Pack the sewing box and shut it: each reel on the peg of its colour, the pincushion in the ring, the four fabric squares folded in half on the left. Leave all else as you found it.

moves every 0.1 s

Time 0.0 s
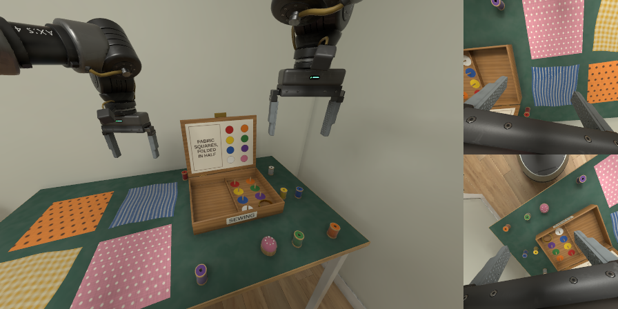C527 R539531334500600500400500502110e560477274 L428556354500600500400500502110e412491293 E502527

R500500500500500500460 L500500500500500500460
R501501500500498500460 L501501499500502500460
R501504500500496500460 L503502498500505500460
R502507500500492500466e514498499 L505505496500509500467e498496494
R503511500500489500500e517498497 L507507494500513500500e497495492
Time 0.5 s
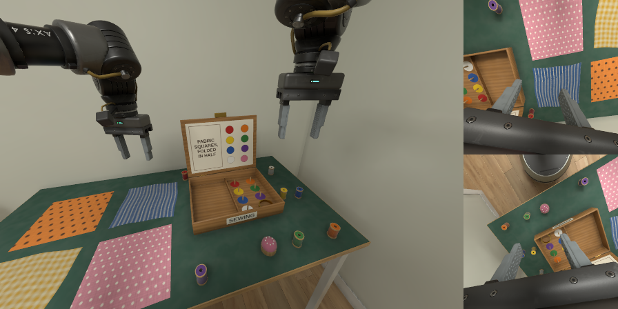C527 R540533335500600500400500494060e562477274 L429558353500600500401500511060e412491292 E502527

R504513500500486500500e519498498 L508508492500516500500e494497493
R504514500500484500500e519501501 L509510491500518500500e492499495
R503515500500483500500e519502503 L509511491500519500500
R504516501500482500500e518503503 L509512491500519500500
R504516501500482500500e517504502 L510511491500520500500
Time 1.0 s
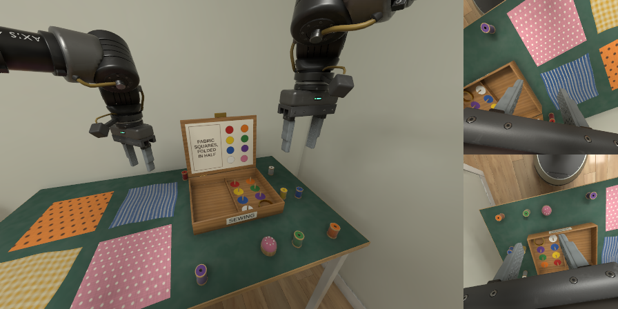C527 R541540335500600500406500466060e571477275 L434563348500600500409500542060e409490289 E502527

R505516500500482501500 L510511491500520500500
R504516500500483500500 L510510491500520500500e492504501
R504516501500483500500e515506508 L510510491500519499500e492505502
R504516501500483500500e515507509 L509511491500519499500e494503501
R504517501500482500500 L509512491500520500500
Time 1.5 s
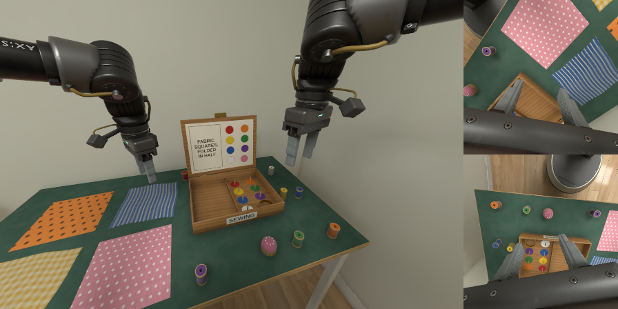C527 R544549335500600500421500439060e579480278 L439569344500600500429500570060e406491289 E502527

R505516500500482500500 L510511491500520500500
R505516500500483500500 L510511490500519500500
R504516500500483500500e513508508 L510511491500519500500
R504516501500483500500e514511511 L509511491500520500500
R504516501500482500500e513510510 L510511491500520500500
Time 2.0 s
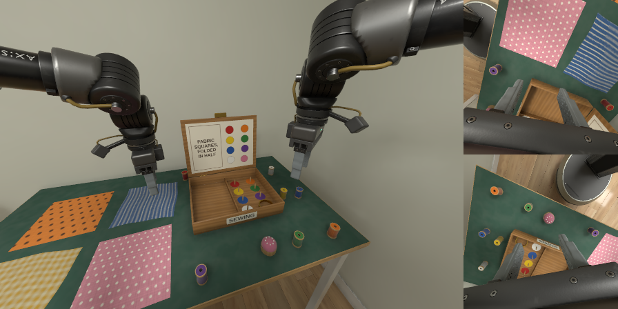C527 R546557335500600500443500418060e584483282 L444574339500600500458500591060e405492290 E502527

R505516501500482500500 L510511491500520500500e496507506
R504516500500482500500 L510511491500520500500e494511510
R504516500500483500500 L509511491499519500500e495510509
R503516500500483500500 L509512491499519500500e499506505
R504516500500483500500e511511509 L510512491500520500500e501503503
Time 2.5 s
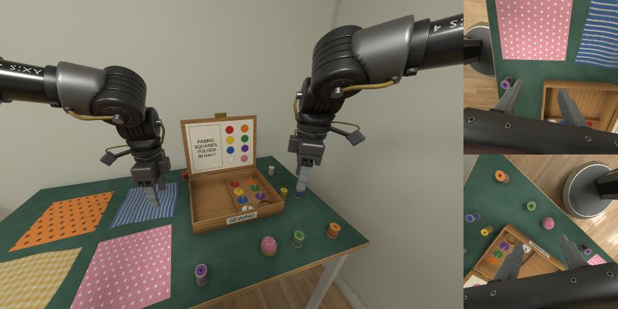C527 R548565336500600500471500404060e588486285 L449580335500600500491500600060e403496293 E502527

R505516500500483500500e512512510 L511511491500520500500
R505516501500483500500 L510510491500520500500
R504517501501482500500 L510511491501520500500
R503516500501482499500 L509511491501519500500
R504515500501483498500 L509511491501519501500
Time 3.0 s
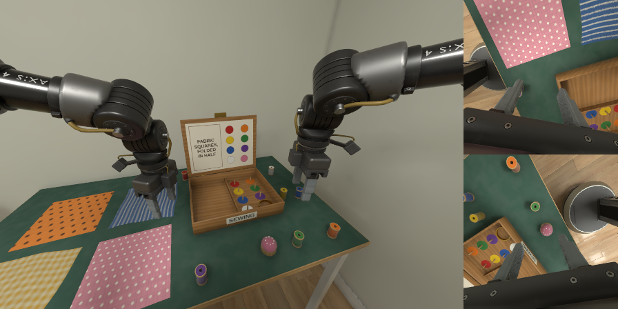C527 R550574336501600501501501400060e592490289 L454586331499600501525499597060e404497295 E502527

R505516501502483498500 L509511492502519501500
R505517502502483498500 L509511492503519501500
R505516501502483498500e506508507 L509511492503519501500e507498502
R504515501502483498500e506509508 L510511492503520502500
R505515501503483498500e506508506 L509510492503520502500
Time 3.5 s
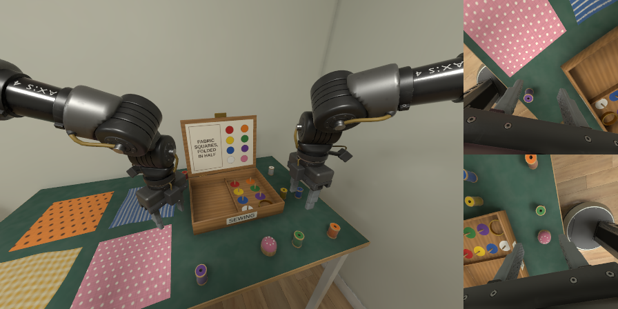C527 R552582337504600505531503405060e595494292 L459592327498600506557496582060e408497296 E502527

R505516501503483497500 L510510492503520501500
R504516501502483497500 L509511492503519501500
R503516501502483497500 L509511492503519501500
R504516502502483498500 L510511492503519501500
R505515501502483498500e509512507 L510511492503519502500
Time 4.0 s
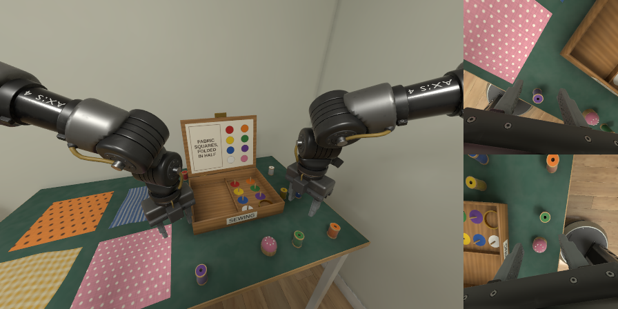C527 R554590338506599510558505419060e596496294 L464597323499599512581494558060e412497299 E502527

R505515501502483498500e510514508 L510511492503519502500
R505516501503483498500 L510511492503520501500
R504516501503483498500 L510511492503520501500
R503516501502483497500 L509511492503519501500
R503515501502483497500 L510510492503519502500e512501505
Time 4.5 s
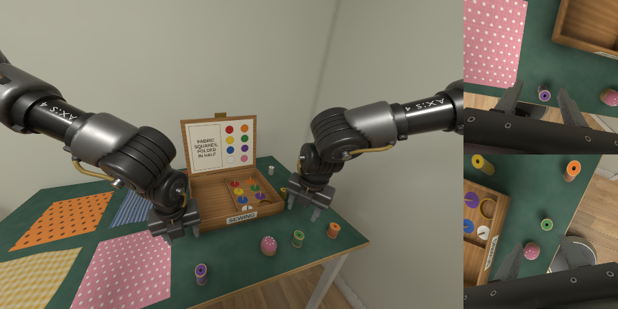C527 R556598338506599516580505440060e600502297 L468603319501598518596494528060e416499302 E502527

R504516501502483498500e510514508 L510510491503519502500e513501505
R505516501502483498500e513517508 L510511491503520502500e512503506
R505516502502483498500 L511511491502519501500e510506507
R503515502503483497500 L511511492502519501500e511506507
R503515501503483497500 L509511492503519501500
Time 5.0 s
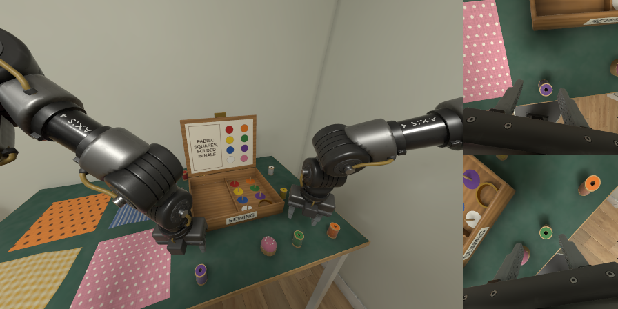C527 R558606339505598522594503467060e603508300 L474608315505598521600496493060e422501305 E502527

R503515501502483498500 L509511492503520501500
R504515501502484498500 L510510492503519501500
R503514501502485498500 L510509493503517501500
R502511500502488498500e510514504 L508508494502514501500
R502508500501491499500e511516504 L505506495501510501500
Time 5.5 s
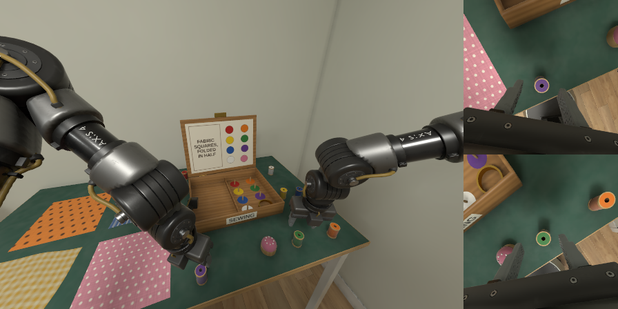C527 R560613339502597526600500491060e607514302 L478613311510597523594499465060e427505309 E502527

R501505500501494499500e508511503 L503503497501506501500
hold
hold
hold
hold
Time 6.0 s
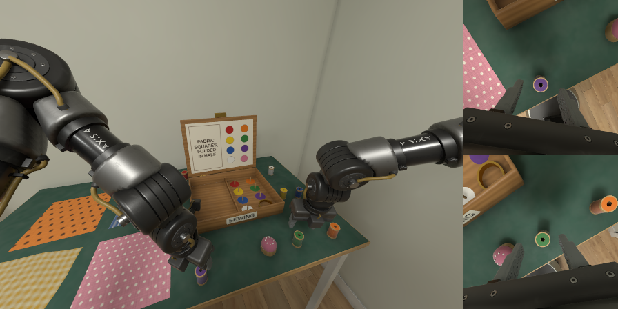C527 R560614340502596526600500495060e609517303 L479614311510597524592500461060e429505310 E502527

R500501500 L500501500
R500508500 L500508500
R500516501 L501516500
R500523501 L501523500
R500528502 L501527501
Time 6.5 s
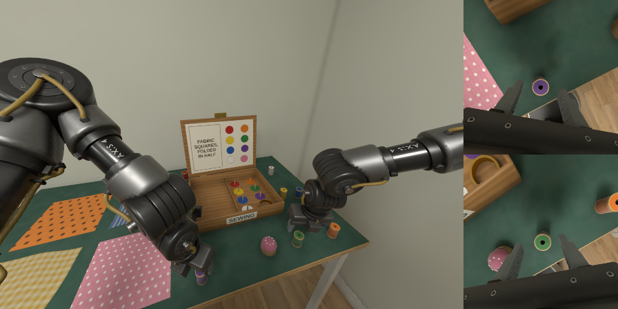C527 R560621340502596526600500495060e608520306 L479620311510597524592500461060e431510313 E502527

R500530501 L501529501e511525515
R500529501 L501529500e511526514
R500525501e505527509 L501526500e509524512
R500520501e505525507 L501520500e507520510
R500512500 L500512500e503511506
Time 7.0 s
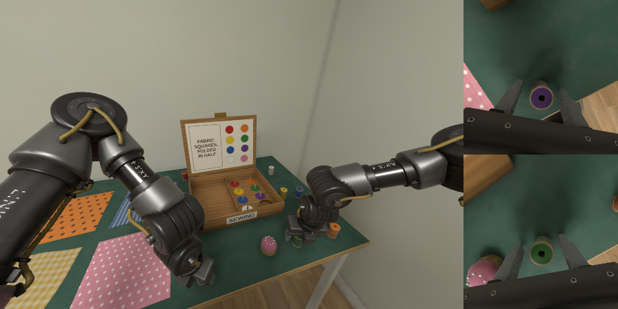C527 R560633340502597526600500495060e609533311 L479633311510597524592500462060e436523320 E502527

R500504500 Le501504502
hold
hold
hold
R500500500500500501496 L500500501500500500496
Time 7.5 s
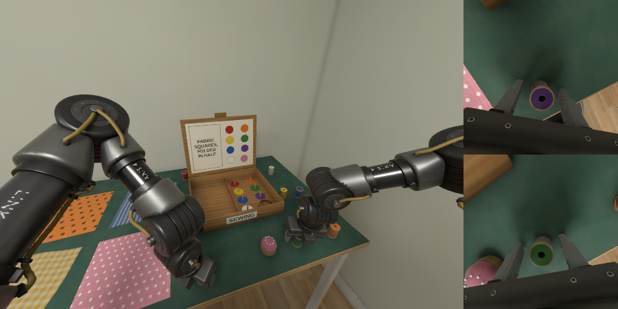C527 R560633341502596526600500495060e609534311 L479633311510597524592500461060e436524320 E502527

hold
R500500500500500500500 L500500500
R500500500500500499496 L500500499500500500496
hold
R500500500500500500496 L500500500500500500496
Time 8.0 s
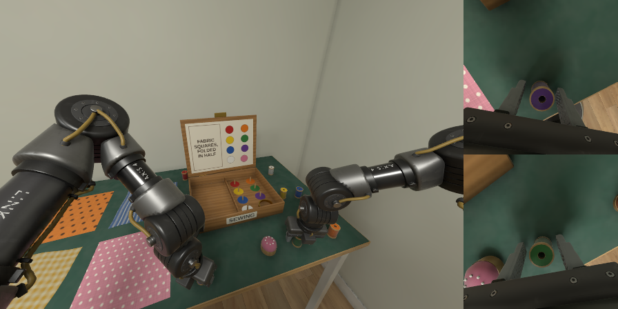C527 R560633341502596526600500495048e609534311 L479633311510597524592500461048e436524320 E502527

hold
R500499500500500500496 L500500500500500500496
hold
R499500500500500500496 L500500500500500500496
hold
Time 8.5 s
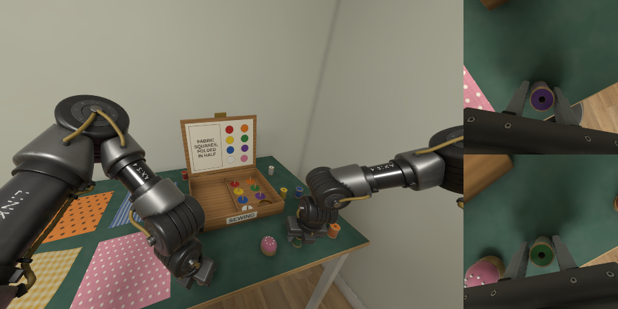C527 R560633341502596526600500495040e609534311 L479633311510597524592500462040e436524320 E502527

R500500500500500500496 L500499500500500500496
hold
R500499500500500500496 L500500499500500500496
hold
R500500500500500500496 L500500500500500500496
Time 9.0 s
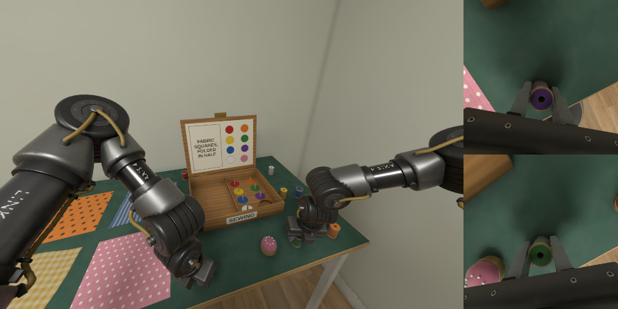C527 R560633341502596526600500495032e609533311 L479633311510597524592500462032e436524320 E502527

hold
R500500500500500500496 L500500500500500500496
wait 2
R500493499 L500493500
R500485499 L500485500
R500476500 L500475500
R500470500 L500470500
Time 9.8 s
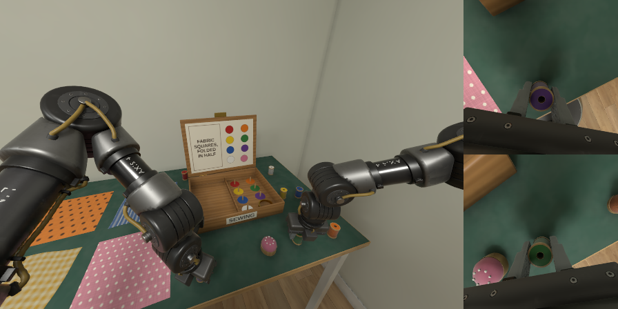C527 R560628341501596526600500495032e609530309 L479628311510597524592500461032e434519318 E502527

R498467503 L499467501e487468482
R494467508500499500500 L498468503500501500500e483470482
R486475518500496500500 L495475508500503500500
R479484528500494500500 L492485512500504500500
R474493536499493500500e472496512 L490493516500504500500
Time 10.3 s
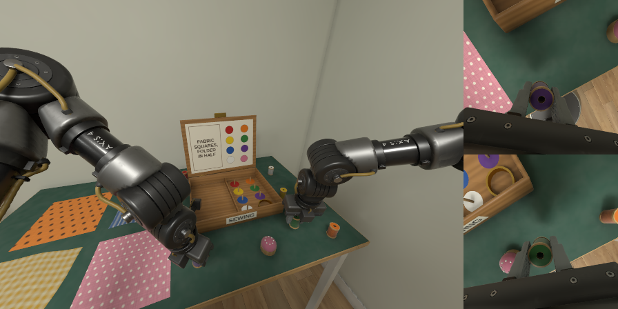C527 R555614347500596526600500500032e606522308 L478614314511597524591500458032e425508311 E502527

R473497538500493500500e469500514 L490497517500504500500
R473498539501493500500 L490498516500505500500
R473497537501493500500 L490497515500505500500
R472497538501493500500 L490497515500505500500
R472497537501493500500 L491498516500504500500
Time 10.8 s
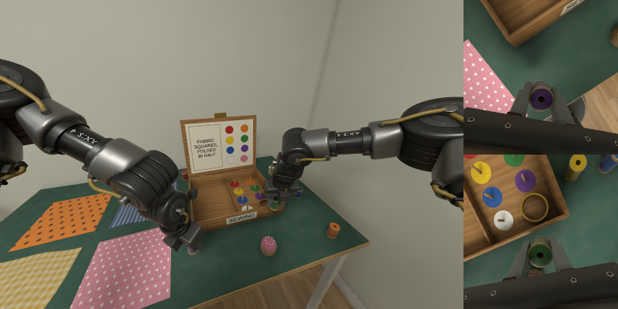C527 R541613366497597526599500512032e589524315 L473613322513597523587500451032e414510310 E502527

R475498534500494500500 L491499514500504500500
R479499530500495500500 L492498512500503500500
R484499523501496501500 L494498509500503500500
R488499516501497500500 L496498507
R494499509501498500500 L498499504500501500500
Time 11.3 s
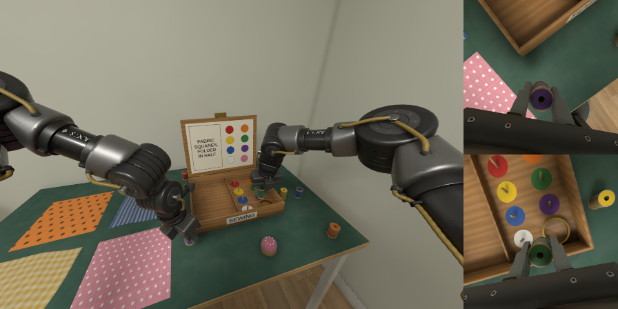C527 R531613380495597525598500520032e575527319 L469612328514597521584500446032e407512309 E502527

hold
hold
hold
hold
B501500500
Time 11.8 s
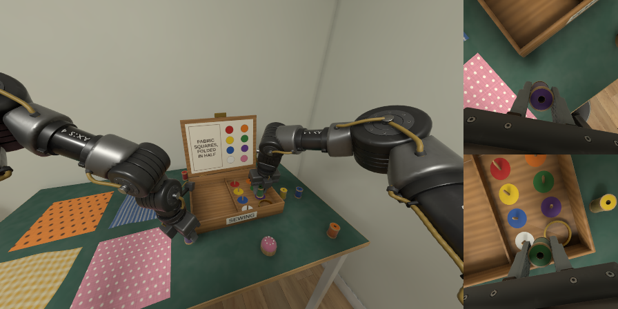C527 R530613381495596526598500521032e574528319 L469612328514597521584500446032e407513309 E502527

B509500500
B523500500
B539500500
B549500500
B553500500
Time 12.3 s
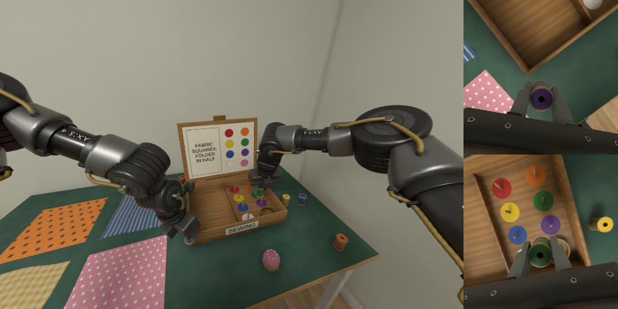C527 R531612381495596526598500521032e575528319 L469612328514597522584500446032e407513309 E502527

B550500500
R500498498500500500500 B541500500
B527500500
B512500500
hold
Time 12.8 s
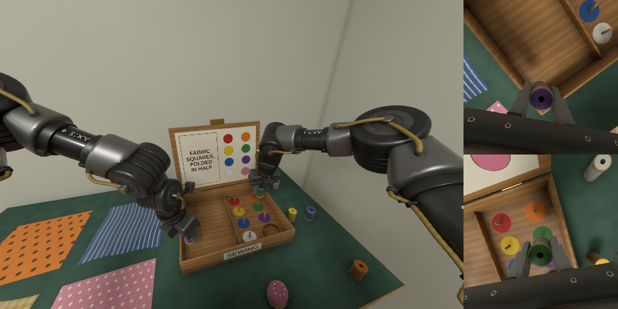C527 R531613380495597525598500521032e574528317 L469613328514597521584500446032e407512308 E502527

hold
hold
L500501501
hold
hold
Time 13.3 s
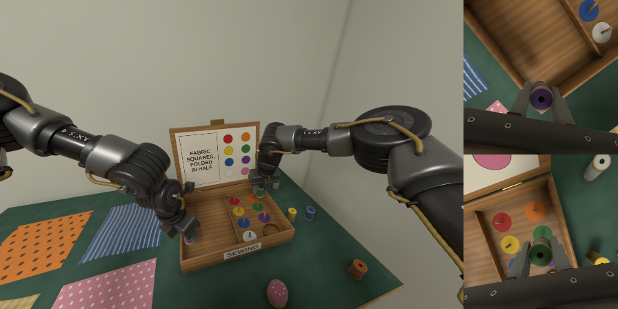C527 R531613380495597525598500521032e574528318 L469613328514597521584500446032e407513309 E502527

hold
R500506501
R499513503
R499520505
R499521504
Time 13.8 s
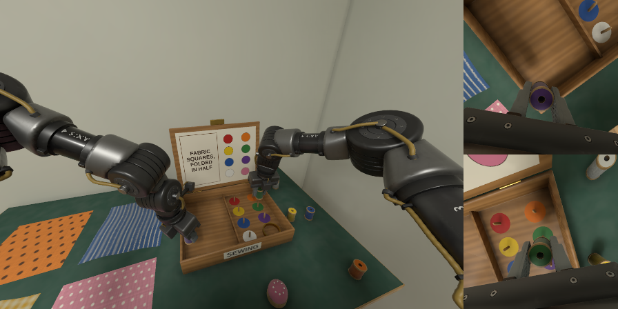C527 R530617382495597525598500521032e573531320 L469612328514597521584500446032e407513309 E502527

R500518503
R500514501
R500511500
R500510499
R500510499
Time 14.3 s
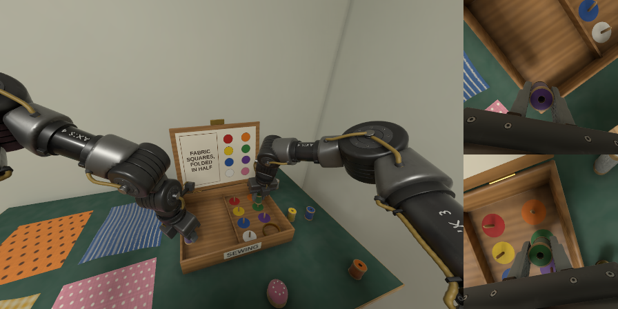C527 R530624382495597525598500521032e573536321 L469612328514597521584500446032e407513309 E502527

R500510500
R500512500
R500512500
R500512500
R500510500
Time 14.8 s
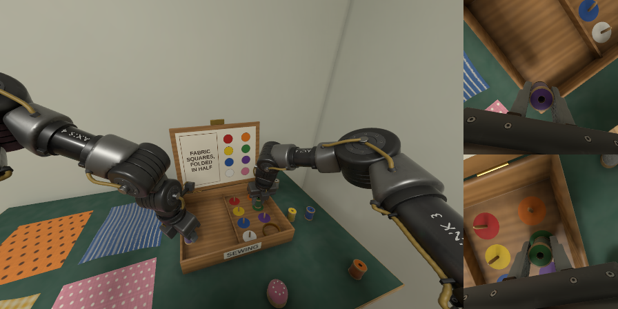C527 R530630382495597525598500521032e573540322 L469612328514597521584500446032e407513309 E502527

R500506500
hold
hold
R500501500500500500515
hold
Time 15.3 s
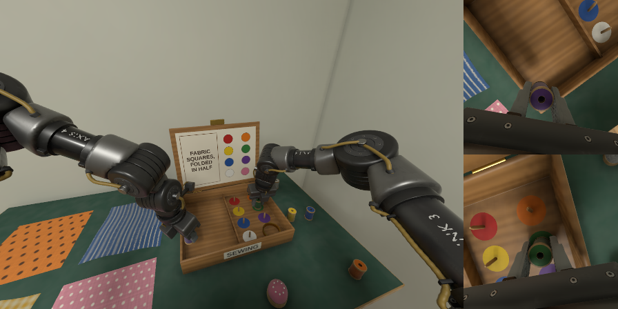C527 R530632382495596526598500521036e573541323 L469612328514597522584500446032e407513309 E502527

hold
hold
hold
hold
R500492499
R500484499
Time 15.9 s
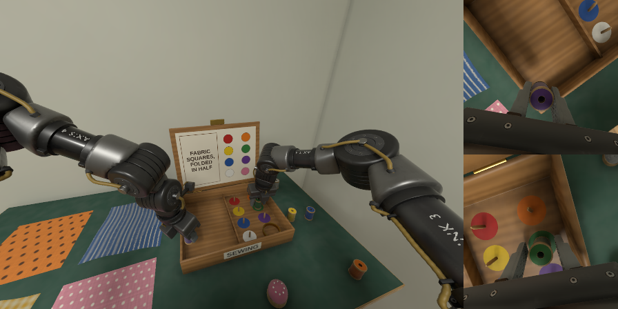C527 R530630382495596526598500521047e573540322 L469612328514597521584500446032e407513309 E502527

R500475499
R501469499
R502465497 L501500500
R504465495500499500500 L503500501
R513472485500496501500 L510500505500501500500
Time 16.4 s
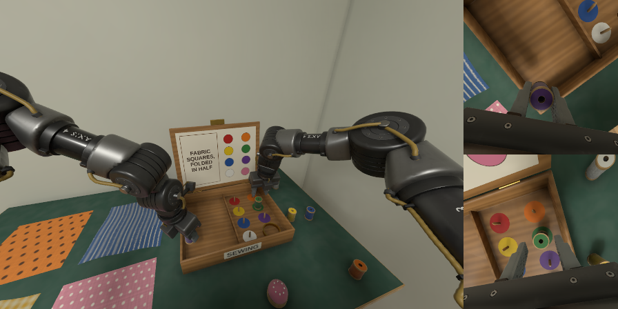C527 R531614381494596526598500522047e575531320 L470612328514597521584500446032e408513309 E502527

R524482475501493501500e540478486 L517500509
R533492467502492501500 L524500512500502500500
R537498463502491501500 L527500514
R537501462502490502500 L527500514501502500500
R536502462502490502500 L526500515501502500500
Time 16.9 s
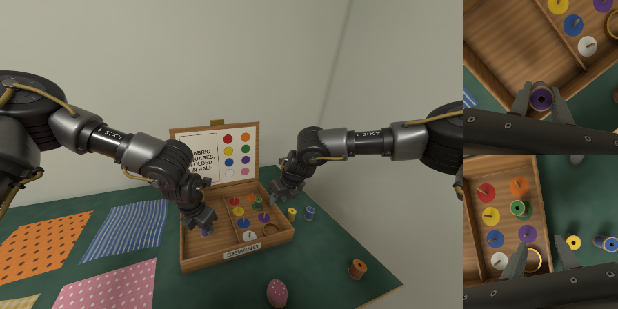C527 R548612364488595529593501537047e600524311 L481613335514597521582500443032e417514313 E502527

R536502462502490502500 L526500515500502500500
R537502462502490501500 L527500515500502500500
R537502462502490501500e549502466 L531500516500503500500e528503505
R537502462502490501500 L536500519501503500500e533504505
R535502463502490502500 L540500522501503500500e538506505
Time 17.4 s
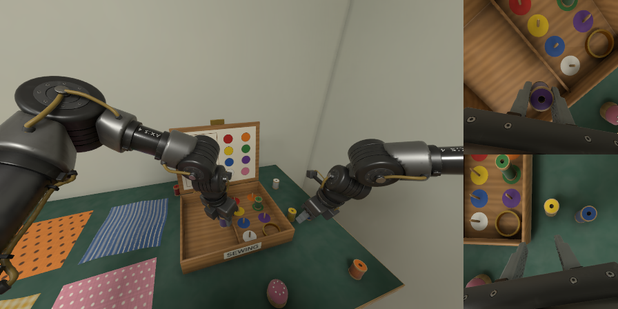C527 R567612345481593530585501552047e626525295 L497613344515597520580500440032e432516317 E502527

R535502463502490501500 L544501524501503499500e541509504
R535502463502490501500e545520455 L547501526500504499500
R535502463501491501500e543527453 L547501526500504499500
R534501464501491501500 L546500526501504500500
R533502465502491501500 L544501525501503500500
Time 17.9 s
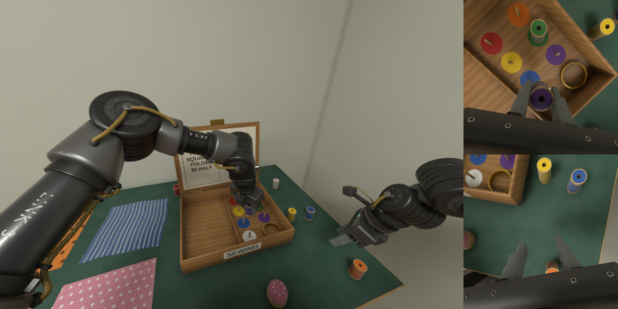C527 R584613327474592530575500566047e648535272 L520614357517597519576500435032e454522318 E502527

R530501468502491501500 L540500522501503500500
R526501472501493501500 L534500519
R519501479501495501500 L526500515501502500500
R513501486500496500500 L518500511
R507500493500498500500 L509500506
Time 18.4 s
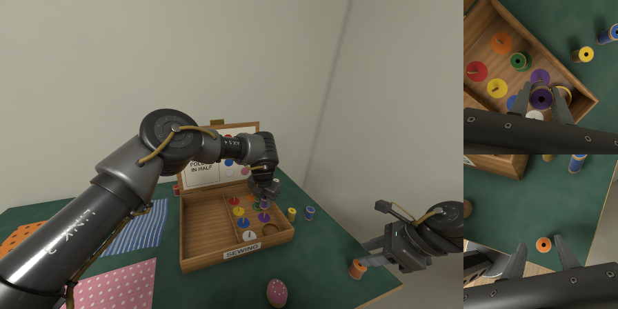C527 R595614316469591529568500573047e658546252 L534614365517597519574501432032e472529315 E502527

R502499498 L503500502
hold
hold
R500500500
R500504500 L500503501
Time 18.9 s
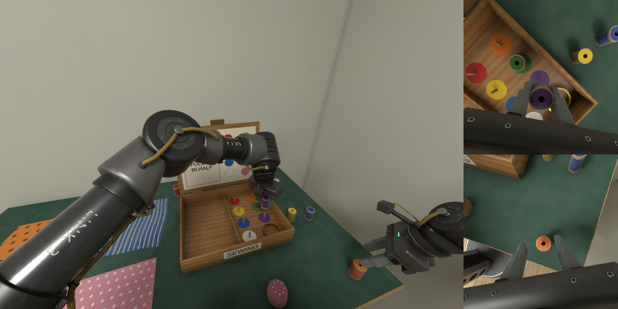C527 R595614315469590529568500573047e659547251 L535614365517597519574500432032e473529315 E502527

R499510500 L501509502
R498516501 L502515502
R498520501 L503518502
R499519501 L503518502e502517504
R499515501 L501514501e499516505
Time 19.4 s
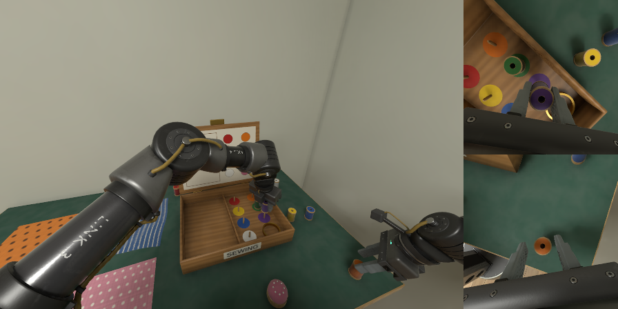C527 R595622316469591529568500573047e659549253 L536621366517597519574500432032e475535316 E502527

R498512500 L500511500e499510503
R498510500 L499510500
R499510500 L500510500
R499510500 L500510500
R499512500 L500510500
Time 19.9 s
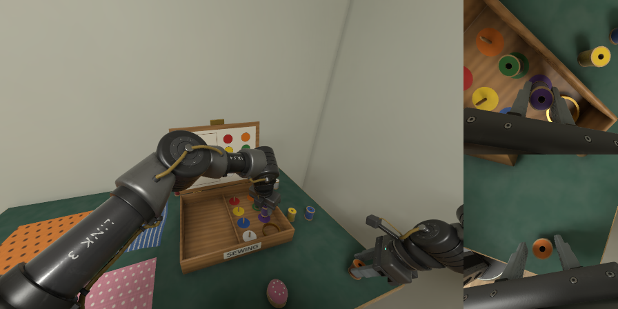C527 R594628316469591529568500573047e659551254 L536627366517597519574501432032e475539317 E502527

R499512500e500508502 L500511500
R499512501e500509503 L500512500e498512503
R499512501e500508503 L500511500e498512503
R499509501e500505503 L499508500e498511503
L499504500e499504501
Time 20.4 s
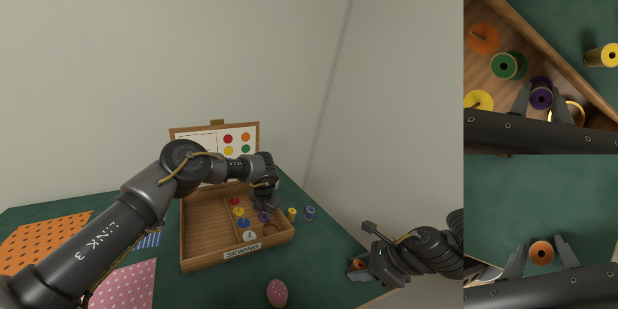C527 R594633316469591529568500573047e658554256 L536631366517597519574500432032e475544318 E502527

hold
hold
hold
R500500500500500500496 L500501500500501500515
hold
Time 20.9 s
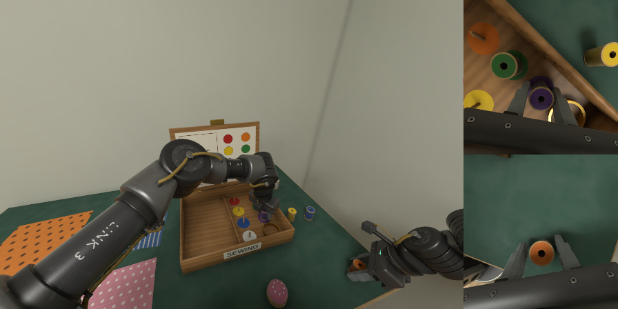C527 R594633316469590529568500573043e659554256 L536632366517597519573500432044e475544319 E502527

hold
R499500499500500500496
hold
R500500500500500500496
hold
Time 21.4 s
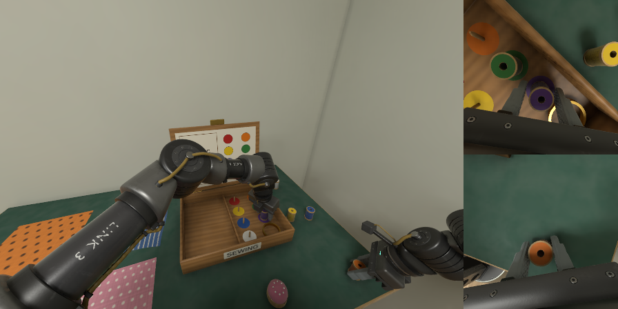C527 R594633316469590529568500573035e659554256 L536632366517597519573500432047e475545319 E502527

R500500500500500500496
hold
R499500500500500500496
hold
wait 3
R500493500500500500506 L500492499
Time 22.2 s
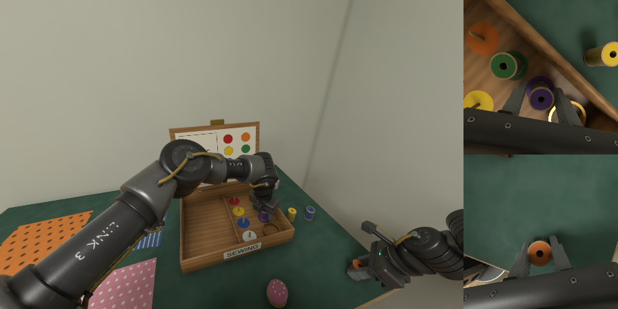C527 R594633316469590529568500573031e658554256 L536632366517597519573500432047e475544319 E502527

R500485500 L500484499
R500475500 L499474499
R500470499 L499469499
R499467500 L498465499
R498467502 L495465499
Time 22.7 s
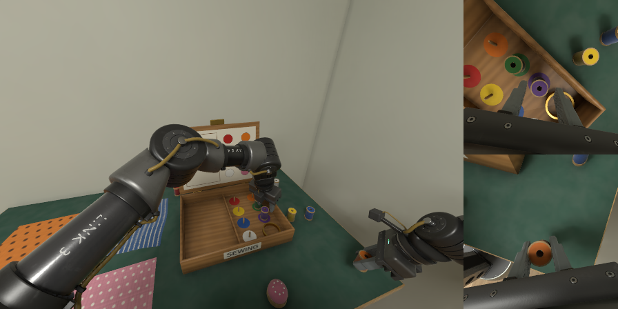C527 R593620316469590529568500573031e659551254 L535617366517597519573501432047e474536317 E502527

R493471509500501500500 L483469498500501499500
R487478515500503500500 L469476496500502499500
R481487522499504499500 L455486495501503498500
R477495526500504499500e484480535 L449494495501503498500
R477500527500505500500 L447499495501503498500
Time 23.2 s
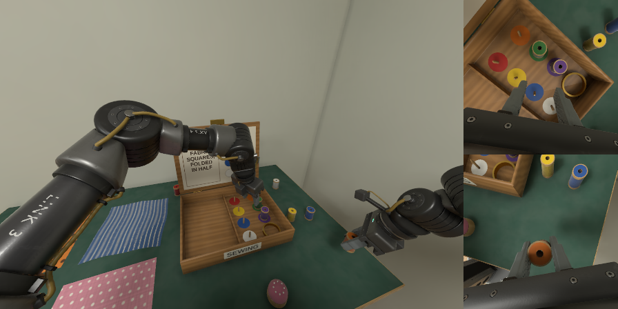C527 R586612326471591530572500569031e654543265 L517609364521596521570500429047e453526320 E502527

R478500527501505500500 L447499494501504498500
R478500526501505500500 L448499493501504498500
R477500526501505500500 L447499493501504498500
R477500527500505500500 L446500494502504499500
R478500527500505500500 L446500494502504499500e445496489
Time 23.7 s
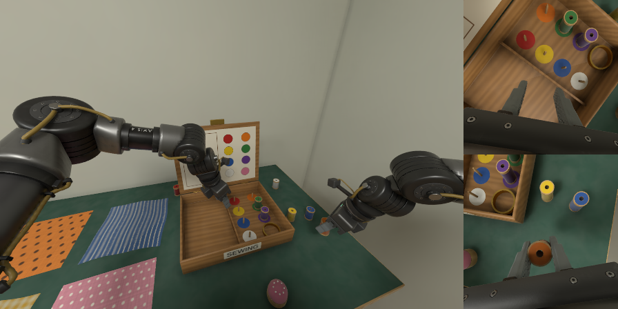C527 R574612339474591533578500563031e644537281 L490609360525594522565501424047e423524319 E502527

R478500527500505501500 L447499494501504498500e446497486
R478500526501505501500 L447499495501504498500
R477500527501505500500 L446499496501504498500
R477500527500505500500 L446500499501505498500
R476500528500505500500 L446500502501506498500
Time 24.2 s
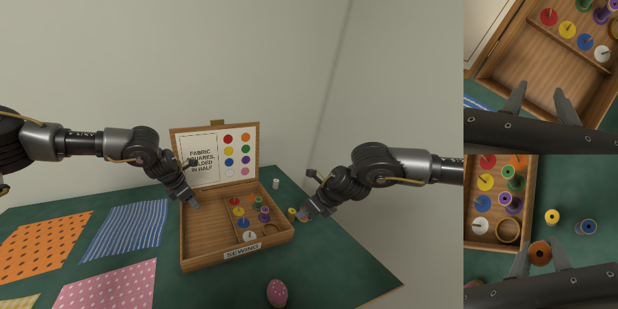C527 R563613353476591535583500556031e631535296 L463609358531593522559500419047e396525310 E502527

R477500528500506500500e470494524 L448500505501507497500
R477500528501506500500 L449499508502508497500
R477500528501505500500 L448499510502508497500e468507478
R476500528501505500500 L448499512502508497500
R477500528500505500500 L449499513502509497500
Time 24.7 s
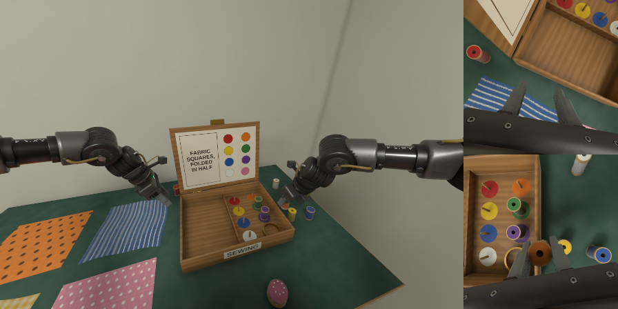C527 R551613367480591537588500548031e616534307 L437608363539590521547500412047e377529299 E502527

R477500529500506500500 L452500516501509498500e483514491
R476500529500505500500 L455501522501508498500
R476500528501505500500 L461502530501508498500
R478500527501505500500 L468503536501508498500
R480500525501505500500 L478502541501507498500
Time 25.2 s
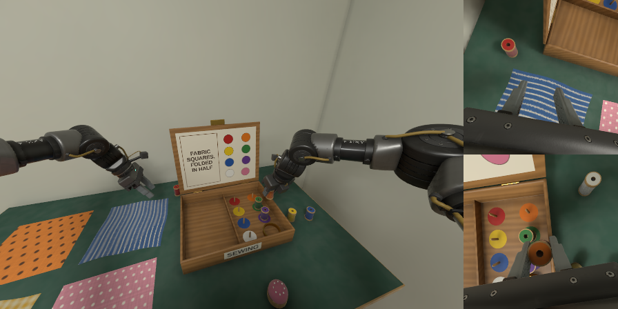C527 R539613381483591539592500539031e599535316 L417609376545588516534499406047e376534300 E502527

R482500523500504500500 L484504544501505499500
R482500522500504500500 L491506545501505499500
R483500521500504500500 L497508542501504499500
R484500519501504500500 L508511534501503500500e551528532
R486500517501503500500 L517513526501502500500e543528524
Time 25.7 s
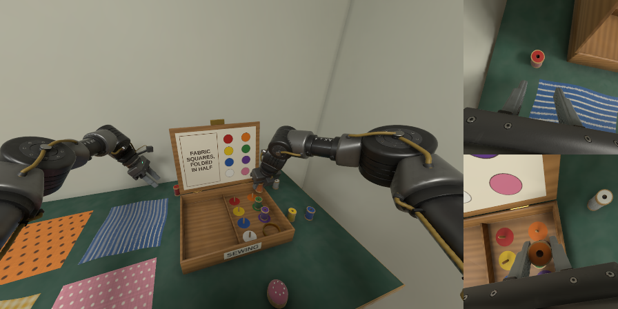C527 R530613391486591540594500533031e583537320 L415613396548587513527500404047e399543317 E502527

R489500514501503500500 L523515518
R491499511 L524514512
R492499508500502500500 L521513508
R494499507 L517510506
R497500504 L510506504
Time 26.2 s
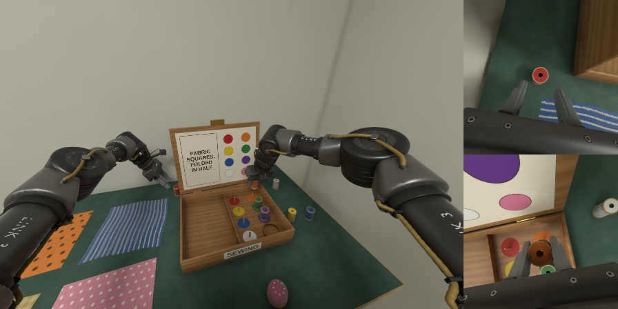C527 R526613396487591540595500530031e574539322 L425619401548587513526500403047e410551323 E502527

hold
hold
hold
hold
hold
R500506502 L503504501
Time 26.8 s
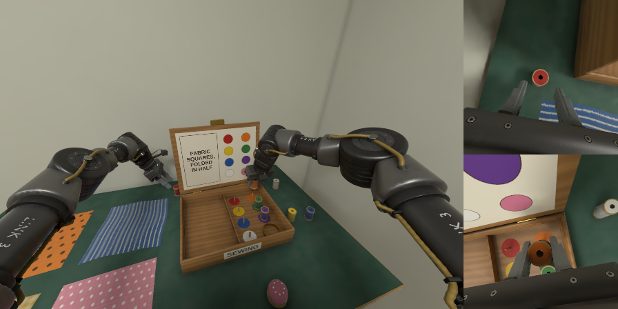C527 R526613396487591540595500530031e574539322 L426619401548587513526500404047e411552323 E502527

R499512504 L506509501
R498518506 L508514502
R498518506 L508515503
R499516504 L508513503
R500513501 L507510502
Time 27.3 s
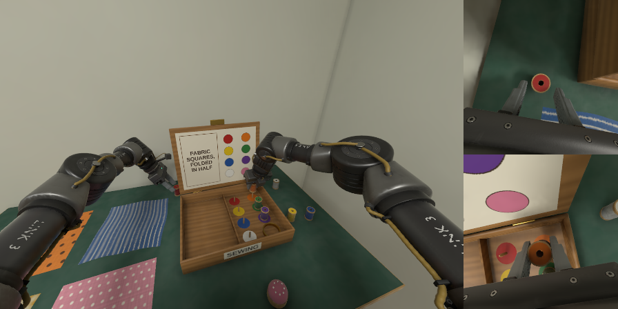C527 R525621399487591540595500530031e571544323 L429625402548587513526500404047e413556324 E502527

R500510500 L505507501
R500510499 L504507501
R500510500 L504507501
R500510500 L505508501
R500511500 L505508502
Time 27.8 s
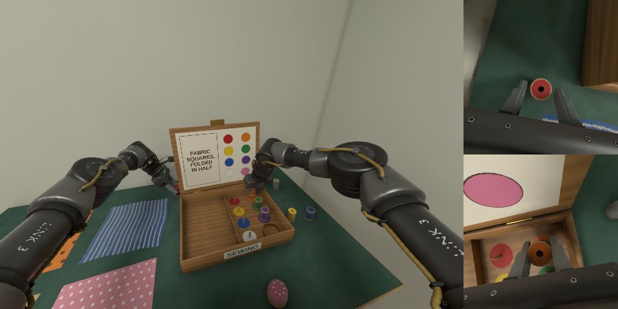C527 R525626399487591540595500530031e571548324 L431629403548587513526500404047e415560325 E502527

R500512499 L505509502
R501512500 L505509501
R500510500 L505507502
R500505500 L503504501
hold
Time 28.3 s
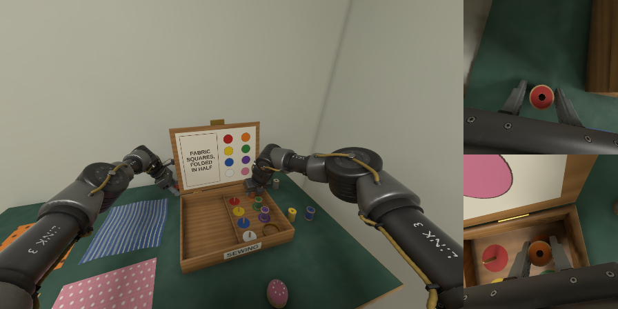C527 R525631399487591540595500530031e571551324 L434633404548587513526500404047e418563326 E502527

hold
hold
R500500500500501500514 L500500500500500500496
R500500500500501500513
R500500500500500500500
L500499500500500500496
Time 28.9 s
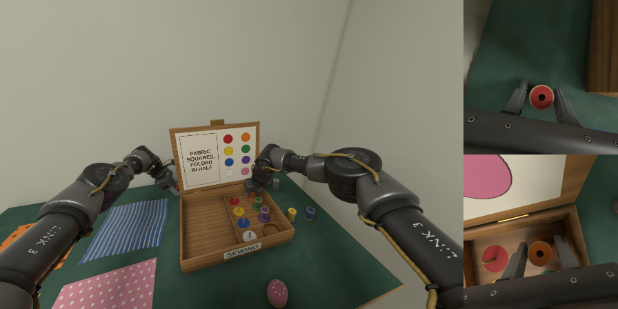C527 R525631399487591541596500529044e571551324 L434633404548587513526500404043e418563326 E502527

hold
L500500500500500500496
hold
L500500500500500500496
hold
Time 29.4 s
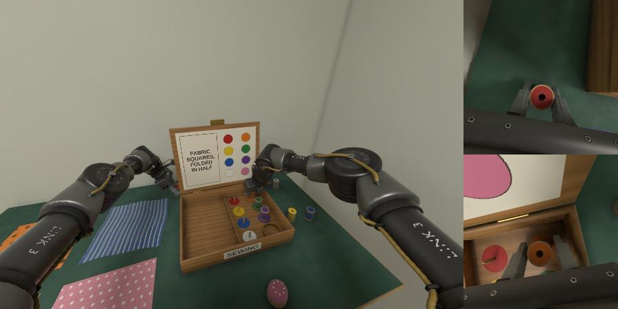C527 R525631399487591540596500530044e571551324 L433633404548587513526500404032e418564326 E502527

L501499500500500500496
hold
hold
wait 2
R500492499 L498494499
R500484498 L497487499
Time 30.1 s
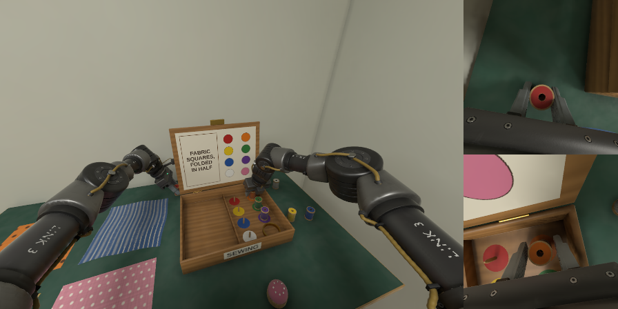C527 R525630399487591540596500530044e571551324 L433632404548587513526500404032e418563325 E502527

R500475498 L495479498
R501471498 L493476496e494483499
R503470497 L487473495
R504472495 L481474493
R507478493499501500500 L470476489
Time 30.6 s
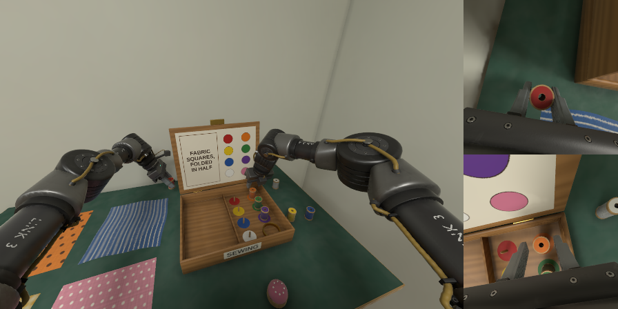C527 R526616397487591541596500530044e573542323 L427619402548587513526500404032e413553324 E502527

R510484490498501499500e510484495 L462480484
R514488488498501499500e514485495 L461483476500498500500
R516490485498501499500 L467485469500496500500
R520493483497501500500 L483488460499493500500
R522497481497501500500 L499492452499491500500e433493456
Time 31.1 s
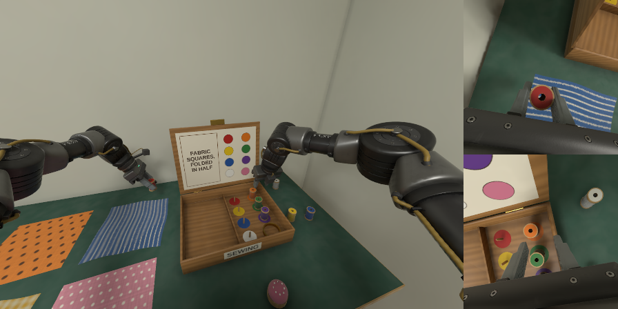C527 R534611390489592537596500528044e582535320 L413612387547587517534500406032e389542312 E502527

R523501481497501499500 L511494449500489500500
R522502481497502499500 L518495450500488500500
R522502481497502499500 L526496453500487500500
R523503481496502499500 L534498459499485499500
R522503482 L543499471499484499500
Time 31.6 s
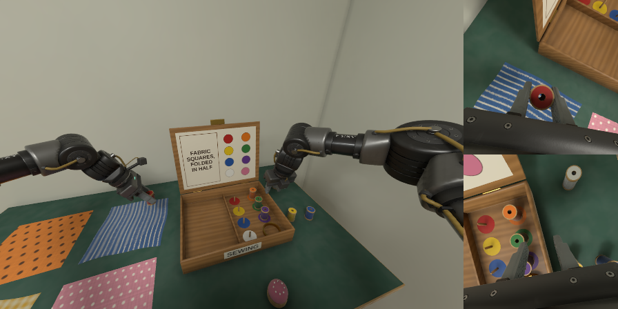C527 R546612381492594533597500525044e594534317 L425610365541587528555501416032e365544292 E502527

R520502483497501500500 L550500484499483499500
R518502485497501500500 L554501495500483500500e521494522
R516502487 L554500502500484500500e530491529
R515501488498501499500 L554500506500484500500e538490533
R514501488498501499500 L553500507500484499500e544491534
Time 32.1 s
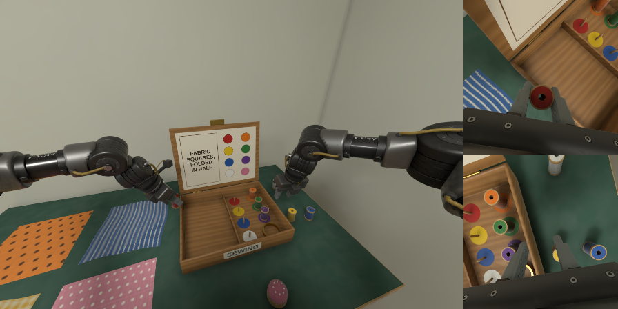C527 R554613374493595530597500523044e603533314 L451610364532587538576500435032e376542303 E502527

R513501489498501499500 L553501508500484499500
R512502490498501500500 L552500509500484500500
R511502491498501500500 L550501512500484500500
R510501491 L549501516500485500500
R508500493499500499500 L546502519500486500500
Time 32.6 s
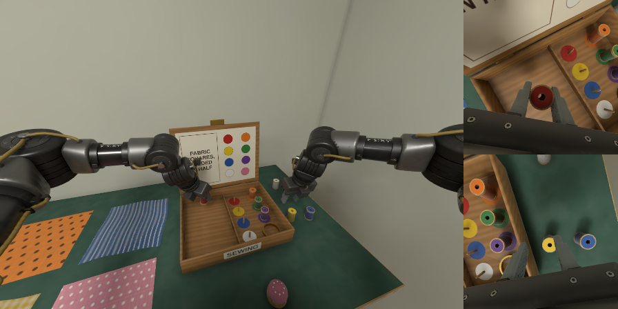C527 R560614369494596527598500522044e608533311 L476611371521587545591500458032e402538318 E502527

R506500494 L543502521501487500500
R505500495499500500500 L541503523501487500500
R505500496499501500500 L540503524501487500500
R505500497 L537503522500488500500
R504501496 L534502520500489500500
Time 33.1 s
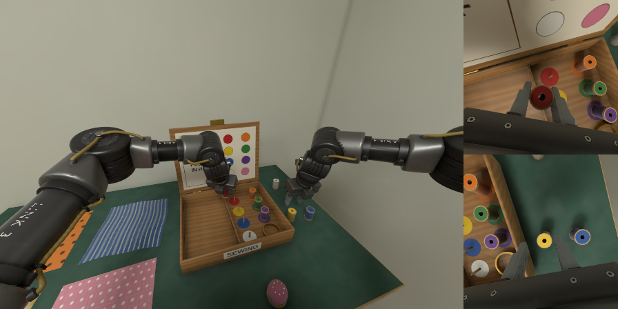C527 R562614367494596526598500521044e610533310 L496613382511587548598500479032e432540325 E502527

R503500497499500500500 L526501516501492500500
R501500498 L518500511501494500500
L509500506
R499500499
hold
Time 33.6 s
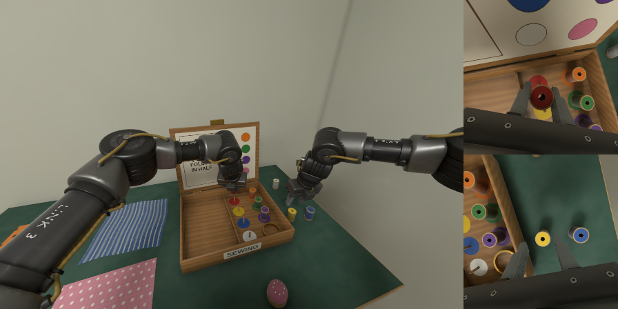C527 R563614366494597525598500521044e611533310 L503613386507587550599500486032e445541325 E502527

hold
hold
R500506500 L500505504
R500513501 L501510509
R500520502 L502516513
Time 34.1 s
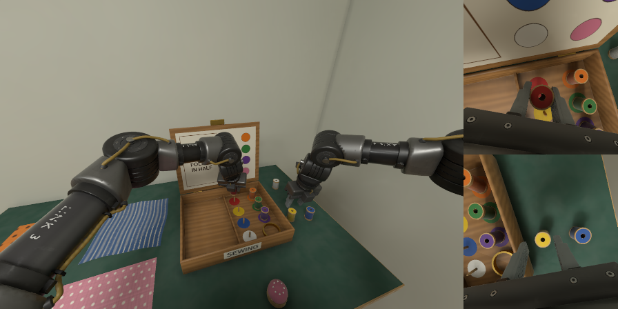C527 R563617367494597525598500521044e611535310 L503616389507587549599500486032e446543326 E502527

R500523502 L503517514
R499520501 L502516510
R499515501 L501513505
R499511500 L500511501
R500510500e498504502 L499510499
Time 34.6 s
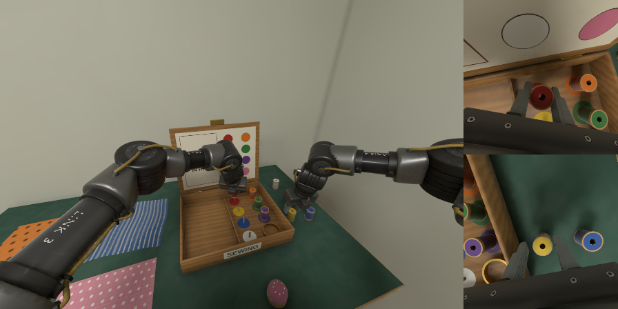C527 R563626367494597525598500521044e611540312 L504623392507587550599500486032e449548326 E502527

R500510501e499503501 L499510499
R500510501 L500510500e502502500
R500511500 L500512500e504505501
R499512501 L500512500
R499512501 L500512499
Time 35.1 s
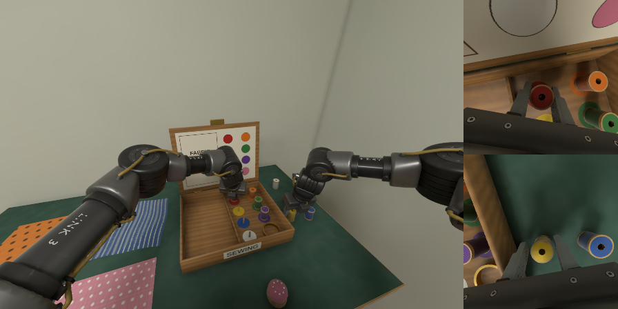C527 R562631368494597525598500521044e610543313 L504629392507587550599500486032e449551327 E502527

R499511501 L500510500
R500506500 L500506500
L500502500
hold
hold
hold
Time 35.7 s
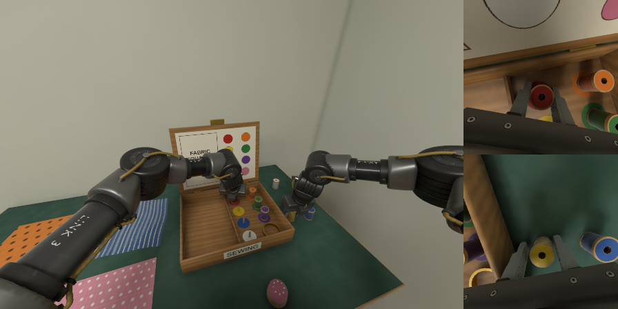C527 R562633368494597525598500521044e610545313 L504631392507586550599500486032e449553327 E502527

R500500500500500500496 L500500500500500500514
L500500500500500500513
R500500500500500500496
R500500500500500500496
R500500500500500500496
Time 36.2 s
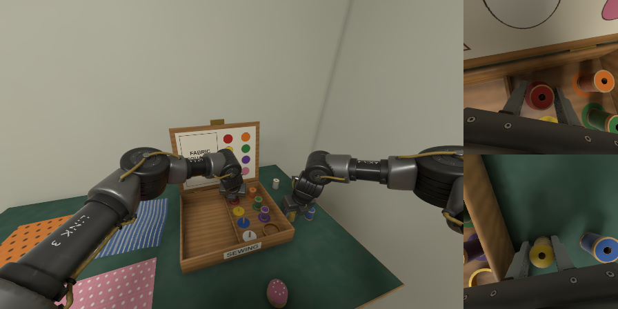C527 R563634368494597525598500521033e610545313 L504631392507587550599500486045e449553327 E502527

R500499500500500500496
R500499500500500500496
R500499500500500500496
hold
R500500500500500500496
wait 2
R499493499 L500492499
R499484499 L500484498
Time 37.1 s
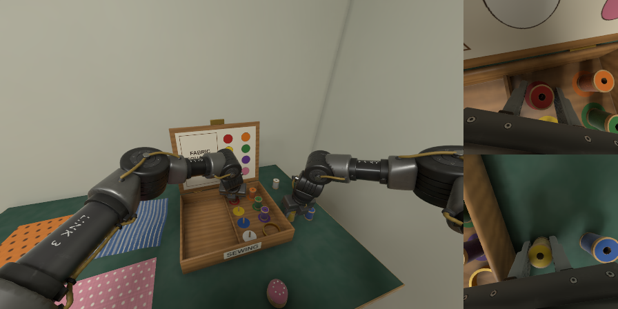C527 R562633368494597525598500521031e610544313 L504630392507587550599500486045e449552327 E502527

R500474500 L499473497
R500468499 L499468497
R500465499 L499464497
R499466500 L497465495
R496472501 L486468489
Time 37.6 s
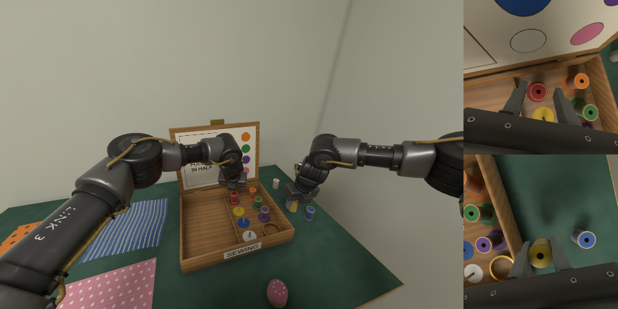C527 R562618368494597525598500521031e610535311 L503614390507586550599500486045e447542325 E502527

R491480501500499500500 L475475481499500501500
R487489501500498499500 L463484474498500501500
R485496502 L457490471497500500500e452483495
R485500502500498500500 L454494469497500500500e451479491
R485500502500498501500 L453494468497500501500e452479488
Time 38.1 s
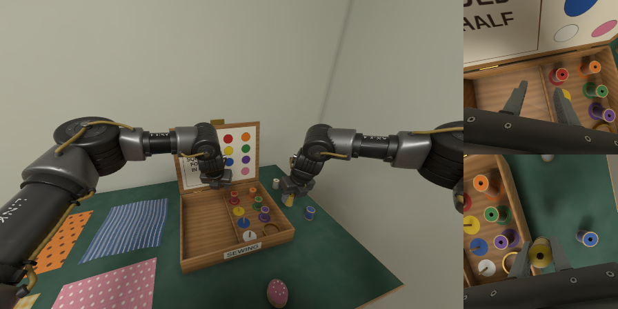C527 R557612368494597525597500524031e606532312 L486606378507588548599500486045e427533323 E502527

R485500501500497500500 L453494467497500501500e452484486
R485500501 L454494468e455482483
R484501501500498500500 L453495468497499500500e455482480
R484500501501498500500 L453495468497500500500e455486478
R485501501501498500500 L454495467497500501500
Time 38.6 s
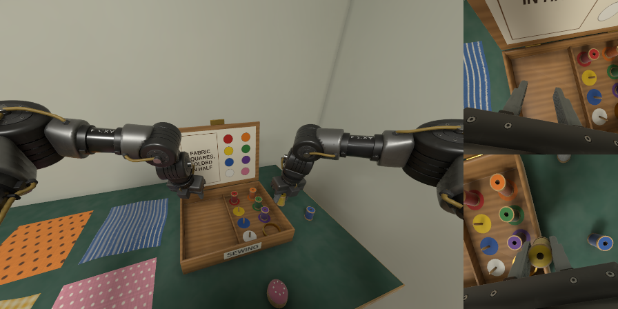C527 R549613369493597525596500527031e600532314 L463603362506589545599500486045e404524314 E502527

R485500502500498500500 L454494467497500501500
R485500502500498500500 L454494468497500500500e456492471
R483500502500497500500 L453494468497500500500e457489466
R479500502500497500500 L453494467497500501500e457492464
R476500502500497501500 L454494468497500501500e458500463
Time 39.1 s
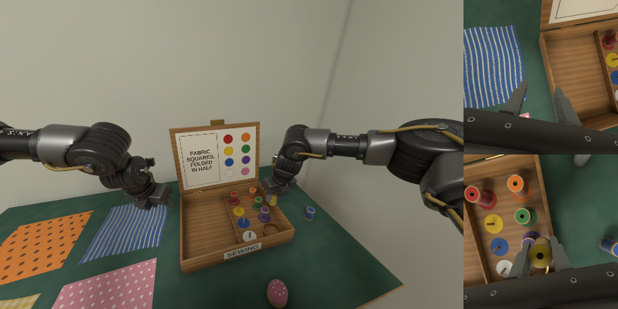C527 R541613370492597525595500531031e593532317 L441600345506591542599500486045e382521298 E502527

R471501503500496500500 L454494468497500500500e457506460
R468501504500495500500 L454495469497500500500e458508457
R466500504500495500500 L454494468497500501500e462505454
R466500503501495500500 L454494468497500501500e464508451
R467500503501495500500 L455493468497500501500e465515451
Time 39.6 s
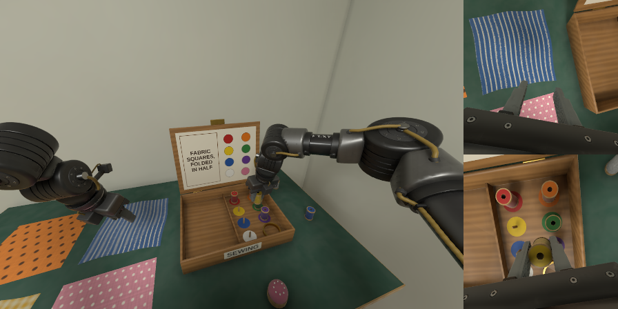C527 R525613372490597524592500539031e580533320 L418596329505592538599500486045e361523276 E502527

R468501503500496500500 L456494469497499500500e468523453
R470501504500496500500 L459495472
R474501503500497500500 L465496476498500501500
R481500502500497501500 L474497482498500501500e487514473
R487500501500498501500 L482498487498500501500e492504478
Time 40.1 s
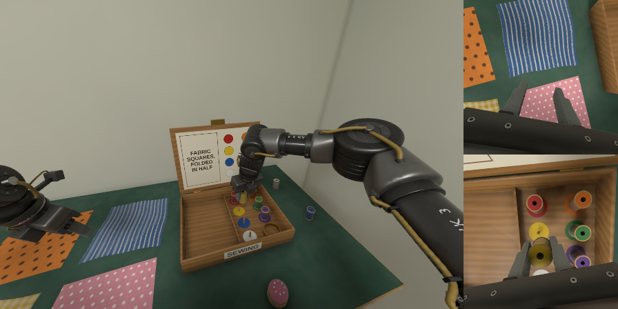C527 R511614373489597523589500545031e567534321 L400594316505593535599500486045e349535256 E502527

R494500501 L490498493e497499487
hold
hold
hold
hold
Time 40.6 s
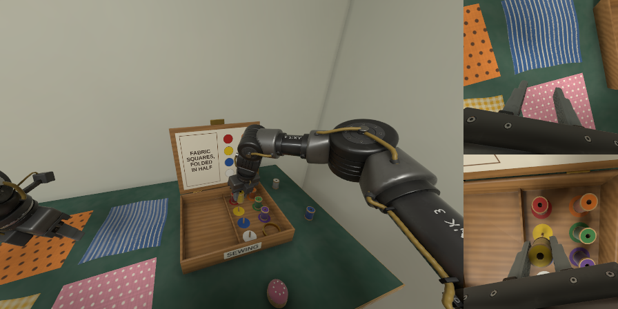C527 R509614373488597523589500546031e565534321 L397594314505594534599500486045e348535252 E502527

R499505502
R498511505
R497518507
R497519507
R498517504
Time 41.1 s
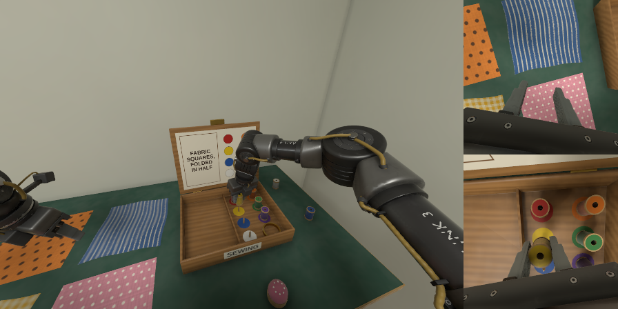C527 R508620375488597523589500546031e563539322 L397594314505594534599500486045e348535252 E502527

R499512502
R500510500
R500510499
R500510500
R500511500
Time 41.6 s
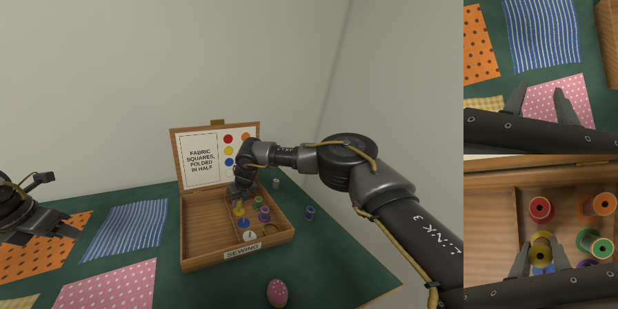C527 R507625376488597523589500546031e562542323 L397594314505594534599500486045e348535252 E502527

R500511500
R500512499
R500511500
R500510500
R500506500
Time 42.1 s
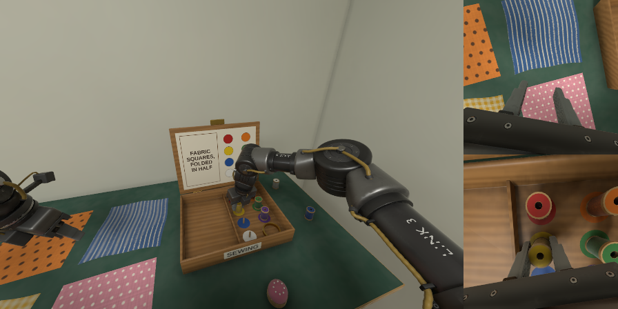C527 R507631376488597523589500546031e562546324 L397594314505594534599500486045e348535252 E502527

hold
hold
R501501500500500500516
hold
hold
hold
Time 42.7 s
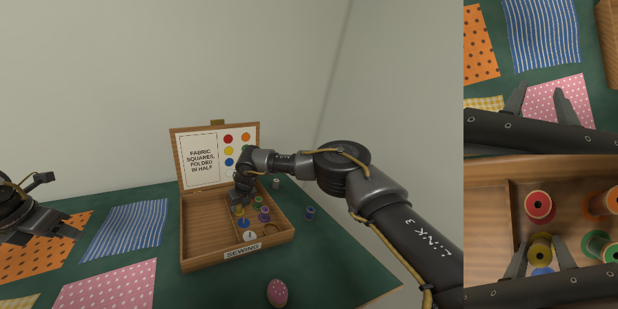C527 R508632376488597523589500546047e562547324 L397594315505594534599500486045e348535252 E502527

R500499500
hold
hold
hold
R500492500e498492499
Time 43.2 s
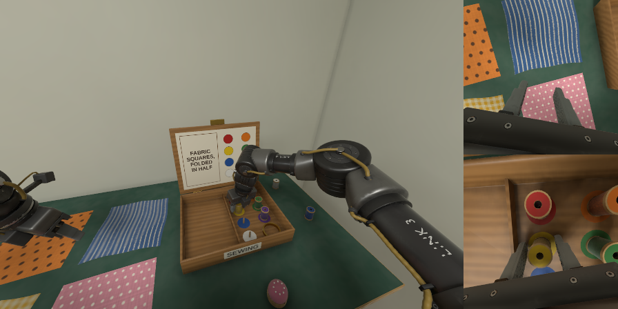C527 R507632376488597523589500546047e562547324 L397594315505594534599500486045e348535252 E502527

R500484500e499487498
R500474499e500482497
R501468498e502479496
R504463499
R510465499500501500500
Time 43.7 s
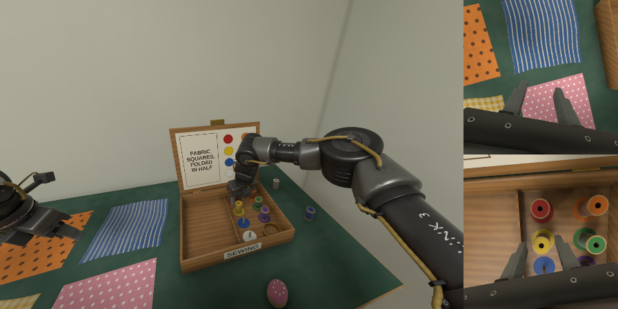C527 R508619376488597523589500546047e563538322 L397594315505594534599500486045e348535252 E502527

R526475498500503500500
R543487496500504500500
R553496495500505500500
R557499495499505500500
R556500495499506500500
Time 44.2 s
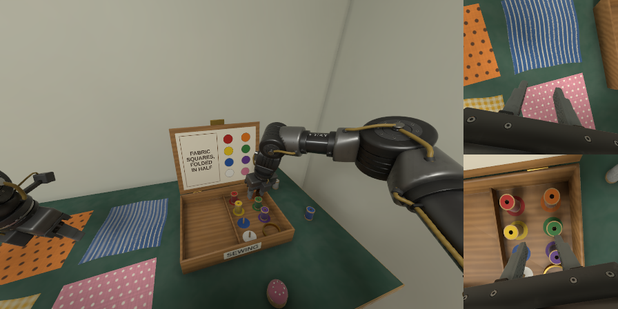C527 R528612374489596524592500540047e581532319 L397594314505594534599500486045e348535252 E502527

R556500495500506500500
R555500495500506500500e544497486
R556500494500505500500
R556500494500505500500
R556501495499506500500
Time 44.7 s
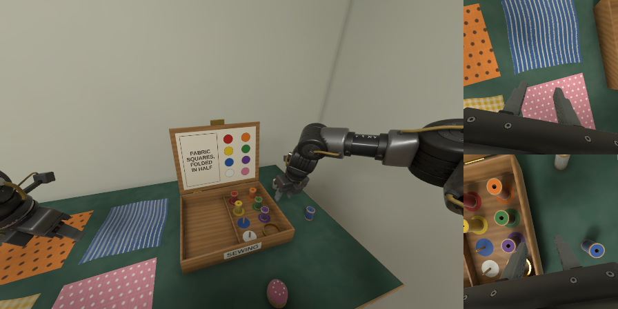C527 R556612372492596525595500530047e605532313 L397594315505594534599500486045e348535252 E502527

R556501495499506499500
R553502495500505499500
R546509496500504500500
R537518497500504500500
R523526498
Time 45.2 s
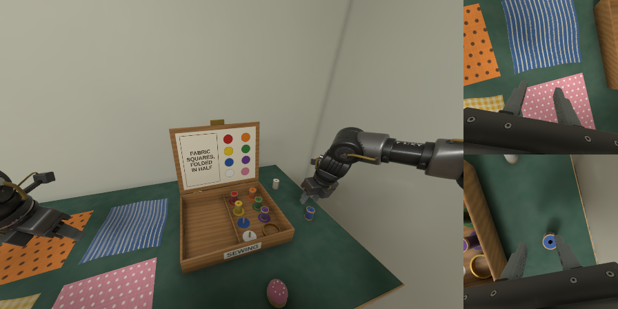C527 R581616370494597525598500522047e620536305 L397594315505594534599500486045e348535253 E502527

R509530500e504513501
R501531500e500515504
R499530500e499516505
R500526500
R500521500
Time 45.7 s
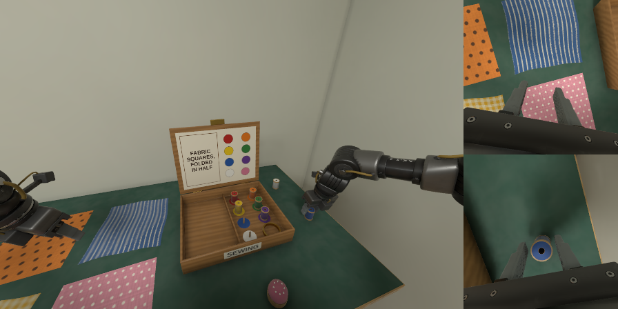C527 R583630370495597525598500521047e622543306 L397594315505594534599500486045e348535252 E502527

R500512500
hold
hold
hold
hold
R501500500500500500496
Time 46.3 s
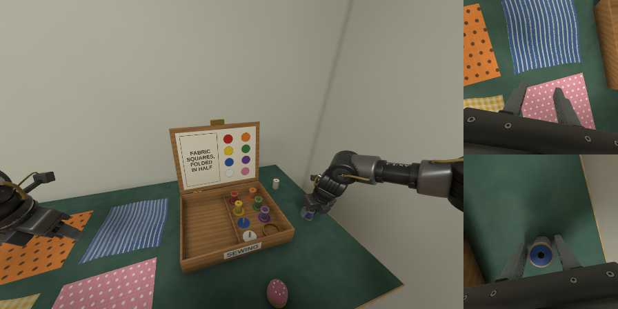C527 R583634370495597525598500521047e621545307 L397594314505594534599500486045e348535252 E502527

hold
R500500500
R500500500500500500496
hold
R500500500500500500496
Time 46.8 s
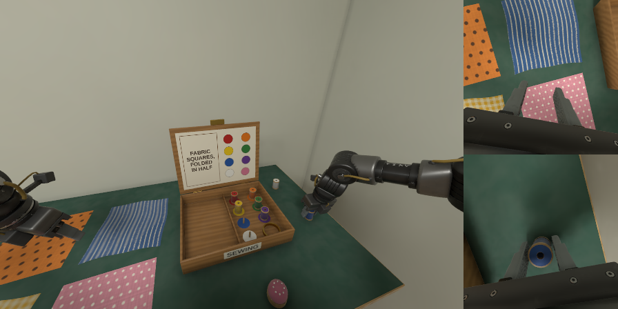C527 R583634370495597525598500521039e622545306 L397594314505594534599500486045e348535252 E502527

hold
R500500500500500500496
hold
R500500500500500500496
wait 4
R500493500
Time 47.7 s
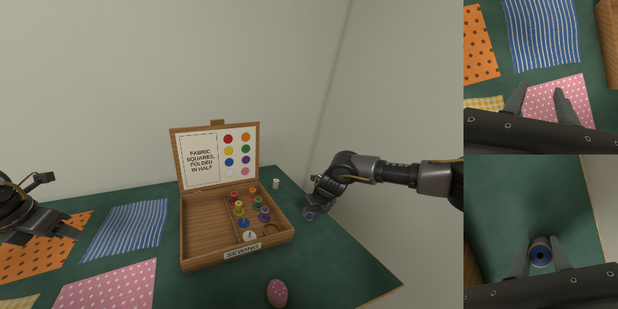C527 R583634370495597525598500521032e621545307 L397594314505594534599500486045e348535252 E502527

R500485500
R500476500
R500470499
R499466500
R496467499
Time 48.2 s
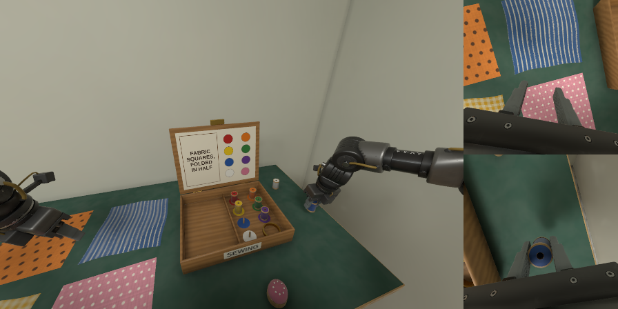C527 R583620370495596526598500521031e622539305 L397594315505594534599500486045e348535252 E502527

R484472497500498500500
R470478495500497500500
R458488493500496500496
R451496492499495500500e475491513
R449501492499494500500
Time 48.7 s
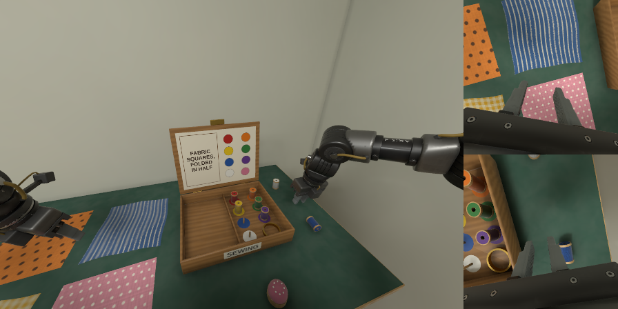C527 R565613367493597525596500528024e614532308 L397594315504594534599500486045e348535252 E502527

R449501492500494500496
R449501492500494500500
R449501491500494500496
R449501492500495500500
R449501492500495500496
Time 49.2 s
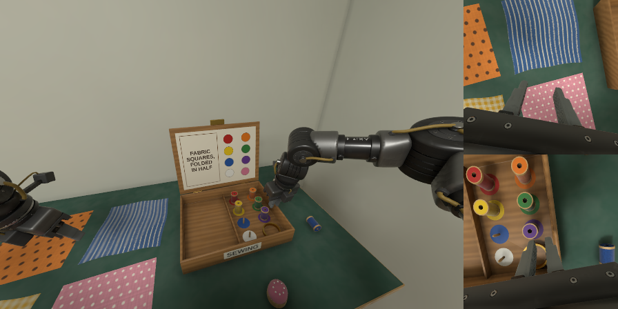C527 R539613362491597524593499537012e598531315 L397594314504594534599500486045e348535252 E502527

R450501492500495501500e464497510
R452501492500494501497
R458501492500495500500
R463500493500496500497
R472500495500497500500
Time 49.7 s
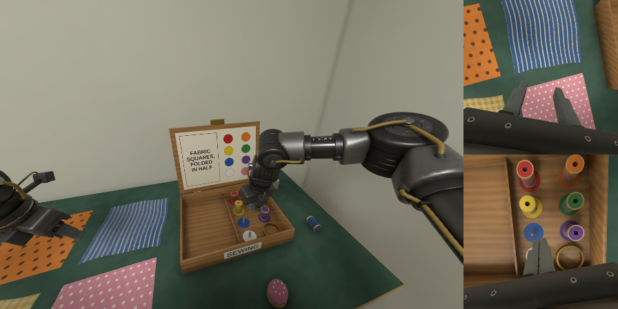C527 R518613358489597523590500544000e581530319 L397593315504594534599500486045e348535252 E502527

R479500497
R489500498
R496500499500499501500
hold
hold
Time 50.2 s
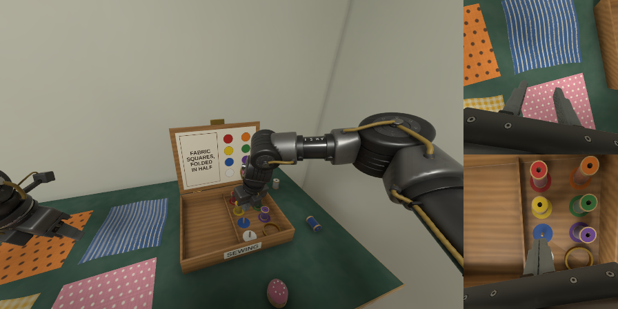C527 R513613358488597523589500546000e576531320 L397593315505594534599500486045e348535252 E502527

hold
R507500500501501500540
R515499500503502500540
R525499501504503501540
R533498501505504502540
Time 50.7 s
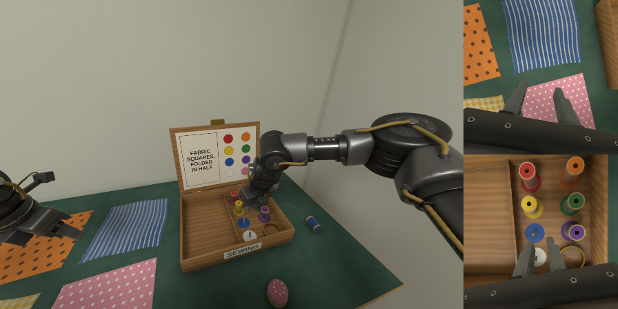C527 R521613358488595527590499543028e582531319 L397593315505594534599500486045e348535252 E502527

R541498501507505503535
R547497501508505503500
R551497501509506503500e552501482
R552497501509506503500e550502479
R552497501509506503500e550504476
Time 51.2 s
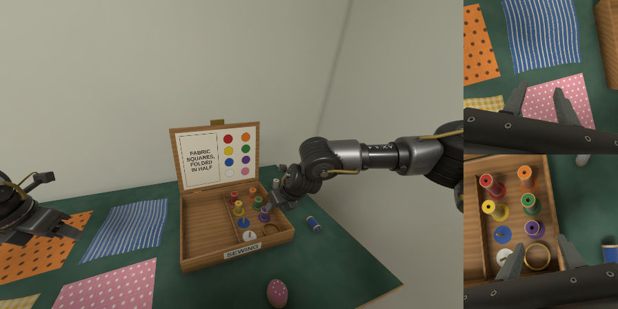C527 R545612359486590542594499534056e606532312 L397594315505594534599500486045e348535252 E502527

R552497501508506503500
R552496501508506503500
R553497501509506503500
R551499500510505503500
R548502499511505503500
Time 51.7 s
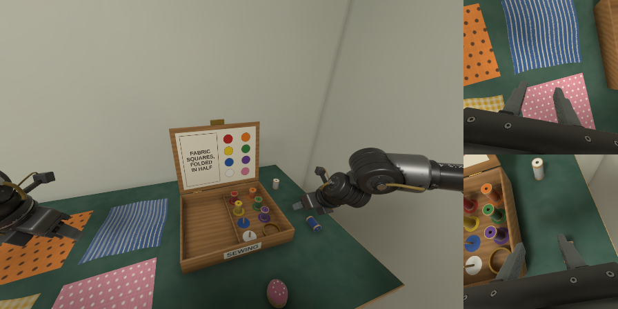C527 R570611360486581557597499525056e631538296 L397594314505594534599500486045e348535252 E502527

R538508497512504503500
R527514495513503503500
R517517494514501503500e527530470
R511517493513500503500
R507515494510500503500
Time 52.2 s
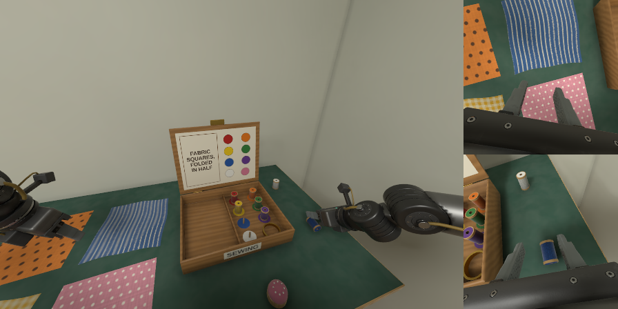C527 R582618357484566574598500521056e647552281 L397594315505594534599500486045e348535252 E502527

R505511495508500502500
R502506498
R500502499
hold
hold
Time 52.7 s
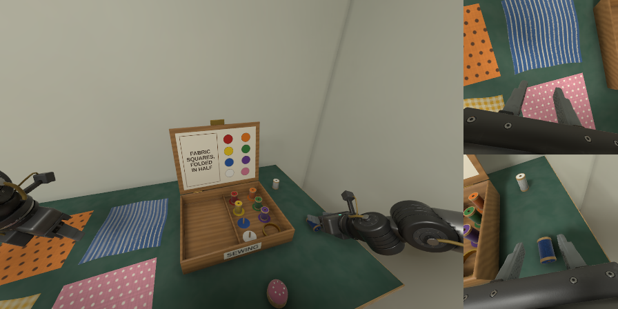C527 R582620356483562577598500521056e651558276 L397594314505594534599500486045e348535252 E502527

R500505501
R501512502
R501518504500499500500
R500519504
R500520504500498500500
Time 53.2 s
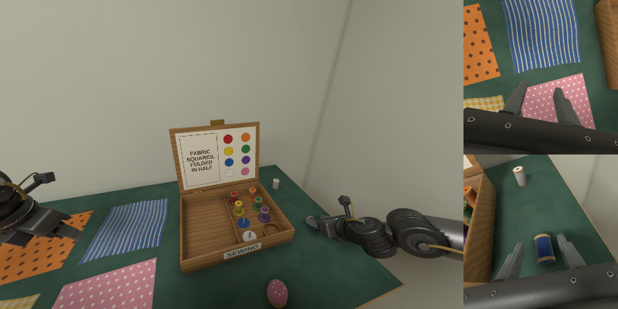C527 R582628358483562577597500522056e650562276 L397594314505594534599500486045e348535252 E502527

R500519504
R500517503
R500513502501499500500
R500507501
hold
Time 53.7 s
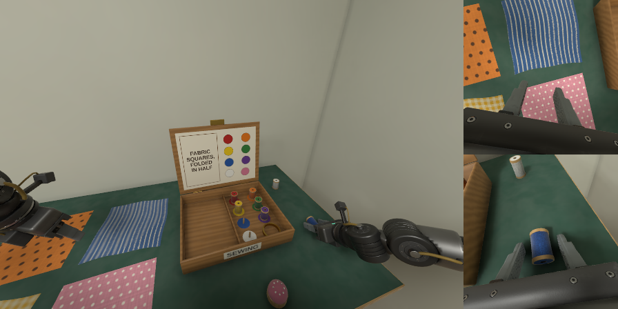C527 R583634359481561577597500524056e650567277 L397594314505594534599500486045e348535252 E502527

R500500500
hold
hold
R500500500500500500495
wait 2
R500499500500500500495
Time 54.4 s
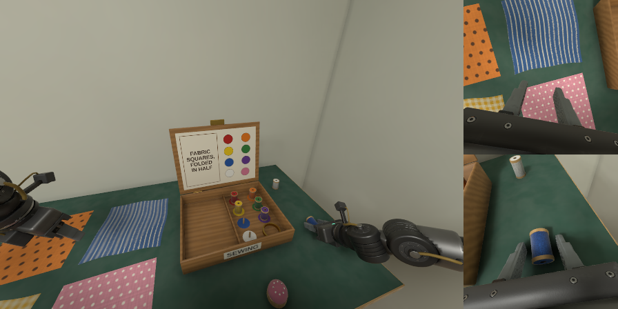C527 R583634359481561577597500524051e650567277 L397594314505594534599500486045e348535252 E502527

hold
R500500500500500500495
R500500500
R500500500500500500495
hold
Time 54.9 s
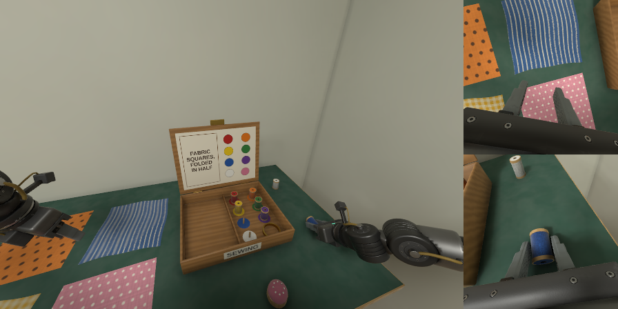C527 R583634359481561577597500524036e650567277 L397594314505594534599500486045e348535252 E502527

R500500500500500500495
hold
R500500500500500500495
hold
R500500500500500500495
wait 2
R500493500497500500500
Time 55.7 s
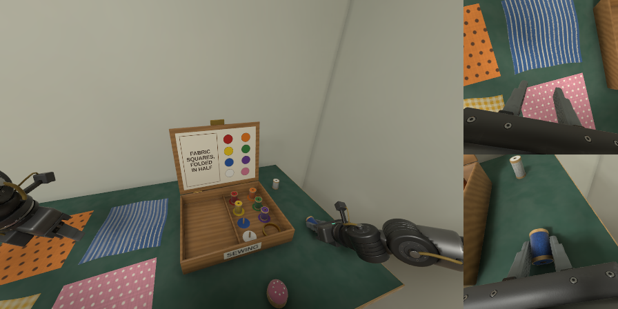C527 R583634359481561577597500524032e650567277 L397594315505594534599500486045e348535252 E502527

R499486499495500500500
R499483498492502499500e493474513
R500487495489505499500
R502491494487509500500
R502495492486511501500
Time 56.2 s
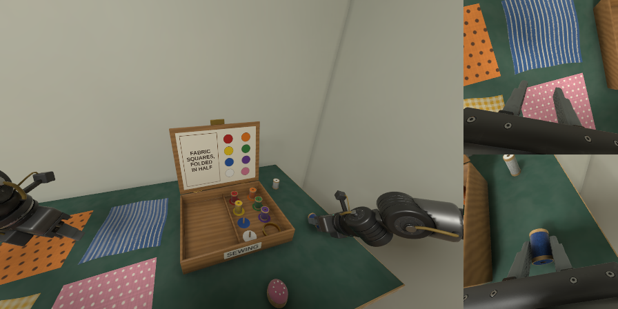C527 R583627357487573567599503516032e647556282 L397594315504594534599500486045e348535252 E502527

R502498491485511501500
R502499490485512501500
R502498489485512500500
R501497489485512500500
R501497489485512501500
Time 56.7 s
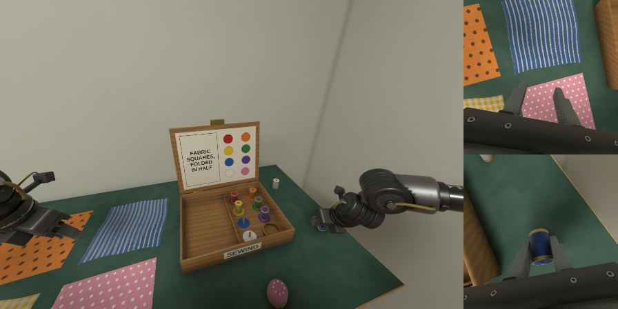C527 R584626352497588548600506495032e638546292 L397594315504594534599500486045e348535252 E502527

R501498489485512501500
R501497490485512501500
R500497489485512501500
R500497489485511501500e486486510
R500498489485511501500e485486510
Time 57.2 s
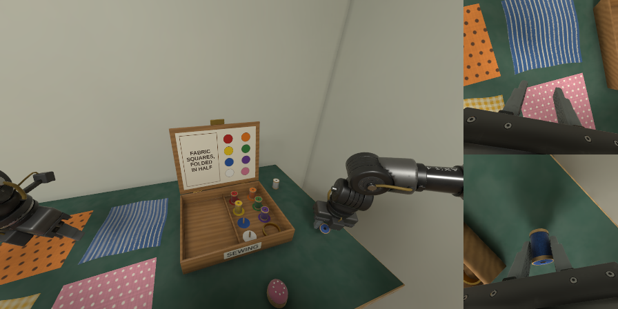C527 R584625346502597524596504474032e631540298 L397594314504594534599500486045e348535252 E502527

R500497489485511502500e486484508
R500498488485511503500e488489507
R500500488485509504500
R500503487485507506500
R500505487485506508500
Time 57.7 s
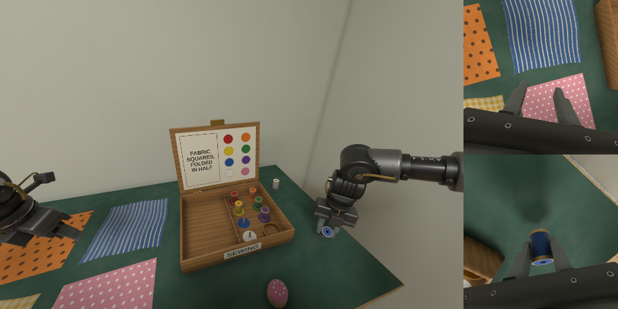C527 R584625340498600498591501458032e626537301 L397594314505594534599500486045e348535252 E502527

R501505487485506509500e500503501
R500505487485506509500e499501501
R500504487485506509500e498502502
R500505487485506509500
R500504488485506509500
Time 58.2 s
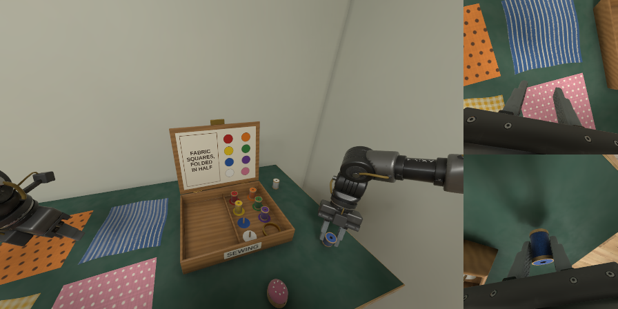C527 R584627334481595473585503448032e626539301 L397594315505594534599500486045e348535252 E502527

R500505487485505509500
R500504488485505509500
R500504488486505508500
R500503490488505507500
R499502492491504506500
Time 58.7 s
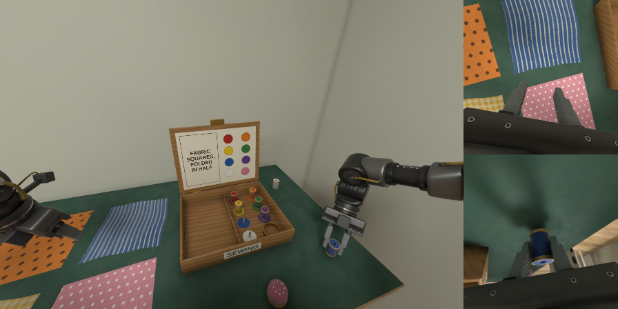C527 R584629328465582455580501440032e625545304 L397594314505594534599500486045e348535252 E502527

R500501495493503504500e495500504
R500500497e496498503
hold
hold
hold
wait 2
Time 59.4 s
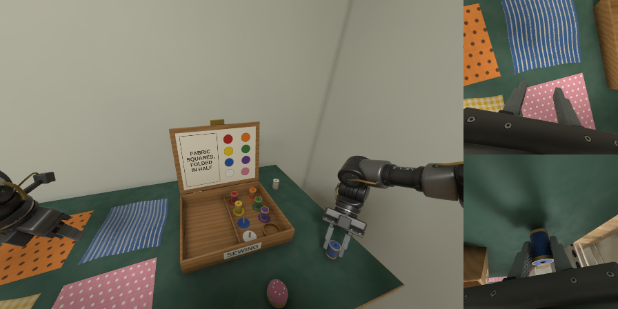C527 R584630327462579452579500439032e624545305 L397594314504594534599500486045e348535252 E502527

R500504500
R500507499
R500508499
R500507500
hold
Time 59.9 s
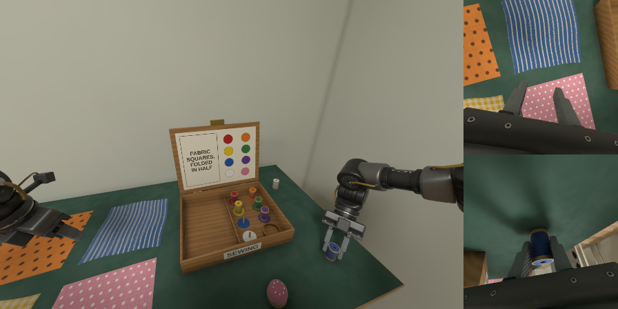C527 R584633327462579452579500439032e624547305 L397594314504594534599500486045e348535252 E502527

R500502500
hold
hold
R500502500500500500520
hold
hold
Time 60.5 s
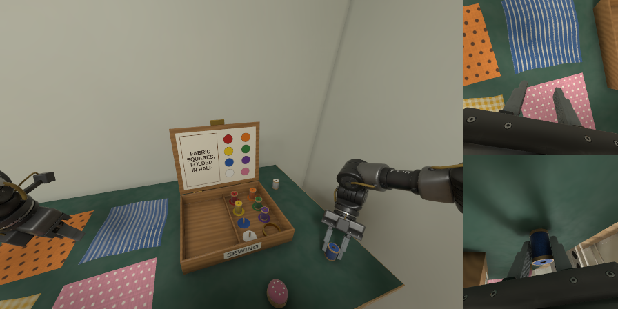C527 R584633327462579452579500439039e623547306 L397594315505594534599500486045e348535252 E502527

hold
hold
hold
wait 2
R501500500502500499500
R501500500505499497500
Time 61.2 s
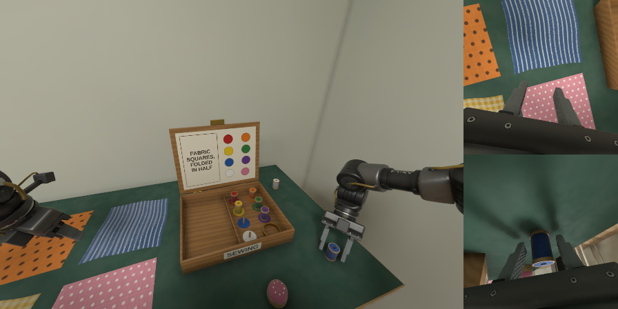C527 R584633327463580452579500439052e624547305 L397594314505594534599500486045e348535252 E502527

R501501500508499494500
R500501501510499493500
R501502501512499491500
R501502501514498490500
R501502502515498489500
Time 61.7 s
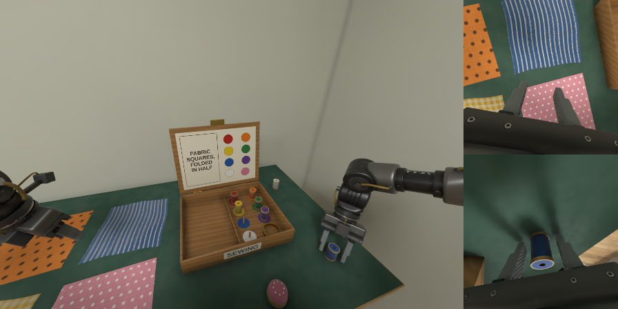C527 R584634327475591467580501441052e629545300 L397594314505594534599500486045e348535252 E502527

R501501502515498490500
R501501502514499490500
R501501502514499490500
R501500502515499489500
R501500501515498489500
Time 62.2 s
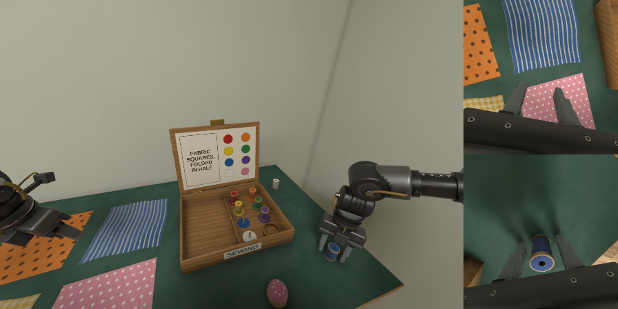C527 R585635329493599492582501443052e632542297 L397594314505594534599500486045e348535252 E502527

R501500501515498489500e495491502
R501500502514498490500
R501499502513499491500
R501499502512499492500
R501499501509499493500
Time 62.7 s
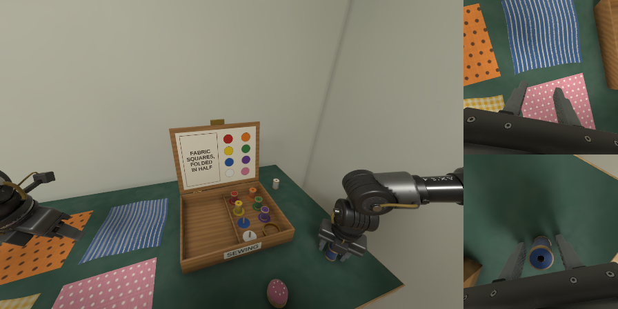C527 R585634329509598516584501445052e629538299 L397594315505594534599500486045e348535252 E502527

R501500501507499495500
hold
hold
hold
R500500500500500500494
hold
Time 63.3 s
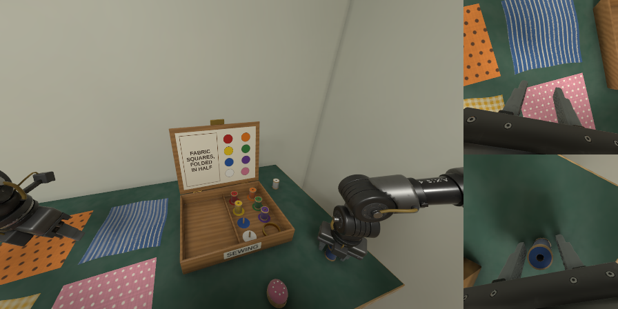C527 R586634330513597522584501446052e627538300 L397594315504594534599500486045e348535252 E502527

hold
R500500500500500500494
hold
R500500500500500500494
hold
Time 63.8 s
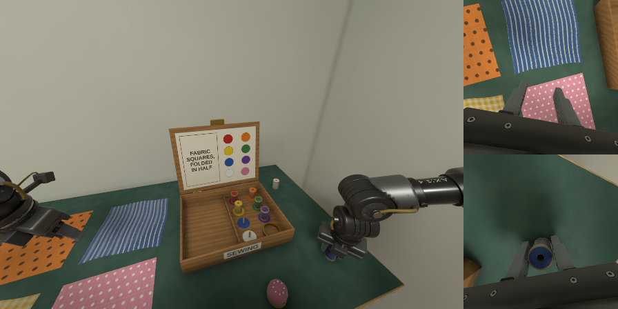C527 R586634330513597522584501446036e627538301 L397594314505594534599500486045e348535252 E502527

R500500499500500500494
hold
R500500500500500500494
hold
R500500500500500500494
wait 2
R500492500
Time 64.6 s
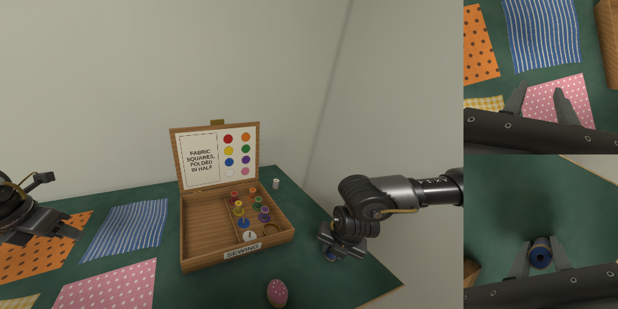C527 R586634330514597522584501446032e627538301 L397594314505594534599500486045e348535252 E502527

R500484500
R500476500
R500473499
R500470500500500499500e498477492
R498471501500499499500e494471492
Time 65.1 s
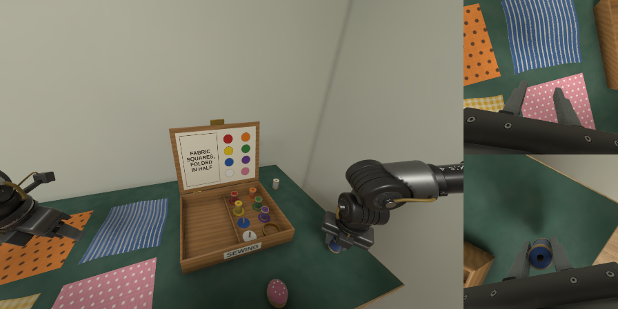C527 R585621330514596522584500446032e627531297 L397594315504594534599500486045e348535252 E502527

R488474505500495500500e486469496
R475478510500491500500
R465487515499487500500
R458495518499484500500
R455500518500483500500
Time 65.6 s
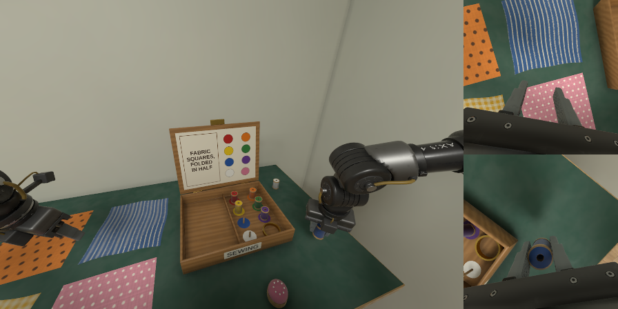C527 R570614336510597524593499464032e617521301 L397594314504594534599500486045e348535252 E502527

R455501518501483500500
R454500518501482501500e467499518
R454500519500482501500
R454499519500482501500
R455500518500483500500
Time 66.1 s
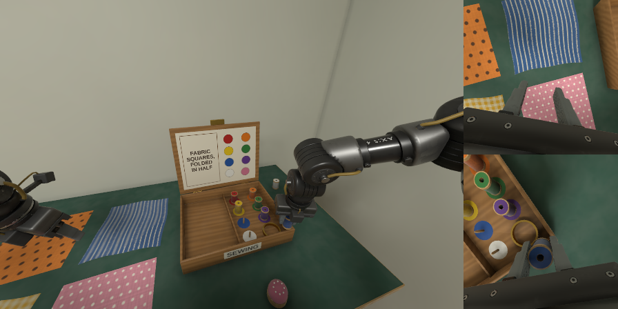C527 R547614345502597525600500494032e600521310 L397594314504594534599500486045e348535252 E502527

R455500518501483500500
R454500518501483500500
R454500518500483501500
R455500517500483501500
R459500516500484500500
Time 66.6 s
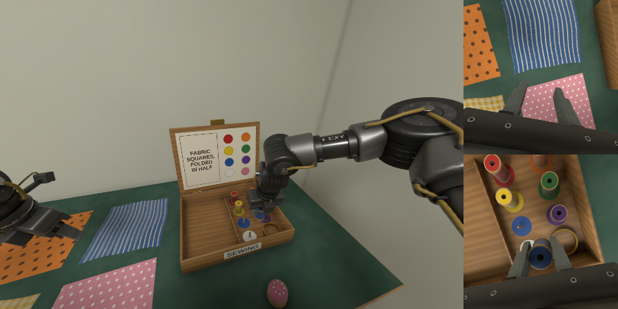C527 R524615354494597525597500523032e583524316 L397594314504594534599500486045e348535252 E502527

R463500514501486500500
R471499511501489500500
R480499508501492501500
R490499505500495501500
R497500502
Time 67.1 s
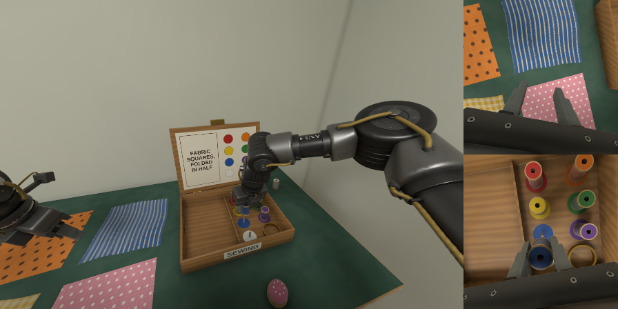C527 R513614358490597524592500538032e573525318 L397594314505594534599500486045e348535252 E502527

R500500500500500500500
hold
hold
R500506502
R499512505
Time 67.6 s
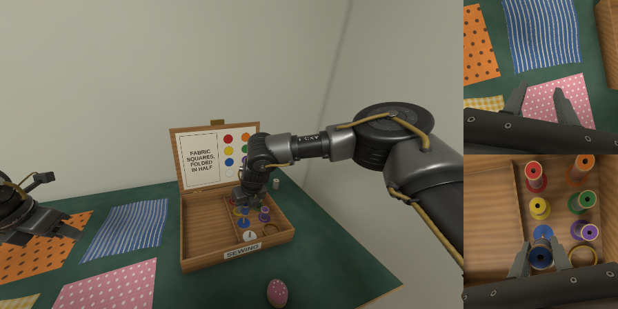C527 R513616358490597524593500538032e572526318 L397594315505594534599500486045e348535252 E502527

R499517507
R498518507
R498517504
R499513502
R501510500
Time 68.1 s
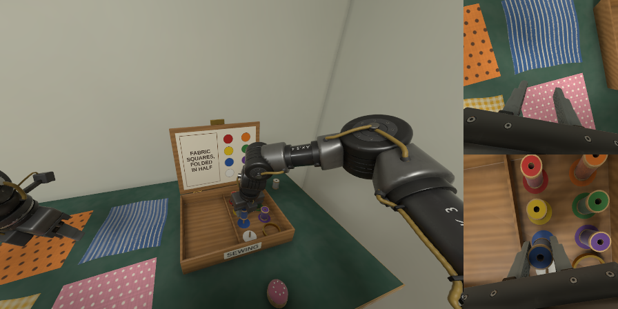C527 R512624361490597524593500538032e570532320 L397594314505594534599500486045e348535252 E502527

R501509500
R501510500
R500511500
R500512499
R500511500
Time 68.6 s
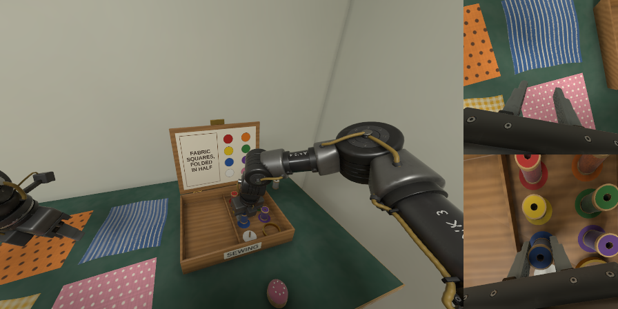C527 R512629361490597524593500538032e570536322 L397594314505594534599500486045e348535252 E502527

R500511500
R500510500
R500507500
R500502500
hold
hold
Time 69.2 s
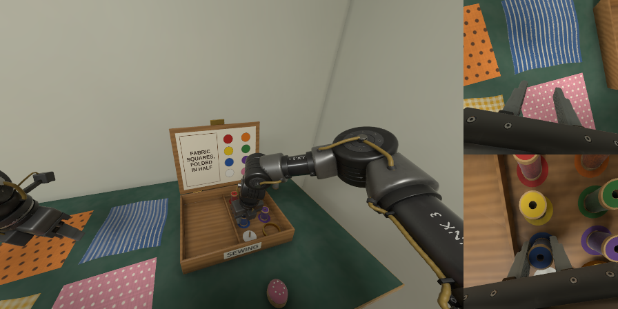C527 R512632361490597524593500538032e570539322 L397594315505594534599500486045e348535252 E502527

R500501500500500500517
hold
hold
hold
hold
hold
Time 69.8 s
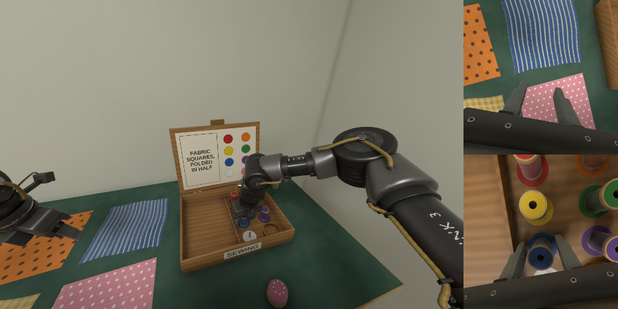C527 R512633361490597524593500538049e570539322 L397594314505594534599500486045e348535252 E502527

R501492500
R501484500
R500476499
R500471499
R501466500e501475492
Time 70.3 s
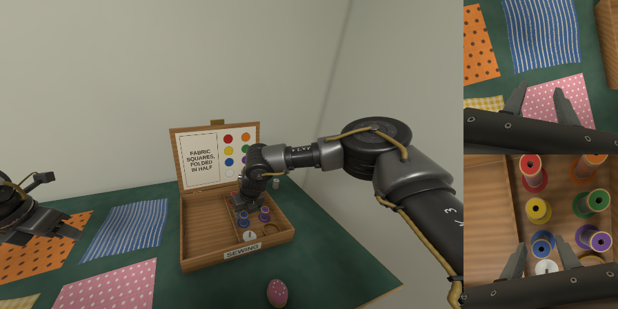C527 R512622361490596524593500538049e571533321 L397594315505594534599500486045e348535252 E502527

R503466501
R512471509502502500500
R524479518504504501500
R536489526505505501500 L501500500
R542496530505506502500
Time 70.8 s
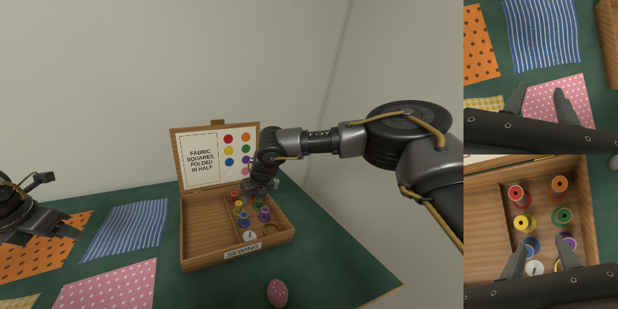C527 R523611368490595530594499533049e578525317 L397594314505594534599500486045e348535252 E502527

R543500532506507502500
R542501532506507501500
R542500532507506501500
R543500532507506501500
R544500532507506502500e522506496
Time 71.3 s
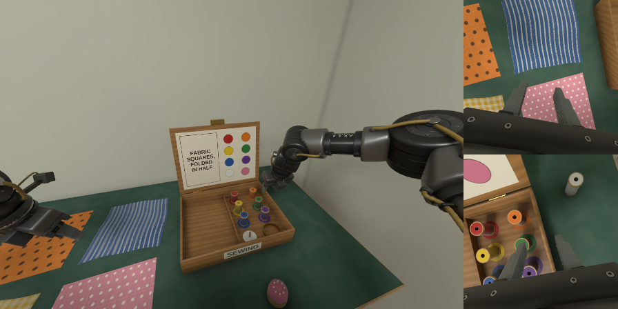C527 R544611385492591541598499522049e591529316 L397594314505594534599500486045e348535252 E502527

R543500532506507502500
R539501534506507501500
R534503537505507501500
R523506542504506501500
R513507544503506501500
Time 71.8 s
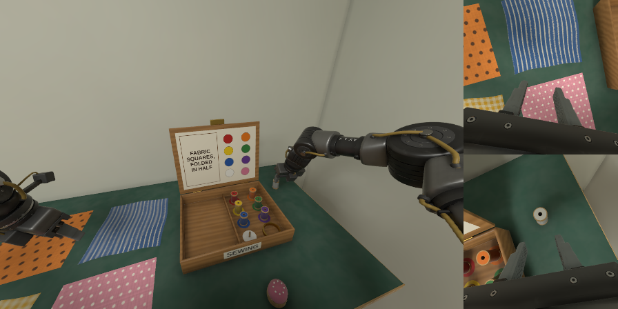C527 R560613404494587549599500511049e594535317 L397593314504594534599500486045e348535252 E502527

R502508541502505500500
R497508536501505499500
R494506528501504499500
R495504521501503500500
R497502511
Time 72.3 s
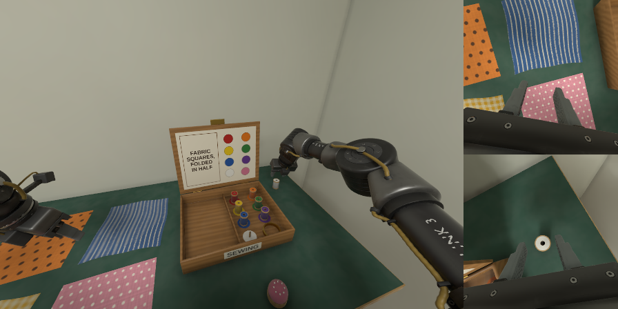C527 R560616419498587550600500504049e576545323 L397594314504594534599500486045e348535252 E502527

R499501504
hold
hold
hold
R500507501
R500514502
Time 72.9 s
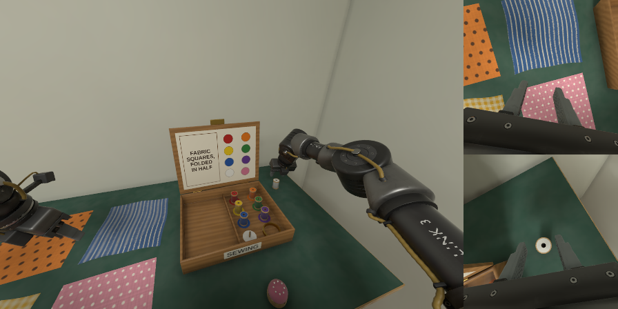C527 R560617419498586550600500504049e574547324 L397594314505594534599500486045e348535252 E502527

R500521502
R500524503
R500526504
R500526504
R500521503
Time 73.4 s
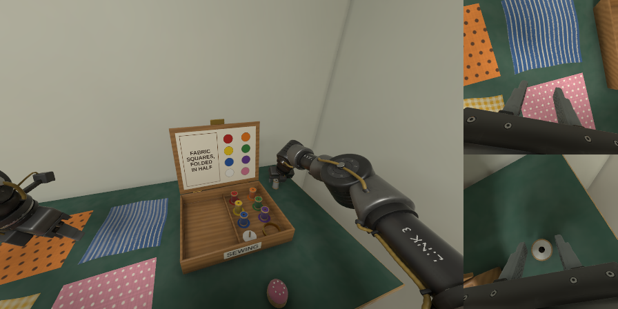C527 R559629421498587550600500504049e570557325 L397593314505594534599500486045e348535252 E502527

R501516502
R500508501
hold
hold
hold
hold
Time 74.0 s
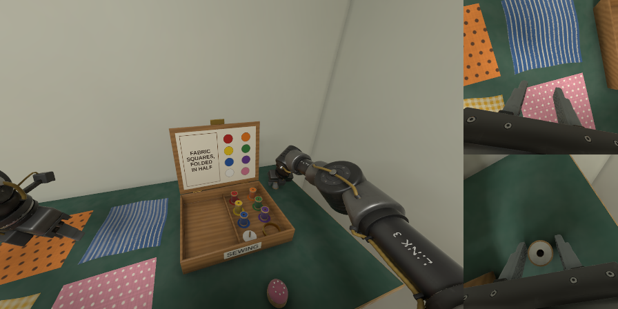C527 R559633421498586550600500504049e569561325 L397593314505594534599500486045e348535252 E502527

R501500500500500500494
hold
hold
R500500500500500500494
R500500500500500500494
R500500500500500500494
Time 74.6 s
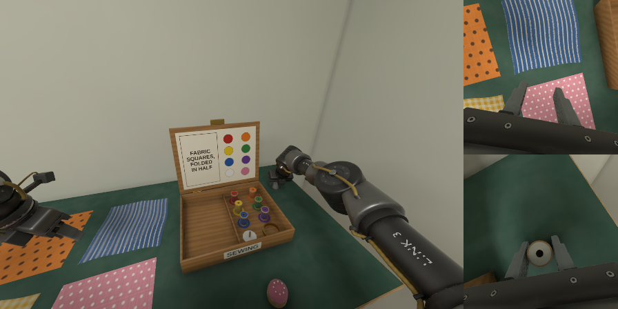C527 R560633422498587550600500504037e569561325 L397593314505594534599500486045e348535252 E502527

R500499500500500500494
R500499500500500500494
R500499500500500500494
hold
R500500500500500500494
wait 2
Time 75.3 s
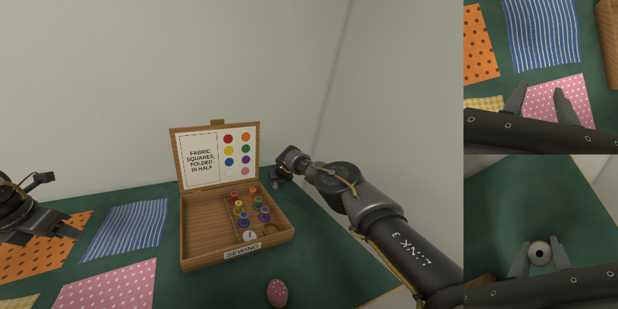C527 R559633422498587550600500504032e568561325 L397593314505594534599500486045e348535252 E502527

R501492499
R501484499
R500475498
R499472497
R500468498
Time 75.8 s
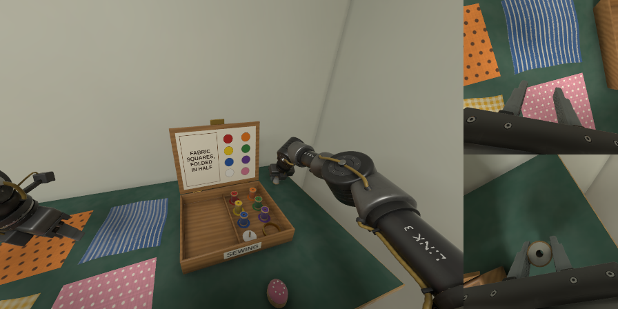C527 R559623421498586550600500504032e571554325 L397593314505594534599500486045e348535252 E502527

R501469497
R500469494
R500471487500499500500
R499480474500498500500e540473490
R499489461499496500500e551478487
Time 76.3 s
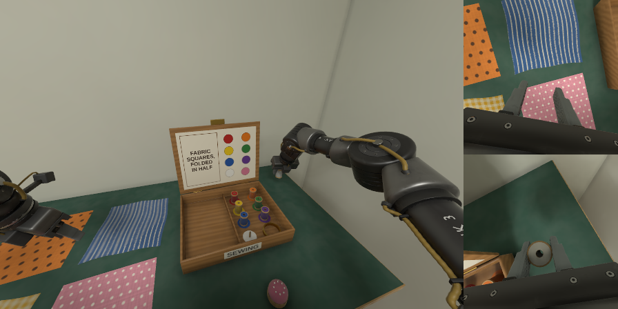C527 R560610413498586550600500505032e581541322 L397594314505594534599500486045e349535252 E502527

R498496453499495500500
R498499451499495500500
R496502450500495501500
R494502451500496501500
R489503451499496500500
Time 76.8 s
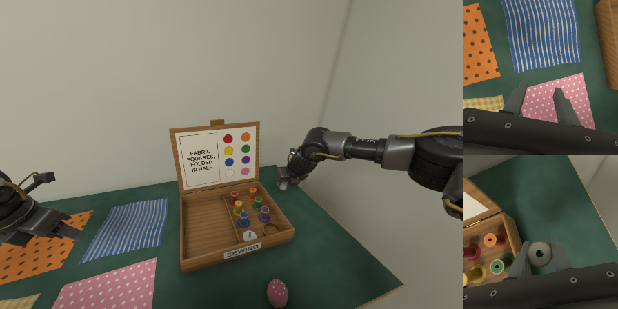C527 R558610389493586551599500513032e604535314 L397594314505594534599500486045e348535252 E502527

R484503453499495500500
R476503456499495500500e505492495
R472503459499496500500e496491499
R467504462499496500500
R465503464499497500500
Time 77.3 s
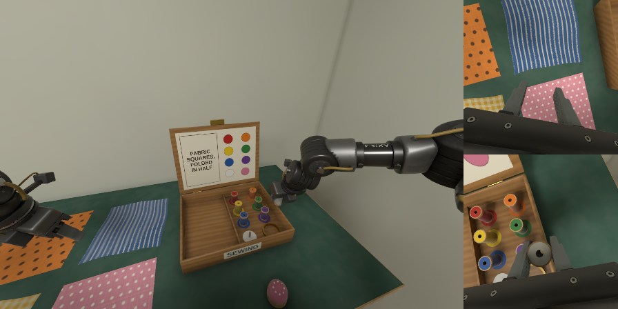C527 R545611368489586550598500521032e606531312 L397594314505594534599500486045e348535252 E502527

R464503465499497500500
R464503465499496500500
R463503465499496500500
R464502466500496500500e468490507
R467502468500497500500e466486505
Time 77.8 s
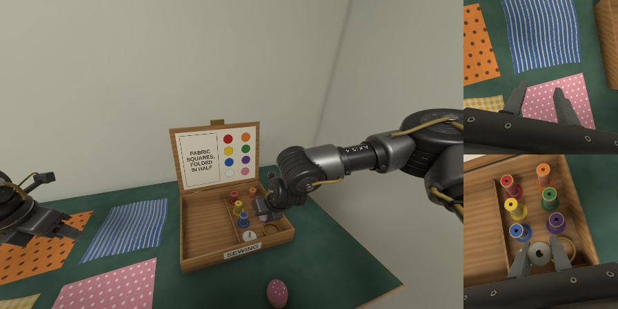C527 R527612351487586549596500527032e593528315 L397594314504594534599500486045e348535252 E502527

R471502471500497500500e467486503
R477501477e473490502
R484501484499498500500e480495501
R491501491
hold
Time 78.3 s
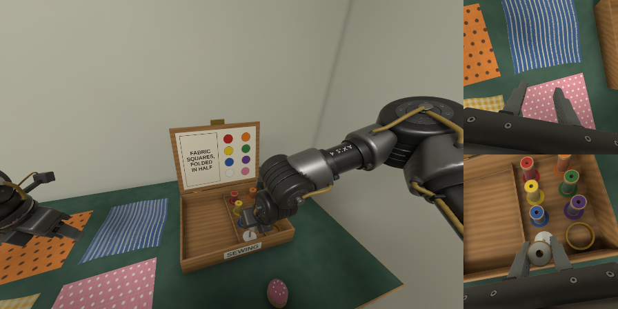C527 R518613342485587548596500530032e581523316 L397594314505594534599500486045e348535252 E502527

hold
hold
R499505504
R498510508
R498516512
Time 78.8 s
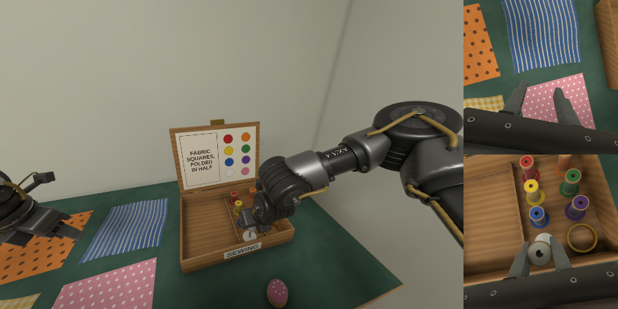C527 R518615344485587548596500530032e581525317 L397594314505594534599500486045e348535252 E502527

R498519512
R498518508
R499514504501500500500
R500511501
R500510500
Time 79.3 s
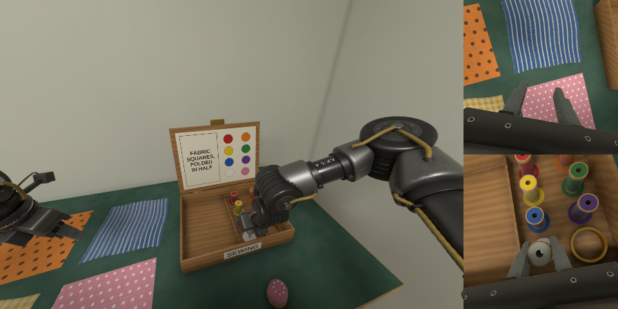C527 R517623347485586548596500530032e580533320 L397594314505594534599500486045e348535252 E502527

R500510500
R500510500
R500512500
R500512499
R500512500
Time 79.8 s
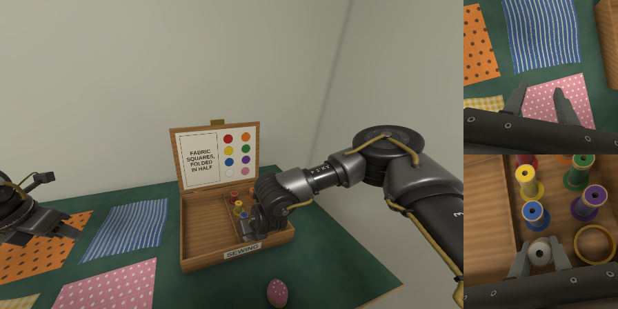C527 R517629347485586548596500530032e579537321 L397594314505594534599500486045e348535252 E502527

R501511500
R501507500
hold
hold
R500500500500500500515
hold
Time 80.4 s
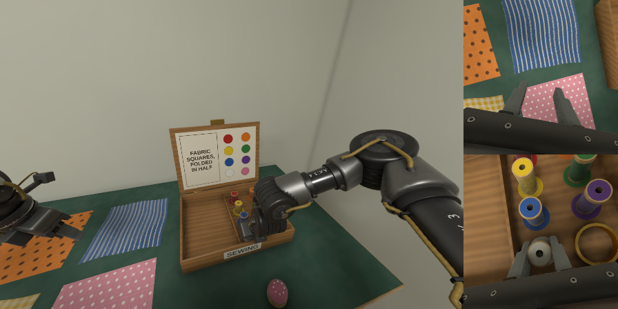C527 R517631347485586548596500530034e579540322 L397594314505594534599500486045e348535252 E502527

hold
hold
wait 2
R500492500
R500483499e500484496
R500474499e501477494
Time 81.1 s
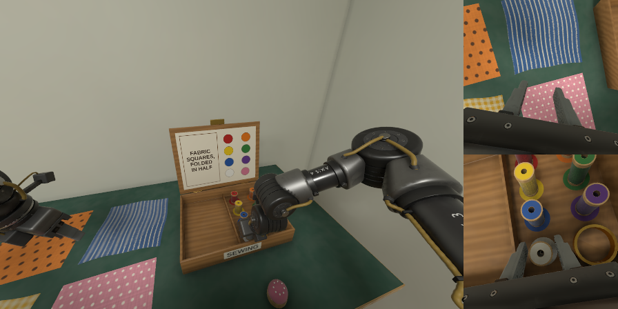C527 R517628347485586548596500530047e579537321 L397594314505594534599500486045e348535252 E502527

R501469497e503473492
R502466494498500500500
R504467487496501499500
R509480473491502498500
R514492459487502496500
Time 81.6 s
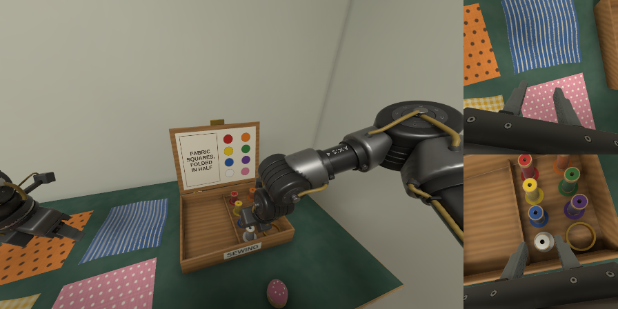C527 R519614341487589543596500528047e581524317 L397594314505594534599500486045e348535252 E502527

R517501451484502496500
R517503449483503496500e504489494
R517504448482503495500
R516503449483503495500
R515503452484503496500
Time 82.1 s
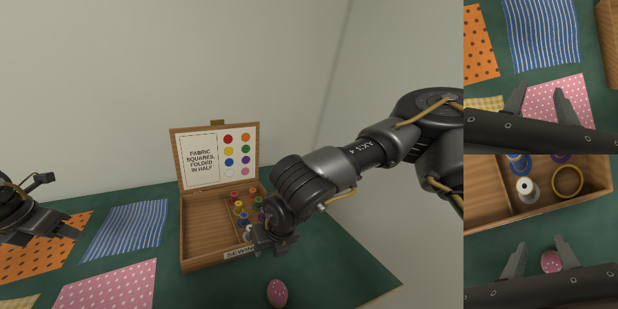C527 R527615316495598518597500524047e584519314 L397594314505594534599500486045e348535252 E502527

R514502457486502497500
R512502466488501497500
R508502475491501498500
R504501486
hold
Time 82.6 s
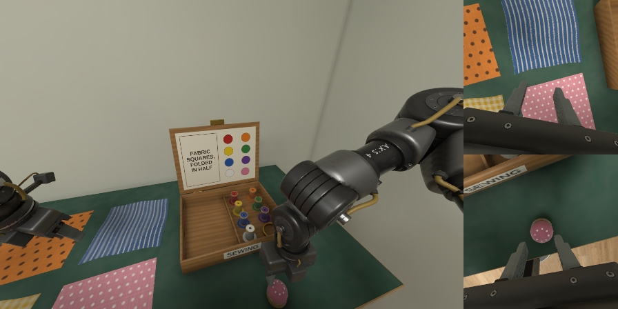C527 R532615301500600501598500521047e586520314 L397594314505594534599500486045e348535252 E502527

R500500499499500500500
hold
hold
R500507500500500500529e497502501
R500513500
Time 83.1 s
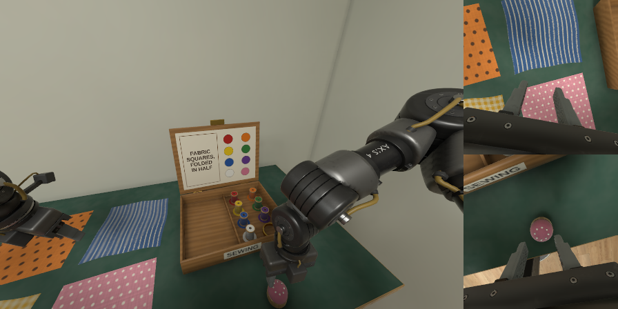C527 R532616301500600500598500521049e586520314 L397594314505594534599500486045e348535252 E502527

R500518500
R501520500
R501522501
R500521501
R500521500
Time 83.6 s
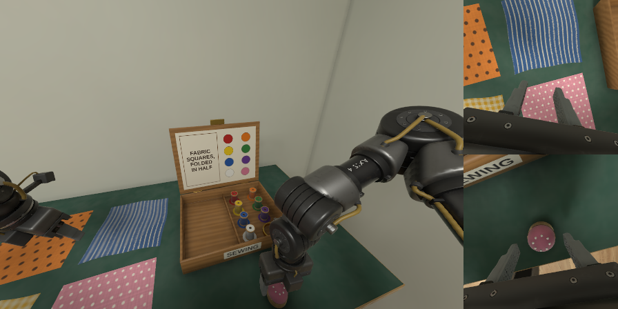C527 R532626301500600500598500521076e584528318 L397593314504594534599500486045e348535252 E502527

R501520500
R501518500
R501514500
R500508500
hold
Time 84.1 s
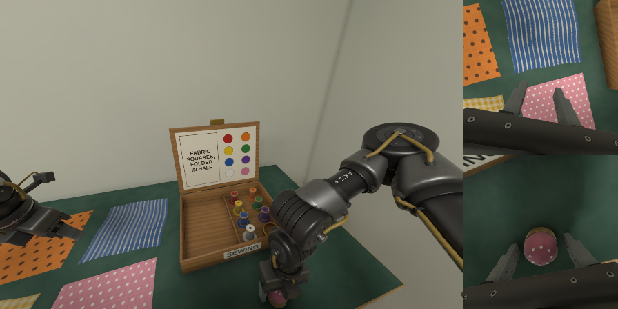C527 R533634301500600500598500521076e583536320 L397594314505594534599500486045e348535252 E502527

hold
hold
R500500500500500500494
hold
hold
R500500500500500500494
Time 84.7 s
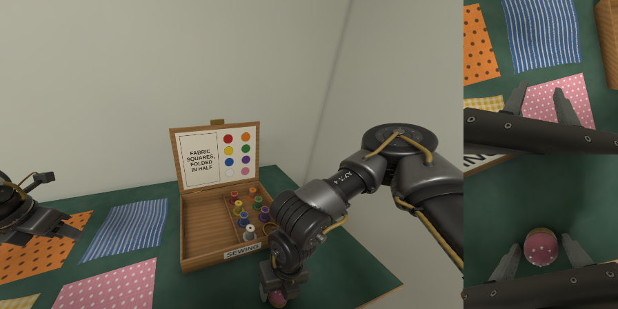C527 R533634301500600500598500521067e583536320 L397594314505594534599500486045e348535252 E502527

R500500500500500500494
R500499500500500500494
R500499499500500500494
R500500499500500500494
R501500500500500500494
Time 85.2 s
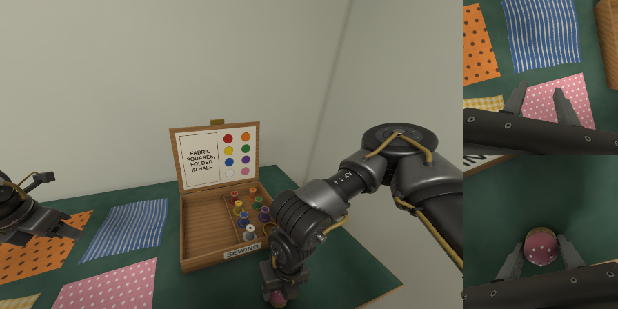C527 R533634301500600500598500521053e583536320 L397594314505594534599500486045e348535252 E502527

R501500500500500500494
hold
R500500500500500500494
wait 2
R500493500
R500486500
R500478500
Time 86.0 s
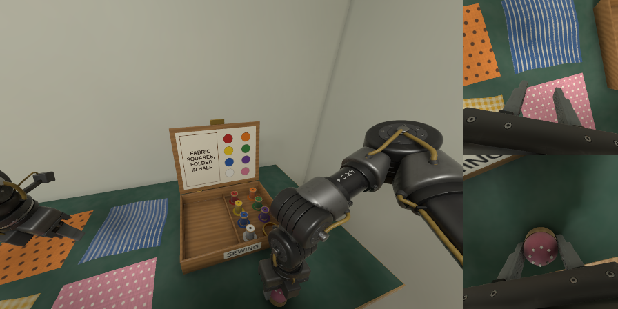C527 R533631301500600500598500521052e583534319 L397594314505594534599500486045e348535252 E502527

R500474499e502474490
R500472500
R500472501
R501473508
R503476518
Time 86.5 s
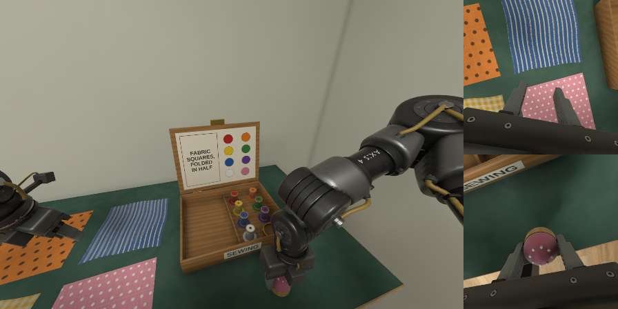C527 R533618302500600500598500521052e586522314 L397594314505594534599500486045e348535252 E502527

R505484530
R506493539500499500500
R507499543
R507501545e503504501
R507500545501499500500
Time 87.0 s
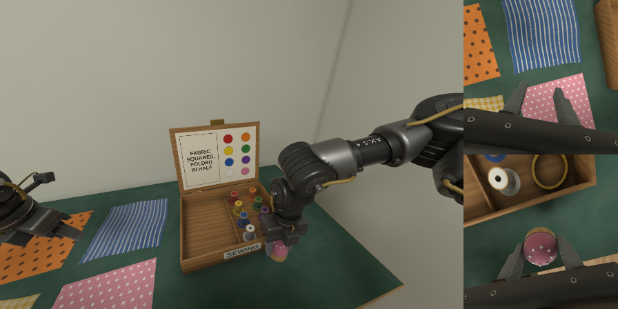C527 R535614321500600499597501522052e592522313 L397594314504594534599500486045e348535252 E502527

R506500545
R506500544501499499500
R506500544
R506501540501499500500
R505503534
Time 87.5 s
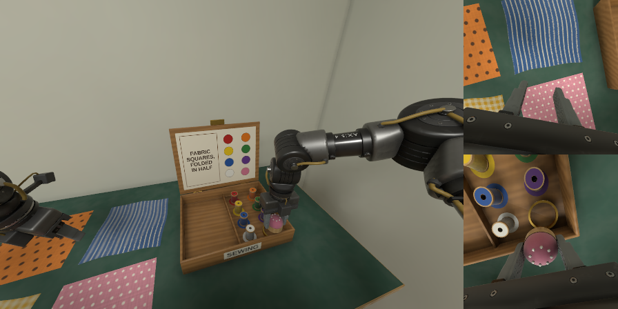C527 R538614343500600500597500524052e589524315 L397594314505594534599500486045e348535252 E502527

R503508522
R501511510
R500509503
hold
hold
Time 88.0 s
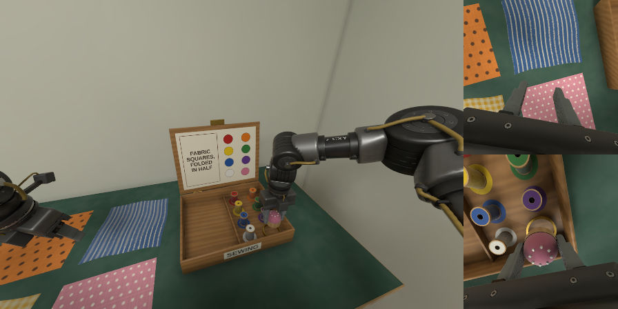C527 R539618349500600500597500524052e587527317 L397594314505594534599500486045e348535252 E502527

hold
R500507499
R500514500
R501520500
R501520500e498511504
R501518499e498509503
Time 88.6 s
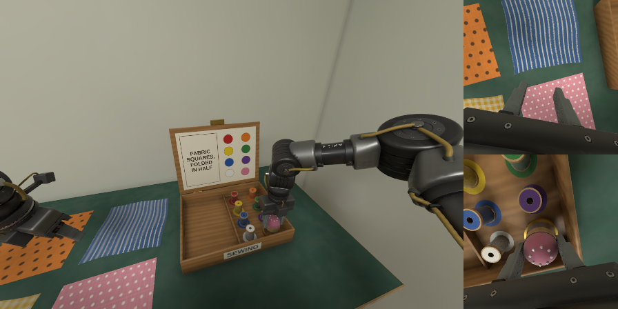C527 R539625349500600500597500524052e587531318 L397594314505594534599500486045e348535252 E502527

R500514499
R500510500
R500508500
R500508500
R500507500
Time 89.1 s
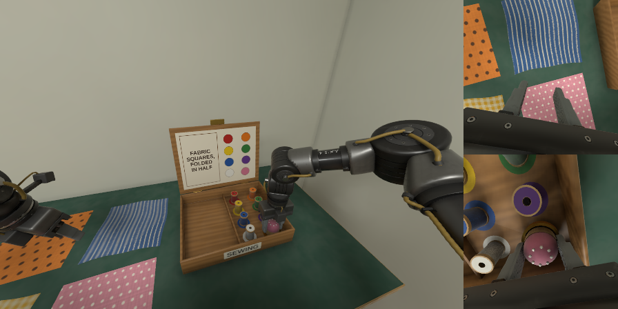C527 R539630349500600500597500524052e587535319 L397593314505594534599500486045e348535252 E502527

R500504500
hold
hold
R500500500500500500515
R500500500500500500510
hold
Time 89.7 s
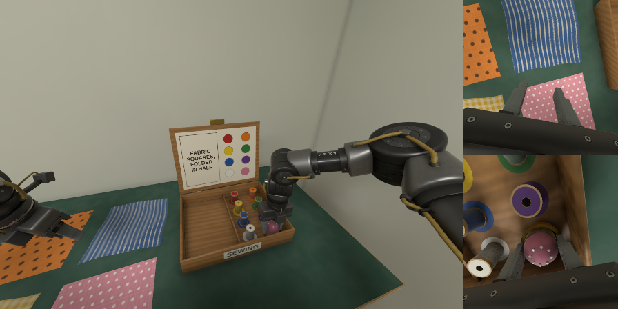C527 R539631349500600500597500524059e587535319 L397594314505594534599500486045e348535252 E502527

hold
hold
hold
E507502
E526506
E555513
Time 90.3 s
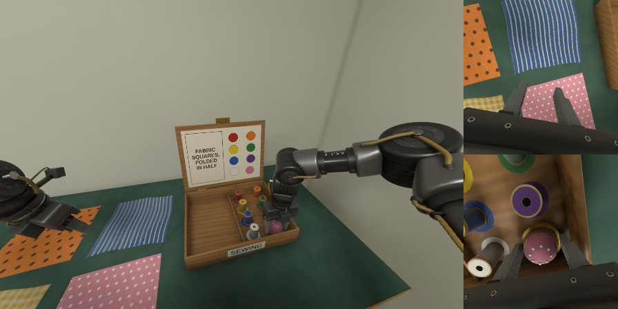C528 R546631347500600500598500519062e592535315 L402593320506594534598500481045e350534261 E505528

E587520
E617527
E639532
E652535
E655536
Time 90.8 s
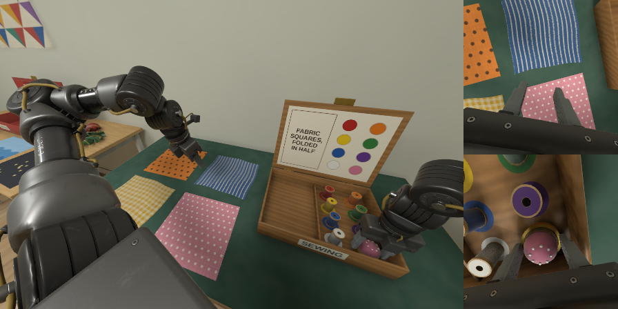C537 R611627295500600500589500454062e627531242 L481590363526594523565500424045e404531349 E543537

E648534
E631530
E605524
E571517
hold
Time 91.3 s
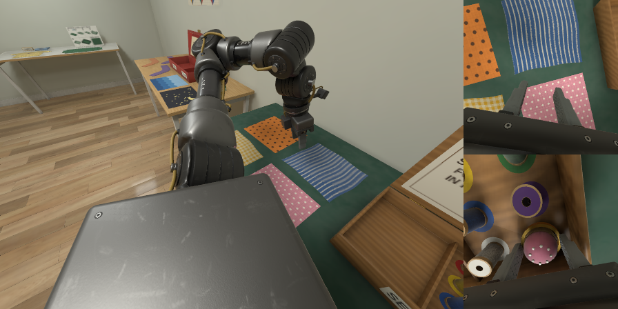C545 R630624223500600500547500412062e613528169 L562587353534594504511500401045e490528385 E578545

hold
hold
hold
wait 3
R500498500 L500498500
R500492500e500491501 L500491500e500492500
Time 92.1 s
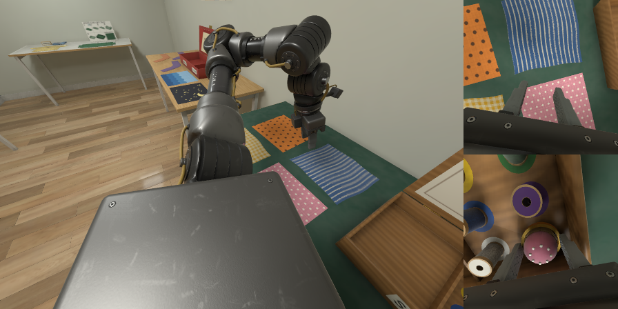C545 R630624219500600500544500410062e611528166 L566586351534594503507500400045e495528385 E580545

R500483500e500482501 L500483500e500483500
R500476500e500476500 L500476500e500477500
R499476499e500477500 L499476499e500477500
R500480499e500480500 L500480499e500479500
R500488500e501487501 L500488500e500486501
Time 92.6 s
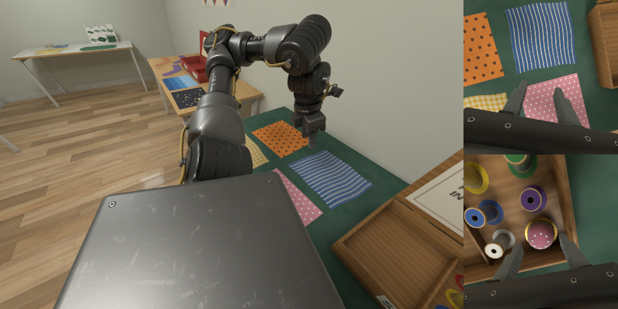C545 R630624219500600500544500410062e611528166 L567586351534594503507500400045e496528385 E580545

R500496500
hold
hold
hold
hold
E498500
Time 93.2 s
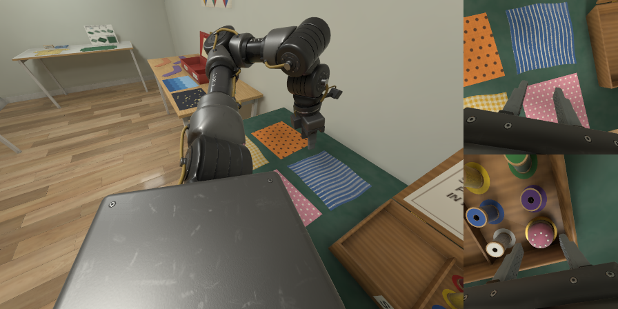C545 R630625219500600500544500410062e611528166 L566587351534594503507500400045e496528385 E580545

E484500
E458501
E426503
E395504
E369505
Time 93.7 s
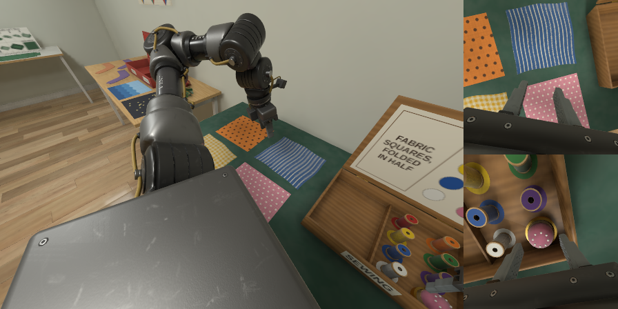C546 R626624260500600500570500429062e625528204 L524587365532594514539500408045e446528375 E561546

E351506
E344506
E346506
E358505
E379504
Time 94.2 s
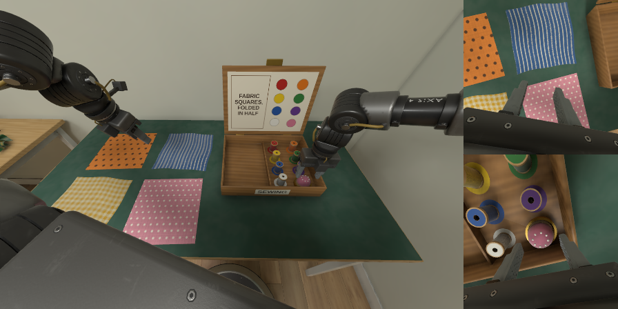C547 R566624340500600500600500501062e605528301 L419586339512594532593500464045e358527290 E515547

E408503
E443502
hold
hold
hold
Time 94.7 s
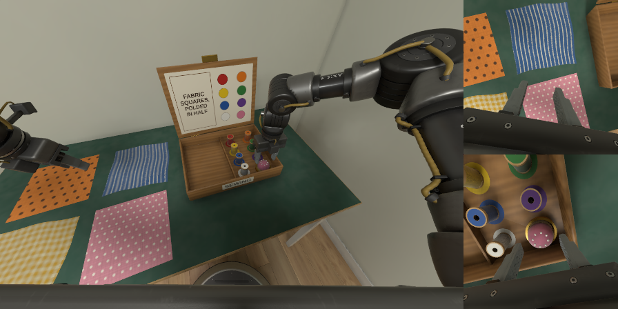C548 R535624353500600500596500527062e584527325 L394586314503594534599500489045e347527251 E500548

hold
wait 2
R500496500500500500494 L506501504500498500496
R500491500 L513503508500495499500
R501486500 L520505514499491499500
R501484499500499500494 L526506517499488499496
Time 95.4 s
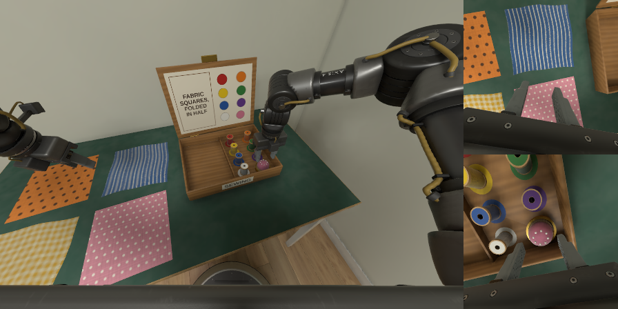C548 R535621353500600500596500527056e584525325 L398587317502594534600499496041e350522256 E500548

R499482497500497501500 L532508520499486500500
R498483495501495502494 L536510519500484499500e536466546
R496488489502490503500 L537511514500482498500
R495495484502485504494 L536510507499481498500
R493499480503482505500 L534510503499482498500
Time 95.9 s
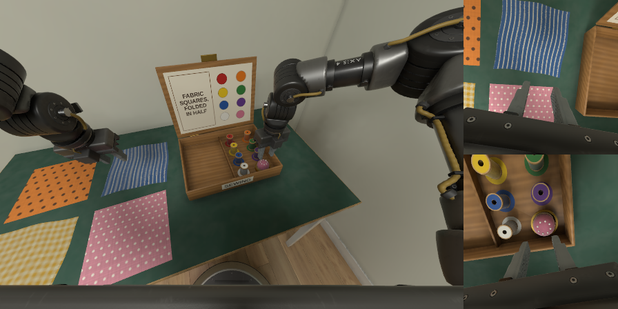C548 R534614349496600502592503540038e587520322 L415592325494595532597498525037e368506279 E500548

R493501480503481505500 L533511503499482499503
R493501480503481505500 L533511503499482499500
R493501480503481506500 L533511503499481498500
R493501480503482506500 L533511503499482498496e547491530
R492501479503482506503 L533511502499482499500
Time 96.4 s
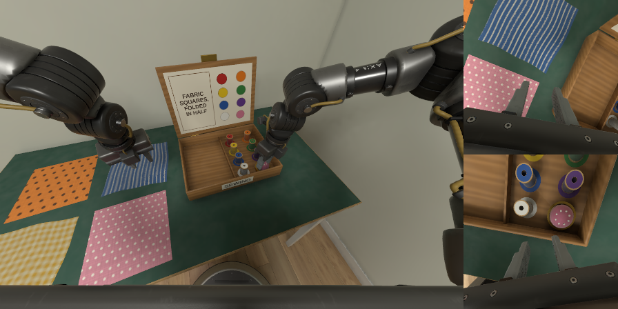C548 R530614339485599505573507568038e595521320 L432597327487595527584497554040e390500297 E500548

R492501479503481506500e510499496 L533511502499482499500
R493502479503481505500e510501497 L533511501499481498500
R493501479503481505495e510503497 L532511498499481498500
R492501479503482505500 L530511495499481499500
R493501480503483506500 L528511491499481499500
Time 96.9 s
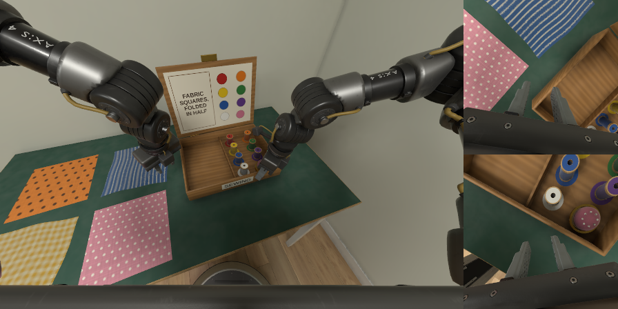C548 R526615328475597504546508588036e600522319 L448603326481596519562497578036e413499309 E500548

R494501480503483505500 L526511487499480498500
R494501481503483505500 L523511482499480498500
R494501482502484505500 L521511478499481498500
R494501482502485505500 L518511475499481499500
R494501482502485504500 L518511473498480499500
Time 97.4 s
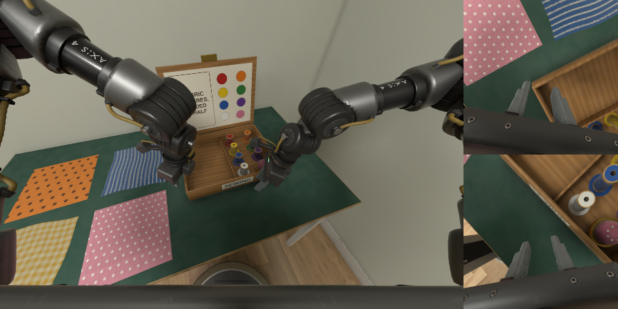C548 R523615319466594500519507598036e604526318 L460609317478597511532497595036e428503314 E500548

R495501483503485504500 L517510472498480498500e522505505
R494500484503486504500 L517510472499480498500
R494500483502486504500 L517510472499481498500
R495501483502486504500 L517510473498481499500
R496501485502487504500e503505500 L514509476498483499500
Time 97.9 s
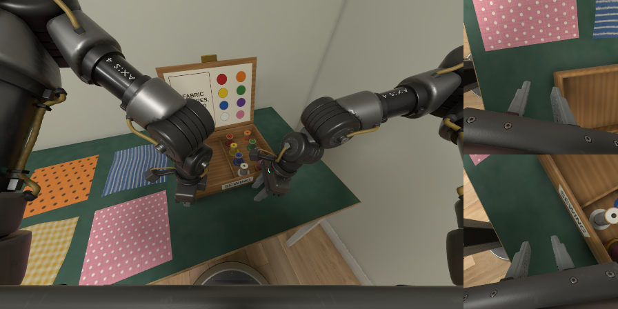C548 R521616310460591495493503600036e606529319 L468614304478598501498498600036e439507317 E500548

R496501488502489503500e501501500 L513508479499486499500
R497500491501492502500 L509506484500489499500
R497500493501495502500 L506504489499492499500
R498499496500497501500 L504502494
hold
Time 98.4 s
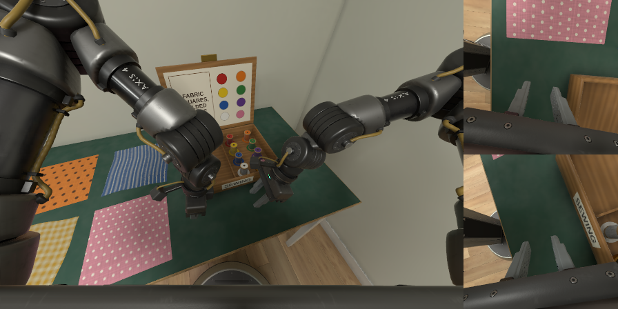C548 R519616306457590492480500598036e606530319 L473617296480598496480500598036e443509318 E500548

R500500500 L501500500500500500500
L500500500
hold
B500500501
B500500505
B500500512
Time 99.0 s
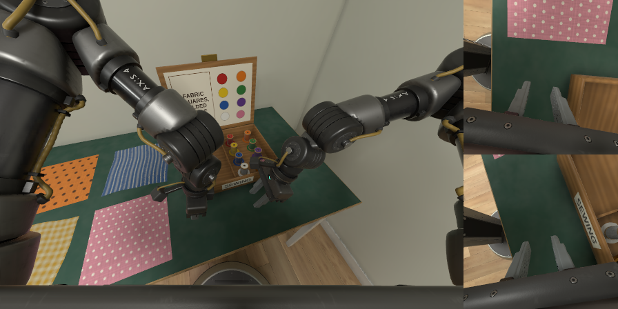C548 R519616306457590491480500598036e606530319 L473617296480598496480500598036e443509318 E500548

B500500519
B500500525
R499500500 L499500500 B500500531
R499500500 B500500537
B500500543
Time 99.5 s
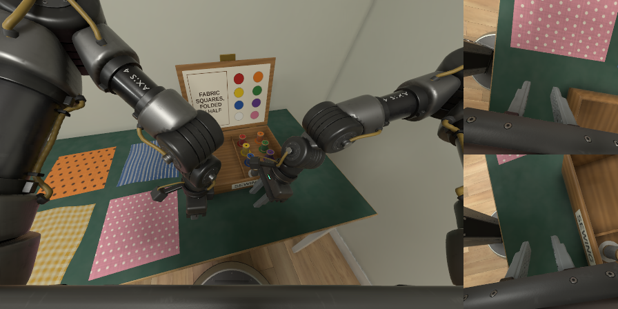C548 R519616306457590491480500598036e606530319 L473617296480598496480500598036e443509318 E500548

B500500548
B500500553
L499500499 B500500557
B500500562
B500500568
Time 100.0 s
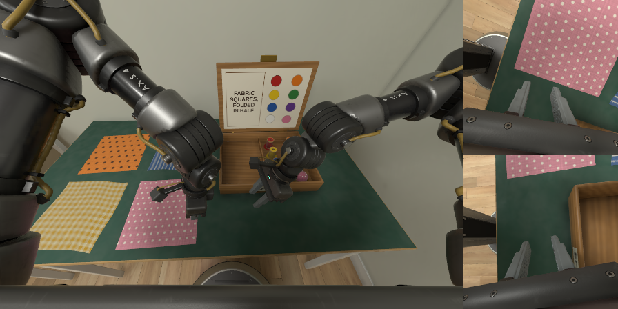C548 R519616306457590491480500598036e606530319 L473617296480598496480500598036e443509318 E500548

R499500500 B500500572
L499500500 B500500575
B500500577
B500500580
B500500582
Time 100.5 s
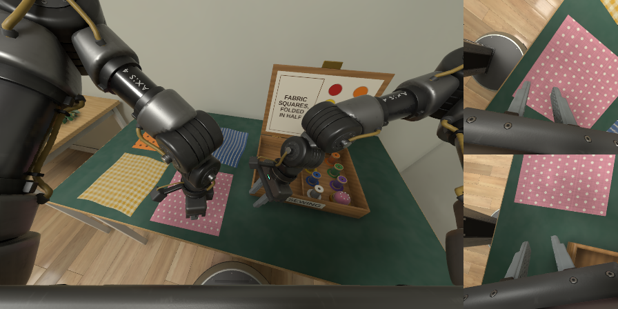C548 R519616306457590491480500598036e605530319 L473617296480598496480500598036e443510318 E500548

B500500585
L499500500500499500500 B500500586
B500500587
B500500587
L500499499 B500500586
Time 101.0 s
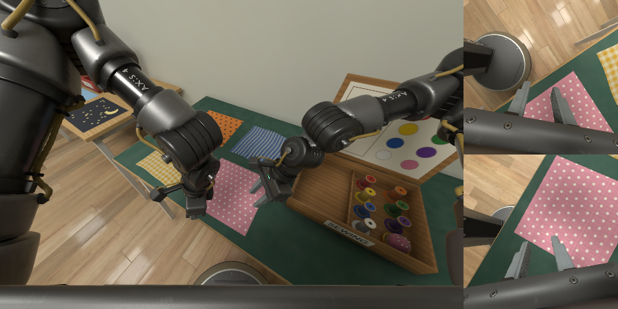C548 R519616306457590491480500598036e606530319 L473617296480598496479500598036e443510318 E500548

B500500587
B500500585
B500500583
B500500582
B500500579
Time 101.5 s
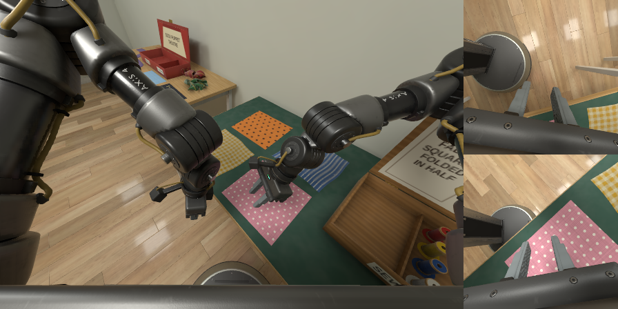C548 R519616306457590491480500598036e606530319 L473617296480598496479500598036e443509318 E500548

B500500576
B500500573
L501500500 B500500570
B500500565
B500500560
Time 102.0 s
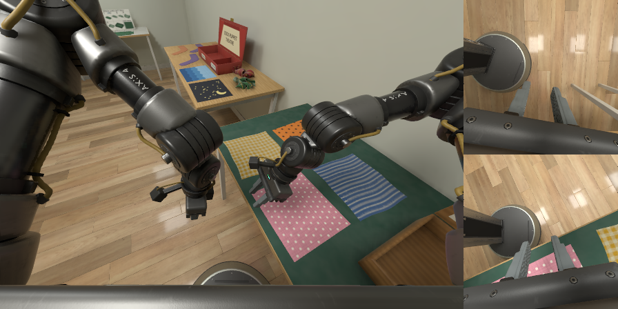C548 R519616306457590491480500598036e606530319 L473617296480598496479500598036e443510318 E500548

B500500556
B500500552
B500500545
B500500540
B500500535
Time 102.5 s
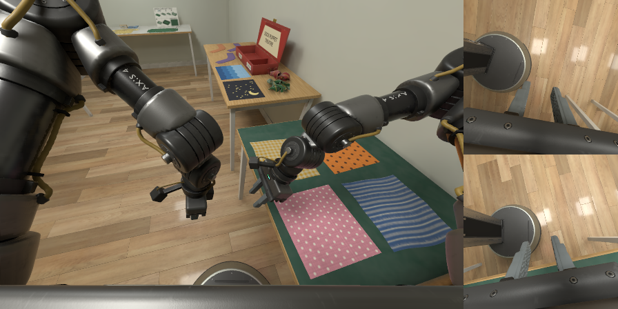C548 R519616306457590491480500598036e606530319 L473617296480598496479500598036e443510318 E500548

L501500500500501500500 B500500529
B500500522
R501500500 B500500516
B500500510
R501500499 B501500504
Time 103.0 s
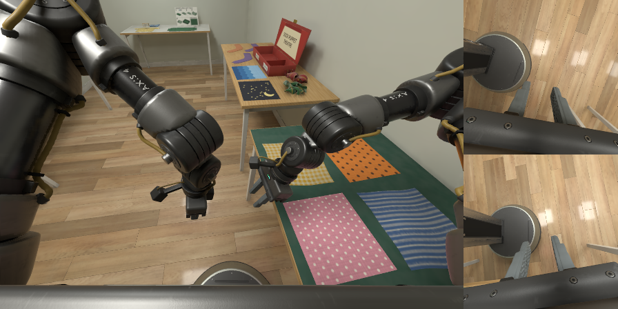C548 R519616306457590491480500598036e606530319 L473617296480598496480500598036e443510318 E500548

B507500500
B519500499
B531500499
B542500499
B552500499
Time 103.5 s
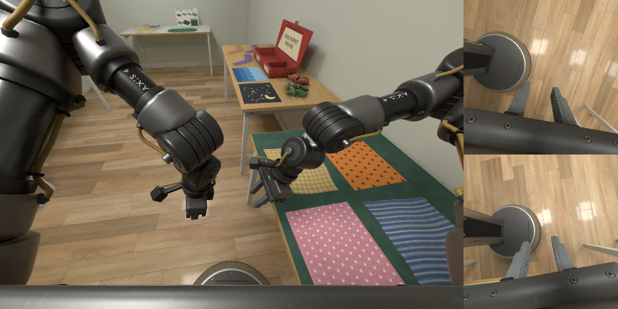C548 R519616306457590491480500598036e606530319 L473617296480598496480500598036e443510319 E500548

R500500501 B559500499
B562500499
B566500499
B565500500
B562500500
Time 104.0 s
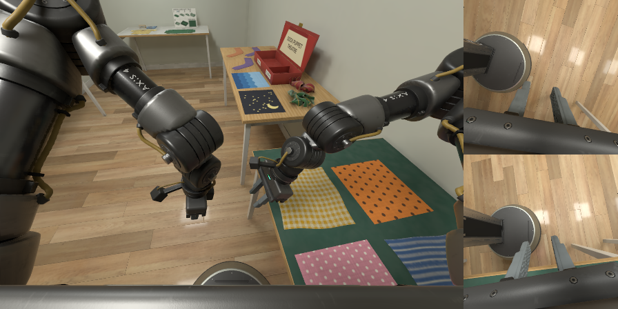C548 R519616306457590491480500598036e606530319 L473617296480598496480500598036e443510318 E500548

B556500499
B546500499
B536500500
B525500500
B513500500
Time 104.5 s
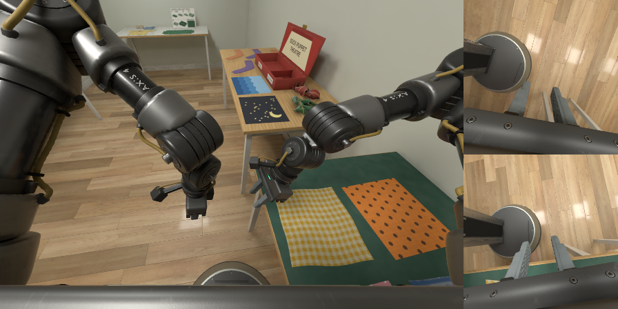C548 R519616306457590491480500598036e606530318 L473617296480598495480500598036e443510318 E500548

B503500498
B499500493
B499500485
B500500478
L502500502 B500500471
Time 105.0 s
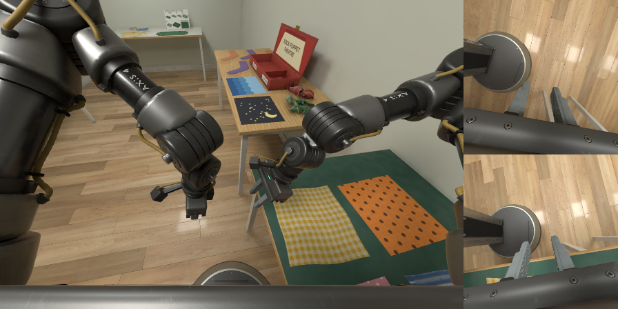C548 R519616306457590491480500598036e606530319 L473617296480598496480500598036e443510319 E500548

R501500501 L501500501 B500500464
B500500458
B500500453
B500500446
L501500500 B500500440
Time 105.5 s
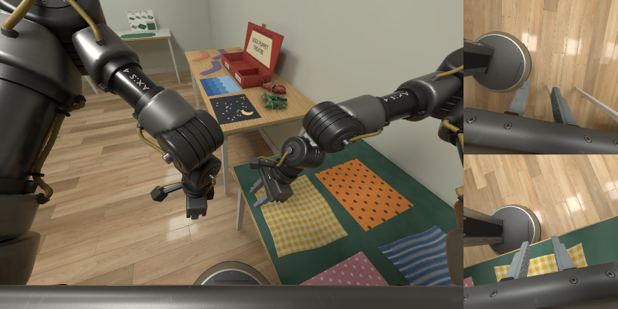C548 R519616306457590491480500598036e606530319 L473617296480598496480500598036e443510318 E500548

R501500500 B500500436
B500500432
B500500427
L500500500 B500500424
B500500421
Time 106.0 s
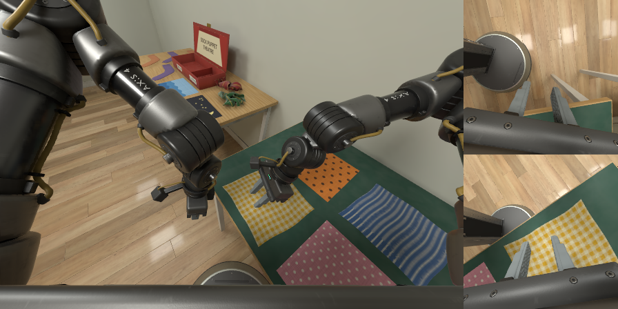C548 R520616306457590491480500598036e606530319 L473617296480598496480500598036e444510318 E500548

B500500419
B500500417
B500500415
B500500415
R500500499 B500500414
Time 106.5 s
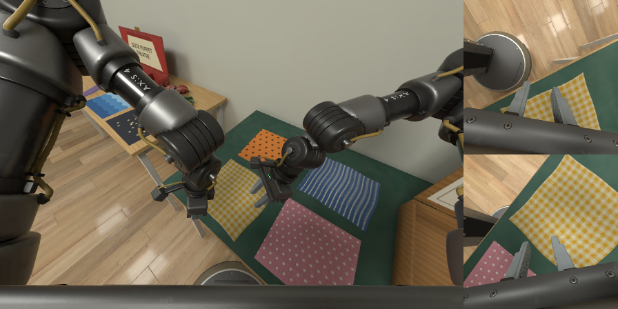C548 R520616306457590491480500598036e606530319 L473617296480598496480500598036e443510318 E500548

B500500415
B500500415
B500500417
B500500420
B500500422
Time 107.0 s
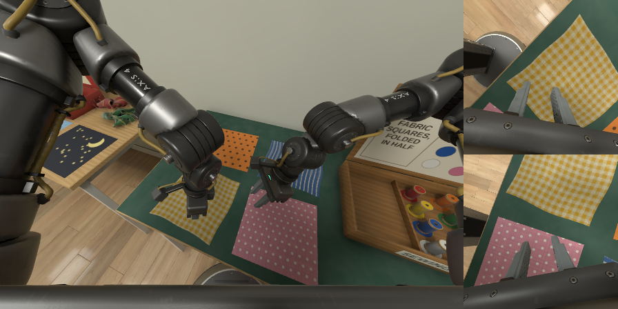C548 R520616306457590491480500598036e606530319 L473617296480598496480500598036e443510318 E500548

B500500426
B500500430
B500500435
B500500439
B500500445
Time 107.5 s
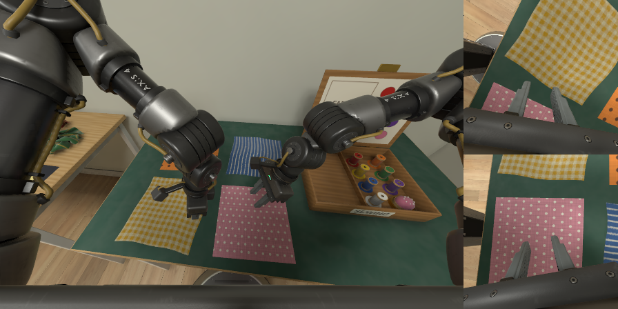C548 R520616306457590491480500598036e606530319 L473617296480598496480500598036e443510318 E500548

B500500450
R499500500 B500500456
B500500462
L499500500 B500500468
B500500475
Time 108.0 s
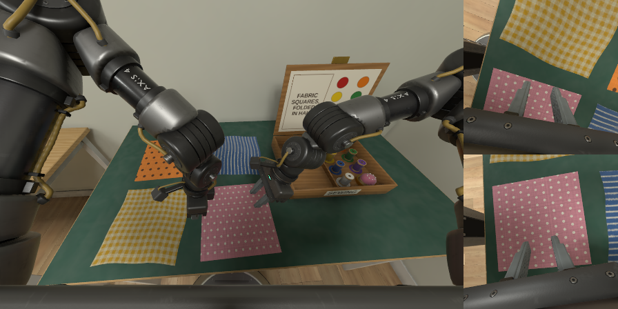C548 R519616306457590491480500598036e606530319 L473617296480598496480500598036e443510318 E500548

B500500482
R499500500 L499500499 B500500489
hold
L499500500
hold
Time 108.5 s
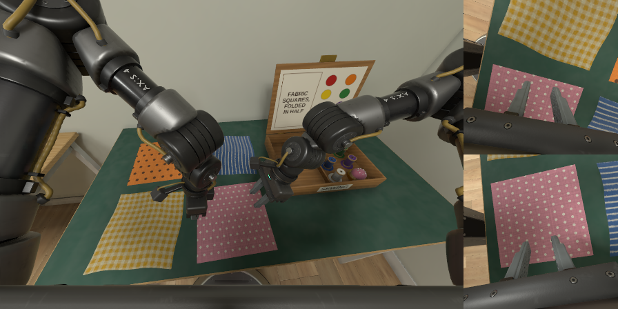C548 R519616306457590491480500598036e606530319 L473617296480598496480500598036e443510318 E500548

hold
hold
R502507499 L502507500
R504515499500501500500 L504515501500501500500
R508524498500502500500 L507524502500502500500
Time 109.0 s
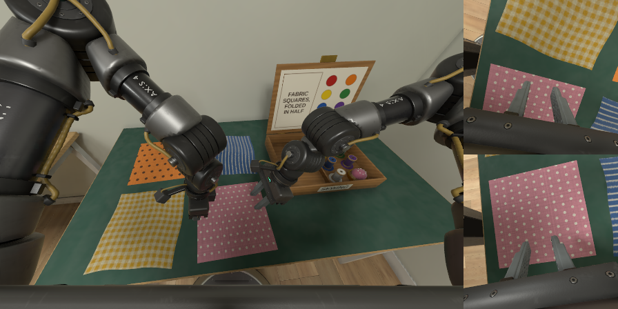C548 R520620306457590491481500598036e607532319 L474621297480598496481500598036e445512320 E500548

R510529498500503500500 L509529502500503500500
R510532497500503500500 L510532501500503500500
R509530498500503500500 L508530501500503500500
R506524498 L505524501
R504518499e501514500 L503518501
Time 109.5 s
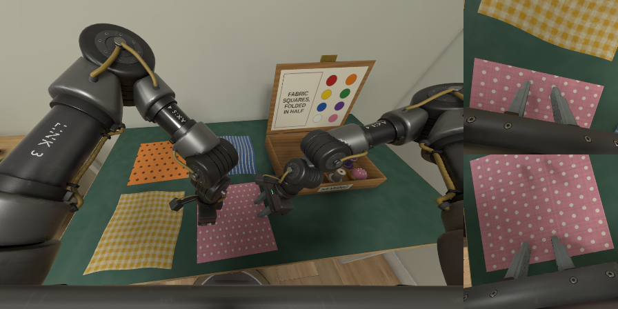C548 R524634304457590493485500599036e610546319 L478635297479598496485501599036e452526324 E500548

R501513499 L501513500
R500509499 L500509500
R500508500 L500507500
R500507500 L500507500
R500504500
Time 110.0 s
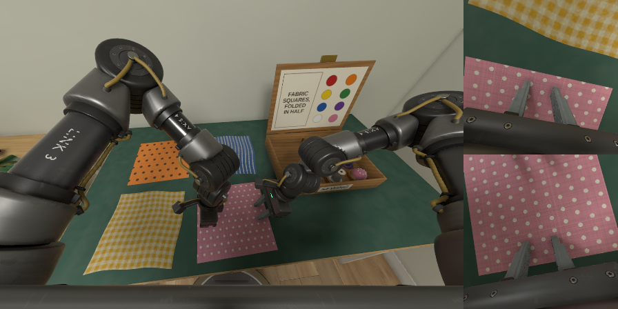C548 R525638304457590493485500599036e610550320 L478639298479598497485500599036e453531325 E500548

L500502500
hold
hold
R500502500500500500492 L500502500500500500492
hold
L500502500500500500492
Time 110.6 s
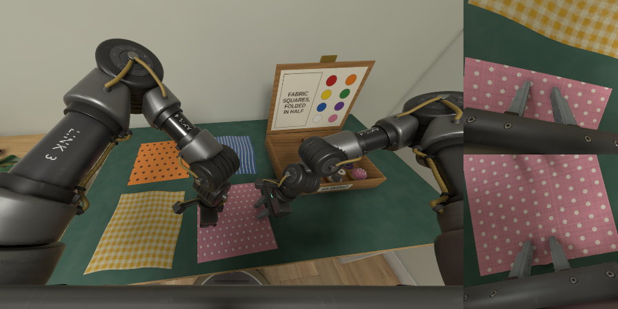C548 R525638305457590493485500599029e610550320 L478639298479598497485500599035e454531325 E500548

R500502500500500500492
L500502500500500500492
R500502500500500500492
L499502500500500500492
R500502500500500499494
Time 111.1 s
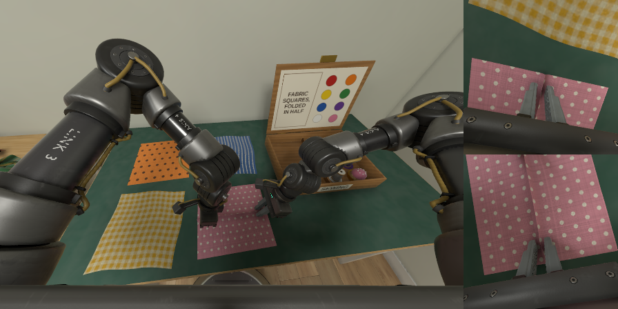C548 R525638305457590494485500599014e610550320 L478639298480598497485500599014e454531325 E500548

L499502501500500500494
R500502500500500500497
L500502501500500500497
R500502500499500500497
hold
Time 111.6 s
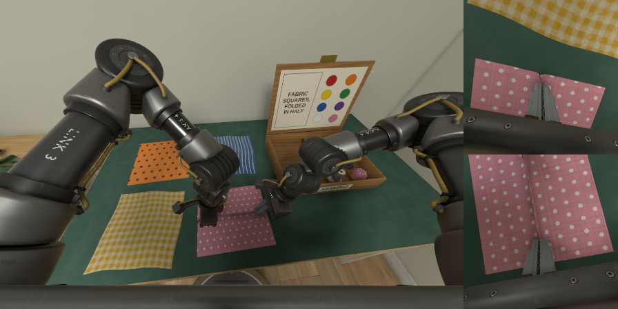C548 R525638305457590494485500599002e610550320 L478639298480598497485500599002e453531325 E500548

hold
L500502500500500500497
hold
hold
hold
R500495500 L500496500e501493498
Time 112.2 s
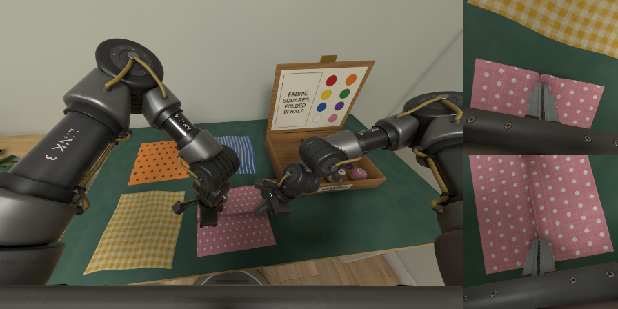C548 R525638305457590493485500599002e610550320 L478639298480598497485500599002e454531325 E500548

R500489500 L500489500
R500482500 L499482499
R500479499 L500479499
R500476499 L500476500
R500475500 L500475500
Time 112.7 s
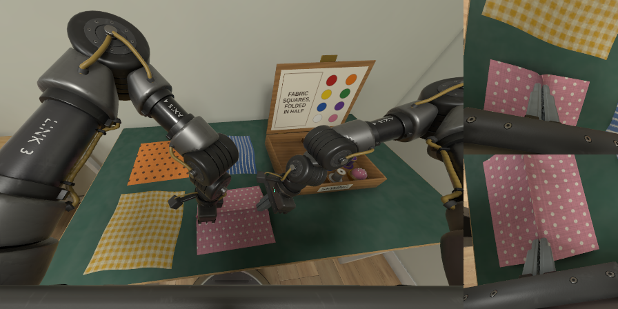C548 R525628304457590493485500599002e611543319 L478629298480598497485500599002e452523323 E500548

R500473500e499473496 L499474500
R499472500 L500473500
R499471500 L500470500
R499470500 L499469500
R498468500500501500500 L498468502e487470485
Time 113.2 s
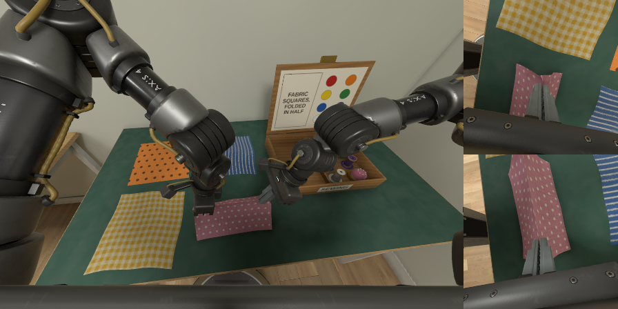C548 R525614304457590493485500599002e612530316 L478615298480598497485500599002e447510318 E500548

R496468501500502500500 L495468505499502501500
R488472505500505500500 L488473512499505502500
R481479508500508500500 L481479520500508502500
R476486510500510501500e477483505 L475486527500510502500
R474491511500511501500 L473491530500511502500
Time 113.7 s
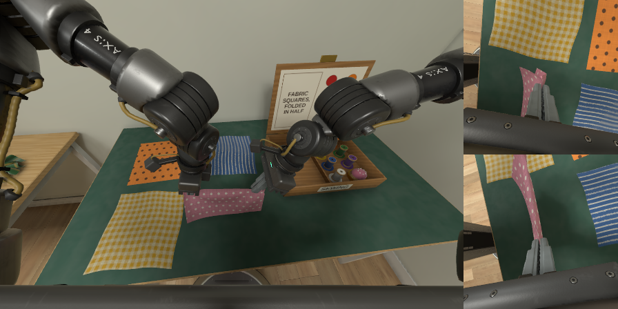C548 R517603308456590498497500600002e606519315 L470603306477597499497500600002e437499313 E500548

R473494511500511501500 L473494530500511503500
R473496511500512501500 L474495529501512503500
R472497511501512502500 L474496530501512503500
R472497511501512501500 L474498530501512503500
R471498511500512501500 L474499530501512503500e487499497
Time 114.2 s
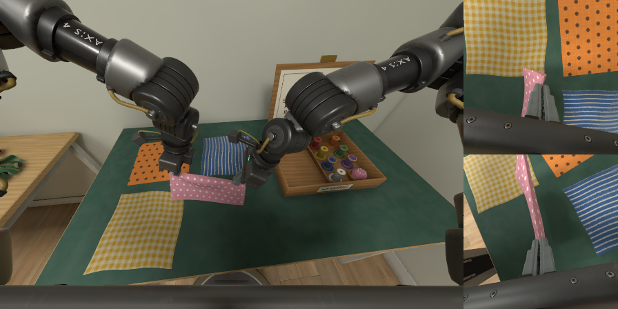C548 R503601313455589508517500599002e591515319 L456601321473596504517500599002e426499312 E500548

R471499512500512501500 L475499531501512503500
R470500512501512501500 L475499530501512503500
R470500512501511501500e463494503 L476499530501512503500
R469500512501512501500 L476499530502512503500
R469500512501512501500 L476500530502512503500
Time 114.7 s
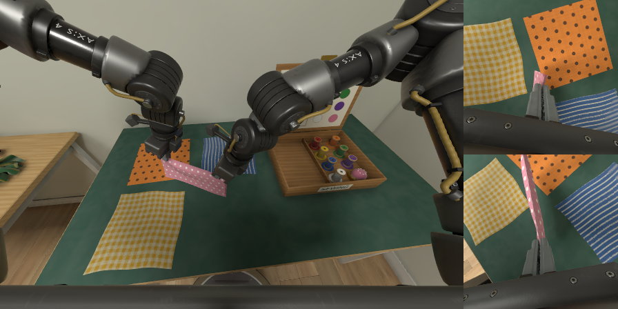C548 R487601319456588517537500593002e573513321 L444601337470595512537500593002e419500311 E500548

R468500512501512501500 L476500530502512503500
R468500512501512501500 L477500530502512503500
R468500512501512501500 L477500530502512502500
R468500513501512501500 L477500530502512502500e487503498
R467500513501512501500 L478500529502512502500
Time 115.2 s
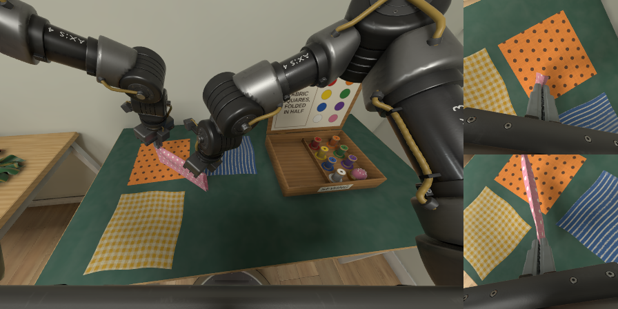C548 R471601325460588527555500583002e554513320 L432601352469593520556500583002e412502310 E500548

R468501512501512501500 L479500528502512503500e485508500
R472501511501510501500 L481500524502510502500e482514502
R475500510501509501500 L484500521502509502500
R481500508500507501500 L488500516502507501500
R487500505500505500500 L492500511501505501500
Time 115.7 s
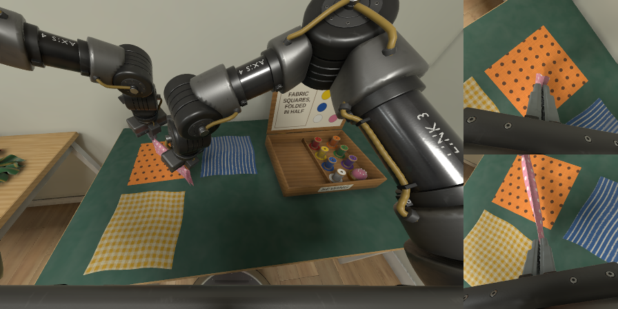C548 R458601330463587533568500574002e539514317 L424601362471592527568500573002e405506310 E500548

R494500503 L496499506
hold
hold
hold
hold
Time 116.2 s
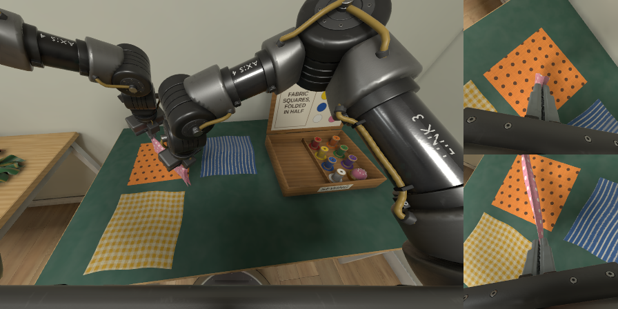C548 R457601331464587534568500573002e537515317 L423601363471591528569500573002e404507310 E500548

hold
R501499499 L501500500
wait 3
R500500500
hold
hold
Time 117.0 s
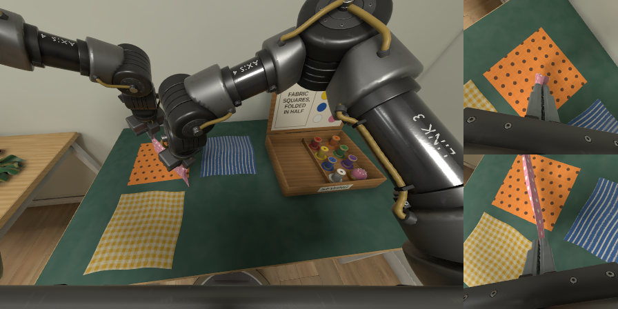C548 R457601330464587534568500573002e537515317 L423601363471591528569500573002e404507310 E500548

hold
B500500498
B500500490
B500500479
R502500500500501501500 L502500500 B500500466
B500500454
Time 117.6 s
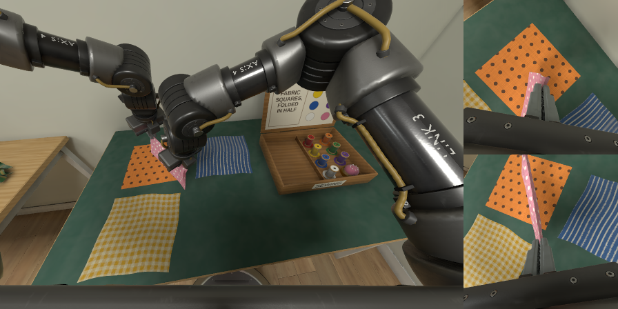C548 R457601330464587534569500573002e537515317 L423601363471592528569500573002e405507310 E500548

R503500501 L503499501500501501500 B500500444
B500500437
B500500430
L501500500 B500500424
B500500422
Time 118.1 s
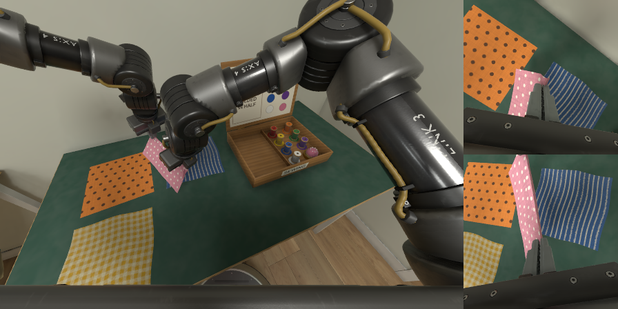C548 R458601331464587534569500572002e538515317 L424601363470591528569500572002e405507310 E500548

B500500422
B500500424
B500500428
R500499499 B500500433
B500500441
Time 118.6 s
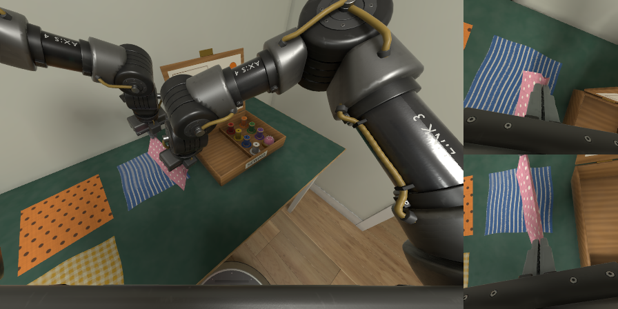C548 R458601331464587534569500572002e537515317 L424601363470591528569501572002e405507310 E500548

B500500450
L499500499 B500500461
R499500499 L498500499 B500500473
R498500499500500499500 B500500485
Re497497497 L497500499
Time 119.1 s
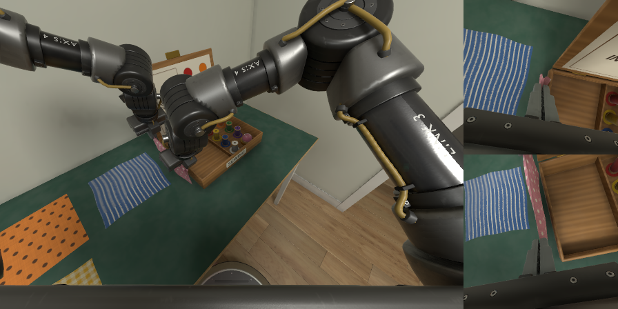C548 R457601330464587534569500573002e537515317 L424601363470591528569501572002e404507310 E500548

hold
hold
hold
hold
hold
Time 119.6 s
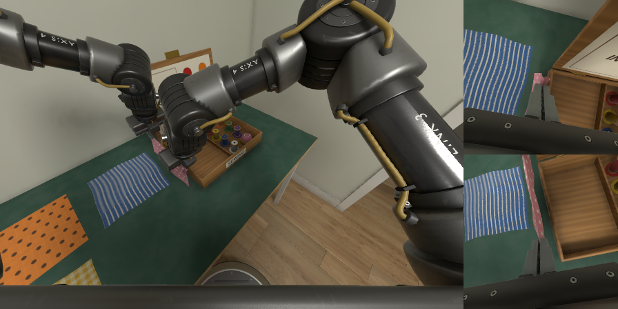C548 R457601330464587534569500573002e537514316 L423601363470591528569500572002e404506310 E500548

hold
hold
hold
hold
hold
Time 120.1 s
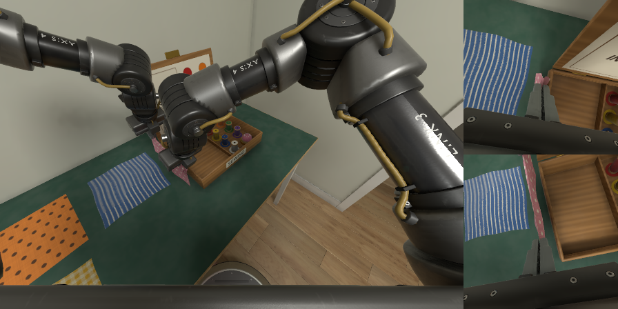C548 R457601330464587534569500573002e537514316 L423601363470591528569500572002e404506310 E500548

hold
R504503504 L503503504
R508507508 L507507508
R512511514 L511511513500499500500
R515513517500499500500 L514513516
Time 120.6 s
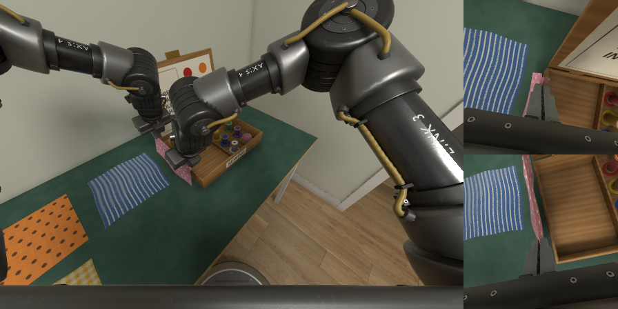C548 R461604334464587534569500573002e539516318 L426604367470591527569501573002e407509313 E500548

R517515518 L516514517
R517514518500499500500 L516514517e517518514
R516514517 L516514517e514522514
R516514517 L515515517
R516514517 L515514517
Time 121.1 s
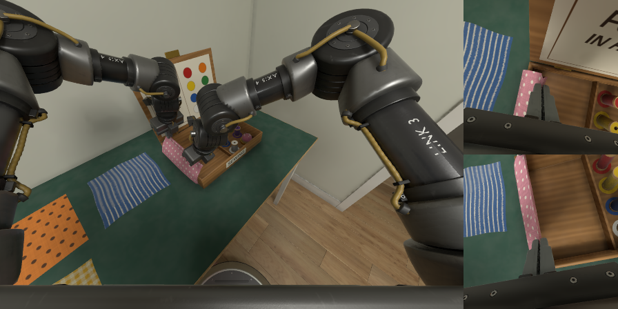C548 R469611343464587534568500574002e548522323 L434612376470592527568501573002e416518320 E500548

R516513517 L515513516501500500500
R516512516 L515513515
R515513515 L515513515
R513512514 L514513514
R513513513 L513512514
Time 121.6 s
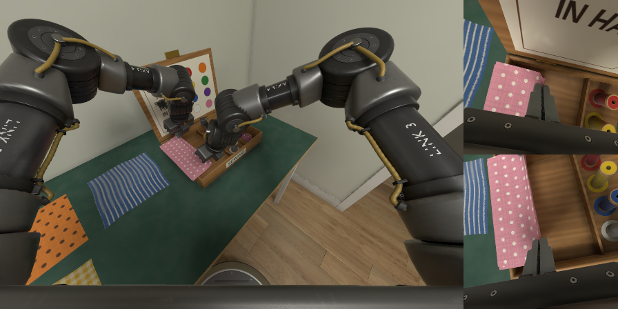C548 R476618351464587534568500574002e555527326 L441618383470591527568500573002e425525324 E500548

R513512513 L512512513
R512512512 L511511512
R511511510 L510512511
R510511510 L510512511e513519505
R509511510 L509512510e512520505
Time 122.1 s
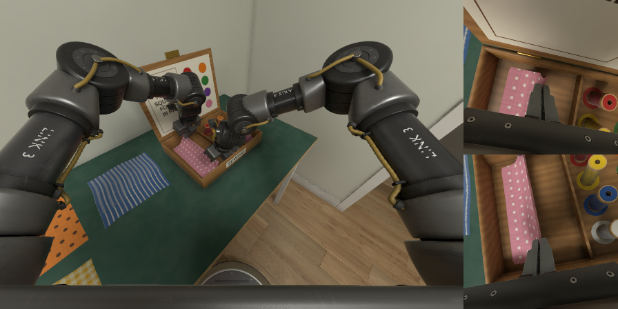C548 R481624357464587534568500574002e560532328 L447624389470591528568500573002e433533327 E500548

R509512509 L509511509
R509511509 L508510509
R509511508 L508511508
R508510507 L508510508
R507510507 L507511507
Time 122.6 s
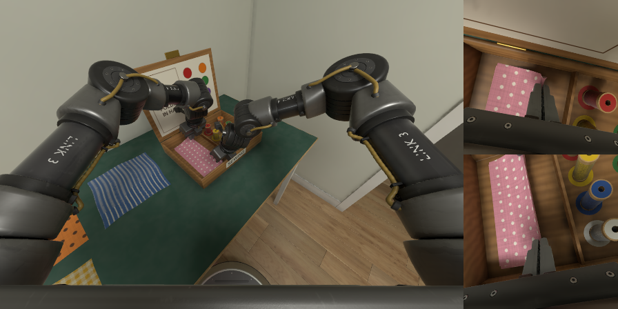C548 R485630362464587534568500574002e563537329 L451630394470591528568500573002e440541328 E500548

R507510507 L507510508
R507510507 L507510507
R507508507e504503500 L507508507
R507507507 L507507507e515516499
R506505506 L506506506e514517499
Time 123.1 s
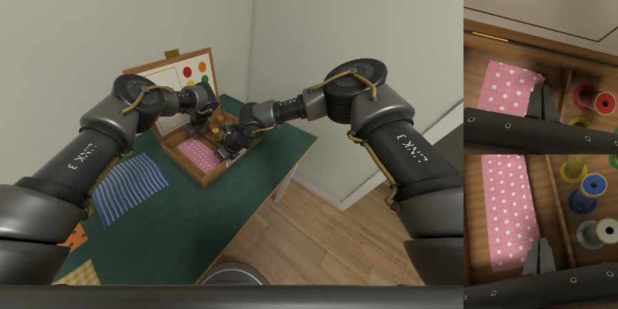C548 R489633365464587534568500574002e565539329 L454634397470591528568500573002e447546328 E500548

R506504506 L505504505
L503501503
L501502501
hold
hold
hold
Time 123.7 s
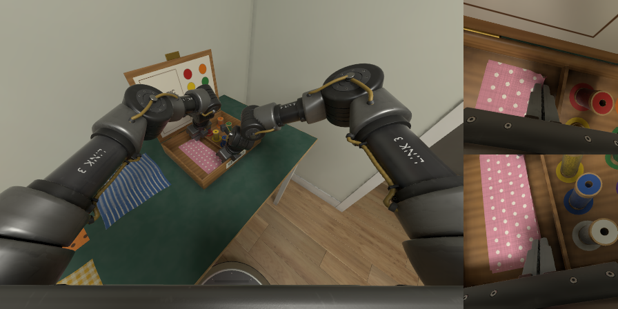C548 R490636366464587534568500574002e566542329 L455637398470591528568500573002e451552328 E500548

hold
R500500500500500500520 L500499500500500500520
hold
hold
hold
hold
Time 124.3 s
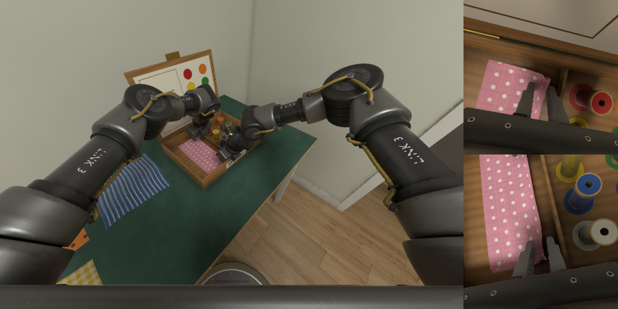C548 R490636366464587534568500574022e566542329 L455636398470591528568500573022e451552328 E500548

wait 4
R501493500 L500494500
R501487501 L501488501
R502480501 L502481501
R502478500 L503478500
R502475500 L502475500
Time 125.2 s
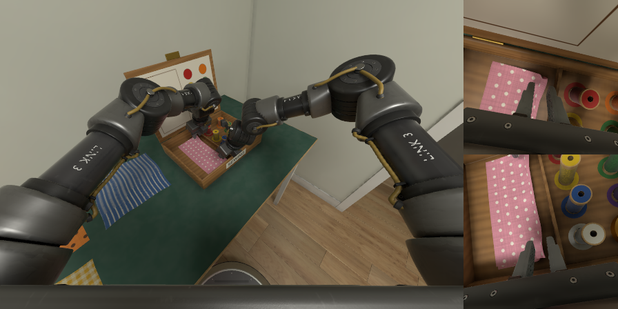C548 R491629367464587534568500574022e567537329 L456630399470591528568500573022e451548328 E500548

R502475499 L502474499
R502473498 L502473498
R502472495500501500500 L503473497499501500500
R499473489500505500500 L505474494500504500500
R496478482500508500500 L506478491500508500500
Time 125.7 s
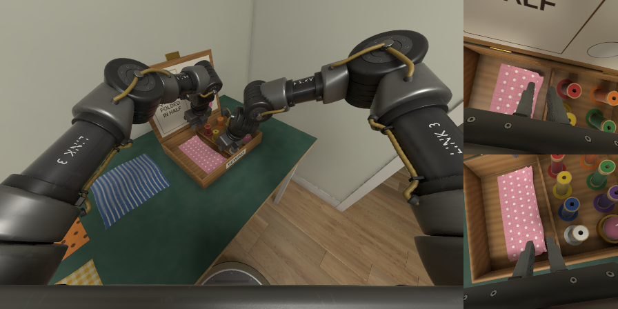C548 R491616365465587535570500572022e569527327 L457617398471591528570500572022e449538327 E500548

R493485476500511500500e486480494 L506483489500511500500
R491490473500513500500e480484495 L507489488500513500500
R491494473500514500500e475487495 L509495487500514500500
R490497474500514500500 L509497487500514500500
R490499474500514499500 L509498487499514500500
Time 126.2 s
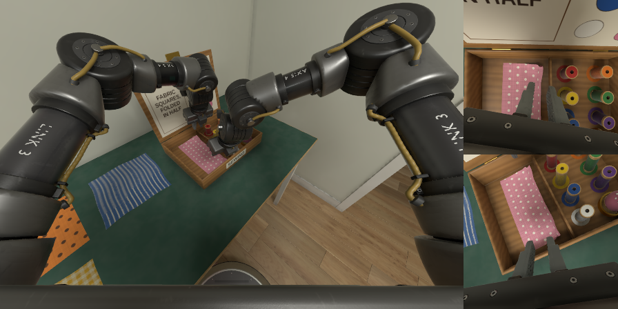C548 R487611352473587542584500555022e560520324 L461611392477591535584500555022e438529326 E500548

R489499473500514499500 L509499486499514500500
R488499474500514500500 L509500485500514500500
R488500475500514500500 L510500485500514500500
R490501478500513500500 L509500486500513500500
R492500482500511500500 L508500489499510499500
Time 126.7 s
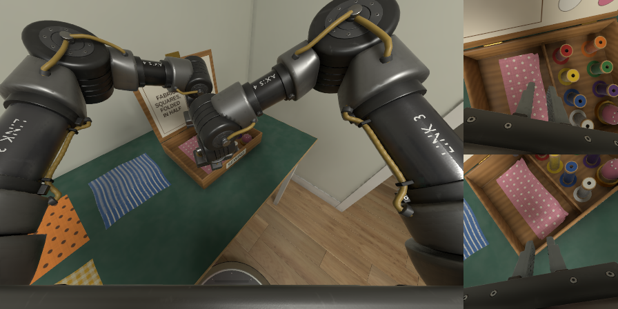C548 R482611339483587547594500533022e543517320 L466611385486591539594501533022e431525325 E500548

R494500487500508500500 L506500491499508499500e494494498
R495500491500505499500 L504500494500506500500
R498500495500503499500 L502500497
hold
R500500500
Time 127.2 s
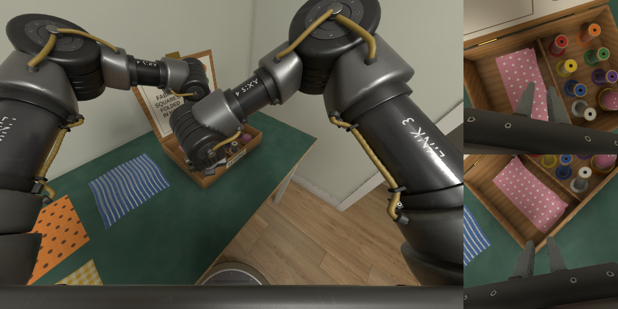C548 R480611335488587549597499525022e536517317 L468611382490591540597500525022e429523324 E500548

hold
hold
B500500503
B500500513
B500500528
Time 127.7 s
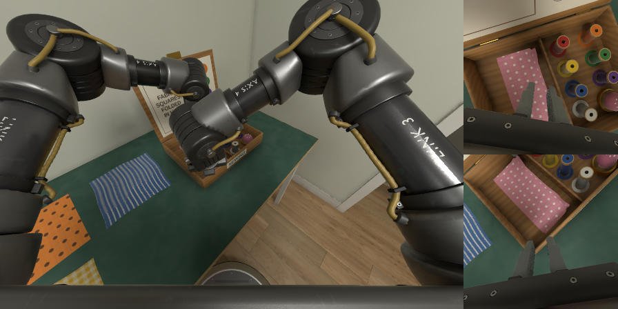C548 R480611335488587548597499525022e535517317 L468611382489591539597501525022e429523324 E500548

L498500499 B500500543
R497500499 B500500555
L497499499 B500500564
B500500571
B500500574
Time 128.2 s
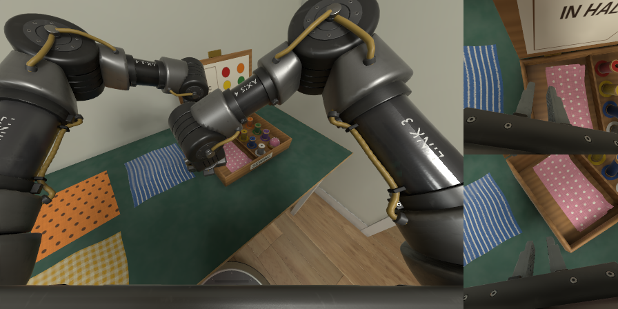C548 R480611335488587548597499525022e535517317 L468611382490591539597500525022e429523324 E500548

B500500574
B500500571
B500500563
B500500555
B500500543
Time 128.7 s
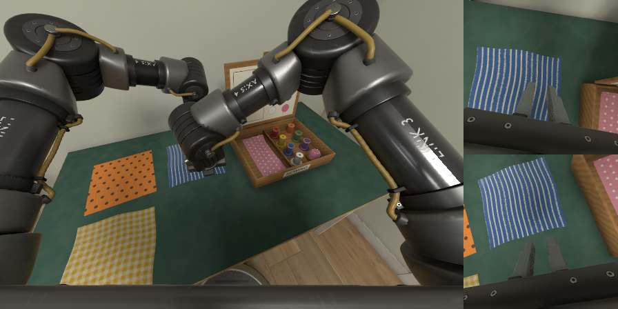C548 R480611335489587548597499525022e536517317 L468611382490591539597500525022e429523324 E500548

B500500530
L502500500 B500500515
R502500500 L503500501
hold
hold
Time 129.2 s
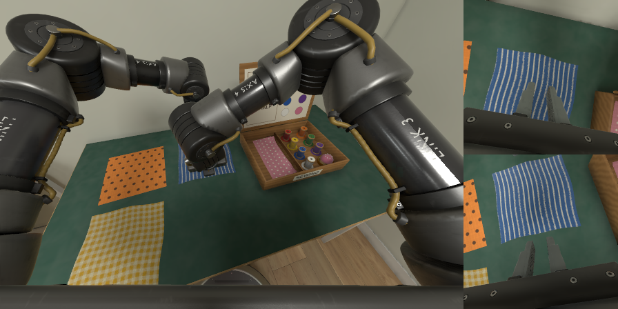C548 R480611335488587548597499525022e535517317 L468611382490591539597500525022e429523324 E500548

R500500500
hold
hold
hold
R499504504500500500512 L499504504500500500512
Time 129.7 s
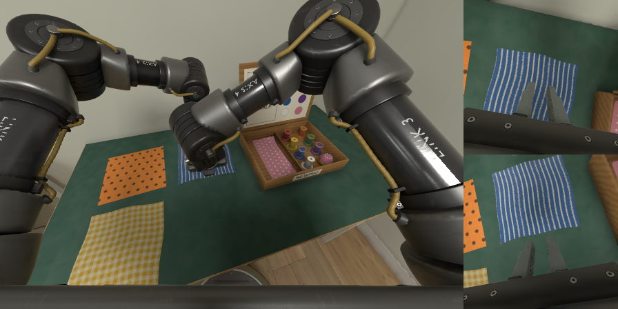C548 R480611335488587548597499525022e535517317 L468611382490591539597500525022e429523324 E500548

R496509509 L496509508
R493515515 L493515514
R492519519 L492519518
R491522521 L491522519
R492523521 L492522519
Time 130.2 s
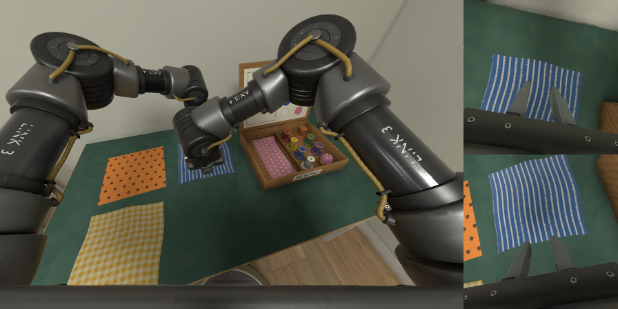C548 R477619343489587548597499525034e534524319 L465619389490591539597500525034e430530326 E500548

R492523519 L492522518
R492522517e496525505 L493522517
R494522513e499528506 L494522513
R496521509e500527506 L496522509e501523503
R499519505e502525505 L498519504e498521503
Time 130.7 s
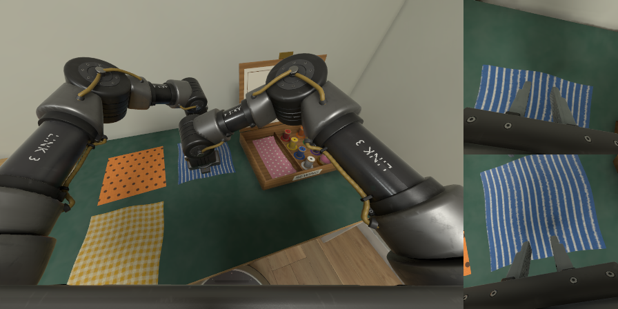C548 R473630350489587548597499525034e532537322 L462630396490591539597500525034e432540328 E500548

R499517501e504525505 L499517501
R500515499 L499514500
R500512499 L500512500
R500509500 L501509500
R500509500 L500508499500501500500
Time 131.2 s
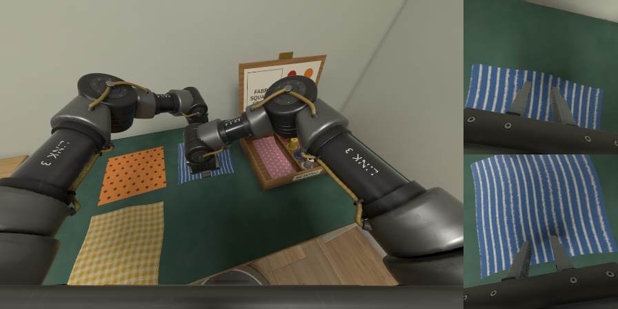C548 R473637351488587548597499525034e533546323 L461637397490591539597500525034e432547328 E500548

R501507500 L500508499
R500506500 L500507500
hold
R500502499 L500501500
hold
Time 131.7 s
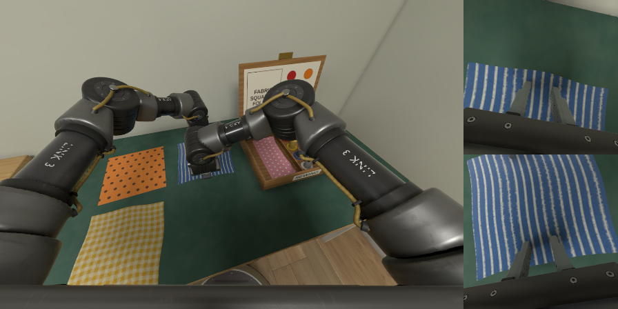C548 R473639351488587549597499525034e533547324 L461640397490591539597501524034e432548329 E500548

hold
R500502500500500500492 L500501500500500500492
hold
R500502500499500500492 L500501500500500500492
R501502500499501499492
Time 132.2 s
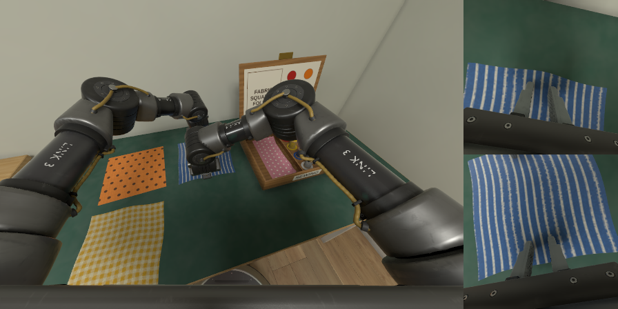C548 R473639351488587549597500525026e533547324 L461640397490591540597500524026e432548329 E500548

L500501500500500500492
R501502500500500499492
R501502500500500500492 L500501500500500500492
hold
R501502500500500500495 L500501501499500500496
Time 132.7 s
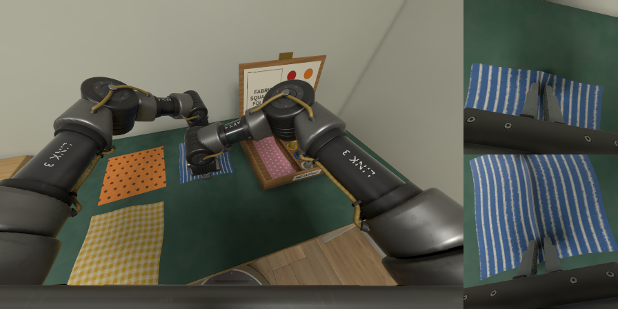C548 R473639351488586549597499524007e533547324 L461640397490591540597500524004e432548329 E500548

hold
R500502500499500500497 L500501500500500500497
hold
hold
hold
R500496500500500500497 L500494501
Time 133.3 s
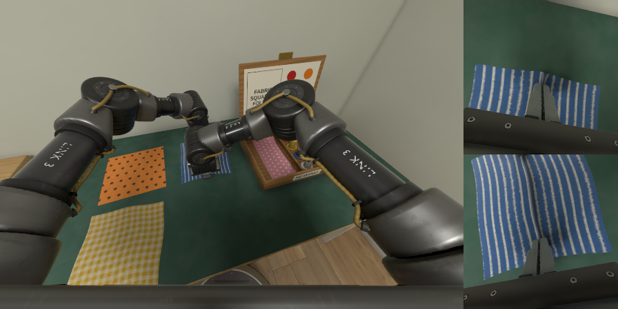C548 R473639351488587549597499524002e533547324 L461640397490591540597500524002e432548329 E500548

R499488500 L500487501
R499481500 L500480500
R500477499 L500477499
R500474499 L500474500
R500473500 L500473500
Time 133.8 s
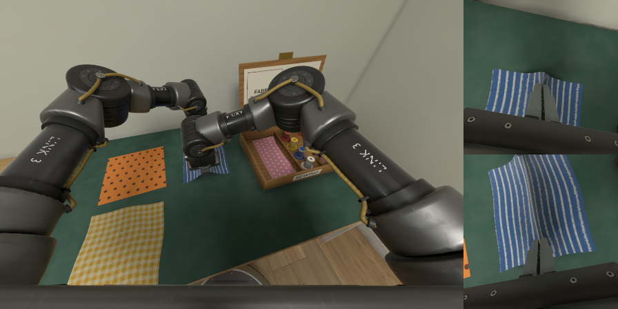C548 R473629351488587549597500524002e534541323 L461629397490591540597500524002e430542328 E500548

R500471500 L500472500
R500470500 L500470500
R500468500 L500467500
R500466500 L500465499
R499465498500498499500 L496465497500498500500
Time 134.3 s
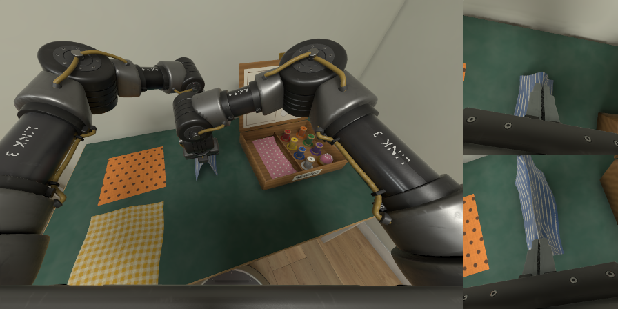C548 R473613351488587549597500524002e536530322 L461613397490591540597500524002e429532326 E500548

R496466495500496499500e503474493 L491467493500496500500e494475493
R493472489500493500500e503478494 L483473486500493500500
R490480485500490500500e503485496 L475480480500490500500
R488488482500488500500e503491498 L469487476500487500500
R487494483499487500500e502493498 L467493475499487500500
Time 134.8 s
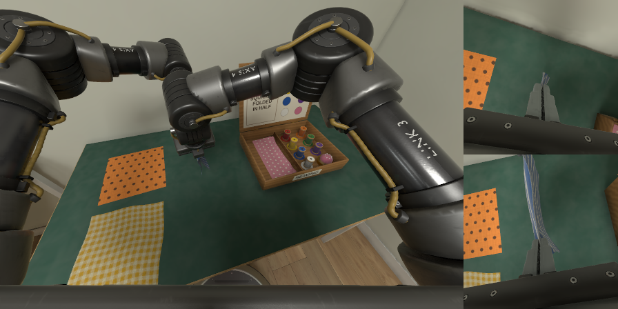C548 R469602344481587546592499539002e537521320 L450602388484591538592500539002e421522322 E500548

R487498483499487500500e502496499 L467497474499487500500
R487499483500487500500e501499500 L468499473499487500500e478487490
R487500483500487500500 L469500473500487500500e480486489
R487500483500487500500 L470500473500487500500e480490490
R487501484499487500500 L470501473500487500500e481490489
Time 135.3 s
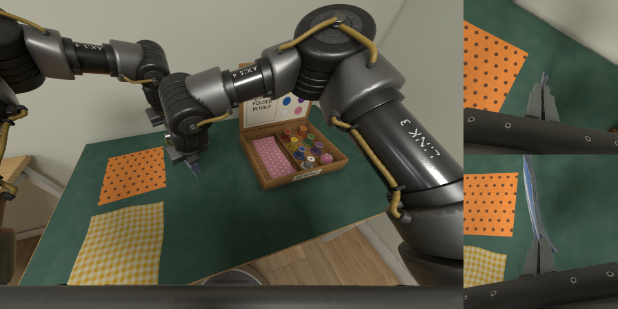C548 R462602336472587541581499559002e537520319 L435602374476591534581500558002e408517317 E500548

R487501486499487501500 L470502474499487500500e484489489
R489501488500489501500 L474501476499489500500
R490500489500491500500 L478501478499490500500
R492500491500493500500 L484500483500493500500
R494501494500494500500 L488500488500495501500
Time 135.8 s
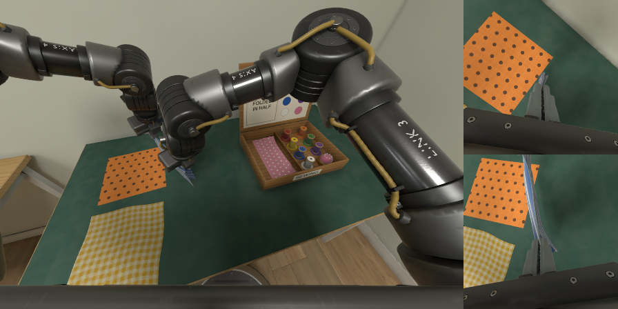C548 R457602330465587535570499571002e537521319 L424602364471591529571500571002e400513312 E500548

R497501497 L493500494
hold
L500500500500499500500
hold
hold
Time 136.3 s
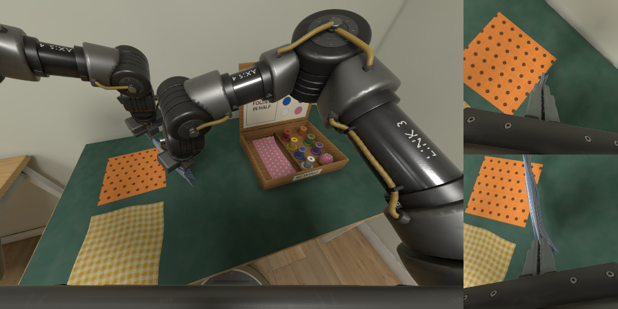C548 R456602330464587535569499572002e537521319 L422602363470591528569500572002e399513311 E500548

hold
hold
L500500500
hold
hold
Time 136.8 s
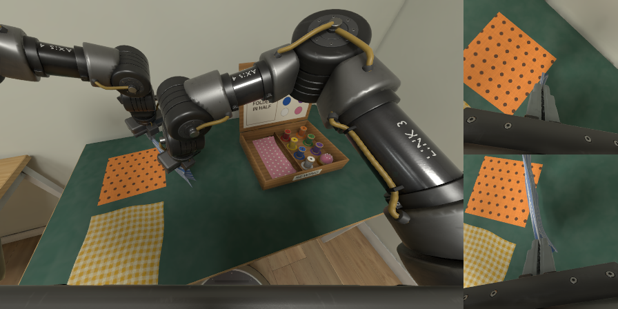C548 R457602330464587535569499572002e537521319 L422602363470591528569500572002e399513311 E500548

hold
hold
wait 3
B500500497
B500500487
B500500472
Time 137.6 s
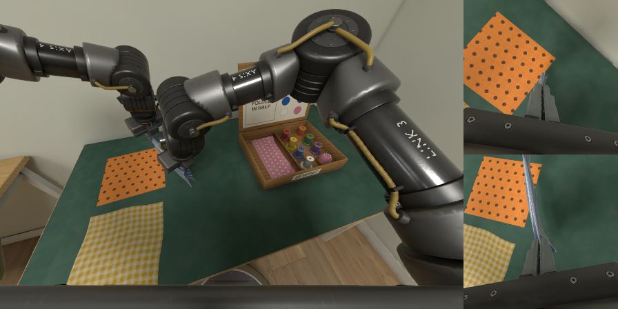C548 R457602330465587535569499572002e537521320 L422602363470591529569500572002e399513311 E500548

R502499501 L502499501 B500500457
R503499501 L503499501 B500500445
L503500501 B500500435
R502500500 B500500430
L501500500 B500500426
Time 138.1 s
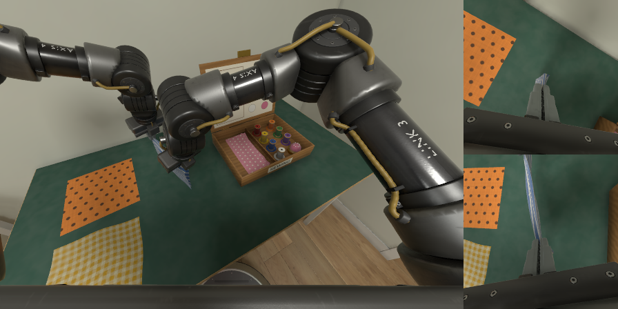C548 R457602330464587534569499573002e537521319 L423602363470591528569500572002e399513312 E500548

L501499500500501500500 B500500426
B500500430
B500500436
L499500499 B500500446
L498500499 B500500458
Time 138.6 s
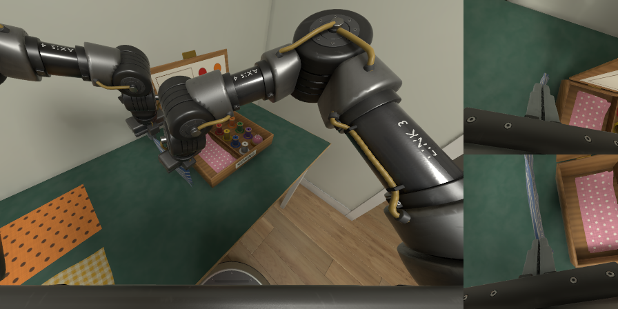C548 R457602330464587534569500573002e537521319 L423602363470591528569500572002e399513311 E500548

B500500472
R498500499 L498500499 B500500487
L497500499
hold
hold
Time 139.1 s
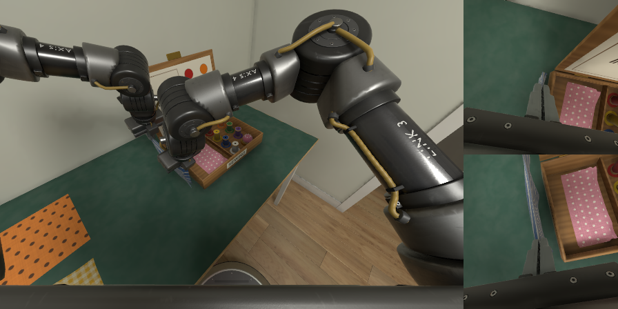C548 R457602330464587534569499573002e537521320 L422602363470591529569500572002e399513311 E500548

hold
R501499500
hold
hold
hold
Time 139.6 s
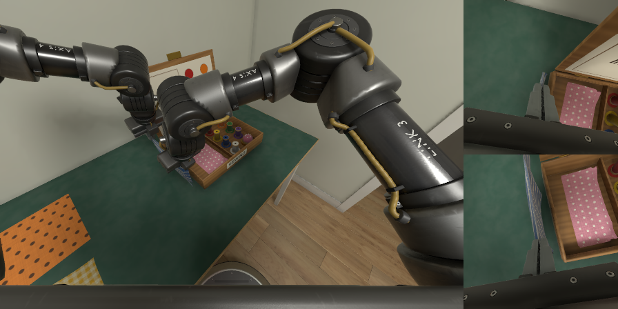C548 R457602330464587534569499573002e537521320 L422602363470591529569500572002e399513311 E500548

hold
hold
hold
hold
hold
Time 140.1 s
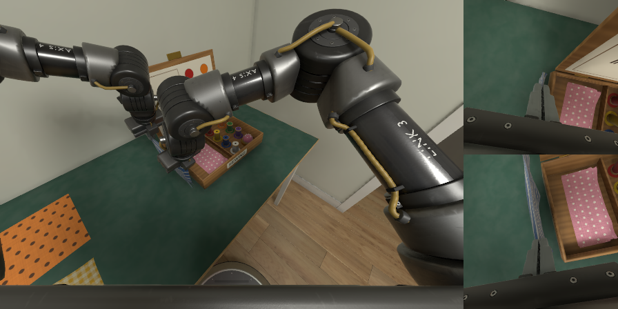C548 R457602330464587535569499573002e537521319 L422602363470591529569500572002e399513311 E500548

hold
R504503504 L504503504
R508506509 L508506509
R513510515 L513510514
R516512518 L516512518
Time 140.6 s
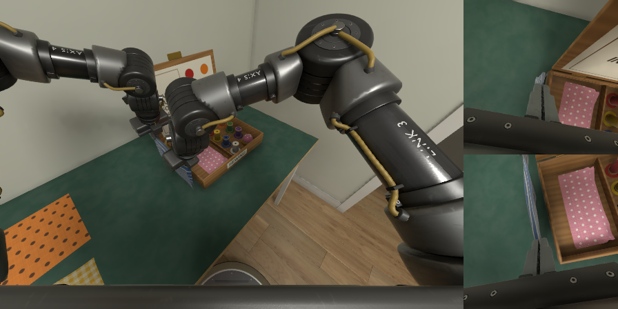C548 R459604333465587535569499573002e540523321 L425604366470591528569500572002e402515314 E500548

R518514519500499500500 L517514519
R518514519 L517514519
R518514519 L517514518501499500500
R518514518 L517514518
R517514517 L517515517
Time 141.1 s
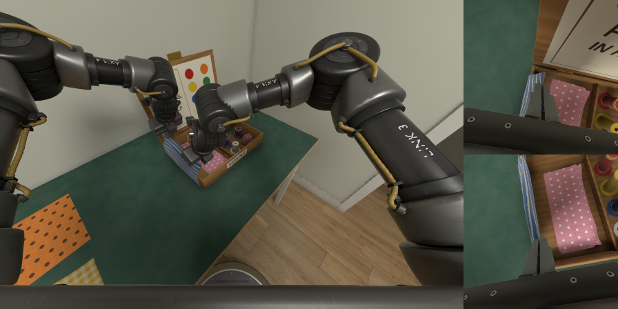C548 R468611343464587534568499573002e550529325 L433612375470591528569500573002e413522320 E500548

R516514517 L516515517
R515514516 L515514516
R514514515 L514514515
R514514514 L514513514
R513514513 L513514513
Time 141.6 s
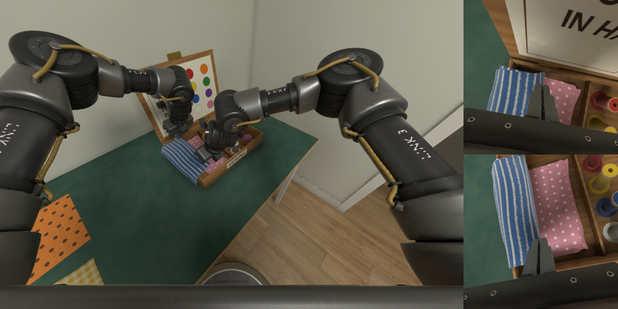C548 R475619351464587534568499573002e557535328 L440619383470591528569500573002e423529325 E500548

R512513512 L512513512
R512513511 L511513511
R511513510 L510513511
R510512510 L510513510
R509512509 L509512509
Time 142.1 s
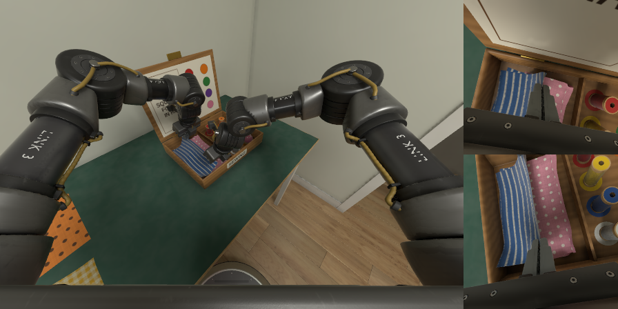C548 R481625357464587534568499573002e562540329 L446626389470591528569500573002e432536327 E500548

R508513508 L508512508
R507512507 L507512507
R507512507 L507512507
R507511507 L507511507
R507510507 L507510507
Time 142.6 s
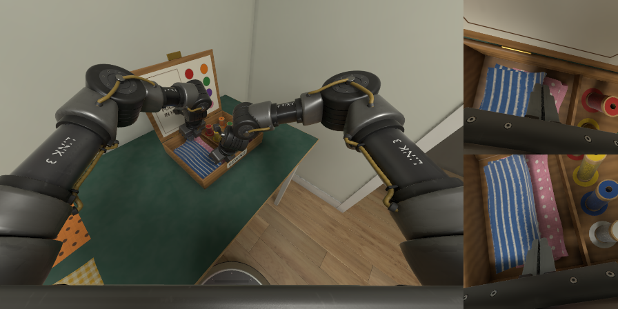C548 R485632361464587534568499573002e565545330 L450632393470591528569500573002e439543328 E500548

R507508506 L506509506
R507507506 L506507506
R506505506e504502500 L506505506
R505504506e502500500 L506503506
L503502504
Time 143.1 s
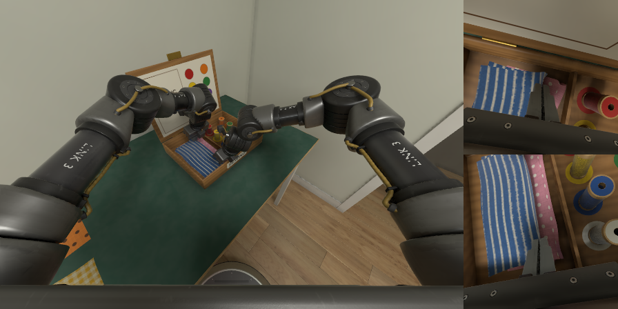C548 R487635364464587534568499573002e567547330 L453635396470591528569500573002e445548328 E500548

R502501501
L500500500
hold
hold
hold
hold
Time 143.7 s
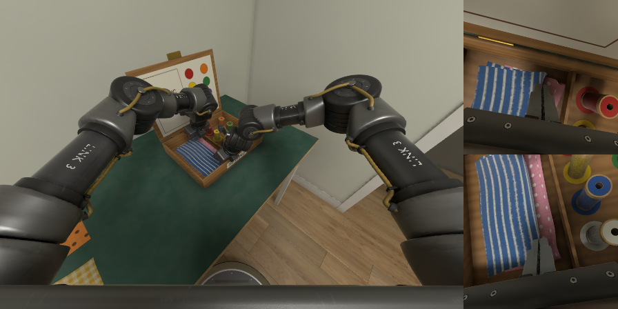C548 R488635364464587534568499573002e568547330 L453635397470591529569500573002e446548328 E500548

hold
hold
hold
hold
R500500500500500500520 L500500500500500500520
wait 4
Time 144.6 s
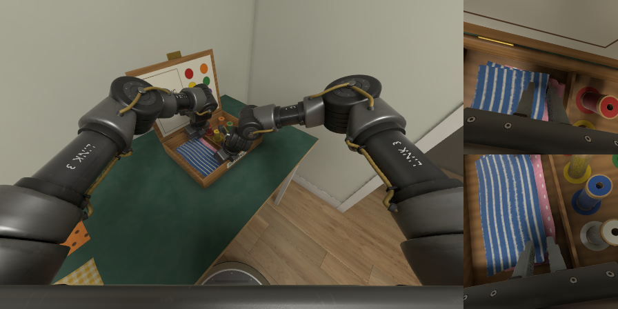C548 R488635364464587534568499573022e568547330 L453635397470591528569500573022e446548328 E500548

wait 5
R499499500
hold
hold
hold
R501496500 L501496501
R501491501 L501491501
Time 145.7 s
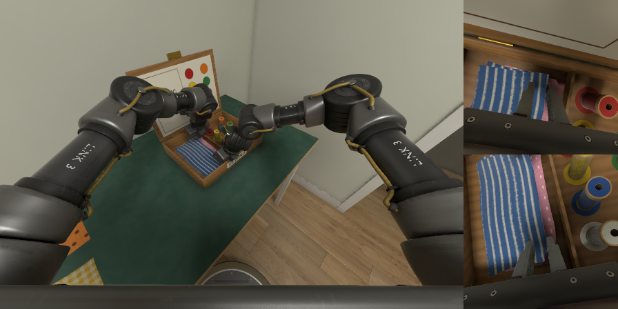C548 R488634364464587534568499573022e567546330 L453634397470591528569500573022e446548328 E500548

R501486501 L501486501
R501484500 L500483500
R501480499 L501480499
R501477498 L502477498
R501474498 L502474498
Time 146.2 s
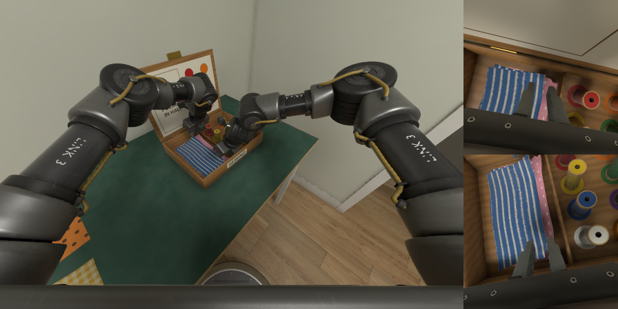C548 R488624364464587534568499573022e569540329 L454625397470591529569500573022e445542328 E500548

R502472498 L501472497
R501472496499497500500 L498472492499497499500
R501474495499494499500 L494474487498494498500
R500481494499490499500 L490480482497490497500
R498488493499488499500 L487488479497488496500e483484498
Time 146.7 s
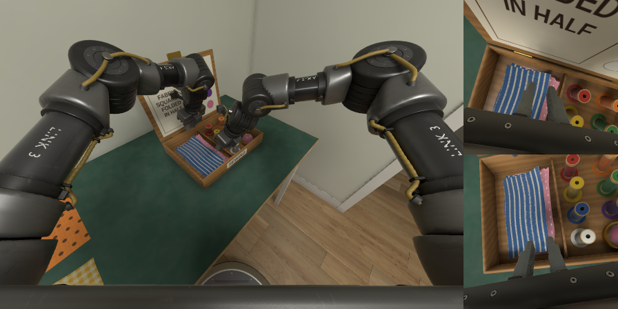C548 R489612362462587530561499580022e572532328 L451613391470593524561499579022e441532327 E500548

R497494494499487499500 L485494477497487496500e481484497
R497496495499487498500 L485497477497487496500e481484496
R497498495499487498500 L485499476496487495500e479487496
R496499495499487498500 L485500475497487495500e476489496
R495500495499486498500 L485501474497487495500e474490495
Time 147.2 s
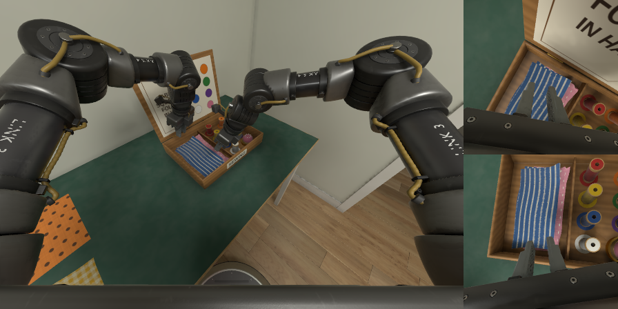C548 R487611359459589519541499591022e572530327 L444612379474596513542499591022e429525325 E500548

R494501495499486498500 L486501474497486495500e475490494
R494501495499486498500 L486501474498486495500e473492494
R494501495499487499500 L487501475498486495500e473496494
R495500496499488499500 L489501478498488495500
R495501497499490499500 L491501481498490496500
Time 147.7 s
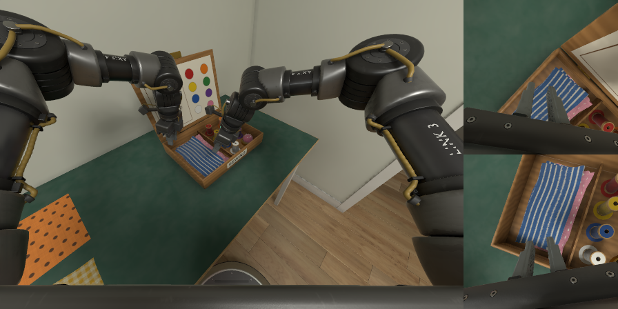C548 R484612357458590508519500598022e569529327 L438612367480598505520499598022e416522321 E500548

R496500498500493499500 L493501485499493497500
R497500499500495499500 L495500489499495498500e490496496
R499500499 L498500494e496495497
hold
L501500500500500500500
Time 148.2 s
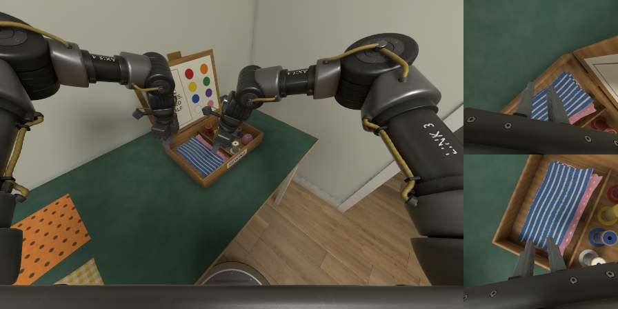C548 R483612357459591506513500599022e566529327 L436613363482598503514500599022e411521319 E500548

hold
hold
B500500502
B500500509
B500500520
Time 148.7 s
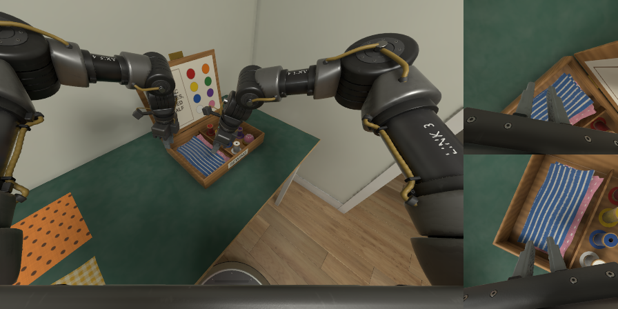C548 R483612357459591506513500599022e567529327 L436613363482598503514500599022e411521320 E500548

L498500500 B500500531
R497500499 B500500541
B500500549
L499500499 B500500557
R500499500500499500500 B500500564
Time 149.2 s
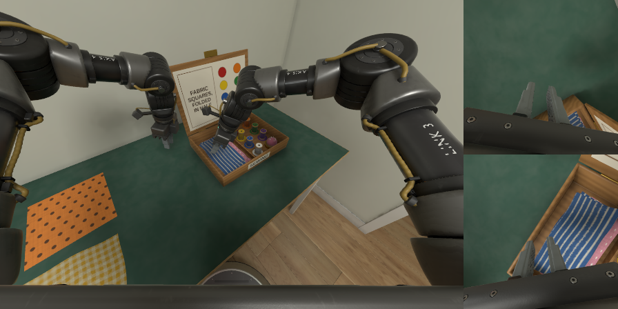C548 R483612357459591506513500599022e568529326 L436613363482598503514500599022e413521321 E500548

L499500499500499500500 B500500570
B500500575
R499500499 B500500579
R499500499 B500500580
L500499499 B500500581
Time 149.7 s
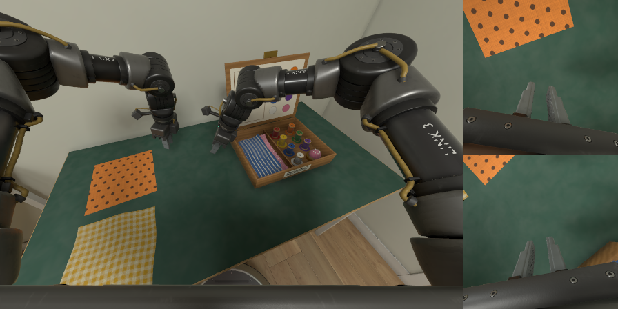C548 R483612357459591505512500599022e569529325 L436613363482598502513500599022e414521322 E500548

B500500581
B500500579
B500500575
B500500570
B500500565
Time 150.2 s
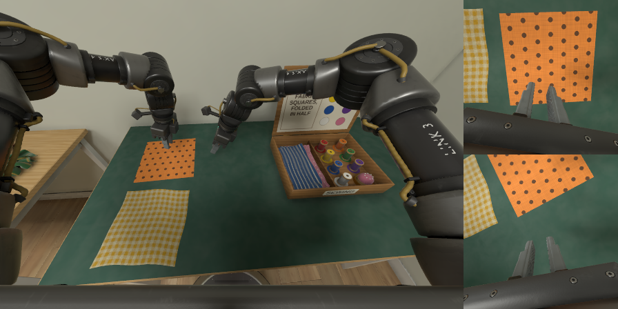C548 R483612357459591505512500599022e569529325 L436613363482598502513500599022e413521321 E500548

B500500558
L501499500 B500500549
B500500540
R502499500 L502500500 B500500531
L502500500 B500500520
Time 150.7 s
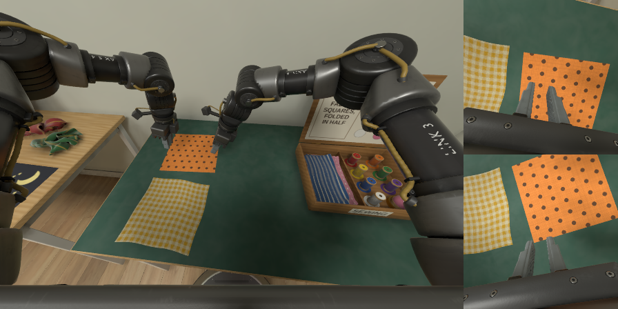C548 R483612357459591505512500599022e567529327 L436613363482598502513500599022e412521320 E500548

B500500509
R502500500500501500500 L502499501500501500500
hold
hold
hold
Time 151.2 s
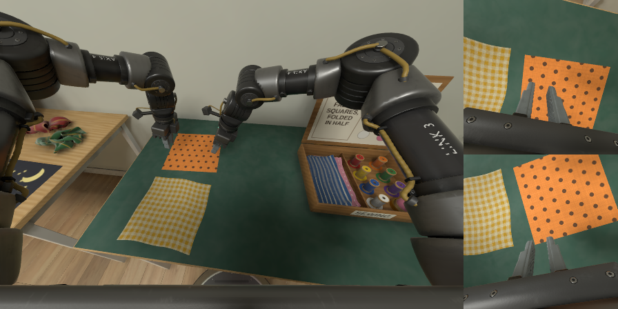C548 R483612357459591506513500599022e566529327 L436613363482598503514500599022e411521319 E500548

R498503505500500500512 L498503504500500500512
R498507511500499500500 L497506509500499500500
R497512517 L496511515
R495514521500498500500 L495514519500498500500
R494516525500498500500 L494517521500498500500
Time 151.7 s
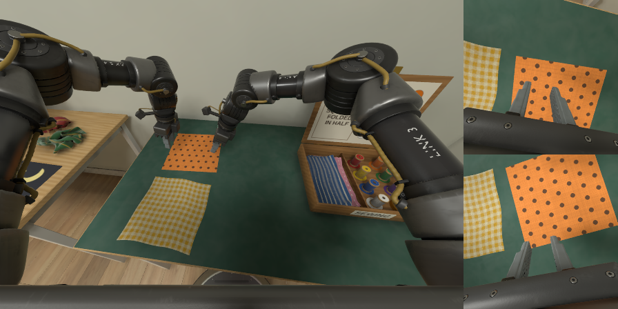C548 R481617364459591504511500599034e562533328 L434617370482598502512500599034e413524321 E500548

R493518527500498500500 L494517522500498500500
R494518527500498500500 L494518522501498500500
R494518525501498500500 L494518522501498500500
R495518523501498500500 L494518520500498500500
R495519520501498500500 L495518517500498500500
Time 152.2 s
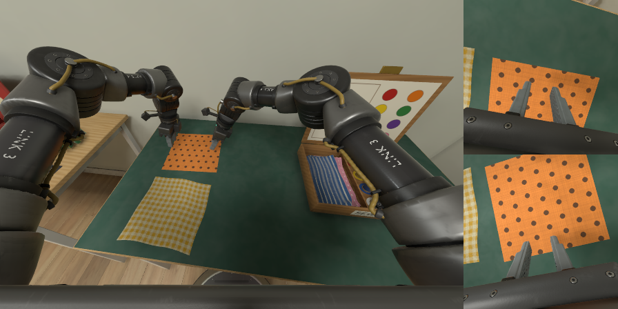C548 R479626377459591503507500600034e549542328 L431627380483598501509501600034e421534326 E500548

R497519515 L497519512
R498519510 L498519509
R499517505500500500500 L499517504
R500515501 L500515501
R500512500 L500512500
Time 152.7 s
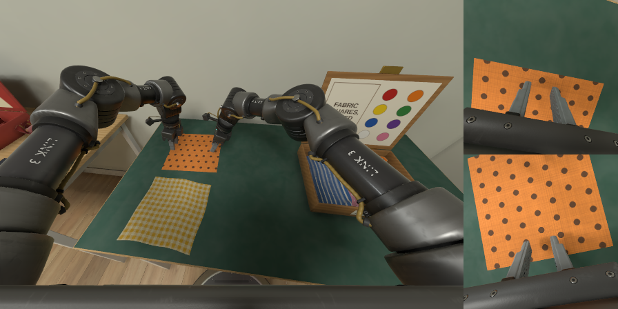C548 R478635380459591502506500600034e542551327 L430635383483598501508500600034e425543327 E500548

R500512499 L500511500
R500510500 L500509500
R501508500 L500509500
R500507500 L500507500
R500506500 L500506500
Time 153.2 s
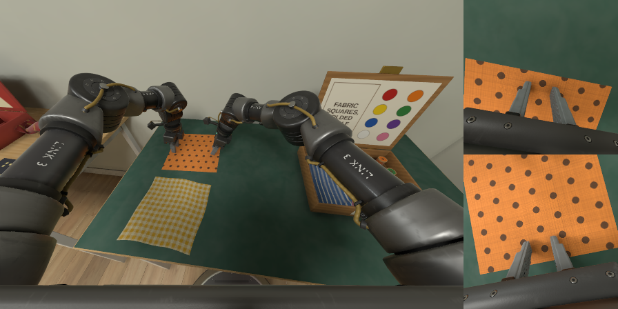C548 R478639380459591502506500600034e541554326 L430640383483598501508500600034e426546328 E500548

L500503500
hold
L500501500500499500500
hold
hold
R500501500500500500492 L500501500500500500492
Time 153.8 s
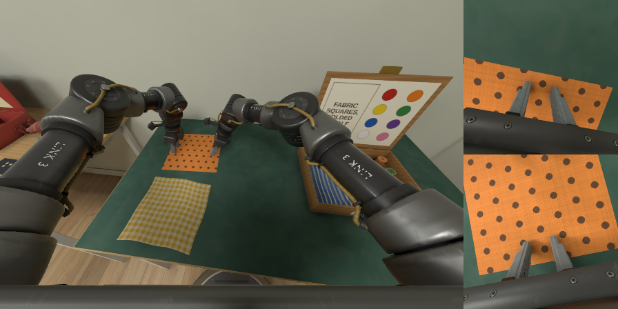C548 R478639380459591503506500600034e541555326 L430640383482598501507500600034e426547328 E500548

hold
R500502500500500500492 L500501500500500500492
L500501500500500500492
R500501500500500500492
L500501501500500500492
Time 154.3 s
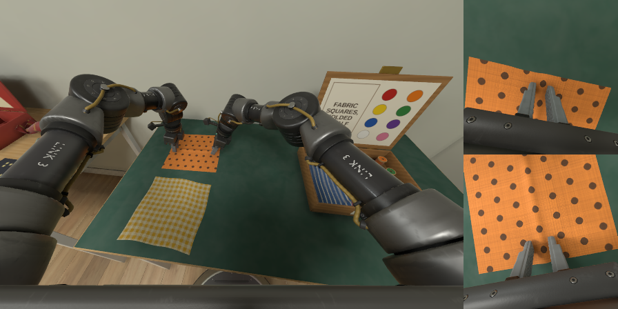C548 R478639380459591503506500600026e541555327 L430640383482598501507500600018e426547328 E500548

R500502500500500500492
R500501500500500500492 L500501500500500500496
hold
R500502500500500500496 L500501500500500500497
hold
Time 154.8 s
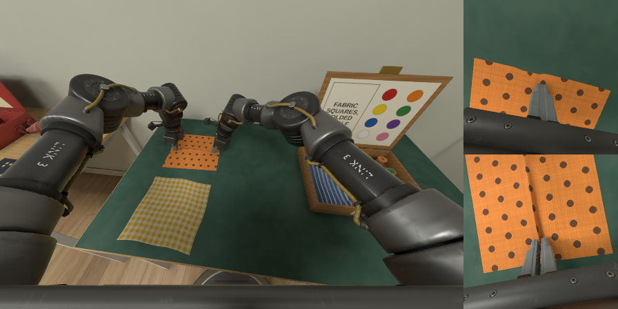C548 R478639380458591503506500600004e542555327 L430640383482598501507500600000e426547328 E500548

R501501500499500500497
hold
hold
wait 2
L500498500
L500495500
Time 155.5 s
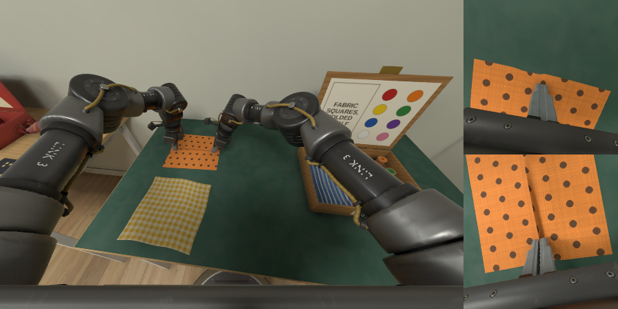C548 R478639380458591502506500600002e541555327 L430640383482598501507500600000e426547328 E500548

L500493501
L500493501
L500495500
hold
hold
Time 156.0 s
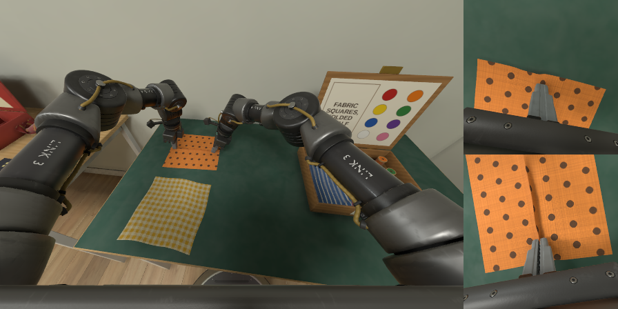C548 R478639380458591502506500600002e542555327 L430637383482598501507500600000e425545328 E500548

hold
hold
L500500500500500500536
hold
hold
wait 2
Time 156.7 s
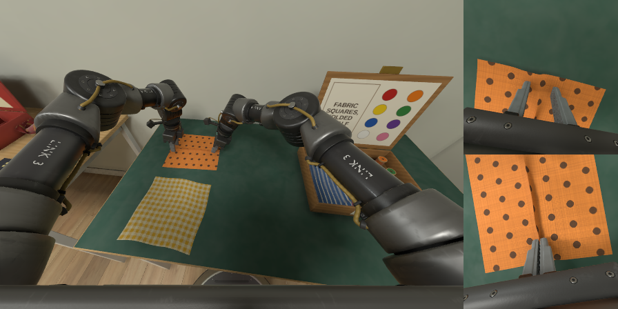C548 R478639380458591502506500600002e542555327 L430637383482598501507500600036e425545328 E500548

hold
L500501500
L500503500
L500504500
L500504501
L500504501
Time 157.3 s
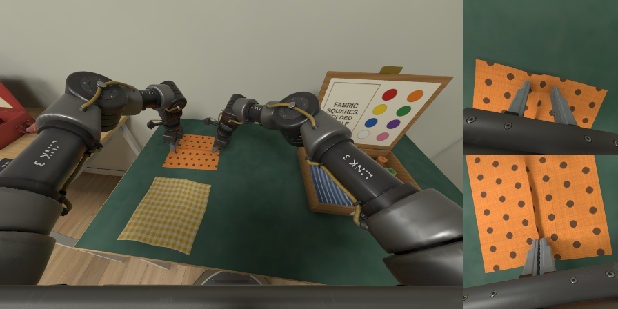C548 R478639380458591502506500600002e542555327 L430639383482598501507500600036e425546328 E500548

L501505500
L501504500
L500504500
L500503501
hold
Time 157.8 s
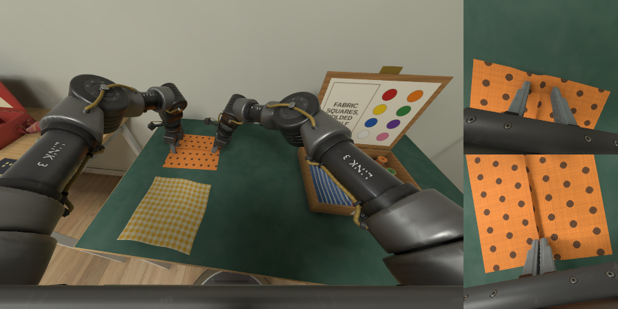C548 R478639380458591502506500600002e541555327 L430640383482598501507500600036e426547328 E500548

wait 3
L500502500500500500492
hold
L500502501500500500492
L500502501500500500492
hold
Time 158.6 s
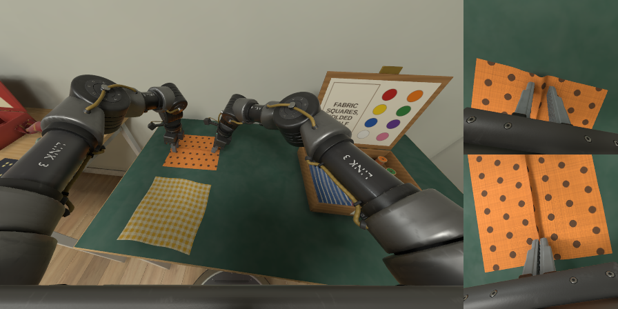C548 R478639380458591502506500600002e541555327 L430640384482598501507500600023e426547328 E500548

L500502500500500500492
hold
L500502500500500500493
hold
L500502500500500500497
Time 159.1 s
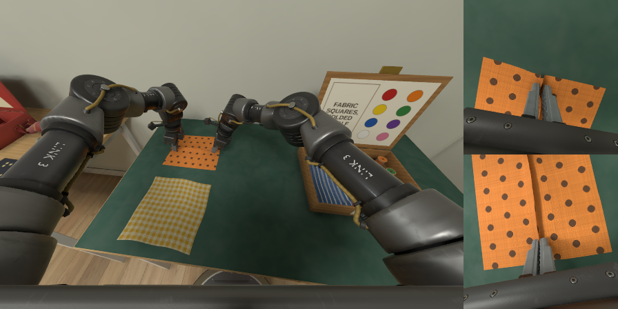C548 R478639380458591502506500600002e541555327 L430640383482598501507500600007e426547328 E500548

hold
L500502500500500500497
hold
hold
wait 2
R500496500 L500496500
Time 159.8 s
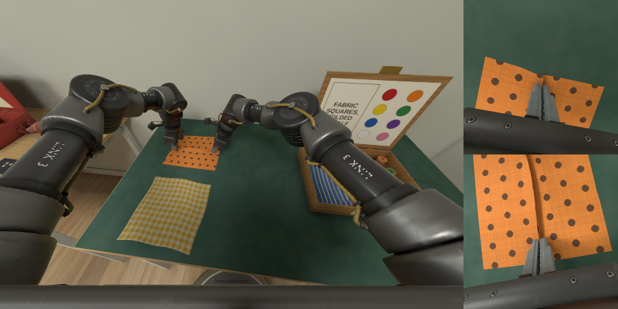C548 R478639380458591502506500600002e541555327 L430640383482598502507500600002e426547328 E500548

R500490500 L500490500
R500483500 L500482500
R500479499 L500478499
R500476499 L500476499
R499475499 L500475500500501500500
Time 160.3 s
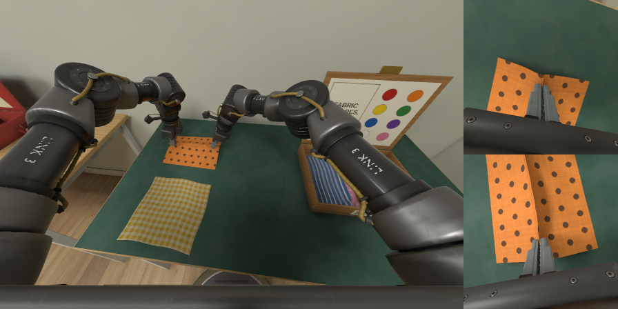C548 R478630380458591502507500600002e543549327 L430631383483598502507500600002e425541327 E500548

R499473499500501500500 L499474499
R498472497 L499472499500501501500
R499470495500502500500 L499471497500502501500
R498470492500503500500 L499470496500503501500
R497469490500504500500 L498469496500504501500
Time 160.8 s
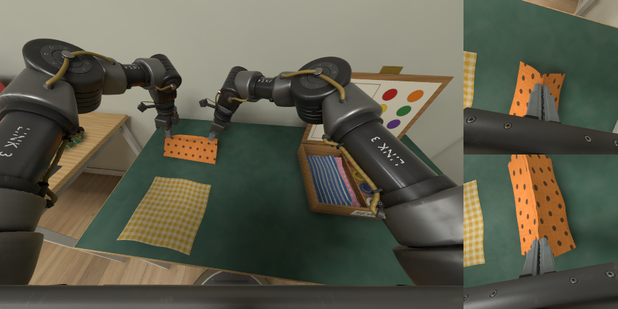C548 R477616378459591504510500599002e547538327 L430616382481598503511499599002e423531325 E500548

R495469487500505501500 L497469496500505502500
R493471481500507501500 L495471493500507503500
R492475476500509501500 L494474491500509503500
R489481470500511501500 L494480489500511504500
R487487468500512502500 L493486487501512504500
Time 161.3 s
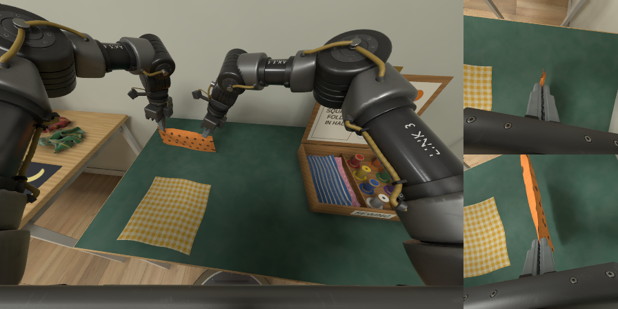C548 R473603366458590511525500597002e554528326 L427604378477597506526500597002e419521321 E500548

R486493466500513502500 L493492487501513505500
R486495466500513502500 L493495487501514504500
R486497466501513501500 L494498487502514504500
R485499466501513501500 L494499486502513504500
R484500466501513501500 L495499486502513504500
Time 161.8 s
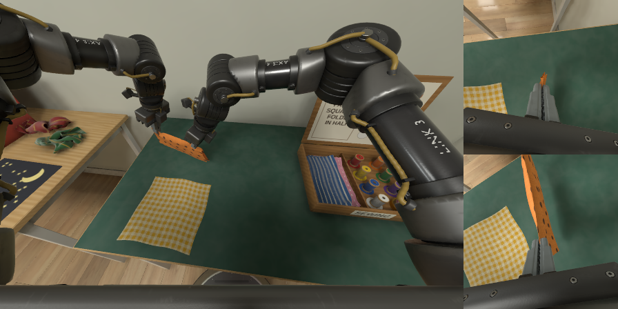C548 R466601349459589522546500589002e554525325 L424602372472595515548500588002e410515317 E500548

R485500468501513501500 L495500486502513504500
R485501469501513501500 L496501486502513504500
R485501470501513501500 L497501486502512504500
R486501473501511501500 L497500487502511503500
R488501477501510501500 L498500489502510502500
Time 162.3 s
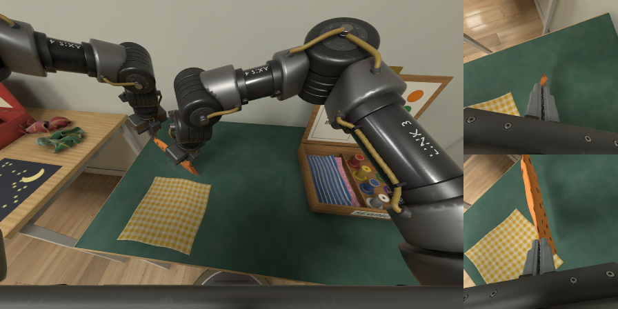C548 R459602334463587532564499577002e543524322 L422602365470592525565500576002e403512312 E500548

R491501482500508501500 L498500492502507502500
R493500487500505501500 L499501494501505501500
R496500493500503500500 L500500497500503501500
hold
L500500500
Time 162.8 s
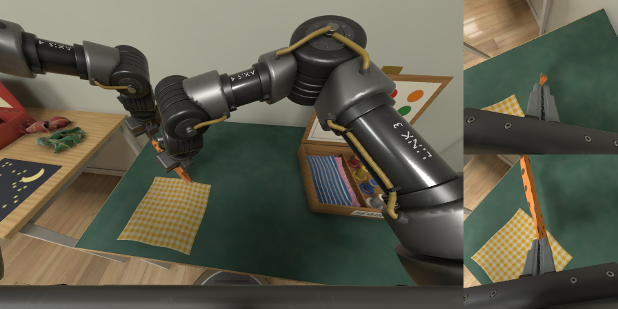C548 R456602330465587534569499572002e536523320 L422602363470591528570501572002e400511311 E500548

hold
hold
hold
hold
R501500500 L500500499501500500500
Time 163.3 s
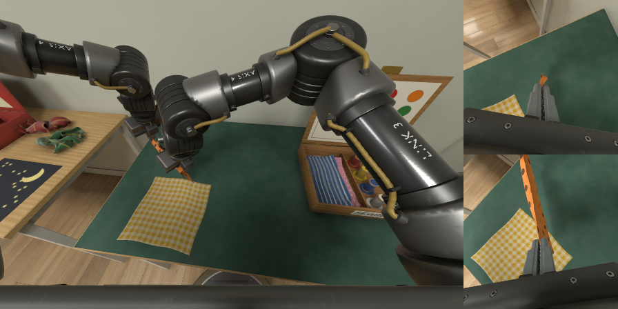C548 R456602330465587534569499572002e536523320 L422602363470591528570501572002e400511311 E500548

hold
hold
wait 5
B500500496
B500500488
B500500477
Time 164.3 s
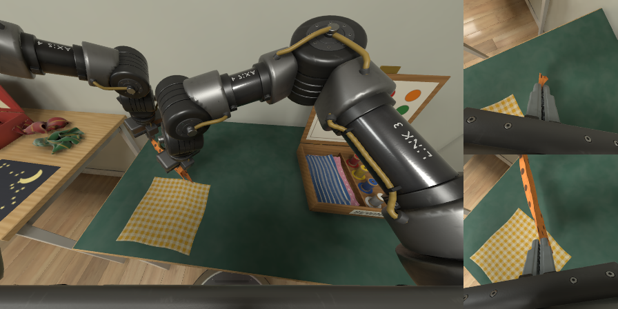C548 R456602330465587534569499572002e537523320 L422602363471591529570500572002e400511311 E500548

B500500466
R502500501 L502499501 B500500456
B500500447
B500500439
R501499500 L501500500 B500500433
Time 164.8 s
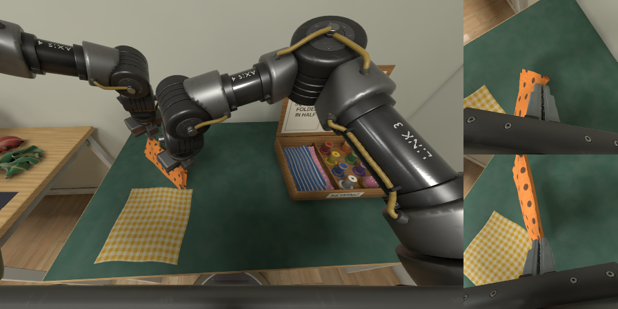C548 R456602330465587534569499572002e537523320 L422602363471591529570500572002e400511311 E500548

L502500500 B500500427
B500500422
R502500500 B500500420
L501499500500501500500 B500500420
B500500420
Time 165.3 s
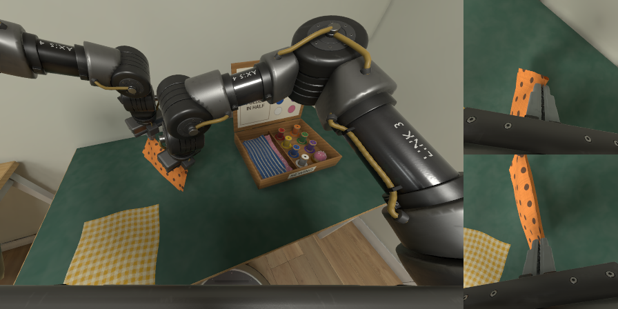C548 R457602330465587534569499572002e537523320 L422602363471591529570500571002e400511311 E500548

B500500421
B500500424
B500500428
B500500435
L499500499 B500500441
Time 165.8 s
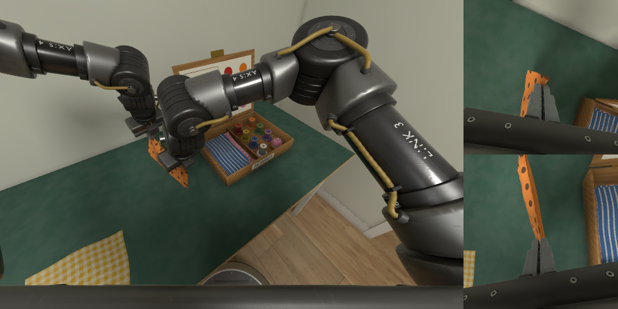C548 R457602330465587534569500572002e537523320 L422602363471591529570500571002e400511311 E500548

R499500499 B500500449
R499500499 B500500459
L499500499 B500500469
R499499499 L498500499 B500500480
B500500490
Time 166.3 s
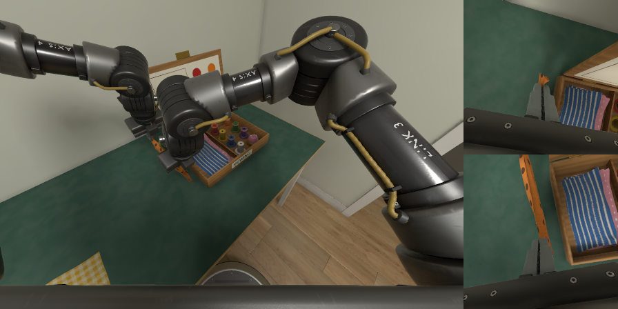C548 R456602330465587534569500572002e537523320 L422602363471591529570500571002e399511311 E500548

R498500499 L498500499500499500500
hold
L499500500500500500500
hold
hold
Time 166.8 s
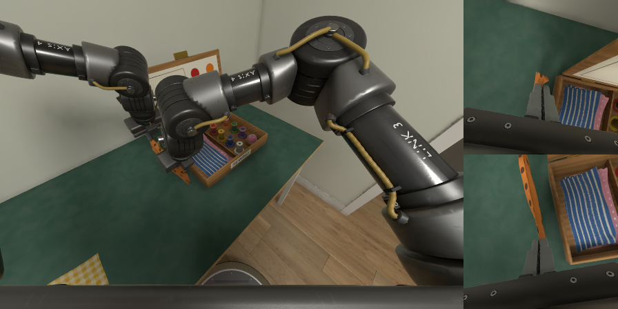C548 R456602330465587534569499572002e536523320 L422602363471591528570500572002e400511311 E500548

hold
hold
hold
hold
hold
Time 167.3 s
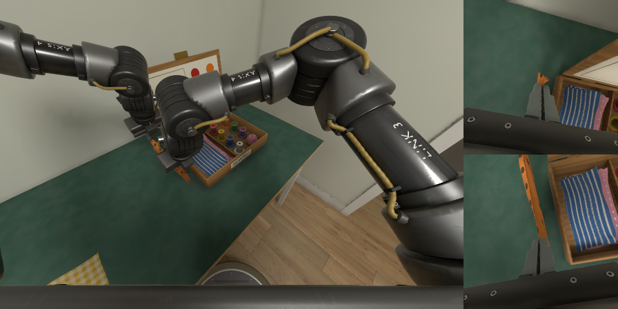C548 R456602330465587534569499572002e537523320 L422602363471591529570500572002e400511311 E500548

hold
hold
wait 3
R505502503 L505502503
R510505507 L511505508
R517508512 L517509512
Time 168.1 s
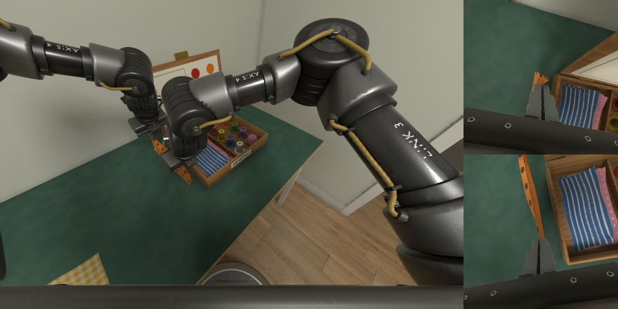C548 R459603332465587534569499572002e539524321 L424604365471591528570500572002e402512312 E500548

R520510515500501500500 L521510515
R522511516 L523511517
R522512515500501500500 L523511517
R521512515 L522512517501501500500
R521513516 L521513517
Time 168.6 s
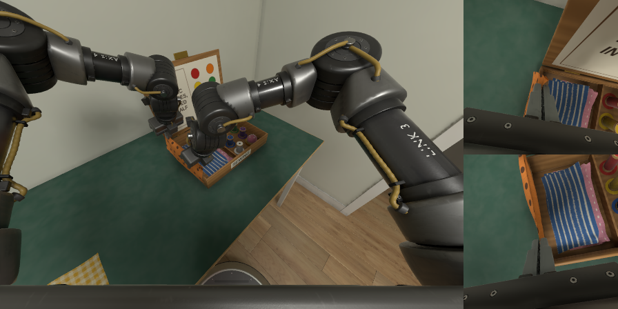C548 R469609340465587535570499571002e549528325 L435610373470591529570500571002e413517319 E500548

R520513516 L520514517
R519513516500501500500 L519514517
R517514516 L517514516
R516514516 L516514515
R515514515 L515514515
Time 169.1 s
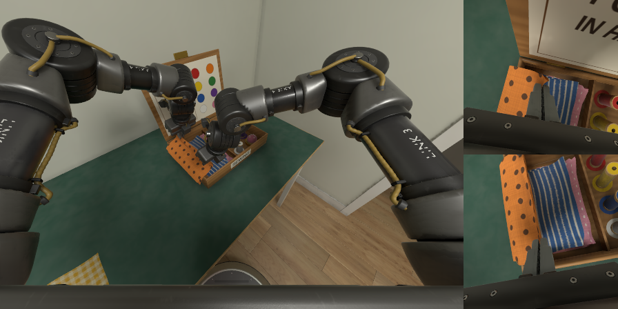C548 R478616348466587535571499571002e558534328 L444617381470591529570500571002e425525324 E500548

R515514514 L514514514
R514514513 L513513513
R513514512 L512513512
R512513511 L511513511
R511513510 L511514511
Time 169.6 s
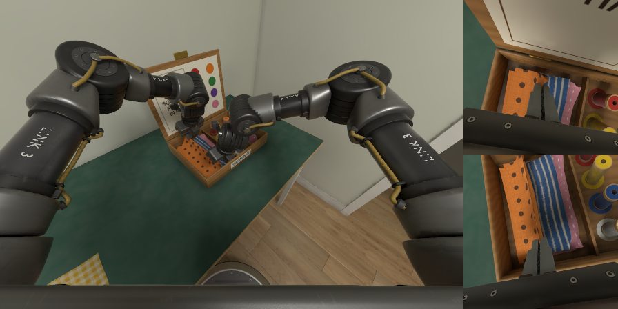C548 R484623354466587535571499571002e565540329 L450624388471591529570500571002e434532327 E500548

R510513509 L511513510
R510512509 L510513509
R509511509 L508512508
R508512507 L507512508
R507512507 L506511507
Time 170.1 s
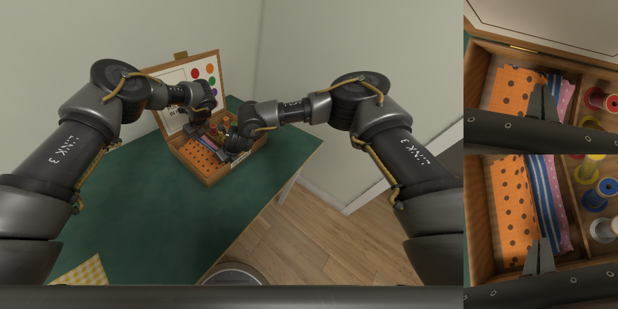C548 R489630359466587535570499571002e569545330 L455630392471591529570500571002e442540328 E500548

R507511507 L507510506
R507509507e504503500 L507509507
R507507506 L507507507
R507504506 L507505507
R506504505 L506504505
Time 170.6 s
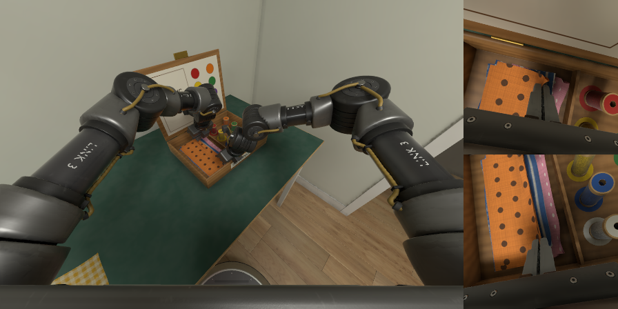C548 R492634362466587535570499571002e572547330 L458634396471591529570500571002e448546328 E500548

R504502503
hold
hold
hold
hold
R500500500 L500500501
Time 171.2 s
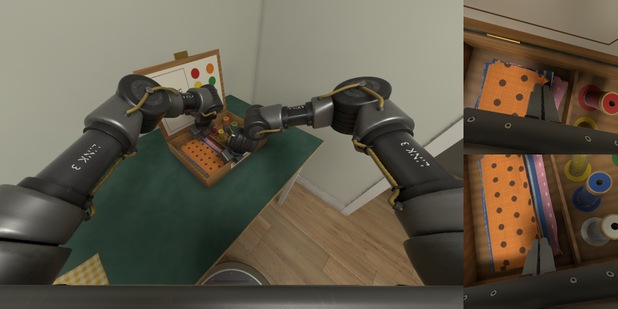C548 R493634363466587535571499571002e573548330 L459635396471591529570500571002e450547328 E500548

L501500502
hold
hold
hold
R500500500500500500522 L500500500500500500522
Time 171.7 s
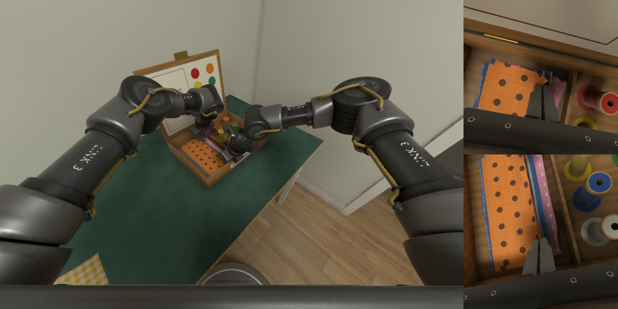C548 R493634363466587535571499571002e572548330 L459635396471591529570500571002e451547328 E500548

hold
hold
L500500499
hold
hold
hold
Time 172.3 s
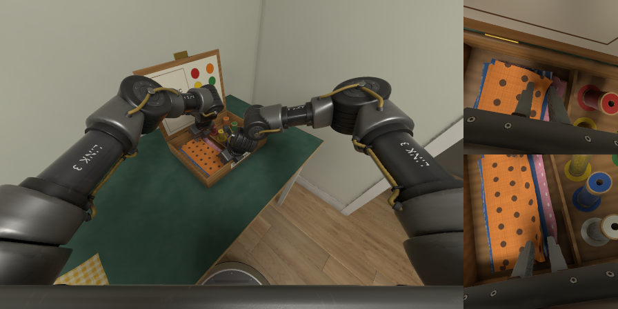C548 R493634363466587535571499571024e572548330 L459635396471591529570500571024e451547328 E500548

R501497501 L501497502
R503494503 L503494503
R505494505 L505495505
R507497506 L507497506e513511498
R507498507 L507498507e515515498
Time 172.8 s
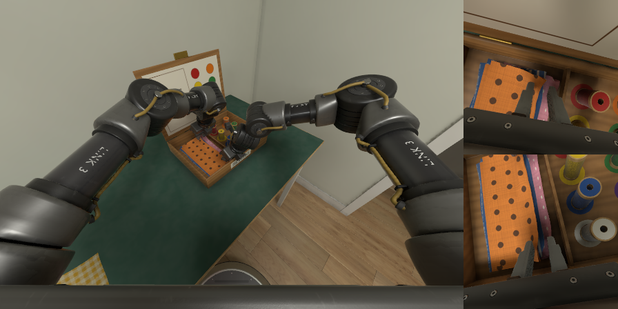C548 R495632365466587535571499571024e574546330 L461633399471591529570500571024e454549327 E500548

R507497507 L507497506
R505492505 L505492505500500500500
R503487502 L503487502
R501481500 L501481500
R500478499 L500478499
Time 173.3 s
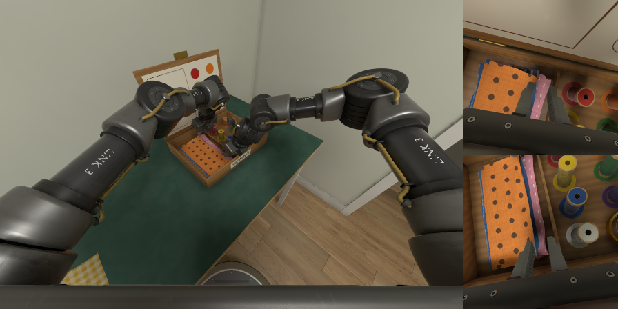C548 R497626367465587535571499571024e576543329 L463627400471591529570500571024e459549326 E500548

R500476498 L501476499
R501475497 L502475497
R501474495500499500500 L501474493
R501475489500498500500 L499475487499498499500
R499480482499497499500 L495480479498497498500
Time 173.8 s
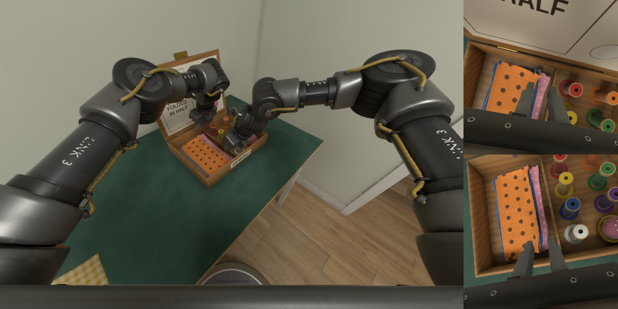C548 R497614363465587535569499572024e578535328 L463615397471591528569500572024e454539326 E500548

R498486476499496499500 L493486472497496497500e470470499
R497492473499495499500 L491492467497495497500e469469497
R497495472499494499500 L489495464497494497500e470472496
R496497471499494499500 L490497463497494497500e471476495
R496499471499494499500 L489499463497494497500e472481495
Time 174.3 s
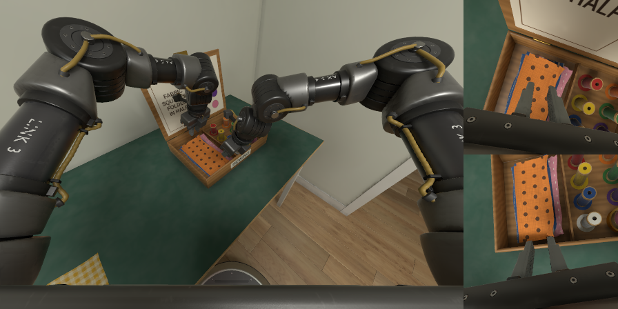C548 R496611350463588530562499578024e579530327 L459611380473594522563500578024e439525325 E500548

R495499471499494499500 L488501462496494496500e471485495
R495500471499494499500 L489501462496494496500e473486494
R495501470498494499500 L489501462497493496500e476485493
R496501470499494498500 L489502462497493496500e475488493
R496501470499494498500 L489502461496493496500
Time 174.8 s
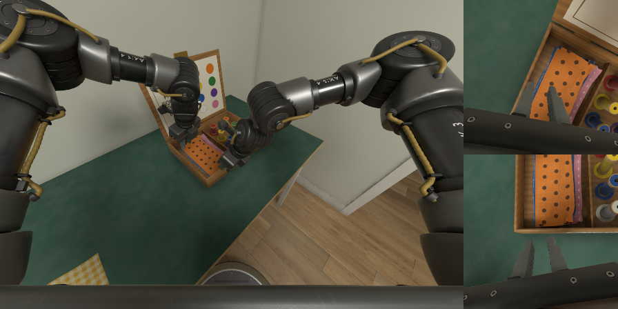C548 R494611335463589525554499584024e577528326 L453612361478596515554499584024e425517321 E500548

R495501470499493499500e491494499 L489502461496494496500
R494501470499493499500 L489502461497494496500
R495501470499494499500 L489503460497494496500
R495501470499494499500 L490502461497494496500
R495502471499494499500 L490502462497494496500
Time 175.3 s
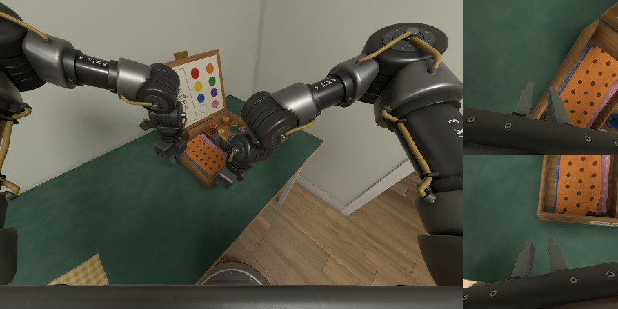C548 R491611320462590520544499590024e572525326 L448612341483598509545499589024e411516317 E500548

R495502474499495499500 L491502466498494497500
R496501478499495499500 L492502471498495497500e484498493
R497500484 L494502479498496498500
R499501489499497499500 L496501485
R500501494 L498501492499499499500
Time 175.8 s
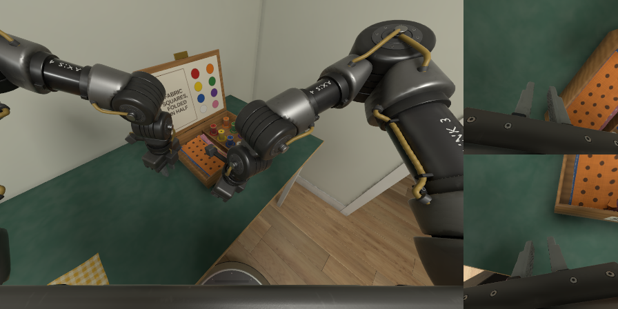C548 R490612311462591516538500592024e566525326 L445613330486599506539500592024e403516314 E500548

R500500498
hold
hold
hold
B500500502
B500500508
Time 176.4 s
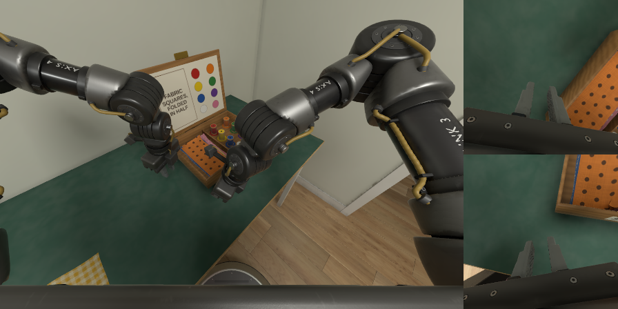C548 R490612311462591516538500593024e566524326 L445613329487599506539500592024e402516314 E500548

B500500517
B500500526
B500500535
R499500500 L499500499 B500500544
B500500551
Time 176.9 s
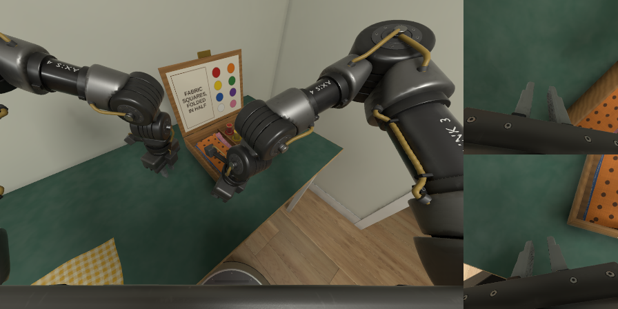C548 R490612311462591516538500592024e568525325 L445613329487599506539500592024e403516316 E500548

R499500499 L499500499500499500500 B500500557
R499500499 B500500564
B500500570
B500500574
L499499500 B500500578
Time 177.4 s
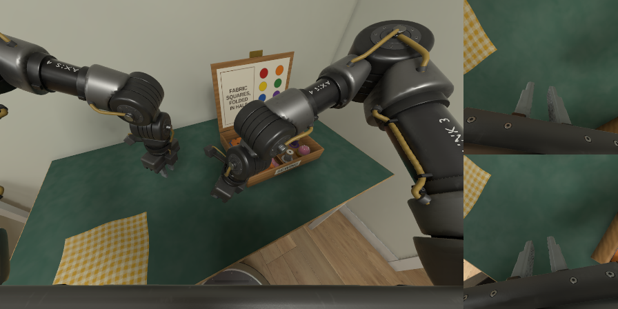C548 R489612311462591515538500593024e569525324 L445613329487599505538500593024e405516317 E500548

B500500580
B500500583
L500500499 B500500582
L500500499 B500500582
B500500581
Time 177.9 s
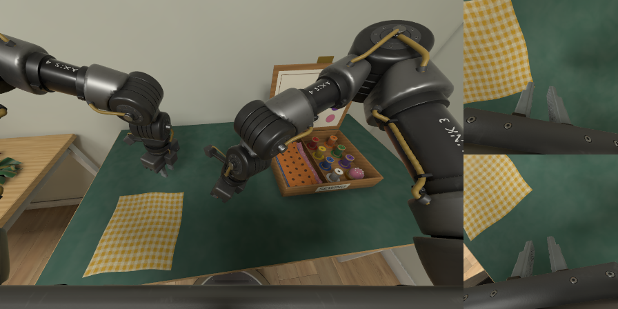C548 R489612311462591515538500593024e569525324 L445613329487599505538500593024e405516317 E500548

B500500579
B500500576
B500500572
B500500566
B500500561
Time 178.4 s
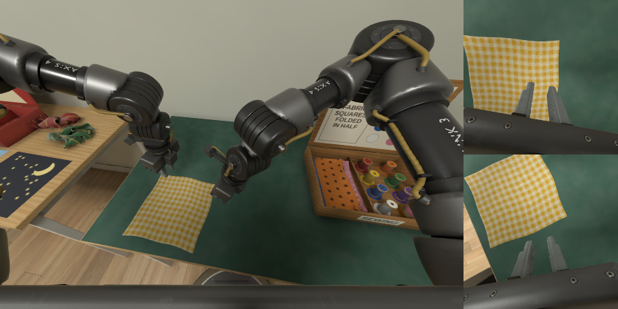C548 R490612311462591515538500593024e568525324 L445613329487599505538500593024e404516316 E500548

B500500554
L501500500 B500500546
B500500538
B500500530
B500500521
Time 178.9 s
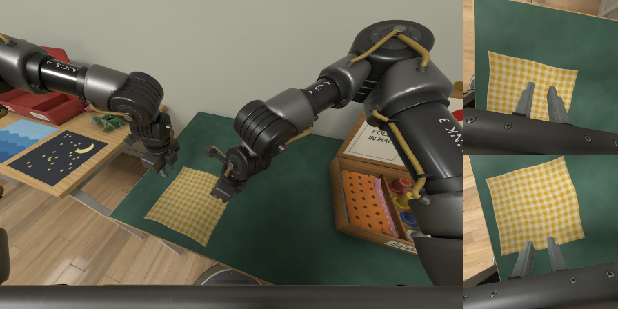C548 R490612311462591516538500592024e567525325 L445613329487599505538500593024e403516315 E500548

R501500500 L501499500 B500500512
R502500500 L502499501
hold
L501500500
L500500499500501500500
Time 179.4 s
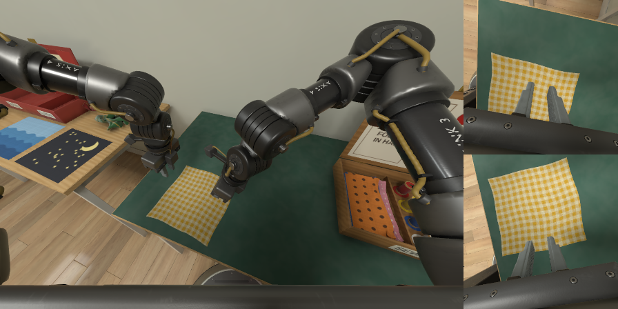C548 R490612311462591516538500593024e566525326 L445613329487599505538500593024e402516314 E500548

hold
L500500500
hold
hold
hold
hold
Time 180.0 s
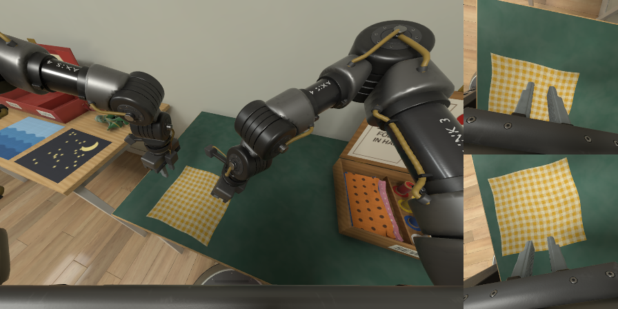C548 R490612311462591516538500593024e566525326 L445613329487599506539500592024e402516314 E500548

R499506499500500500510 L499506499500500500510
R499513498 L498513498
R498522497 L497522497
R497527497 L496527496500499500500
R497529497 L496530496
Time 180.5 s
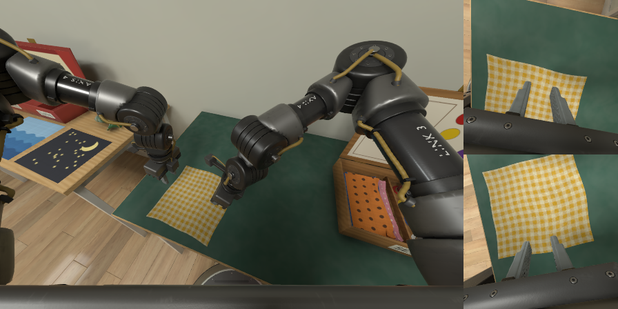C548 R489621309462591515538500593034e563532328 L444622328487599505538500592034e402522316 E500548

R498529497 L497529496
R499527498 L498526497
R500524498500499500500 L499523498
R500519499 L500520500
R500516499 L500516500e504510504
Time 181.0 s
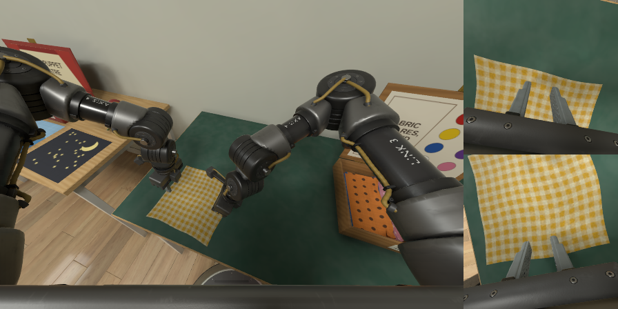C548 R488634309462591515537500593034e562544329 L443635327487599505538500593034e402532319 E500548

R500513500 L500513500
R500511500 L500511500
R500510500 L500510500
R500509500 L500508500
R500508500e499504500 L500507500
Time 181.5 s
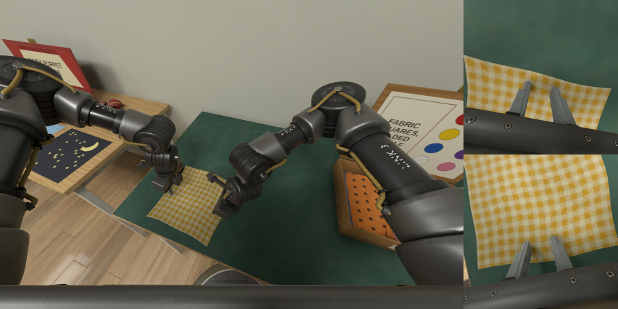C548 R488639309462591515537500593034e562550330 L443640327487599505538500593034e403536321 E500548

R500506500 L500506499
L500504499
hold
hold
R500503500500500500492 L500503500500500500492
hold
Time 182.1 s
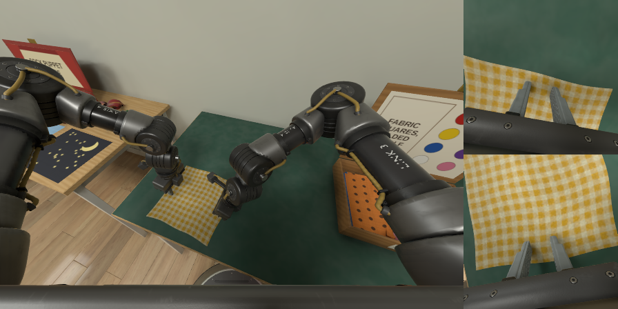C548 R488640309462591515537500593027e561550330 L443640328487599506538500592030e403537321 E500548

R500503500500500500492 L500503500500499500492
R501503501500500500492 L500503500500499500492
hold
R501503501499500499492
L500503500500500500492
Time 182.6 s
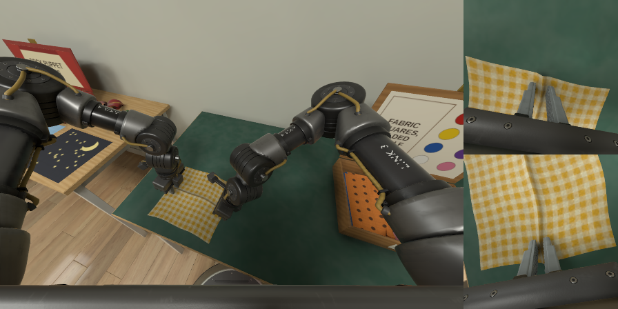C548 R488640309462591515537500593012e562550330 L443640327486599506537500593013e403537321 E500548

R500503500500500499495
L499503501500500500495
R500502500500500500497
L499503500500500500497
hold
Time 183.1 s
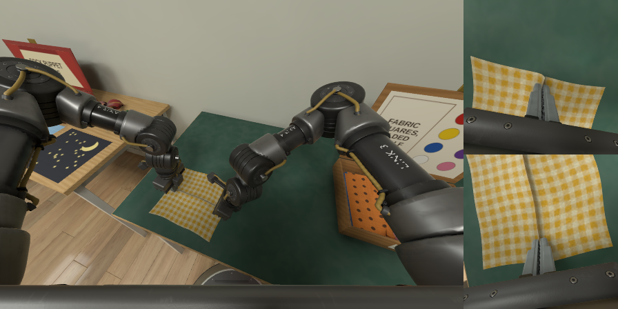C548 R488639309461591516537500593002e561550330 L443640327487599506537500593002e403537321 E500548

hold
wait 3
R500496501 L499497500
R500490501 L499491500
R500483500 L500483500
R500479499 L500478500
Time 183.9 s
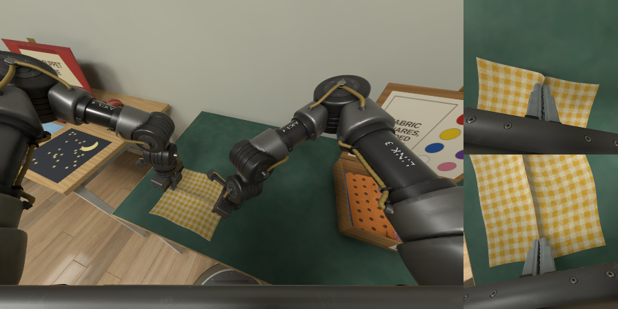C548 R488635308462591515537500593002e562547330 L443636327487599506537500593002e403534320 E500548

R500476500 L500476500
R500475500 L500475500
R499474501 L500474501e499477493
R498472501 L499472502500501500500
R498471501500501500500 L498471502
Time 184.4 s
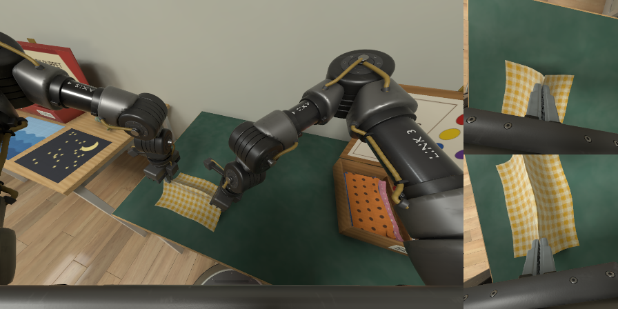C548 R488622309462591515538500593002e562535328 L443623328487599506538499592002e401524317 E500548

R497469501 L498469503500501501500
R495468503500502500500 L497467505500501501500
R493467505500503500500e499469491 L495467508500502502500e499474488
R488470508500504501500e494472491 L491470514501504503500e503469485
R481474512501506501500 L487473522502507505500e506471487
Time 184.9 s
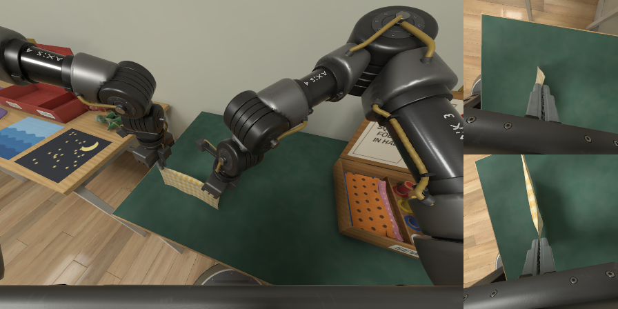C548 R484606312462591518542500591002e562520324 L440607332484598508542500591002e400511311 E500548

R476482515501508502500 L484481529503509506500e505482492
R472489519501510502500 L480488533504510507500e503492497
R470495521502511502500 L479494535505510507500e502498500
R470498521502511502500 L479497535505510507500e502501502
R470500519502510502500 L480500533505510506500e501504503
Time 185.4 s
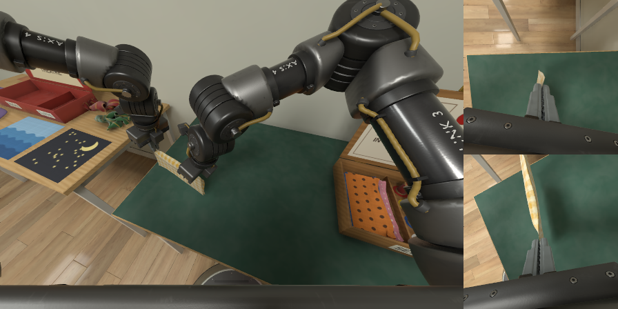C548 R470602321463589526557500582002e550517321 L430602349475595517557500582002e402506309 E500548

R471501519502510503500 L481500532505510506500e500504503
R474502517502509502500 L483501529505509506500e500504502
R478501515502508502500 L486500526504508505500
R483501512502506501500 L490500519503507503500
R488500508501505501500 L493499514503505502500e495506502
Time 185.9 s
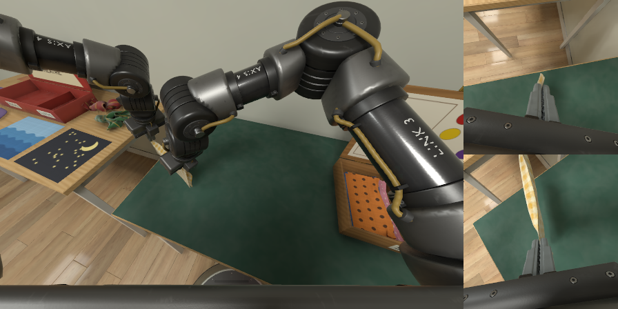C548 R458602329465587533568499574002e538519319 L422602361471592527568500573002e402508310 E500548

R494500504 L496500507e496506502
hold
R500500500
hold
hold
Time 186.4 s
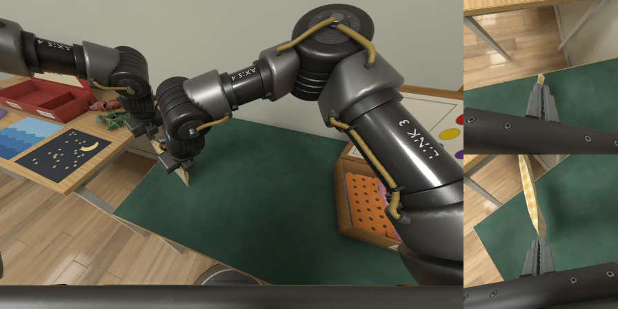C548 R457602329465587534569500573002e536520319 L422602363470591528569500573002e400510310 E500548

hold
hold
hold
hold
hold
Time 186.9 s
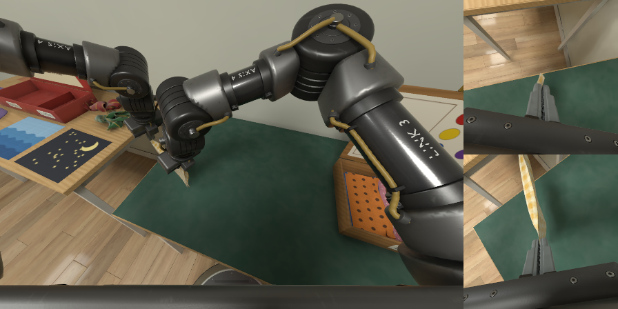C548 R457602329465587534569500573002e536520319 L422602363471591528569500573002e400510310 E500548

B500500498
B500500491
B500500481
B500500472
R502500500 L502499501 B500500463
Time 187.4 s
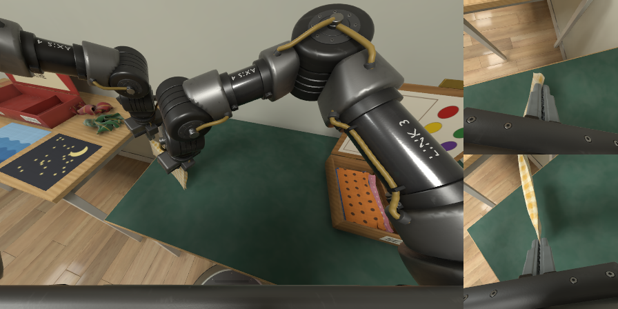C548 R457602329465587534569500573002e535520319 L422602363471591528569500573002e399510309 E500548

R502500500 B500500455
B500500447
L501500500 B500500441
R502500500 L502500500 B500500435
L502500500500501501500 B500500429
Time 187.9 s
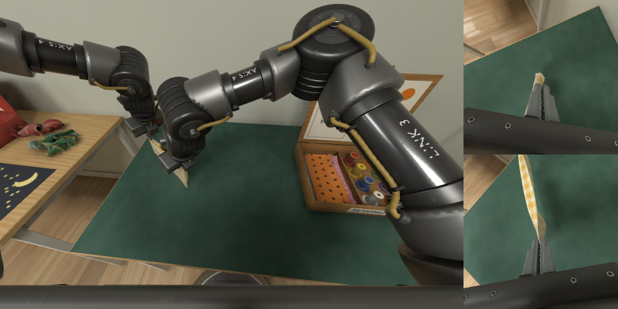C548 R457603329465587534569500573002e534520320 L422602363471591528569500573002e399510308 E500548

B500500424
B500500421
B500500419
B500500418
B500500417
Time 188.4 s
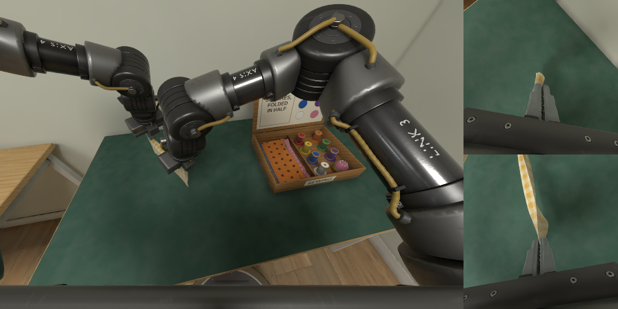C548 R457603329465587534569500573002e534520320 L422602363470591528569500572002e398510307 E500548

B500500417
L501499500 B500500419
B500500422
B500500426
B500500431
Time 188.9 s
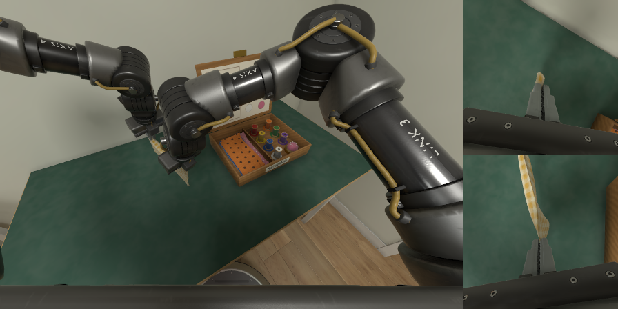C548 R457603329465587534569500573002e534520320 L422602363470591528569500572002e399510308 E500548

B500500437
L499500500 B500500443
B500500450
L499500499 B500500457
L499500499 B500500465
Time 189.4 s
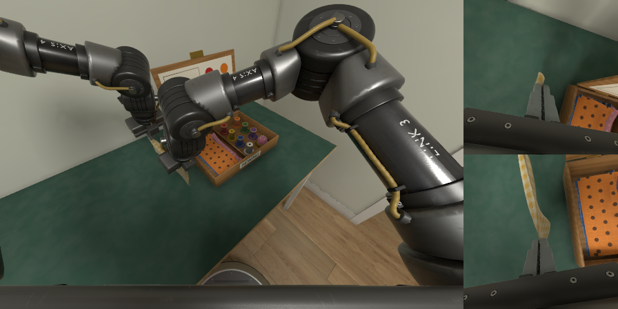C548 R457603329465587534569500573002e535520319 L422602363470591528569500572002e400510309 E500548

R499500499 B500500475
L498500499 B500500484
R498500499 L497500499
hold
hold
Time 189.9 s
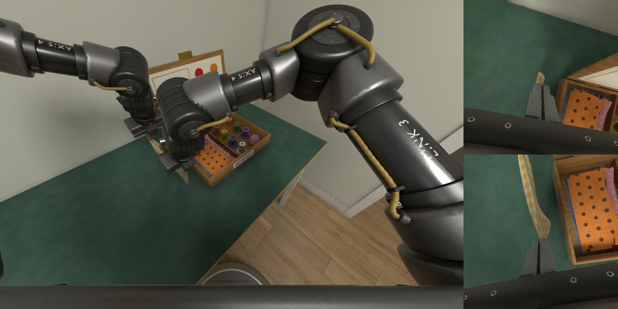C548 R457603329465587534569500573002e537520319 L422602363470591528569500572002e401510311 E500548

hold
R501499500
hold
hold
hold
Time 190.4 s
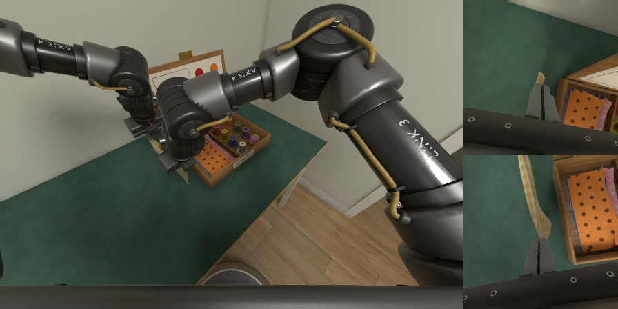C548 R457603329465587534569500573002e536520319 L422602363470591528569500572002e401510310 E500548

hold
hold
hold
hold
hold
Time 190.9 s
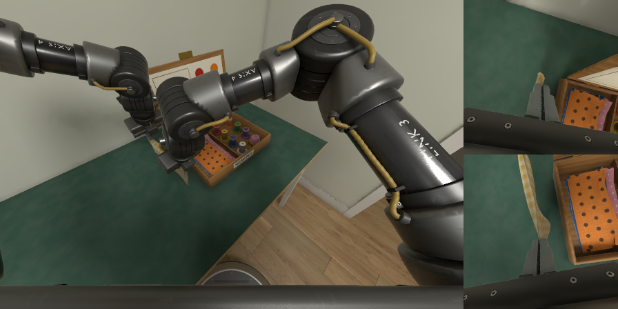C548 R457603329465587534569500573002e536520319 L422602363470591528569500572002e401510310 E500548

hold
hold
hold
hold
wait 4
R505502503 L505502503
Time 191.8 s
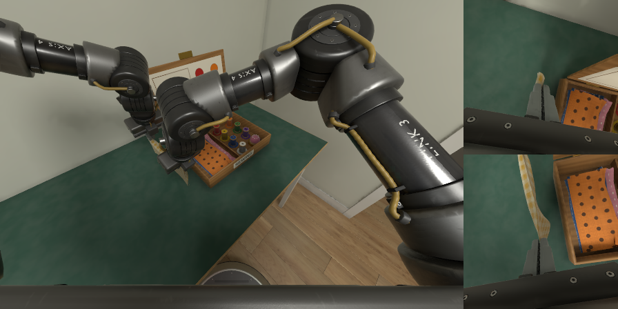C548 R457603329465587534569500573002e536520319 L422602363470591528569500572002e401510310 E500548

R510504506500501500500 L511504507
R516507509500502500500 L517507511500501500500
R519508512500502500500 L521508514500502500500
R521509513500502500500 L522509515
R521509513 L522509515501502500500
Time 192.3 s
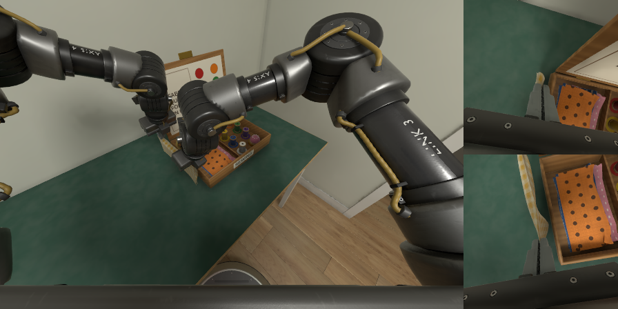C548 R465606335466587535571500571002e543522322 L431606369471591528571501571002e408513315 E500548

R521510513500501500500 L522511515
R520511514500501500500 L522511516
R519511515 L520512517500501500500
R519512516500501500500 L519512517
R518512515 L518512516
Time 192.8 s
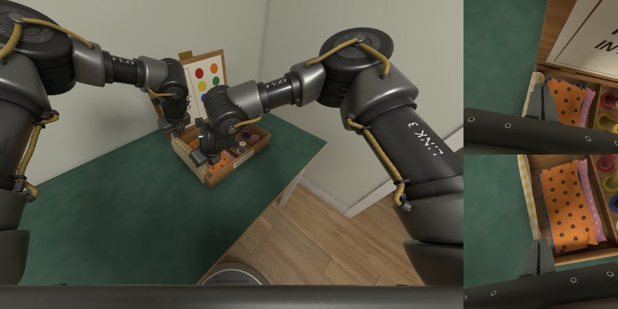C548 R475612342466587535572500570002e553527325 L441612377471591529572500570002e420519321 E500548

R517512515 L517512515
R517512514 L516512515
R516512514 L515513514
R515512514 L514513514
R515512513 L514513513
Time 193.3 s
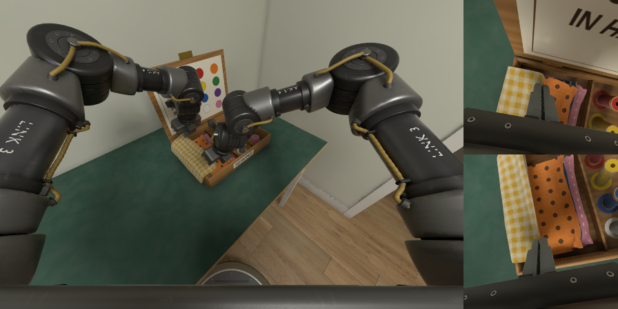C548 R482618350466587535572500570002e562533328 L448619384471591529572500570002e430526325 E500548

R514512512 L513511513
R513512511 L513511512
R512511511 L512511512
R512511511e509506501 L511512511
R512511510 L510511510
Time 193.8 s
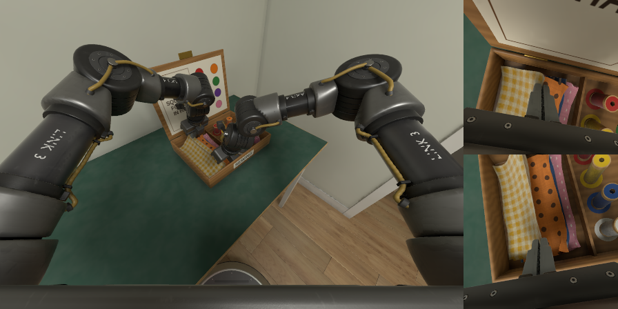C548 R489624356466587535572500570002e568537329 L455625390471591529572500570002e440534327 E500548

R510510509 L510511509e514516502
R510510508 L509510509e514517502
R509509508 L509510509
R509509508 L508509509
R508509507 L508509508
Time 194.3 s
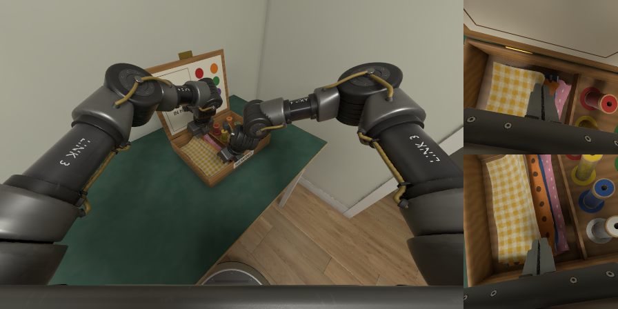C548 R493629360466587535572500570002e572541329 L459630395471591529572500570002e447542328 E500548

R508508507 L508508508
R509506507 L508507507
R509505507 L507505507
R508504506 L507504507e514517499
R507504505 L506503507
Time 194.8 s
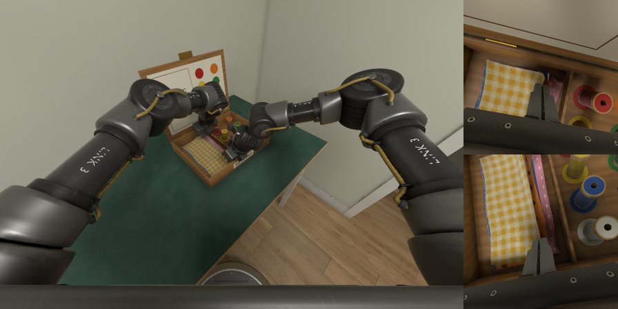C548 R497632364466587535572500570002e575544329 L463633398472591529572500570002e455549327 E500548

R506503505 L505504505
L503502504
hold
hold
hold
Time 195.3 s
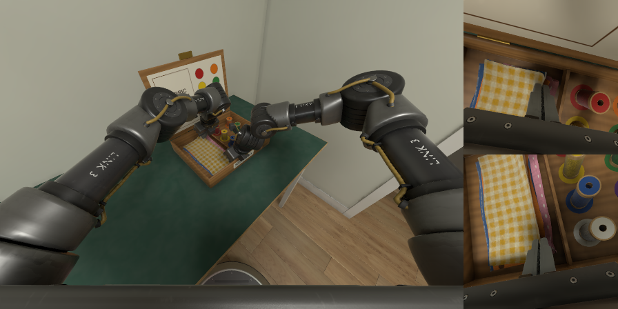C548 R498633365466587535572500570002e576544329 L464634400471591529572500570002e459553326 E500548

hold
R501500500500500500520 L500500500500500500520
hold
hold
hold
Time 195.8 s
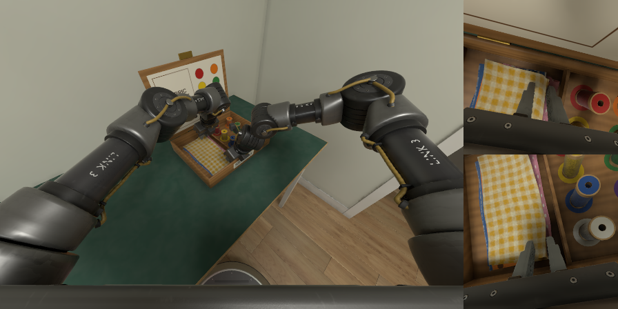C548 R499633365466587535572500570022e576545329 L464634400471591529572500570022e459553326 E500548

hold
hold
hold
L500499500
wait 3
R500493499 L501494500
R500486499 L501487499
R500479499 L501479499
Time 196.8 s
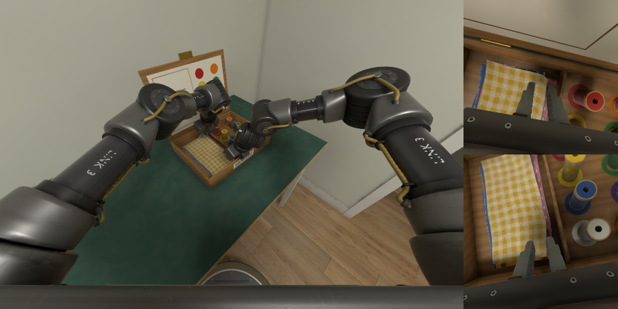C548 R499630364466587535572500570022e577543329 L464630399471591529572500570022e459551326 E500548

R501477499 L501476498
R502473499 L502473498
R503472497 L503472496
R504469495 L504469495
R505468494e505473493 L505467494
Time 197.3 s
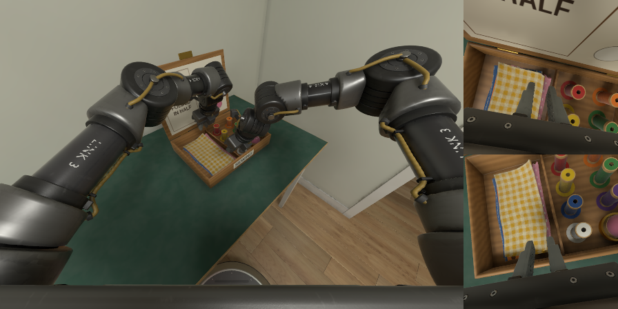C548 R500616363466587535572500570022e579533327 L466616398472591529572500570022e457540326 E500548

R505468493e506473492 L506468492
R506469493 L507469493
R505474495 L505474494
R504480496 L504481495
R502489498 L503490497
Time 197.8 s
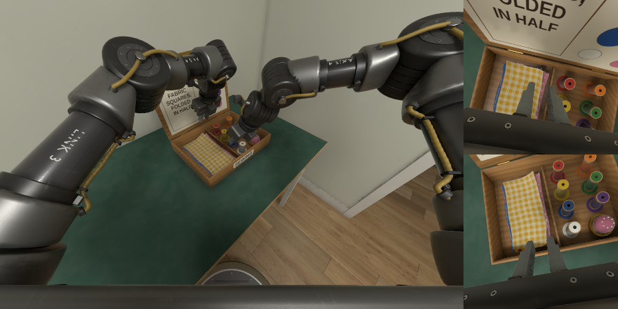C548 R502602361466587536572500570022e583522324 L469603395472591529572500570022e457530324 E500548

L501496499
hold
hold
hold
R504495504501501500540 L498499494500502500540
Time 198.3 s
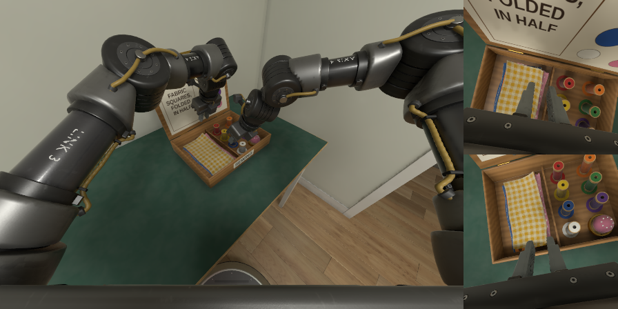C548 R502602360466587535572500570022e583521323 L469602395472591529572500570022e457530324 E500548

R510490509501502501540 L495498487500504500540e476481500
R516483515502503502540 L491496478499505500540e466472497
R521479519503504502540 L490494470499507500540e463467494
R526473524505505502540 L488493462499509499540e458465491
R529469528505505503532 L486493458498509499540
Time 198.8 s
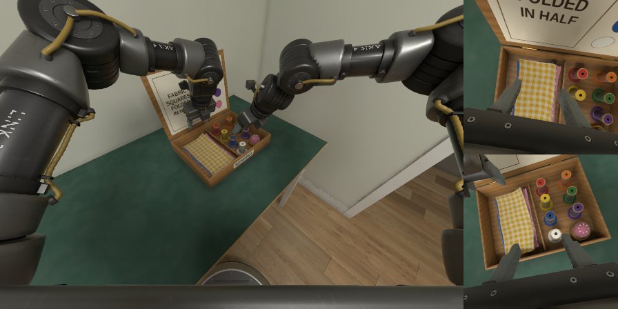C548 R512592370466584542576498565078e590518321 L464600381475592532580500560072e441517322 E500548

R527464531505506504500 L485494457498509499540
R524462533505506504500 L487493459498509499531
R520460534506506503500 L488494462498509499500
R517459534506506503500 L488494465498509499500
R514457534505506503500 L489495467498508499500
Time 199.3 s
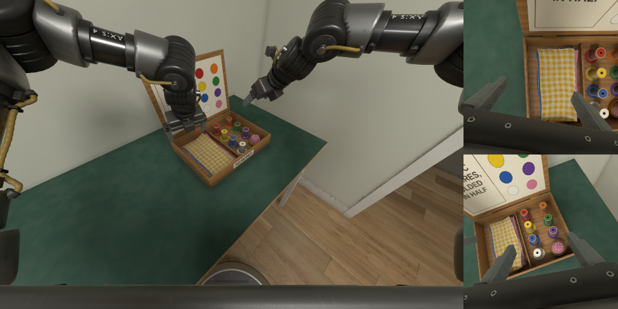C548 R523572387465577553582498557088e598513316 L458597362482593533588500547110e422508316 E500548

R512457534505506503500 L489495469498507500500
R510456534505506503500 L490495470498507500500e480489489
R510457534506506503500 L490495471498507500500e480489488
R510456534506506503500 L490495470499507499500e480490487
R509457533505506503500 L491496471499506499500
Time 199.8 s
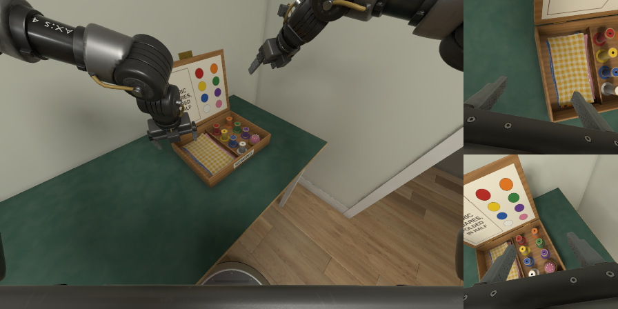C548 R528550404467571563588498548088e593507314 L453595346487593534593500536110e411503311 E500548

R508459531505505503500 L491496473499506500500
R507464528505505503500 L492496477498505500500
R507471523504504502500 L494497481498505500500
R505478517503503501500 L496498486
R503487509502502501500 L497499492500502500500
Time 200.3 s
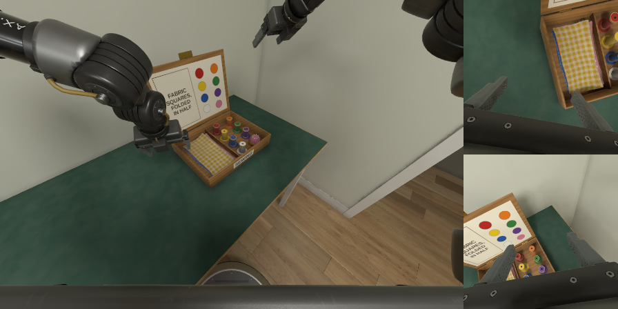C548 R531535416469566569591499542088e583503315 L450593337489594533596501529110e405500306 E500548

hold
hold
L501500500
hold
R499500500 B500500504
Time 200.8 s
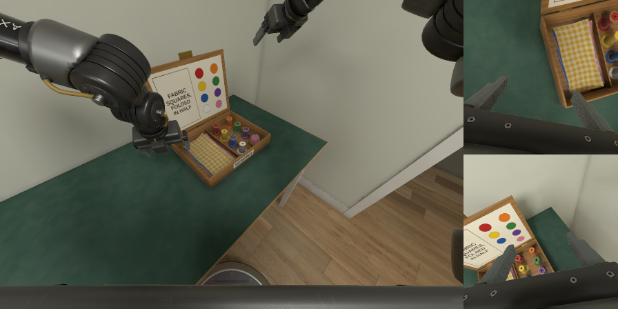C548 R531535416469565569591499541088e583503315 L450593336490594533596501528110e404500306 E500548

B500500516
B500500534
R496500500 L497500499 B500500550
B500500561
B500500566
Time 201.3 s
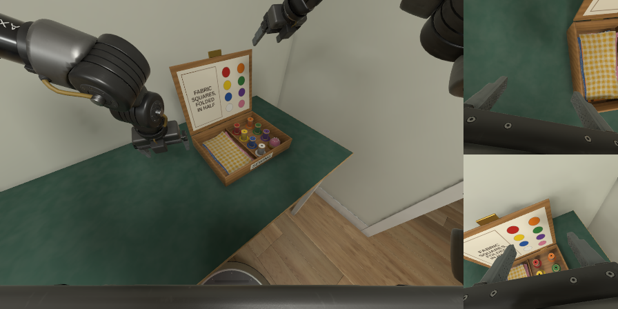C548 R531535416469565569591499542088e585503313 L449593336490594533596501528110e406500308 E500548

R499499500 B500500565
B500500559
B500500549
R502500499 B500500534
B500500516
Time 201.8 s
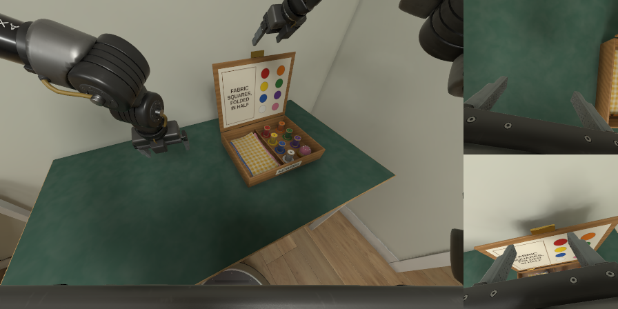C548 R531535416469565569591499541088e583503315 L450593336490594533596500528110e405500306 E500548

R505500499 L503499501
hold
R503500500
hold
hold
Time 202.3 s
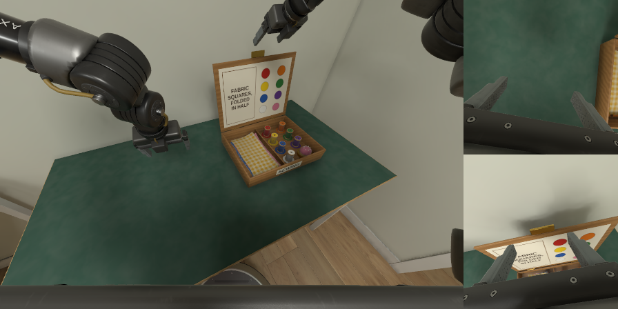C548 R531535416469565569591499541088e583503315 L450593336490594533596501528110e404500306 E500548

hold
L500500499
hold
hold
hold
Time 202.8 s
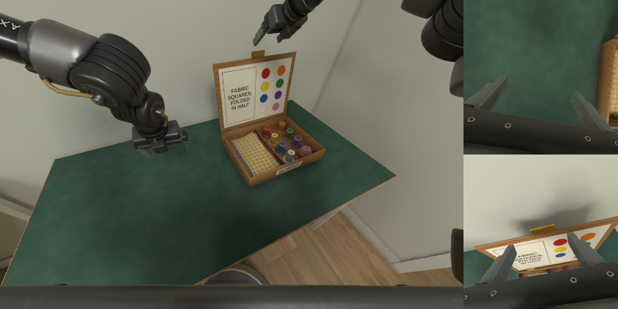C548 R531535416469565569591499541088e583503315 L450593336490594533596501528110e404500306 E500548

R498503504500500500492
R497508508
R495513513
R494515516
R492517519
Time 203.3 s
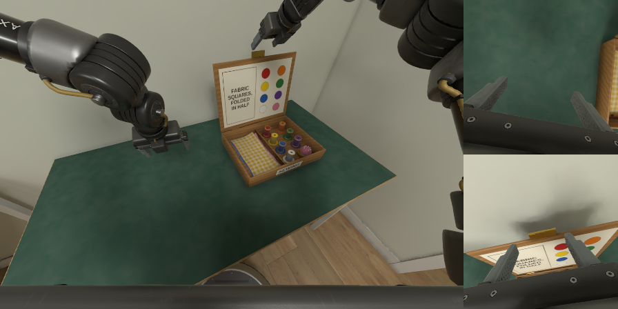C548 R529540422469565569591499541080e578507318 L450593336490594533596501528110e404500306 E500548

R491519520
R491518519
R493515516
R495511512
R497507508
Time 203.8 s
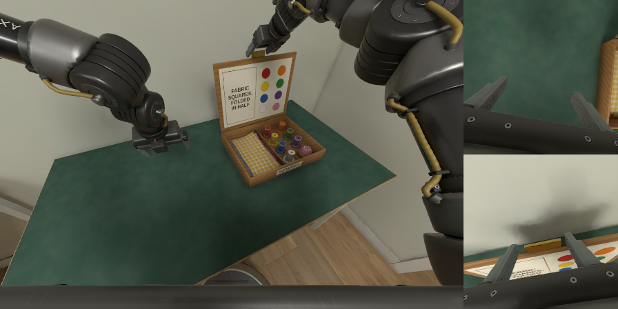C548 R526548430469565569591499542080e566514322 L450593336490594533596501528110e404500306 E500548

R498504504
hold
hold
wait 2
R502499500
R503498500501500501500
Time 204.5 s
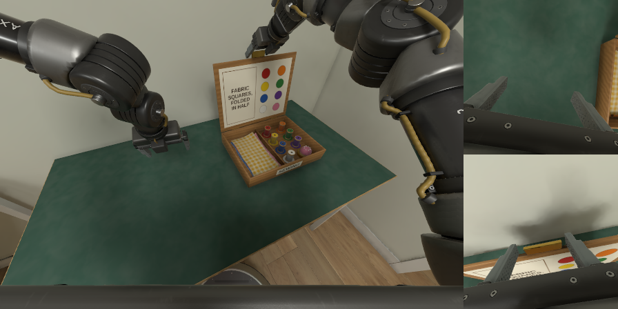C548 R526548431469565569591499541080e565516323 L450593336490594533596501528110e404500306 E500548

R503498500
hold
hold
hold
R500500500500500500497
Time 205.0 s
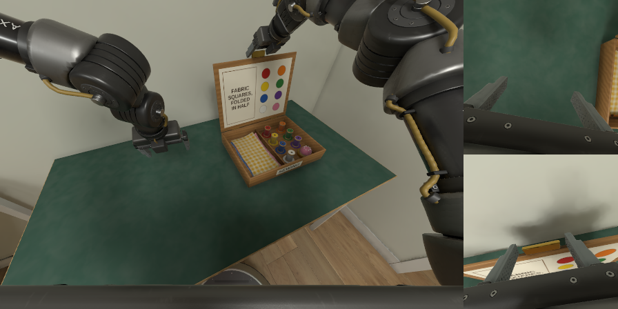C548 R526548431468564570591500541080e567516323 L450593336490594533596501528110e404500306 E500548

hold
R501500500500500500497
R500500500500500500497
hold
R499500499500500500497
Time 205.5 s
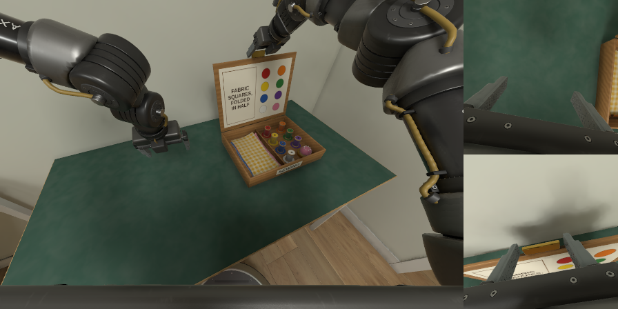C548 R526548431468564570591500541072e566516323 L450593336490594533596501528110e404500306 E500548

hold
R501499500500500500497
hold
R500500500500500500497
hold
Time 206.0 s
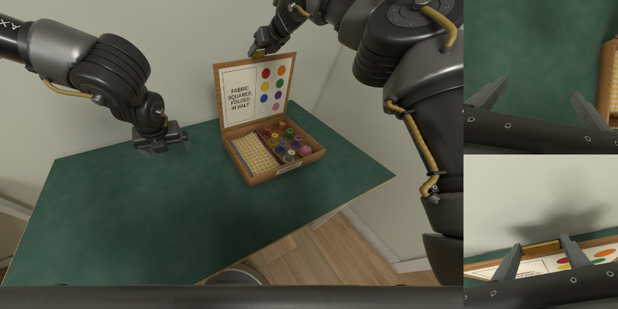C548 R526548431468564570591500541066e566516323 L450593336490594533596501528110e404500306 E500548

R500500500500500500497
hold
R500500499500500500497
hold
R500500500500500500497
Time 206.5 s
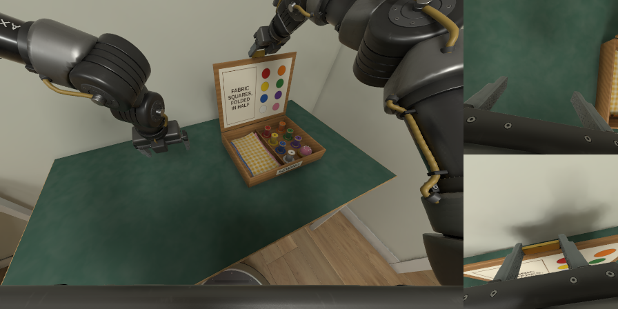C548 R526548431468564570591500541060e567515323 L450593336490594533596501528110e404500306 E500548

hold
R500500500500500500497
R500500500500500500497
R500500500500500500497
R500500500500500500497
R500500500500500500497
R500500500500500500497
R500500500500500500497
R501500497500500500497
R503499493499500500497
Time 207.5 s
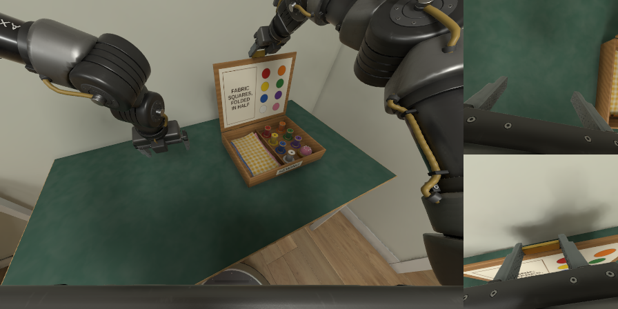C548 R526548430468564570591500541060e567515322 L450593336490594533596501528110e404500306 E500548

R505498488
R507498484498500499500
R508498480
R510499477498499499500
R511499475497499499500
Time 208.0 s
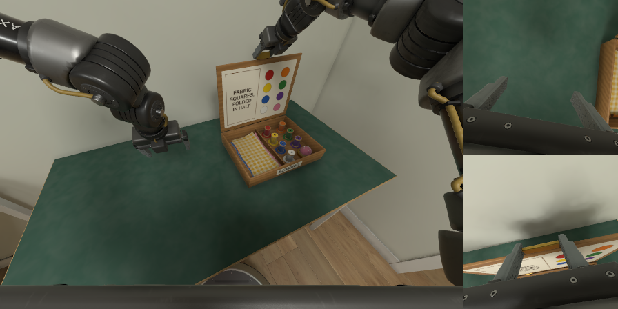C548 R530547421469566568591500541060e579511320 L450593336490594533596501528110e404500306 E500548

R512500473497499498500
R512501472497500498497
R512502472497500499500
R512503472497499499500
R512504472497499498500
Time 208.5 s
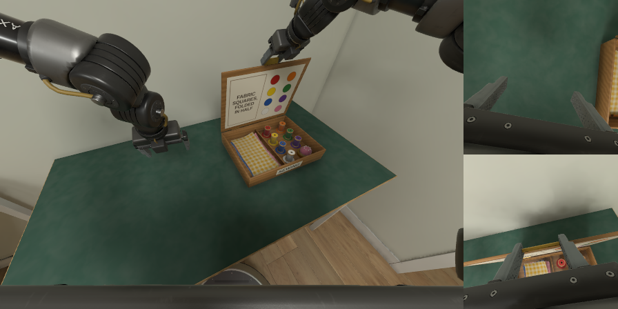C548 R537549408470570565591500541060e594508315 L450593336490594533596501528110e404500306 E500548

R512505472497500498497
R512507472497500499500
R512508472498500499497
R512509472497500498500
R512510473
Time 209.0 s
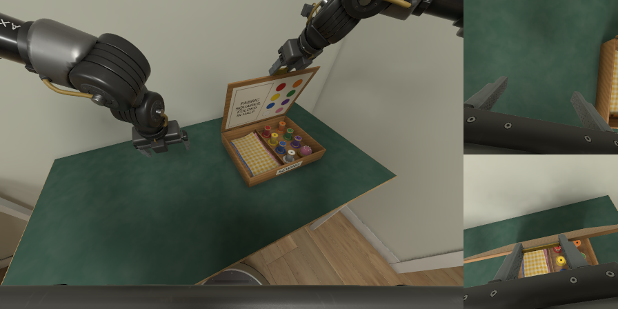C548 R543553394472573562591500541060e606507309 L450593336490594533596501528110e404500306 E500548

R512511474497499498500
R512512474497499498500e518500489
R512513474497499498500e516499489
R511514475497500499500
R511516475497500499500
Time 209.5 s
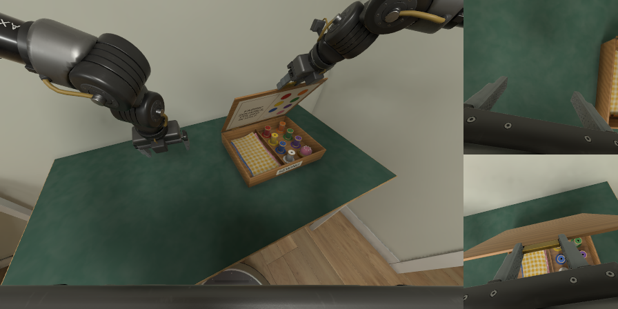C548 R549560381473576559591500541060e615508304 L450593336490594533596501528110e404500306 E500548

R511516476497500499500
R510517477497500498500
R509516479497500499500
R509516481497500499500
R508514484498500499500
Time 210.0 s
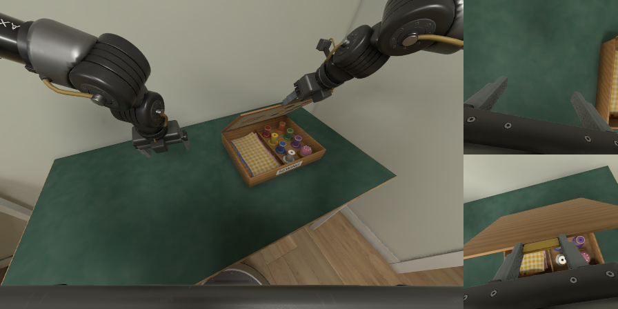C548 R553568371475579556591500541060e623512301 L450593336490594533596501528110e404500306 E500548

R507513486498500499500
R506511488
R504509491499500499500
R503506494499500499500
hold
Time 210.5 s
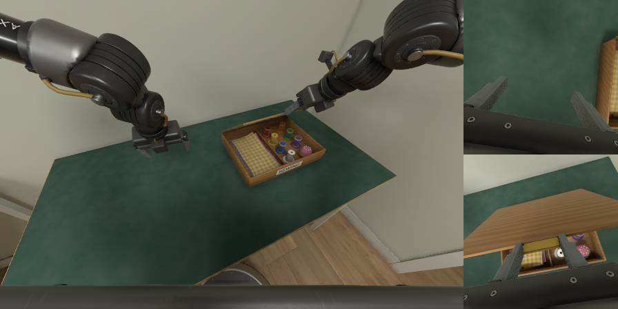C548 R555573367475580555591500541060e626514300 L450593336490594533596501528110e404500306 E500548

hold
R501499499
hold
R501500499
R502503496
R503507493499500499500
R505510490
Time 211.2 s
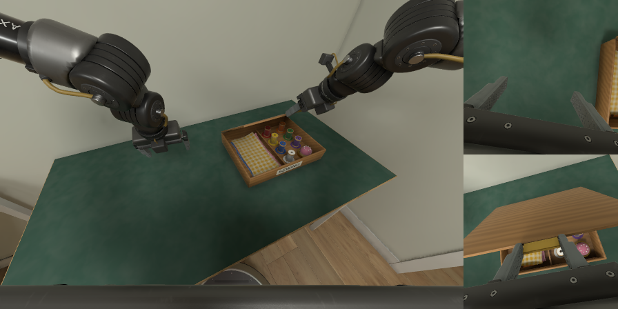C548 R556575365476580554591500541060e627515299 L450593336490594533596501528110e404500306 E500548

R505513489498500499500
R506516487498500499500e506504497
R507520485498500499500e506505497
R507522485498500499500
R507525484497500499500
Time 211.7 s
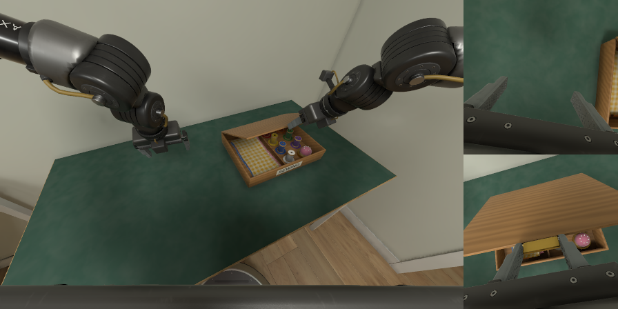C548 R559584359476582552591500541060e630518298 L450593336490594533596501528110e404500306 E500548

R507526485497500499500
R507527485497500499500
R506527487498500499500
R506527488498500499500
R505528489497500499500
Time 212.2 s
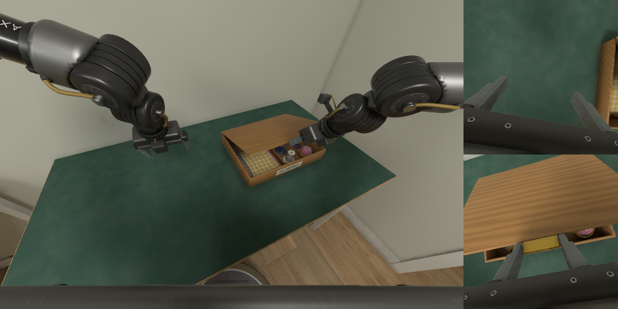C548 R562597353478584549591500541060e633526298 L450593336490594533596501528110e404500306 E500548

R505529490497500498500
R505528491497500499500e500511503
R504527492498500499500
R503524494498500499500
R503522495498500499500
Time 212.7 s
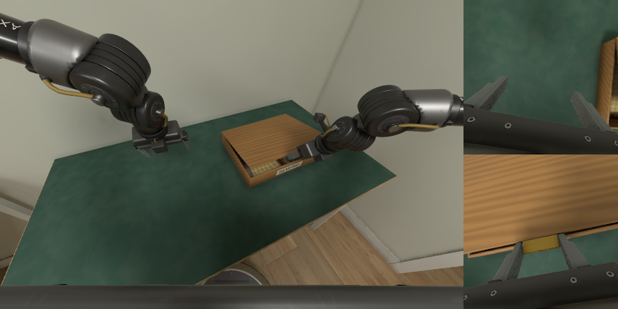C548 R563611349479586546591500541060e634533300 L450593336490594533596501528110e404500306 E500548

R502519496498500499500
R502517497498500499500
R502515497
R502513497
R502511498499500499500
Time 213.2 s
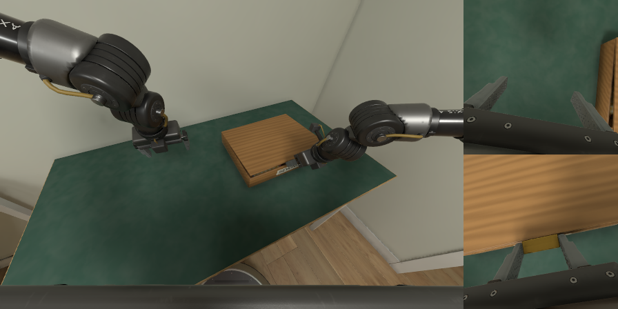C548 R564620348480587545591500541060e634538301 L450593336490594533596500528110e404500306 E500548

R502510498498500499500
R501508498
R501507499
R501507499
R501506499
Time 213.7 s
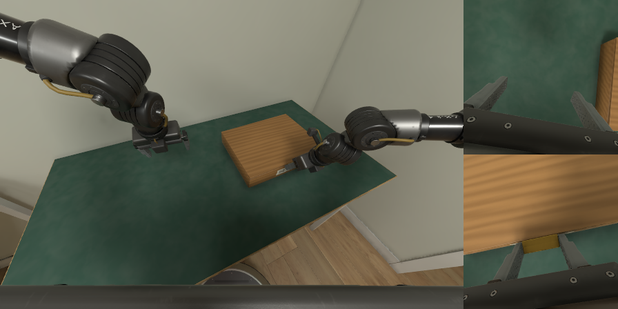C548 R564624348480588544591500541060e633541302 L450593336490594533596501528110e404500306 E500548

hold
hold
R501502499499500499540
R501502499499500499540
R501502499499500499540
R501502499499500500540
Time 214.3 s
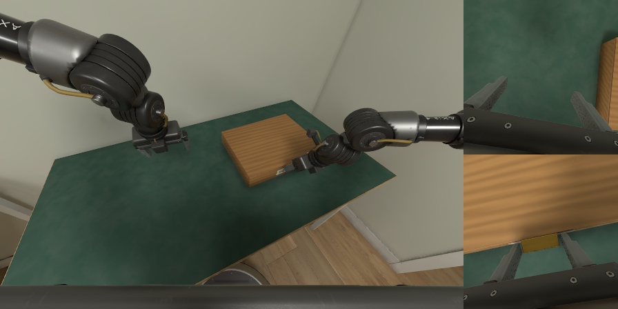C548 R564626347481588543591500541076e633542303 L450593336490594533596501528110e404500306 E500548

R500500500500500500534
hold
hold
hold
hold
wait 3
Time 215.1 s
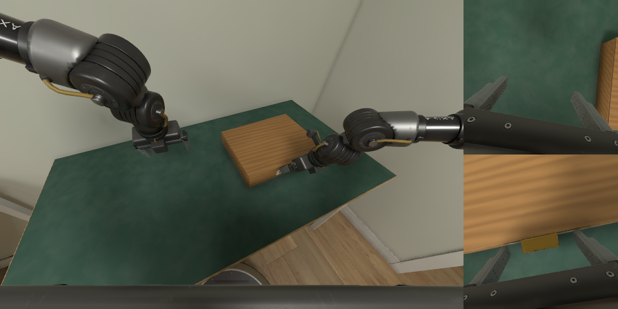C548 R564626347481588543591500541110e633542303 L450593336490594533596501528110e404500306 E500548

R500498499
R501494497
R503488494
R504481491
R505476488499501501500e506481489
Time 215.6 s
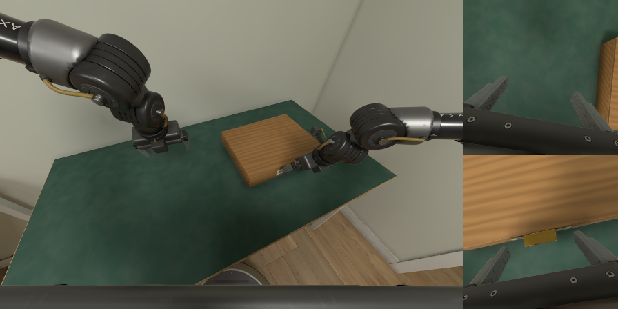C548 R565620345481588543591500541110e635539301 L450593336490594533596501528110e404500306 E500548

R505476489498505504500
R504480492497509507500
R504487495496512509500
R503492498495513510500
R502495499495514511500
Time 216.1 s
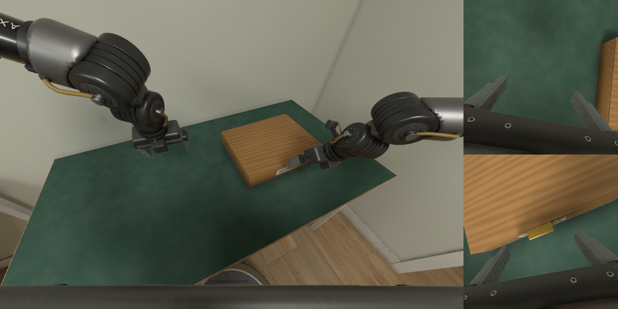C548 R567612342476588541596515524110e639534294 L450593336490594533596501528110e404500306 E500548

R501495500495514511500
R502494499495514511500
R502494499495514511500
R502494499495514511500
R502495499495514511500
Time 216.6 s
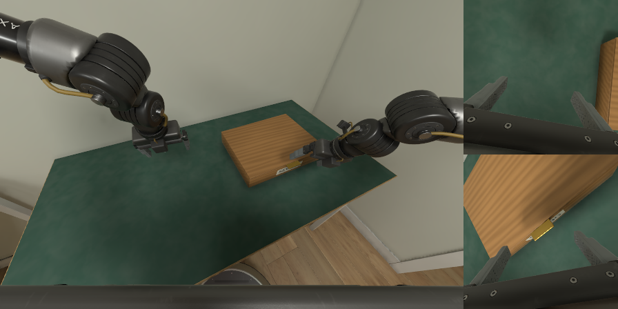C548 R568609341469586540594534498110e644536289 L450593336490594533596501528110e404500306 E500548

R502494500495514511500
R502494500495514511500
R502494500496514510500
R502494499496514510500
R501494499495513511500e507501489
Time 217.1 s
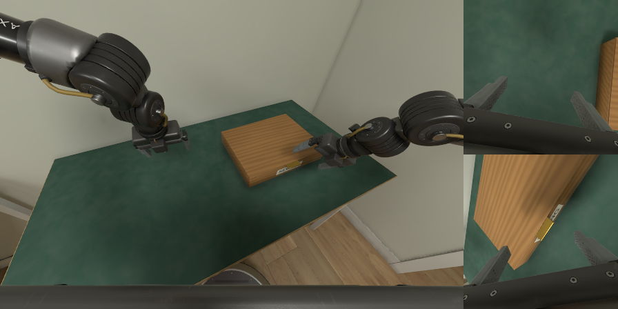C548 R569606341464583542582550472110e648538284 L450593336490594533596501528110e404500306 E500548

R502494499495513511500e506500489
R502494500495514511500
R502494500496514511500
R502494500496514511500
R502494500495514511500
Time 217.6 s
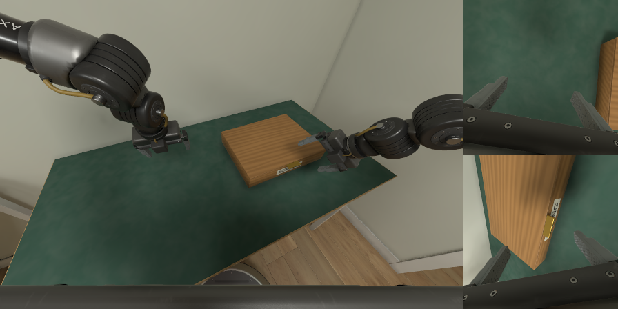C548 R570604341458579544562561450110e651539278 L450593336490594533596501528110e404500306 E500548

R502494499495514511500
R502494499495514510500
R503494500495514510500
R502494501496513511500
R503494500496513511500
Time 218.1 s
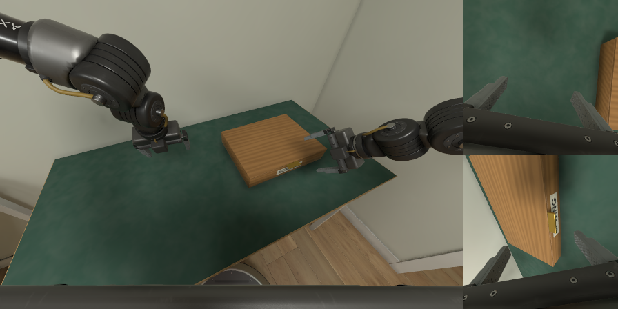C548 R572601341455575548535565433110e654541273 L450593336490594533596501528110e404500306 E500548

R503494500495514511500
R503493500495514511500
R502494500495514511500
R502494500496514510500
R503494500495514510500
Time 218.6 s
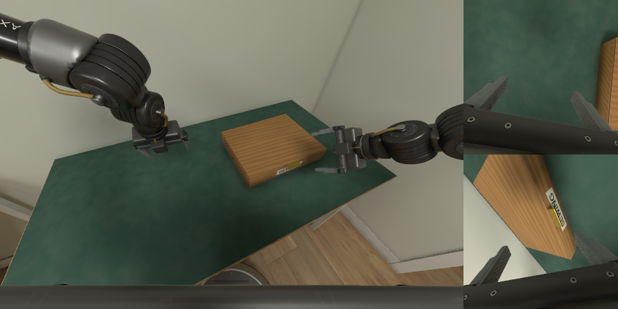C548 R573598341454571553505562422110e655543269 L450593336490594533596501528110e404500306 E500548

R503494500495514511500
R503494500495514511500
R503494500496514511500
R503494500496514511500
R502494500495513511500
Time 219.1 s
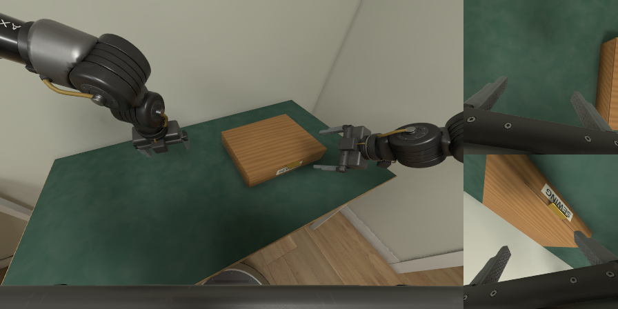C548 R575595341454567559474553419110e657545265 L450593336490594533596501528110e404500306 E500548

R503494500495513510500
R503494500495514510500e501497496
R503494500496514511500e500497496
R503494500496514511500
R504494500495514511500
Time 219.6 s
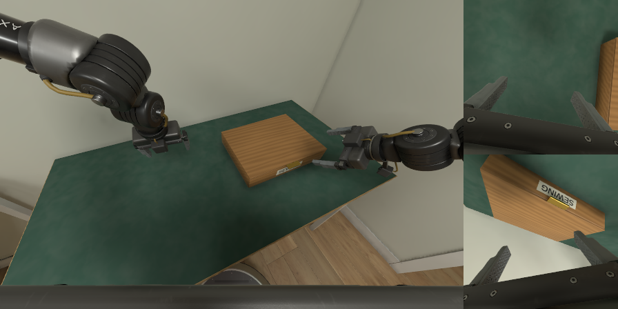C548 R576592341457564564446539425110e658544263 L450593336490594533596501528110e404500306 E500548

R504494500495514510500
R503494500495514510500
R502494500496513510500
R503495500496512510500
R503496500496511509500
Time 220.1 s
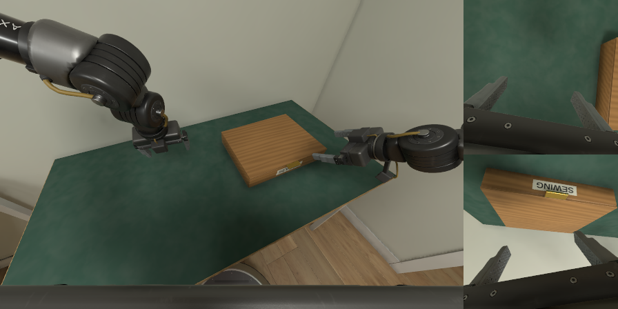C548 R578589341461562568425522438110e658544262 L450593336490594533596501528110e404500306 E500548

R503496500497510508500
R502496500498508506500
R501498500498506504500
R500499500
hold
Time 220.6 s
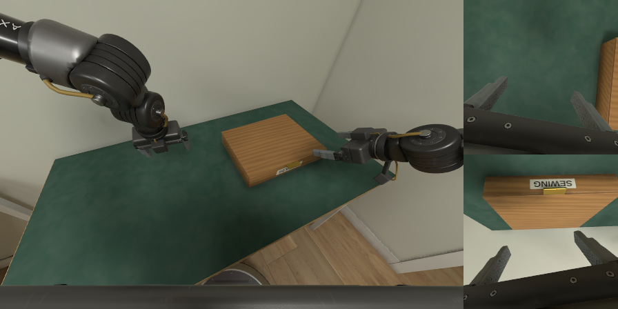C548 R579588341464561570417514446110e658543262 L450593336490594533596501528110e404500306 E500548

hold
hold
hold
hold
hold
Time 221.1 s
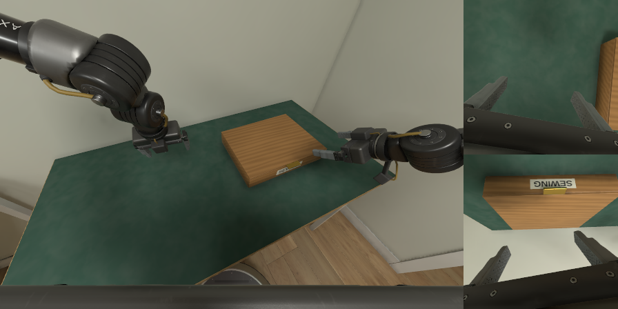C548 R579588341464561570417514445110e658543262 L450593336490594533596501528110e404500306 E500548

hold
hold
hold
hold
hold
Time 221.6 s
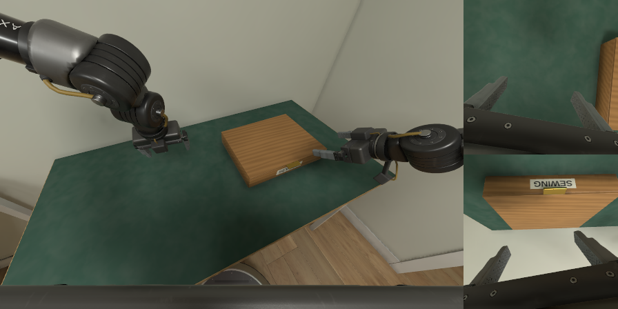C548 R579588341464561570417514445110e658543262 L450593336490594533596501528110e404500306 E500548

done
